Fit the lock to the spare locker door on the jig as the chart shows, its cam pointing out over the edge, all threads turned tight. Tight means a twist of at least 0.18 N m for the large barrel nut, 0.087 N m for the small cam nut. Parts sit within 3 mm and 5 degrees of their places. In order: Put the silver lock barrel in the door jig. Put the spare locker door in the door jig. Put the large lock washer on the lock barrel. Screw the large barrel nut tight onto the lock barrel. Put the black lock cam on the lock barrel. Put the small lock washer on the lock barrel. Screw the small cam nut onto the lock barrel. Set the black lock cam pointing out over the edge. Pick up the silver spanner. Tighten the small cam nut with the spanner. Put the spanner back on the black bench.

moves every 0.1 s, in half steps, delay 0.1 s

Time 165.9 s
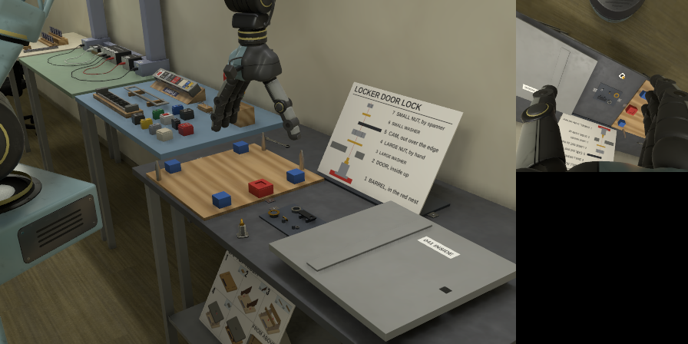C523 R493603562500600500417500556152t500408676i530590678m500590678r470590678e441458492

hold
B500500503
B500500510
B500500522
B500500533
R497500503 B500500544
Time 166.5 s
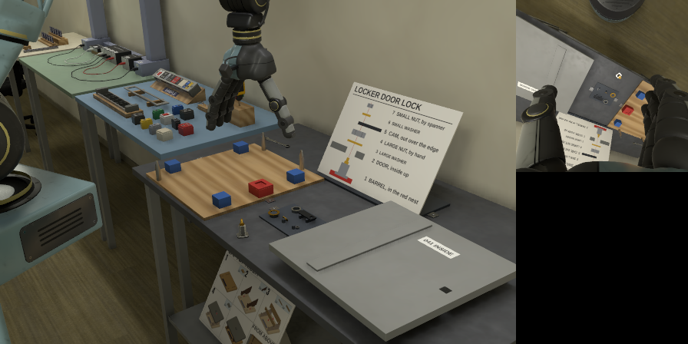C523 R487603568500600500414500551152t500408676i530590678m500590678r470590678e439458496

B500500553
B500500561
R498500501 B500500567
B500500573
B500500577
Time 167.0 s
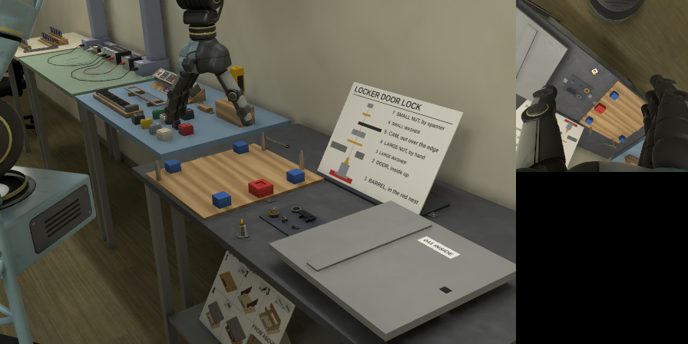C523 R458603589500600500405500531152t500408676i530590678m500590678r470590678e427458507

B500500580
B500500580
B500500578
B500500575
B500500571
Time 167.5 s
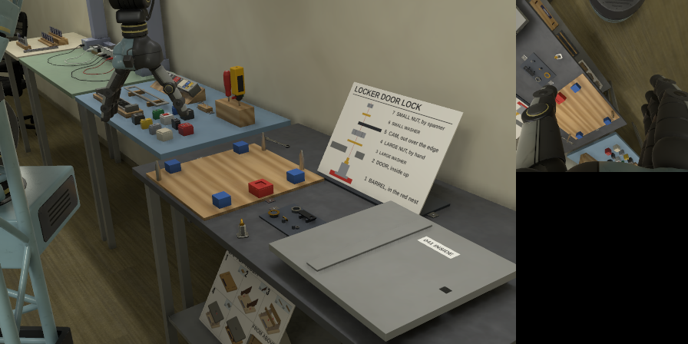C523 R416603604500600500400500504152t500408676i530590678m500590678r470590678e409458518

B500500565
B500500557
B500500549
B500500539
R502498499 B500500529
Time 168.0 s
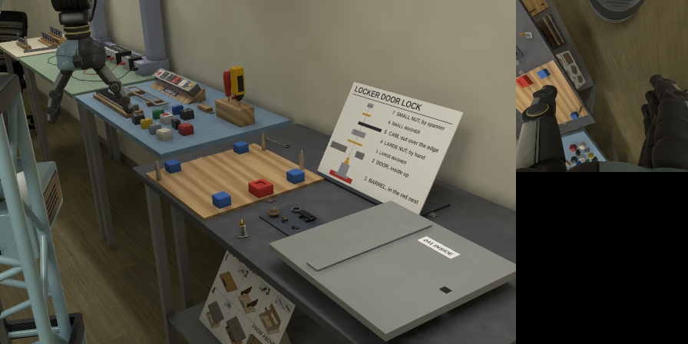C523 R384603608500600500401500484152t500408676i530590678m500590678r470590678e395458522

B500500517
R504500499 B502500507
B511500501
B526500499
B542500499
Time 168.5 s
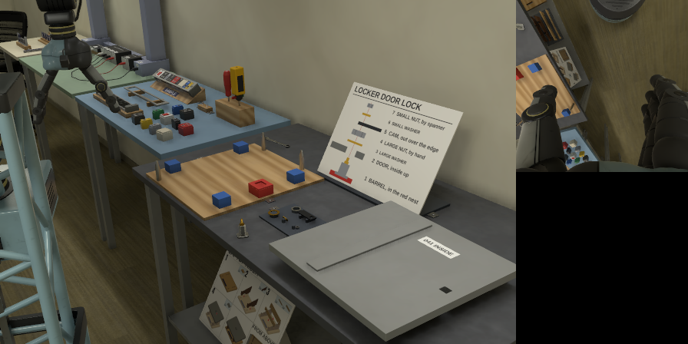C523 R380603612500600501402500482152t500408676i530590678m500590678r470590678e392457527

B553500499
B558500500
B557500500
B550500500
B537500499
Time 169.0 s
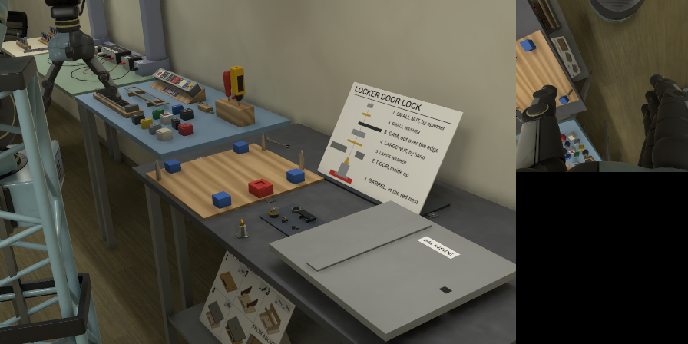C523 R375603642500600500402500482152t500408676i530590678m500590678r470590678e387458554

R501498497 B521500500
B507500497
B500500490
B499500479
R503500501 B500500467
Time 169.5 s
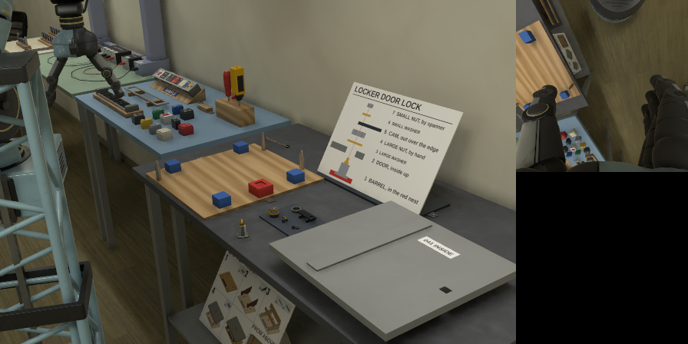C523 R378603645500600500401500484152t500408676i530590678m500590678r470590678e388458559

R504500501 B500500457
B500500448
B500500440
B500500433
R503502501 B499500428
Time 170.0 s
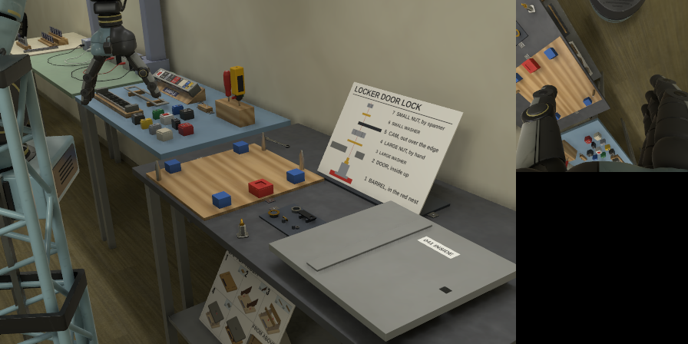C523 R409603641500600500400500503152t500408676i530590678m500590678r470590678e402457554

B499500424
B500500421
B501500420
B500500420
B500500423
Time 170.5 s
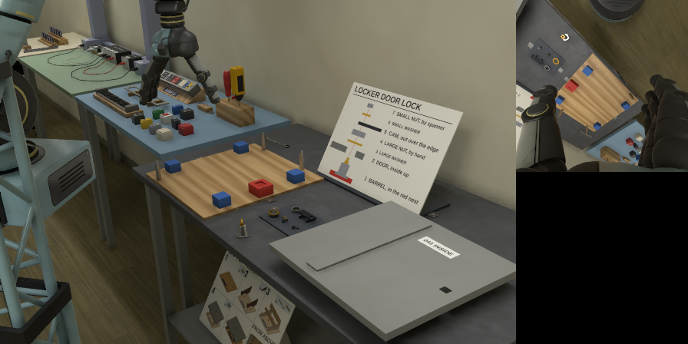C523 R451603625500600500405500531152t500408676i530590678m500590678r470590678e420458544

B500500427
B500500432
B500500438
B500500447
R498498501 B500500456
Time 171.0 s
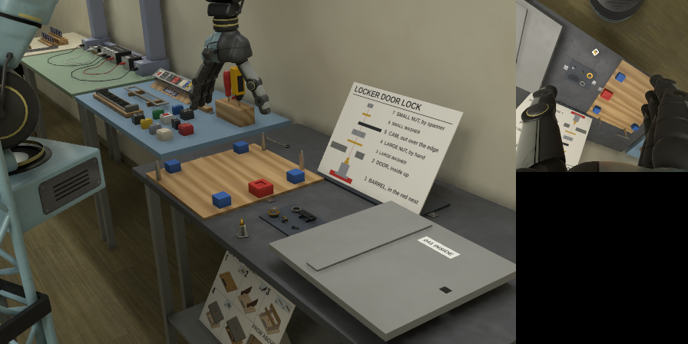C523 R483603602500600500415500553152t500408676i530590678m500590678r470590678e433458531

B500500466
B500500476
R498500501 B500500488
R497500503
hold
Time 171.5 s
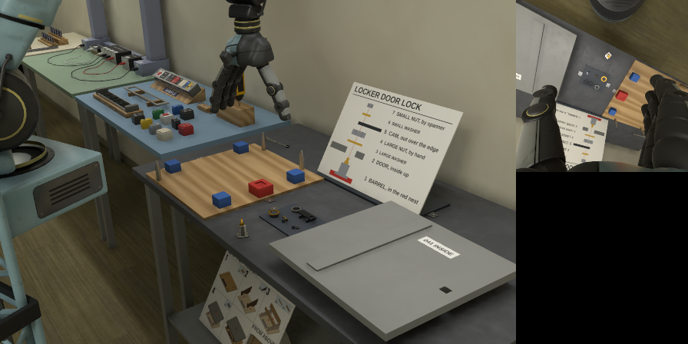C523 R489603595500600500419500558152t500408676i530590678m500590678r470590678e436458527

hold
R501500497
hold
hold
R500502500
R500508500500504500500t500503500i500496500m500496500r500496500
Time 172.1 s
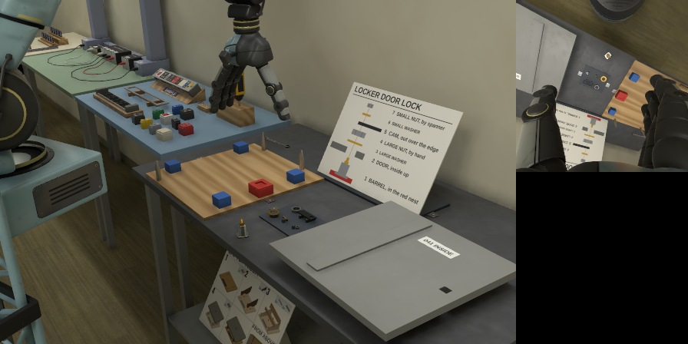C523 R489603596500600500418500558152t500408676i530590678m500590678r470590678e436458527

R497518499500506500500t500507500i500493500m500493500r500493500
R496530499500510500500t500510500i500490500m500490500r500490500
R495538497500514500500t500511499i500490499m500490499r500490499
R493550498500518500500t500509499i500490499m500490499r500490499
R489560497500520500500t500508500i500490500m500490500r500490500
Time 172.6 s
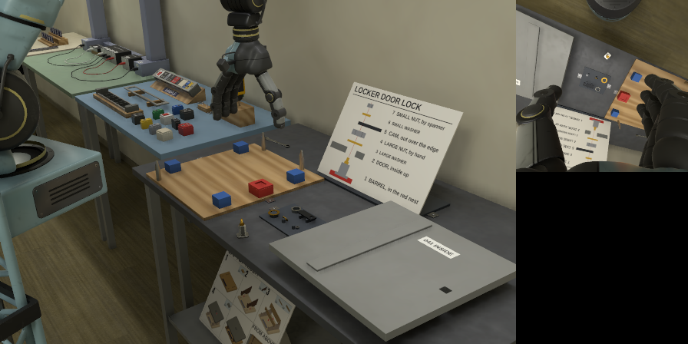C523 R488611595500600500425500566132t500421676i530576678m500576678r470576678e438460531

R487572498500524500500t500507500i500490500m500490500r500490500
R489576497500528500500t500507500i500489500m500489500r500489500
R486580496500528500500t500507500i500489500m500489500r500489500
R486582496500528500500t500507499i500489500m500489500r500489500
R486582496499528498500t500508499i500489500m500489500r500489500
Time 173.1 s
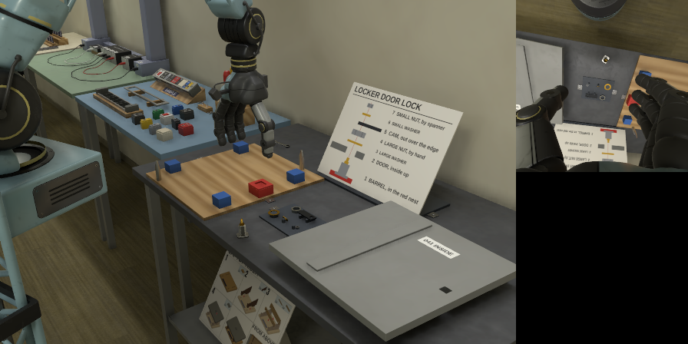C523 R485629595500600500440500580109t500429676i530562678m500562678r470562678e445468541

R487582498501528497500t500509499i500488500m500488500r500488500
R487582498502528499500t500509500i500488500m500488500r500488500
R486582496500528500500t500510500i500488500m500488500r500488500
R488582496500528500500t500510500i500488500m500488500r500488500
R487580498500526500500t500510500i500488500m500488500r500488500
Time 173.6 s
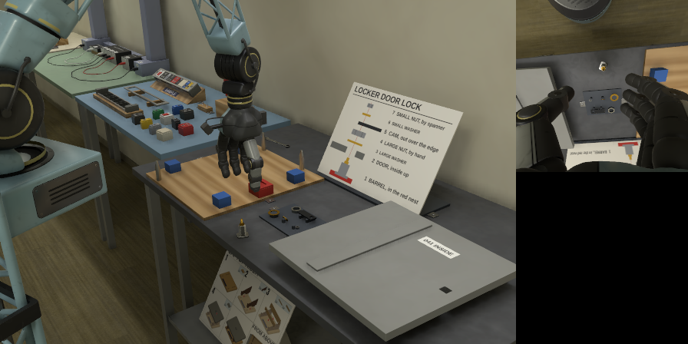C523 R482652594500600500465500594076t500443676i530542678m500542678r470542678e451479555

R489574497500524500500t500510500i500488500m500488500r500488500
R491566497499522498500t500511500i500495500m500495500r500495500
R491554499501518497500t500512500i500495500m500495500r500495500
R491544499502514499500t500512500
R495532497500510500500t500512500
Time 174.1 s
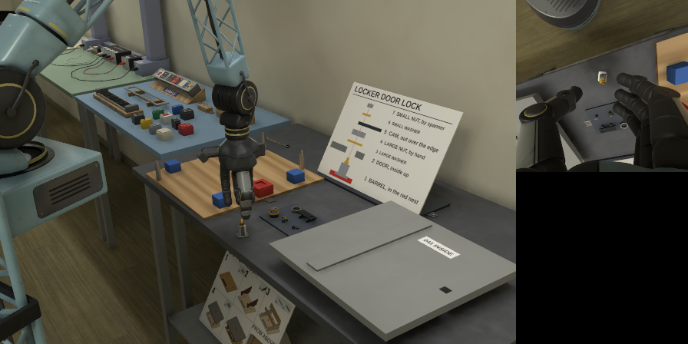C523 R479667594500600500481500598053t500456676i530532678m500532678r470532678e455490565

R497524499500506500500t500504500i500497500m500497500r500497500
Rt500516496i500490498m500490498r500490498
Rt500502500i500501500m500501500r500501500
Rt500503500i500501500m500501500r500501500
Rt500497502i500505501m500505501r500505501
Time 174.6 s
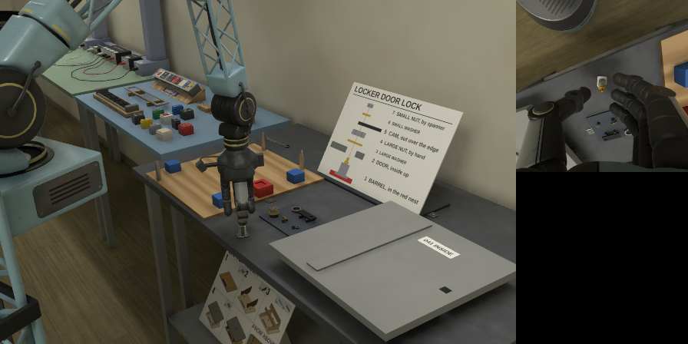C523 R479672594500600500485500599035t500469675i530527677m500527677r470527677e455493567

R500500500t500499501
hold
R500502500
R500512500
R501524502
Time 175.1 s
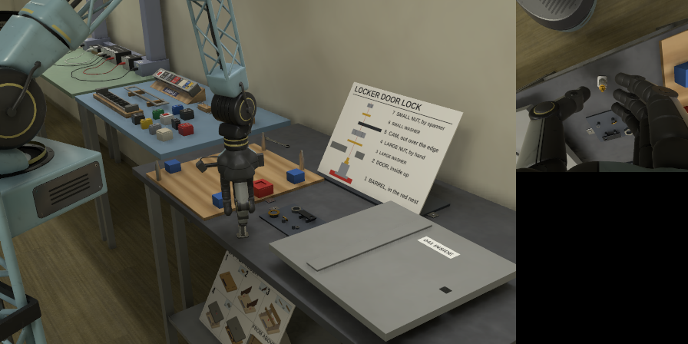C523 R479672594500600500485500599040t500467676i530530678m500530678r470530678e456493567

R501538502
R501542502
R501536502
R500524500
hold
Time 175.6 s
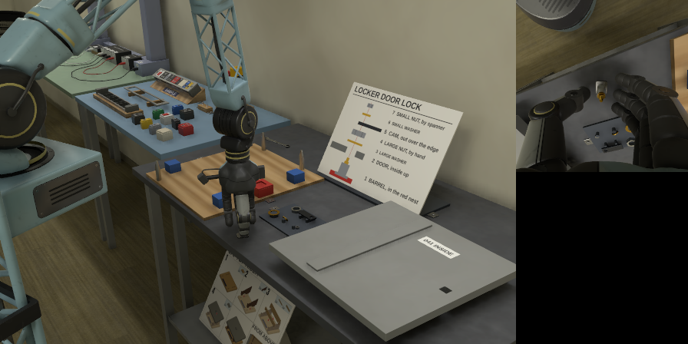C523 R479681594500600500485500599040t500467676i530530678m500530678r470530678e459501571

hold
hold
Rt500503500i500497500m500497500r500497500
Rt500505500i500495500m500495500r500495500
Rt500505500
Rt500505500i500495500m500495500r500495500
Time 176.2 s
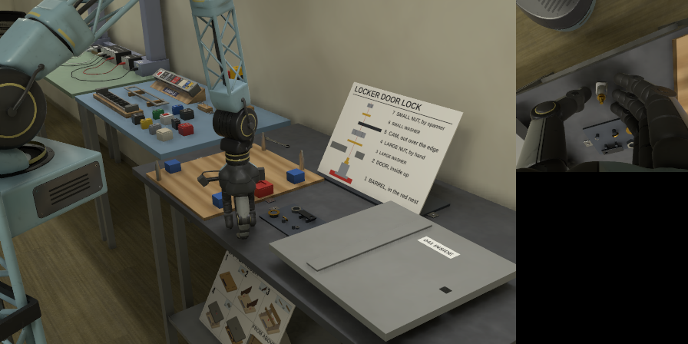C523 R479681594500600500485500599031t500472676i530526678m500526678r470526678e459501571

Rt500505500i500495500m500495500r500495500
Rt500505500i500495500m500495500r500495500
Rt500505500i500495500m500495500r500495500
Rt500505500i500495500m500495500r500495500
Rt500505500i500495500m500495500r500495500
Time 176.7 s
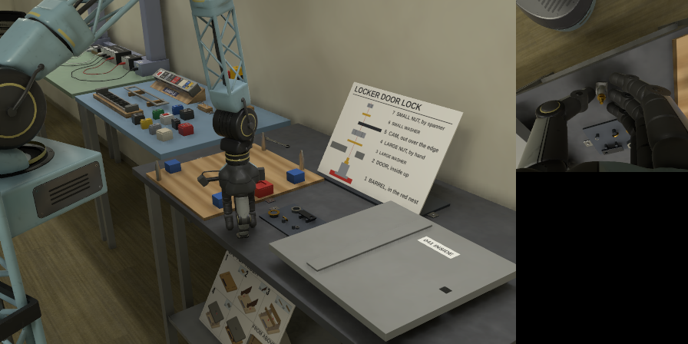C523 R479681594500600500485500599017t500478676i530519678m500519678r470519678e459501571

Rt500505500i500495500m500495500r500495500
Rt500505500i500495500m500495500r500495500
Rt500499500i500495500m500500499r500495500
Rt500499500i500495500r500495500
Ri500495500r500495500
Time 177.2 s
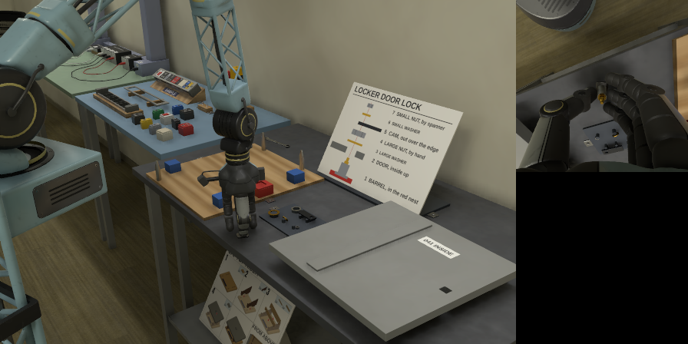C523 R479681594500600500485500599015t500480676i530512678m500518678r470512678e459501571

Ri500495500r500495500
Rt500503499i500499499r500499499
Rt500507498i500499499m500497500r500499499
Rt500511496i500498498m500495499r500498498
Rt500510496i500497498m500494498
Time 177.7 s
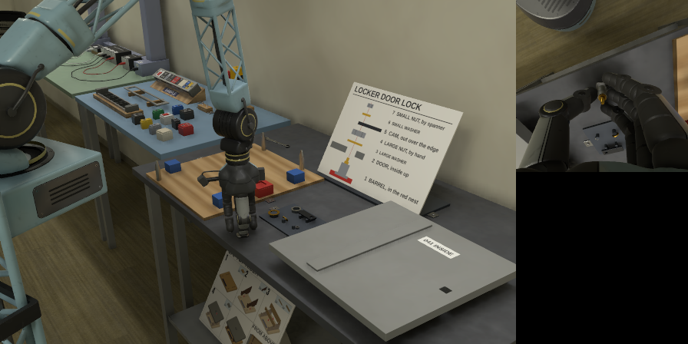C523 R479681594500600500485500599012t500483675i530508677m500518678r470508677e459501571

Rt500509497i500497499m500492498r500497499
Rt500507497m500491497
hold
Rt500506498i500499500m500490497r500499500
hold
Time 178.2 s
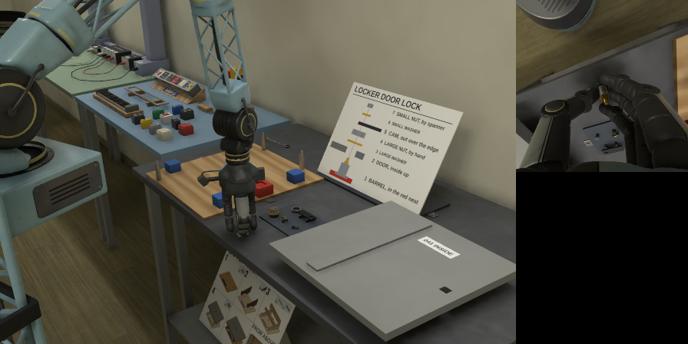C523 R479681594500600500485500599011t500485675i530505676m500519678r470505676e459501571

hold
hold
hold
hold
R500488500
R504472505500504500500
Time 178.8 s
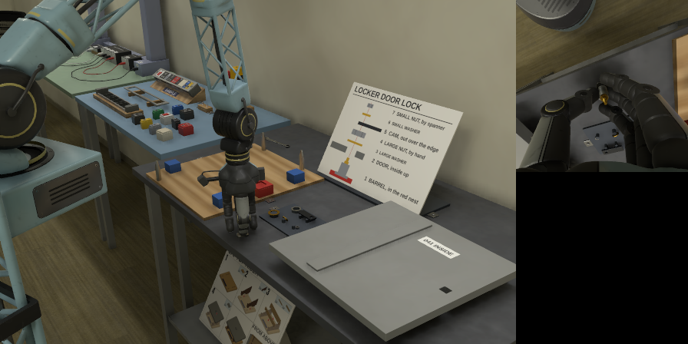C523 R479680594500600500485500599011t500484675i530505676m500519679r470505676e459500571

R508456525499514498500
R510450547499526496500i500499500m500489496r500499500
R513454576498540494500
R517460595498550494500
R521468607496556495500
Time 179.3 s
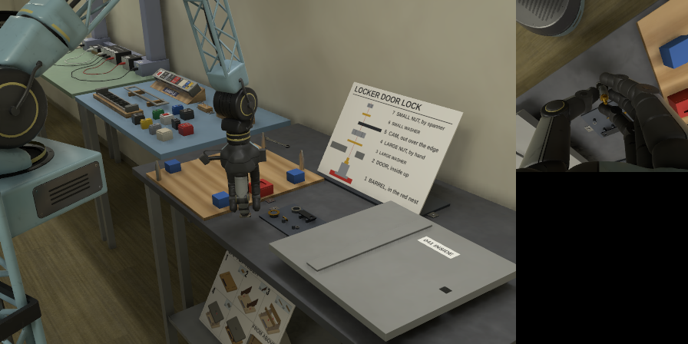C523 R482669611503600498516501599011t500484675i530504676m500519678r470504676e447495576

R522474611496560495500
R523482613496562493500
R522488611496560493500
R521494607494558494500
R521500601494556496500
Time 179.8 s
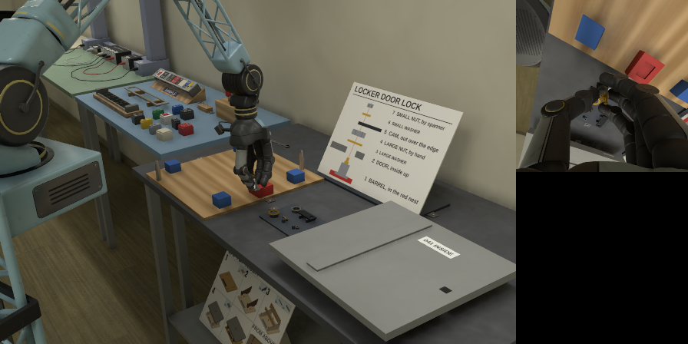C523 R487665636505600492561504579011t500484675i530504676m500519678r470504676e431505594

R520506590496550495500
R519512576497542497500
R514518554499530496500
R509522533499520498500e491544524
R503514514
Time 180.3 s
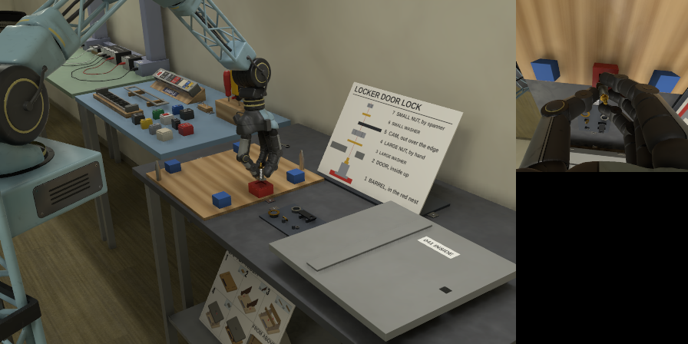C523 R491668653503599487584504555011t500484675i530504676m500519678r470504676e427521605

hold
hold
R501500497502500499500t500506498m500488496
hold
hold
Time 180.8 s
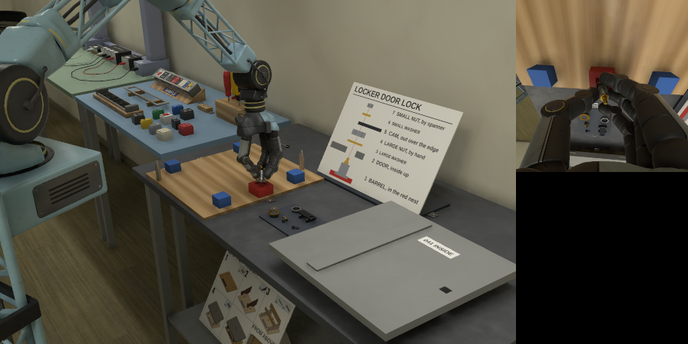C523 R491669654503599488584504554011t500484675i530504676m500518678r470504676e427521605

hold
hold
hold
R501498497
hold
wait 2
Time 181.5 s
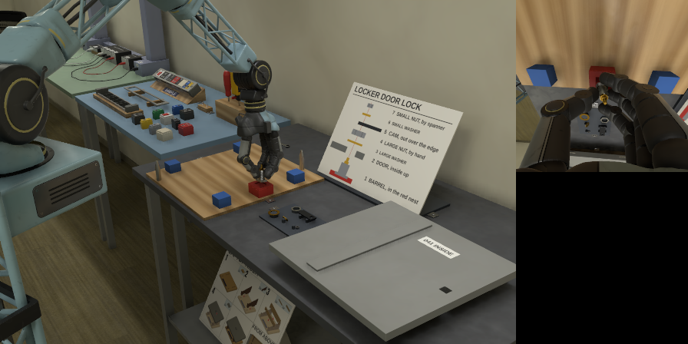C523 R491669653503599488584504554011t500484675i530504676m500518678r470504676e427521605

hold
R496504499499500498500
R494508500
R492510501499500498500
R496506501m500488495
R500504500
R501502504
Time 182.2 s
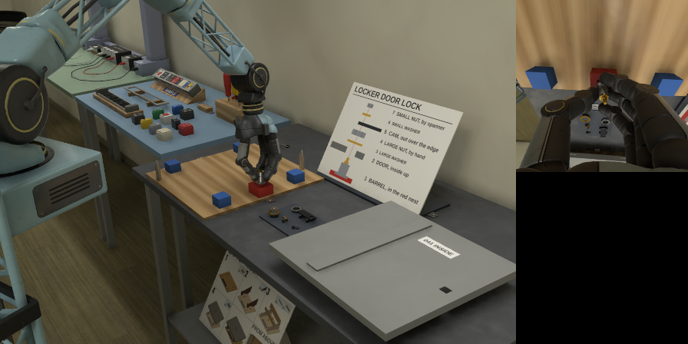C523 R490671653505599487584503554011t500484675i530504676m500518678r470504676e426522606

R502502506
R500500506502500499500
R501500504506498498500
R500500500511498496500
R501502496515500495500
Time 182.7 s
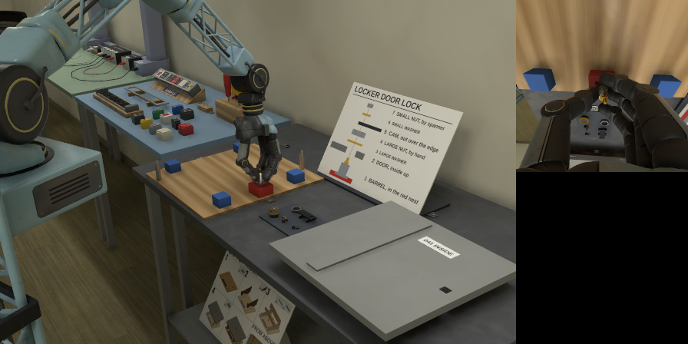C523 R491671654505599490584501555011t500484675i530504676m500518678r470504676e426521605

R499504492520500496500
R499506492520500496500
R499504492515500495500
R498504494509500497500
hold
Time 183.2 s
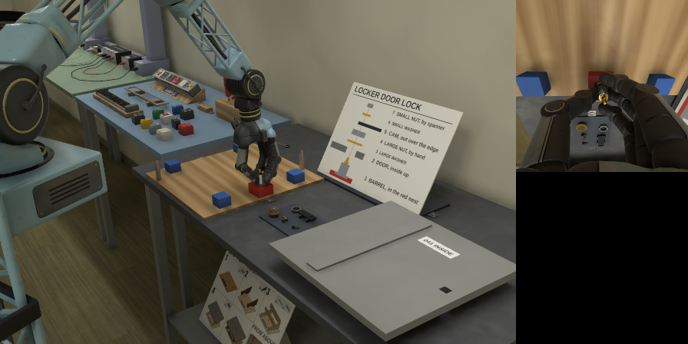C523 R490672653510599504584490554011t500484675i530504676m500518678r470504676e429514601

hold
hold
R500500500t500504499m500492497
R503500497t500501500m500498500
Rt500499500m500501500
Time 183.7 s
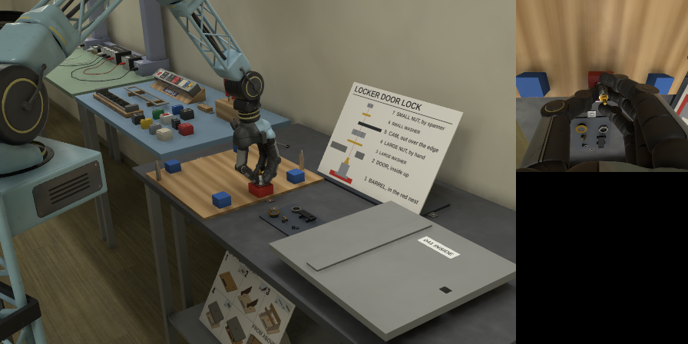C523 R490672653510599505584489554012t500483676i530504676m500518678r470504676e430514600

Ri500501500r500501500
Rt500499499i500502500r500502500
R500498500t500499500m500501500
R500486500t500496500i500505500m500504500r500505500
R499470498t500492500i500512501m500507500r500512501
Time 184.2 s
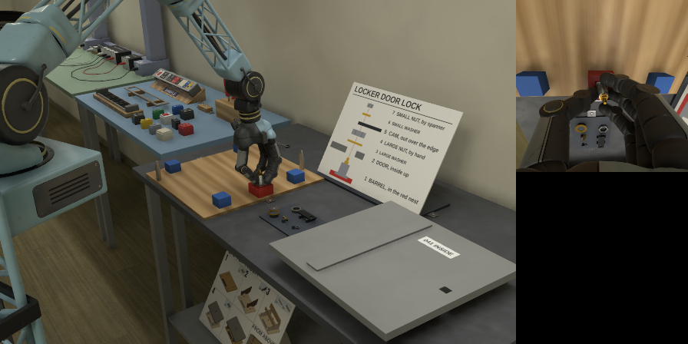C523 R491672652510599505584489554016t500481676i530506676m500520678r470506676e430513600

R501452485500494500500t500489500i500518502m500510500r500518502
R501442466500488500500t500492500i500516502m500507500r500516502
R502448430500480500500t500496500m500503500
R503462402500476500500m500499500
R505478382501478497500i500502500r500502500
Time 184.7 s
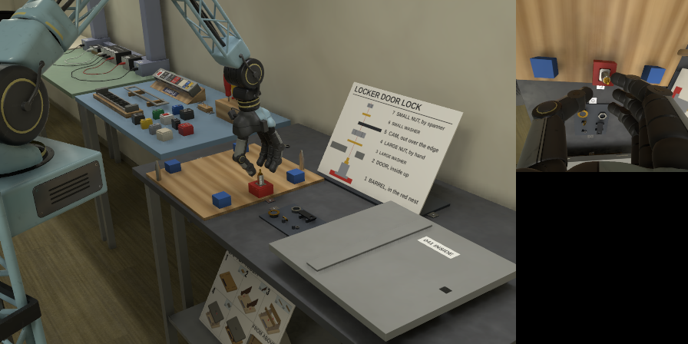C523 R491661643510599506578488562034t500472676i530525678m500529678r470525678e432499590

R505488382503480497500m500497500
R503496389506482494500
R505498395508486493500
R504500404508490493500
R504500412510492492500
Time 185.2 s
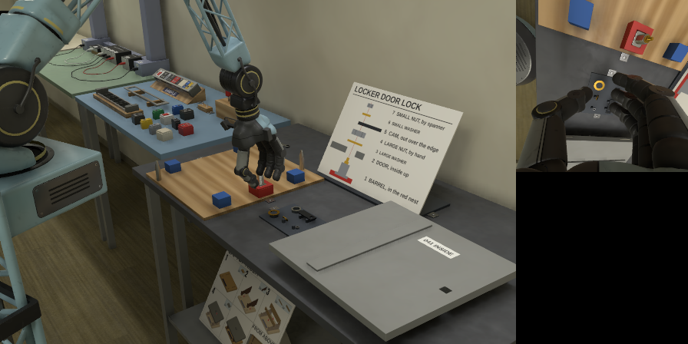C523 R492658615514598514566481573031t500471676i530526678m500526678r470526678e445486570

R503502421510492492500
R503502427510494492500
R503504432510496492500
R503504434510498492500
R503504434512498492500
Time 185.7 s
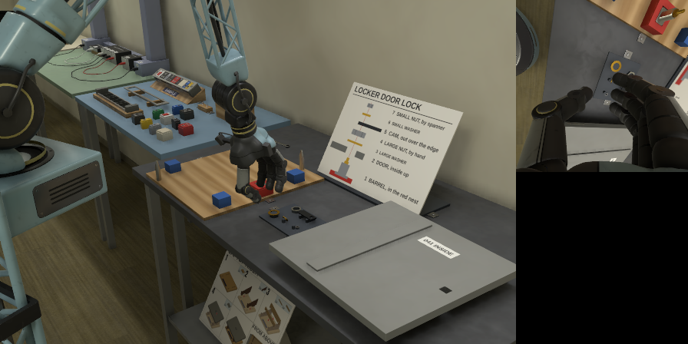C523 R493659596520595523560469574031t500471676i530526678m500526678r470526678e459483550

R503504434512498492500
R505506433512498492500
R505508433513498489500
R504508429515498489500e558522403
R504508425515500489500e556526397
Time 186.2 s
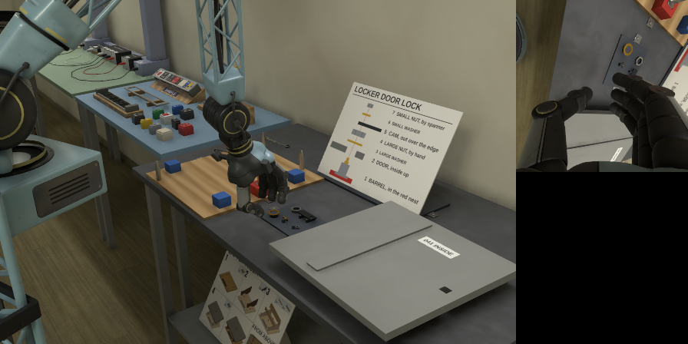C523 R495661579528590533555457571031t500472676i530526678m500526678r470526678e473486529

R508508422515502489500
R506510422517502488500
R505510420519502487500
R506512416519504487500
R509512413520506485500
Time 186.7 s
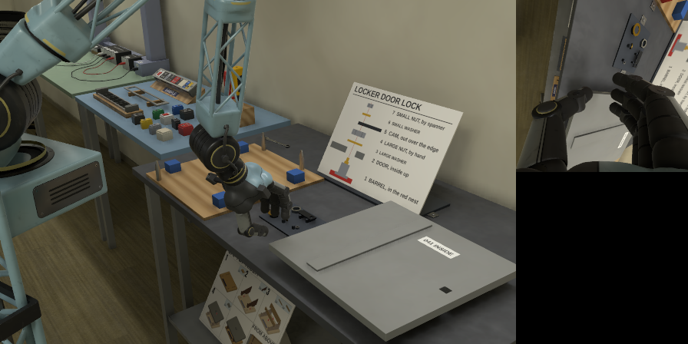C523 R496662559538581545551441563031t500472676i530526678m500526678r470526678e485495502

R510514410520508483500
R513518405521510480500
R514520403521512480500
R517522399523514480500e519596355
R520524396524516477500e509602349
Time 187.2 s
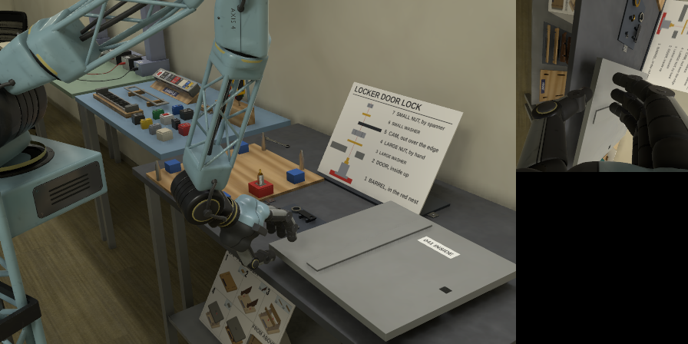C523 R500666535553565554545424547031t500472676i530526678m500526678r470526678e493514470

R523528393523520475500e498616355
R529532398523522473500e490620368
R536534412519524475500e490608394
R540534432515524480500e490596425
R540530463509520489500e499564465
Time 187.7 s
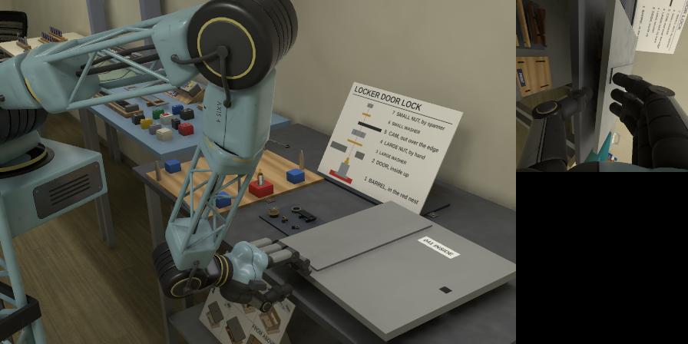C523 R508673509576540552533408523031t500472676i530526678m500526678r470526678e491541440

R534522489503514495500e503538491
R520512502
hold
hold
hold
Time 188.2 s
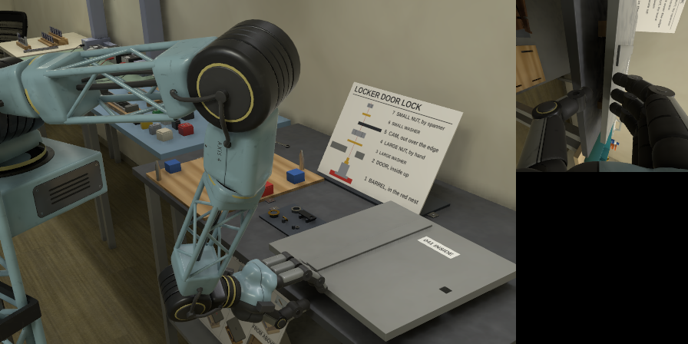C523 R513676508579538547532407519031t500472676i530526678m500526678r470526678e491546439

hold
hold
hold
R499498503
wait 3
R508502504
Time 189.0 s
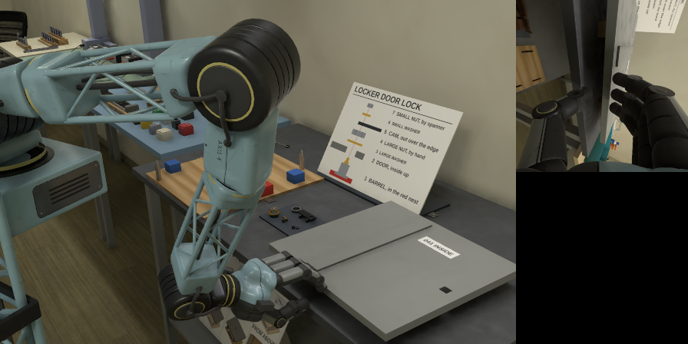C523 R513676508579538547532407520031t500472676i530526678m500526678r470526678e491546439

R518502509
R529502518
R537500521
R542500524
R542500524
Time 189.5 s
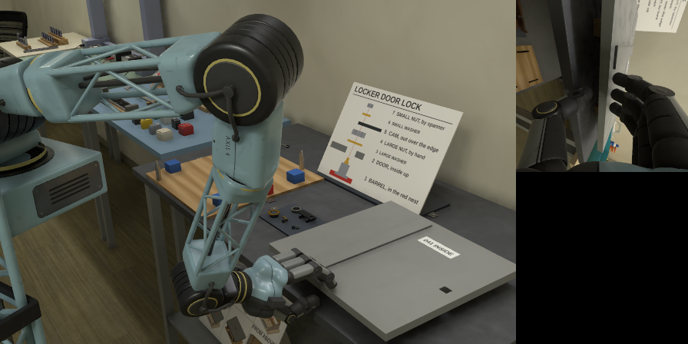C523 R522677513579538548532407519031t500472676i530526678m500526678r470526678e493544444

R532500521502500499500
R522500514
R511500507
hold
hold
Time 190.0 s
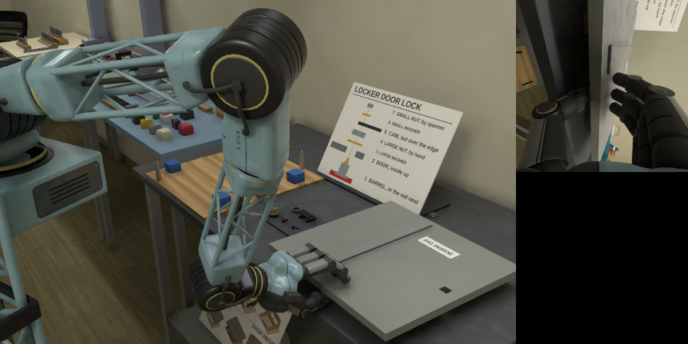C523 R526677516580537548532407519031t500472676i530526678m500526678r470526678e495544447

Rt500501500i500498500m500498500r500498500
Rt500505500i500495500m500494500r500495500
Rr500495500
Rt500505500i500495500m500494500r500495500
Rt500505500i500495500m500494500r500495500
Rt500500501i500495500m500494500r500495500
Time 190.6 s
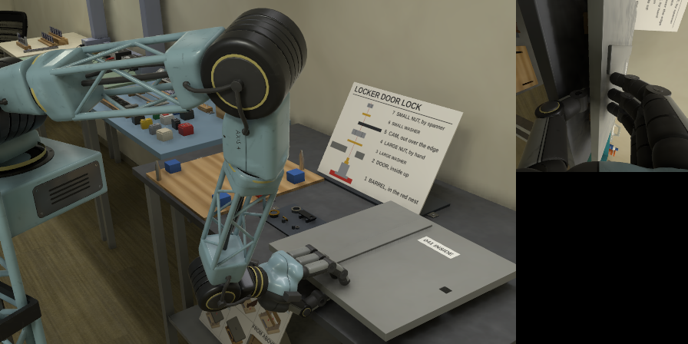C523 R526677516580537548532407519019t500476676i530519678m500519679r470520678e495544447

Rt500499500i500495500m500499500r500498500
Rt500508497i500497499m500495498r500496498
Rt500525489i500489495m500487494r500488495
Rt500538480i500481492m500479491r500480492
Rt500541476i500479490m500476489r500478490
Ri500479491r500478491
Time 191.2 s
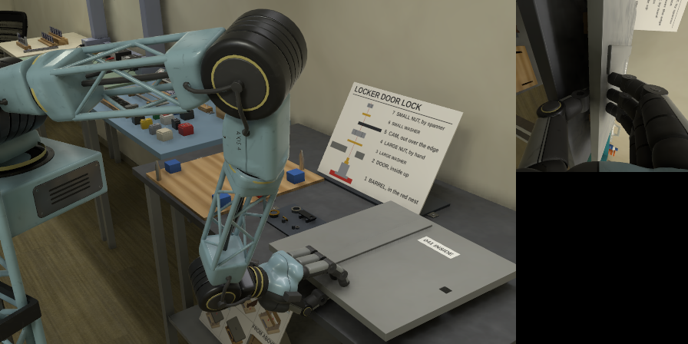C523 R526677516580536548531407518015t500479675i530517677m500517678r470517677e495544447

R497500499498500501500
Ri500479491
hold
hold
R497494497500500500500
R494488494501500497500e493494485
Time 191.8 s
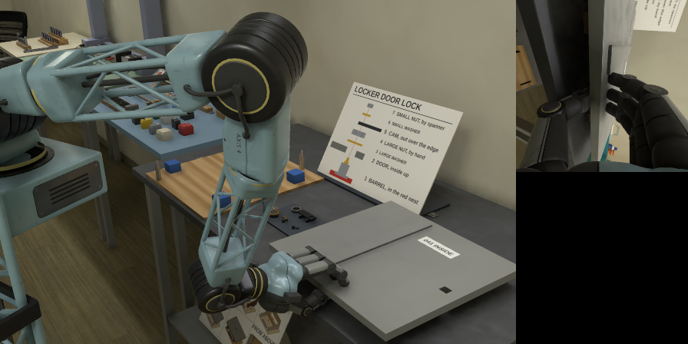C523 R526676515580535548530406518015t500479675i530517677m500517678r470517677e495545446

R494482494504500494500
R496476495507500489500
R497460497508500487500
R497442499507500489500
R497424499t500537479r500478490
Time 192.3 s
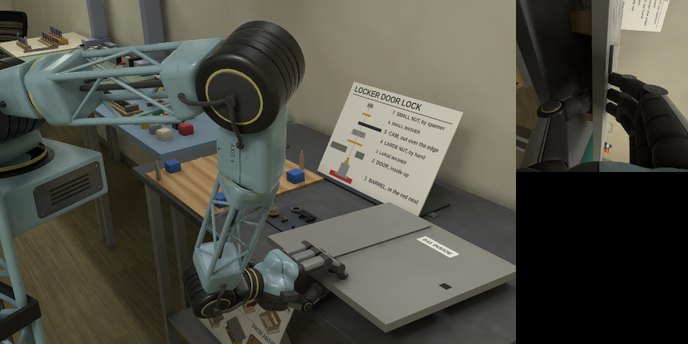C523 R525667515583525550521403512012t500481673i530516677m500517678r470517678e492545442

R496414499497500503500e476398504
R497414499493500511500e469374515
R497418499491500516500e453370505
R498424501491500518500e438380485
R497428499489500518500e432386487
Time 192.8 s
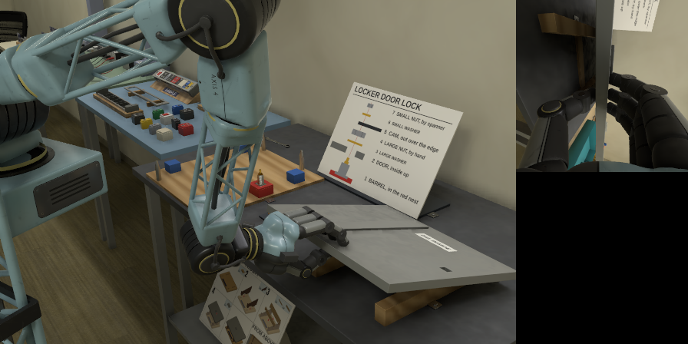C523 R526650515580535548530406518012t500482673i530516677m500516678r470517678e483517442

R497430497489498518500
R496432499489498518500
R498434501489500518500e429386532
R497430499489500518500e414398508
R499430496489500518500t500535481i500478490m500477490r500478490e407404499
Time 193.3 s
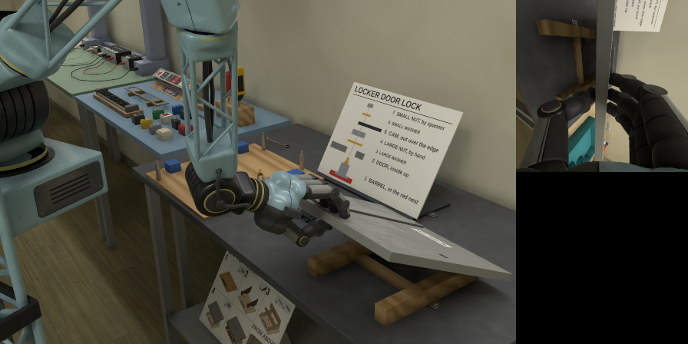C523 R526632515573553544546415527012t500482673i530516677m500516678r470517677e467489447

R497430499489500518500e410404522
R503428503487498519500e410408539
R511422507488498521500e407410550
R521420512488500521500e415422556
R532422519487500519500e430438557
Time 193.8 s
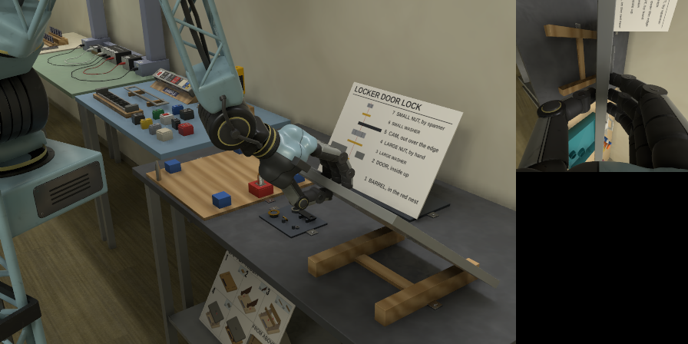C523 R528616516563568538559427535011t500482674i530516677m500516678r470516677e445466456

R543430528489500516500e453456549
R553436531491498516500e472472543
R555442532492498513500e487486538
R555448532492500513500
R558456533490500514500
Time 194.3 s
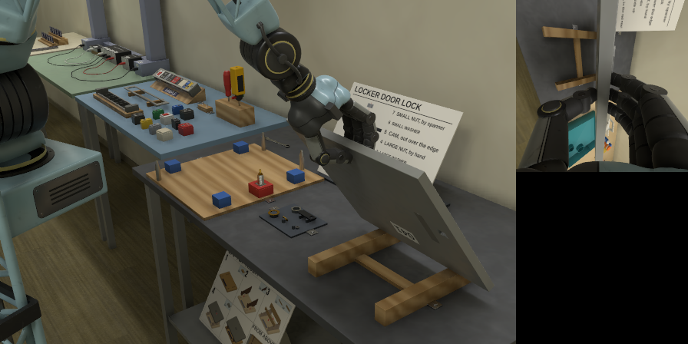C523 R540602524552580531569440541011t500482673i530516678m500516678r470516677e438459467

R563460538489500516500
R566464541487500519500
R570468544488500521500i500477489m500476489
R571472544488500521500
R571476544487498519500
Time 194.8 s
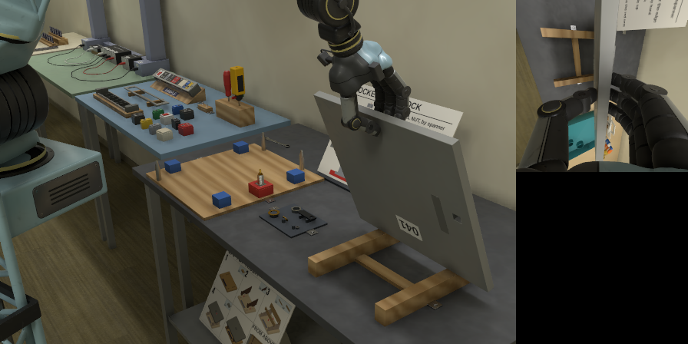C523 R557593533536591522578458546011t500482673i530516678m500516678r470516677e448462478

R568474545487498519500
R564472546489500516500
R547460547491500511500
R523446551t500534482
R495442561
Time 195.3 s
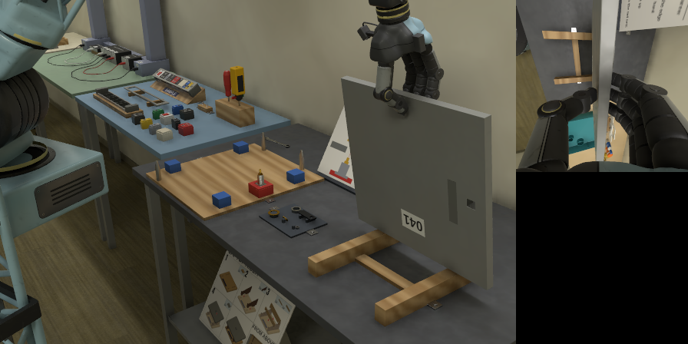C523 R570586545522597513583474550011t500482673i530516678m500516678r470517678e461470489

R468462576
R456484590e489488535
R450494597e491492537
R449494593504498499500e490492539
R449490589
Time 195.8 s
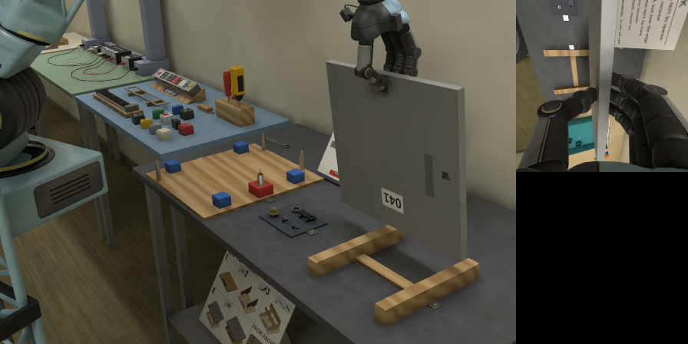C523 R559582569523596514582473550011t500482674i530516678m500516678r470517678e458467499

R450490590
R451492592
R451492592
R451490592
R450490590503498497500
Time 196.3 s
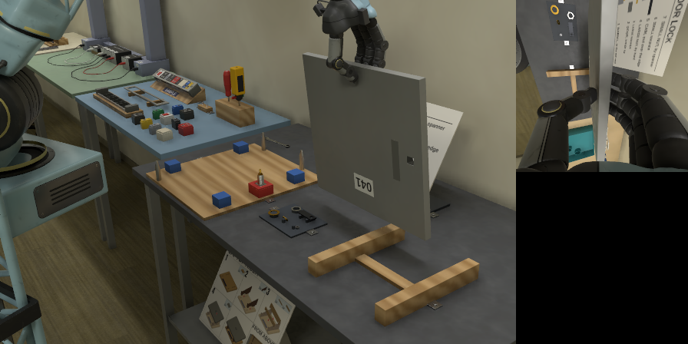C523 R547582593523596514582473550011t500482674i530516678m500516678r470516678e455466511

R449492593e494502544
R449492593e496504544
R451492592t500533483m500476488r500477489
R450492590
R448490591
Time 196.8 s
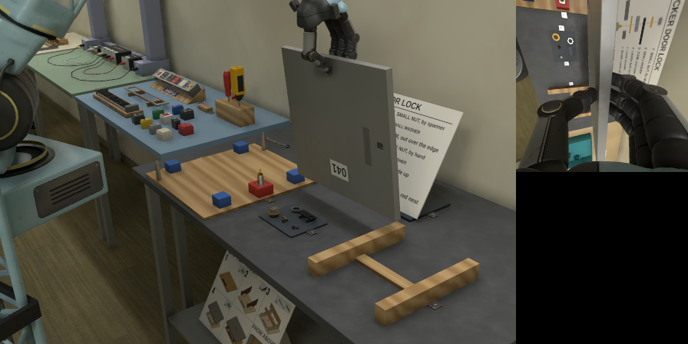C523 R536582615524596515582472551011t500482674i530516678m500516678r470516678e453467523

R451490592
R451492592503498497500
R451492592
R450490590e494516552
R450490590e495518554
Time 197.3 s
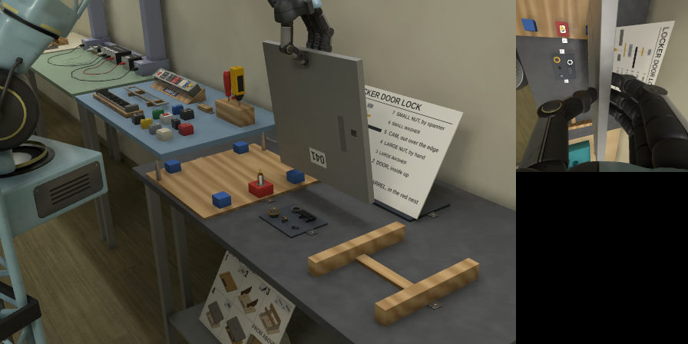C523 R524582639524596516581471551011t500482674i530516678m500516678r470516678e451470538

R450492590501500497500e494520557
R450490590
R450490590503498497500
R450492590
R450492590
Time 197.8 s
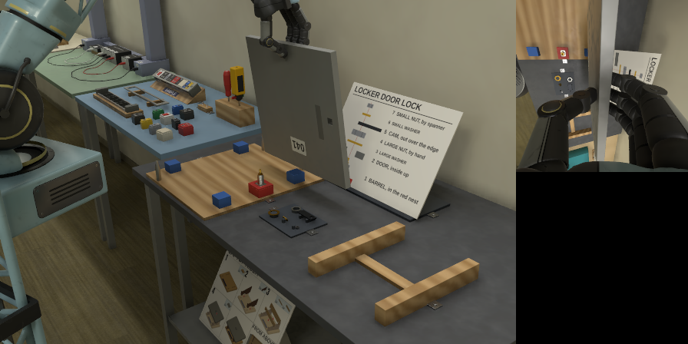C523 R512582663525596516580471552011t500482674i530516677m500516678r470516678e449477553

R451492592503500497500
R451490592
R452490590
R453492587e487540563
R456492582503498497500
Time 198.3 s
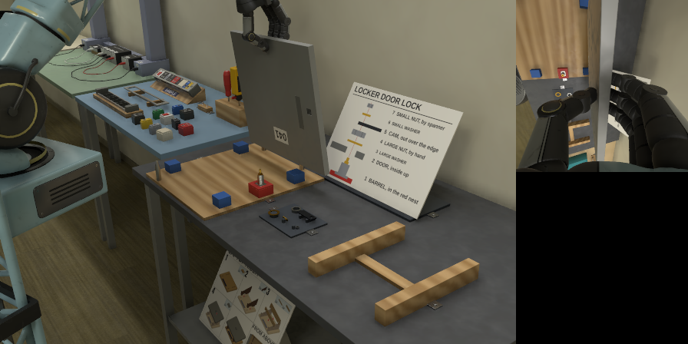C523 R500582686525595517580470551011t500482674i530516678m500516678r470516678e445486569

R459492573
R465490560
R472490549
R480490536
R484490527
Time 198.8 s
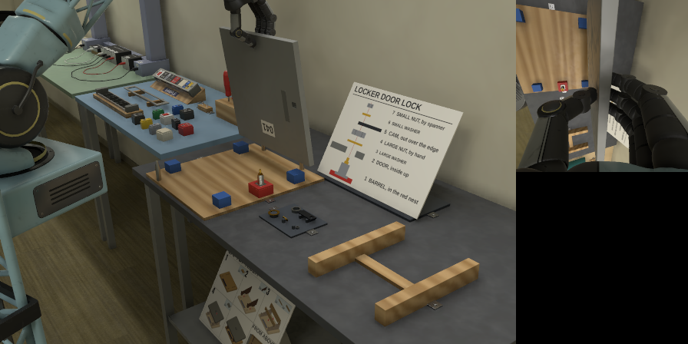C523 R492583702525595517580469552011t500482674i530516678m500516678r470516678e442495581

R490490514t500533483i500477488m500475487
R494490506
R497492499501500497500
hold
hold
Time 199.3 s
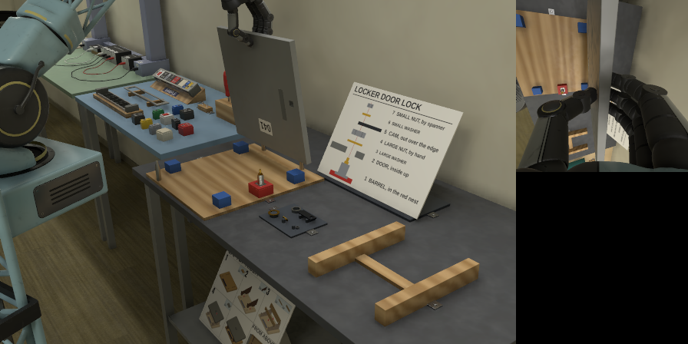C523 R491583704526595517580469552011t500481674i530516677m500516678r470516678e441497583

hold
hold
R499488496
hold
hold
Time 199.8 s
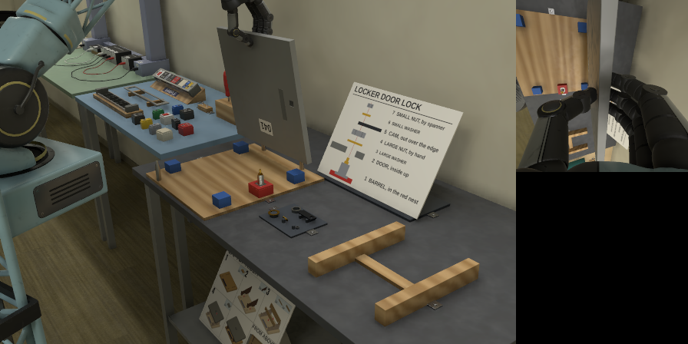C523 R491582704526595517580469552011t500481674i530516677m500516678r470516678e441496583

hold
hold
R507494496504500499500
R515500493
R521512489506502498500t500532484i500477488
R518524490506502498500
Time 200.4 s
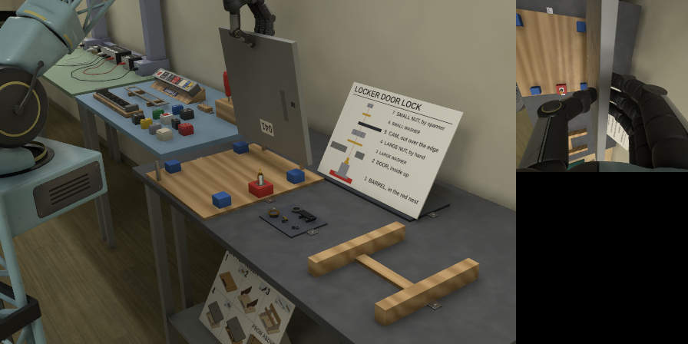C523 R494584703526595519580468551011t500481674i530515677m500516678r470516678e442496582

R502536487507502496500
R484540482506500494500
R464538474507500489500e485464482
R451528468508500487500e473452477
R442522460510500486500e453440478
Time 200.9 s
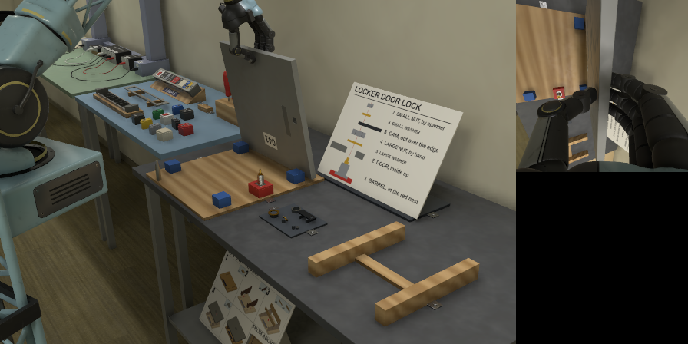C523 R489596699532592523578461549011t500481674i530515677m500515678r470516677e440491578

R439518457512500485500e437438483
R435518456511500484500e429444488
R437522458509500484500e422452494
R442524460509500484500e418460502
R447524463508500487500e418468506
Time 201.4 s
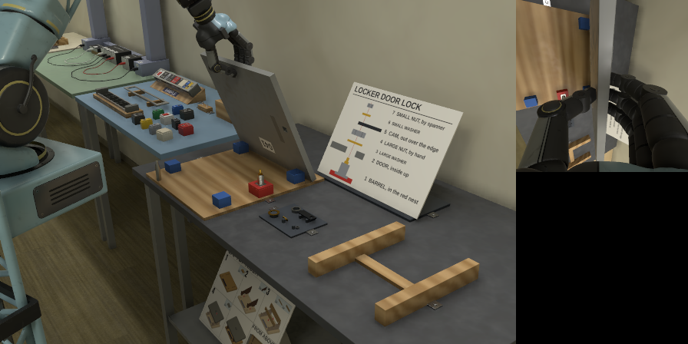C523 R475602689543585531572447545011t500480674i530515677m500515677r470515677e422478575

R453522467508500487500
R458520470508500487500
R459518472508500487500
R461516473508500487500t500535483i500479490m500477489
R465516476508502487500
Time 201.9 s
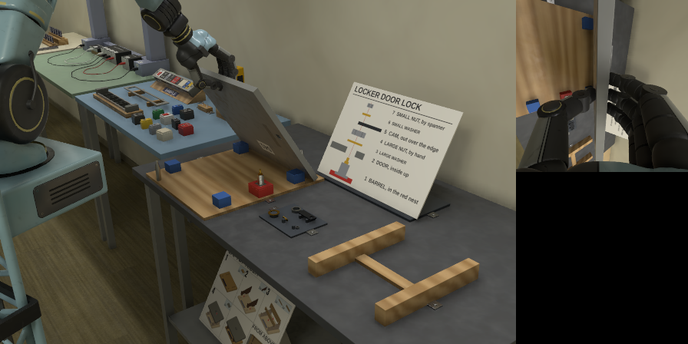C523 R465609682552577538565436541011t500480675i530514676m500514677r470515677e401474579

R465516476508502487500
R465516476508502487500
R466518475508500485500
R466524473509500482500
R463530472511502482500
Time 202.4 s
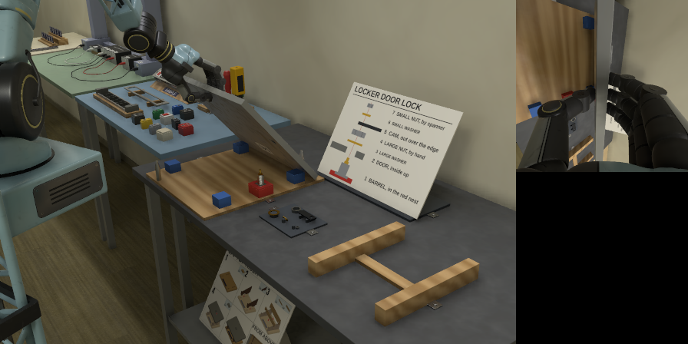C523 R456615677560568542557426536011t500480675i530514676m500514677r470514677e383477584

R459536472513502481500
R457542472512500479500t500536481m500478489
R454550469513500477500
R452556470515500476500e483558550
R455556473514500478500e504560549
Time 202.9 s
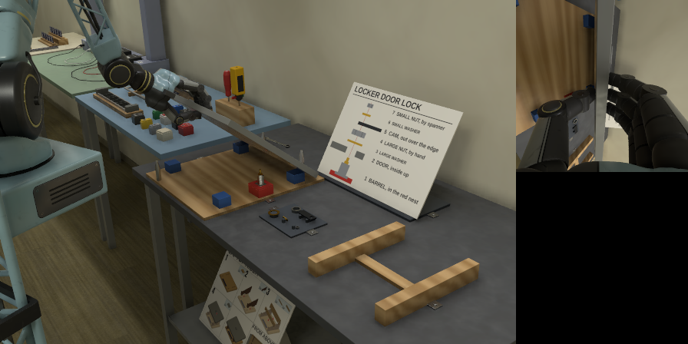C523 R446628670570552549544414527011t500479675i530514676m500514677r470514677e378486593

R465550476511500484500e532556544
R472542480507500489500e545546534
R477536482504500492500e549540528
R480532485503500495500e541536522
R484528489503500495500e538534519
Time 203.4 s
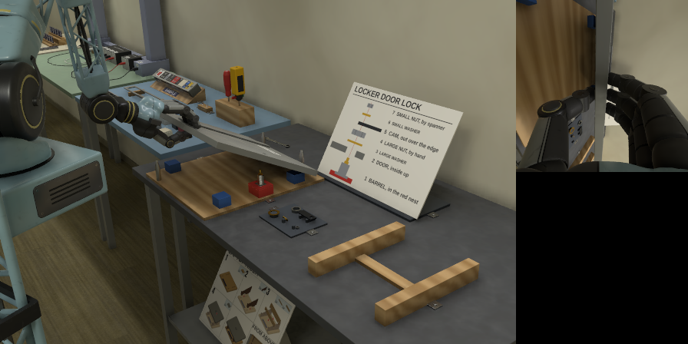C523 R439639666575542552536409522011t500479676i530513676m500514677r470514677e387498602

R484524491503500497500e533530516
R487516492e527522512
Rt500537480i500481491m500479490r500481491
R496500495500500500500
hold
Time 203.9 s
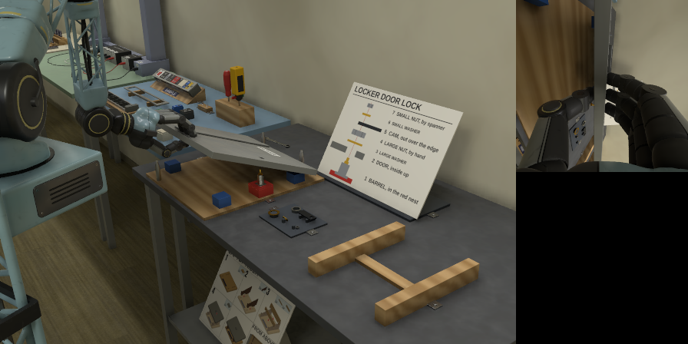C523 R437643664576540552534408520011t500479676i530513676m500513677r470514676e392503605

hold
R497502499t500535482i500483492m500481491r500482492
R495510497t500531485i500486493m500483492r500485493
R495518497t500526489i500488495m500486494r500488495e513516508
R495522497498500501500t500521491i500491496m500489495r500490496e520520508
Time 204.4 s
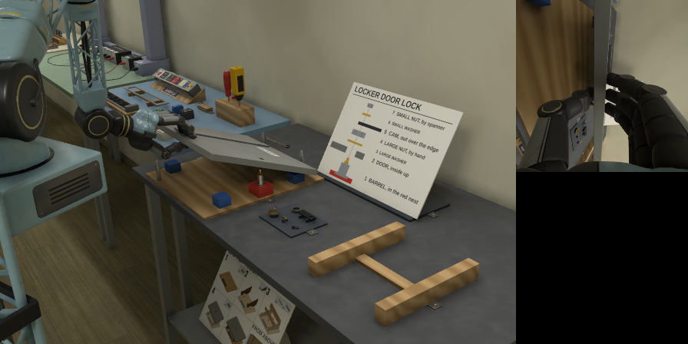C523 R436646664576539552534408521012t500478676i530513676m500513676r470514676e393505606

R496526499499500503500t500519492i500493497m500490496r500492497e518522509
R494526500499498503500t500518493i500494498m500492497r500493497e514522510
R493526498499498503500t500518493i500495498r500494497e514522510
R495524497t500517493m500493497r500495498e516524509
R495522497i500496499m500494498r500496499e513520508
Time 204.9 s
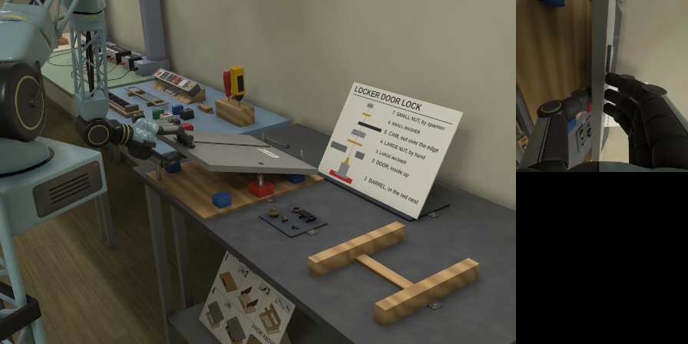C523 R435653664575541552535409522013t500477677i530513675m500513676r470513675e397512609

R495516497t500517493m500495498e510516505
Ri500497499r500497499
R499500496499500503500
hold
Rt500518493m500496499r500497499
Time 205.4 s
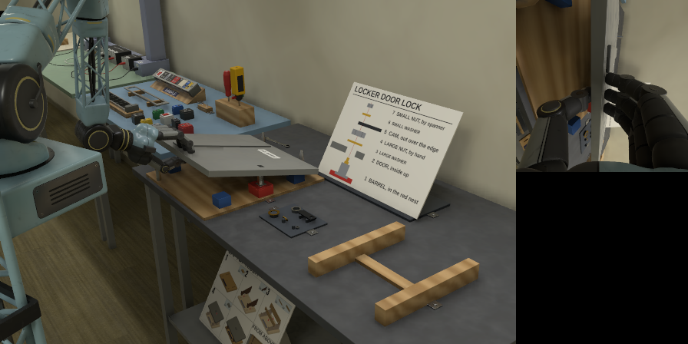C523 R434655664575541552535409522013t500476677i530513675m500513676r470513676e398514609

hold
R499496498500498500500i500498499
R500494500e514500497
R500496500500498500500
R500496500501498502500
hold
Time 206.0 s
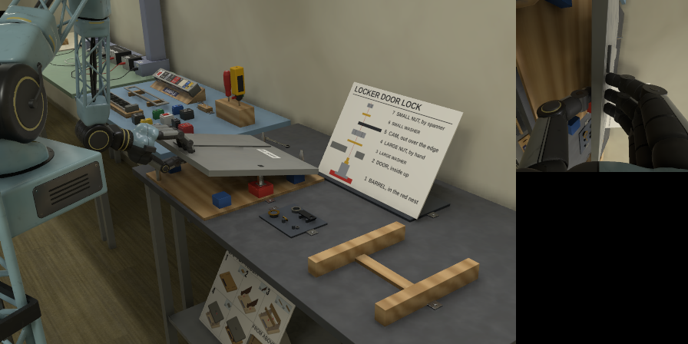C523 R435655664575541553534409522014t500476677i530513676m500513676r470513676e400514609

hold
hold
R498496501500498500500e510502499
hold
R499498498501498502500
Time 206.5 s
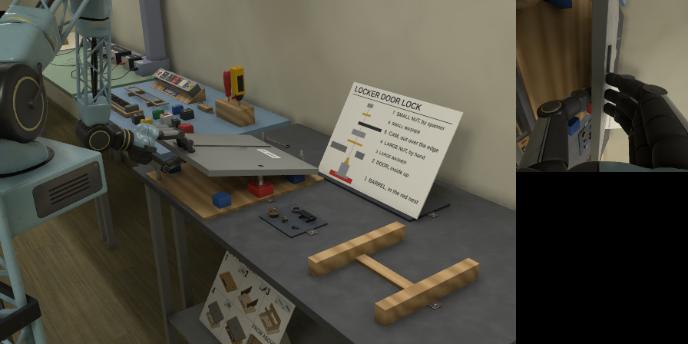C523 R435655664574541553534409522013t500477677i530513676m500513676r470513676e401514609

hold
Rt500519492i500497500r500498500
hold
R499496498502498499500e508502499
Re516504499
R500498500501498502500
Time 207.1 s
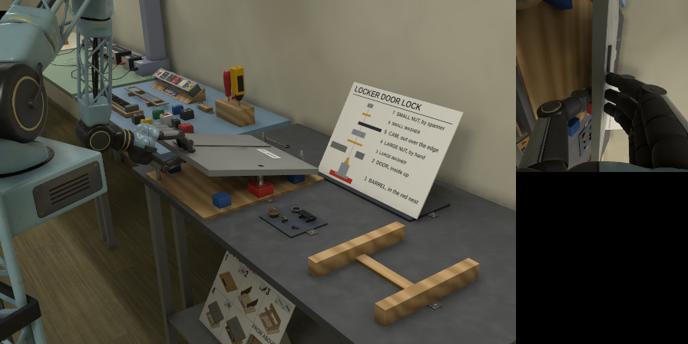C523 R434655664574540555534408522013t500477676i530514676m500514677r470514676e403515609

hold
hold
hold
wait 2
R499490498e509496495
R497482499500498500500e524492490
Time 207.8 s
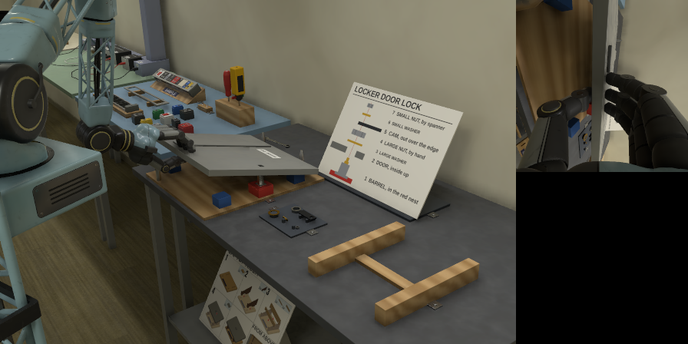C523 R434655664573541555534409522013t500477676i530514677m500514677r470514676e405514609

R497472497501498502500e536482482
R496466493501498502500e546482478
R491462492501498502500e545480477
R487462492e529480480
R487468492
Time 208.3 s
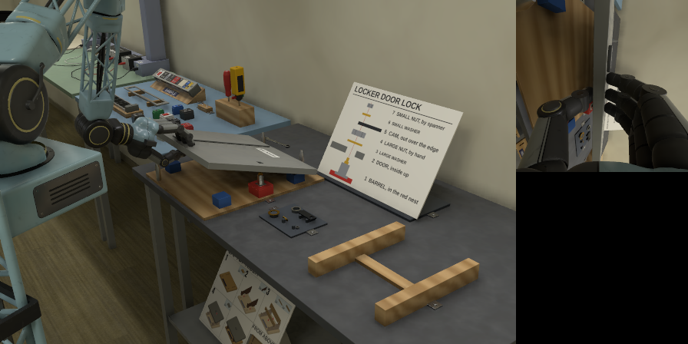C523 R434647664572541556535409522013t500478676i530514677m500514677r470515677e414510604

R489476491
hold
hold
hold
R497496499503496501500t500522490i500493497m500492498r500493498
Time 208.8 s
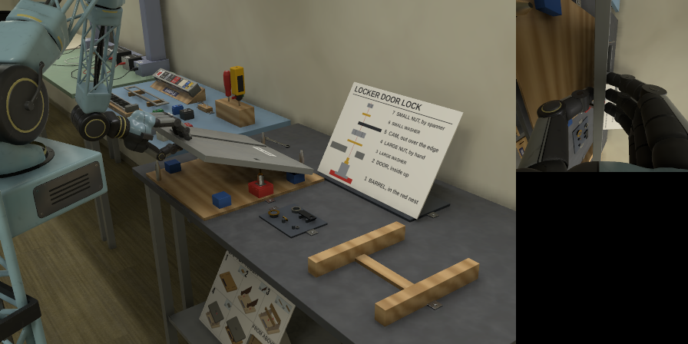C523 R433645663572541556535409522013t500478676i530514677m500515677r470515677e414507603

R500496500503492501500t500534481i500486494m500486494r500486494
R504498501503494501500t500541476i500482492m500481492r500482493
R508500504t500540476r500482493
R510502505t500541476i500481492m500480492r500482493
R511502507
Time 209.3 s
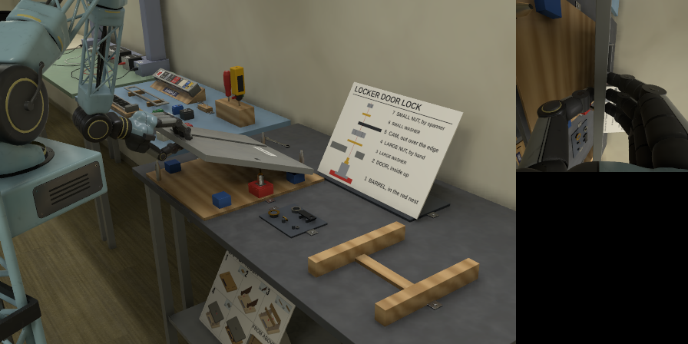C523 R434645664570540559534409521012t500479675i530514677m500514677r470514677e416508602

R510502505
R508502506
R506500504
hold
hold
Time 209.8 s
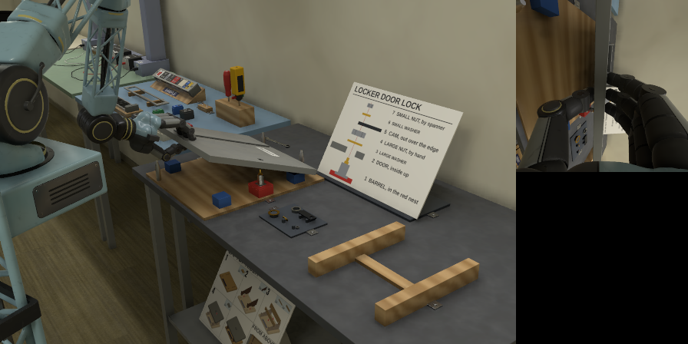C523 R436646665570540559534408521012t500479675i530514677m500514677r470514677e417509603

R499496496
R499498496501498502500
R499504496e512504498
R499512496501496502500e523516501
R499518496e530526503
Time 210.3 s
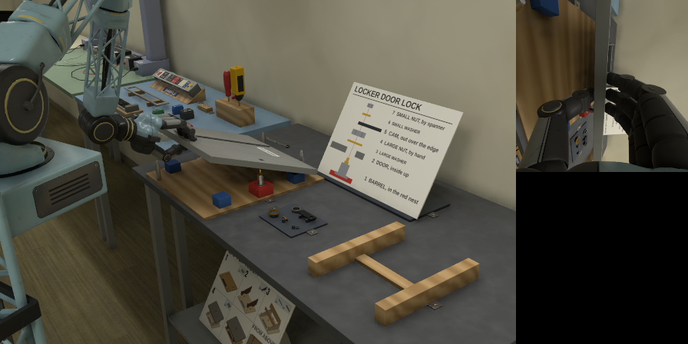C523 R436647665570540560534408521012t500479675i530514677m500514677r470514677e419511603

R497522497499496503500e530528503
R495524497e518526504
R494524496e508522506
R492520494e502516506
R494516496499498503500t500542474i500482492m500481492e502516506
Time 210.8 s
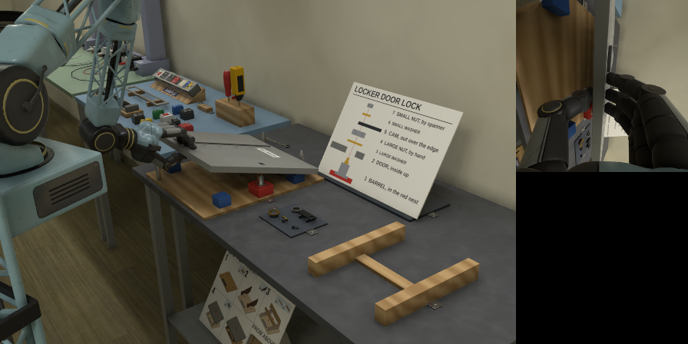C523 R435654664569539561533408522012t500479676i530513677m500514677r470514676e422517605

hold
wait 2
R499498498
Rt500540476i500484493m500483493r500485495
R497504497497500503500t500536480i500487494m500486495r500488496
R495512497495500504500t500531484i500490496m500489497r500490498
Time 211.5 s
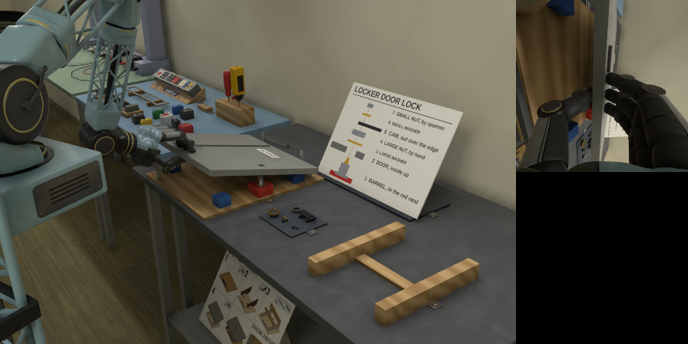C523 R435655664569539560533408522012t500478676i530513676m500513677r470514676e422519606

R494522496496500506500t500527487i500492497m500491497r500493498
R494526496496500506500t500525488i500493498m500493498r500494499
R494528494495500504500t500524489i500494498m500493498r500495499
R494526496495500504500t500523490i500495499m500494499
R494524496495500504500t500522490i500496499r500495499
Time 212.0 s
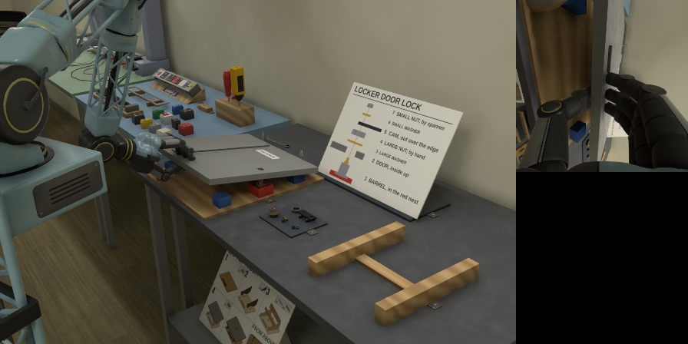C523 R433662663569542559535409524014t500477677i530513676m500514677r470515677e422524608

R497518497m500494499r500496499
R499510496497500503500t500522490i500496499m500494498
hold
R499498498
hold
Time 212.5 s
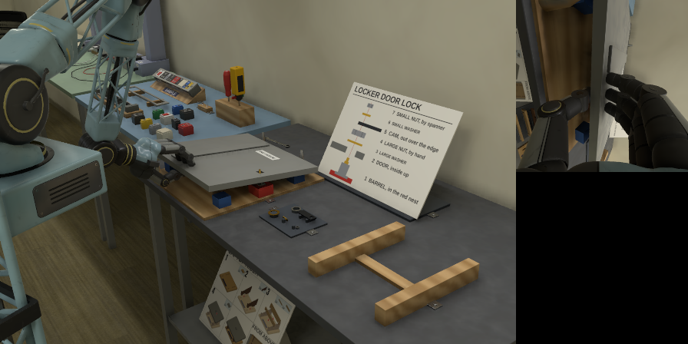C523 R433665663569543558535410525015t500477677i530514677m500515678r470516677e422527609

Rt500521490i500496499m500494498
R500496500497500503500
R500500500
R499508498i500497499m500495499r500496499
R499516498497500503500
R500524500
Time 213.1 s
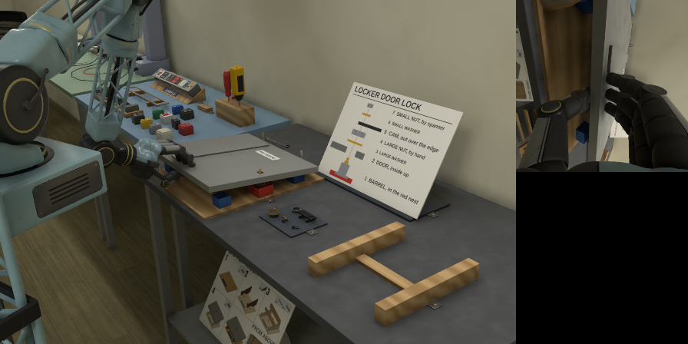C523 R433667663568544558536410526015t500477676i530515677m500515678r470516678e422528609

R500528500497500503500
R499530498495500504500
R500524500
R500518500
R499514498
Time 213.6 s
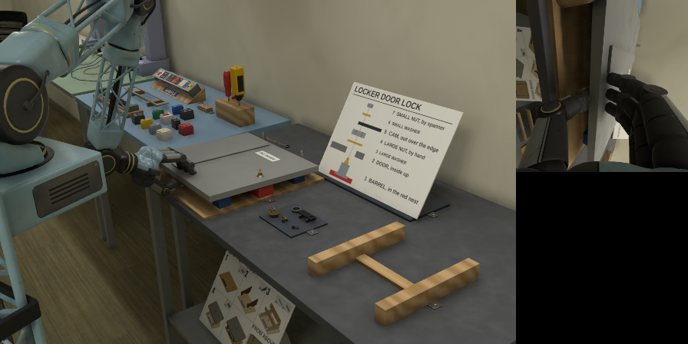C523 R433674663569545557536411527017t500476677i530515677m500516678r470517678e422534611

hold
R499500498496500506500
hold
hold
R499502498497500499500t500512496i500498500m500496499r500497499
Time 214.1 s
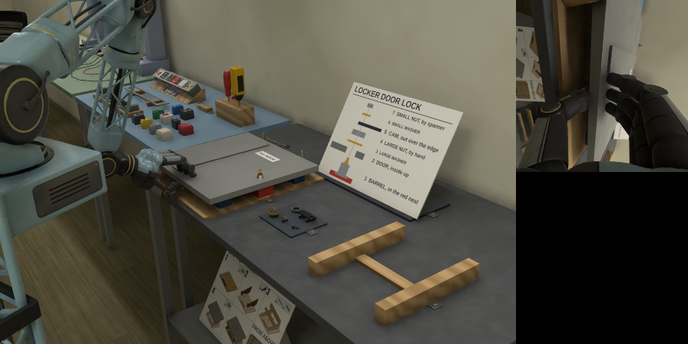C523 R433674663569545557536411527017t500476677i530515677m500516678r470517678e422535611

R497502499499500496500t500501500i500499500m500499500r500499500
Rt500499500i500501500m500501500r500501500
R497498499
R491498492496502501500t500500499i500501500m500501500r500502500
R480498485498504501500i500502500m500502500r500502500
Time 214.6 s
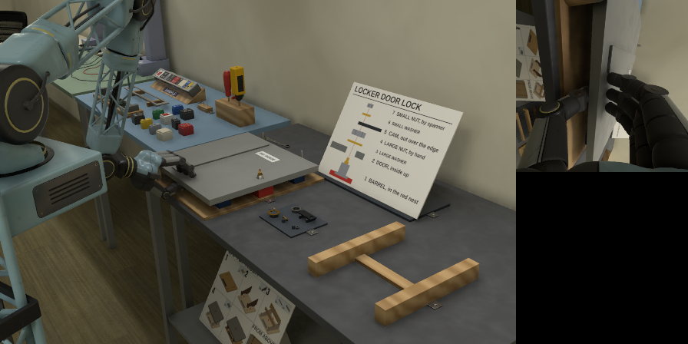C523 R432675662570543557534410527022t500473677i530517677m500518678r470518678e420536612

R463498477498508501500t500497499i500506500m500505500r500506500
R452498470500510500500t500497499i500507501m500507500r500506500
R444498466500510500500t500498499
R445500468500510500500t500501499
R458498474500510500500
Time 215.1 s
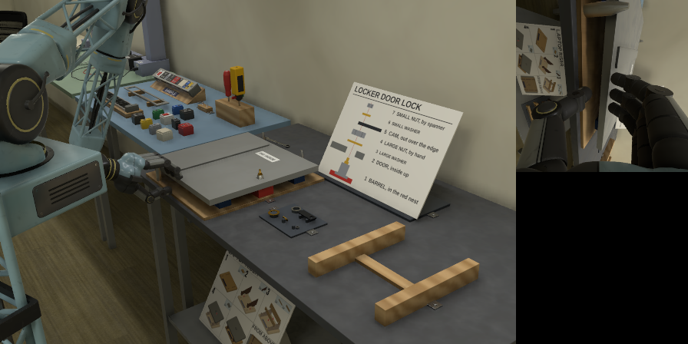C523 R419675654574544551536410525031t500471676i530524678m500525678r470524678e414538615

R471498482t500502500i500501500
R487500492500504500500
Ri500501500
R500500500
hold
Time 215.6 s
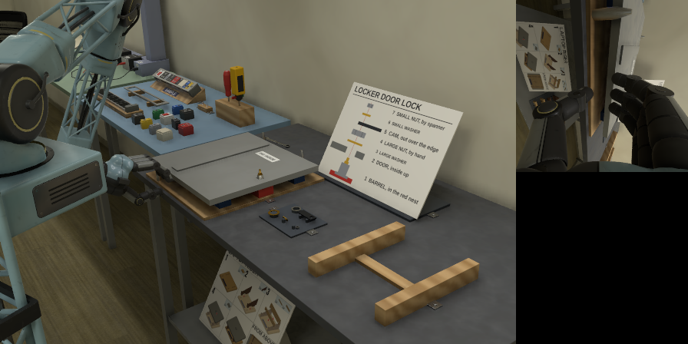C523 R417675653575544549537410524029t500472676i530525678m500525678r470524678e412539616

hold
hold
hold
R501502502
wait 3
Ri500501501m500501500r500501501
Rt500491504i500515504m500510503r500514503
Rt500470507i500539506m500531506r500547504
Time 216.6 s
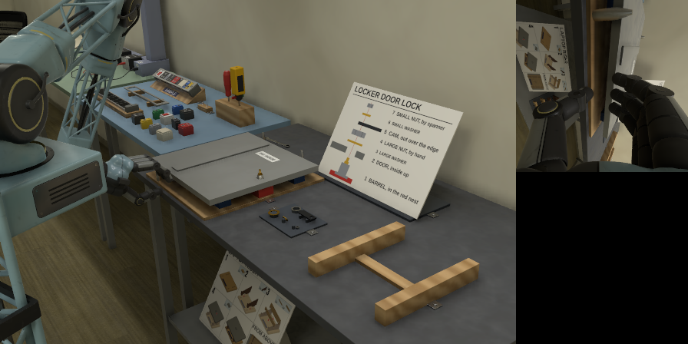C523 R417675653575544549537410524038t500469678i530533681m500530680r470532680e411539616

Rt500449504i500571495m500551503r500575493
Rt500445497i500573483m500554497r500581478
Ri500552481m500537494r500557475
Rt500477493
Ri500516489r500510491
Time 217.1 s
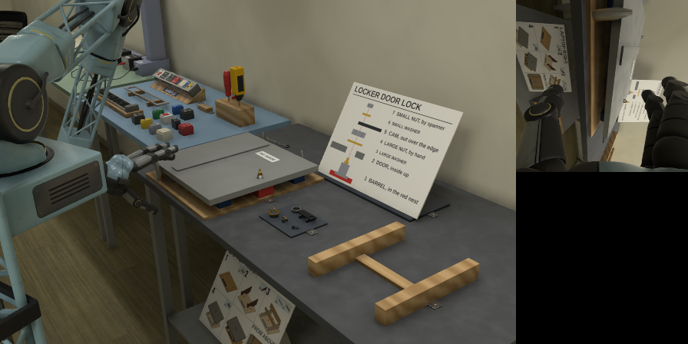C523 R417675653575544549537410524152t500412678i530612667m500588679r470621660e411539616

Ri500512490
R502498499t500499499m500499499
R506486498499500503500t500503499m500496499
R513472496496502506500t500507500m500493500
R536462488491506516500t500510500m500491500
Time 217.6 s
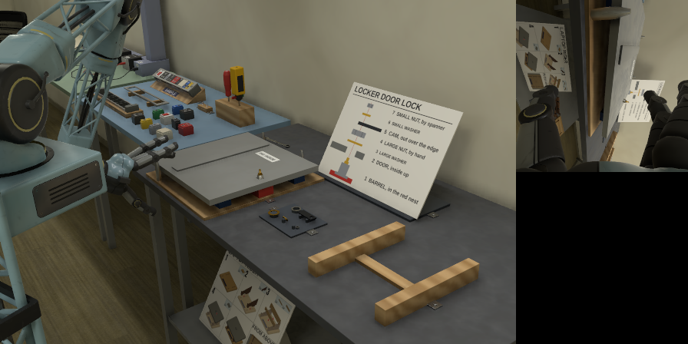C523 R418672653575546548539411525150t500412676i530624657m500585678r470619662e413535614

R558462477485510526500t500511500i500501500m500490500
R577468470481512532500t500510500m500489500
R582476466480514536500t500507499m500490499
R583482466481514538500t500506499m500489499
R588486466482514540500t500506500m500489500e604430402
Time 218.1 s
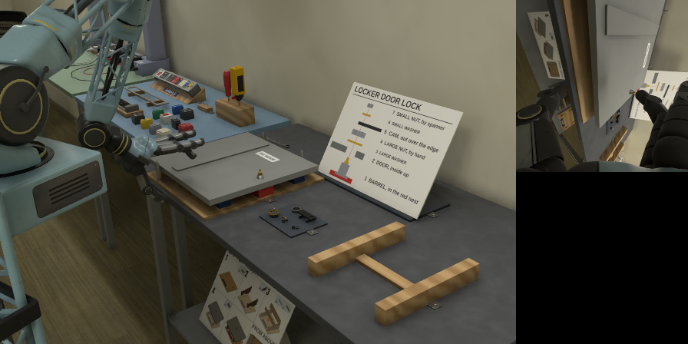C523 R437666644561573530566431532117t500426676i530625657m500567678r470619662e436514597

R593490463482514540500t500507500m500489500e599440399
R597494461482516542500t500508500m500489500e592448398
R599500461482516542500t500509500m500489500e583462403
R599504463484516541500t500509500m500489500e581478408
R598506465488514540500t500509500m500488496e578494413
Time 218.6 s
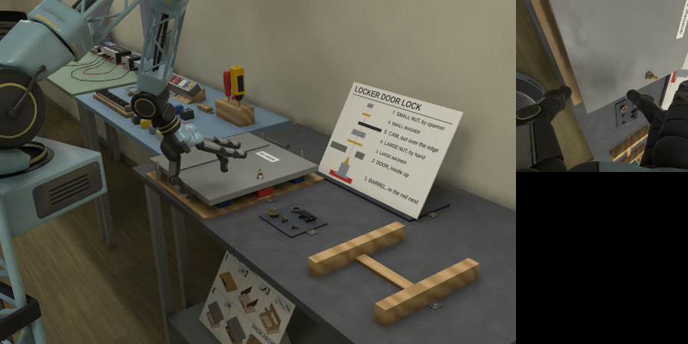C523 R459666635538592513587460530093t500436676i530625657m500552678r470619662e459503573

R594508465491514537500t500509500m500488491e583510413
R595512464492514532500t500498500m500488486e591532413
R597522463491516530500m500490486e597554411
R606524465492516528500m500490491e594564408
R611526461495516523500t500516502m500501501e585572408
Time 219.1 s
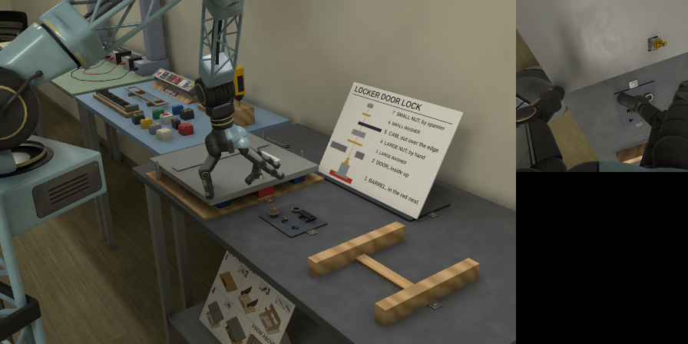C523 R481669625509600502597491520084t500426674i530625657m500533661r470619662e482512550

R598534459497516518500t500519502i500498501m500497501r500504497
R579538465499514509500t500524500i500495504m500489494r500501500
R553536476499508503500t500504500i500501499m500503499r500505495
R531534485500504500500t500501500m500503499
R515522493t500500499m500502501
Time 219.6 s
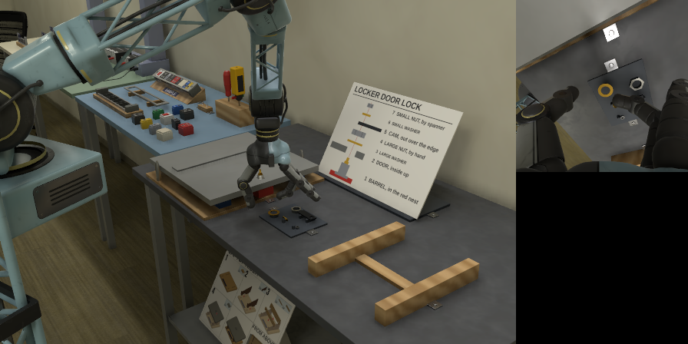C523 R499678617500600500599500511064t500444676i530621661m500532661r470620661e493524538

Rt500506500i500504496m500496499
R500500500499502498500t500505500
Rt500501501
Rt500499500
Rt500497500
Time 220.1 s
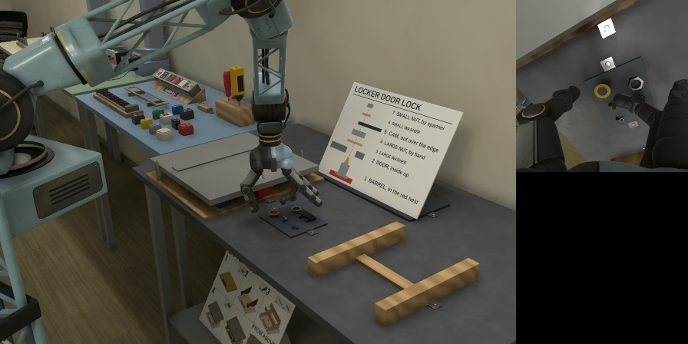C523 R500679617500600500600500510056t500448676i530620661m500528660r470619662e493525539

Rt500490500
Rt500492501i500503498m500493497r500504497
Rt500501501i500499501m500486494r500499500
Rt500510500i500494504m500483492r500495504
Ri500492507m500489495r500492506
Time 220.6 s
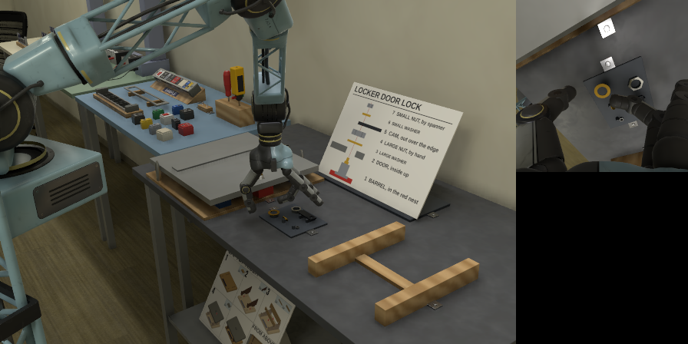C523 R500679617500600500600500510048t500445677i530619662m500516655r470618662e493525539

Rt500484499i500505495m500511505r500507494
Rt500484499
Rt500489499
Rt500499499
Rt500499500i500502499r500501499
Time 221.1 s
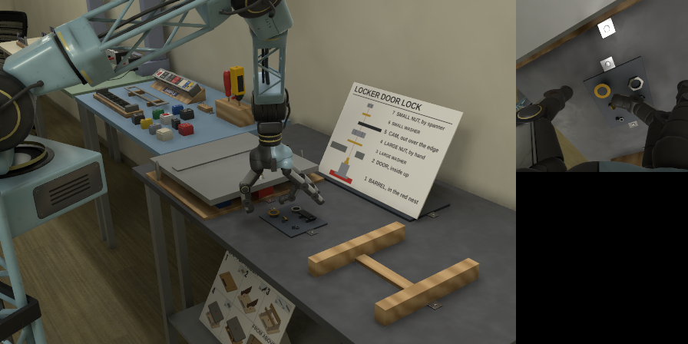C523 R500679617500600500600500510067t500437676i530624657m500527660r470625657e493525539

hold
Rt500502500
Rt500506500
Rt500507500
Rt500507500
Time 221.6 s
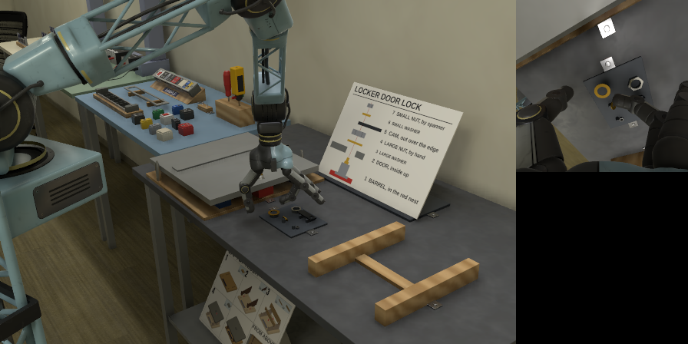C523 R500679617500600500600500510064t500440676i530625657m500527660r470625657e493525539

Rt500506500
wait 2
Rt500501500
Rt500499500
Rt500498500
Rt500497500
Rt500489500m500497499r500499501
Rt500497501i500496503m500491496r500494505
Rt500506501i500493506m500485493r500493506
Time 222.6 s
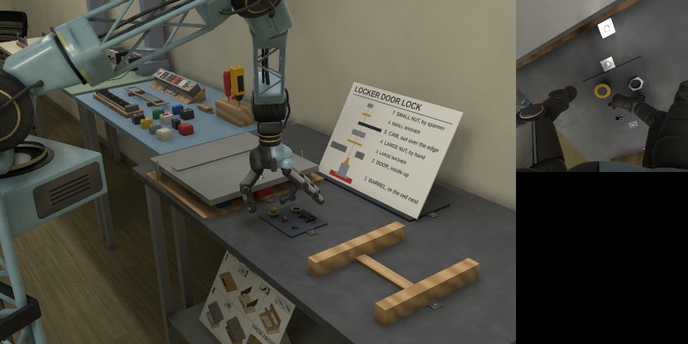C523 R500679617500600500600500510062t500439676i530624658m500524659r470623658e493525539

Rt500512501i500493506m500486494r500492506
Rt500511500i500492506r500492506
Rt500486499i500505495m500513506r500506495
Rt500487499m500516507r500509493
Rt500491499
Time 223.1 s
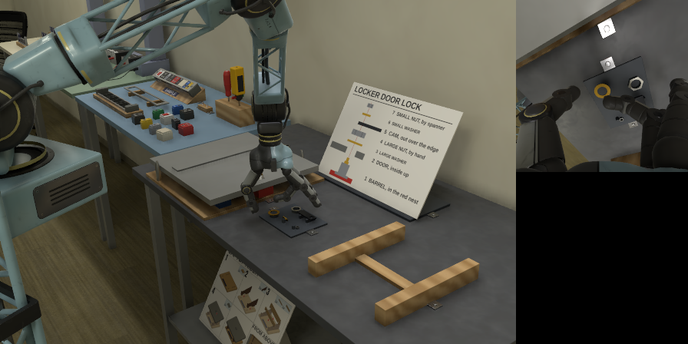C523 R500679617500600500600500510051t500443677i530619662m500518657r470619662e493525539

Rt500498499i500504497
Rt500498500
Rt500497500
Rt500501500
Rt500505499
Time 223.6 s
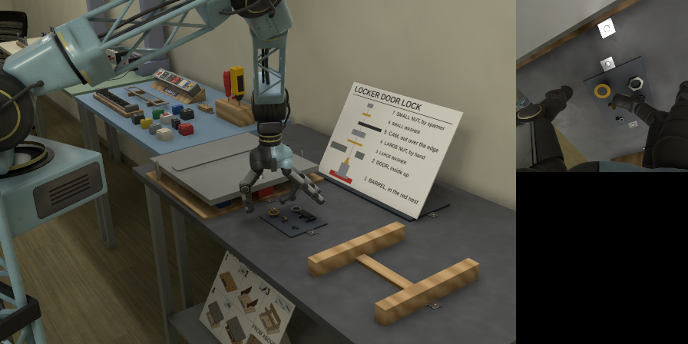C523 R500679617500600500600500510068t500436676i530625657m500527660r470625657e493525539

R501506497t500507500
R503514497t500507500e508514493
R503522497t500506500e509520497
R501526497t500505500e507520502
R499522498e504516505
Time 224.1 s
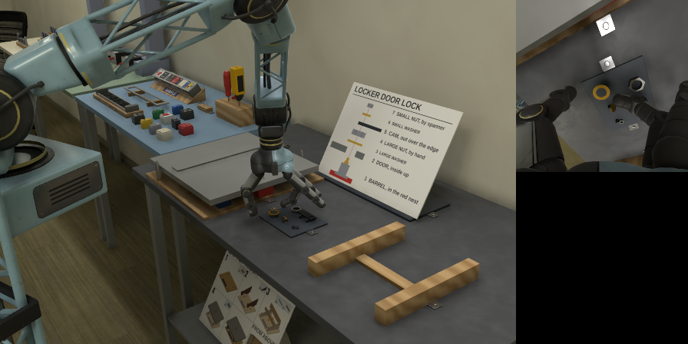C523 R500683616500600500600500510059t500445676i530625657m500527660r470625657e494528539

R500516500t500501500e503514503
Re501504502
R500506500500500500500t500499500
Rt500498500
Rt500489501i500498501m500497499r500499501
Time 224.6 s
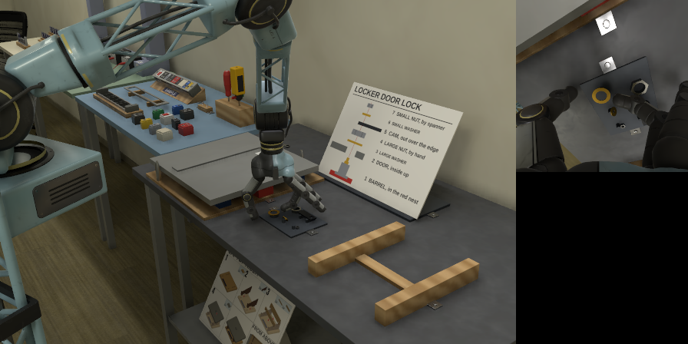C523 R501684617499600500599501510060t500444675i530625657m500527660r470625657e495530539

Ri500496504r500497503
Ri500493506m500498499r500495504
Rt500494500i500493506r500495504
Ri500495504
Ri500497503r500495504
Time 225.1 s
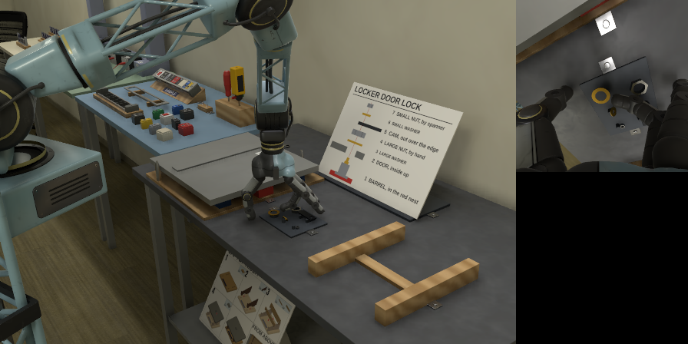C523 R501684617499600500599501510066t500435676i530617663m500525659r470619662e495530538

Ri500497502r500494504
hold
Ri500499500r500497502
Rt500499500i500499501
Ri500499501
hold
Rm500499500
hold
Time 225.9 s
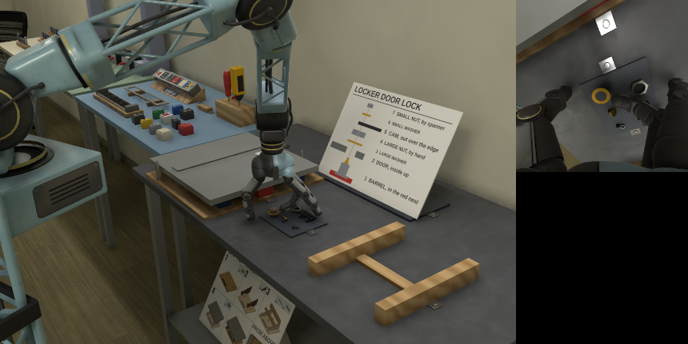C523 R501684617499600500599501510066t500435676i530613666m500524659r470613666e495530539

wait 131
R500490500t500501500i500500499
R502476499t500507501i500499500m500495498r500499501
R500468500t500515500i500496503m500489495r500494504
R499470498t500516500i500492505m500488494r500492505
R500482500t500493499i500513490m500509503r500513490
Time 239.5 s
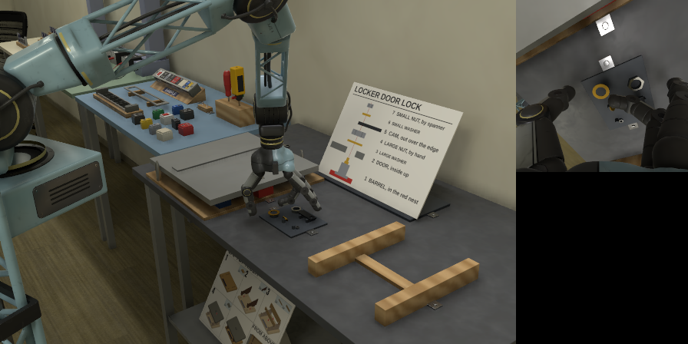C523 R501679616500600500600500510044t500447677i530608669m500514654r470608669e493526538

Rt500491499
Rt500494499
hold
Rt500499500i500501499
hold
Rt500500501
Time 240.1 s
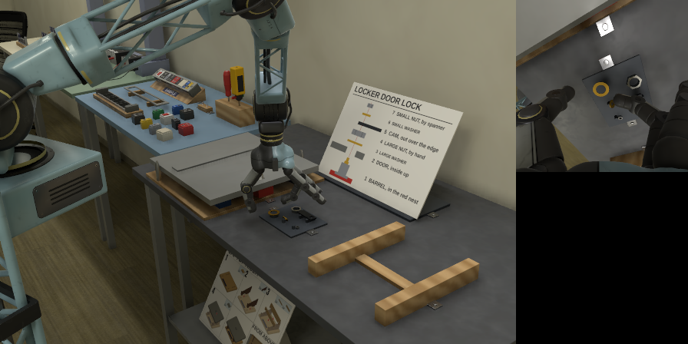C523 R501678616500600500600500510067t500438676i530624657m500528660r470625657e493525538

Rt500503500
Rt500505500
hold
Rt500504500
Rt500503500
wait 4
Rt500499500
Rt500490500m500499500
Rt500495501i500496503m500492497r500498502
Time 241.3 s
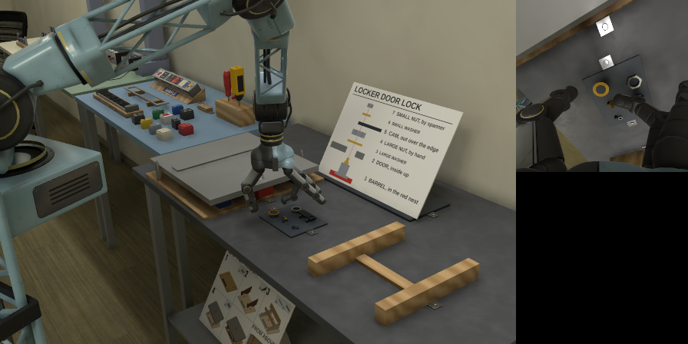C523 R501678616500600500600500510062t500443676i530624657m500528660r470625657e493525538

Rt500504501i500493506m500486494r500494505
Rt500512500i500492506m500484493r500491508
Rt500512500i500493505r500492507
R500492500t500504500i500498501m500503506r500497502
R502486499t500492500i500505496m500529520r500504497
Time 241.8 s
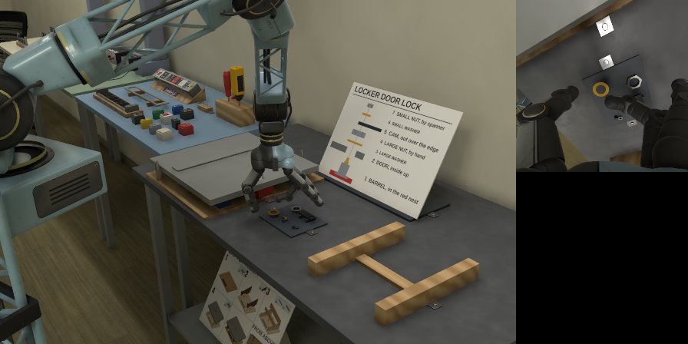C523 R501678616500600500600500510039t500450677i530615664m500512653r470616664e493525537

R502488499t500484499i500508494m500548523r500509492
Rt500485499i500507495m500540515r500511490
Ri500505496m500527505r500509492
Rm500511501r500503497
R500498500r500503497
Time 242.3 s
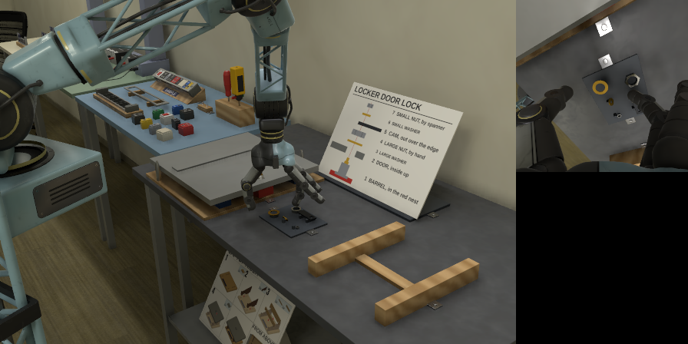C523 R501676616500600500600500510106t500433676i530624657m500563678r470621660e493524537

Rr500505496
Rt500504500m500498500r500506495
R498502501t500507500m500494500
Rt500509500m500491500
Rt500510500m500489500
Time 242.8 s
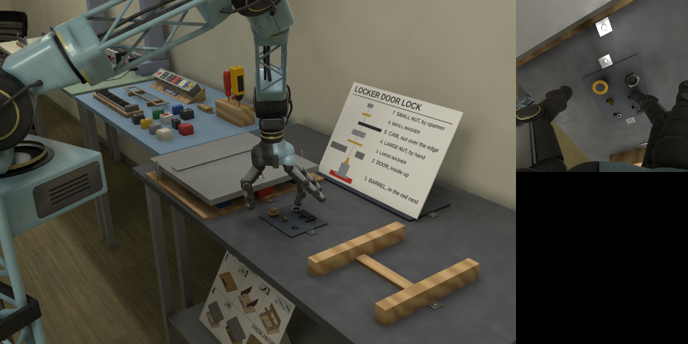C523 R501677617500600500600500510097t500439676i530625657m500559678r470624657e493524537

R500502500t500508500m500489500
R500504500t500506500m500488496
Rt500505500m500488491
R500502500t500506500m500488487
Rt500508494m500490486
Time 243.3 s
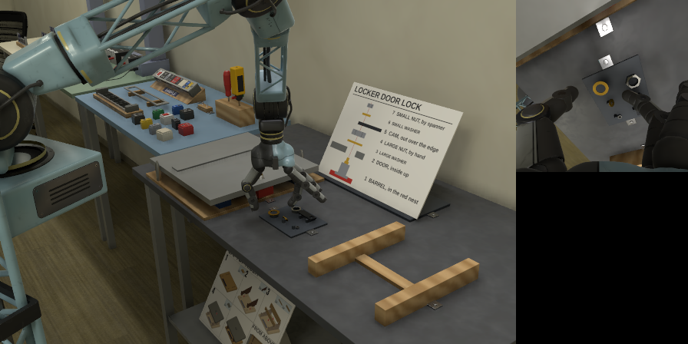C523 R501677617500600500599500510068t500448676i530625657m500540669r470625657e493524537

R500502500t500511489m500490491
R500504500t500512485m500491496
Rt500511486m500497498
R498502501t500509491m500497499
R498502501t500506496
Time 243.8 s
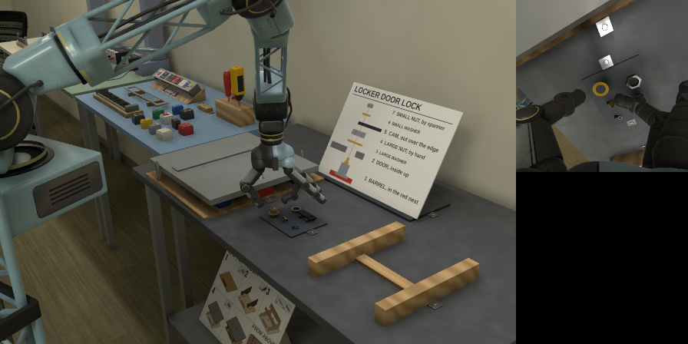C523 R501678617500600500600500510042t500464660i530625657m500529660r470625657e493525538

Rt500505499
Rt500495506i500499501m500496499r500499501
Rt500493504i500501500m500499500r500499500
Rt500497500
Rt500502497r500501499
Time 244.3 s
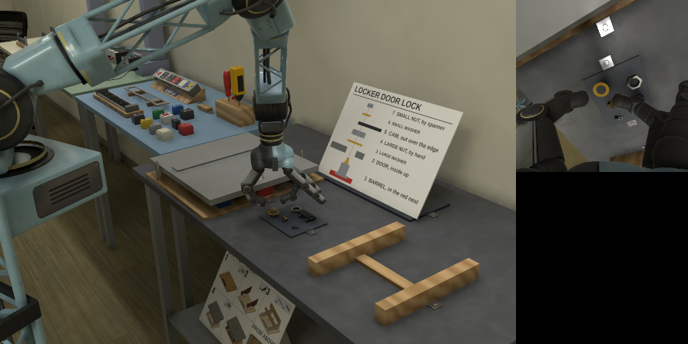C523 R501678617500600500600500510039t500464661i530625656m500526660r470623659e493525538

hold
Rt500503499
Rt500503500r500503497
R499504498t500504499i500500499m500497499
R499512498t500506498i500497503m500493497r500498502
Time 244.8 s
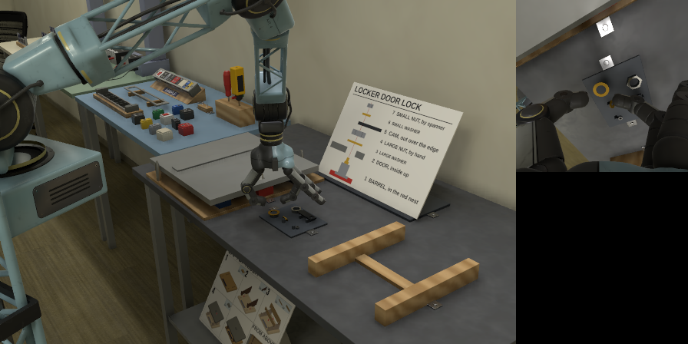C523 R501678617500600500600500510036t500468658i530624657m500527660r470622659e493525538

R497522499t500502500i500502498m500501500r500504496
R498528501e506522504
R498528501i500503497r500504496
R499520498m500502501r500504496
R500510500r500505496
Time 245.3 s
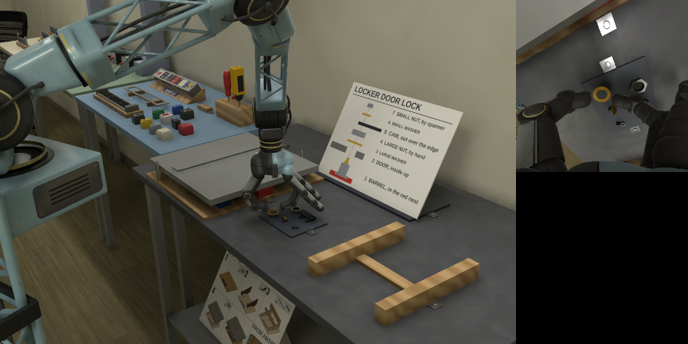C523 R500684616500600500600500510034t500470658i530625657m500527660r470621660e494529539

hold
Rr500503497
Rt500502500m500499500
Rt500506500m500495500
Rt500509500m500492500
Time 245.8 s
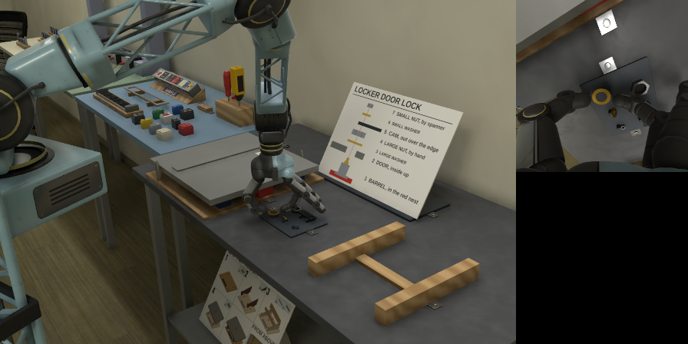C523 R500685616500600500600500510031t500472658i530625657m500526660r470625657e494530540

Rt500500499m500499500r500499501
Rt500500499i500496504m500499499r500496504
Rt500497500i500500501m500499500r500500501
Rt500499500i500496503m500496499r500496503
Rt500501500
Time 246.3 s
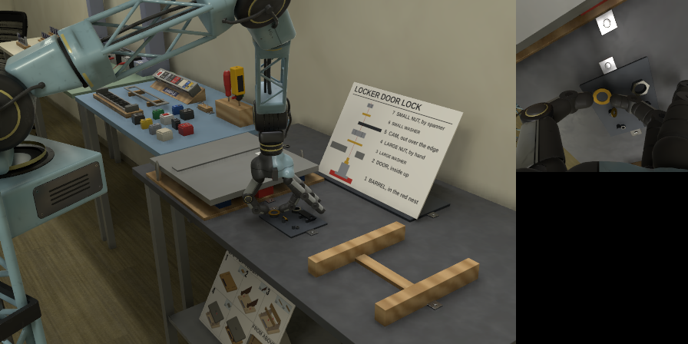C523 R500685616500600500600500510024t500474657i530620661m500521659r470620661e494530540

Rt500503500i500502498m500499500r500502498
Rt500505500m500497501
Rt500501500m500499500
Ri500503498m500497499r500503497
Ri500499500m500498499r500499500
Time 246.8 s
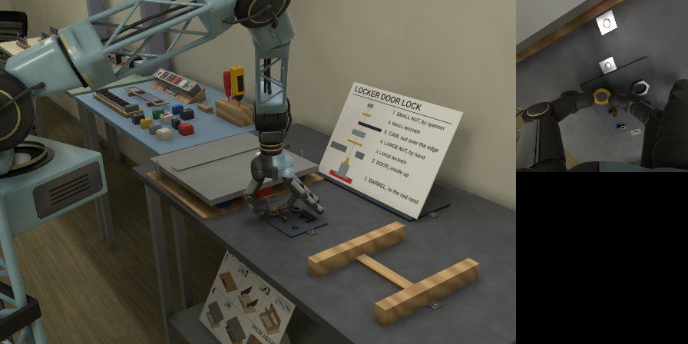C523 R500685616500600500600500510021t500476658i530621660m500520660r470621661e494530540

Rt500502499i500498501m500498499r500499501
Ri500496503
Ri500494504r500502498
hold
Ri500496503
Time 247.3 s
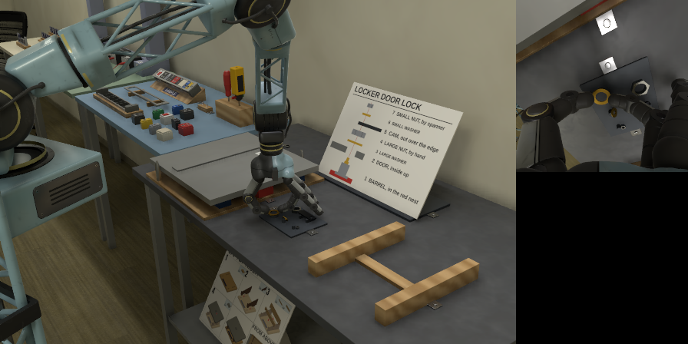C523 R500685616500600500600500510021t500476658i530614665m500520660r470618663e494530540

Rr500497502
Rr500495504
hold
hold
R500488500
R502474506500502500500
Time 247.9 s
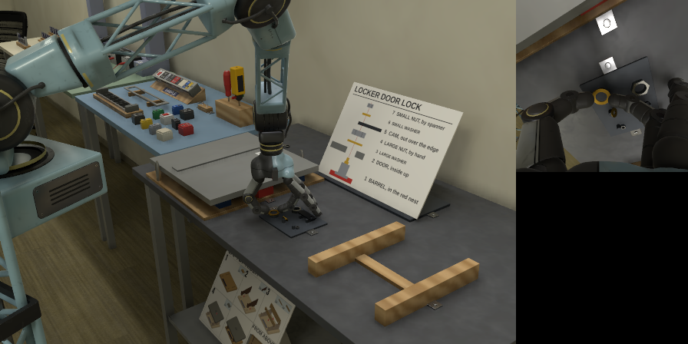C523 R500685616500600500600500510021t500476658i530613666m500520660r470614666e494529540

R497458522500508500500
R491448543500516500500e485476518
R481444570500526500500e478478535
R477444588500534500500e471484552
R475450601500538500500e467490564
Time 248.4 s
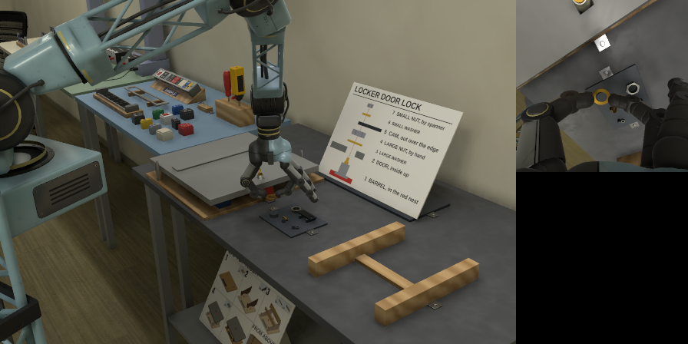C523 R498673627500600500600500496021t500476658i530613666m500520660r470613666e489523546

R475458601500538500500e466498568
R476470592500534500500e468504563
R479480577500530500500e472510556
R486494553500522500500
R492506534500512500500
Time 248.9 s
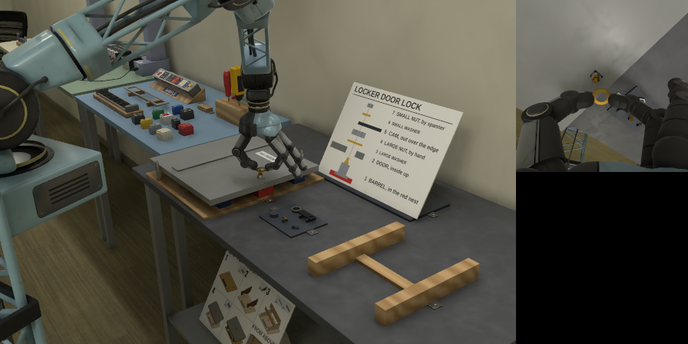C523 R492665651500600500594500465021t500476658i530613666m500520660r470613666e482524560

R497508516500506500500
R499502504502502499500
R500498500
hold
hold
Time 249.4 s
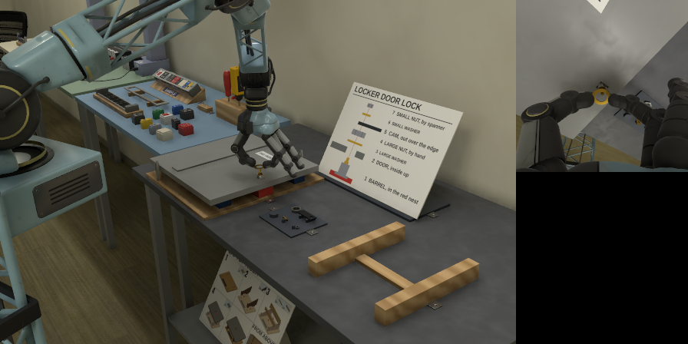C523 R491665653500600500593500462021t500476658i530613666m500520660r470613666e481525562

R502510499
R504518499
R502526499
R500526500
R500522500
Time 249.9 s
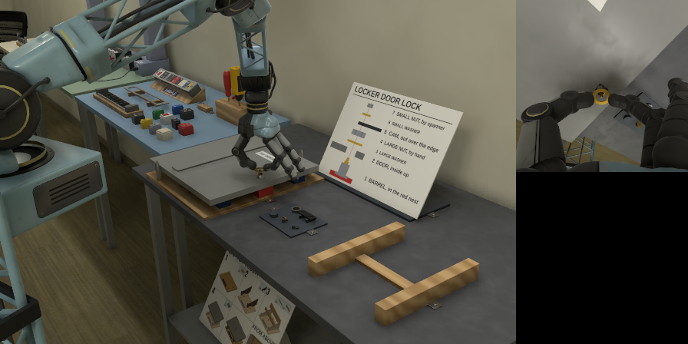C523 R492669653500600500593500462021t500476658i530613666m500520660r470613666e481528563

R502518499
R500516500
R498514501m500499500e503514503
R498508501t500501500e504512501
Rt500499500m500501500
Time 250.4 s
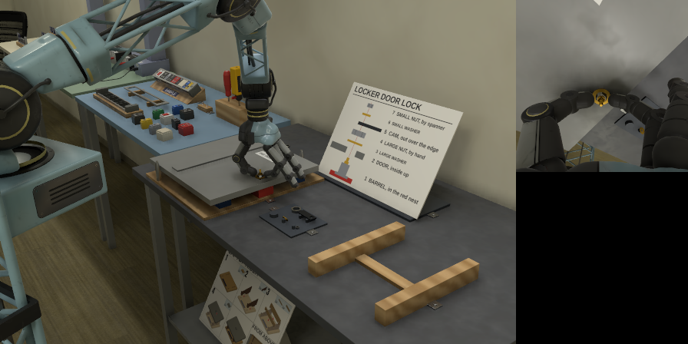C523 R492674653500600500593500462021t500476658i530613666m500520660r470613666e482531564

hold
Rt500498500m500501500
Rt500498500m500502500
Rt500496500i500501500m500504500r500501499
Rt500495500i500506496m500506500r500506495
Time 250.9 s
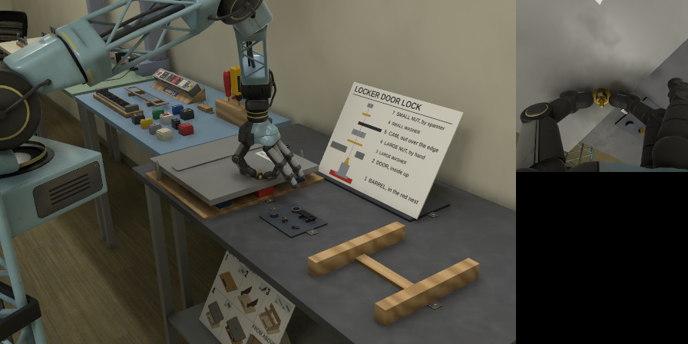C523 R492674653500600500593500462024t500474658i530613666m500522660r470613666e482531564

Rt500497500i500508494r500508493
Ri500507494r500509493
Ri500506495r500506495
Rm500501500r500504497
hold
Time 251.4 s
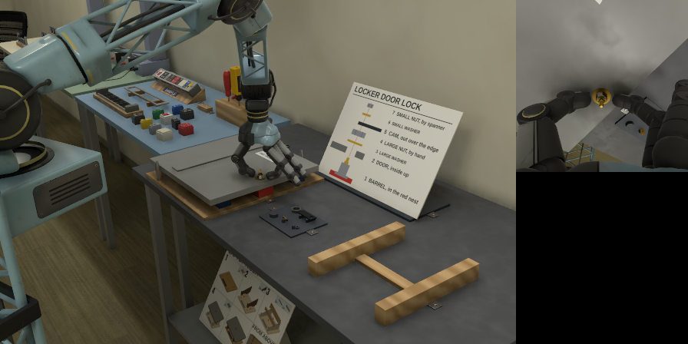C523 R492674653500600500593500462034t500470658i530624658m500527660r470622659e482531564

Ri500501499r500503497
Rr500502498
hold
Rr500502498
hold
Rr500503497
R500498500
R502484499
R504470499500496500500t500502500m500498500r500502498
R506456494500478500500t500501499i500499500m500498499
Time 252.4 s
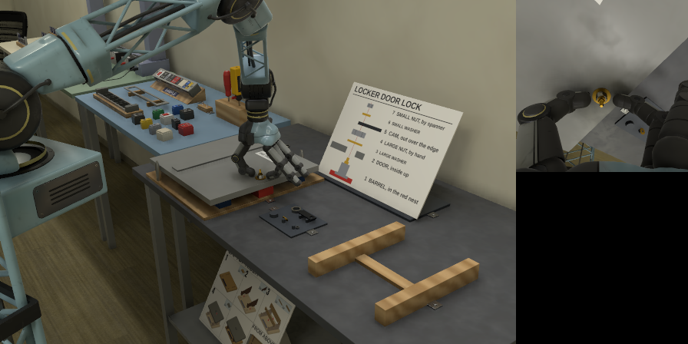C523 R492672653500600500593500463034t500470658i530624657m500527660r470622659e482529563

R510456486500454500500t500502500i500496503m500497499r500499500e518486465
R516462480500432500500t500502500i500501499m500498500r500503497e532502449
R519474475500420500500t500501500i500500501m500498500r500502498e535514448
R521484474500414500500t500499500i500502498m500500501r500506495e531514454
R520486477500412500500t500500499m500499500e528514457
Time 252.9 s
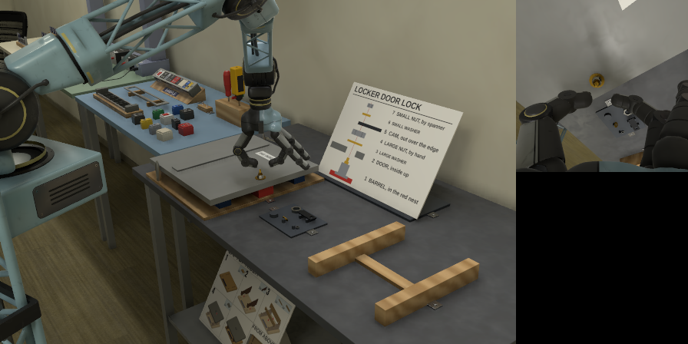C523 R496663648501600500598499521029t500472658i530624658m500524660r470620661e488529552

R519490475500412500500t500501500m500500501e527518460
R520492472500412500500e525518460
R521494474500412500500e523518461
R520494477500414500500m500500499e521518463
R519498475500416500500m500500499e520520466
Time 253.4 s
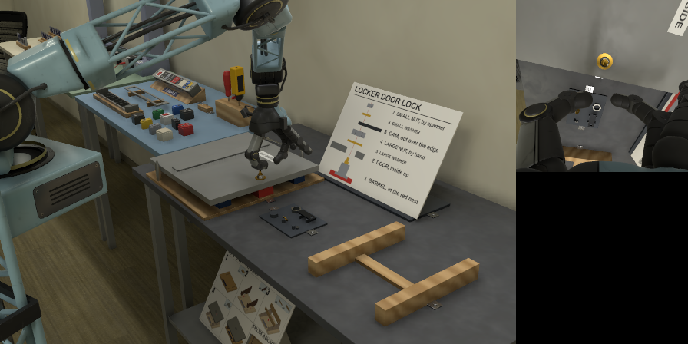C523 R501661642500600500561499579028t500473657i530624657m500525661r470624658e494533542

R519500475500416500500e518520466
R519500475500416500500e518522466
R519502475500414500500e516520467
R519504475500414500500e516522472
R519508475500416500500e515522470
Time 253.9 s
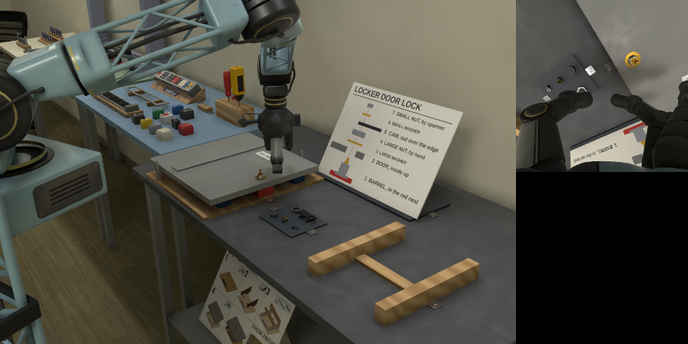C523 R506661635500600500490500599028t500473658i530624657m500524660r470624657e499538533

R520508477500416500500e515526470
R519512475500416500500e513524470
R520514477500416500500e512524473
R520516477500416500500e512528473
R519526475500416500500e512532473
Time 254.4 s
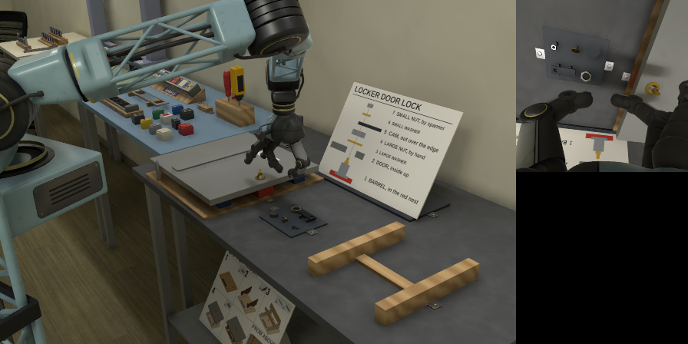C523 R511664629500600500425500566028t500473658i530624657m500524660r470624657e502545525

R519532475501416497500e511532475
R518544477501422497500e510538480
R515556480500428500500e508544487
R512560485500448500500e506544494
R508550491500472500500
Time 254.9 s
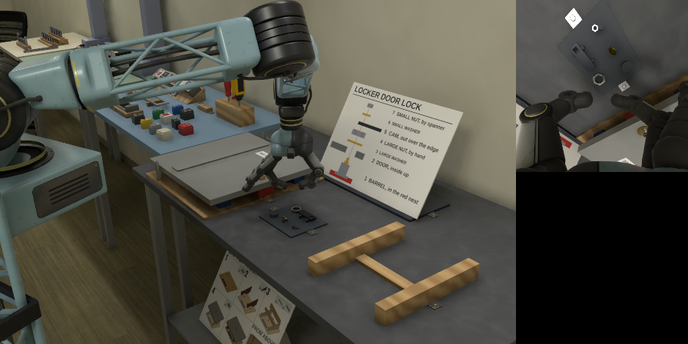C523 R515676623500600500400500499028t500473658i530624657m500524660r470624657e505555521

R501532496500490500500
R500512500
hold
hold
hold
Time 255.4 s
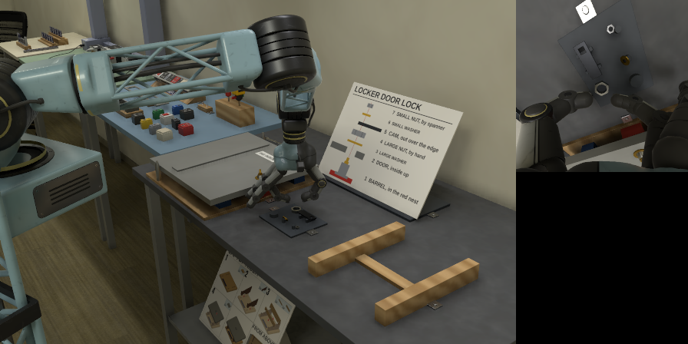C523 R516680623500600500400500495028t500473658i530624657m500524660r470624657e505557521

R499508498
R501518496501500497500
R501526496
R501526497
R499522498e501518497
R499516498
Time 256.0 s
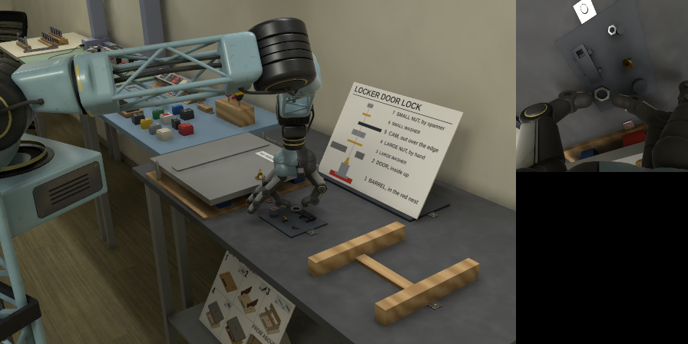C523 R516685622501600500400501495028t500473658i530624657m500524660r470624657e505560521

R500508500
hold
hold
Rt500502500m500499500
Rt500505500m500495500
hold
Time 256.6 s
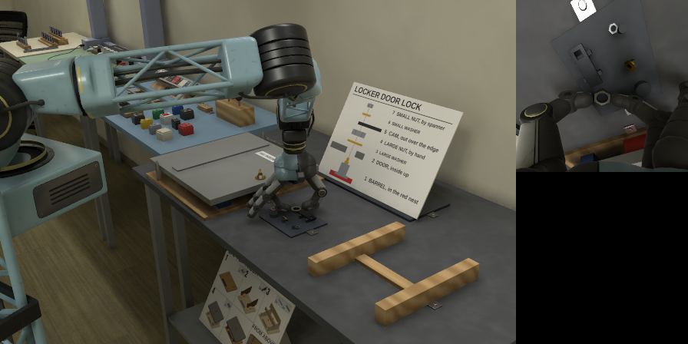C523 R516687622501600500400501495027t500474658i530624657m500524660r470624657e505561521

Rt500504500m500495500
Rt500498500m500499500
Rt500499500i500498502m500498499r500498501
Rt500500499i500496503r500496503
Rt500502499i500495504m500497499r500495504
Ri500495504r500498501
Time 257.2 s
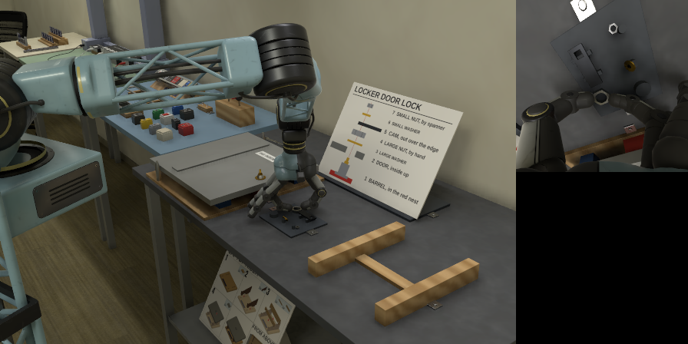C523 R516687622501600500400501495021t500476657i530621659m500520660r470616664e505561521

Ri500496503r500501499
Ri500496503
Ri500496503
Rr500504497
Ri500497502
Ri500497502r500503497
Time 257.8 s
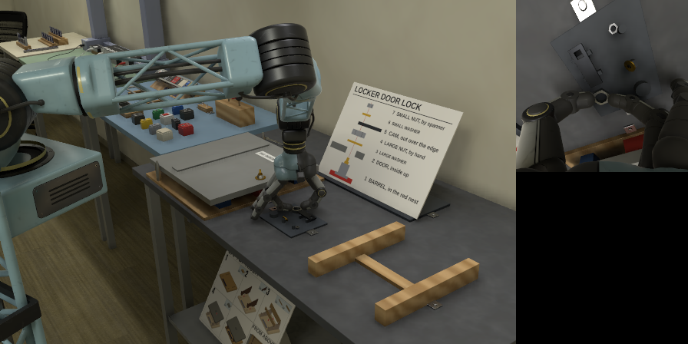C523 R516687622501600500400501495020t500476657i530615664m500520660r470614666e505561521

hold
hold
R500486500i500499502
R501470502500496500500
R492450513500482500500i500497502m500498499
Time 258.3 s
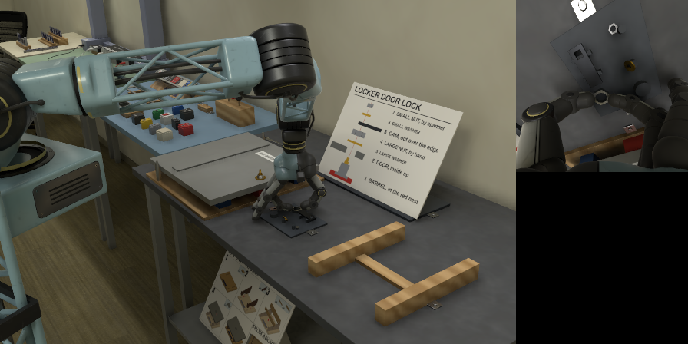C523 R516685622501600500400501495019t500477657i530613666m500519659r470611668e505559521

R480440528500462500500t500502500e496474508
R461438547500438500500e493478523
R452444558500420500500e491488537
R445452569500412500500m500497499e487492551
R445460569500410500500e486498553
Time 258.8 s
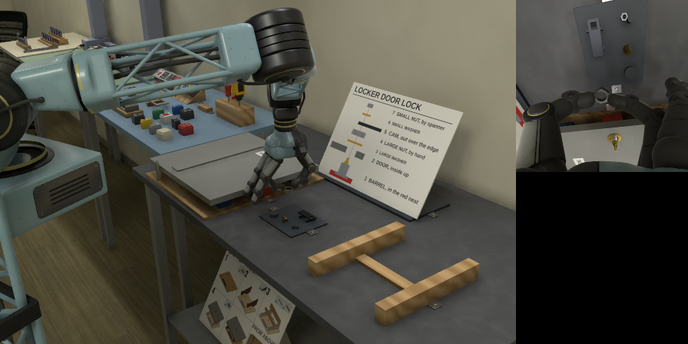C523 R507670634501600501418501442019t500477658i530610668m500519659r470611668e503554528

R445468569500408500500e484500554
R448472566500410500500e484502552
R454480558500422500500e485510549
R461488549500434500500e485510545
R472500535500452500500e489512531
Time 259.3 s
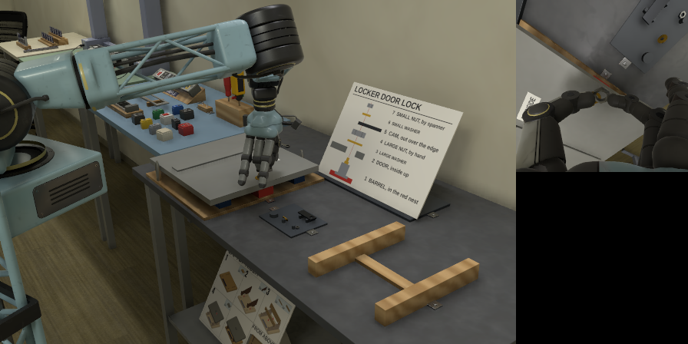C523 R495664648500600500473500404019t500477658i530610668m500519660r470611668e499555541

R482508523502470499500
R491508511502486499500
hold
hold
hold
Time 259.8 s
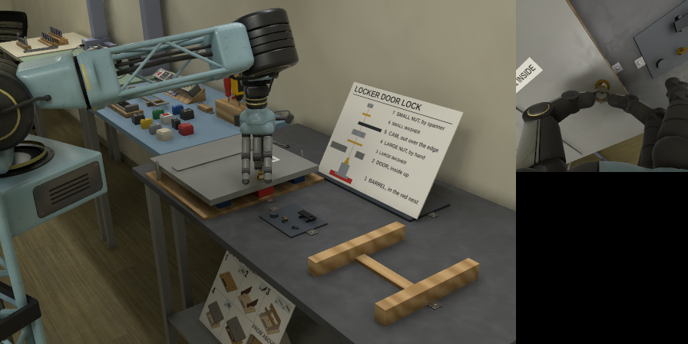C523 R492665653500600500492500400019t500477658i530610668m500519660r470611668e498557544

R499502498
R497506497
R497508497
R497510499
R499510498498500501500
R499510498
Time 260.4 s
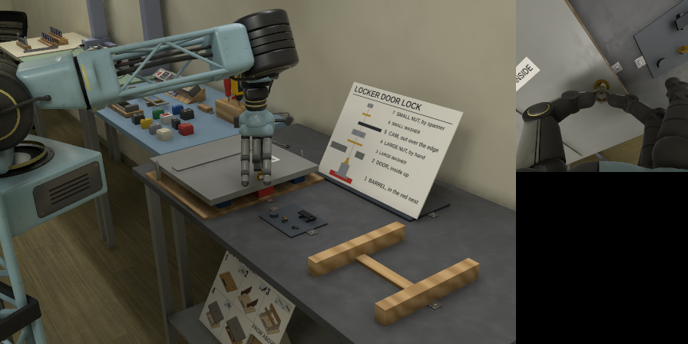C523 R491667652500600500492500400019t500477658i530610668m500519660r470611668e498558544

R500510500
R500510500
R500510500
R500510500
R500510500
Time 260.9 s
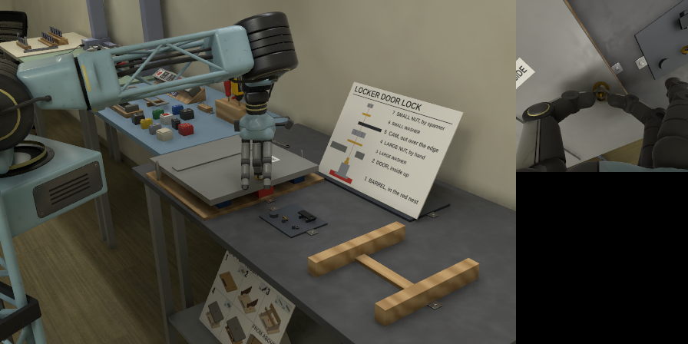C523 R491669652500600500492500400019t500477658i530610668m500519660r470611668e498559545

R500510500
R500510500
R500510500
R500508500e501510497
hold
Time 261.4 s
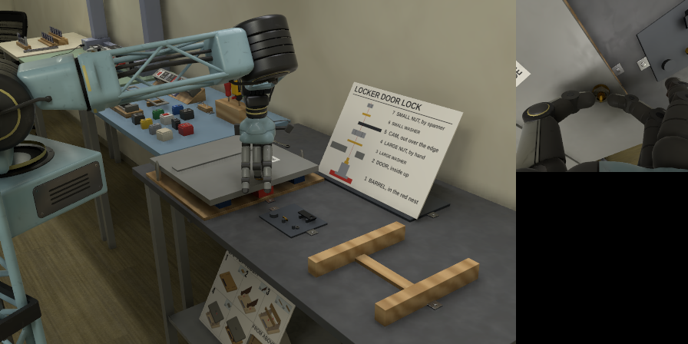C523 R491672652500600500492499400019t500477658i530610668m500519660r470611668e498560545

Rt500503499m500498500
R500500500
hold
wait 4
R499500498500516500500t500501499m500499500r500503498
R500500500500534500500t500501500m500499500r500501500
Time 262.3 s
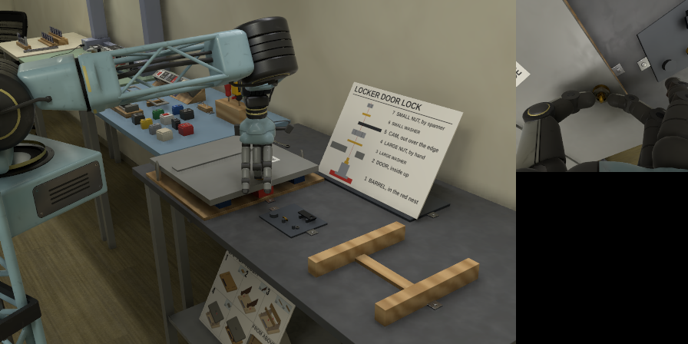C523 R491672652500600500491500400018t500477658i530610668m500519660r470611668e498561545

R500500500498558501500t500501500m500499500e489462518
R500500500499576503500t500501500m500501500
R501500502497588503500m500501500r500498501
R501500502497592503500t500501500m500499500r500497502
R501500502497592503500m500499500r500497502e495490510
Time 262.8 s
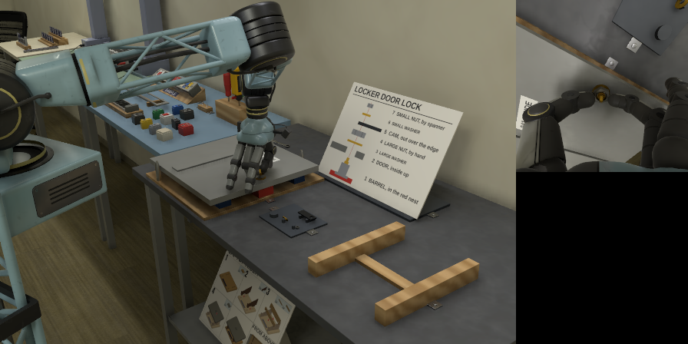C523 R492672652498600499430498429020t500477659i530610668m500520660r470609669e496553549

R499500503497590503500t500501499
R500500500497590503500r500499501e498492501
R500502500497590503500m500497499e491472509
R500502500499592503500t500502499e474434530
R500502500499594503500m500497499r500502498e454402551
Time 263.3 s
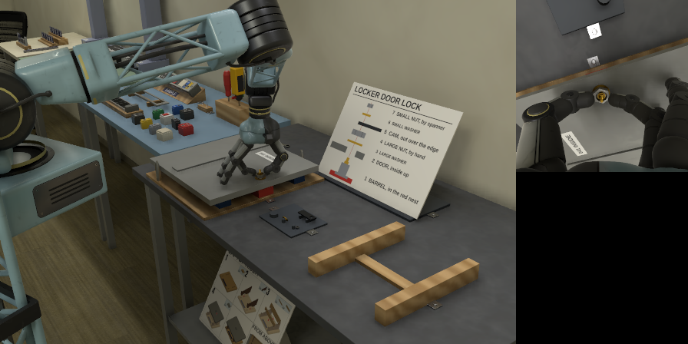C523 R491672653495600500400495494021t500476659i530610668m500520660r470608670e493546552

R503500501500594500500i500515489r500517487e445402556
R504500501500594500500t500504498i500512492m500495498r500514489
R504500499500592500500t500506497i500502499m500492496r500504496
R504500499498592501500t500506497i500492506m500491496r500495504
R504500499498592501500i500492506r500494505
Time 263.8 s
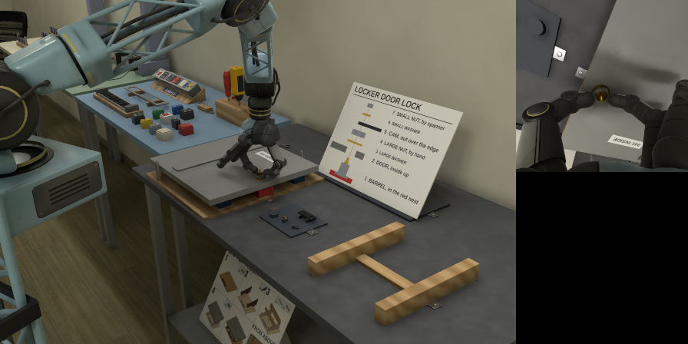C523 R492672653496600504434494575021t500476658i530617664m500520660r470614666e482529562

R502500499498592501500i500492506r500496503
R503500497500594500500i500492505r500497502
R501500497498596501500i500492505r500497502e464470531
R499502498498596501500i500493504
R501502497498594501500i500492504m500492496r500497502
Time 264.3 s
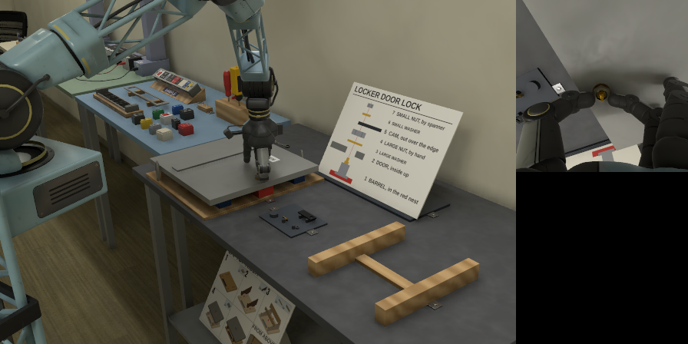C523 R493672653500600505513495599019t500477658i530605671m500519660r470609669e473521570

R501500497500594500500t500504498i500493504m500493497
R501500497499596498500i500494503e454480539
R501502497497596499500i500495502m500494497
R501502497498596501500
R501502497500596500500t500504499i500497501m500495498
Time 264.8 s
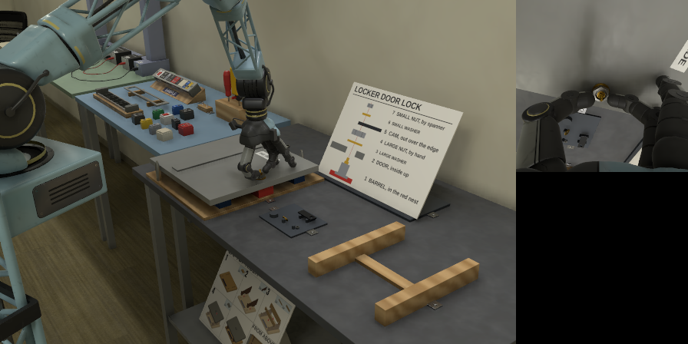C523 R492672652504600503578495563019t500476658i530597675m500518660r470607671e462516579

R501502497500596500500i500499500m500496498r500501499
R502502499497596499500i500501500
R502502499498596501500t500503499i500503499m500497499
R502502499498596501500i500505498m500498499e460504532
R502502499498596501500i500506497m500499500
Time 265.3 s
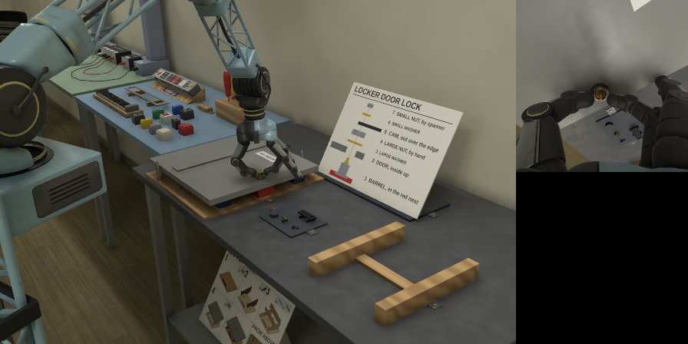C523 R492672652505600500598496483019t500476659i530598675m500517659r470607670e450514589

R502504499497596499500i500507496r500501499
R502504499497594499500t500503499i500508495r500503498
R502504499498594501500i500509495m500501500r500504497e468512525
R503504497498594501500t500502499i500508495r500505496
R503502497500584500500i500507495r500505496
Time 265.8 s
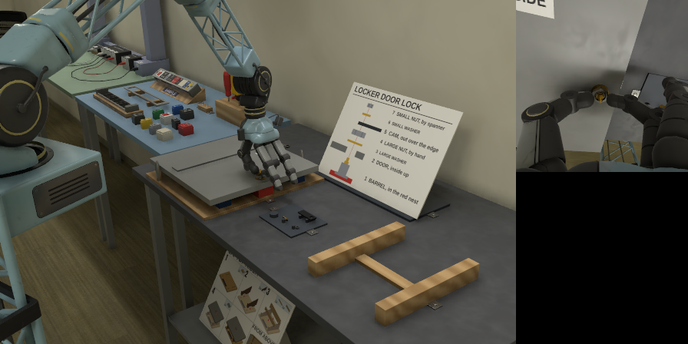C523 R491672652502600496552496415019t500475658i530610668m500517660r470610668e441517596

R501502496497564499500t500503499i500513489m500502500r500514489
R499504496498540501500t500500499m500505500r500512491
Rt500497499i500509493m500507500r500509493
R501504496500504500500
Rt500497500m500504501
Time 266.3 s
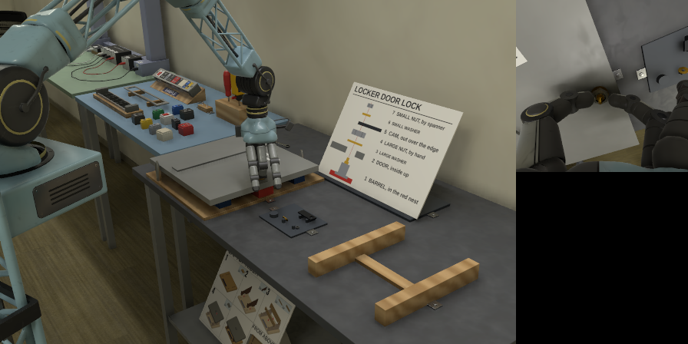C523 R492672652500600495514495401026t500474658i530625657m500523659r470625657e437518598

Rt500498500
Rt500498500
R500500500t500499500
Rt500500501
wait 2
R497500505500484500500t500501500
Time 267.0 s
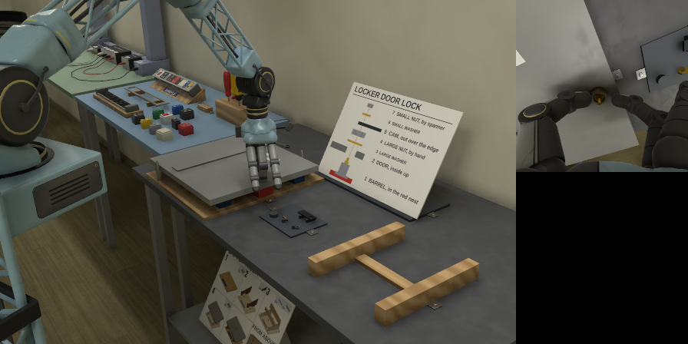C523 R492672652501600495514495401031t500472658i530625657m500525660r470625657e437518598

R496500508498466501500
R496500508498442501500e519496487
R499500503500422500500
R500500500502410499500
R499500498500408500500
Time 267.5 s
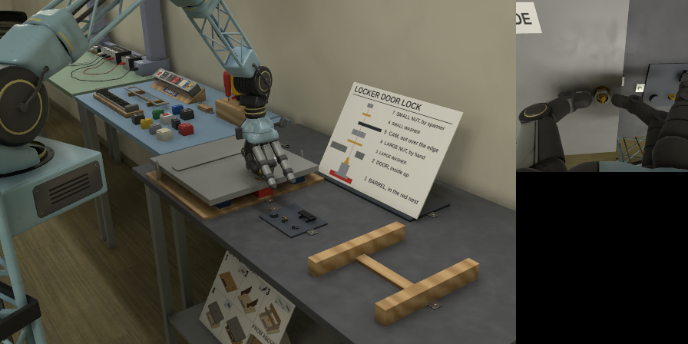C523 R491672653503600496563495422030t500472658i530625657m500525660r470625657e442517595

R498500501500406500500
R500498500501406502500
R502498499501408502500
R502498499501408502500e545496464
R498500501501408502500
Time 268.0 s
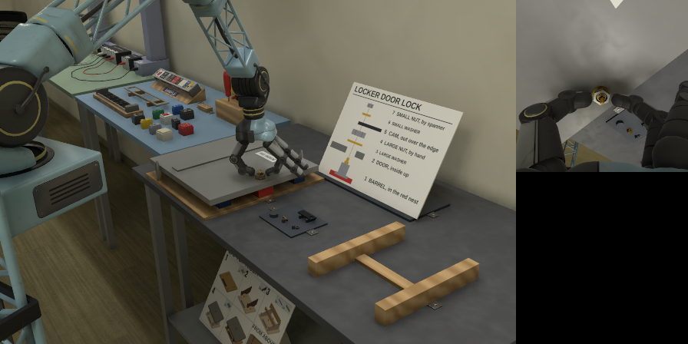C523 R491672653505600499600495495030t500472658i530625657m500525660r470625657e451515588

R499500498501408502500
R499500498502408499500
R499500498502408499500e552508460
R500500500501408502500
R502500499501408502500
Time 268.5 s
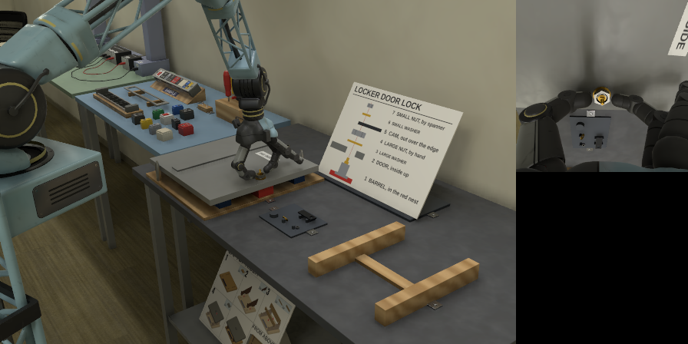C523 R491672653504600503565495575030t500472658i530625657m500525660r470625657e463516579

R500500500501408502500
R498500501501406502500
R500502500501408502500
R502500499503408501500
R500500500502408499500
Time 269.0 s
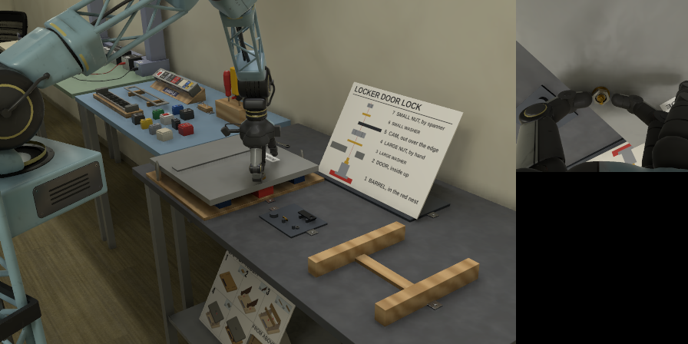C523 R491672653499600505488495599030t500472658i530625657m500525660r470625657e474522569

R500500500500406500500
R500500500500406500500e540538468
R502502499501408502500
R502500499501408502500
R500500500500408500500
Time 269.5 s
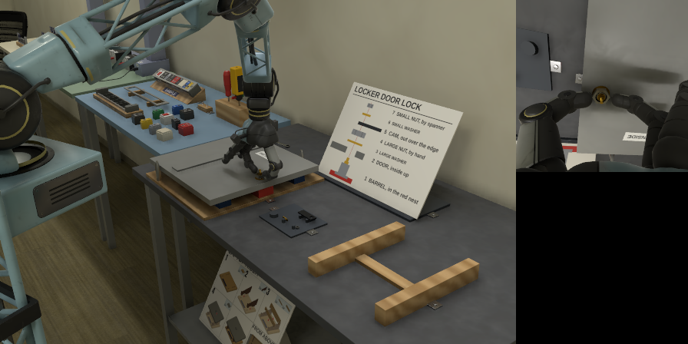C523 R492672653496600503424495565030t500472658i530625657m500525660r470625657e484531561

R498500501502408499500
R500500500502406499500e521534482
R501502497500406500500
R500502500500408500500
R500500500500408500500
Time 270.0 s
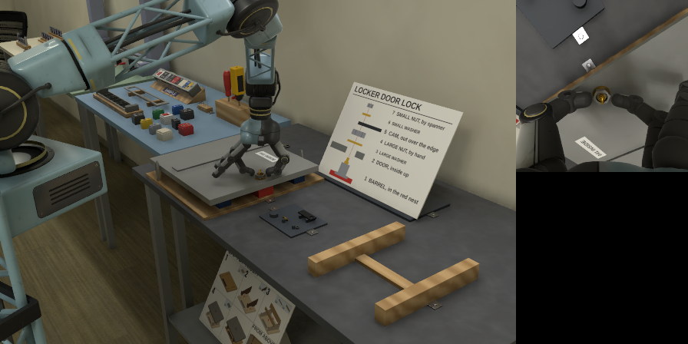C523 R491672653495600499402495480030t500472658i530625657m500525660r470625657e488539558

R500498500500412500500e512528492
R500500500500430500500
R498502501500454500500t500502500m500498500
R498500501500476500500t500505500m500495500
Rm500495500
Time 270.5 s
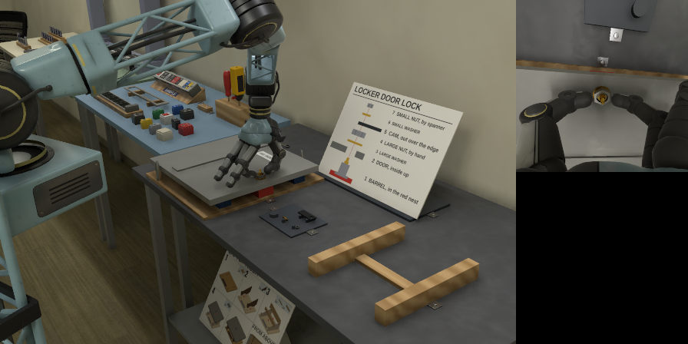C523 R491672653496600496421494438027t500474658i530625657m500524660r470625657e490543557

Rt500504500m500496500
Rt500499500m500499500
R500500500t500500499i500497502m500496498r500498501
Rt500501498i500495505m500495497r500496504
Rt500503499i500493506m500495498r500494505
Ri500492506r500492506
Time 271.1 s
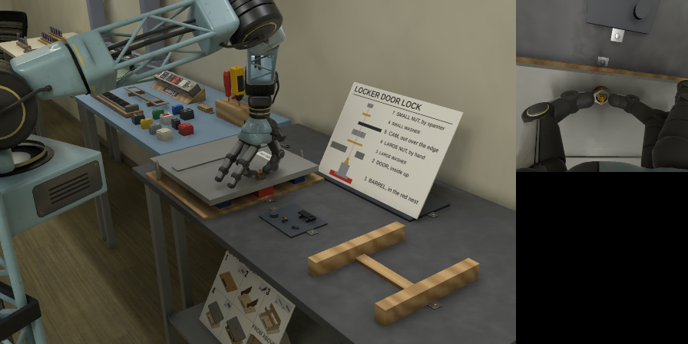C523 R491672652496600496422494438020t500477657i530620661m500519659r470621660e490543557

Ri500493505m500495499r500493506
Ri500494504r500493505
R500500500500502500500i500494504m500495498r500494504
R500502500502516499500r500498501
R503502501502534499500r500497501
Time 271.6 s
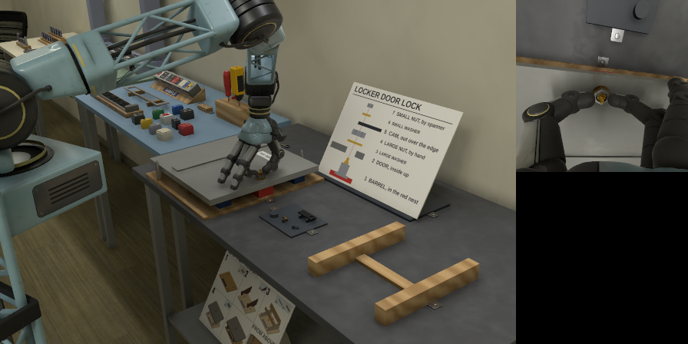C523 R491672652496600497419495441019t500477657i530610668m500519660r470611667e490543556

R503502501500560500500
R503502501500580500500e494484502
R500502500500590500500r500499501
R500502500501592502500e477460520
R500502500499594503500
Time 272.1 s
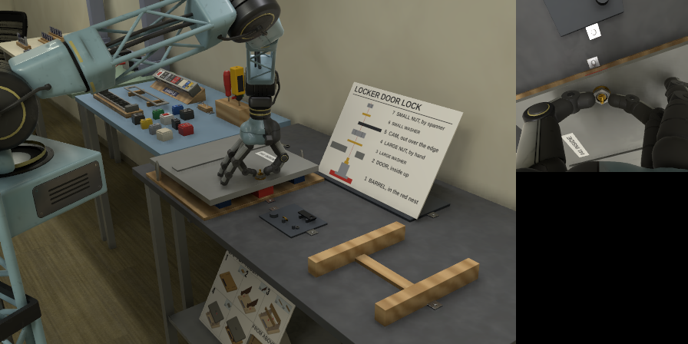C523 R491672653495600500400495496019t500477657i530609669m500520659r470609668e487536558

R500502500498594501500
R500502500498594501500
R500502500500594500500t500502499i500498501m500495498r500499501
R500504500500594500500i500497502r500498502
R500502500500596500500i500496503m500494498r500496502
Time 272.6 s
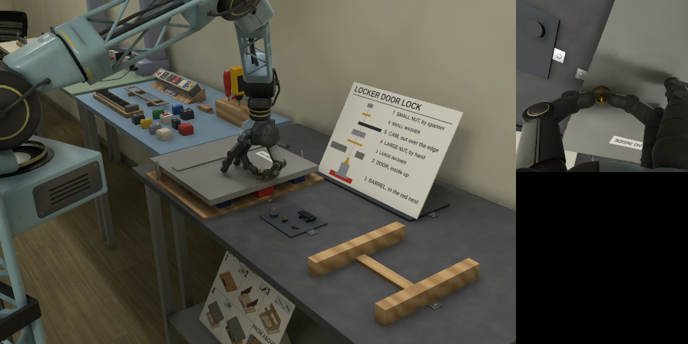C523 R492672653496600504430494571019t500477657i530608669m500519659r470608669e479526565

R500502500498596501500t500503499i500495503r500496502
R500502500498596501500i500494503m500493498r500497502e462472532
R500504500498596501500t500505498m500492497r500495503
R500504500500596500500i500494503r500494503
R500504500500596500500
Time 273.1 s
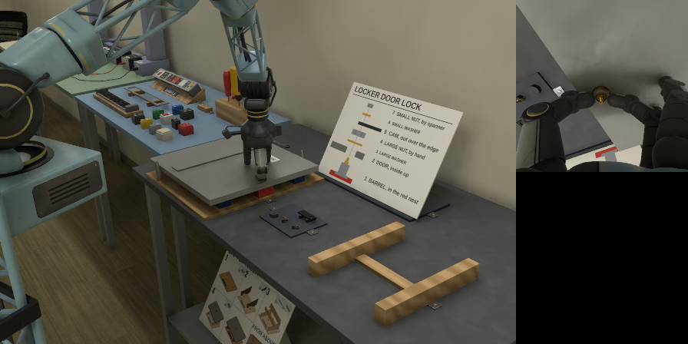C523 R492672653501600506517494598019t500477657i530600673m500519659r470601673e469519574

R500504500498594501500i500495502r500496502
R500504500498594501500i500496502r500495502
R500504500498596501500
R498504501498598501500e454496539
R498504501498596501500
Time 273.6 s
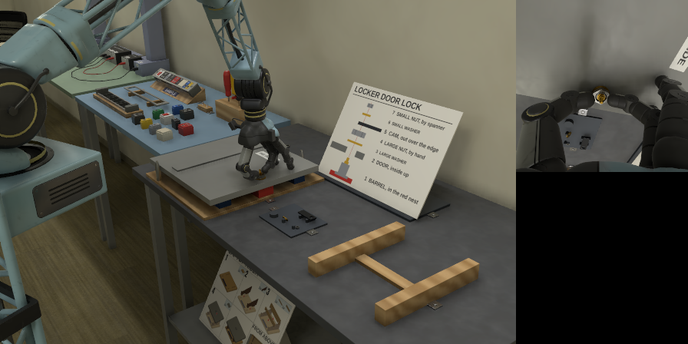C523 R492672653504600504580494560019t500476658i530597675m500518660r470598675e456515583

R500506500498596501500t500504498i500498501m500494497
R500506500496596501500t500504499m500495498
R500504500497596503500
R500504500499596503500
R500506500498596501500t500503499
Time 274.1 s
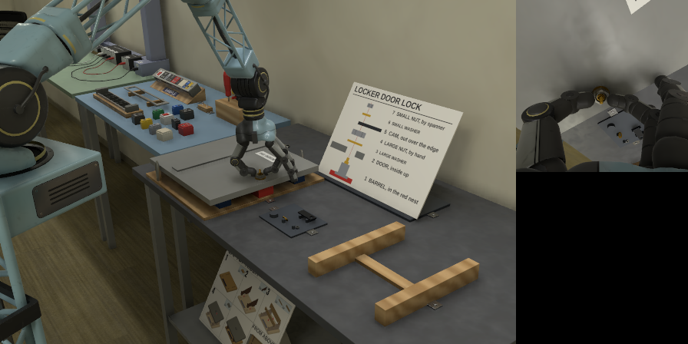C523 R492672653505600500598495479019t500476658i530596676m500518660r470595676e445515592

R498506501498596501500
R498504501498596501500i500501499m500496498r500501500e467516528
R501504502500596500500m500495498
R501504502500596500500t500504498i500501500m500494497
R500504500498596501500r500499500
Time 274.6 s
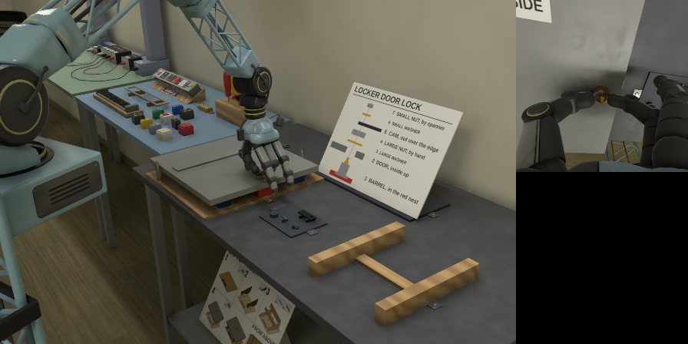C523 R491672653502600496540496409019t500477657i530596675m500519659r470596676e436518599

R498504501498596501500i500499501m500493497
R498504501498596501500
R498504501500596500500m500492497
R499504503500592500500t500504499i500499500e480514515
R499504503500576500500r500499501
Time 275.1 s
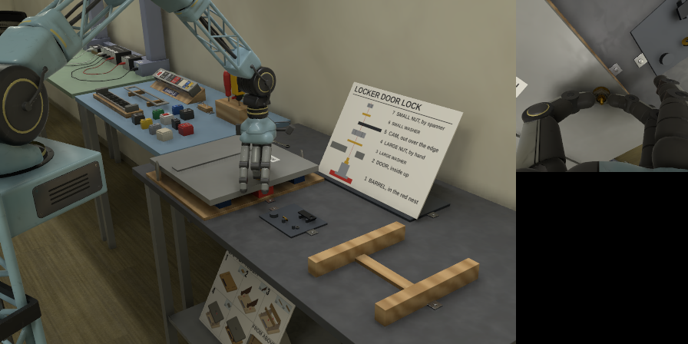C523 R491672653498600496466495406019t500477657i530596676m500519660r470598675e428522605

R499504503500554500500m500493497r500497502
R499504503500530500500t500501499m500497498r500499501
Rt500499500i500501500m500499500r500500499
Rm500501500
Rt500498500
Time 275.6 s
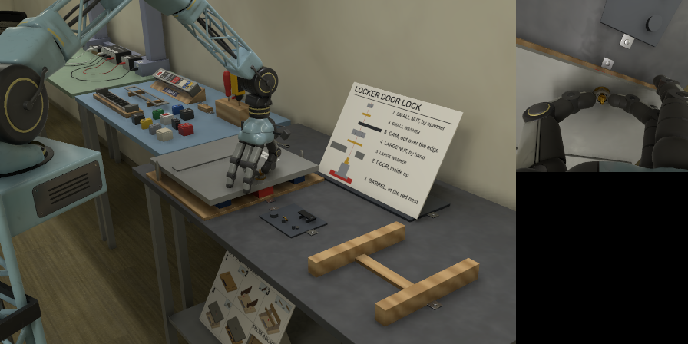C523 R491672653496600496436495423019t500478657i530595676m500520660r470598674e427523606

R498504501t500497500m500501500
Rt500496500m500502500r500499501
Rt500496500m500505500
hold
Rm500503500
Rm500501500
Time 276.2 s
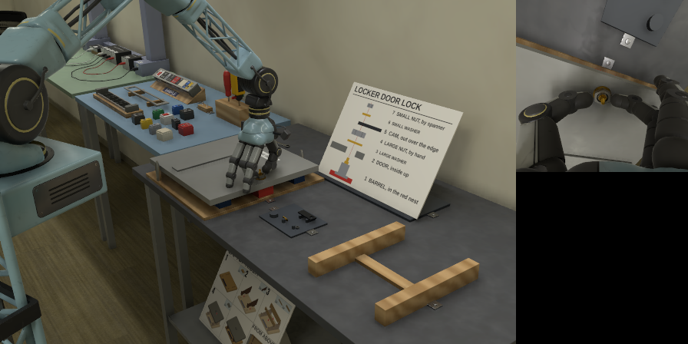C523 R491672653496600496436494423030t500472657i530596676m500525660r470598674e427523606

Rm500499500
hold
Rr500498501
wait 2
R499502498501488497500
R499502498501472497500
R499502498501446497500
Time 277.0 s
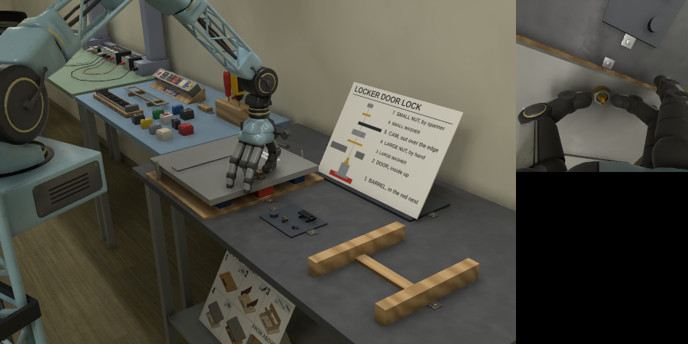C523 R491672653497600496443495418029t500472657i530596676m500524660r470598674e427523605

R502504499502422499500
R502504499502408499500r500498502
R500502500501404497500
R498500501501404497500i500509495m500501500r500508496
R497498499500406500500i500517490r500516491
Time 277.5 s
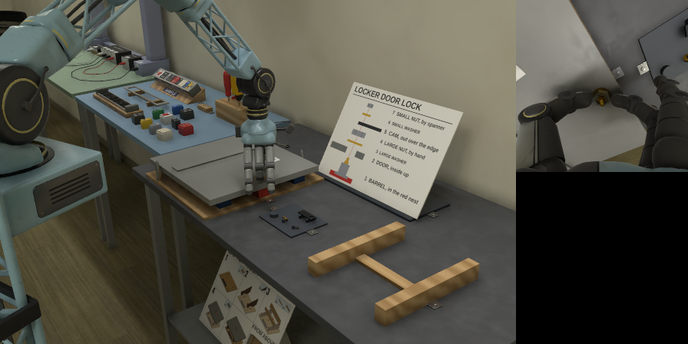C523 R491673653501600495516495401029t500472657i530597675m500524660r470598675e433520602

R501500497500406500500i500519489r500516490
R502500499500406500500i500518488r500516489
R500500500500406500500i500513490r500513490e539488472
R498500501500406500500t500500501i500508493r500510492
R500500500500408500500r500506495
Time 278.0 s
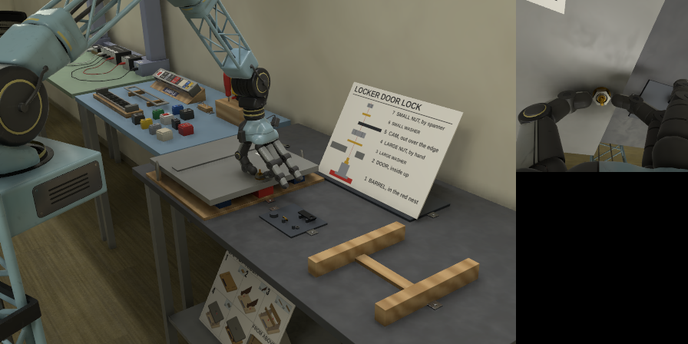C523 R491673653505600497584494446030t500472657i530622659m500525660r470622660e441516596

R500498500500408500500i500503498
R500498500500408500500
R501500497501406502500
R501502497501406502500
R500500500500406500500i500501499
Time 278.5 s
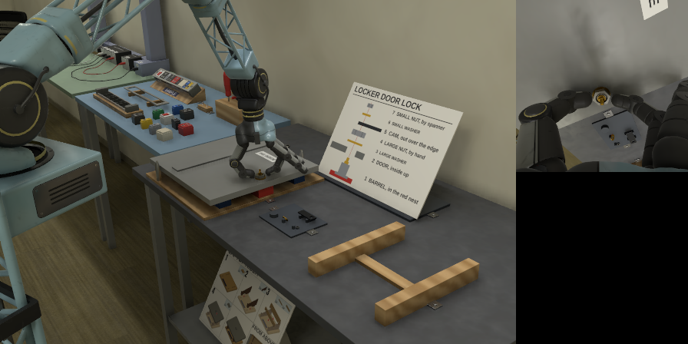C523 R492673653505600502596494526030t500472658i530624658m500525660r470625657e451515588

R498500501500408500500e552504460
R500500500500408500500
R503500497501408502500
R502500499501406502500
R498500501500406500500
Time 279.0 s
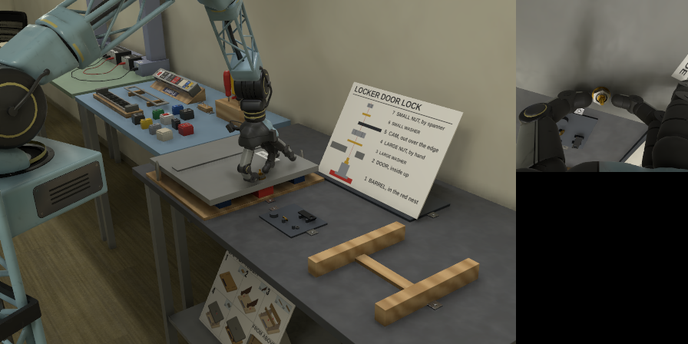C523 R492673653503600505545494589030t500472658i530623658m500525660r470625657e464517578

R498502501500406500500
R499500498500406500500
R502500499500408500500
R502500499500408500500
R500502500500406500500e546536461
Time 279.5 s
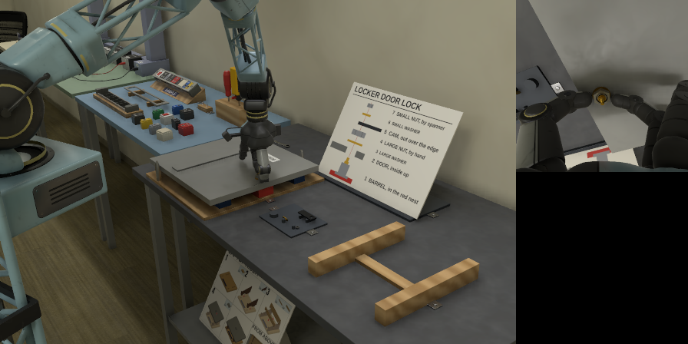C523 R491673653499600505464495593030t500472658i530623658m500525660r470625657e475523569

R500500500501406502500
R499500498501406502500
R500500500500406500500
R501500502502406499500
R500500500500408500500
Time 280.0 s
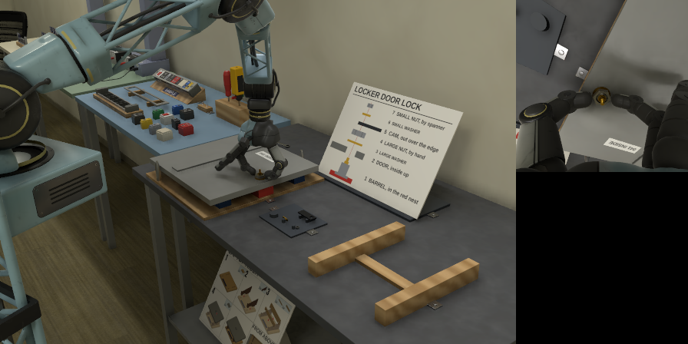C523 R492673653495600502404495528030t500472658i530623658m500525660r470625657e484532562

R501500497500408500500
R498500501500406500500e518534485
R500502500502406499500
R500500500502408499500
R500500500499410498500
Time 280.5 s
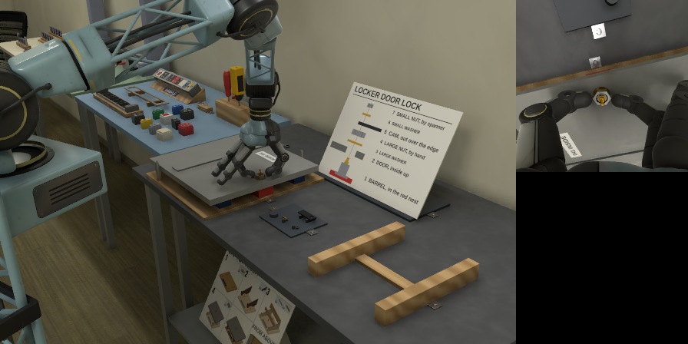C523 R492673652495600499411495455030t500472658i530623658m500525660r470625657e488539558

R500500500499426498500e507518496
R500502500500446500500t500501500m500499500
R500500500500472500500t500505500m500496500
R500498500m500495500
Rt500505500m500495500
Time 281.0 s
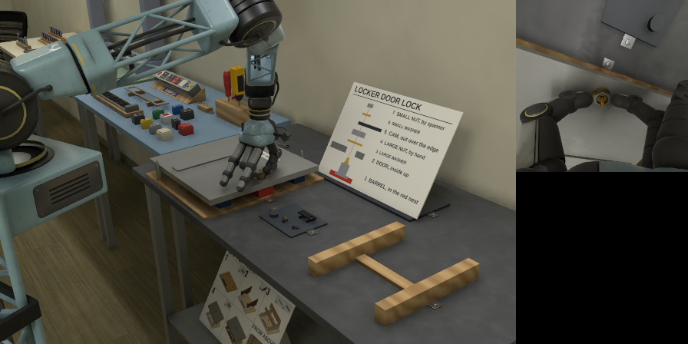C523 R492673652497600496437495423024t500475658i530623658m500522660r470625657e489542557

Rt500499500m500499500
R500500500500500500500t500500499i500500499m500498499r500498502
Rt500502498i500497503m500495497r500494505
Rt500504497i500493506m500493496r500493506
Rt500502499i500492506m500495498r500493506
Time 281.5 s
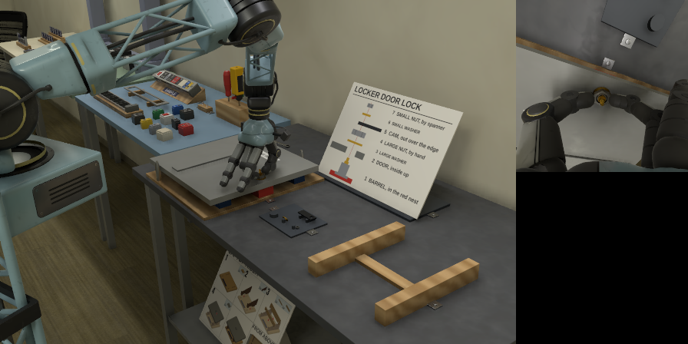C523 R492673652497600496436495423020t500477657i530618663m500520658r470619662e489542558

Ri500494504m500496500r500492506
Ri500498502r500494504
Ri500497502r500498501
Ri500496502m500497499r500497502
Ri500498501r500496503
R500502500500512500500i500498501
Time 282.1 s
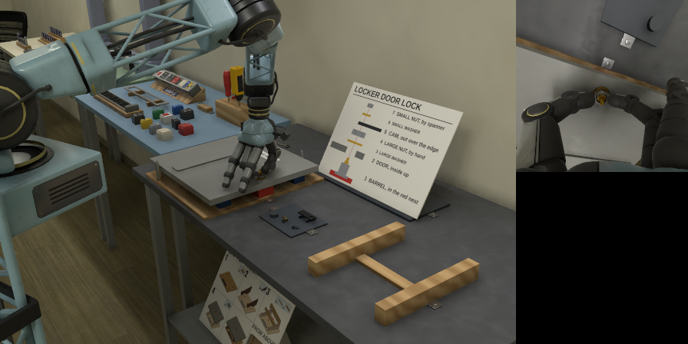C523 R492673652497600496436495423019t500477657i530610668m500519659r470611668e489542557

R503502501501528502500i500498501r500498501
R501502502499554503500i500498501
R501502502498578501500t500502500m500496499e494488502
R501502502500592500500
R500502500500596500500m500495499
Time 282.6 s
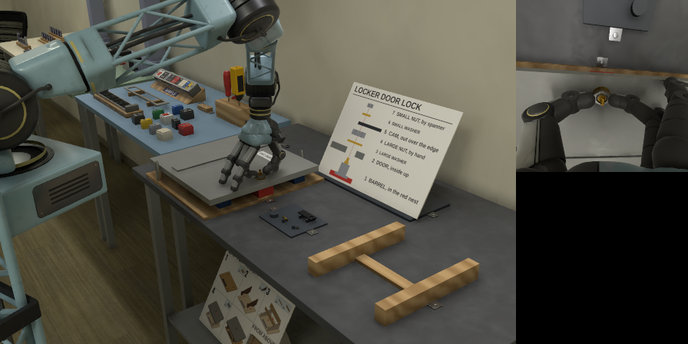C523 R492673653495600498407495464019t500477657i530608669m500520659r470609669e488539558

R500502500500596500500
R500504500498596501500
R501504502498596501500e483474512
R503504501498596501500
R500504500500596500500
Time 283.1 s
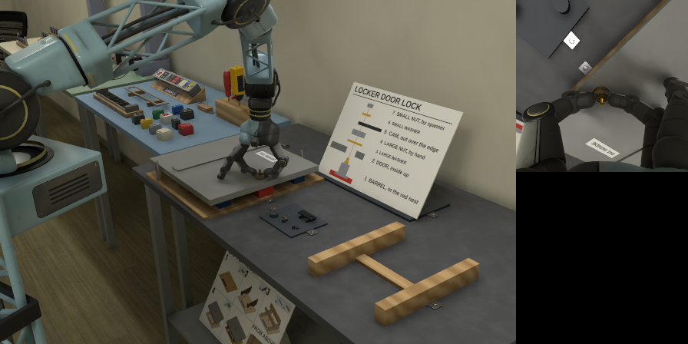C523 R491673653495600502408495539019t500477657i530608669m500520659r470609669e483531562

R500504500500596500500
R500504500500596500500
R500504500498596501500
R500504500498596501500e466476530
R500504500498596501500
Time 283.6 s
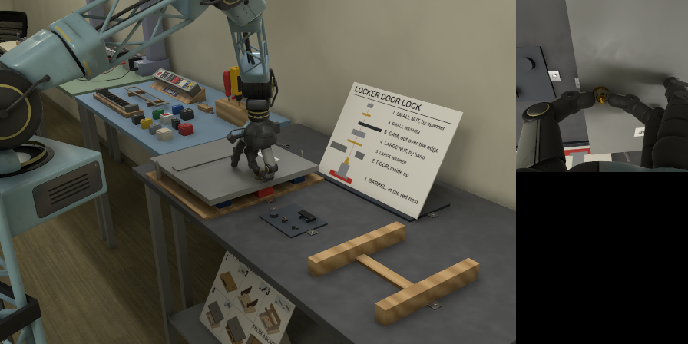C523 R491673653498600505468495595019t500477657i530608669m500519659r470609669e475523569

R500504500500596500500
R500504500500596500500
R500504500500596500500
R500504500498594501500
R500504500498594501500
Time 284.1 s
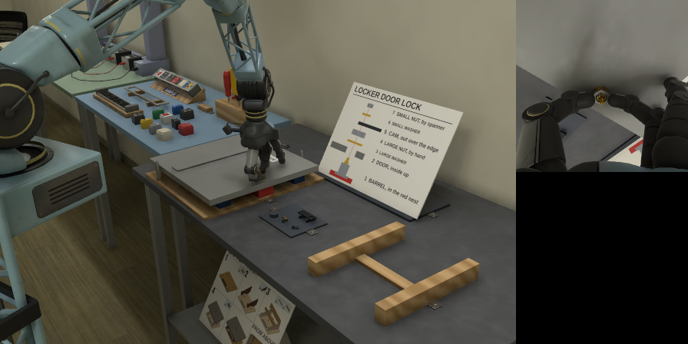C523 R492673653502600505550494586019t500477657i530608669m500519659r470609669e463517579

R500506500497596499500
R500506500499596498500e452496539
R500504500499596498500
R500504500500596500500
R500504500498596501500
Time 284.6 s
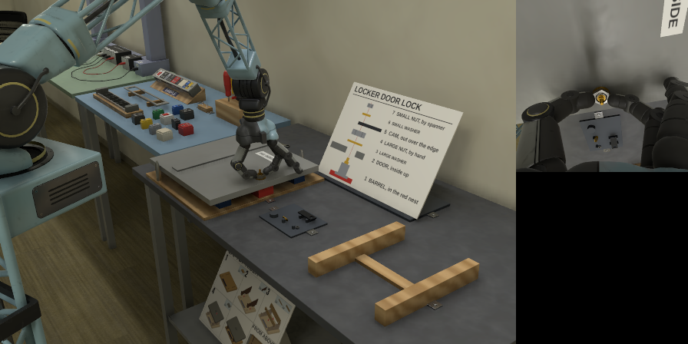C523 R491673653505600501599495511019t500477657i530608669m500519659r470609669e451515588

R500506500498596501500
R500506500499596498500
R500504500499596498500
R500504500498596501500e465514528
R501506502498596501500
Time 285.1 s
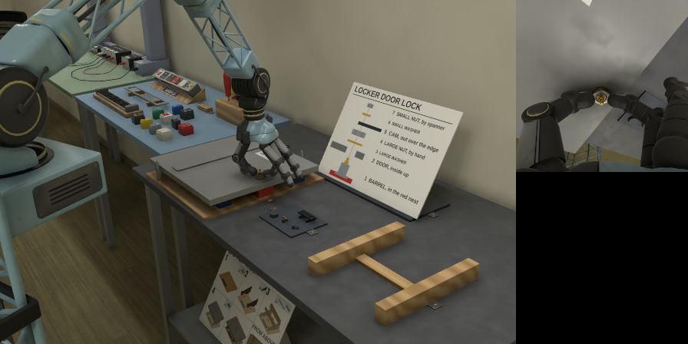C523 R491673653504600497579495440019t500477657i530608669m500519659r470609669e440517596

R501504502500596500500
R500504500499596498500
R500506500498596501500
R500506500498596501500e475518521
R500504500500596500500
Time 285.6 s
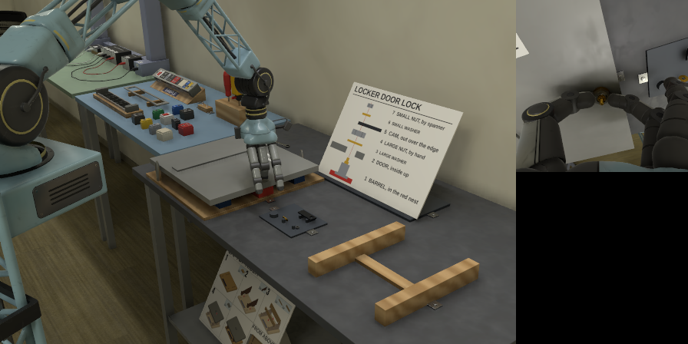C523 R491673653500600495499495400020t500477657i530608669m500520660r470609669e433520602

R500504500500594500500
R500506500500592500500
R500506500498576501500t500503499i500499501m500495498r500498501
R500504500498554501500t500502499i500498501r500497502e467522522
R501504502500530500500t500501499i500499501m500498499r500499500
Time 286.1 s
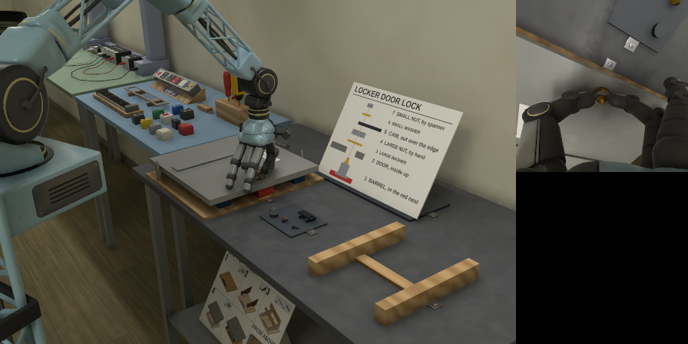C523 R491673653496600496434495425020t500477657i530608669m500520660r470608670e426524606

Rt500499500i500501499m500499500r500501499
Rm500501500r500502499
Rt500498500i500501499
Rt500498500m500501500
Rt500497500m500502500
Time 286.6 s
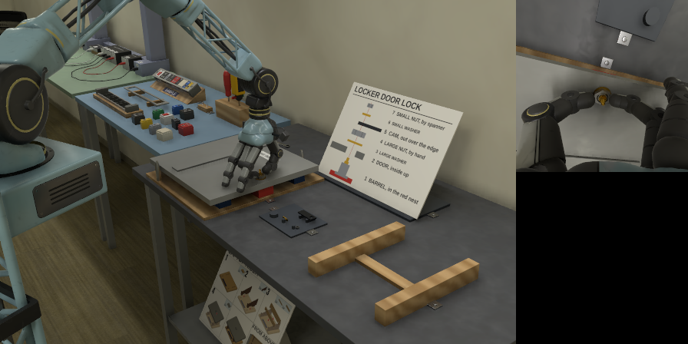C523 R491673653496600497430495429022t500476657i530608669m500522659r470609669e425525607

Rt500496500m500504500
hold
hold
Rt500499501i500508495m500501501r500508495
Ri500511493r500511492
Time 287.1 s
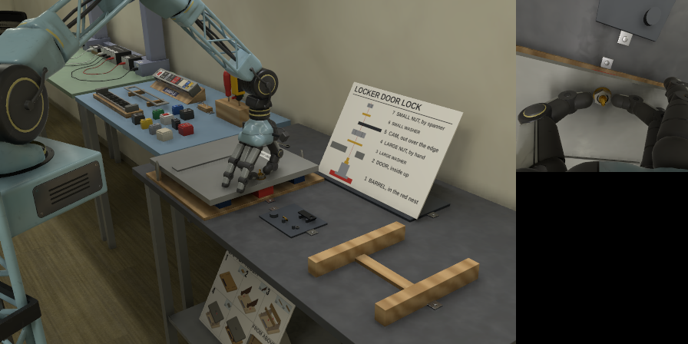C523 R491673653496600497430495428030t500473657i530609669m500525659r470609669e425525607

Ri500511492r500511491
Ri500508493
Ri500506495r500507494
hold
R499500498498488501500r500507494
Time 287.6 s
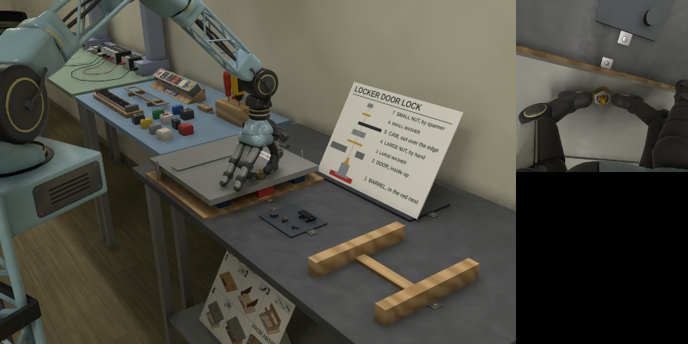C523 R491673653496600497430495428030t500472658i530624658m500526660r470619662e425525607

R499500498498472501500r500505496
R499500498500448500500
R500500500500426500500
R500500500500412500500
R500500500500408500500
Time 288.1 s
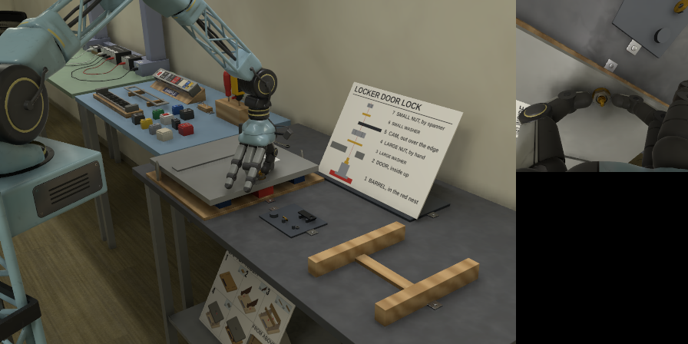C523 R491673653498600495466494406030t500472658i530624657m500526660r470625657e428523605

R500498500500410500500
R500498500500410500500
R500500500501408502500
R499500498501408502500
R499498498500408500500
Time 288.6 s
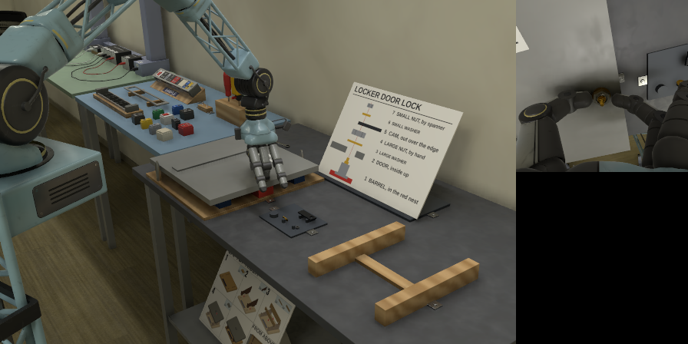C523 R491673653502600495545494411030t500472658i530624657m500526660r470625657e434519601

R498498501500408500500
R500500500501408502500
R502502499501410502500
R501500497501410502500
R498498501500408500500e546490466
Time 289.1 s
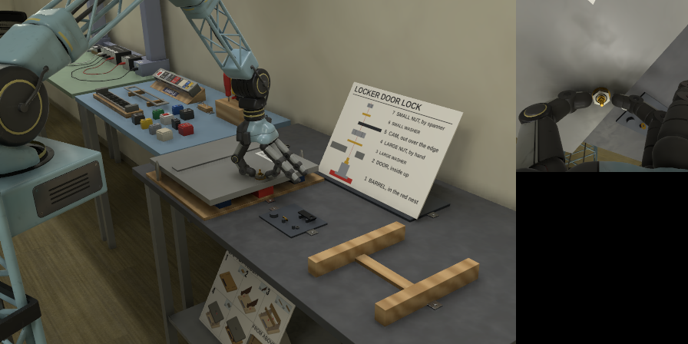C523 R492673653505600498596495472030t500472658i530624657m500526660r470625657e443516594

R500498500500408500500
R502498499501410502500
R499500498501410502500
R498500501501408502500
R500500500501408502500
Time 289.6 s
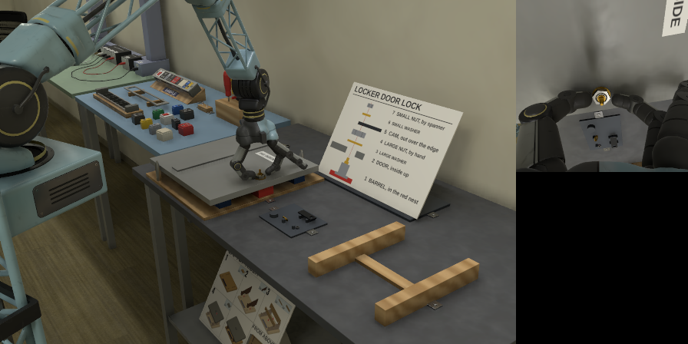C523 R491673653505600502581495558030t500472658i530624657m500526660r470625657e455515585

R502498499501410502500
R502498499501410502500
R498500501501408502500
R500500500501408502500
R499500498501410502500
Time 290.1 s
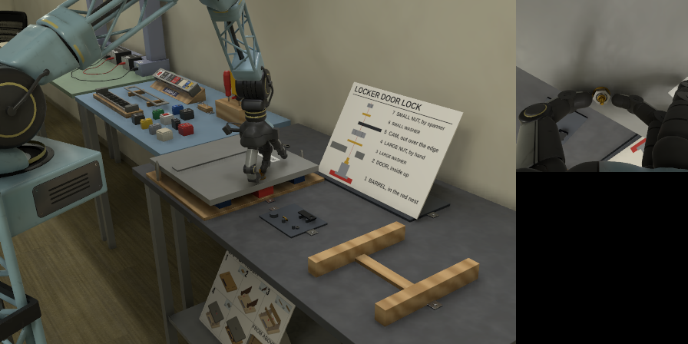C523 R491673653501600504521496598030t500472658i530624657m500526660r470625657e467518576

R502500499503428501500
R500500500503450501500t500501500m500499500
R500500500500474500500t500505500m500495500
R498500501500490500500
Rm500495500
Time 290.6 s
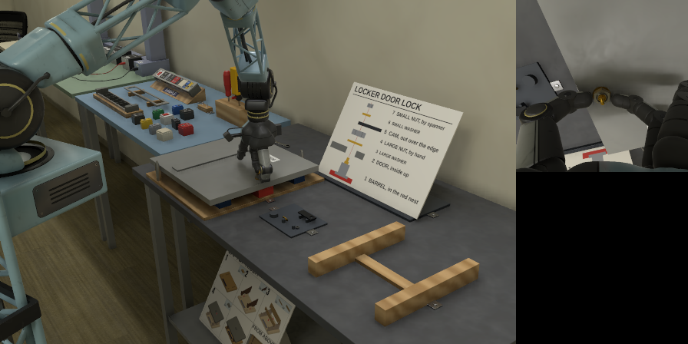C523 R492673653499600505473495596026t500474658i530624657m500523660r470625657e472521571

Rt500499500m500499500
Rt500499499m500498498r500498502
Rt500501499i500497503m500496498r500495504
Ri500494505m500496498r500494505
Rt500502499i500494505m500496499r500494505
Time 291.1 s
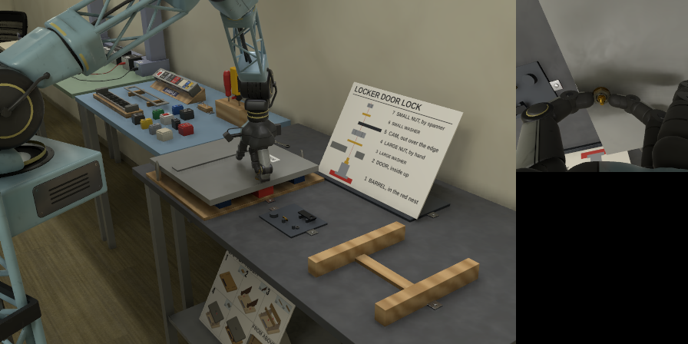C523 R491673653499600505473495596021t500476657i530623659m500520659r470621660e472521571

Rt500503499i500495504m500496499r500492506
Ri500494504
Ri500494504m500496499
R499502498500512500500i500495504r500495503e500502500
R501502497500528500500i500495503
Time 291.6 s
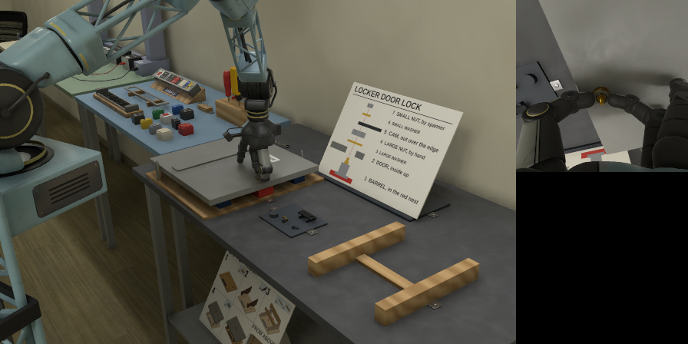C523 R491673653499600505474495596020t500477657i530613666m500519659r470613666e472521571

R501502497500554500500
R500502500500576500500i500498501
R500502500498590501500i500499501r500499501
R500502500498594501500
R500502500497596499500m500495498
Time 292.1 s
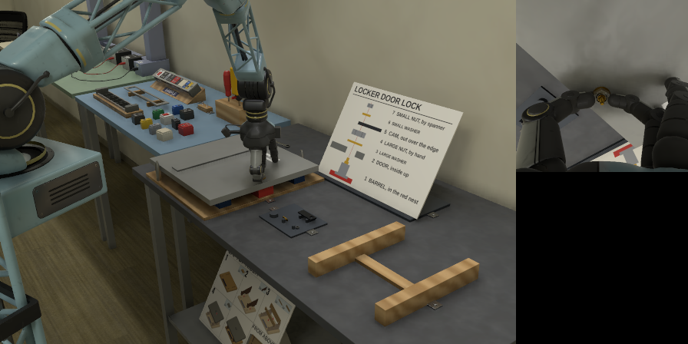C523 R491673653501600505531495595019t500477657i530610668m500519659r470609669e464517578

R499504498499596498500
R500504500499596498500e452492539
R499502498499594498500
R499502498500594500500
R500502500500596500500
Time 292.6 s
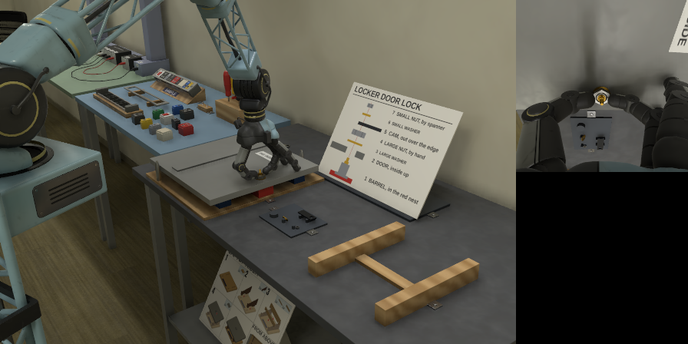C523 R491673653505600502591495541019t500477657i530609669m500519659r470609669e451515588

R500502500497596499500
R500502500497594499500
R500502500499594498500
R500502500499596498500
R500502500499596498500e463514527
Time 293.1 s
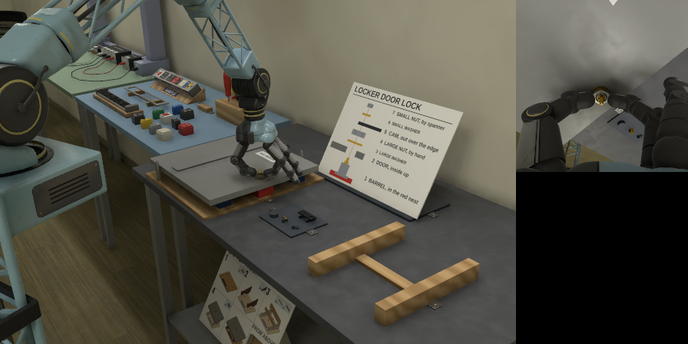C523 R491673653504600497587495452019t500476657i530609669m500519659r470609669e440517597

R500502500499594498500
R500502500500594500500i500498501m500495498r500497501
R500502500500596500500
R501504502499596498500t500504499i500496502m500494498r500495503
R501502502499594498500i500495503m500493498r500495503
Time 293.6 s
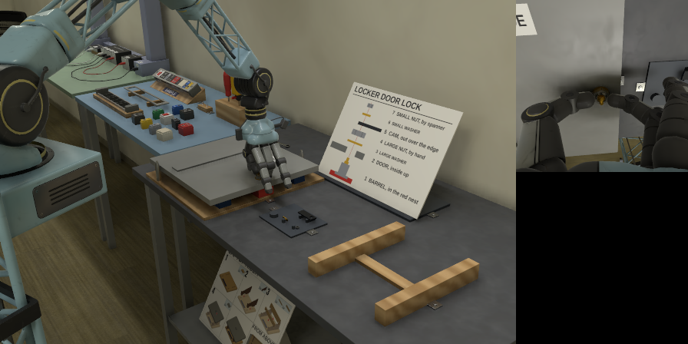C523 R491673653501600495530495405019t500476657i530607670m500519659r470606670e432520602

R501502502500594500500t500505499i500494503m500492497r500494504
R502504499500594500500i500493503r500493503
R502504499500594500500
R500504500497592499500i500495502r500495502
R501504502499576498500
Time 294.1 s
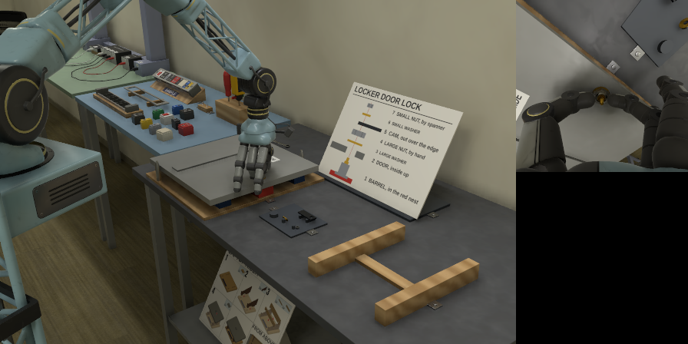C523 R491673653497600495451495413019t500477658i530598674m500519660r470600673e425524607

R501504502500554500500t500503498m500494497r500496502e472520518
R500504500502530499500t500501500i500501500m500497499r500499501
Rt500499500i500502499m500500499r500501500
Rm500501500
Rt500498500
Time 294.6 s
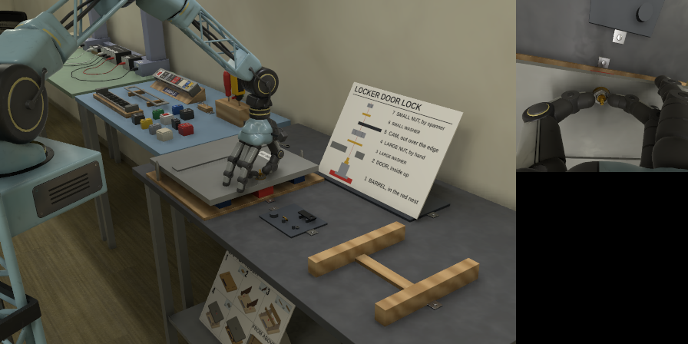C523 R491673653495600496425494435019t500477657i530597675m500519660r470600674e421527609

R501504502t500498500m500502500
Rt500497500m500503500r500500499
Rt500496500m500505500
Rt500497500r500499500
Rm500502500r500498501
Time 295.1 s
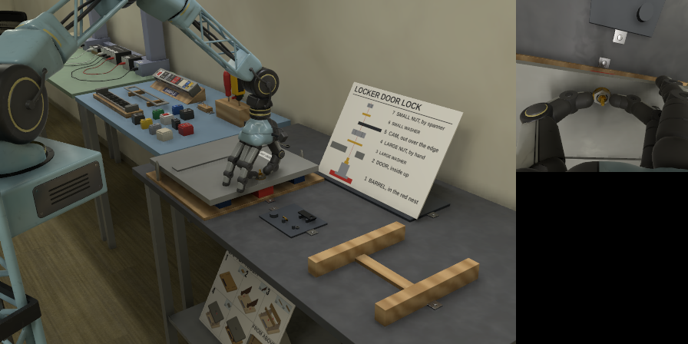C523 R491673653495600496425494435028t500473657i530598674m500524660r470602672e421527609

hold
Rr500497502
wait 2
R500502500501486497500r500496502
R500502500499468498500
R500502500499442498500
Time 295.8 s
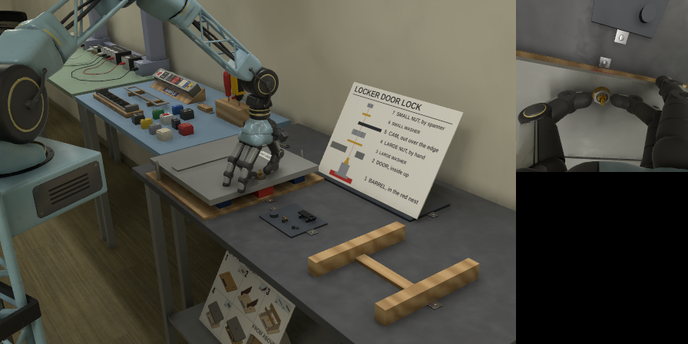C523 R491673653496600496432494427029t500472657i530598674m500524660r470601673e422527609

R502502499497420499500
R502502499497408499500
R500502500498406501500
R500500500498406501500
R502498499496406499500i500512494m500501500r500511494
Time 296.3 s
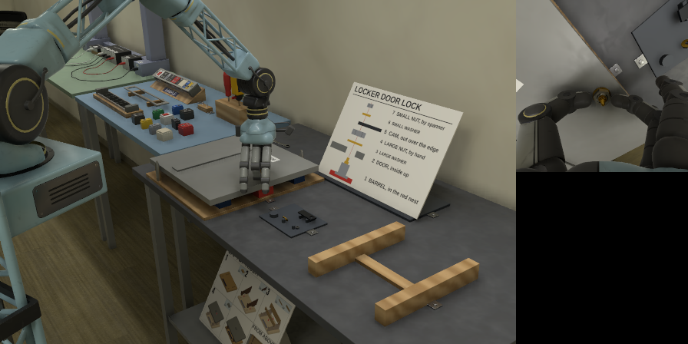C523 R491673653500600492501492400029t500472657i530598674m500524660r470598674e426524607

R500500500497406499500i500519489r500515491
R498500501497406499500i500519488r500521487
R499498498499408498500i500514490r500516489
R499498498499408498500i500509493r500511492
R499500498500408500500i500506495r500506495
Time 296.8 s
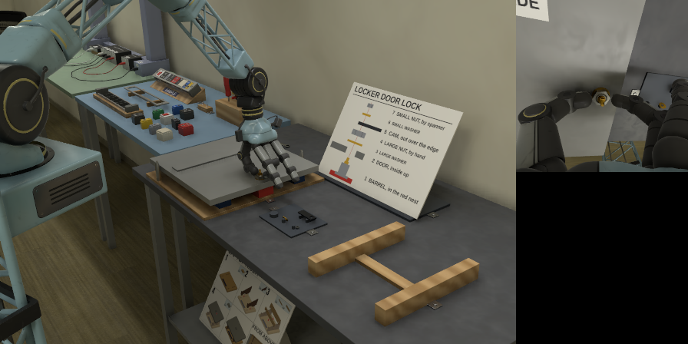C523 R491673653509599493574489434030t500472657i530621660m500525660r470621660e430519603

R500500500500408500500
R500500500500408500500i500502498
R499500498500408500500r500501499
R500498500500408500500
R501500497499408503500
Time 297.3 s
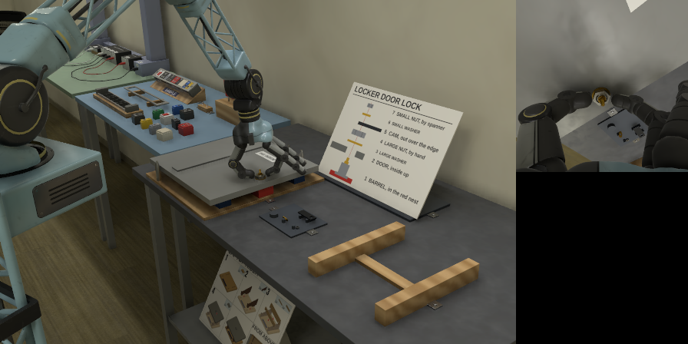C523 R491673653512599501599488510030t500472657i530624657m500525660r470624657e440514595

R499500498499408503500
R502500499500406500500
R500498500500406500500
R499500498501408502500e574506444
R502500499501408502500
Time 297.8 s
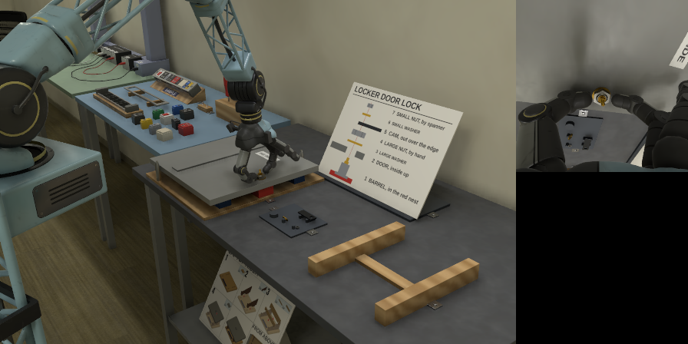C523 R491673653507599508558489580030t500472657i530624657m500525660r470624657e455513584

R504500499501408502500
R500500500501408502500
R500500500501408502500
R502500499500408500500
R501500497500408500500
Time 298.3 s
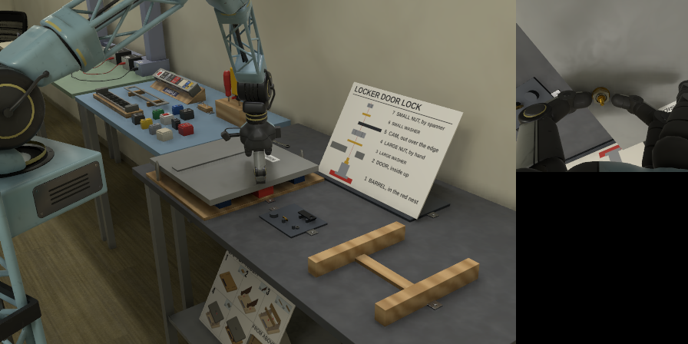C523 R492673653499599510480490598030t500472657i530624657m500525660r470624657e472519571

R500500500500408500500
R500500500501408502500
R500502500501408502500e546550466
R500502500500412500500
R500500500500430500500
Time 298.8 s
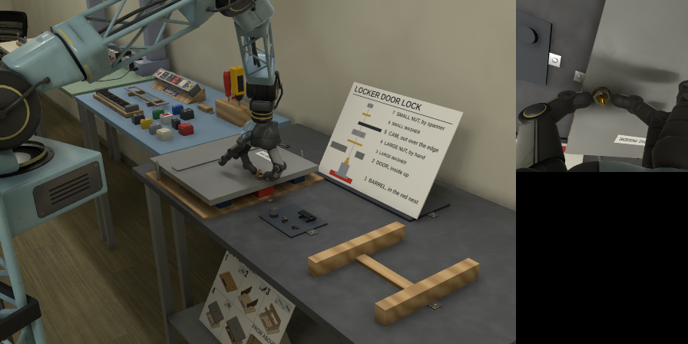C523 R492673653492600505412490547030t500472657i530624657m500525660r470624657e483530562

R501498502500452500500t500502500m500499500
R498500501500476500500t500505500m500496500
hold
Rt500504500m500496500
Rt500503500m500496500
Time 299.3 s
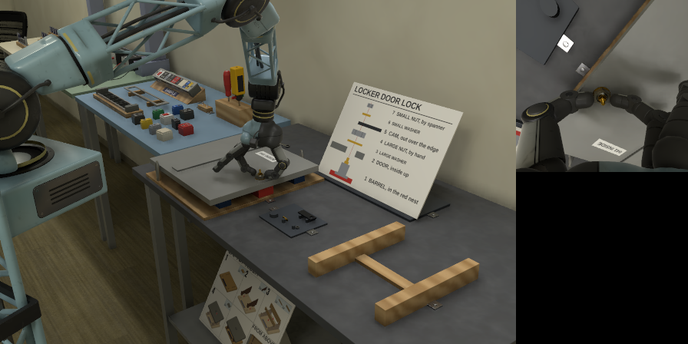C523 R492673653491600504406490532022t500476658i530624657m500521660r470624657e484532561

Rt500503500m500496500
Rt500498500m500499500
Rt500501499i500498502m500496498r500498502
Rt500502499i500496503m500495498r500496503
Rt500503499i500496504r500495504
Ri500496503r500496503
Rr500498502
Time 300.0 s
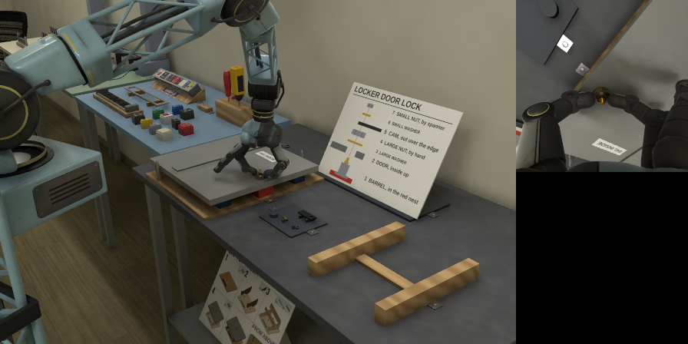C523 R491673653491600504406490533019t500477658i530620661m500519659r470620661e484532561

hold
R500502500500504500500i500499501
R500502500498530501500r500499501
R500502500499560503500
R500502500499576503500e483474512
R499502498500580500500
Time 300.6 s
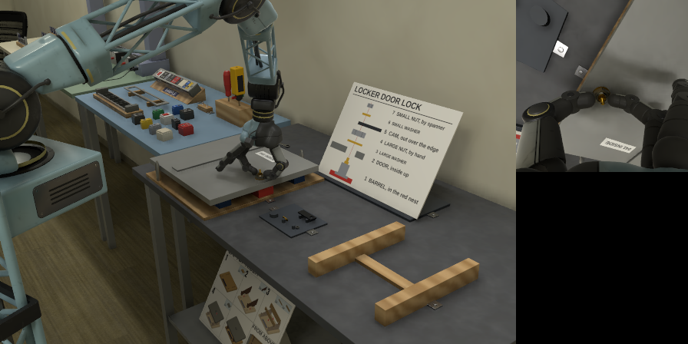C523 R491673653491599506418490557019t500477658i530618662m500519659r470618662e482529563

R499502498500580500500
R500502500498578501500
R500502500498578501500
R500502500499578498500e458470533
R500502500499578498500
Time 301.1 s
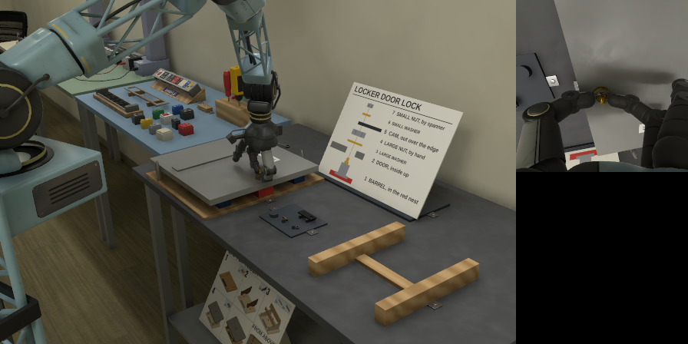C523 R492673653497599510475490596019t500477657i530618663m500519659r470618662e473520570

R499502498500578500500
R500502500498578501500
R500502500497578499500
R500502500497578499500
R498502501499578498500
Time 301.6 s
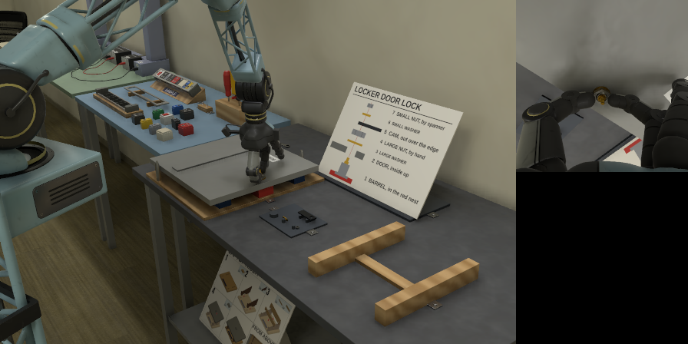C523 R492673653504599509542490590019t500477657i530618663m500519659r470618662e460514580

R500502500499578498500
R500502500499578498500
R500502500500574500500
R500502500500570500500
R500502500498558501500
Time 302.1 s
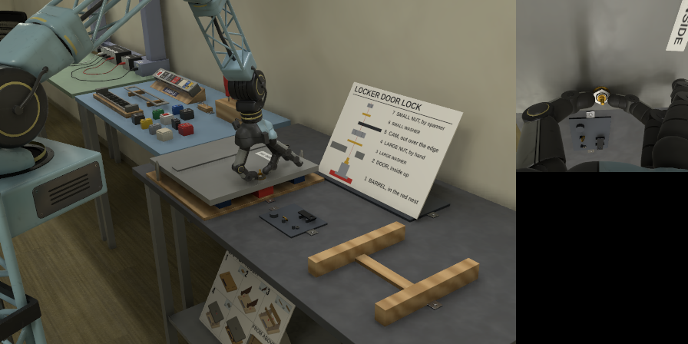C523 R491673653509599505590490543019t500477658i530618663m500519659r470618662e447513590

R501502502497546499500
R501502502499540498500t500504498i500499501m500494498r500498501
R500502500499538498500t500505498i500498501m500493498
R501502502500538500500m500493497r500498502e484506514
R501502502500538500500t500506498i500498501m500492497r500499501
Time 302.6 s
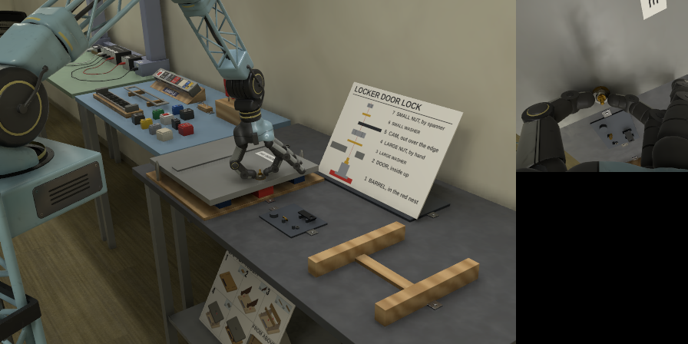C523 R491673653510599500599490504019t500476658i530616664m500519660r470616663e440514595

R501502502500540500500t500507497i500499501m500491496r500498502
R501502502498538501500
R501502502498538501500i500498502m500490495r500498501
R501502502500540500500t500508497i500497502m500489495r500499500
R501502502499540498500t500508496m500488494r500499500
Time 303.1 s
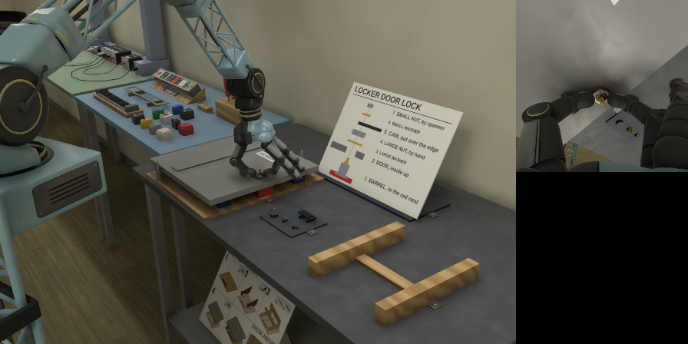C523 R491673653509600496595490470019t500477658i530614665m500519660r470614666e435516599

R501502502499538498500t500509496i500497502r500498501
R501502502500538500500m500487493r500497502
R501502502500540500500
R503502501500540500500t500510495i500498501m500485492r500497502
R503502501500540500500
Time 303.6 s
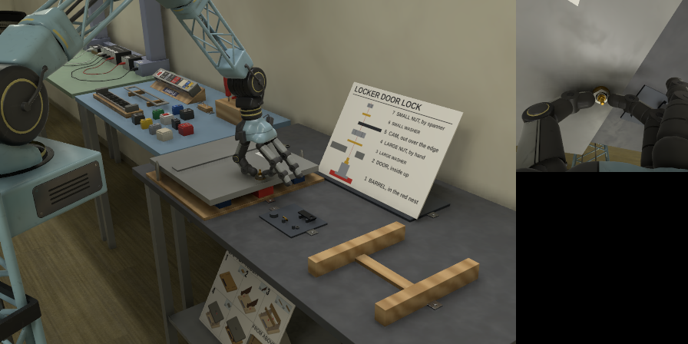C523 R491673653508599494579490439019t500477658i530611667m500519660r470611667e431519602

R503502501500540500500t500511494i500497502m500484491r500497502
R503502501498538501500m500483491
R503502501498530501500t500512494i500497502m500482490r500497502
R503502501499520498500m500481490
R503502501499514498500t500513493i500497501m500481489r500497502
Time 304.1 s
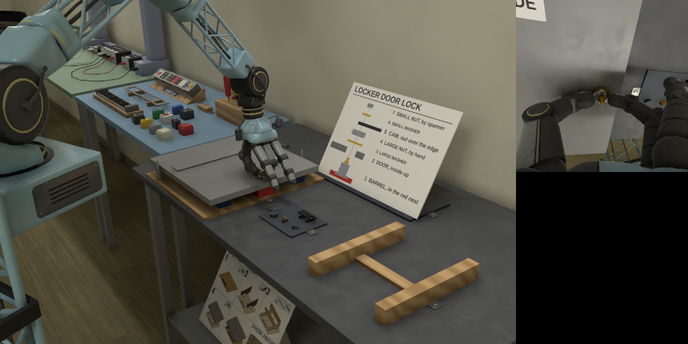C523 R491673653506599491557489418019t500477658i530607670m500519660r470607670e428521604

R500500500500500500500
Rt500514493i500498501m500479488r500497502
hold
Rt500514492i500498502m500478487r500498501
hold
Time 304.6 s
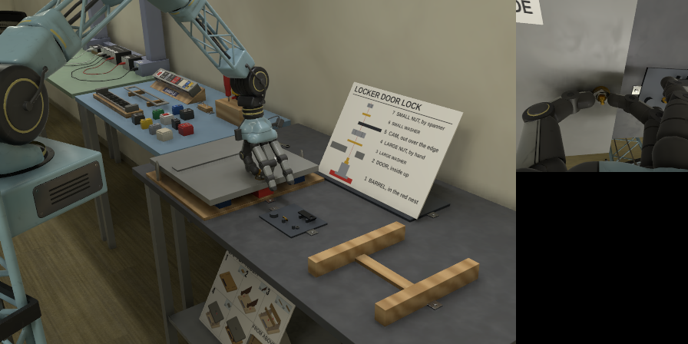C523 R491673653506599491557489418019t500477658i530604671m500519660r470604672e428521604

Rt500515492i500497502m500476486r500497501
R502500499500496500500t500516491i500496502m500476485r500497502
R502502499500490500500t500514492i500497501m500479487
R502502499500490500500t500506497i500501500m500491495r500500501
Rt500499500i500503499m500500501r500502499
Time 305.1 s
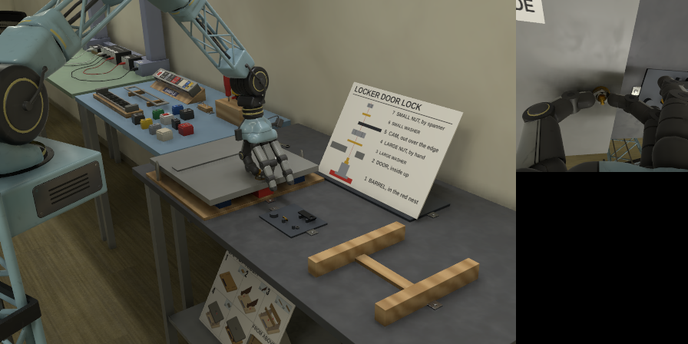C523 R491673653506599491560489421018t500477658i530600674m500519660r470601674e429520604

R501502497m500501500
Rt500499500m500502500
Rt500498500
Rt500497500m500503500
Rt500494500i500505497m500506500r500505497
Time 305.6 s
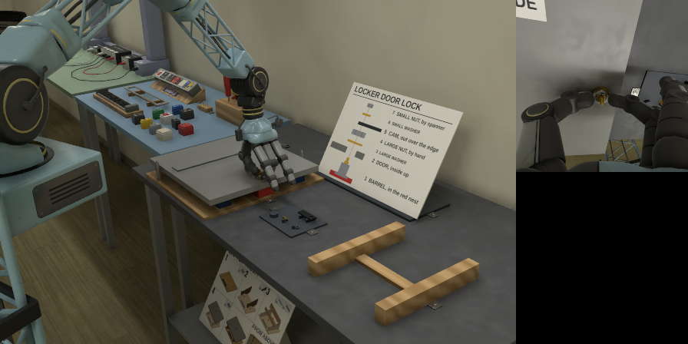C523 R491673653506599491561489422022t500475658i530603673m500520660r470603673e429520604

R500500500i500512492m500505500r500513491
Rt500497500i500513491r500515490
Rt500500501i500512491r500515489
Rt500501500i500511491r500510492
Rr500506495
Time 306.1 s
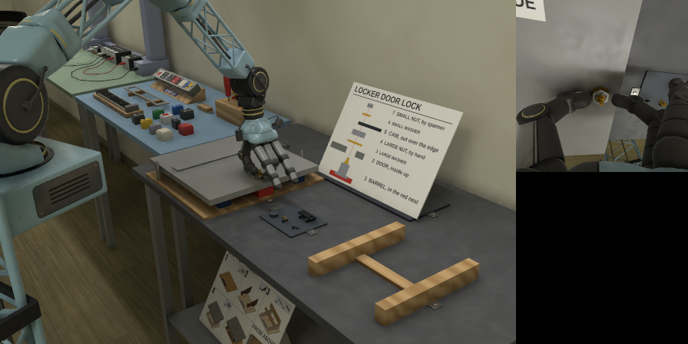C523 R491673653506599491561489422032t500471658i530617663m500526660r470619661e429521604

Rt500501500r500504497
Ri500503498
R500488500
R500474500t500501500m500499500
R508458491500510500500t500504500m500496500
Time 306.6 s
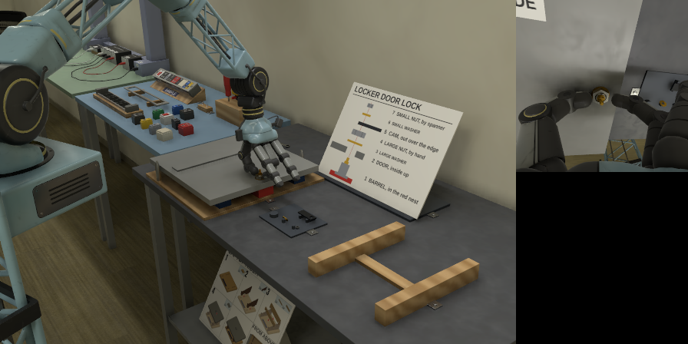C523 R491671653506599491561489422030t500472658i530625657m500526660r470625657e428519603

R518448477501526502500t500505498i500498502m500492497r500499501
R535460454503550501500t500501500i500500499m500499500r500500499
R549480433505572503500t500502500m500499500
R558502422505584503500t500505498i500499501m500490496r500499501
R563512418504588501500t500499501i500503497m500500501r500503497
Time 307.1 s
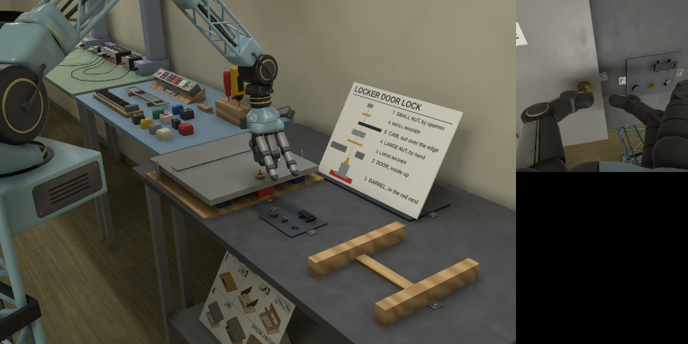C523 R500663640501600493518493402020t500476657i530621661m500520659r470621661e432513599

R561522416504590501500t500500501i500503497m500502501r500503497
R559526417506590498500t500499501i500504496r500504496
R559530417505588496500i500505496r500505496
R558534420505586496500i500503497r500503497
R552538428503578497500i500504496r500504497
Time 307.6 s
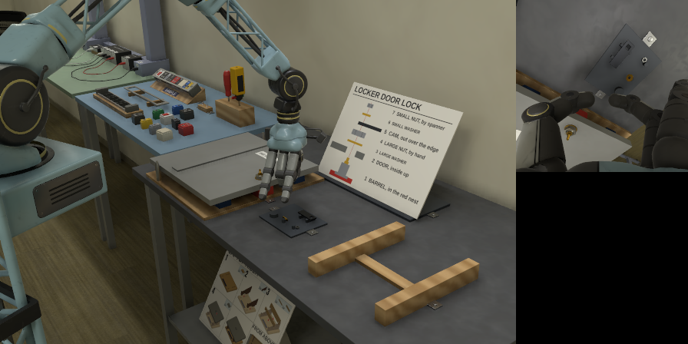C523 R514669622498600498449497414022t500476658i530623659m500521660r470623659e442517595

R545538439501566497500i500501499r500501499
R530536458501546497500i500501499
R516530473501528497500
R506518487r500502498
hold
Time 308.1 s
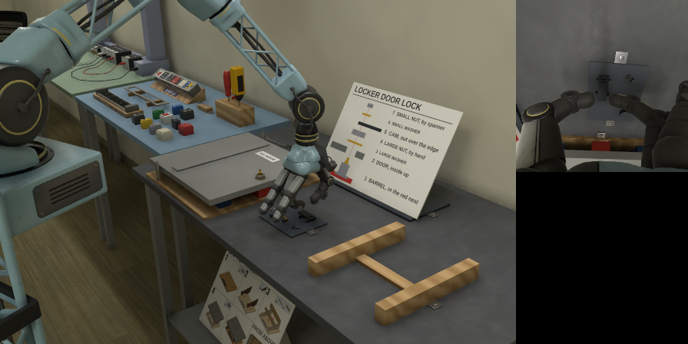C523 R522678610499600500416500445022t500476658i530624657m500521660r470622659e447523595

R500500500500500500500
hold
hold
R496508501
R495516504499498498500
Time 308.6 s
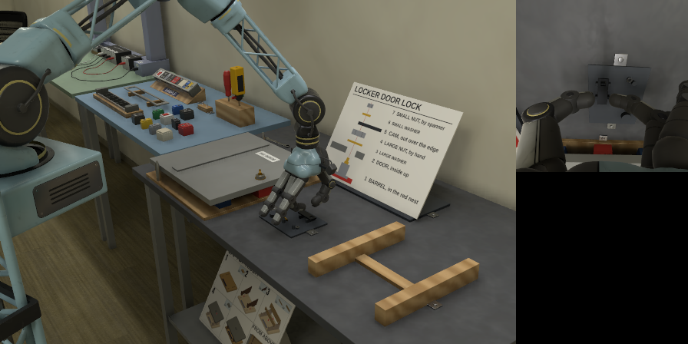C523 R522679610499600500416500445022t500476658i530624657m500521660r470623659e447523595

R493524504
R495526504
R499522503
R501514502
R500506500
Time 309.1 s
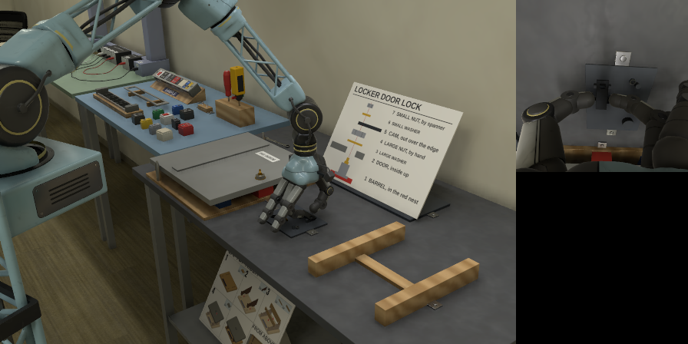C523 R522684611500600500417500445022t500476658i530624657m500521660r470623659e448527596

hold
hold
Rt500502500m500499500r500502498
Rt500505500m500495500
hold
Rt500504500m500495500
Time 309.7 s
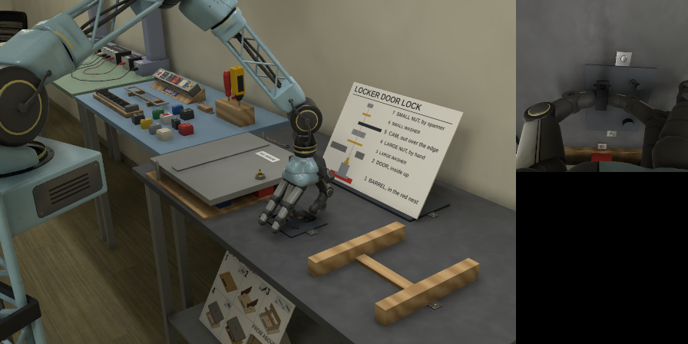C523 R521685611500600500417500445014t500480658i530624657m500517660r470622660e448527596

Rt500503500m500497500
Rt500499499i500499501m500499499
Rt500500499i500494505m500497498r500499501
Ri500493506r500496503
Rt500502499i500492506m500496499r500495504
Ri500492506m500497499r500495504
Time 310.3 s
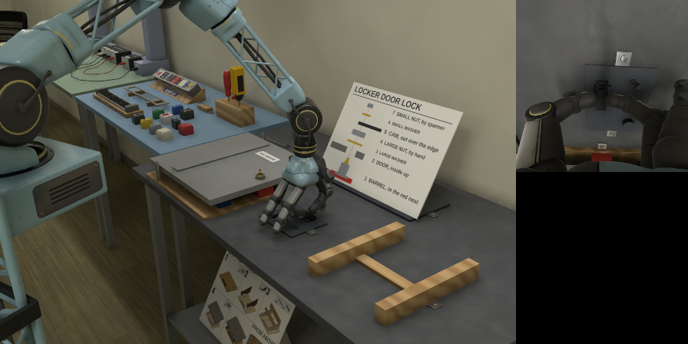C523 R521685611500600500417500445013t500480658i530617663m500516659r470617663e448527596

Ri500492506r500494504
Ri500492505r500495504
Ri500492505r500496503
Rr500496502
Rr500499500
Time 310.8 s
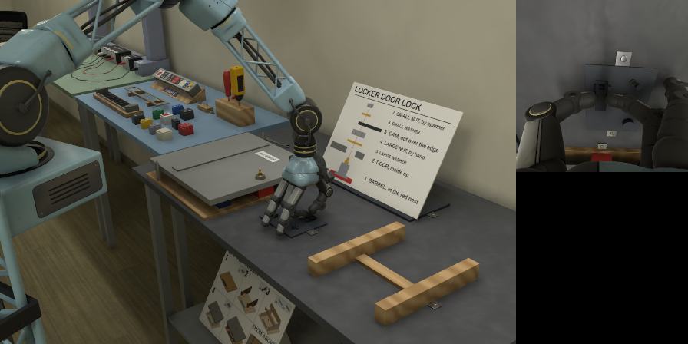C523 R521685611500600500417500445013t500480658i530607670m500516659r470611668e448527596

Rr500499500
Rr500496502
R500498500
R500488500500498500500
R499474503500492500500
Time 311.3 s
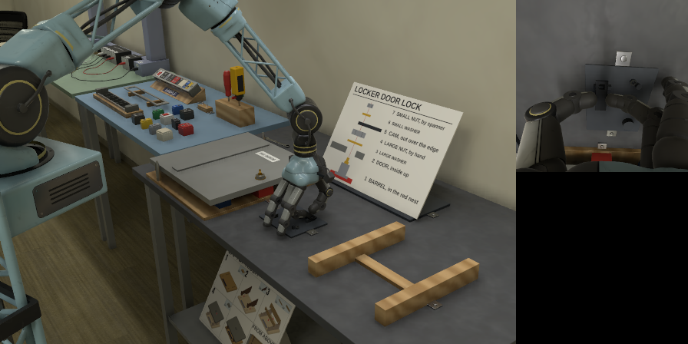C523 R521684611500600500417500444013t500480658i530606671m500516659r470606670e448527596

R493464511500472500500
R486460522500450500500
R479464530500430500500
R474468536500418500500
R470472537498412501500
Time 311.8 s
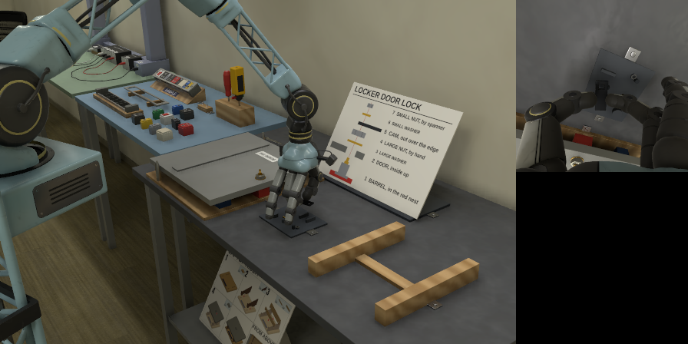C523 R517675616501600500451500413013t500480658i530606671m500516659r470606670e446518593

R473474539498410501500
R471476539501410502500
R473478539501410502500e511472477
R471480539501410502500e512478479
R472482541501410502500e509482482
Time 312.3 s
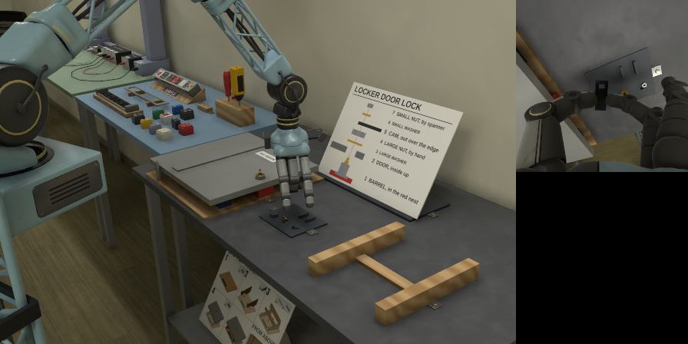C523 R510669626500600500530500404013t500480658i530606671m500516659r470606670e447511589

R471484539501410502500e508486485
R470486537500410500500e509486484
R470486537500410500500
R473486539501412502500
R471488539501412502500
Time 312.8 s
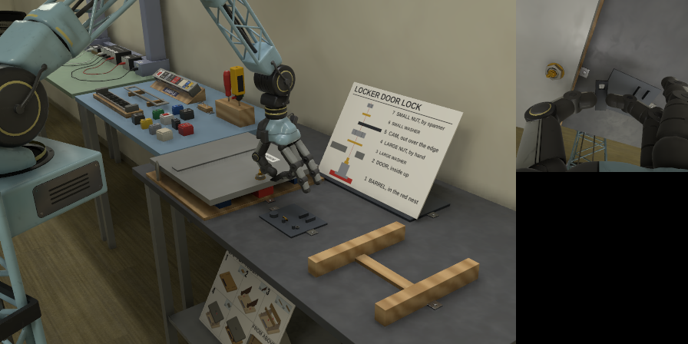C523 R502665637500600500593500462013t500480658i530606671m500516659r470606670e449508585

R473492539501410502500
R471494539500410500500
R472496537500414500500
R475498534501424502500
R481502525501436502500
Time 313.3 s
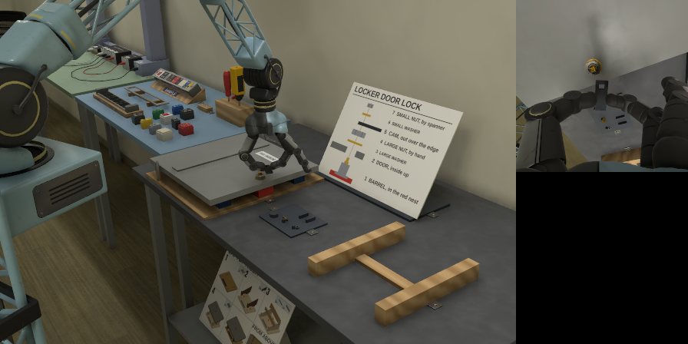C523 R496664646500600499595500530013t500480658i530606671m500516659r470606670e452508583

R485508520501454502500
R489512512502470499500
R494508506502486499500
hold
R500500500500500500500
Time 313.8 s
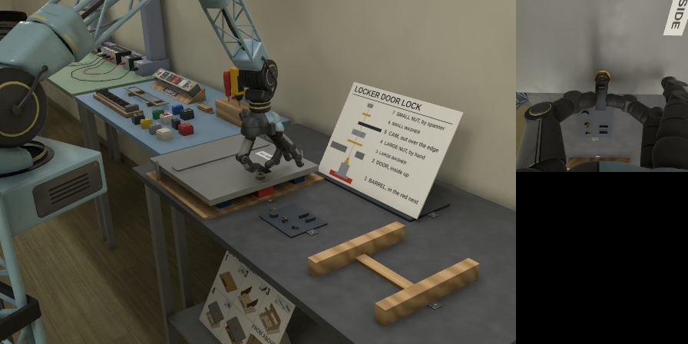C523 R494666648500600500585500553013t500480658i530606671m500516659r470606670e454510583

hold
hold
hold
R502506499
R503512501
R501516502
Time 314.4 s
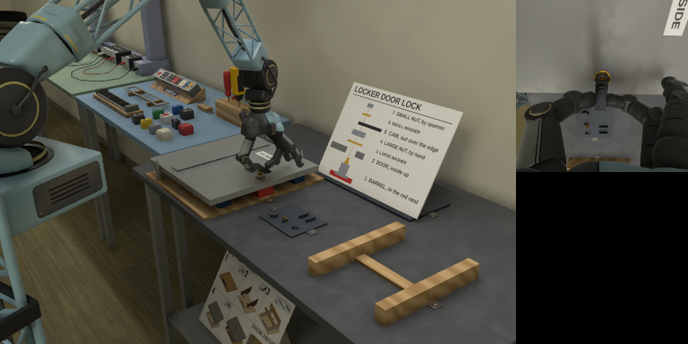C523 R494667649500600500585500553013t500480658i530606671m500516659r470606670e454511584

R501514502
hold
hold
R500500500
hold
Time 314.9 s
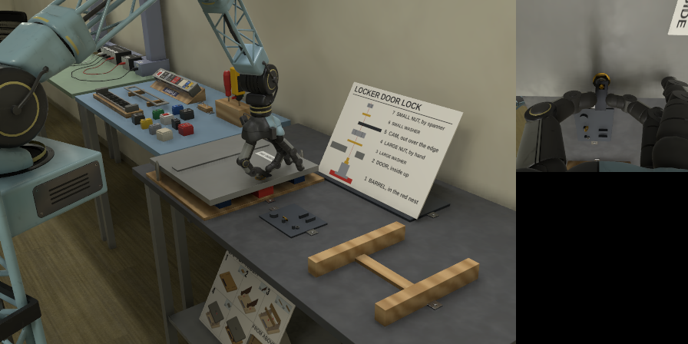C523 R494669649500600500585500553013t500480658i530606671m500516659r470606670e454513584

hold
hold
R500504500499500503500
R500508500499498503500
R500508500501496502500
R500506500500494500500
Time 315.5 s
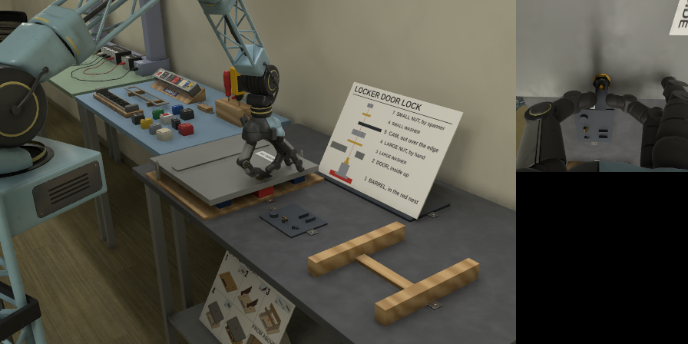C523 R494670649499600499585501553013t500480658i530606671m500516659r470606670e455514584

R500502500500494500500
hold
R500500500
hold
Rm500498500
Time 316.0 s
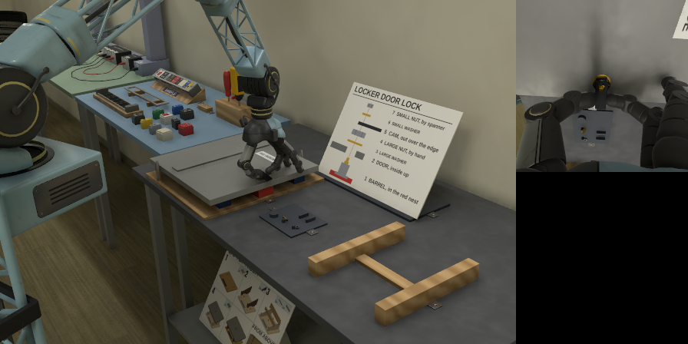C523 R494671649499600500583501556013t500480658i530606671m500516659r470606670e456515584

Rt500501500m500499500
R501502497t500499500m500501500
hold
R502498499t500500499m500500499
R502484499500498500500t500498500i500508495m500503500r500508495
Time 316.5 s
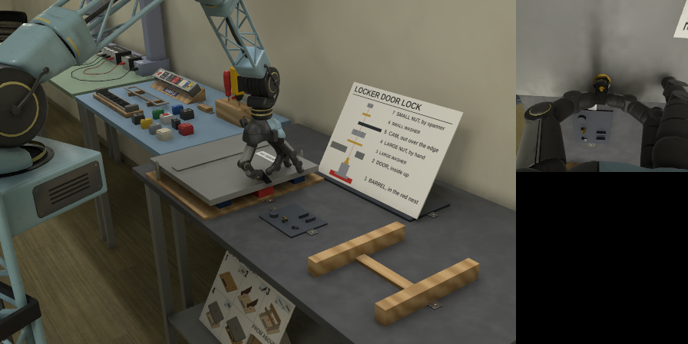C523 R494671649499600500583501556014t500479658i530606671m500516660r470606670e456515584

R503468495500492500500i500511493r500511493
R507450477500472500500i500512492r500511492
R515440455500448500500i500510493r500509493
R522440434500426500500i500508494m500501500r500508494
R527450422500412500500i500505495r500506495
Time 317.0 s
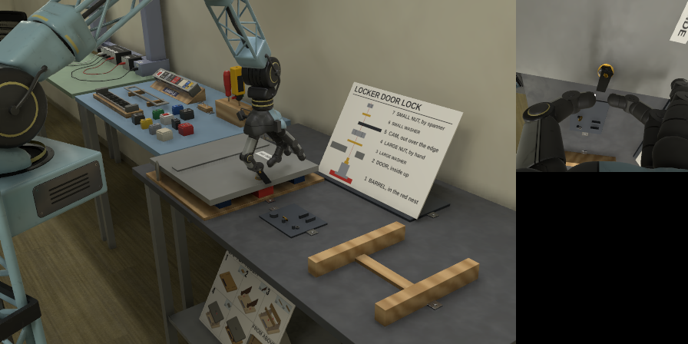C523 R496660643500600500566500575018t500478658i530620661m500519660r470619661e459504574

R527464417500404500500i500503497r500503497e551462407
R527478415500402500500i500503497r500502499
R527496415499402503500
R527514417499404503500
R525550422500410500500i500505496
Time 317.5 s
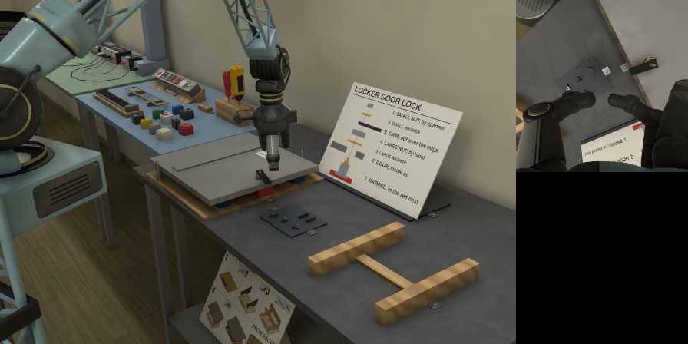C523 R503654622500600500487500599019t500478658i530621660m500520660r470624657e472498552

R523580429500420500500
R513596451500442500500i500503497
R510592473500468500500i500500499
R503572489500486500500
R501548496
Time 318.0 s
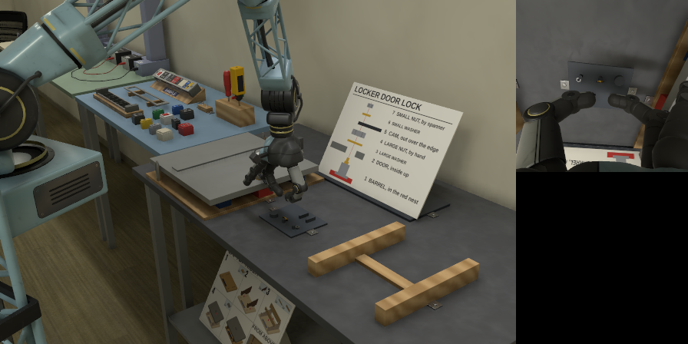C523 R508675608500600500438500579019t500478658i530624657m500520660r470624657e483512547

R499524498i500501500
hold
R500500500
hold
hold
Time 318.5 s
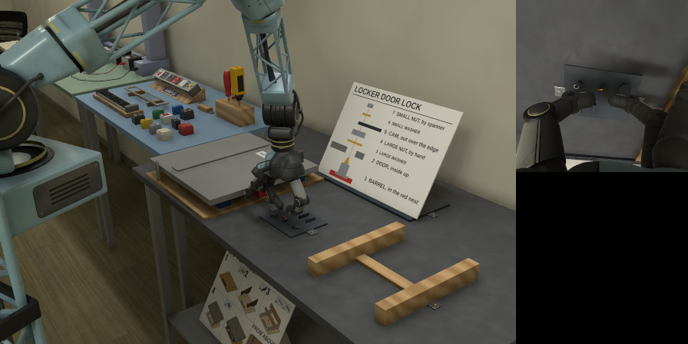C523 R508679608500600500438500578019t500478658i530625657m500520660r470624657e484514549

hold
R499508503
R499516503
R499524503
R501524502500498500500
R500520500
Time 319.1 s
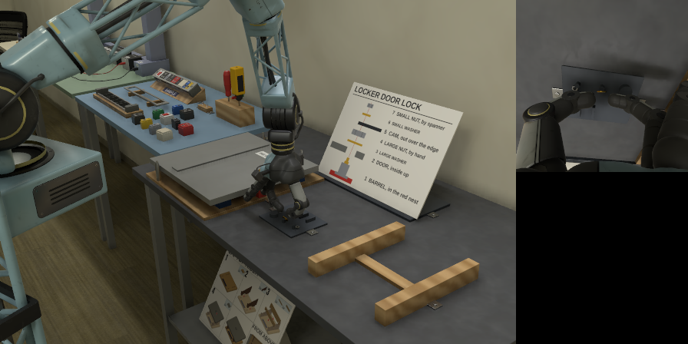C523 R507683608500600500438500578019t500478658i530625657m500520660r470624657e484517550

R500516500
hold
hold
hold
Rt500504500m500497500
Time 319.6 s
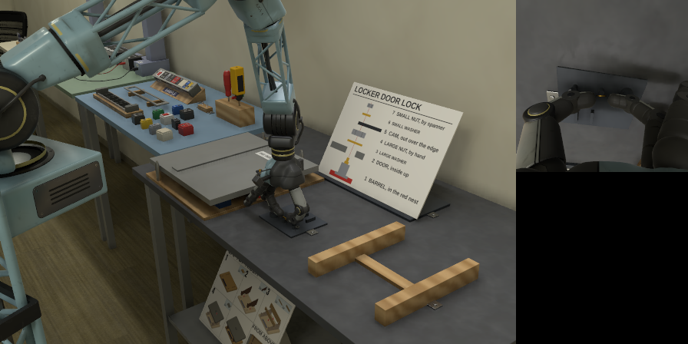C523 R507685609500600500437500578019t500478658i530625657m500520660r470624657e485519551

Rt500505500m500496500
Rm500496500
Rt500504500m500496500
Rt500503500m500496500
Rt500503500m500496500
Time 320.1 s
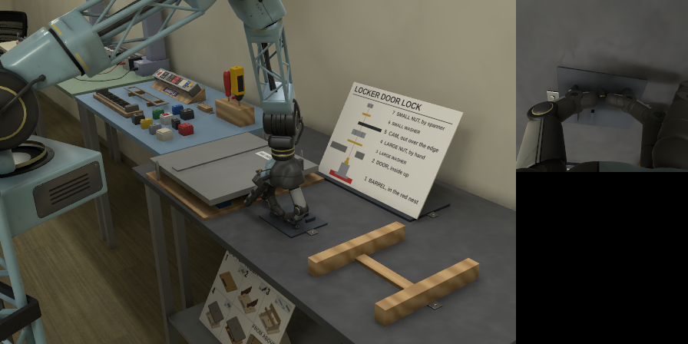C523 R508685609500600500437500578010t500483658i530625657m500515660r470624657e485519551

Rt500500499i500499501m500498499r500498502
Ri500496503r500494505
Ri500495504r500493506
Ri500496504r500493506
Rt500501500i500493505m500497499r500494504
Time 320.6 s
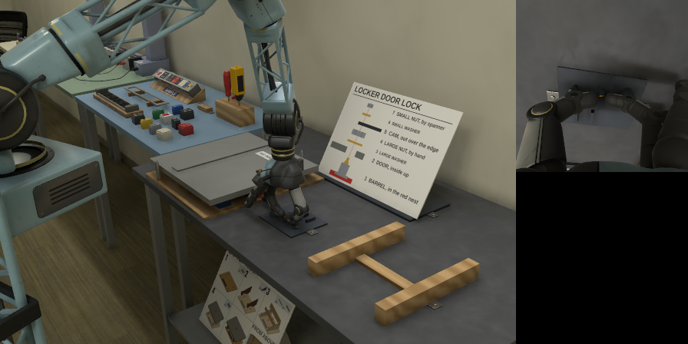C523 R508685609500600500437500578010t500482657i530620661m500515660r470618662e485519551

hold
hold
Ri500498502r500499501
hold
hold
R504494499
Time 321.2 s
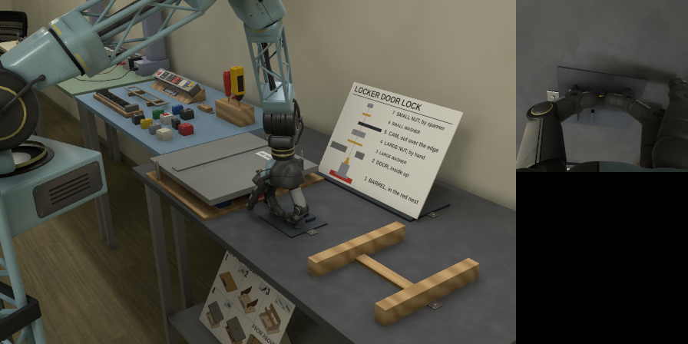C523 R508685609500600500437500578009t500482658i530614666m500515660r470614666e485519551

R510488499
R523490501t500502499i500501499
R530500503
R530508503
R522510501i500499500e516520486
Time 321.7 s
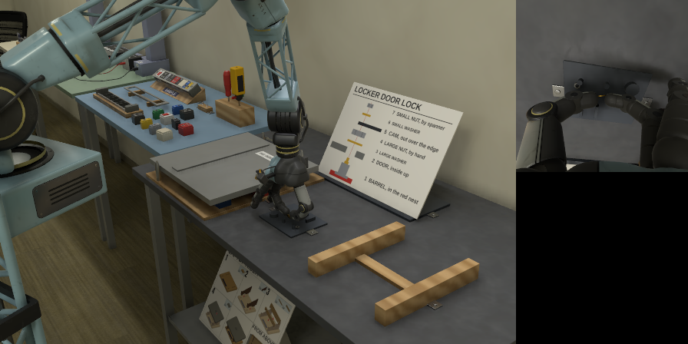C523 R512684609500600500437500578009t500482658i530614666m500514660r470613666e487520549

R508510499e511514490
R501508497e505508496
R497506499e499502503
R495506497e499500503
R497508497t500501501i500512491m500500501r500512491e499502504
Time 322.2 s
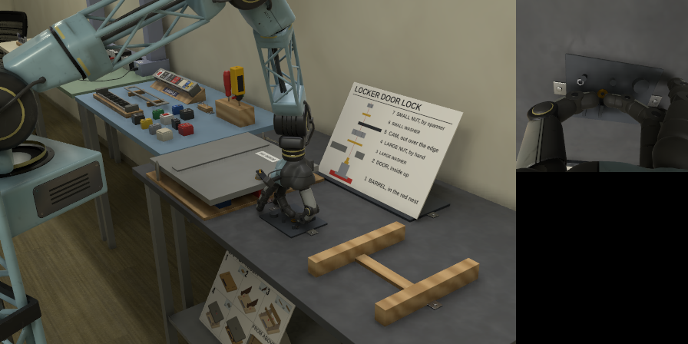C523 R514686608500600500437500578006t500483657i530613666m500512659r470613666e488523548

Rt500504501m500496501e501502502
hold
Rt500501500m500496500
R500500500t500501500m500499500r500501499
Ri500496504m500499499r500499501
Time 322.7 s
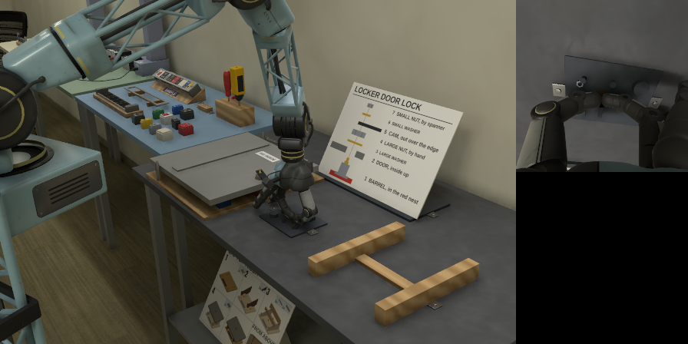C523 R514687608500600500437500578000t500487657i530624657m500509659r470623658e488523548

Ri500494505r500497502
Rt500501499i500494505m500499499r500497503
Ri500496503r500497502
Ri500498502m500499500r500498502
R500496500t500498500i500501499m500503500r500500499
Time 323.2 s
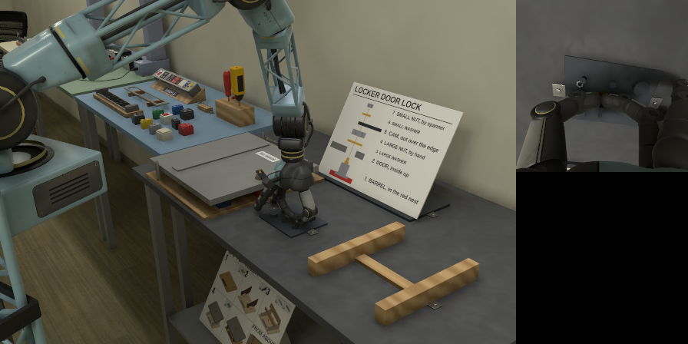C523 R514687608500600500437500578000t500487657i530618663m500508659r470619662e488523548

R500492500t500493501i500505496m500509501r500504497
Rt500491501i500505495m500511501r500505496
Ri500505496m500509501r500505496
Ri500505496r500504496
hold
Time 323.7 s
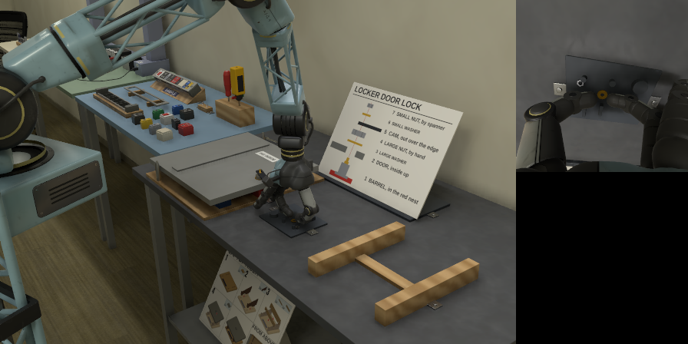C523 R514686608500600500437500578017t500479658i530621660m500519660r470623659e488522548

Rr500502498
Rr500503497
hold
Rr500505496
hold
R497504499r500504497
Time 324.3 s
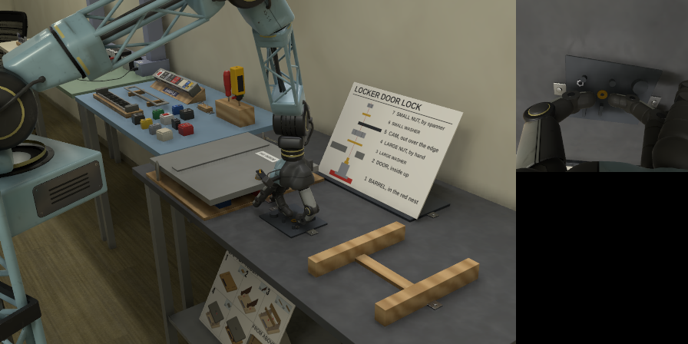C523 R514686608500600500437500578019t500478658i530625657m500520660r470624658e488522548

R497506499r500501499
R497508499
R500506500
hold
Rt500502500m500497500
Rt500505500m500495500
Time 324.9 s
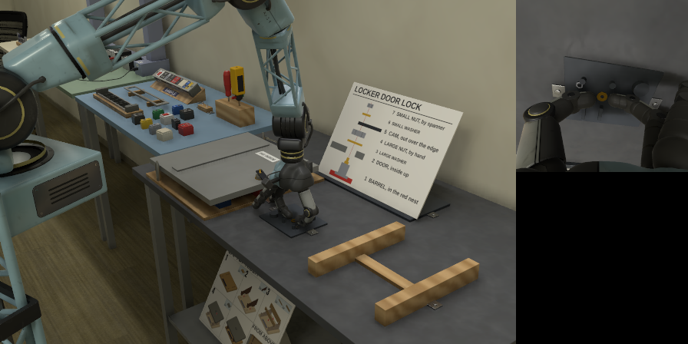C523 R513687608500600500437500578019t500478658i530625657m500520660r470623659e488523548

hold
Rt500504500m500495500
Rt500503500m500495500
Rt500499499i500499500m500499499r500501499
Rt500500499i500497503m500498498r500499501
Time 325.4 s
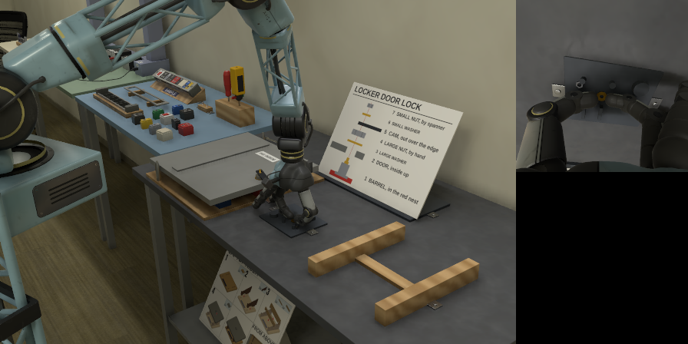C523 R513687608500600500437500578011t500481658i530623658m500515660r470622659e488523548

Ri500494505r500498502
Rt500501500i500493506m500497500r500497502
R500502500i500496503m500497500r500497502
hold
Ri500504497r500495504
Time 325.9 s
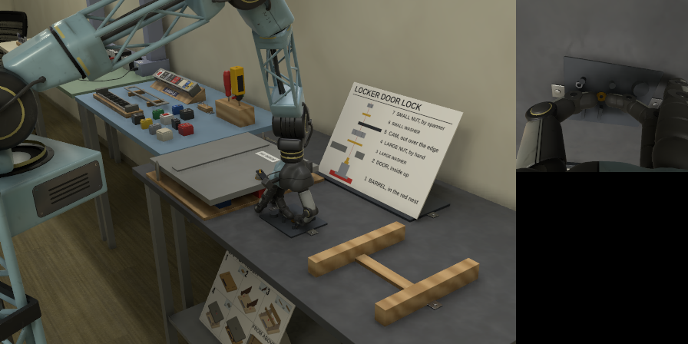C523 R513687608500600500437500578011t500481658i530614666m500515660r470618662e488523548

hold
hold
R502486499
R501468502
R497440509500506500500
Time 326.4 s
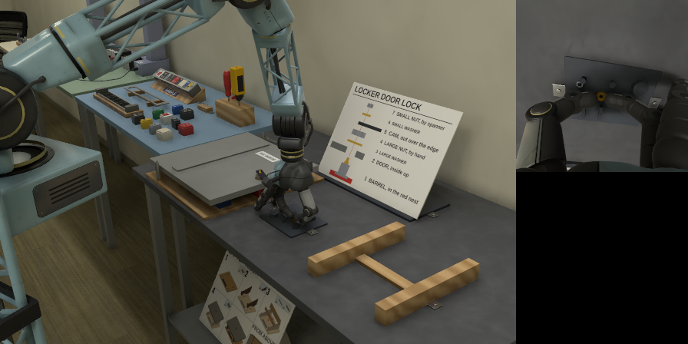C523 R514684608500600500437500578010t500481658i530618663m500514660r470614666e487521547

R491420522500516500500
R477408550500536500500
R461412574500554500500
R452426596498570501500
R447442606499578503500
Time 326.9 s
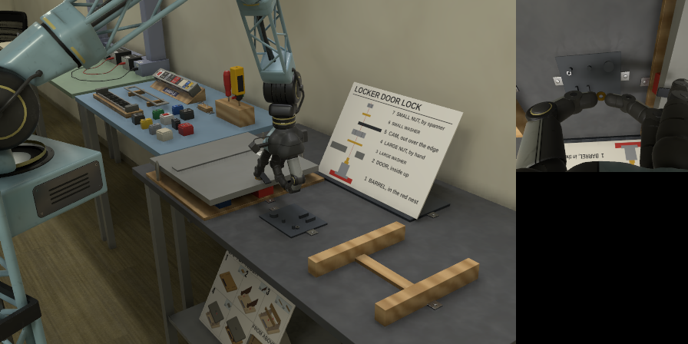C523 R507664622501600500469500595010t500481658i530618663m500514660r470614666e476506554

R445460613501584502500
R443476614500584500500e434502587
R449496606500576500500e441516583
R458514588500562500500e453528573
R474526555500542500500e471530552
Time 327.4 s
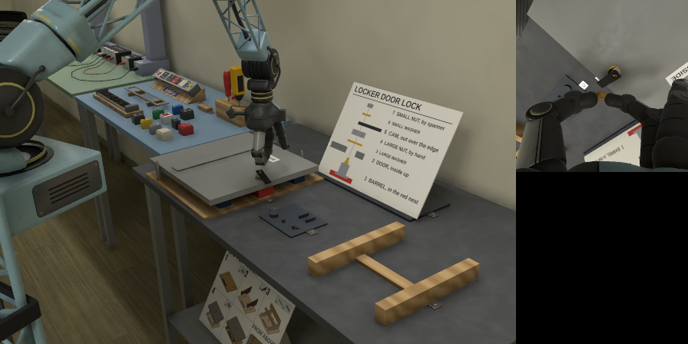C523 R493660651500600500540500592010t500481658i530618663m500514660r470614666e461508575

R486528528500522500500e487526532
R494518508502508499500e497512511
R498508501
hold
R502500499500500500500
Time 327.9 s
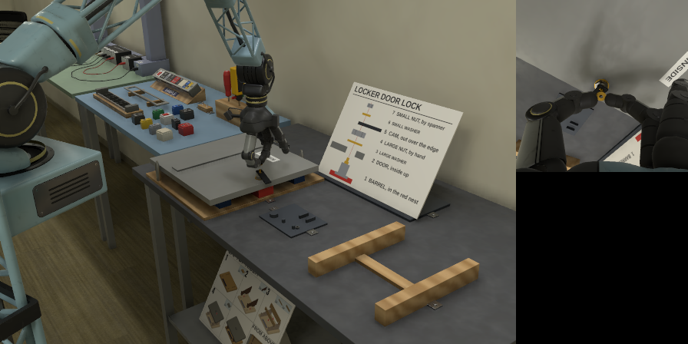C523 R491663653500600500545500589010t500481658i530618663m500514660r470614666e459511579

hold
hold
R500504500
R500510500
R500516500
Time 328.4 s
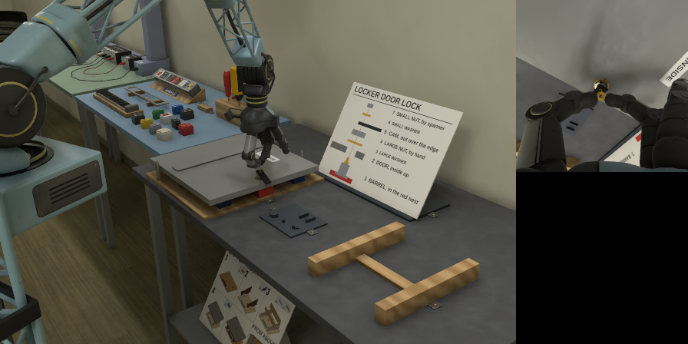C523 R491664653500600500546500589010t500481658i530618663m500514660r470614666e459512580

R500516500
R500514500
R500510500
R500510500
R500508500
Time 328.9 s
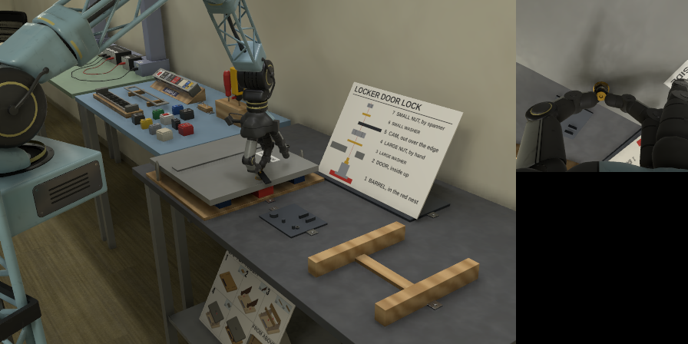C523 R492668653500600500545500589010t500481658i530618663m500514660r470614666e459514581

Rt500501500m500499500
Rt500499500m500501500
R499500498
Rt500498500m500502500
Rt500497500i500501499m500504500r500502498
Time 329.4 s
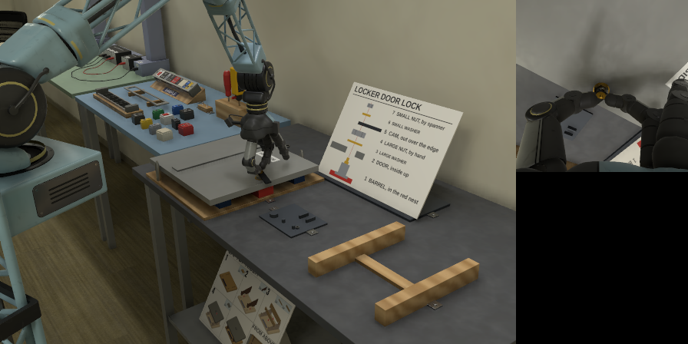C523 R491668653500600500545500589012t500480658i530618663m500515660r470614666e460515581

Rt500496500m500505500
Rt500498500
hold
hold
Ri500504497r500502499
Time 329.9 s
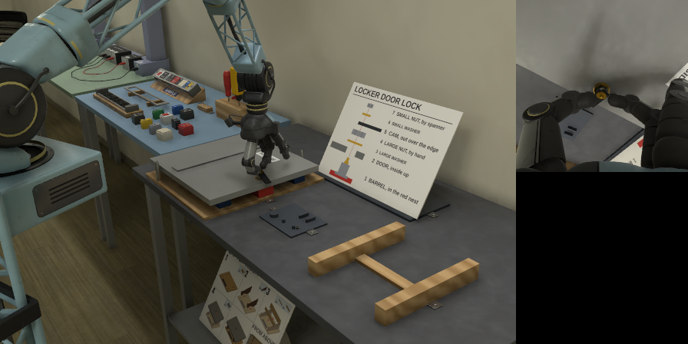C523 R491668653500600500546500589019t500477658i530616664m500520660r470616664e460515581

Ri500506495r500505496
Rr500506495
Ri500505496r500506495
Ri500503497
Rr500503498
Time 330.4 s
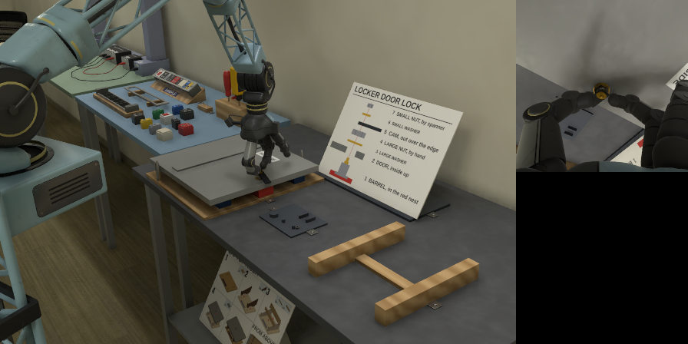C523 R491668653500600500545500589019t500477658i530622660m500520660r470624658e460515581

Ri500503497
R500496500t500502500i500503497m500498500
R501484497t500501499m500499499
R506470492500498500500t500502499i500501499m500497499r500498501
R518466465500488500500t500503500i500504496m500498500r500501499
R530472433500478500500t500501500i500504497m500498500r500501499
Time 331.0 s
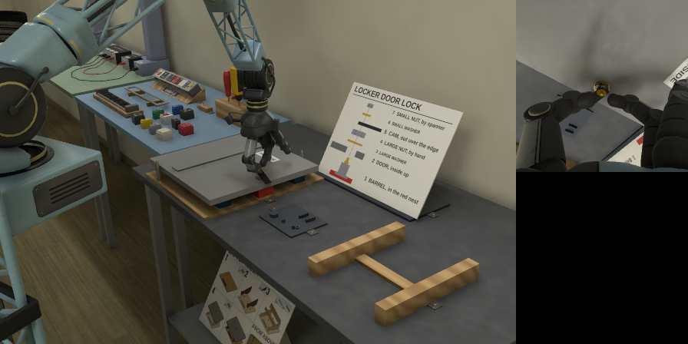C523 R493664650500600500543500590015t500479657i530620661m500518660r470620661e460511578

R544490403500468500500t500501500i500502498r500501499
R551508386500462500500t500501500i500504496r500504497
R553524381500460500500i500501499m500498499r500502498
R552532379500462500500i500503498m500500501r500504496
R551540382498462501500i500500501m500498500r500501499
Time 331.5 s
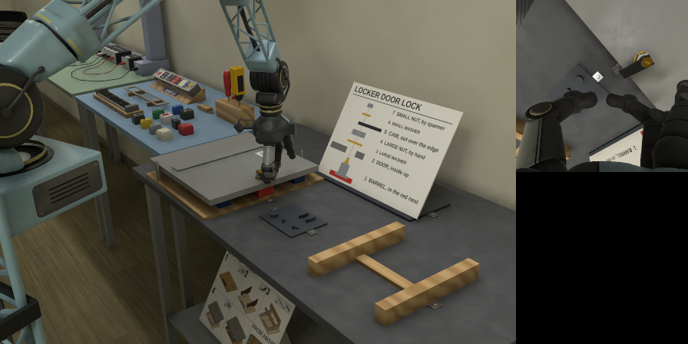C523 R504665626501600500515500599013t500480658i530624658m500516659r470622659e472505560

R551546386498462501500i500501499m500501501r500502498e559520425
R546550403500468500500
R536548418500474500500m500501500
R523542448500482500500
R511534471500490500500
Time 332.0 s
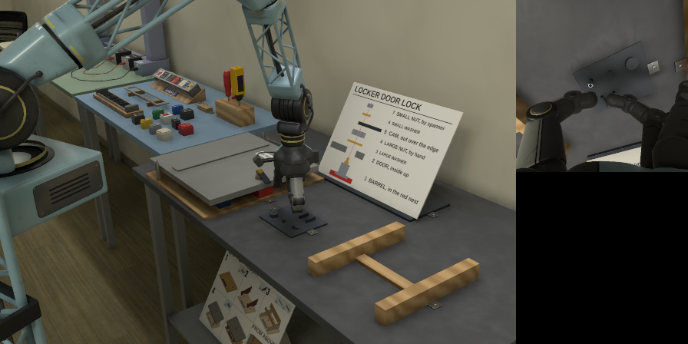C523 R515677601500600500486500599013t500481658i530625657m500517660r470625657e484512545

R506520487
hold
hold
hold
hold
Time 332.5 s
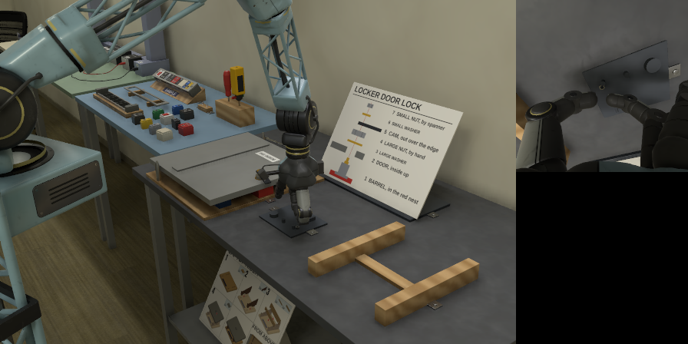C523 R516680598500600500484500599013t500481658i530625657m500517660r470625657e485513545

R498508501
R496516501498500501500
R496524499
R496526499
R497522499
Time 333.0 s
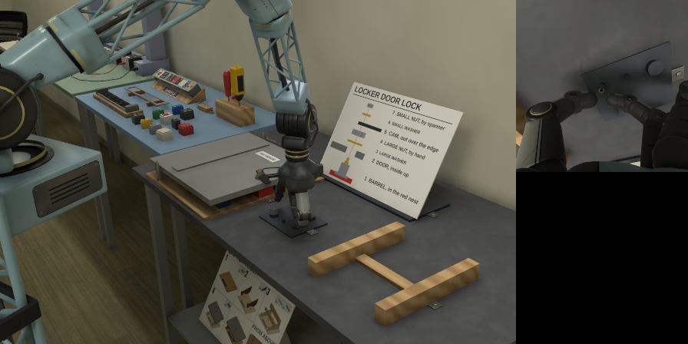C523 R516684598500600499484501599013t500481658i530625657m500517660r470625657e486517547

R500516500
R500508500
hold
hold
Rt500502500m500498500
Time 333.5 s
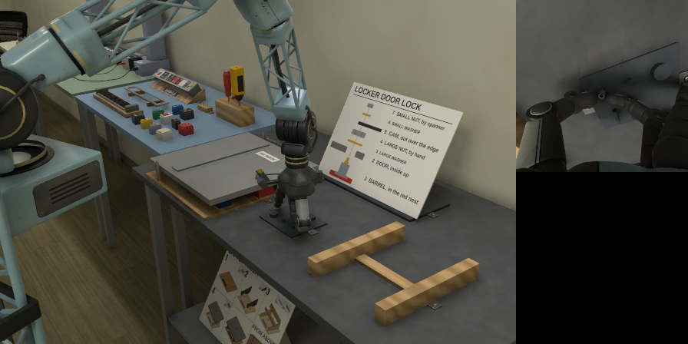C523 R515687598500600499484501599013t500481658i530625657m500517660r470625657e486518548

Rt500505500m500495500
hold
Rt500504500m500495500
Rt500504500m500495500
Rt500499500m500499500
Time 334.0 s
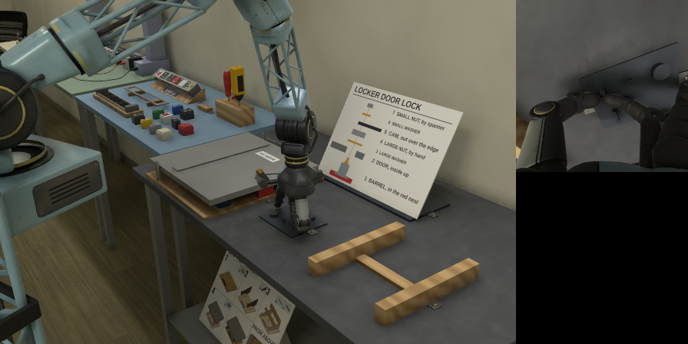C523 R515687598500600499484501599004t500485658i530625657m500512661r470625657e486518548

Rt500500499i500495504m500497498r500496504
Ri500493506r500494506
Rt500503498i500493506m500496498r500493506
Rt500503499i500492506m500497499
hold
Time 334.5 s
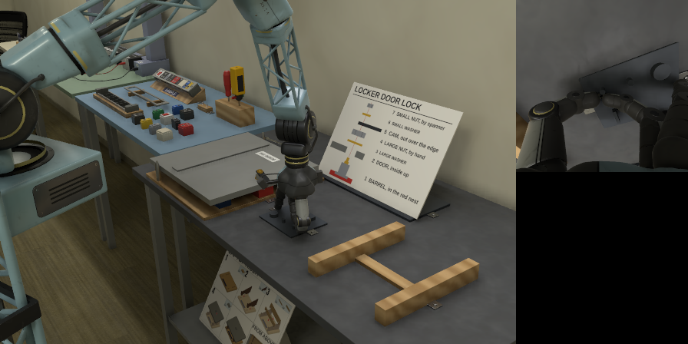C523 R515687598500600500484500599003t500485658i530617664m500511660r470617664e486518548

Ri500495504
Ri500495504
Rr500501499
Ri500497502
hold
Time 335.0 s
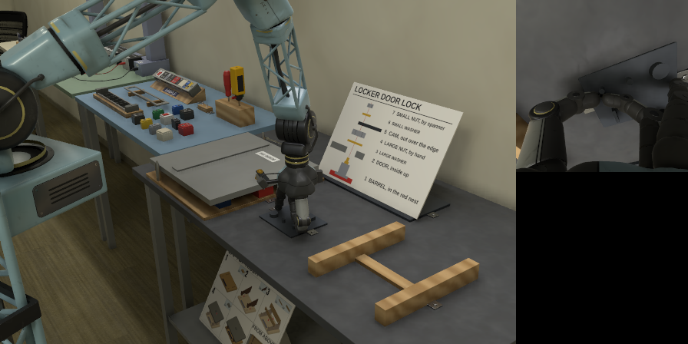C523 R515687598500600501484499599003t500485658i530615665m500511660r470615665e486518547

hold
R502486499
R503468501500496500500i500496502r500501499
R496450514500480500500
R488442527500460500500
R480444547500434500500
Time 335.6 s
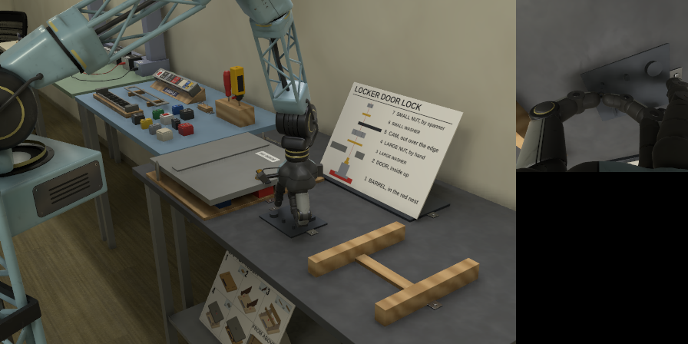C523 R515679600500600501475499597003t500485658i530611667m500511660r470613667e485512544

R474452555500418500500
R472462562500408500500
R471466565500408500500
R471472565500408500500
R470474563500408500500e512522498
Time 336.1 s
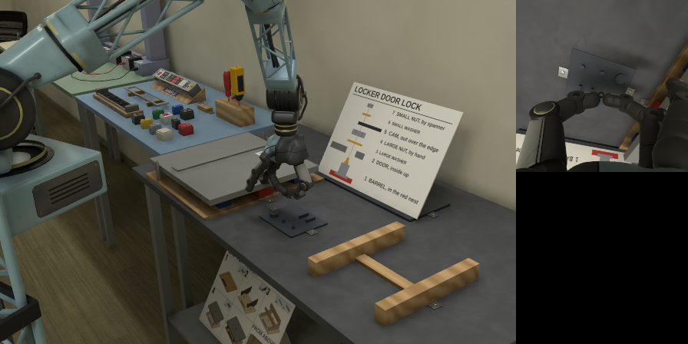C523 R508668614500600500416500554003t500485658i530611667m500511660r470612667e486512542

R470478563500406500500
R470480563500406500500
R468482563502406499500
R470484563502408499500
R470486563502408499500
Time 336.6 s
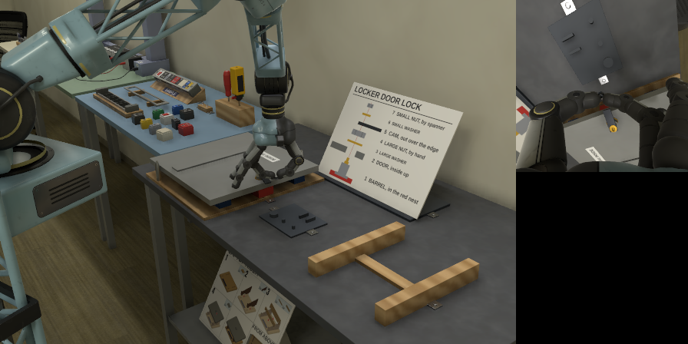C523 R501663630500600500404500474003t500485658i530611667m500511660r470612667e488519545

R471488565500408500500e508540518
R470492563500406500500
R472496560502410499500
R474500555502420499500
R478504547502432499500
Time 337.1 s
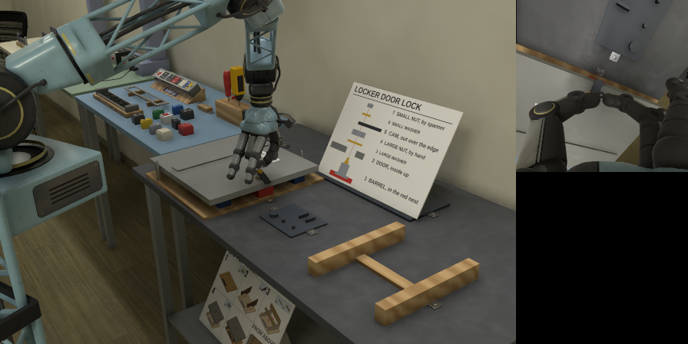C523 R494661646500600500453500412003t500485658i530611667m500511660r470612667e489529551

R485512532500450500500
R492516520500468500500
R494510508
R497504503
R500498500502500499500e504504494
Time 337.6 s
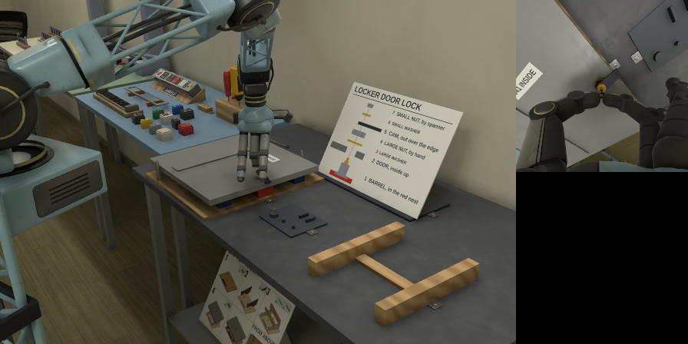C523 R491663653500600499483499401003t500485658i530611667m500511660r470612667e489534554

R502500499
hold
hold
hold
hold
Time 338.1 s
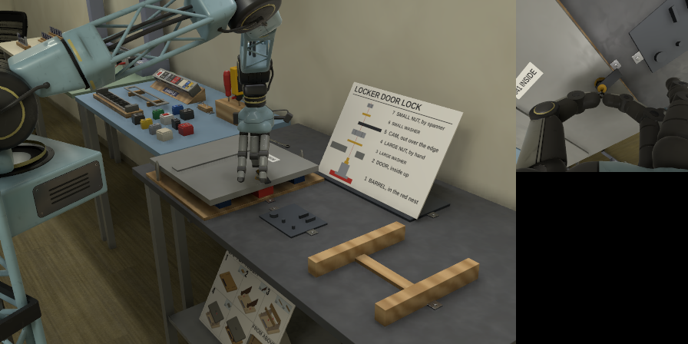C523 R491663653500600500483500401003t500485658i530611667m500511660r470612667e489534554

R499502498
R497506499
R497508499501500502500
R499510498
R501510497
R499510498
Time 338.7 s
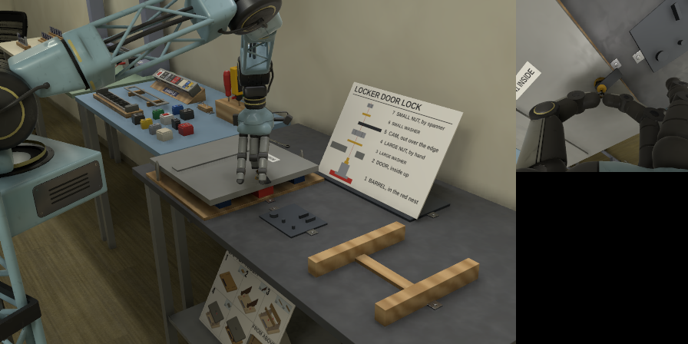C523 R491665652500600500483500401003t500485658i530611667m500511660r470612667e490536554

R498510501
R498512501
R500512500
R500510500
R500508500
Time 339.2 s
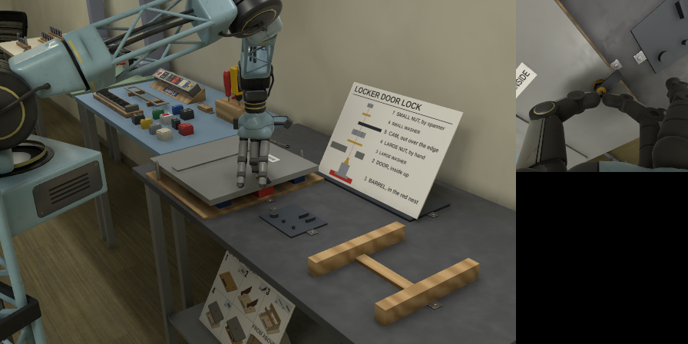C523 R491668652500600500483500401003t500485658i530611667m500511660r470612667e490537554

hold
hold
R500500500
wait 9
Rt500503498i500500501m500498499
hold
hold
hold
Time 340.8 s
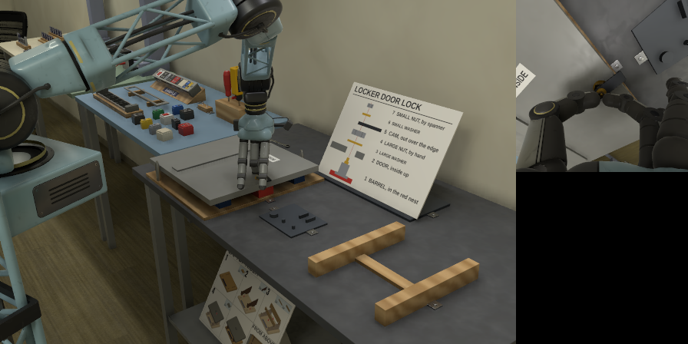C523 R491668652500600500483500401003t500485658i530611668m500511660r470612667e490538555

R500500500498516501500m500497499
R500500500497534499500t500504498i500499501m500496499r500502498
R498500501499558498500i500497501r500501499
R499500503500576500500i500497502m500496498r500501500
R499500503500588500500r500502499e484480516
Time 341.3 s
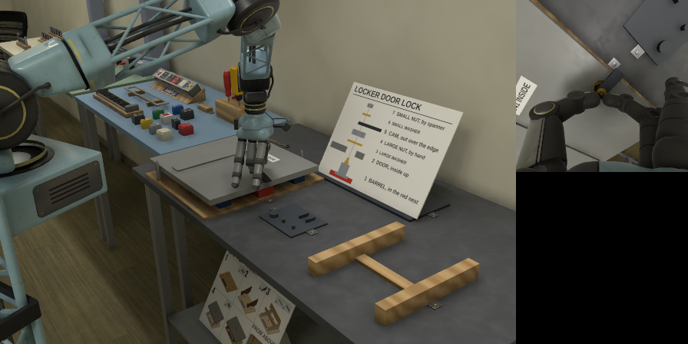C523 R491668653500600500456500410003t500485658i530608669m500511660r470609669e487534557

R501502502498592501500t500504497i500495503
R501502502498592501500i500496502r500499500
R501500502500594500500
R501500502499596498500i500497501r500498501e480480522
R501500502499596498500i500496502r500495503
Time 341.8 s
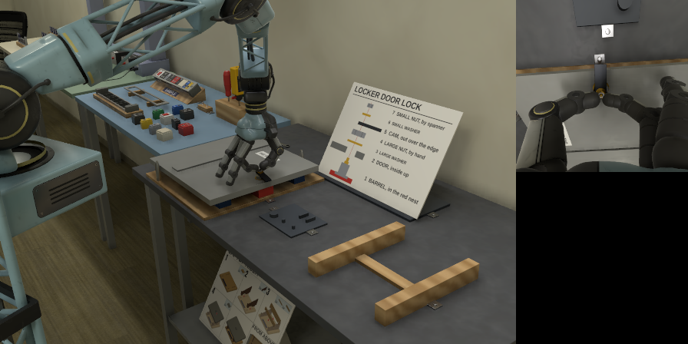C523 R491668653500600500402500480003t500485658i530604672m500511660r470609669e482529563

R503500501500596500500r500494504
R502500499500596500500
R502500499498596501500
R502502499498594501500
R502502499500594500500
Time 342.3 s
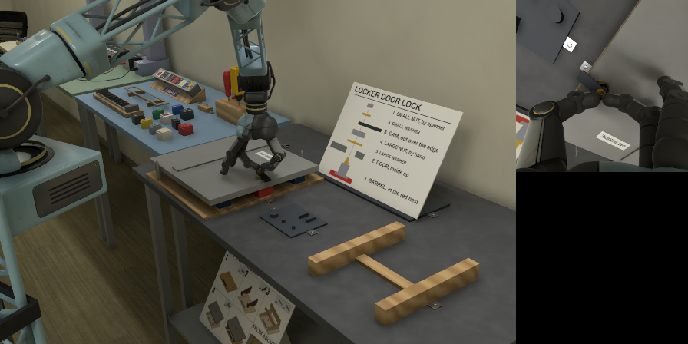C523 R492669654500600499416500554003t500485658i530600674m500511660r470604672e476523569

R502500499499596498500
R501500497499596498500e472482524
R499502498500596500500
R499502498500596500500
R499502498498596501500
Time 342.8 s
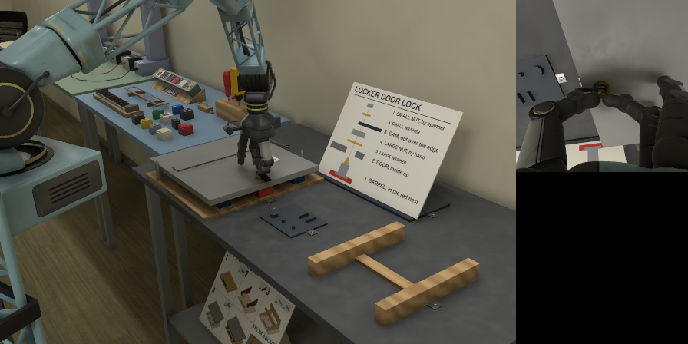C523 R492669653500600500485500599003t500485658i530600674m500511660r470604673e468518575

R499502498498594501500
R499502496500594500500
R499502496499596498500
R497502497499596498500
R497500499499596498500
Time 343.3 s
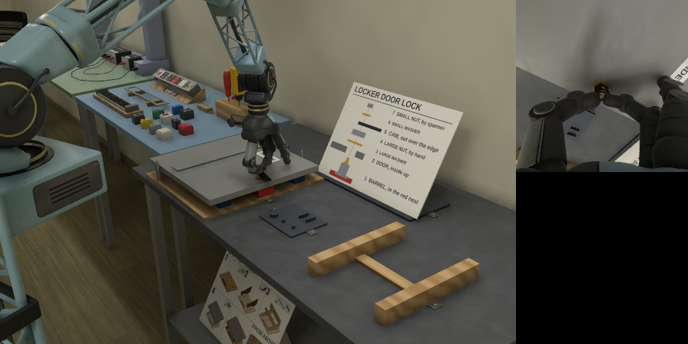C523 R492669652500600500571500571003t500485658i530600674m500511660r470604673e458514582

R497502499500594500500
R497502499498594501500e466496524
R496502499498596501500
R496502499499596498500
R496502499499596498500
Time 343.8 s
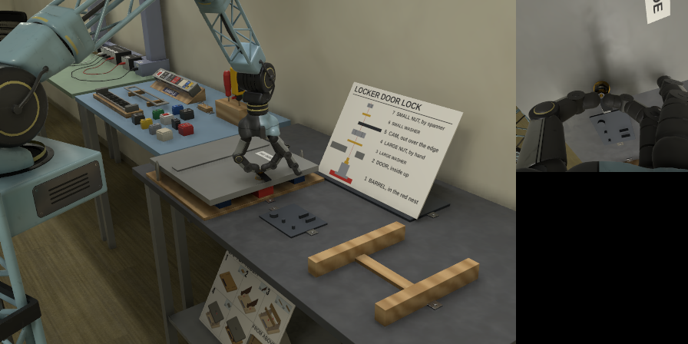C523 R491669652499600500600501502003t500485658i530600674m500511660r470604673e449513589

R496502499499594498500
R496502499498594501500
R496502499500594500500e462504525
R496502501499596498500
R496502501499596498500
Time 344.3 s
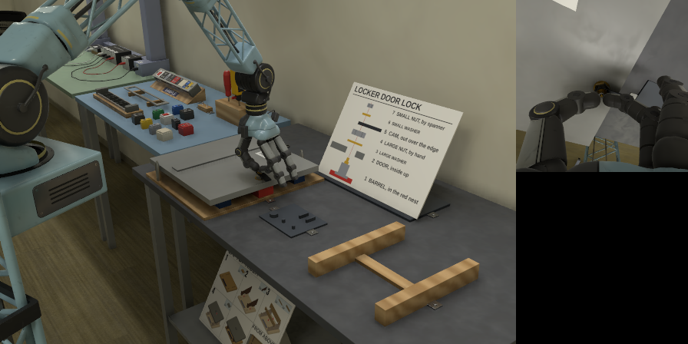C523 R490669652500600500568500426003t500485658i530600674m500511660r470604673e438513596

R496502501498596501500
R496502501500594500500
R499502503499592498500e464512525
R499502503499576498500
R498502501500554500500t500503498m500496499
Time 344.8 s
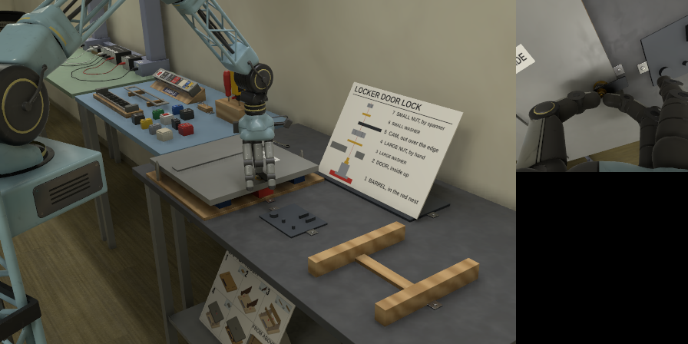C523 R490669653500600500491500400003t500485657i530600674m500511660r470604673e429516602

R498502501500528500500t500501499m500498499
Rt500499500m500501500
hold
Rt500499500
R502500499500500500500t500498500m500502500
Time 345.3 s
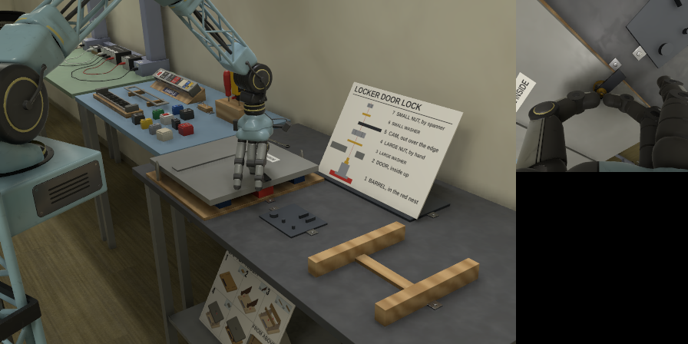C523 R490669653500600500473500404005t500484657i530600674m500512660r470604673e427517603

Rt500497500m500503500
Rt500498500i500503498m500503500r500503498
Ri500513492r500511492
Ri500516490r500513491
Ri500515490r500515489
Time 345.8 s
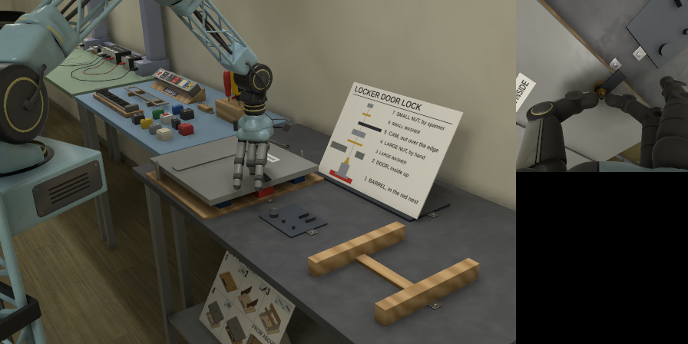C523 R490669653500600500473500404010t500482657i530610668m500515660r470612667e427517603

Ri500512491r500511491
Ri500509493r500508494
Ri500506495
R502500499500488500500i500503497r500503498
R506500498500472500500
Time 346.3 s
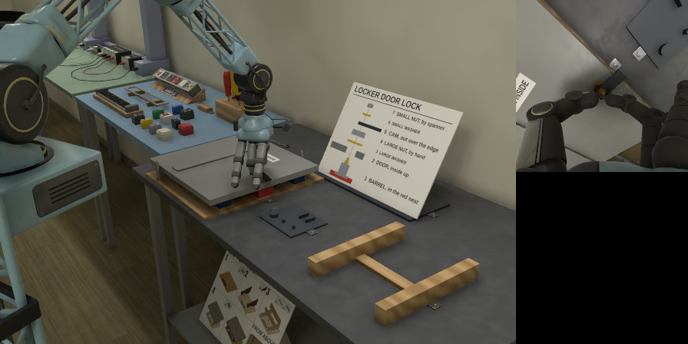C523 R490669653500600500475500403010t500482657i530623658m500515660r470624657e427517603

R506500498501446502500i500501499
R504498499501424502500
R502498499500412500500
R501498502500408500500
R501500502500406500500
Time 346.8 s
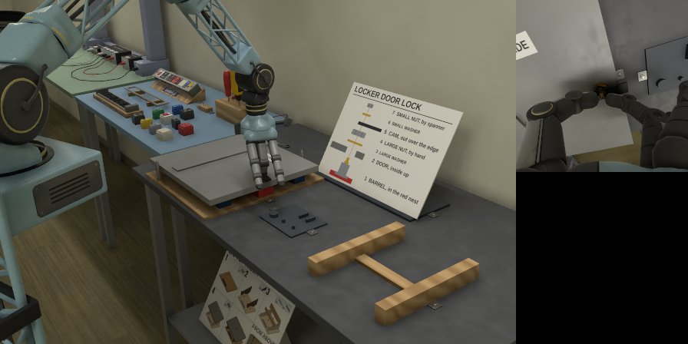C523 R491669653500600500539500408010t500482657i530624657m500515660r470624658e435515598

R502500499501406502500
R500500500501406502500
R500498500501406502500
R500498500500406500500
R502500499503408501500
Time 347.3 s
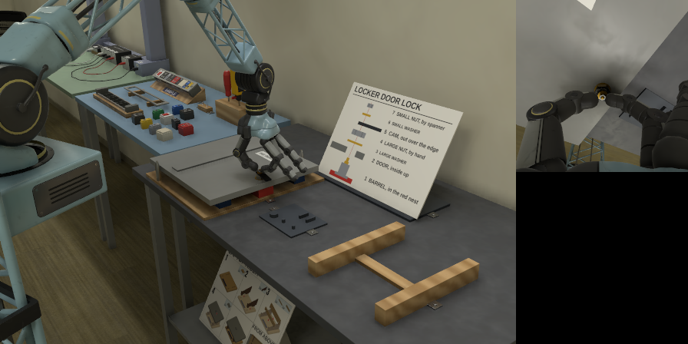C523 R491669653500600499597500476010t500482657i530624657m500515660r470624658e445513592

R500500500501408502500e546502468
R500500500501406502500
R500500500500406500500
R500500500500406500500
R500500500501406502500
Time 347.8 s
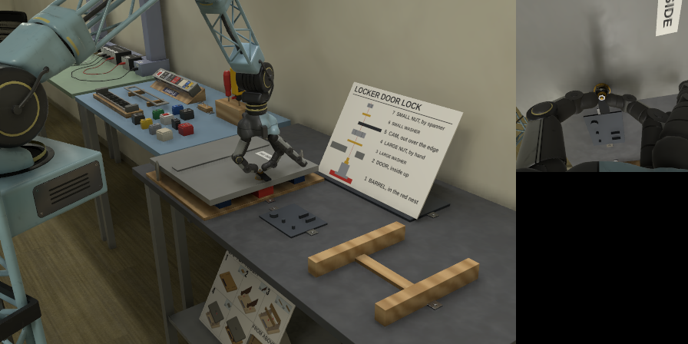C523 R491669653500600499583500556010t500482657i530624657m500515660r470624658e455514585

R500500500501408502500
R499500498501408502500
R497498499501406502500
R500498500502406499500
R500498500502408499500
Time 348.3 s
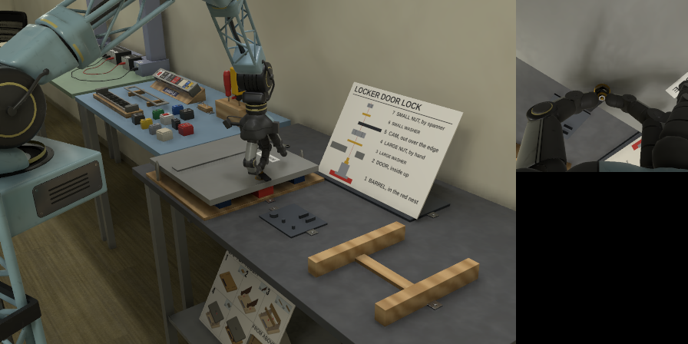C523 R491669653500600500514500599010t500482657i530624657m500515660r470624658e464516578

R498500501501408502500e539518470
R500500500501406502500
R502502499500406500500
R499498498500406500500
R497500499500406500500
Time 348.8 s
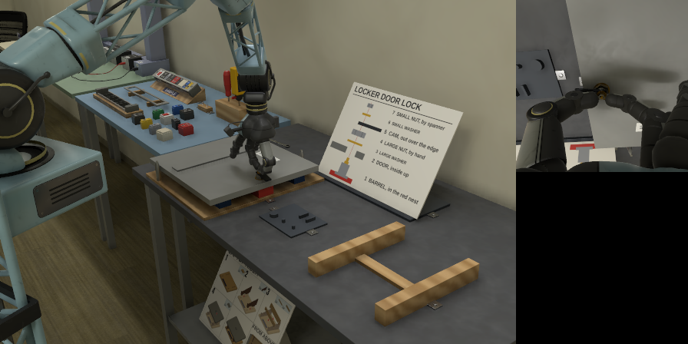C523 R491669653500600500442500582010t500482657i530624657m500515660r470624658e472520571

R500500500501406502500e536526469
R500500500501408502500
R502500499502408499500
R499500498502406499500
R499500498500406500500
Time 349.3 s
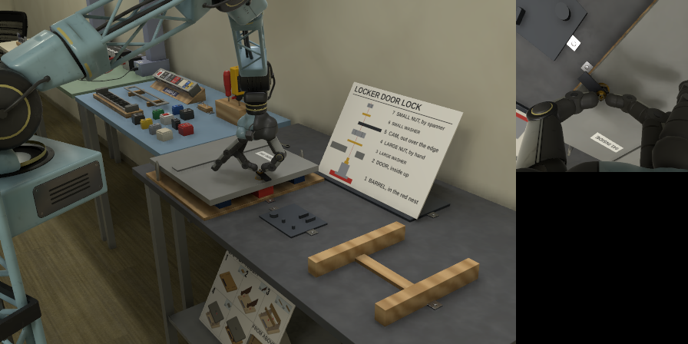C523 R491669653500600500401500512010t500482657i530624657m500515660r470624658e480526564

R501500497500406500500e527526474
R500500500501406502500
R500498500503406501500
R500500500502408499500
R500500500502408499500e520526483
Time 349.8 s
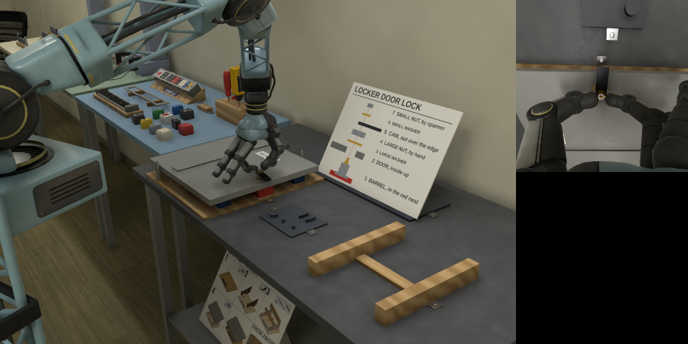C523 R491668652500600500425500434010t500482657i530624657m500515660r470624658e486532558

R498500501500408500500
R501500497500426500500
R502500499500448500500t500501501m500499500
R498500501500472500500t500504501m500495500
Rt500505500
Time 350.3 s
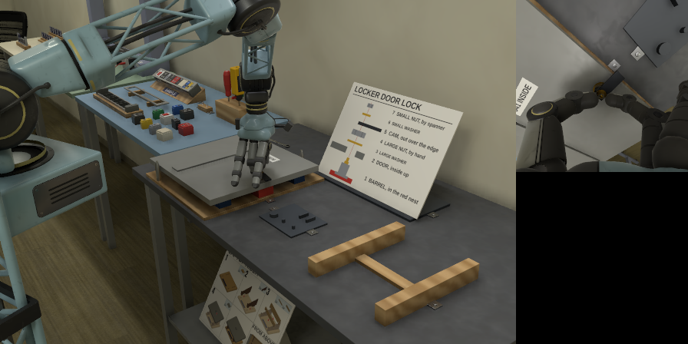C523 R491669652500600500473499404006t500484658i530624657m500513660r470624658e489537556

Rt500505500m500495500
Rt500504500m500495500
Rt500500499m500498499
Rt500502497i500495504m500495496r500497502
Ri500493506r500493506
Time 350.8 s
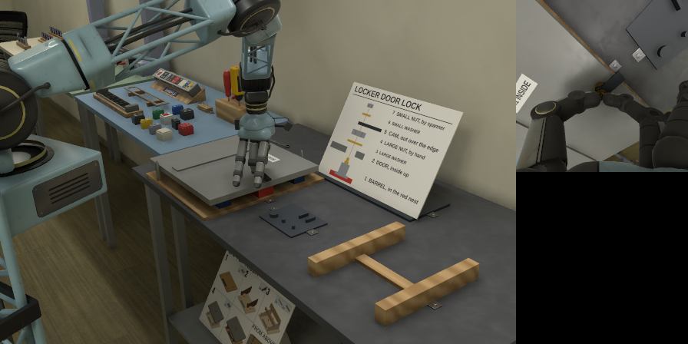C523 R491669652500600500473500404003t500485658i530622659m500511660r470621661e489537556

Rt500504498i500492506m500494497r500492507
Ri500492506r500494504
Ri500492506r500496503
Ri500492505r500496502
Ri500492505r500494504
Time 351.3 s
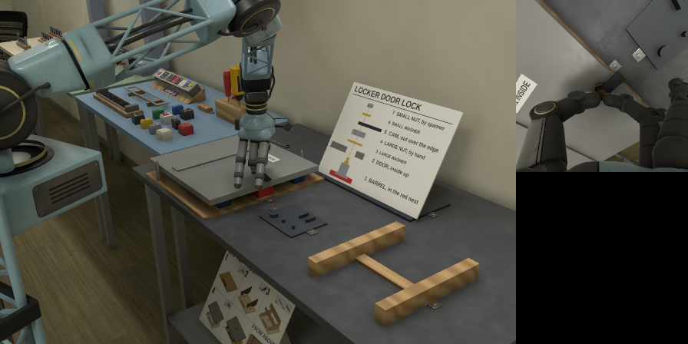C523 R491668652500600500473500404003t500486658i530610668m500511661r470611668e489537556

Ri500492505r500495503
R502500499500512500500r500494504
R502500499500528500500i500494503e499498498
R502500499500552500500
R500500500500574500500
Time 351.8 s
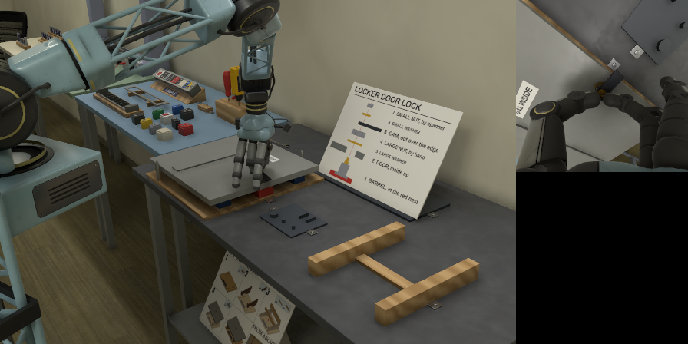C523 R491668652500600500449500414003t500486658i530601673m500511661r470604672e488536556

R500500500500588500500
R500500500500592500500i500499501e484478516
R500502500500592500500
R500502500498594501500
R500502500498594501500
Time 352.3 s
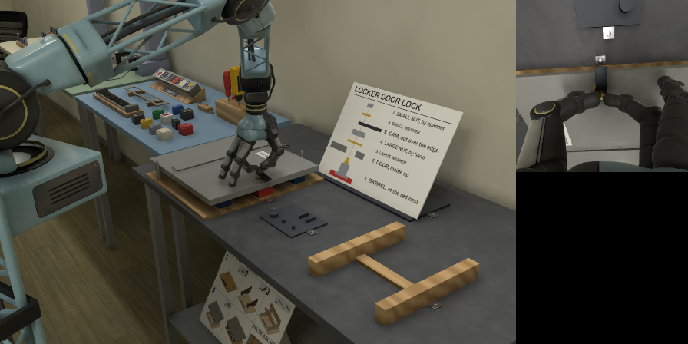C523 R491668653500600500405500470003t500486658i530600674m500511661r470604672e484530561

R500502500498596501500
R500500500500596500500e478480522
R500502500500596500500
R500502500500596500500
R500502500498596501500
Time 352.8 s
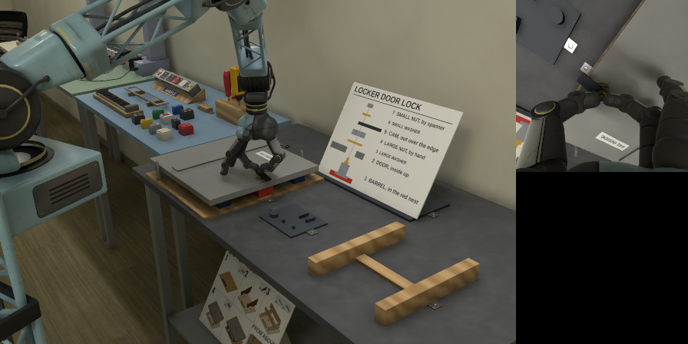C523 R491669653500600501415500552003t500486658i530600674m500511661r470604672e477523567

R500502500498596501500
R500502500500594500500
R500502500500594500500
R500502500498596501500e470486525
R498502501498596501500
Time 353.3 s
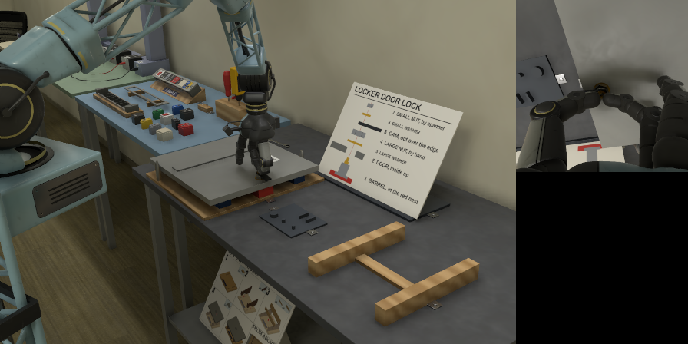C523 R491669653499600500492500600003t500486658i530600674m500511660r470604672e469518574

R498502501500596500500
R498502501500594500500
R498502501500594500500
R500502500498596501500
R498502501498596501500e465492528
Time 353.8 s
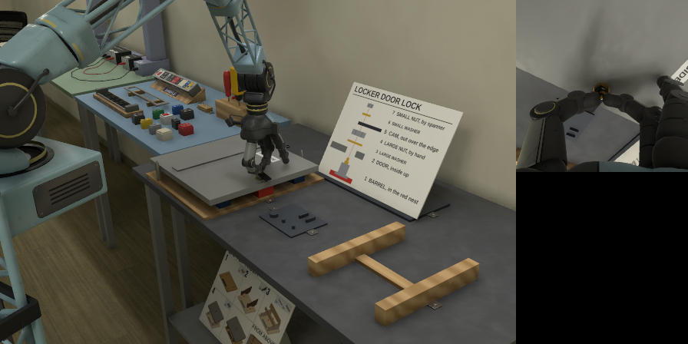C523 R491669653499600500570500572003t500486658i530600674m500511660r470604672e460515581

R498502501497596499500
R498502501499594498500
R498502501500594500500
R498502501500596500500
R498502501500596500500e463500527
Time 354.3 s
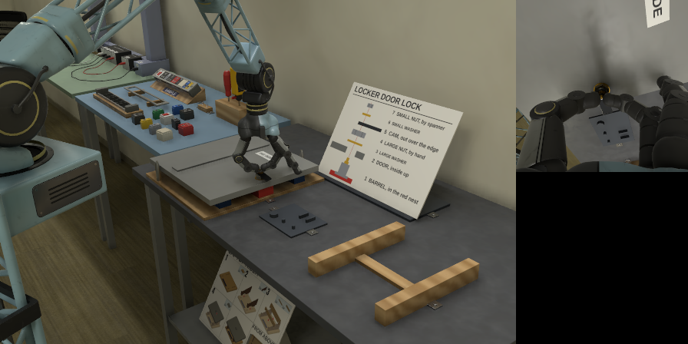C523 R491669653500600501600500495003t500486658i530600674m500511660r470604672e450513588

R498502501497594499500
R498502501498594501500
R498502501500596500500
R498502501500596500500
R498502501499594498500
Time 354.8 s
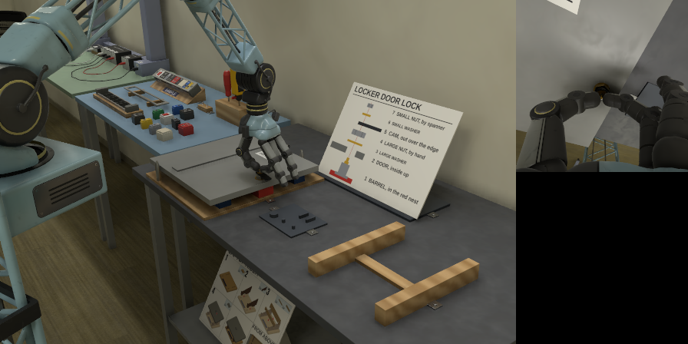C523 R491669653499600501568501427003t500486658i530600674m500511661r470604672e440514595

R498502501497594499500e462508525
R498502501498596501500
R500502500500596500500
R500502500500594500500
R498502501499580498500
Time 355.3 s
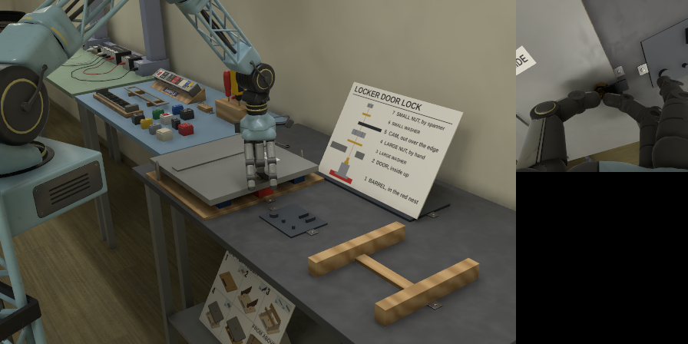C523 R491669653500600501490501400003t500486658i530600674m500512661r470604672e431516601

R500502500500558500500t500503498
R500502500500532500500t500501499m500497498
Rt500499500m500499500
R500502500498502501500m500501500
hold
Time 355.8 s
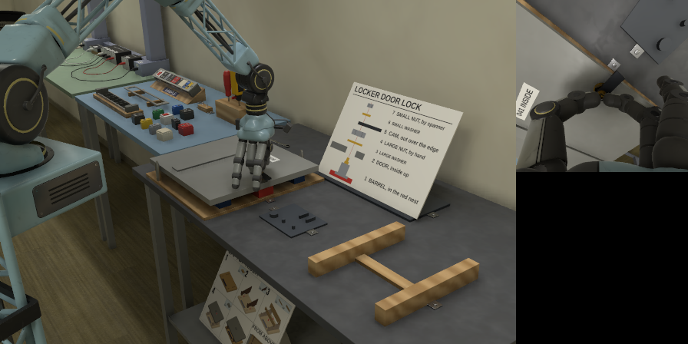C523 R491669653500600500463500407003t500485658i530600674m500512660r470604672e427517603

Rt500498500m500502500
Rt500497500m500503500
Rt500497500m500504500
Ri500509495m500503500r500508495
Ri500517490m500501500r500513491
R500500500i500519488r500513491
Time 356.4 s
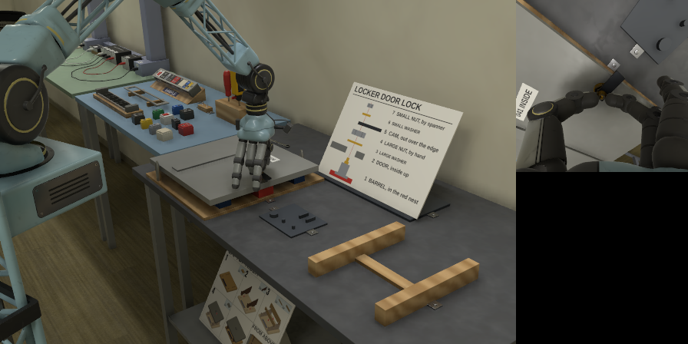C523 R491669653500600500463500407010t500482658i530604672m500516660r470608670e427517603

Ri500514490r500511492
Ri500509493r500509493
Ri500506495r500506495
hold
Rr500502498
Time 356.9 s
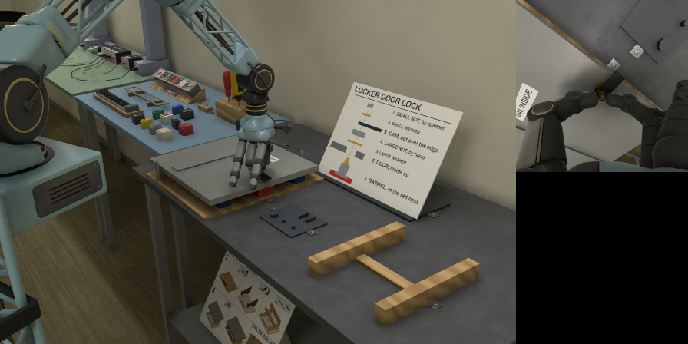C523 R491669653500600500463500407011t500482658i530624658m500516660r470623658e427517603

R500500500502492499500
R500500500501476497500r500502498
R500500500499452498500
R500500500500428500500
R502498499500414500500
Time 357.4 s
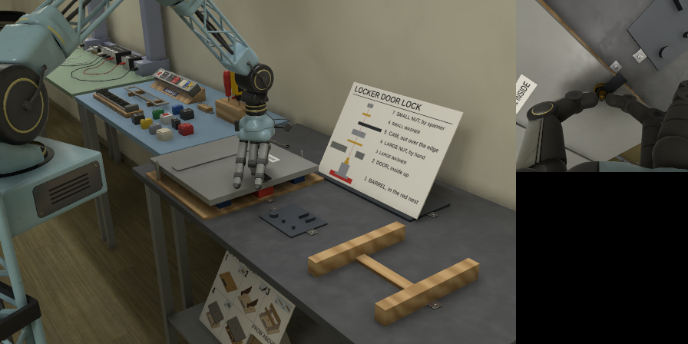C523 R491669653501600500486500401011t500482658i530624657m500516660r470622659e430516601

R501498497500408500500
R500498500500408500500
R500500500500408500500
R502500499500408500500
R500500500500406500500
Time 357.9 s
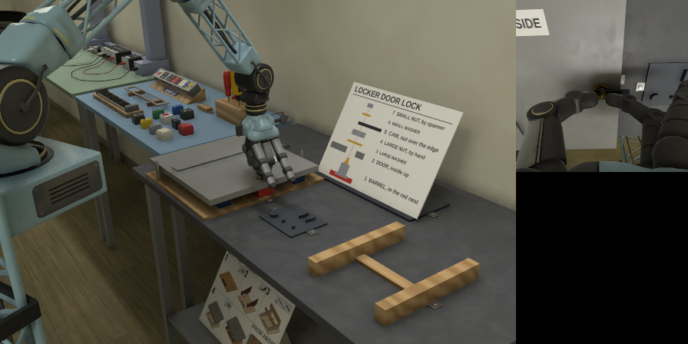C523 R491669653501600500562500422011t500482658i530624657m500516660r470623659e439514595

R498500501500406500500
R500500500500408500500e547498470
R502498499501408502500
R502498499501408502500
R500500500500408500500
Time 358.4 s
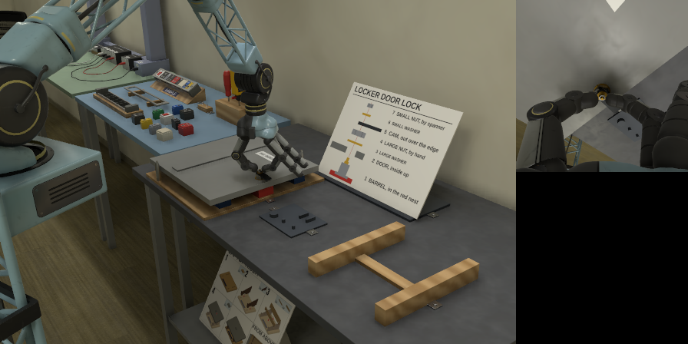C523 R491669653500600501600500502011t500482658i530624657m500516660r470623659e450513588

R498500501500408500500
R498500501500408500500
R501500497500408500500
R500500500500406500500
R500500500500406500500
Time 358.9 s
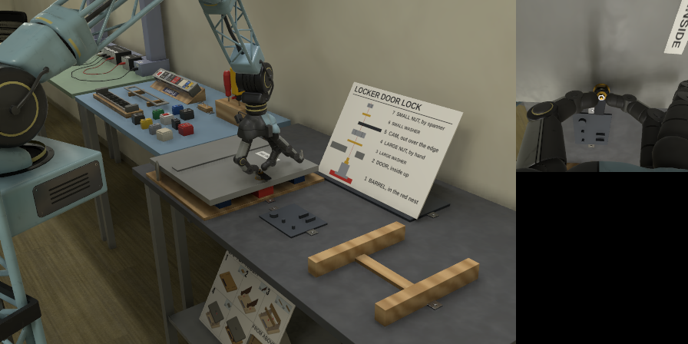C523 R491669653501600501572499569011t500482658i530624657m500516660r470623659e459515581

R500500500500408500500
R500498500500408500500
R500498500500408500500e539516470
R498500501500408500500
R499500498500408500500
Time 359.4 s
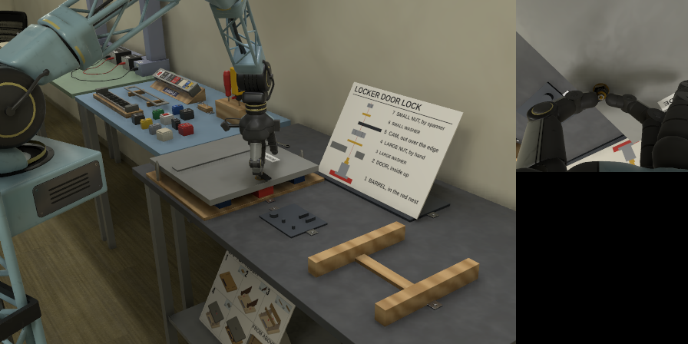C523 R491669653501600501497500600011t500482658i530624657m500516660r470623659e468518574

R499500498500406500500
R500498500500408500500
R500500500500408500500
R500500500500408500500e535526472
R499500498500406500500
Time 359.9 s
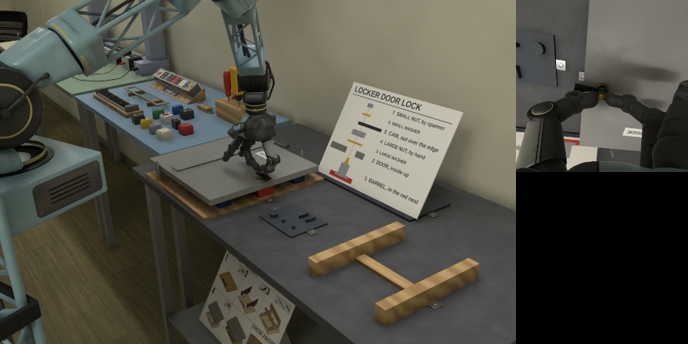C523 R491669653500600500419500559011t500482658i530624657m500516660r470623659e476523568

R501500497500408500500
R499500498500408500500
R498500501500422500500
R500500500500444500500t500501500m500499500r500502498
R502500499500468500500t500504500m500496500
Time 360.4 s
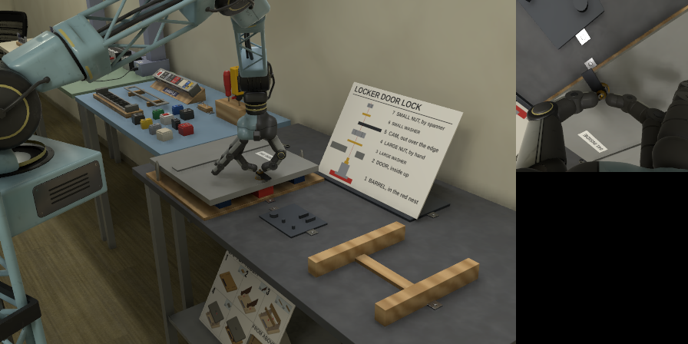C523 R491669653500600500400500492010t500482658i530624657m500516660r470623659e482528562

Rt500505500m500495500
R500500500t500505500m500494500
Rt500504500m500494500
Rt500500499m500498499
Rt500502498i500498502m500495497r500501499
Rt500502497i500494505m500495496r500496503
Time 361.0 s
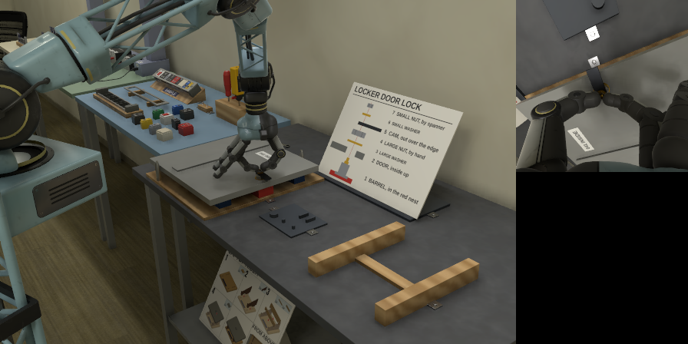C523 R491669653500600500401500486003t500486659i530624657m500511661r470622660e482528562

Ri500491507r500494505
Ri500492507r500494505
Ri500492506r500496503
Ri500492506
hold
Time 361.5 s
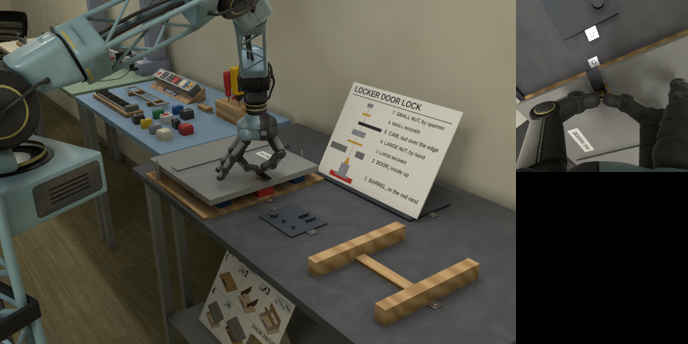C523 R491669653500600500401500486003t500485658i530613666m500511660r470613667e482528562

hold
R500498500500508500500i500498501r500499501
R500500500500522500500
R500500500500548500500e492492507
R500500500500572500500i500497501
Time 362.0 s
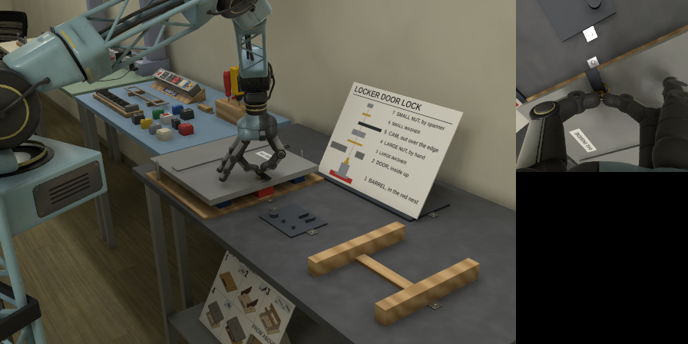C523 R491669653500600500400500497003t500485658i530608670m500511660r470611668e481527563

R500500500500588500500
R500500500500592500500i500496502
R500500500500594500500i500495503
R500500500500594500500
R500500500500594500500e474482523
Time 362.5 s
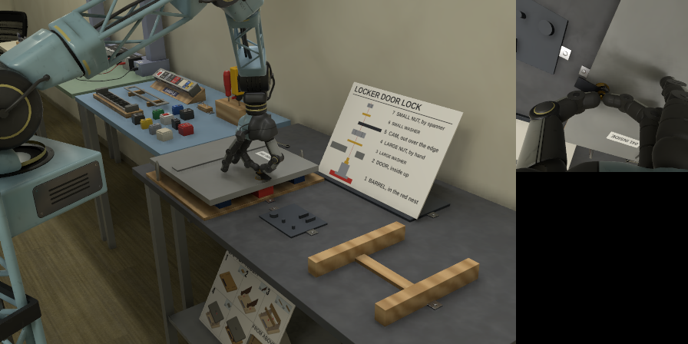C523 R491669653500600500427500568003t500485658i530602673m500511660r470610669e474521569

R500500500500594500500
R500500500501594502500
R500500500501594502500
R500500500498594501500
R500500500498594501500
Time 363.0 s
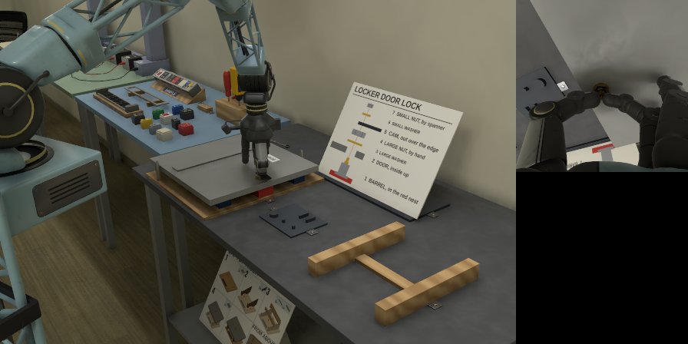C523 R491669653500600501502499600003t500485658i530600674m500511660r470610669e466517576

R498500501500594500500
R498500501500592500500
R498500501500592500500e466490526
R500500500498594501500
R499500498498594501500
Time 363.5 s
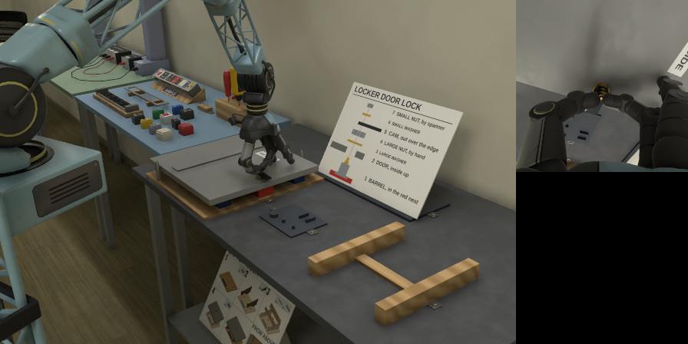C523 R491669653500600501575500566003t500485658i530600674m500511660r470610669e458514583

R499500498499594498500
R497500499499594498500
R497500499500594500500
R499500498500592500500e468500523
R499500498500592500500
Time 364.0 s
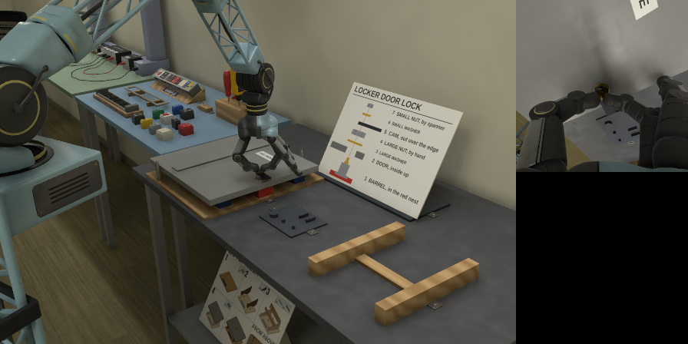C523 R491669653500600501599500487003t500485658i530600674m500511660r470610669e448513590

R500500500498594501500
R498500501498594501500
R498500501500594500500
R498500501499592498500
R498500501499592498500
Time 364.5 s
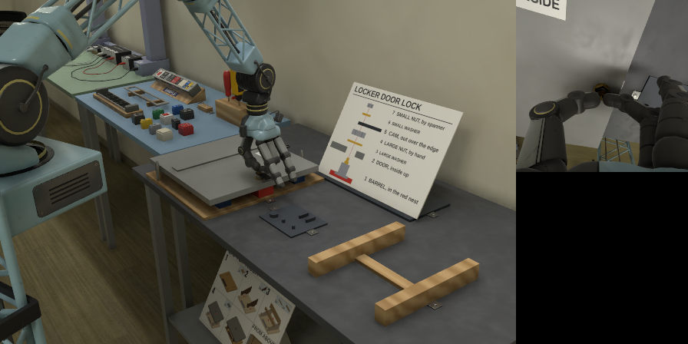C523 R491669653499600501557501418003t500485658i530600674m500511660r470610669e438514596

R498502501500592500500
R498500501500578500500t500502499e472508518
R500500500500558500500m500494497
R500500500500532500500
R500500500500514500500
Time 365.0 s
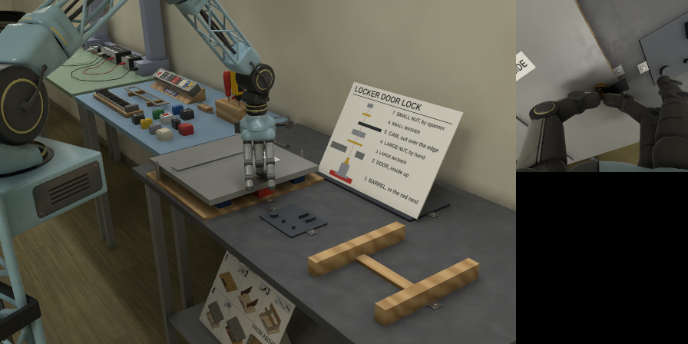C523 R491669653500600501492501400003t500485658i530600674m500512660r470610669e431516600

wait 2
Rm500496498
Rt500501500m500499500
Rt500499500m500501500r500501500
hold
Rt500498500m500501500
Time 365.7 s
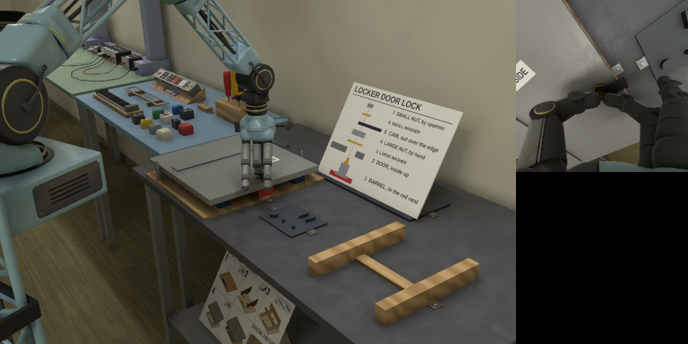C523 R491669653500600501491501400004t500485658i530600674m500512660r470609669e431516601

Rt500498500m500502500
Rt500496500m500504500r500499501
Rt500497500i500504498m500504500r500502499
Rt500498500i500514491r500508494
Ri500516490r500508493
Ri500516489r500510492
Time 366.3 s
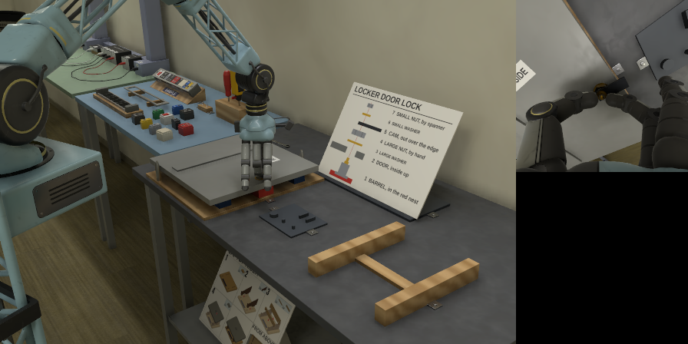C523 R491669653500600501491501400012t500481658i530608670m500516660r470614666e431516601

Ri500512491r500509492
R499498498500504500500t500498500i500508493m500501499r500509493
R502492493500518500500t500495500m500505499
R506486487499536498500i500503497m500505500r500505496
R512486479497558499500
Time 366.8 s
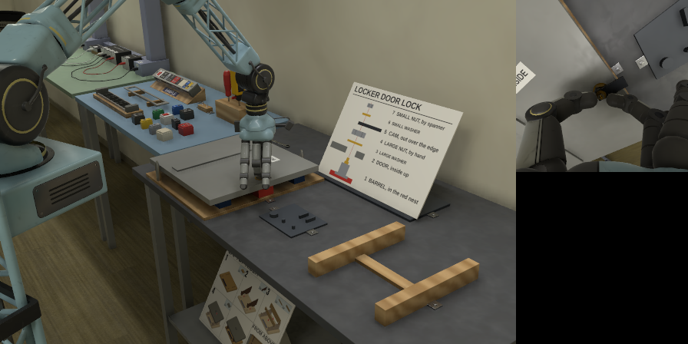C523 R491668652500600501483501401017t500479658i530623658m500519660r470623659e429515601

R515492474498572501500
R518504473500578500500
R516514473500570500500r500502498
R511520482497550499500
R505522490497526499500t500503500m500498500r500502498e489524516
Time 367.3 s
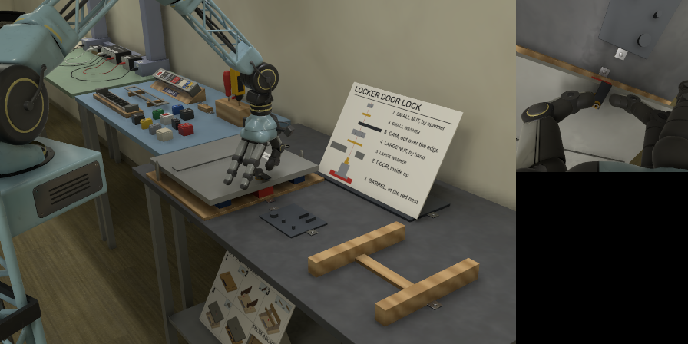C523 R495668646500600500430500429022t500477657i530624657m500522660r470623659e426518604

R501516497500510500500t500505500m500495500e485518513
Re489512510
Rt500504500m500495500
Rt500499500m500498499r500502498
Rt500501499i500495504m500496498r500499501
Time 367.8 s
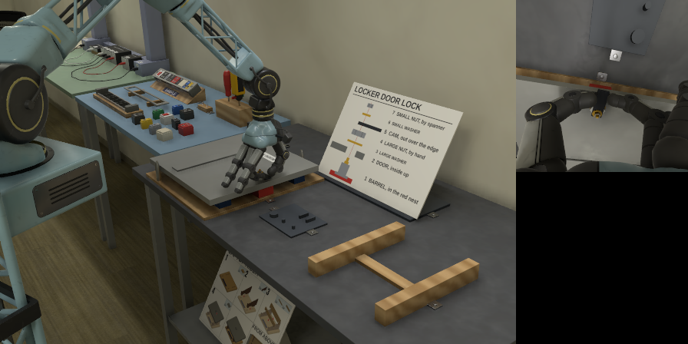C523 R495671645500600500425500434015t500480658i530624657m500518661r470622659e423520606

Ri500493506r500496503
Rt500503499i500492506m500496498r500495504
Ri500492506r500495504e489506506
Ri500492506r500493505
hold
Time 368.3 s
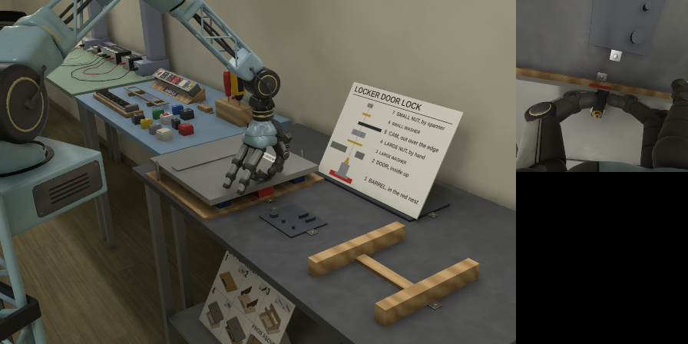C523 R495671645500600500425500434015t500480658i530615664m500518660r470617664e422521607

R502498499500498500500i500494504m500496498
R502498499500494500500i500494504r500496503
R503498501500492500500r500495503
R503498501500490500500
R504500501500490500500
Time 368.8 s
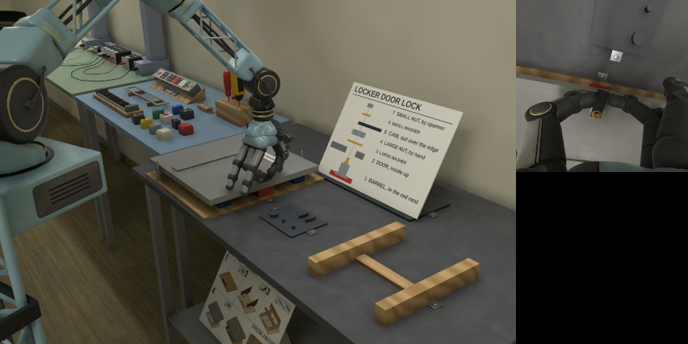C523 R495671645500600500427500431014t500480658i530606670m500518660r470608670e423521606

R503500501500490500500r500498501
R503498501500492500500
R503498501500494500500
R503500501500496500500
hold
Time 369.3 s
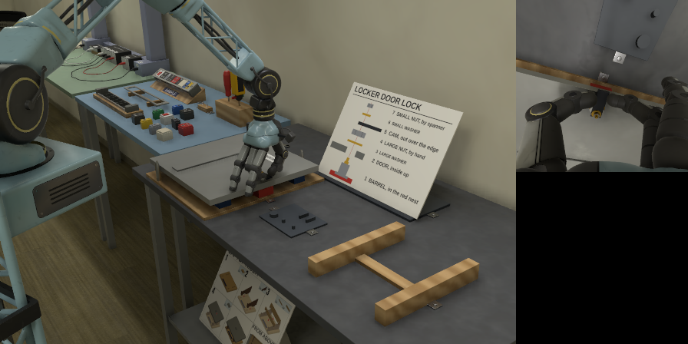C523 R496671646500600499432500426014t500480658i530606671m500518660r470606671e423521606

hold
Rt500501499m500497499
Rm500499500
Rt500499500m500501500
hold
Rt500498500m500501500
Rt500498500m500502500
Rt500497500m500503500
Rm500503500
Ri500505497r500505497
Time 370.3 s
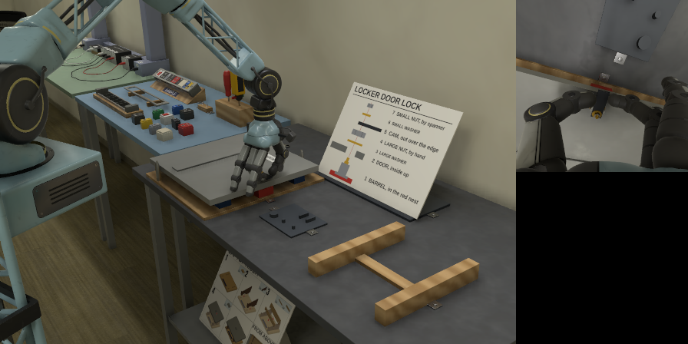C523 R496671646500600500433500426021t500477658i530606671m500521660r470606671e424521606

Ri500512492r500512492
Ri500514490r500514490
Ri500512491m500499500r500512491
R500496500i500508493r500508493
R500484500i500505496r500505496
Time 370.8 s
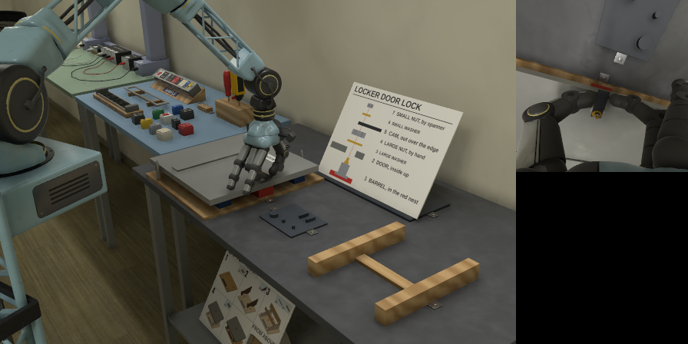C523 R496671646500600500433500426022t500477658i530621661m500522660r470620661e424521606

R500468500r500503497
R500446500
R500430500
R500414500
R499410498
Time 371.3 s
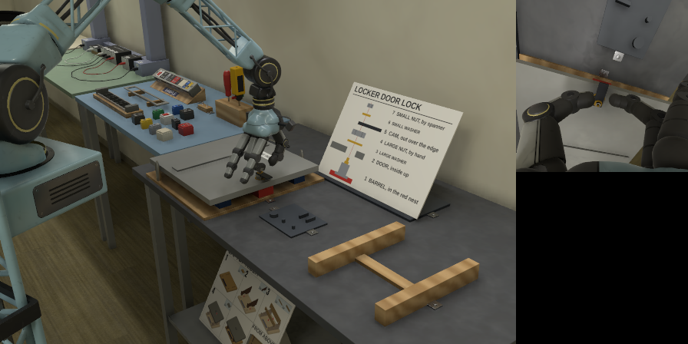C523 R496657646500600500433500426022t500477658i530624657m500521660r470624657e420511603

R500412500i500500499
R500422500
R500440500i500501499
R500460500i500503497
R502482499i500503497
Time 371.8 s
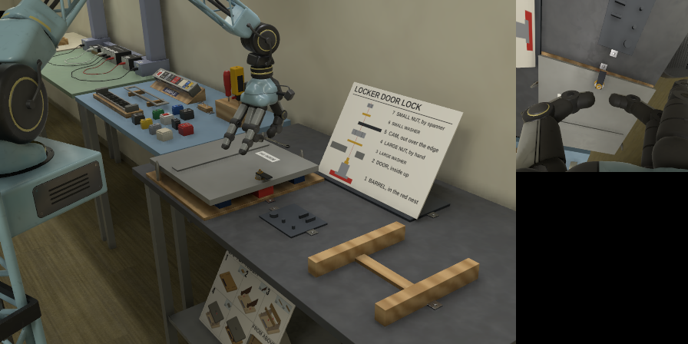C523 R496640646500600500433500426022t500477658i530621660m500521660r470624657e416501599

Ri500505496
Ri500503497
R500500500
Ri500504496
R501500497i500503497
R503500497 B500500502
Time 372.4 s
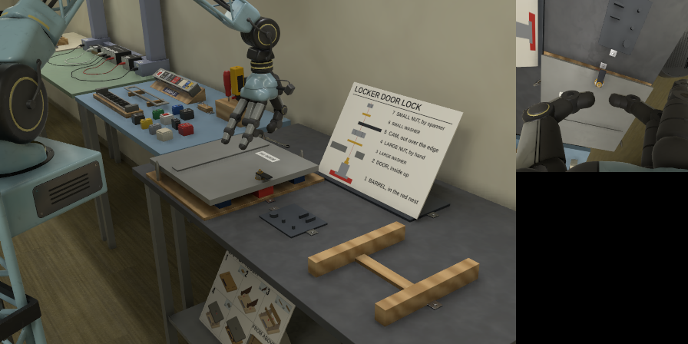C523 R496638646500600499433500426022t500477658i530620661m500521660r470624657e416501598

R503500497 B500500503
R503500497i500503497 B500500505
R507500496500502500500 B500500506
R508500493i500503497 B500500507
R512500492500502500500i500503497 B500500508
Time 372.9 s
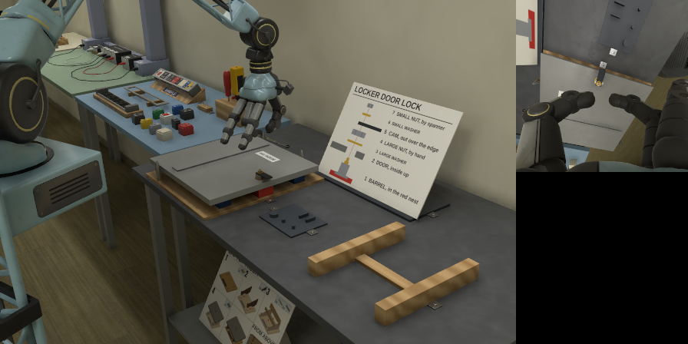C523 R495638647500600500433500426022t500477658i530618663m500521660r470624657e415501599

R515500489500502500500i500503497 B500500510
R516500486500504500500i500503497 B500500511
R518500485500504500500i500504496 B500500512
R523498482500504500500 B500500513
R527498480500504500500i500506495 B500500514
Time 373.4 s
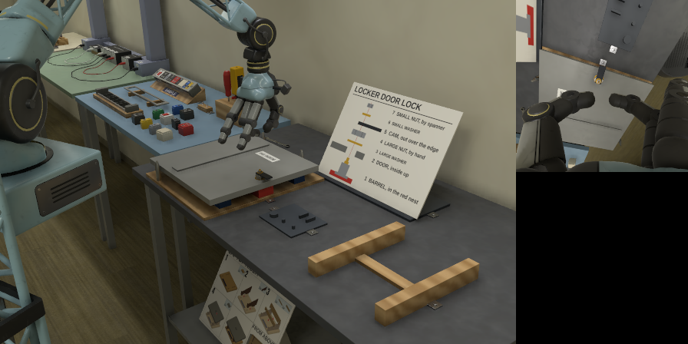C523 R493638648500600500434500425022t500477658i530615665m500521660r470624657e413501600

R528500478500506500500 B500500515
R530500477500506500500 B500500516
R532500475500506500500i500505496 B500500517
R535500473500506500500i500505496 B500500518
R537500471500506500500i500505496 B500500519
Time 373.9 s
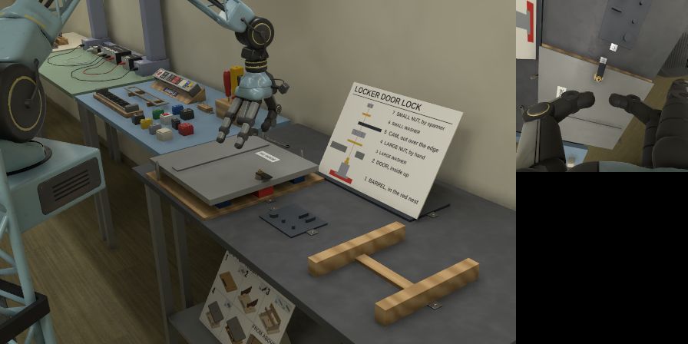C523 R492638649500600500434500424022t500477658i530620661m500521660r470624657e412502601

R539500470500506500500i500504496 B500500520
R542500469500508500500i500503497 B500500520
R546500466500508500500 B500500521
R547500465500508500500 B500500522
R547500465499508498500 B500500523
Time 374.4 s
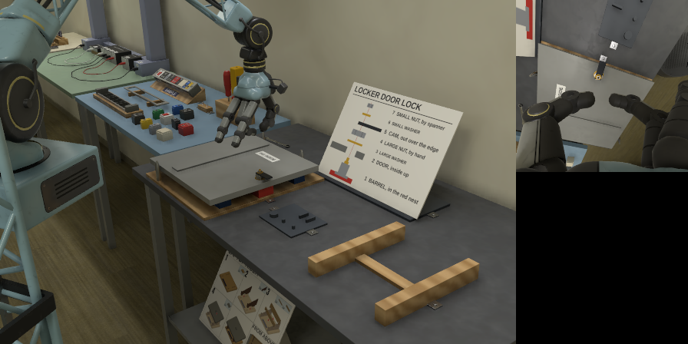C523 R491638650500600500435500424022t500477658i530624657m500521660r470624657e410502602

R547500465499508498500 B500500524
R551500462500510500500 B500500524
R552498460500510500500 B500500525
R556498458500510500500 B500500525
R554500461500510500500 B500500526
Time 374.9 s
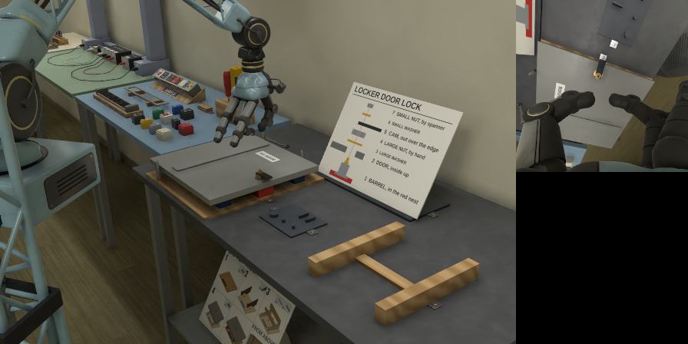C523 R490638650500600499435500424022t500477658i530624657m500521660r470624657e408503603

R556500460500510500500 B500500526
R558500460500510500500 B500500526
R559498457500510500500 B500500526
R559500455500510500500 B500500526
R559500455500510500500 B500500527
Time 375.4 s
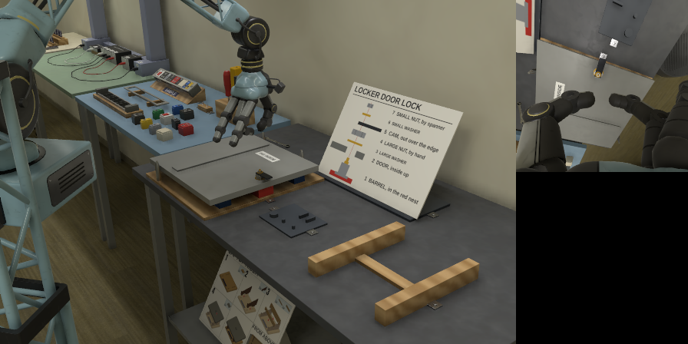C523 R489638651500600499436499423022t500477658i530624657m500521660r470624657e407504604

R559500455500510500500 B500500527
R559498457499510498500 B500500527
R561498456499510498500 B500500527
R559500457500510500500 B500500527
R561500454500512500500 B500500526
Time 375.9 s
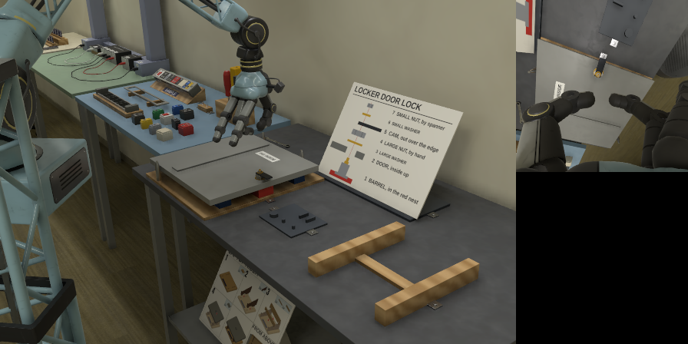C523 R489638651500600499436500423022t500477658i530624657m500521660r470624657e405505605

R561500454500512500500 B500500526
R561500454500510500500 B500500526
R559500457500510500500 B500500526
R558500458500510500500 B500500525
R558500458500510500500 B500500524
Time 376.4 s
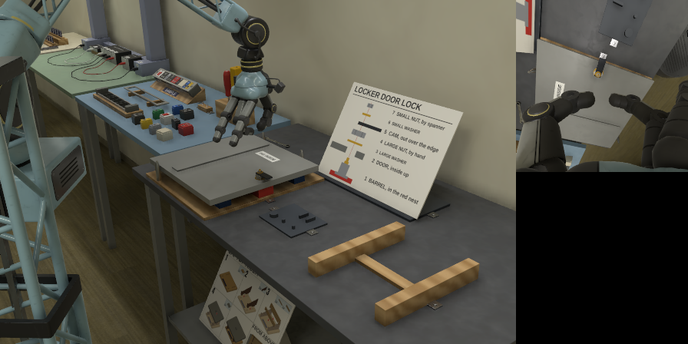C523 R489638651500600499436499423022t500477658i530624657m500521660r470624657e404506605

R558500458500510500500 B500500524
R558500458500510500500 B500500523
R554500461499510498500 B500500523
R552498461499510498500 B500500522
R551498462500510500500 B500500522
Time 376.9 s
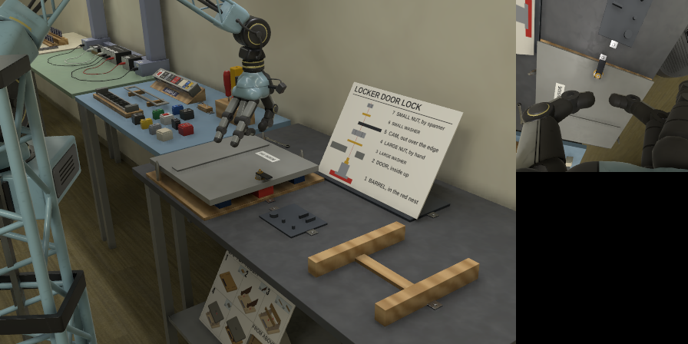C523 R490638650500600499435499424022t500477658i530624657m500521660r470624657e403507606

R551500462502508499500 B500500521
R549500465502508499500 B500500520
R546500466500508500500 B500500519
R546498466500508500500 B500500518
R544500466500508500500 B500500517
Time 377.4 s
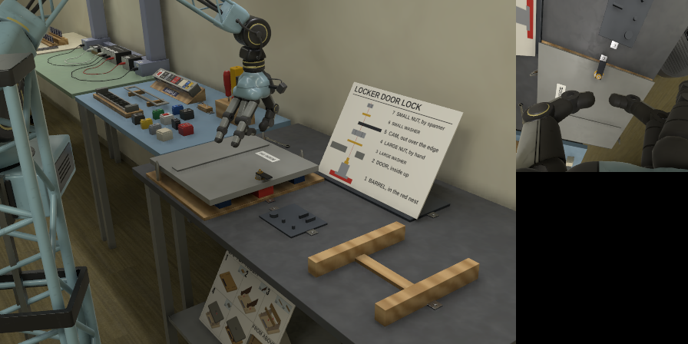C523 R491638650500600500435500424022t500477658i530624657m500521660r470624657e403508606

R542500467500508500500 B500500516
R539500470500506500500 B500500515
R537500473500506500500 B500500514
R535500473500506500500 B500500512
R532500477500506500500 B500500511
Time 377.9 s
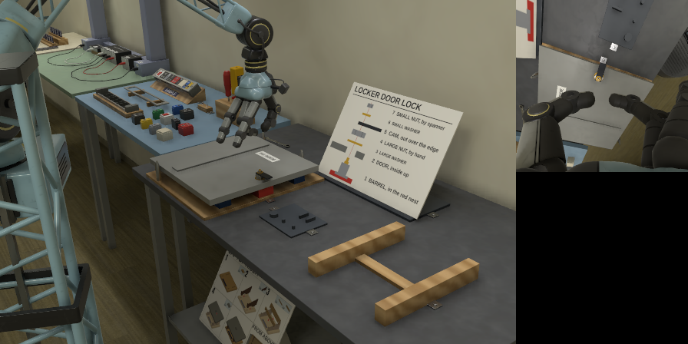C523 R492638649500600500435500424022t500477658i530624657m500521660r470624657e404508606

R528500478499506498500 B500500510
R525500481 B500500510
R521500482500504500500 B500500508
R520500485500504500500 B500500507
R520500485500504500500 B500500505
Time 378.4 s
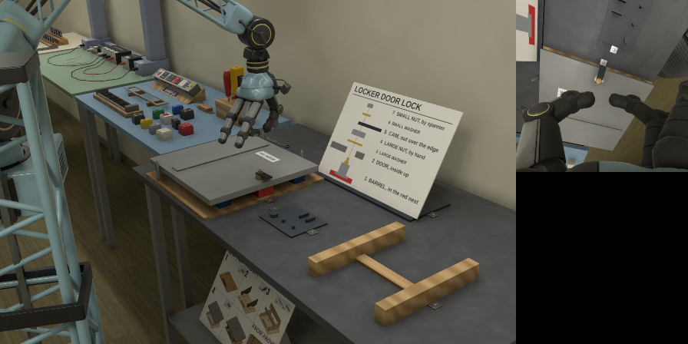C523 R494638647500600500434500425022t500477658i530624657m500521660r470624657e404509606

R515500489500504500500 B500500505
R511498490
R510500492 B500500502
R510500492500502500500
R508500493
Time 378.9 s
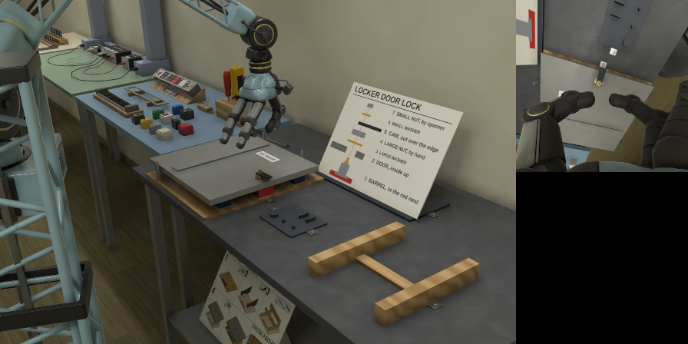C523 R496638646500600500433500426022t500477658i530624657m500521660r470624657e405509606

R505498496
hold
hold
R500500500
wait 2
B501500500
B507500500
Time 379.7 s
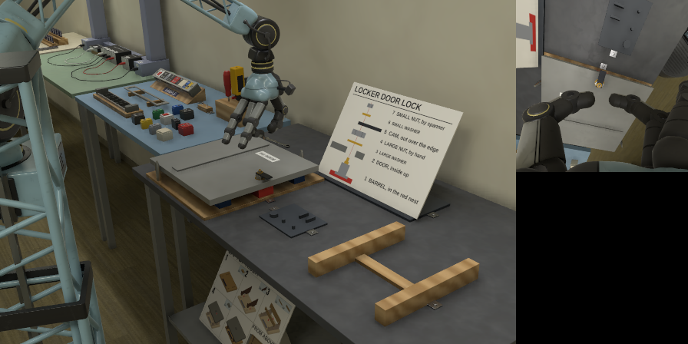C523 R496638646500600500432500426022t500477658i530624657m500521660r470624657e406509605

B516500500
B527500500
B536500501
B545500501
B553500501
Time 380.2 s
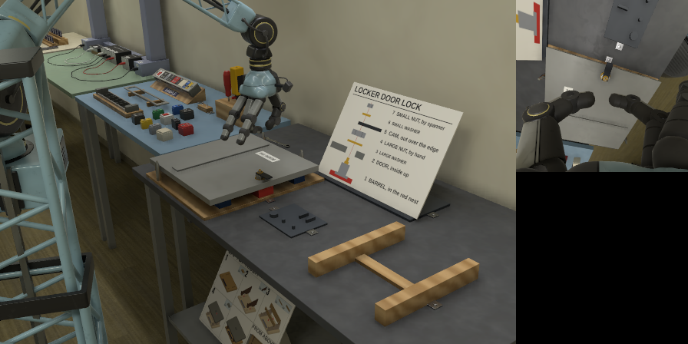C523 R494638657500600500433500426022t500477658i530624657m500521660r470624657e403509620

B560500501
B565500501
B570500501
B573500501
B574500501
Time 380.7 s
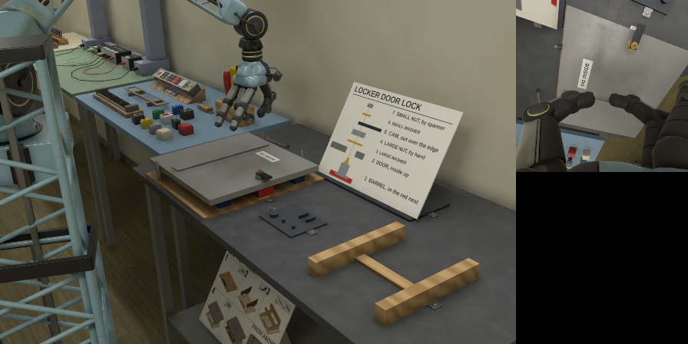C523 R487638693500600500433500426022t500477658i530624657m500521660r470624657e397509653

B573500501
B571500501
B568500501
B564500501
B559500501
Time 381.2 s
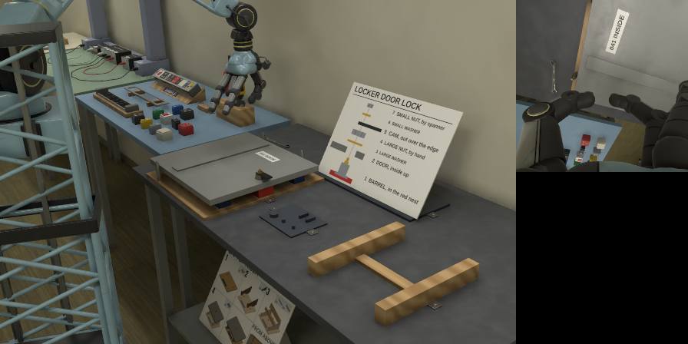C523 R481638726500600499433500426022t500477658i530624657m500521660r470624657e390509688

B552500501
B543500501
B534500501
B525500500
B515500500
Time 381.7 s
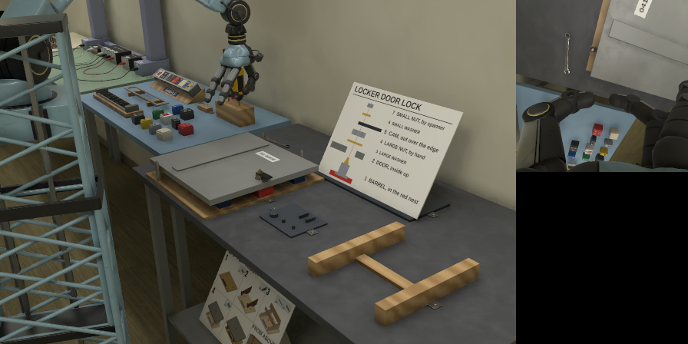C523 R476638749500600499433500426022t500477658i530624657m500521660r470624657e385509708

hold
hold
hold
hold
hold
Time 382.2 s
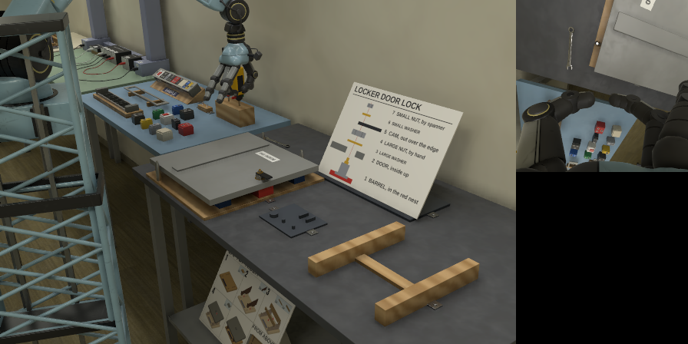C523 R475638751500600500433500426022t500477658i530624657m500521660r470624657e385509710

hold
R504502501500490500500t500501500m500499500
R509508503500476500500t500504500m500496500
R516516505500458500500t500502499i500498502m500497498r500498502
R520522508500442500500t500501500i500501500m500499500r500501500
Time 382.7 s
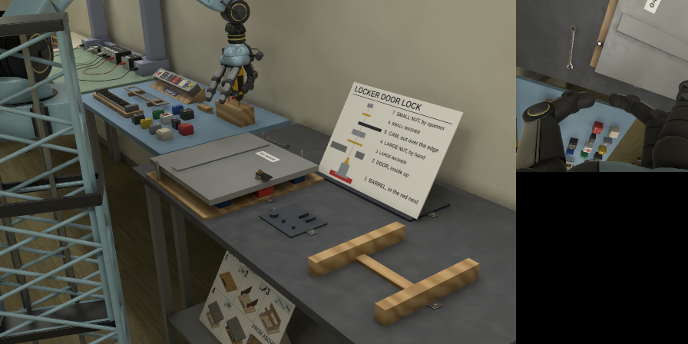C523 R477639751500600500442500419018t500478658i530624657m500519660r470624657e388510709

R524530509500426500500t500499500m500499500
R527538512500414500500t500501499i500498502m500497499r500498502
R532542513500410500500t500501500i500499500m500499500r500499500
R532544515503408501500m500499500
R530544515503406501500t500502499i500499501m500497499r500497503
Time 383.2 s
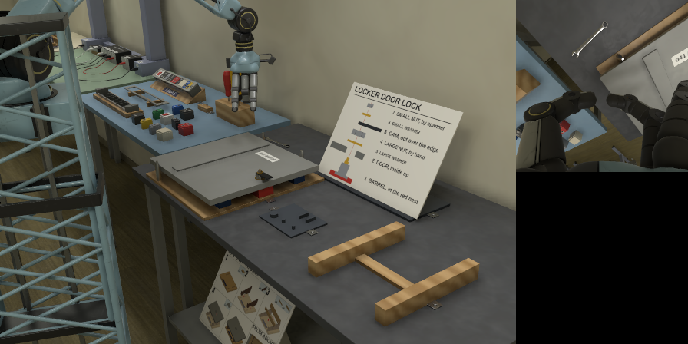C523 R484648754500600499509499400015t500479657i530622659m500517659r470623658e402516706

R530544513502406499500t500500501i500504497m500500501r500502499
R530544513500408500500t500501501i500504497
R530544513500408500500t500501501i500504496
R532546513502406499500t500501500m500501500
R532546513503406501500
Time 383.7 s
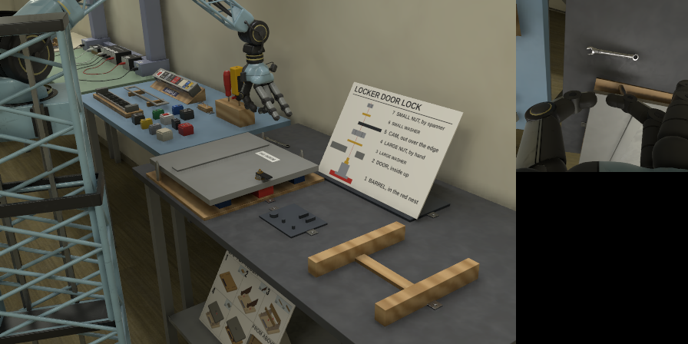C523 R492660758500600499580499440013t500480658i530623658m500517660r470625657e416525703

R530546513503406501500
R530548515502408499500
R530550513502408499500
R530550513500410500500
R527546512500420500500
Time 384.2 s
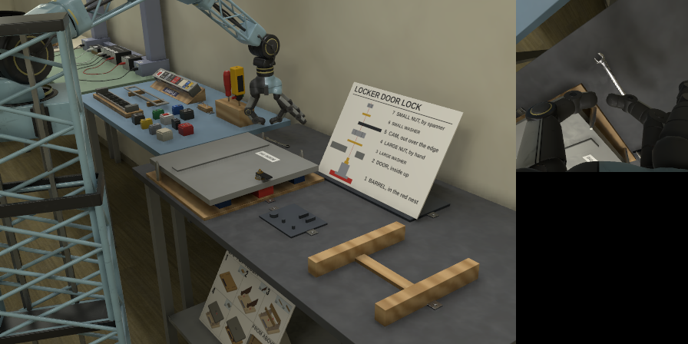C523 R500672761500600500598500518014t500480658i530625657m500517660r470625657e429540698

R523542511502432499500
R515534506502450499500
R509526503502468499500
R505514503502484499500
hold
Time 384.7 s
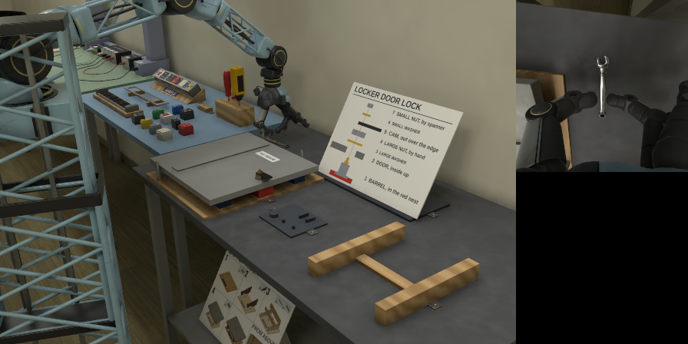C523 R504681763500600500579500561014t500480658i530625657m500517660r470625657e434550696

hold
hold
hold
R499508498
R501518497
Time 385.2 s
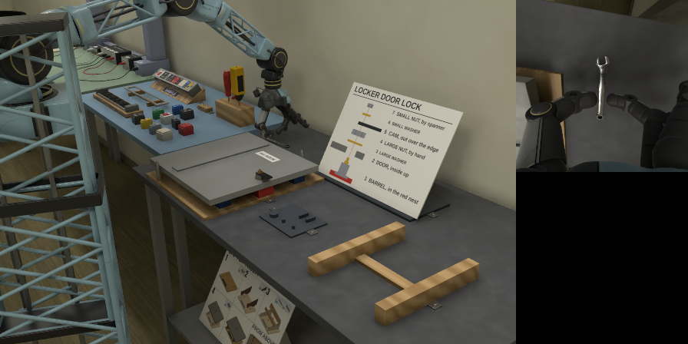C523 R504682763500600501578500562014t500480658i530625657m500517660r470625657e434550696

R501526497498502501500
R501528497
R499526498
R500516500
R500508500
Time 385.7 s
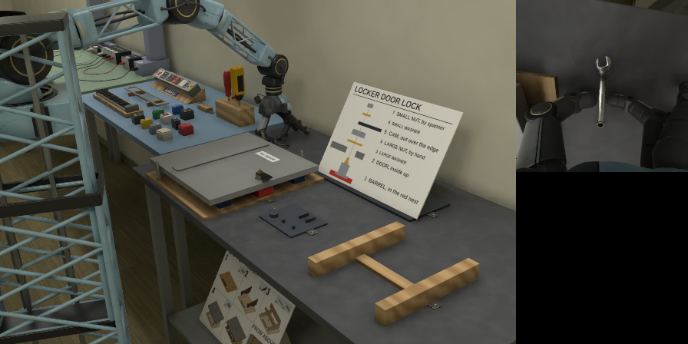C523 R505688763500600500579501561014t500480658i530625657m500517660r470625657e435556696

hold
hold
Rt500502500m500498500
Rt500505500m500495500
hold
Rt500505500m500495500
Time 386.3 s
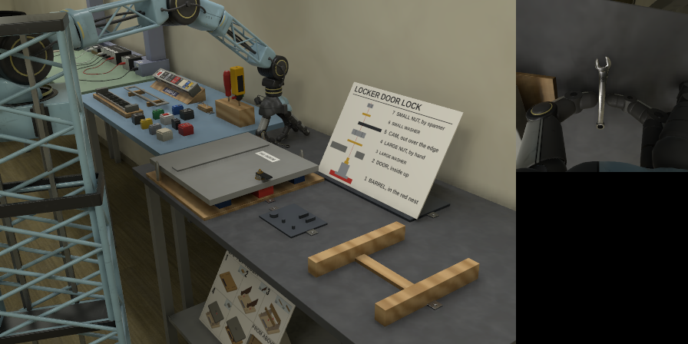C523 R505688763500600500579500561007t500484658i530625657m500514660r470625657e435556696

Rt500504500m500495500
Rt500504500m500495500
Rt500500499i500499501m500498498r500499501
Rt500501498i500494505m500496497r500495504
Ri500493506r500492507
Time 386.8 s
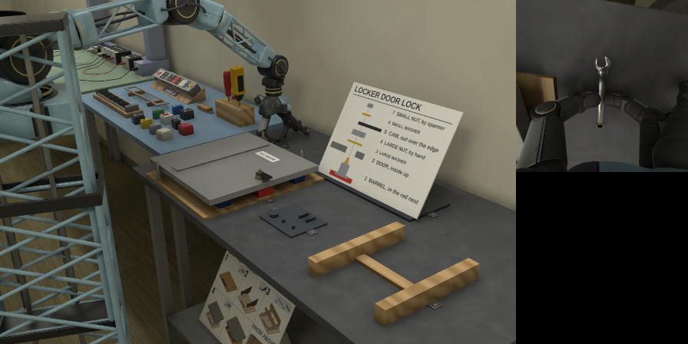C523 R505688763500600500579500561003t500486658i530624657m500511660r470624657e435556696

Rt500503498i500492506m500494497r500492507
Ri500492506r500492506
hold
Ri500492506m500495498r500493505
Ri500492505r500492506
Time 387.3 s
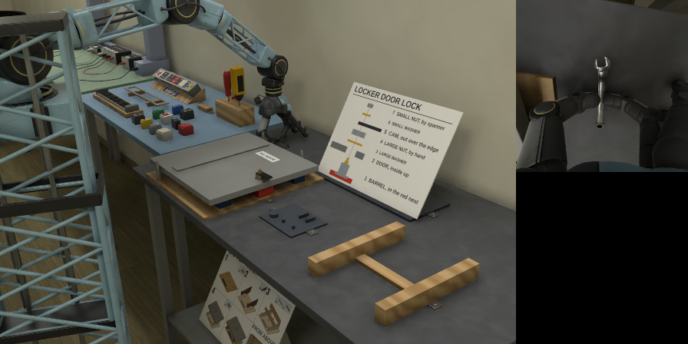C523 R505688763500600500579499561003t500485658i530616664m500511660r470617664e435555696

hold
Ri500492505r500492505
Ri500492505r500494504
hold
Rr500492505
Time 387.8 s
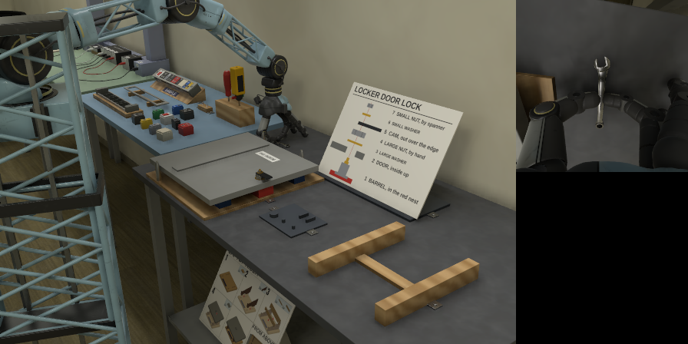C523 R505688763501600501579498561002t500485658i530612666m500511660r470614666e434554696

R497502497
R499488498498500501500
R501472497i500493504r500492505
R503446489i500494504r500493504
R504428473498496501500i500495503r500495503
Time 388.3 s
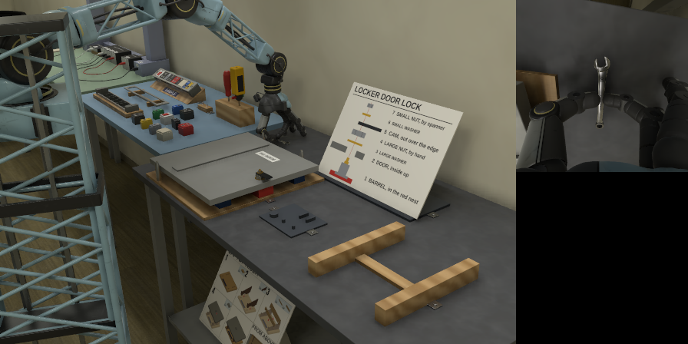C523 R505681762502600501579498562002t500485658i530604671m500511660r470604672e434549696

R504420442500490500500
R501426415501484502500i500496502r500496502
R504438391499482503500
R505450382498480501500
R504462379498480501500
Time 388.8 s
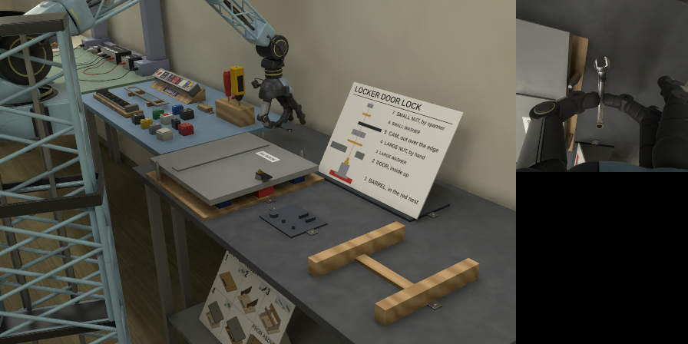C523 R506666741502600501570498571002t500485658i530600673m500511660r470600674e436522685

R503468377499478503500
R504476372499478503500
R506482372499478503500
R504486374498478501500
R504488374498478501500
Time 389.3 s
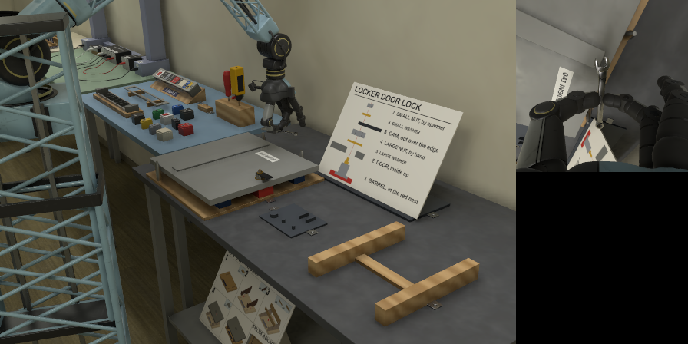C523 R507660709501600501555498584002t500485658i530600673m500511660r470600674e441505666

R502494375499478503500
R504498372499478503500
R506500372498478501500
R504504374498478501500
R504508374498480501500
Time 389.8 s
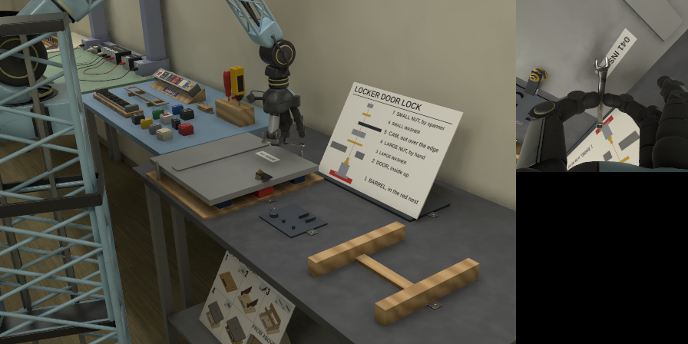C523 R508660673501600500535499594002t500485658i530600673m500511660r470600674e447497645

R504516379499480503500
R502522394498482501500
R503524415498486501500
R502526442498490501500
R502524468
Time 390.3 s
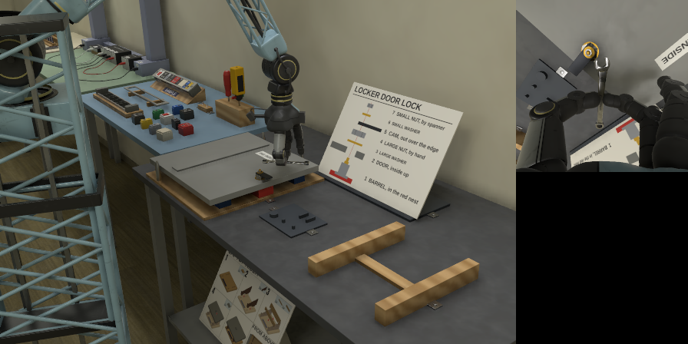C523 R509665652500600500523500597002t500485658i530600673m500511660r470600674e452498630

R500516487
hold
hold
hold
hold
R498502501
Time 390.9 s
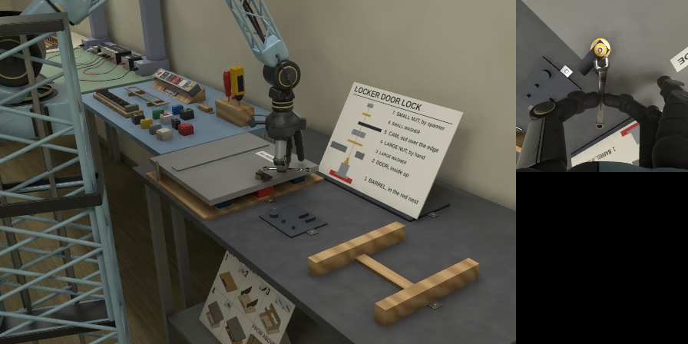C523 R509667650500600499523501597002t500485658i530600673m500511660r470600674e454499629

R498506501
R496508501502498499500
R496510501
R494508500
R491504499
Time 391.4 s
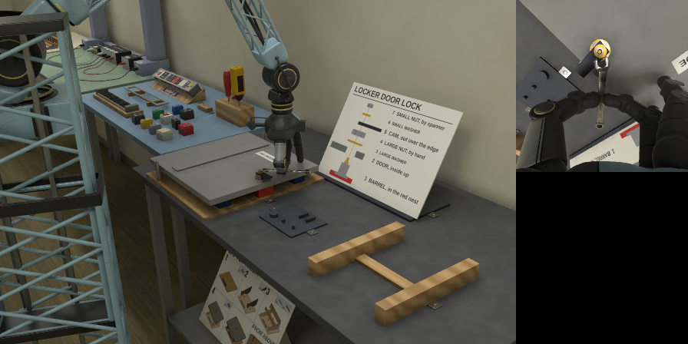C523 R509669650500600500522500598002t500485658i530600673m500511660r470600674e454500629

R489502499
R489500499
R489500499
R489500499
R491500499
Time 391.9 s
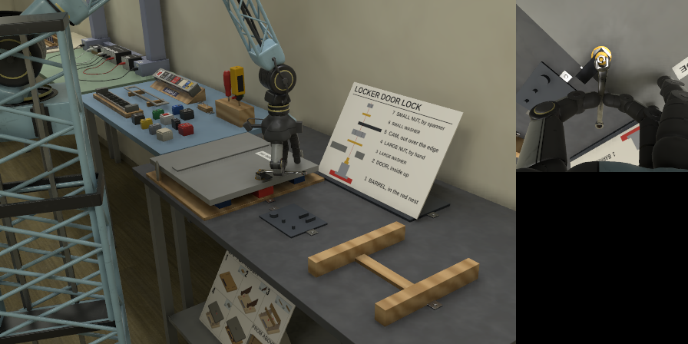C523 R506670650500600500522500598002t500485658i530600673m500511660r470600674e454499629

R494500500
hold
hold
hold
R498500494500510500500i500502499r500502499
R499500490500520500500i500504498r500504498
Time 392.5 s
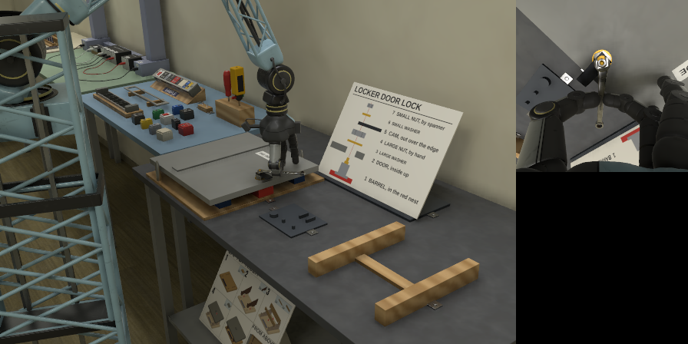C523 R505670650500600500524500597002t500485658i530600673m500511660r470600674e453499630

R497500486500528500500i500505498r500506497
R494500483500532500500i500505498r500505497
R494500483500536500500i500503498r500504498
R494500483500538500500i500502499
R492498482500538500500r500502499
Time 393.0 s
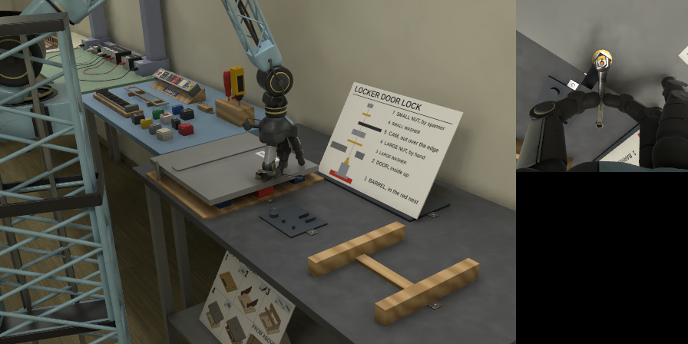C523 R504670646500600500548500588002t500485658i530606670m500511660r470607670e453498631

R490498482500536500500
R490500482500536500500
R489500485500538500500
R489500485498538501500
R487500485498536501500
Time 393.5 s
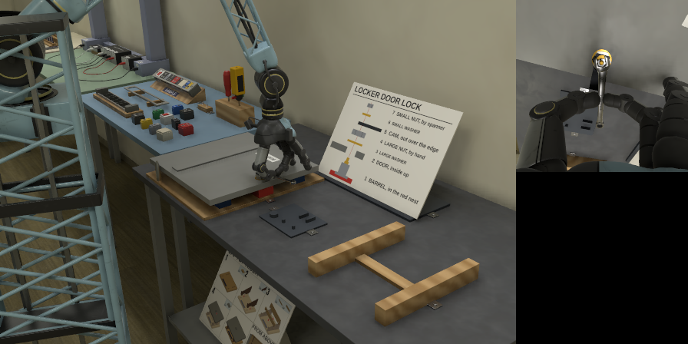C523 R502670643500600501574499567002t500485658i530608670m500511660r470608670e451497633

R485500486500536500500
R485500486500536500500
R484500489500538500500
R482500491498538501500
R482500491500536500500
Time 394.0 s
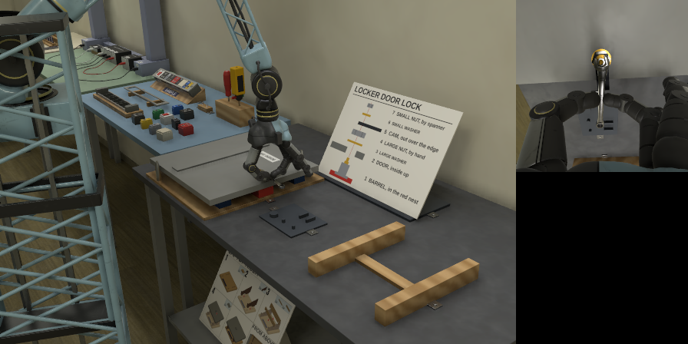C523 R498670640500600500592500539003t500485658i530608670m500511660r470608670e449496636

R483498493500536500500
R481500494500536500500
R481500494498536501500
R480500496498538501500
R480498496500538500500
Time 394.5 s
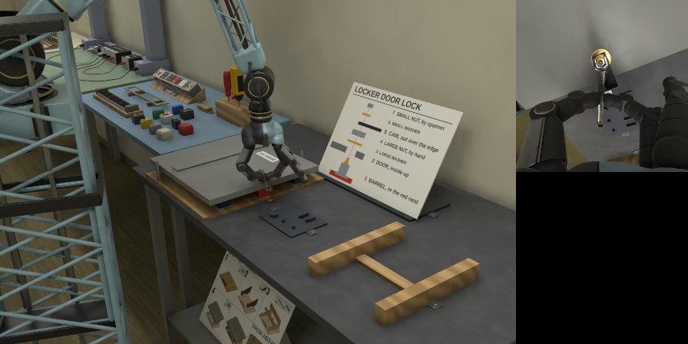C523 R493670638500600500600500504003t500485658i530608670m500511660r470608670e447494639

R478500499500536500500
R478500499500536500500
R477500501500536500500
R478500503500538500500
R480500503500538500500
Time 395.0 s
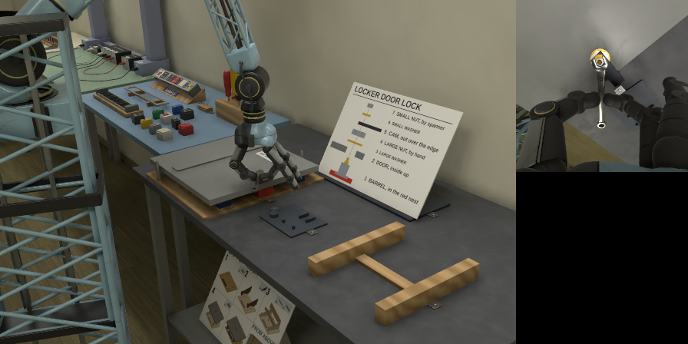C523 R488670638500600500596500471003t500486658i530608670m500511660r470608670e445493643

R480500504498536501500
R480500504498530501500m500494497
R483500506500524500500
R489500504501514502500
hold
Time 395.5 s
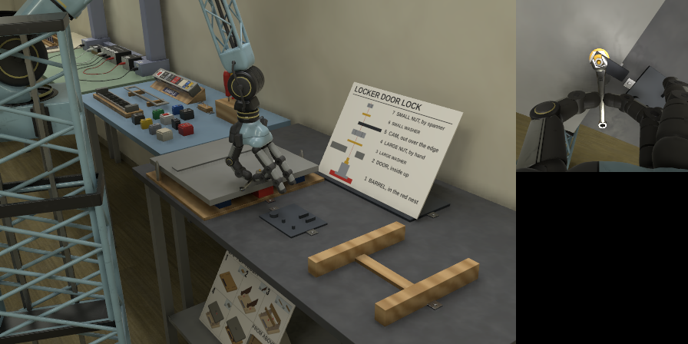C523 R485670639501600500586499449003t500486658i530608670m500512660r470608670e443493647

hold
hold
hold
R506500498500486500500
R513500494500474500500
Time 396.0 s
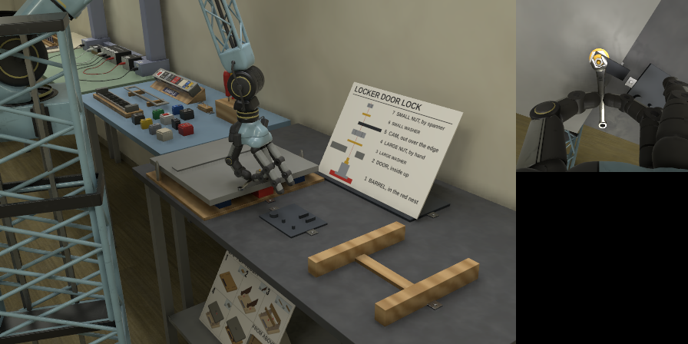C523 R486670639500600500587500451003t500486658i530608670m500512660r470608670e443493647

R511488490500478500500
R506474494500490500500
R503460514502492499500
R503454541502486499500
R510458573500478500500
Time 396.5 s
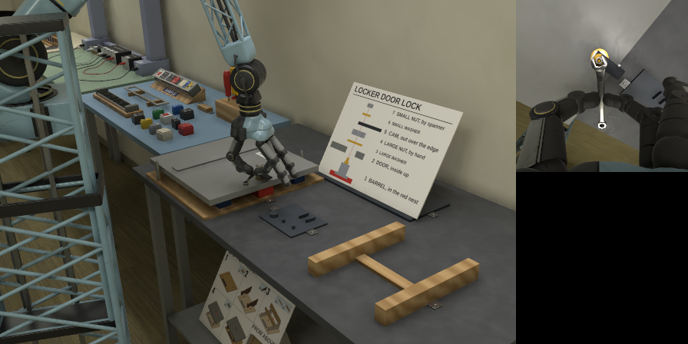C523 R488662643500600501594500466003t500485658i530608670m500511660r470608670e440489646

R515466601498474501500
R515476615497472499500
R516484619499470498500
R517490621502470499500
R517494621502470499500
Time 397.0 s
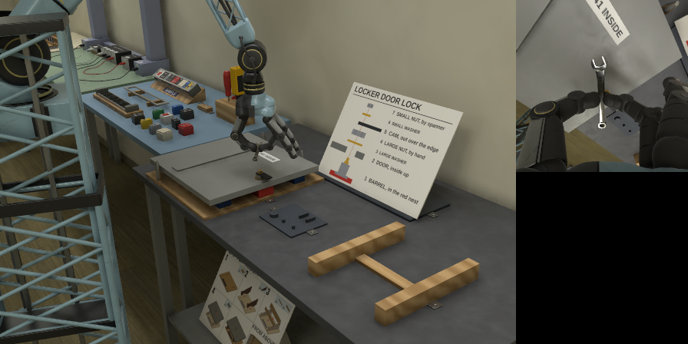C523 R491657669500600500599500488003t500485658i530608670m500511660r470608670e431489662

R518498623500470500500
R515502621500470500500
R518504623502470499500
R517508621501472497500
R517510621501472497500
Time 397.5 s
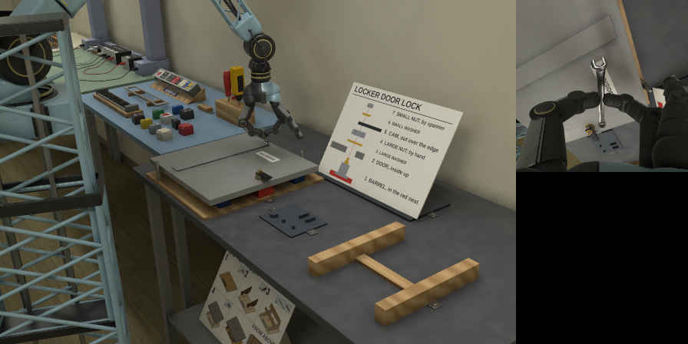C523 R496657700501600500599500515003t500485658i530608670m500511660r470608670e427498676

R515514621501472497500
R518518618502470499500
R518522618502472499500
R518526616502472499500
R515530615502474499500
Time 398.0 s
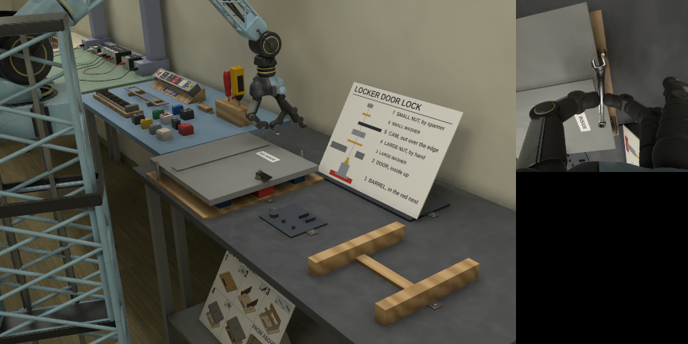C523 R500662731501600500592499539003t500485658i530608670m500511660r470608670e428514687

R515536607501474497500
R515544601501476497500
R514550592504478499500
R513556584504480499500
R511560564502484499500
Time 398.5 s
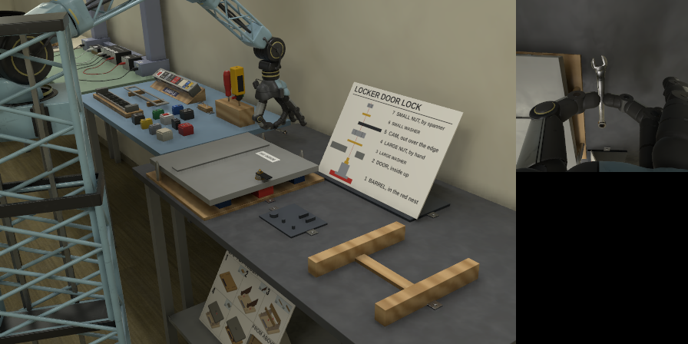C523 R504675758501600500581499559003t500485658i530608670m500511660r470608670e430537696

R507560546502490499500
R504546526
R503528509501498497500
R501518502
R499516503
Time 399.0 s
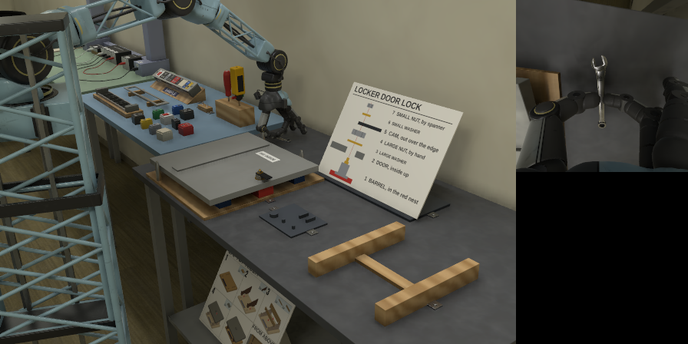C523 R505684763502600500579499562003t500485658i530608670m500511660r470608670e432551698

R501518502502500499500
R500516500
hold
R500502500
hold
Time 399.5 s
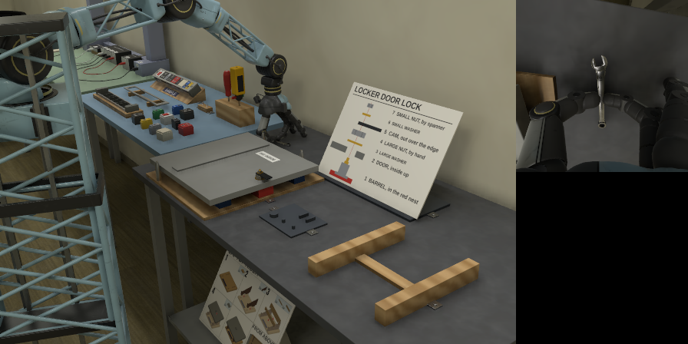C523 R505687763502600501579497562003t500485658i530608670m500511660r470608670e432553699

hold
Rt500502499m500495497
Rt500501500m500498499
Rt500499500m500501500
hold
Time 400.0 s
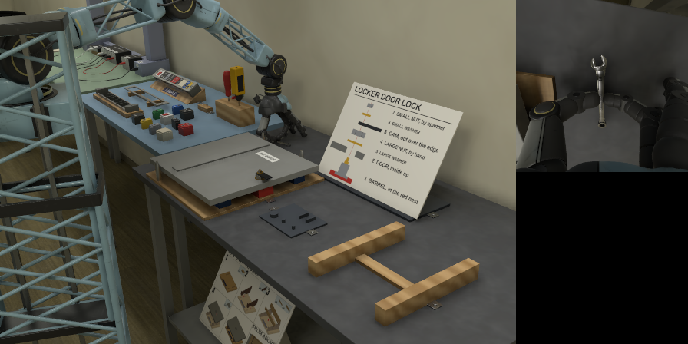C523 R505687763502600502579497562003t500485658i530608670m500511660r470608670e432553699

Rt500499500m500502500
Rt500498500
Rt500496500m500504500
Rt500493500i500506496m500507500r500505496
Ri500511492m500507500r500507495
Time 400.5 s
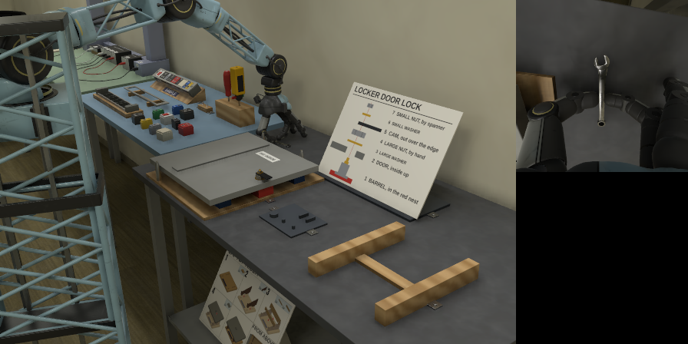C523 R505687763502600502579497562011t500481658i530609669m500515660r470609669e432553699

Ri500514489r500509494
Ri500511491r500512491
hold
Rr500506495
Ri500502499r500503497
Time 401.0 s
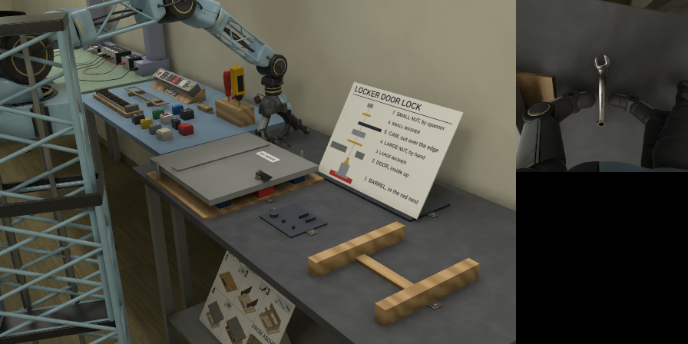C523 R505687763502600501579498562020t500477658i530623658m500520660r470624658e432554698

R499498498t500499500m500501500
R499486498t500498500m500502500
R500470500t500499500m500501500r500504497
R499444503t500496500m500504500
R498424501t500499500m500501500r500503497
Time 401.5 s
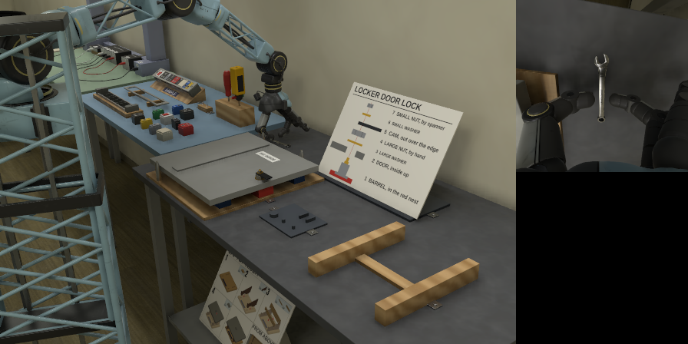C523 R505682763502600501579498562023t500476658i530625657m500522661r470624658e431549698

R500406500t500496500m500504500
R501402497t500499500m500501500
R502406499t500496500m500504500
R500414500t500499500m500500499
R500434500t500496500m500503499
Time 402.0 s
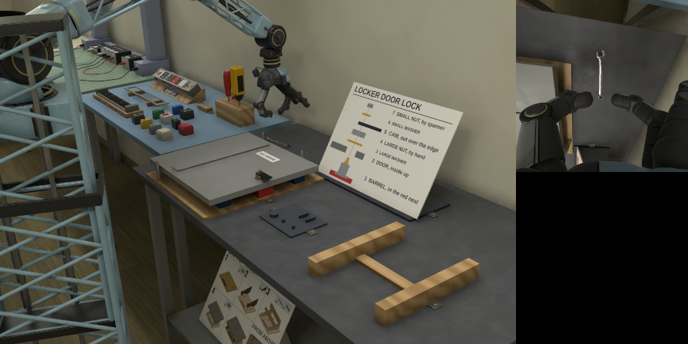C523 R505658763502600502579497562030t500473658i530625657m500526660r470625657e428532696

R500454500t500493500m500506500
R500480500t500490502m500510502
R500494500
hold
hold
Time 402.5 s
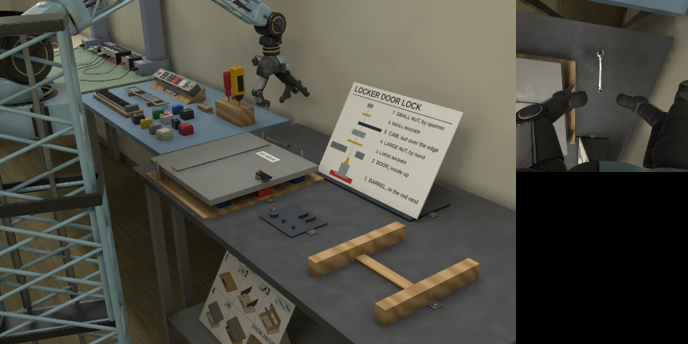C523 R505652763502600501579498562048t500463659i530625657m500535662r470625657e428528695

Rt500499500
hold
hold
hold
hold
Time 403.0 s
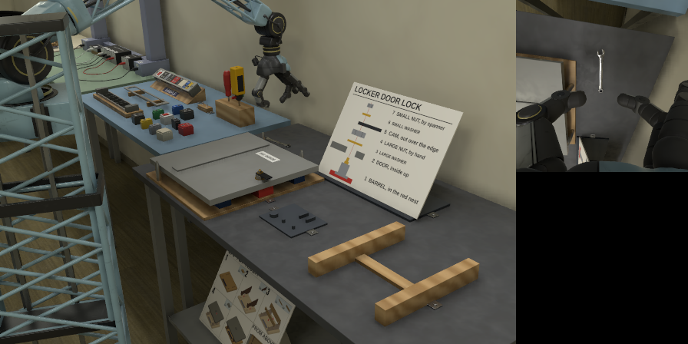C523 R505652763502600501579498562050t500463659i530625657m500535662r470625657e428528695

hold
hold
hold
hold
hold
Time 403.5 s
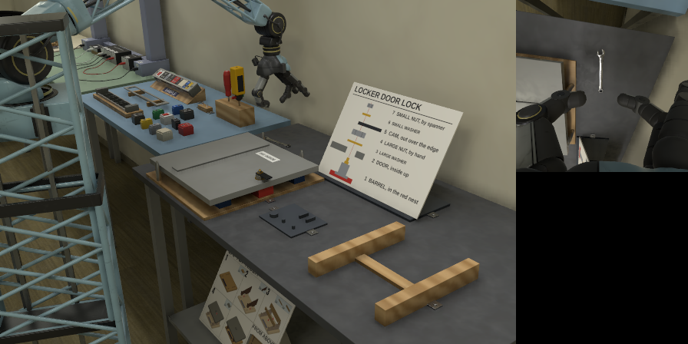C523 R505652763502600501579498562050t500463659i530625657m500535662r470625657e428528695

done
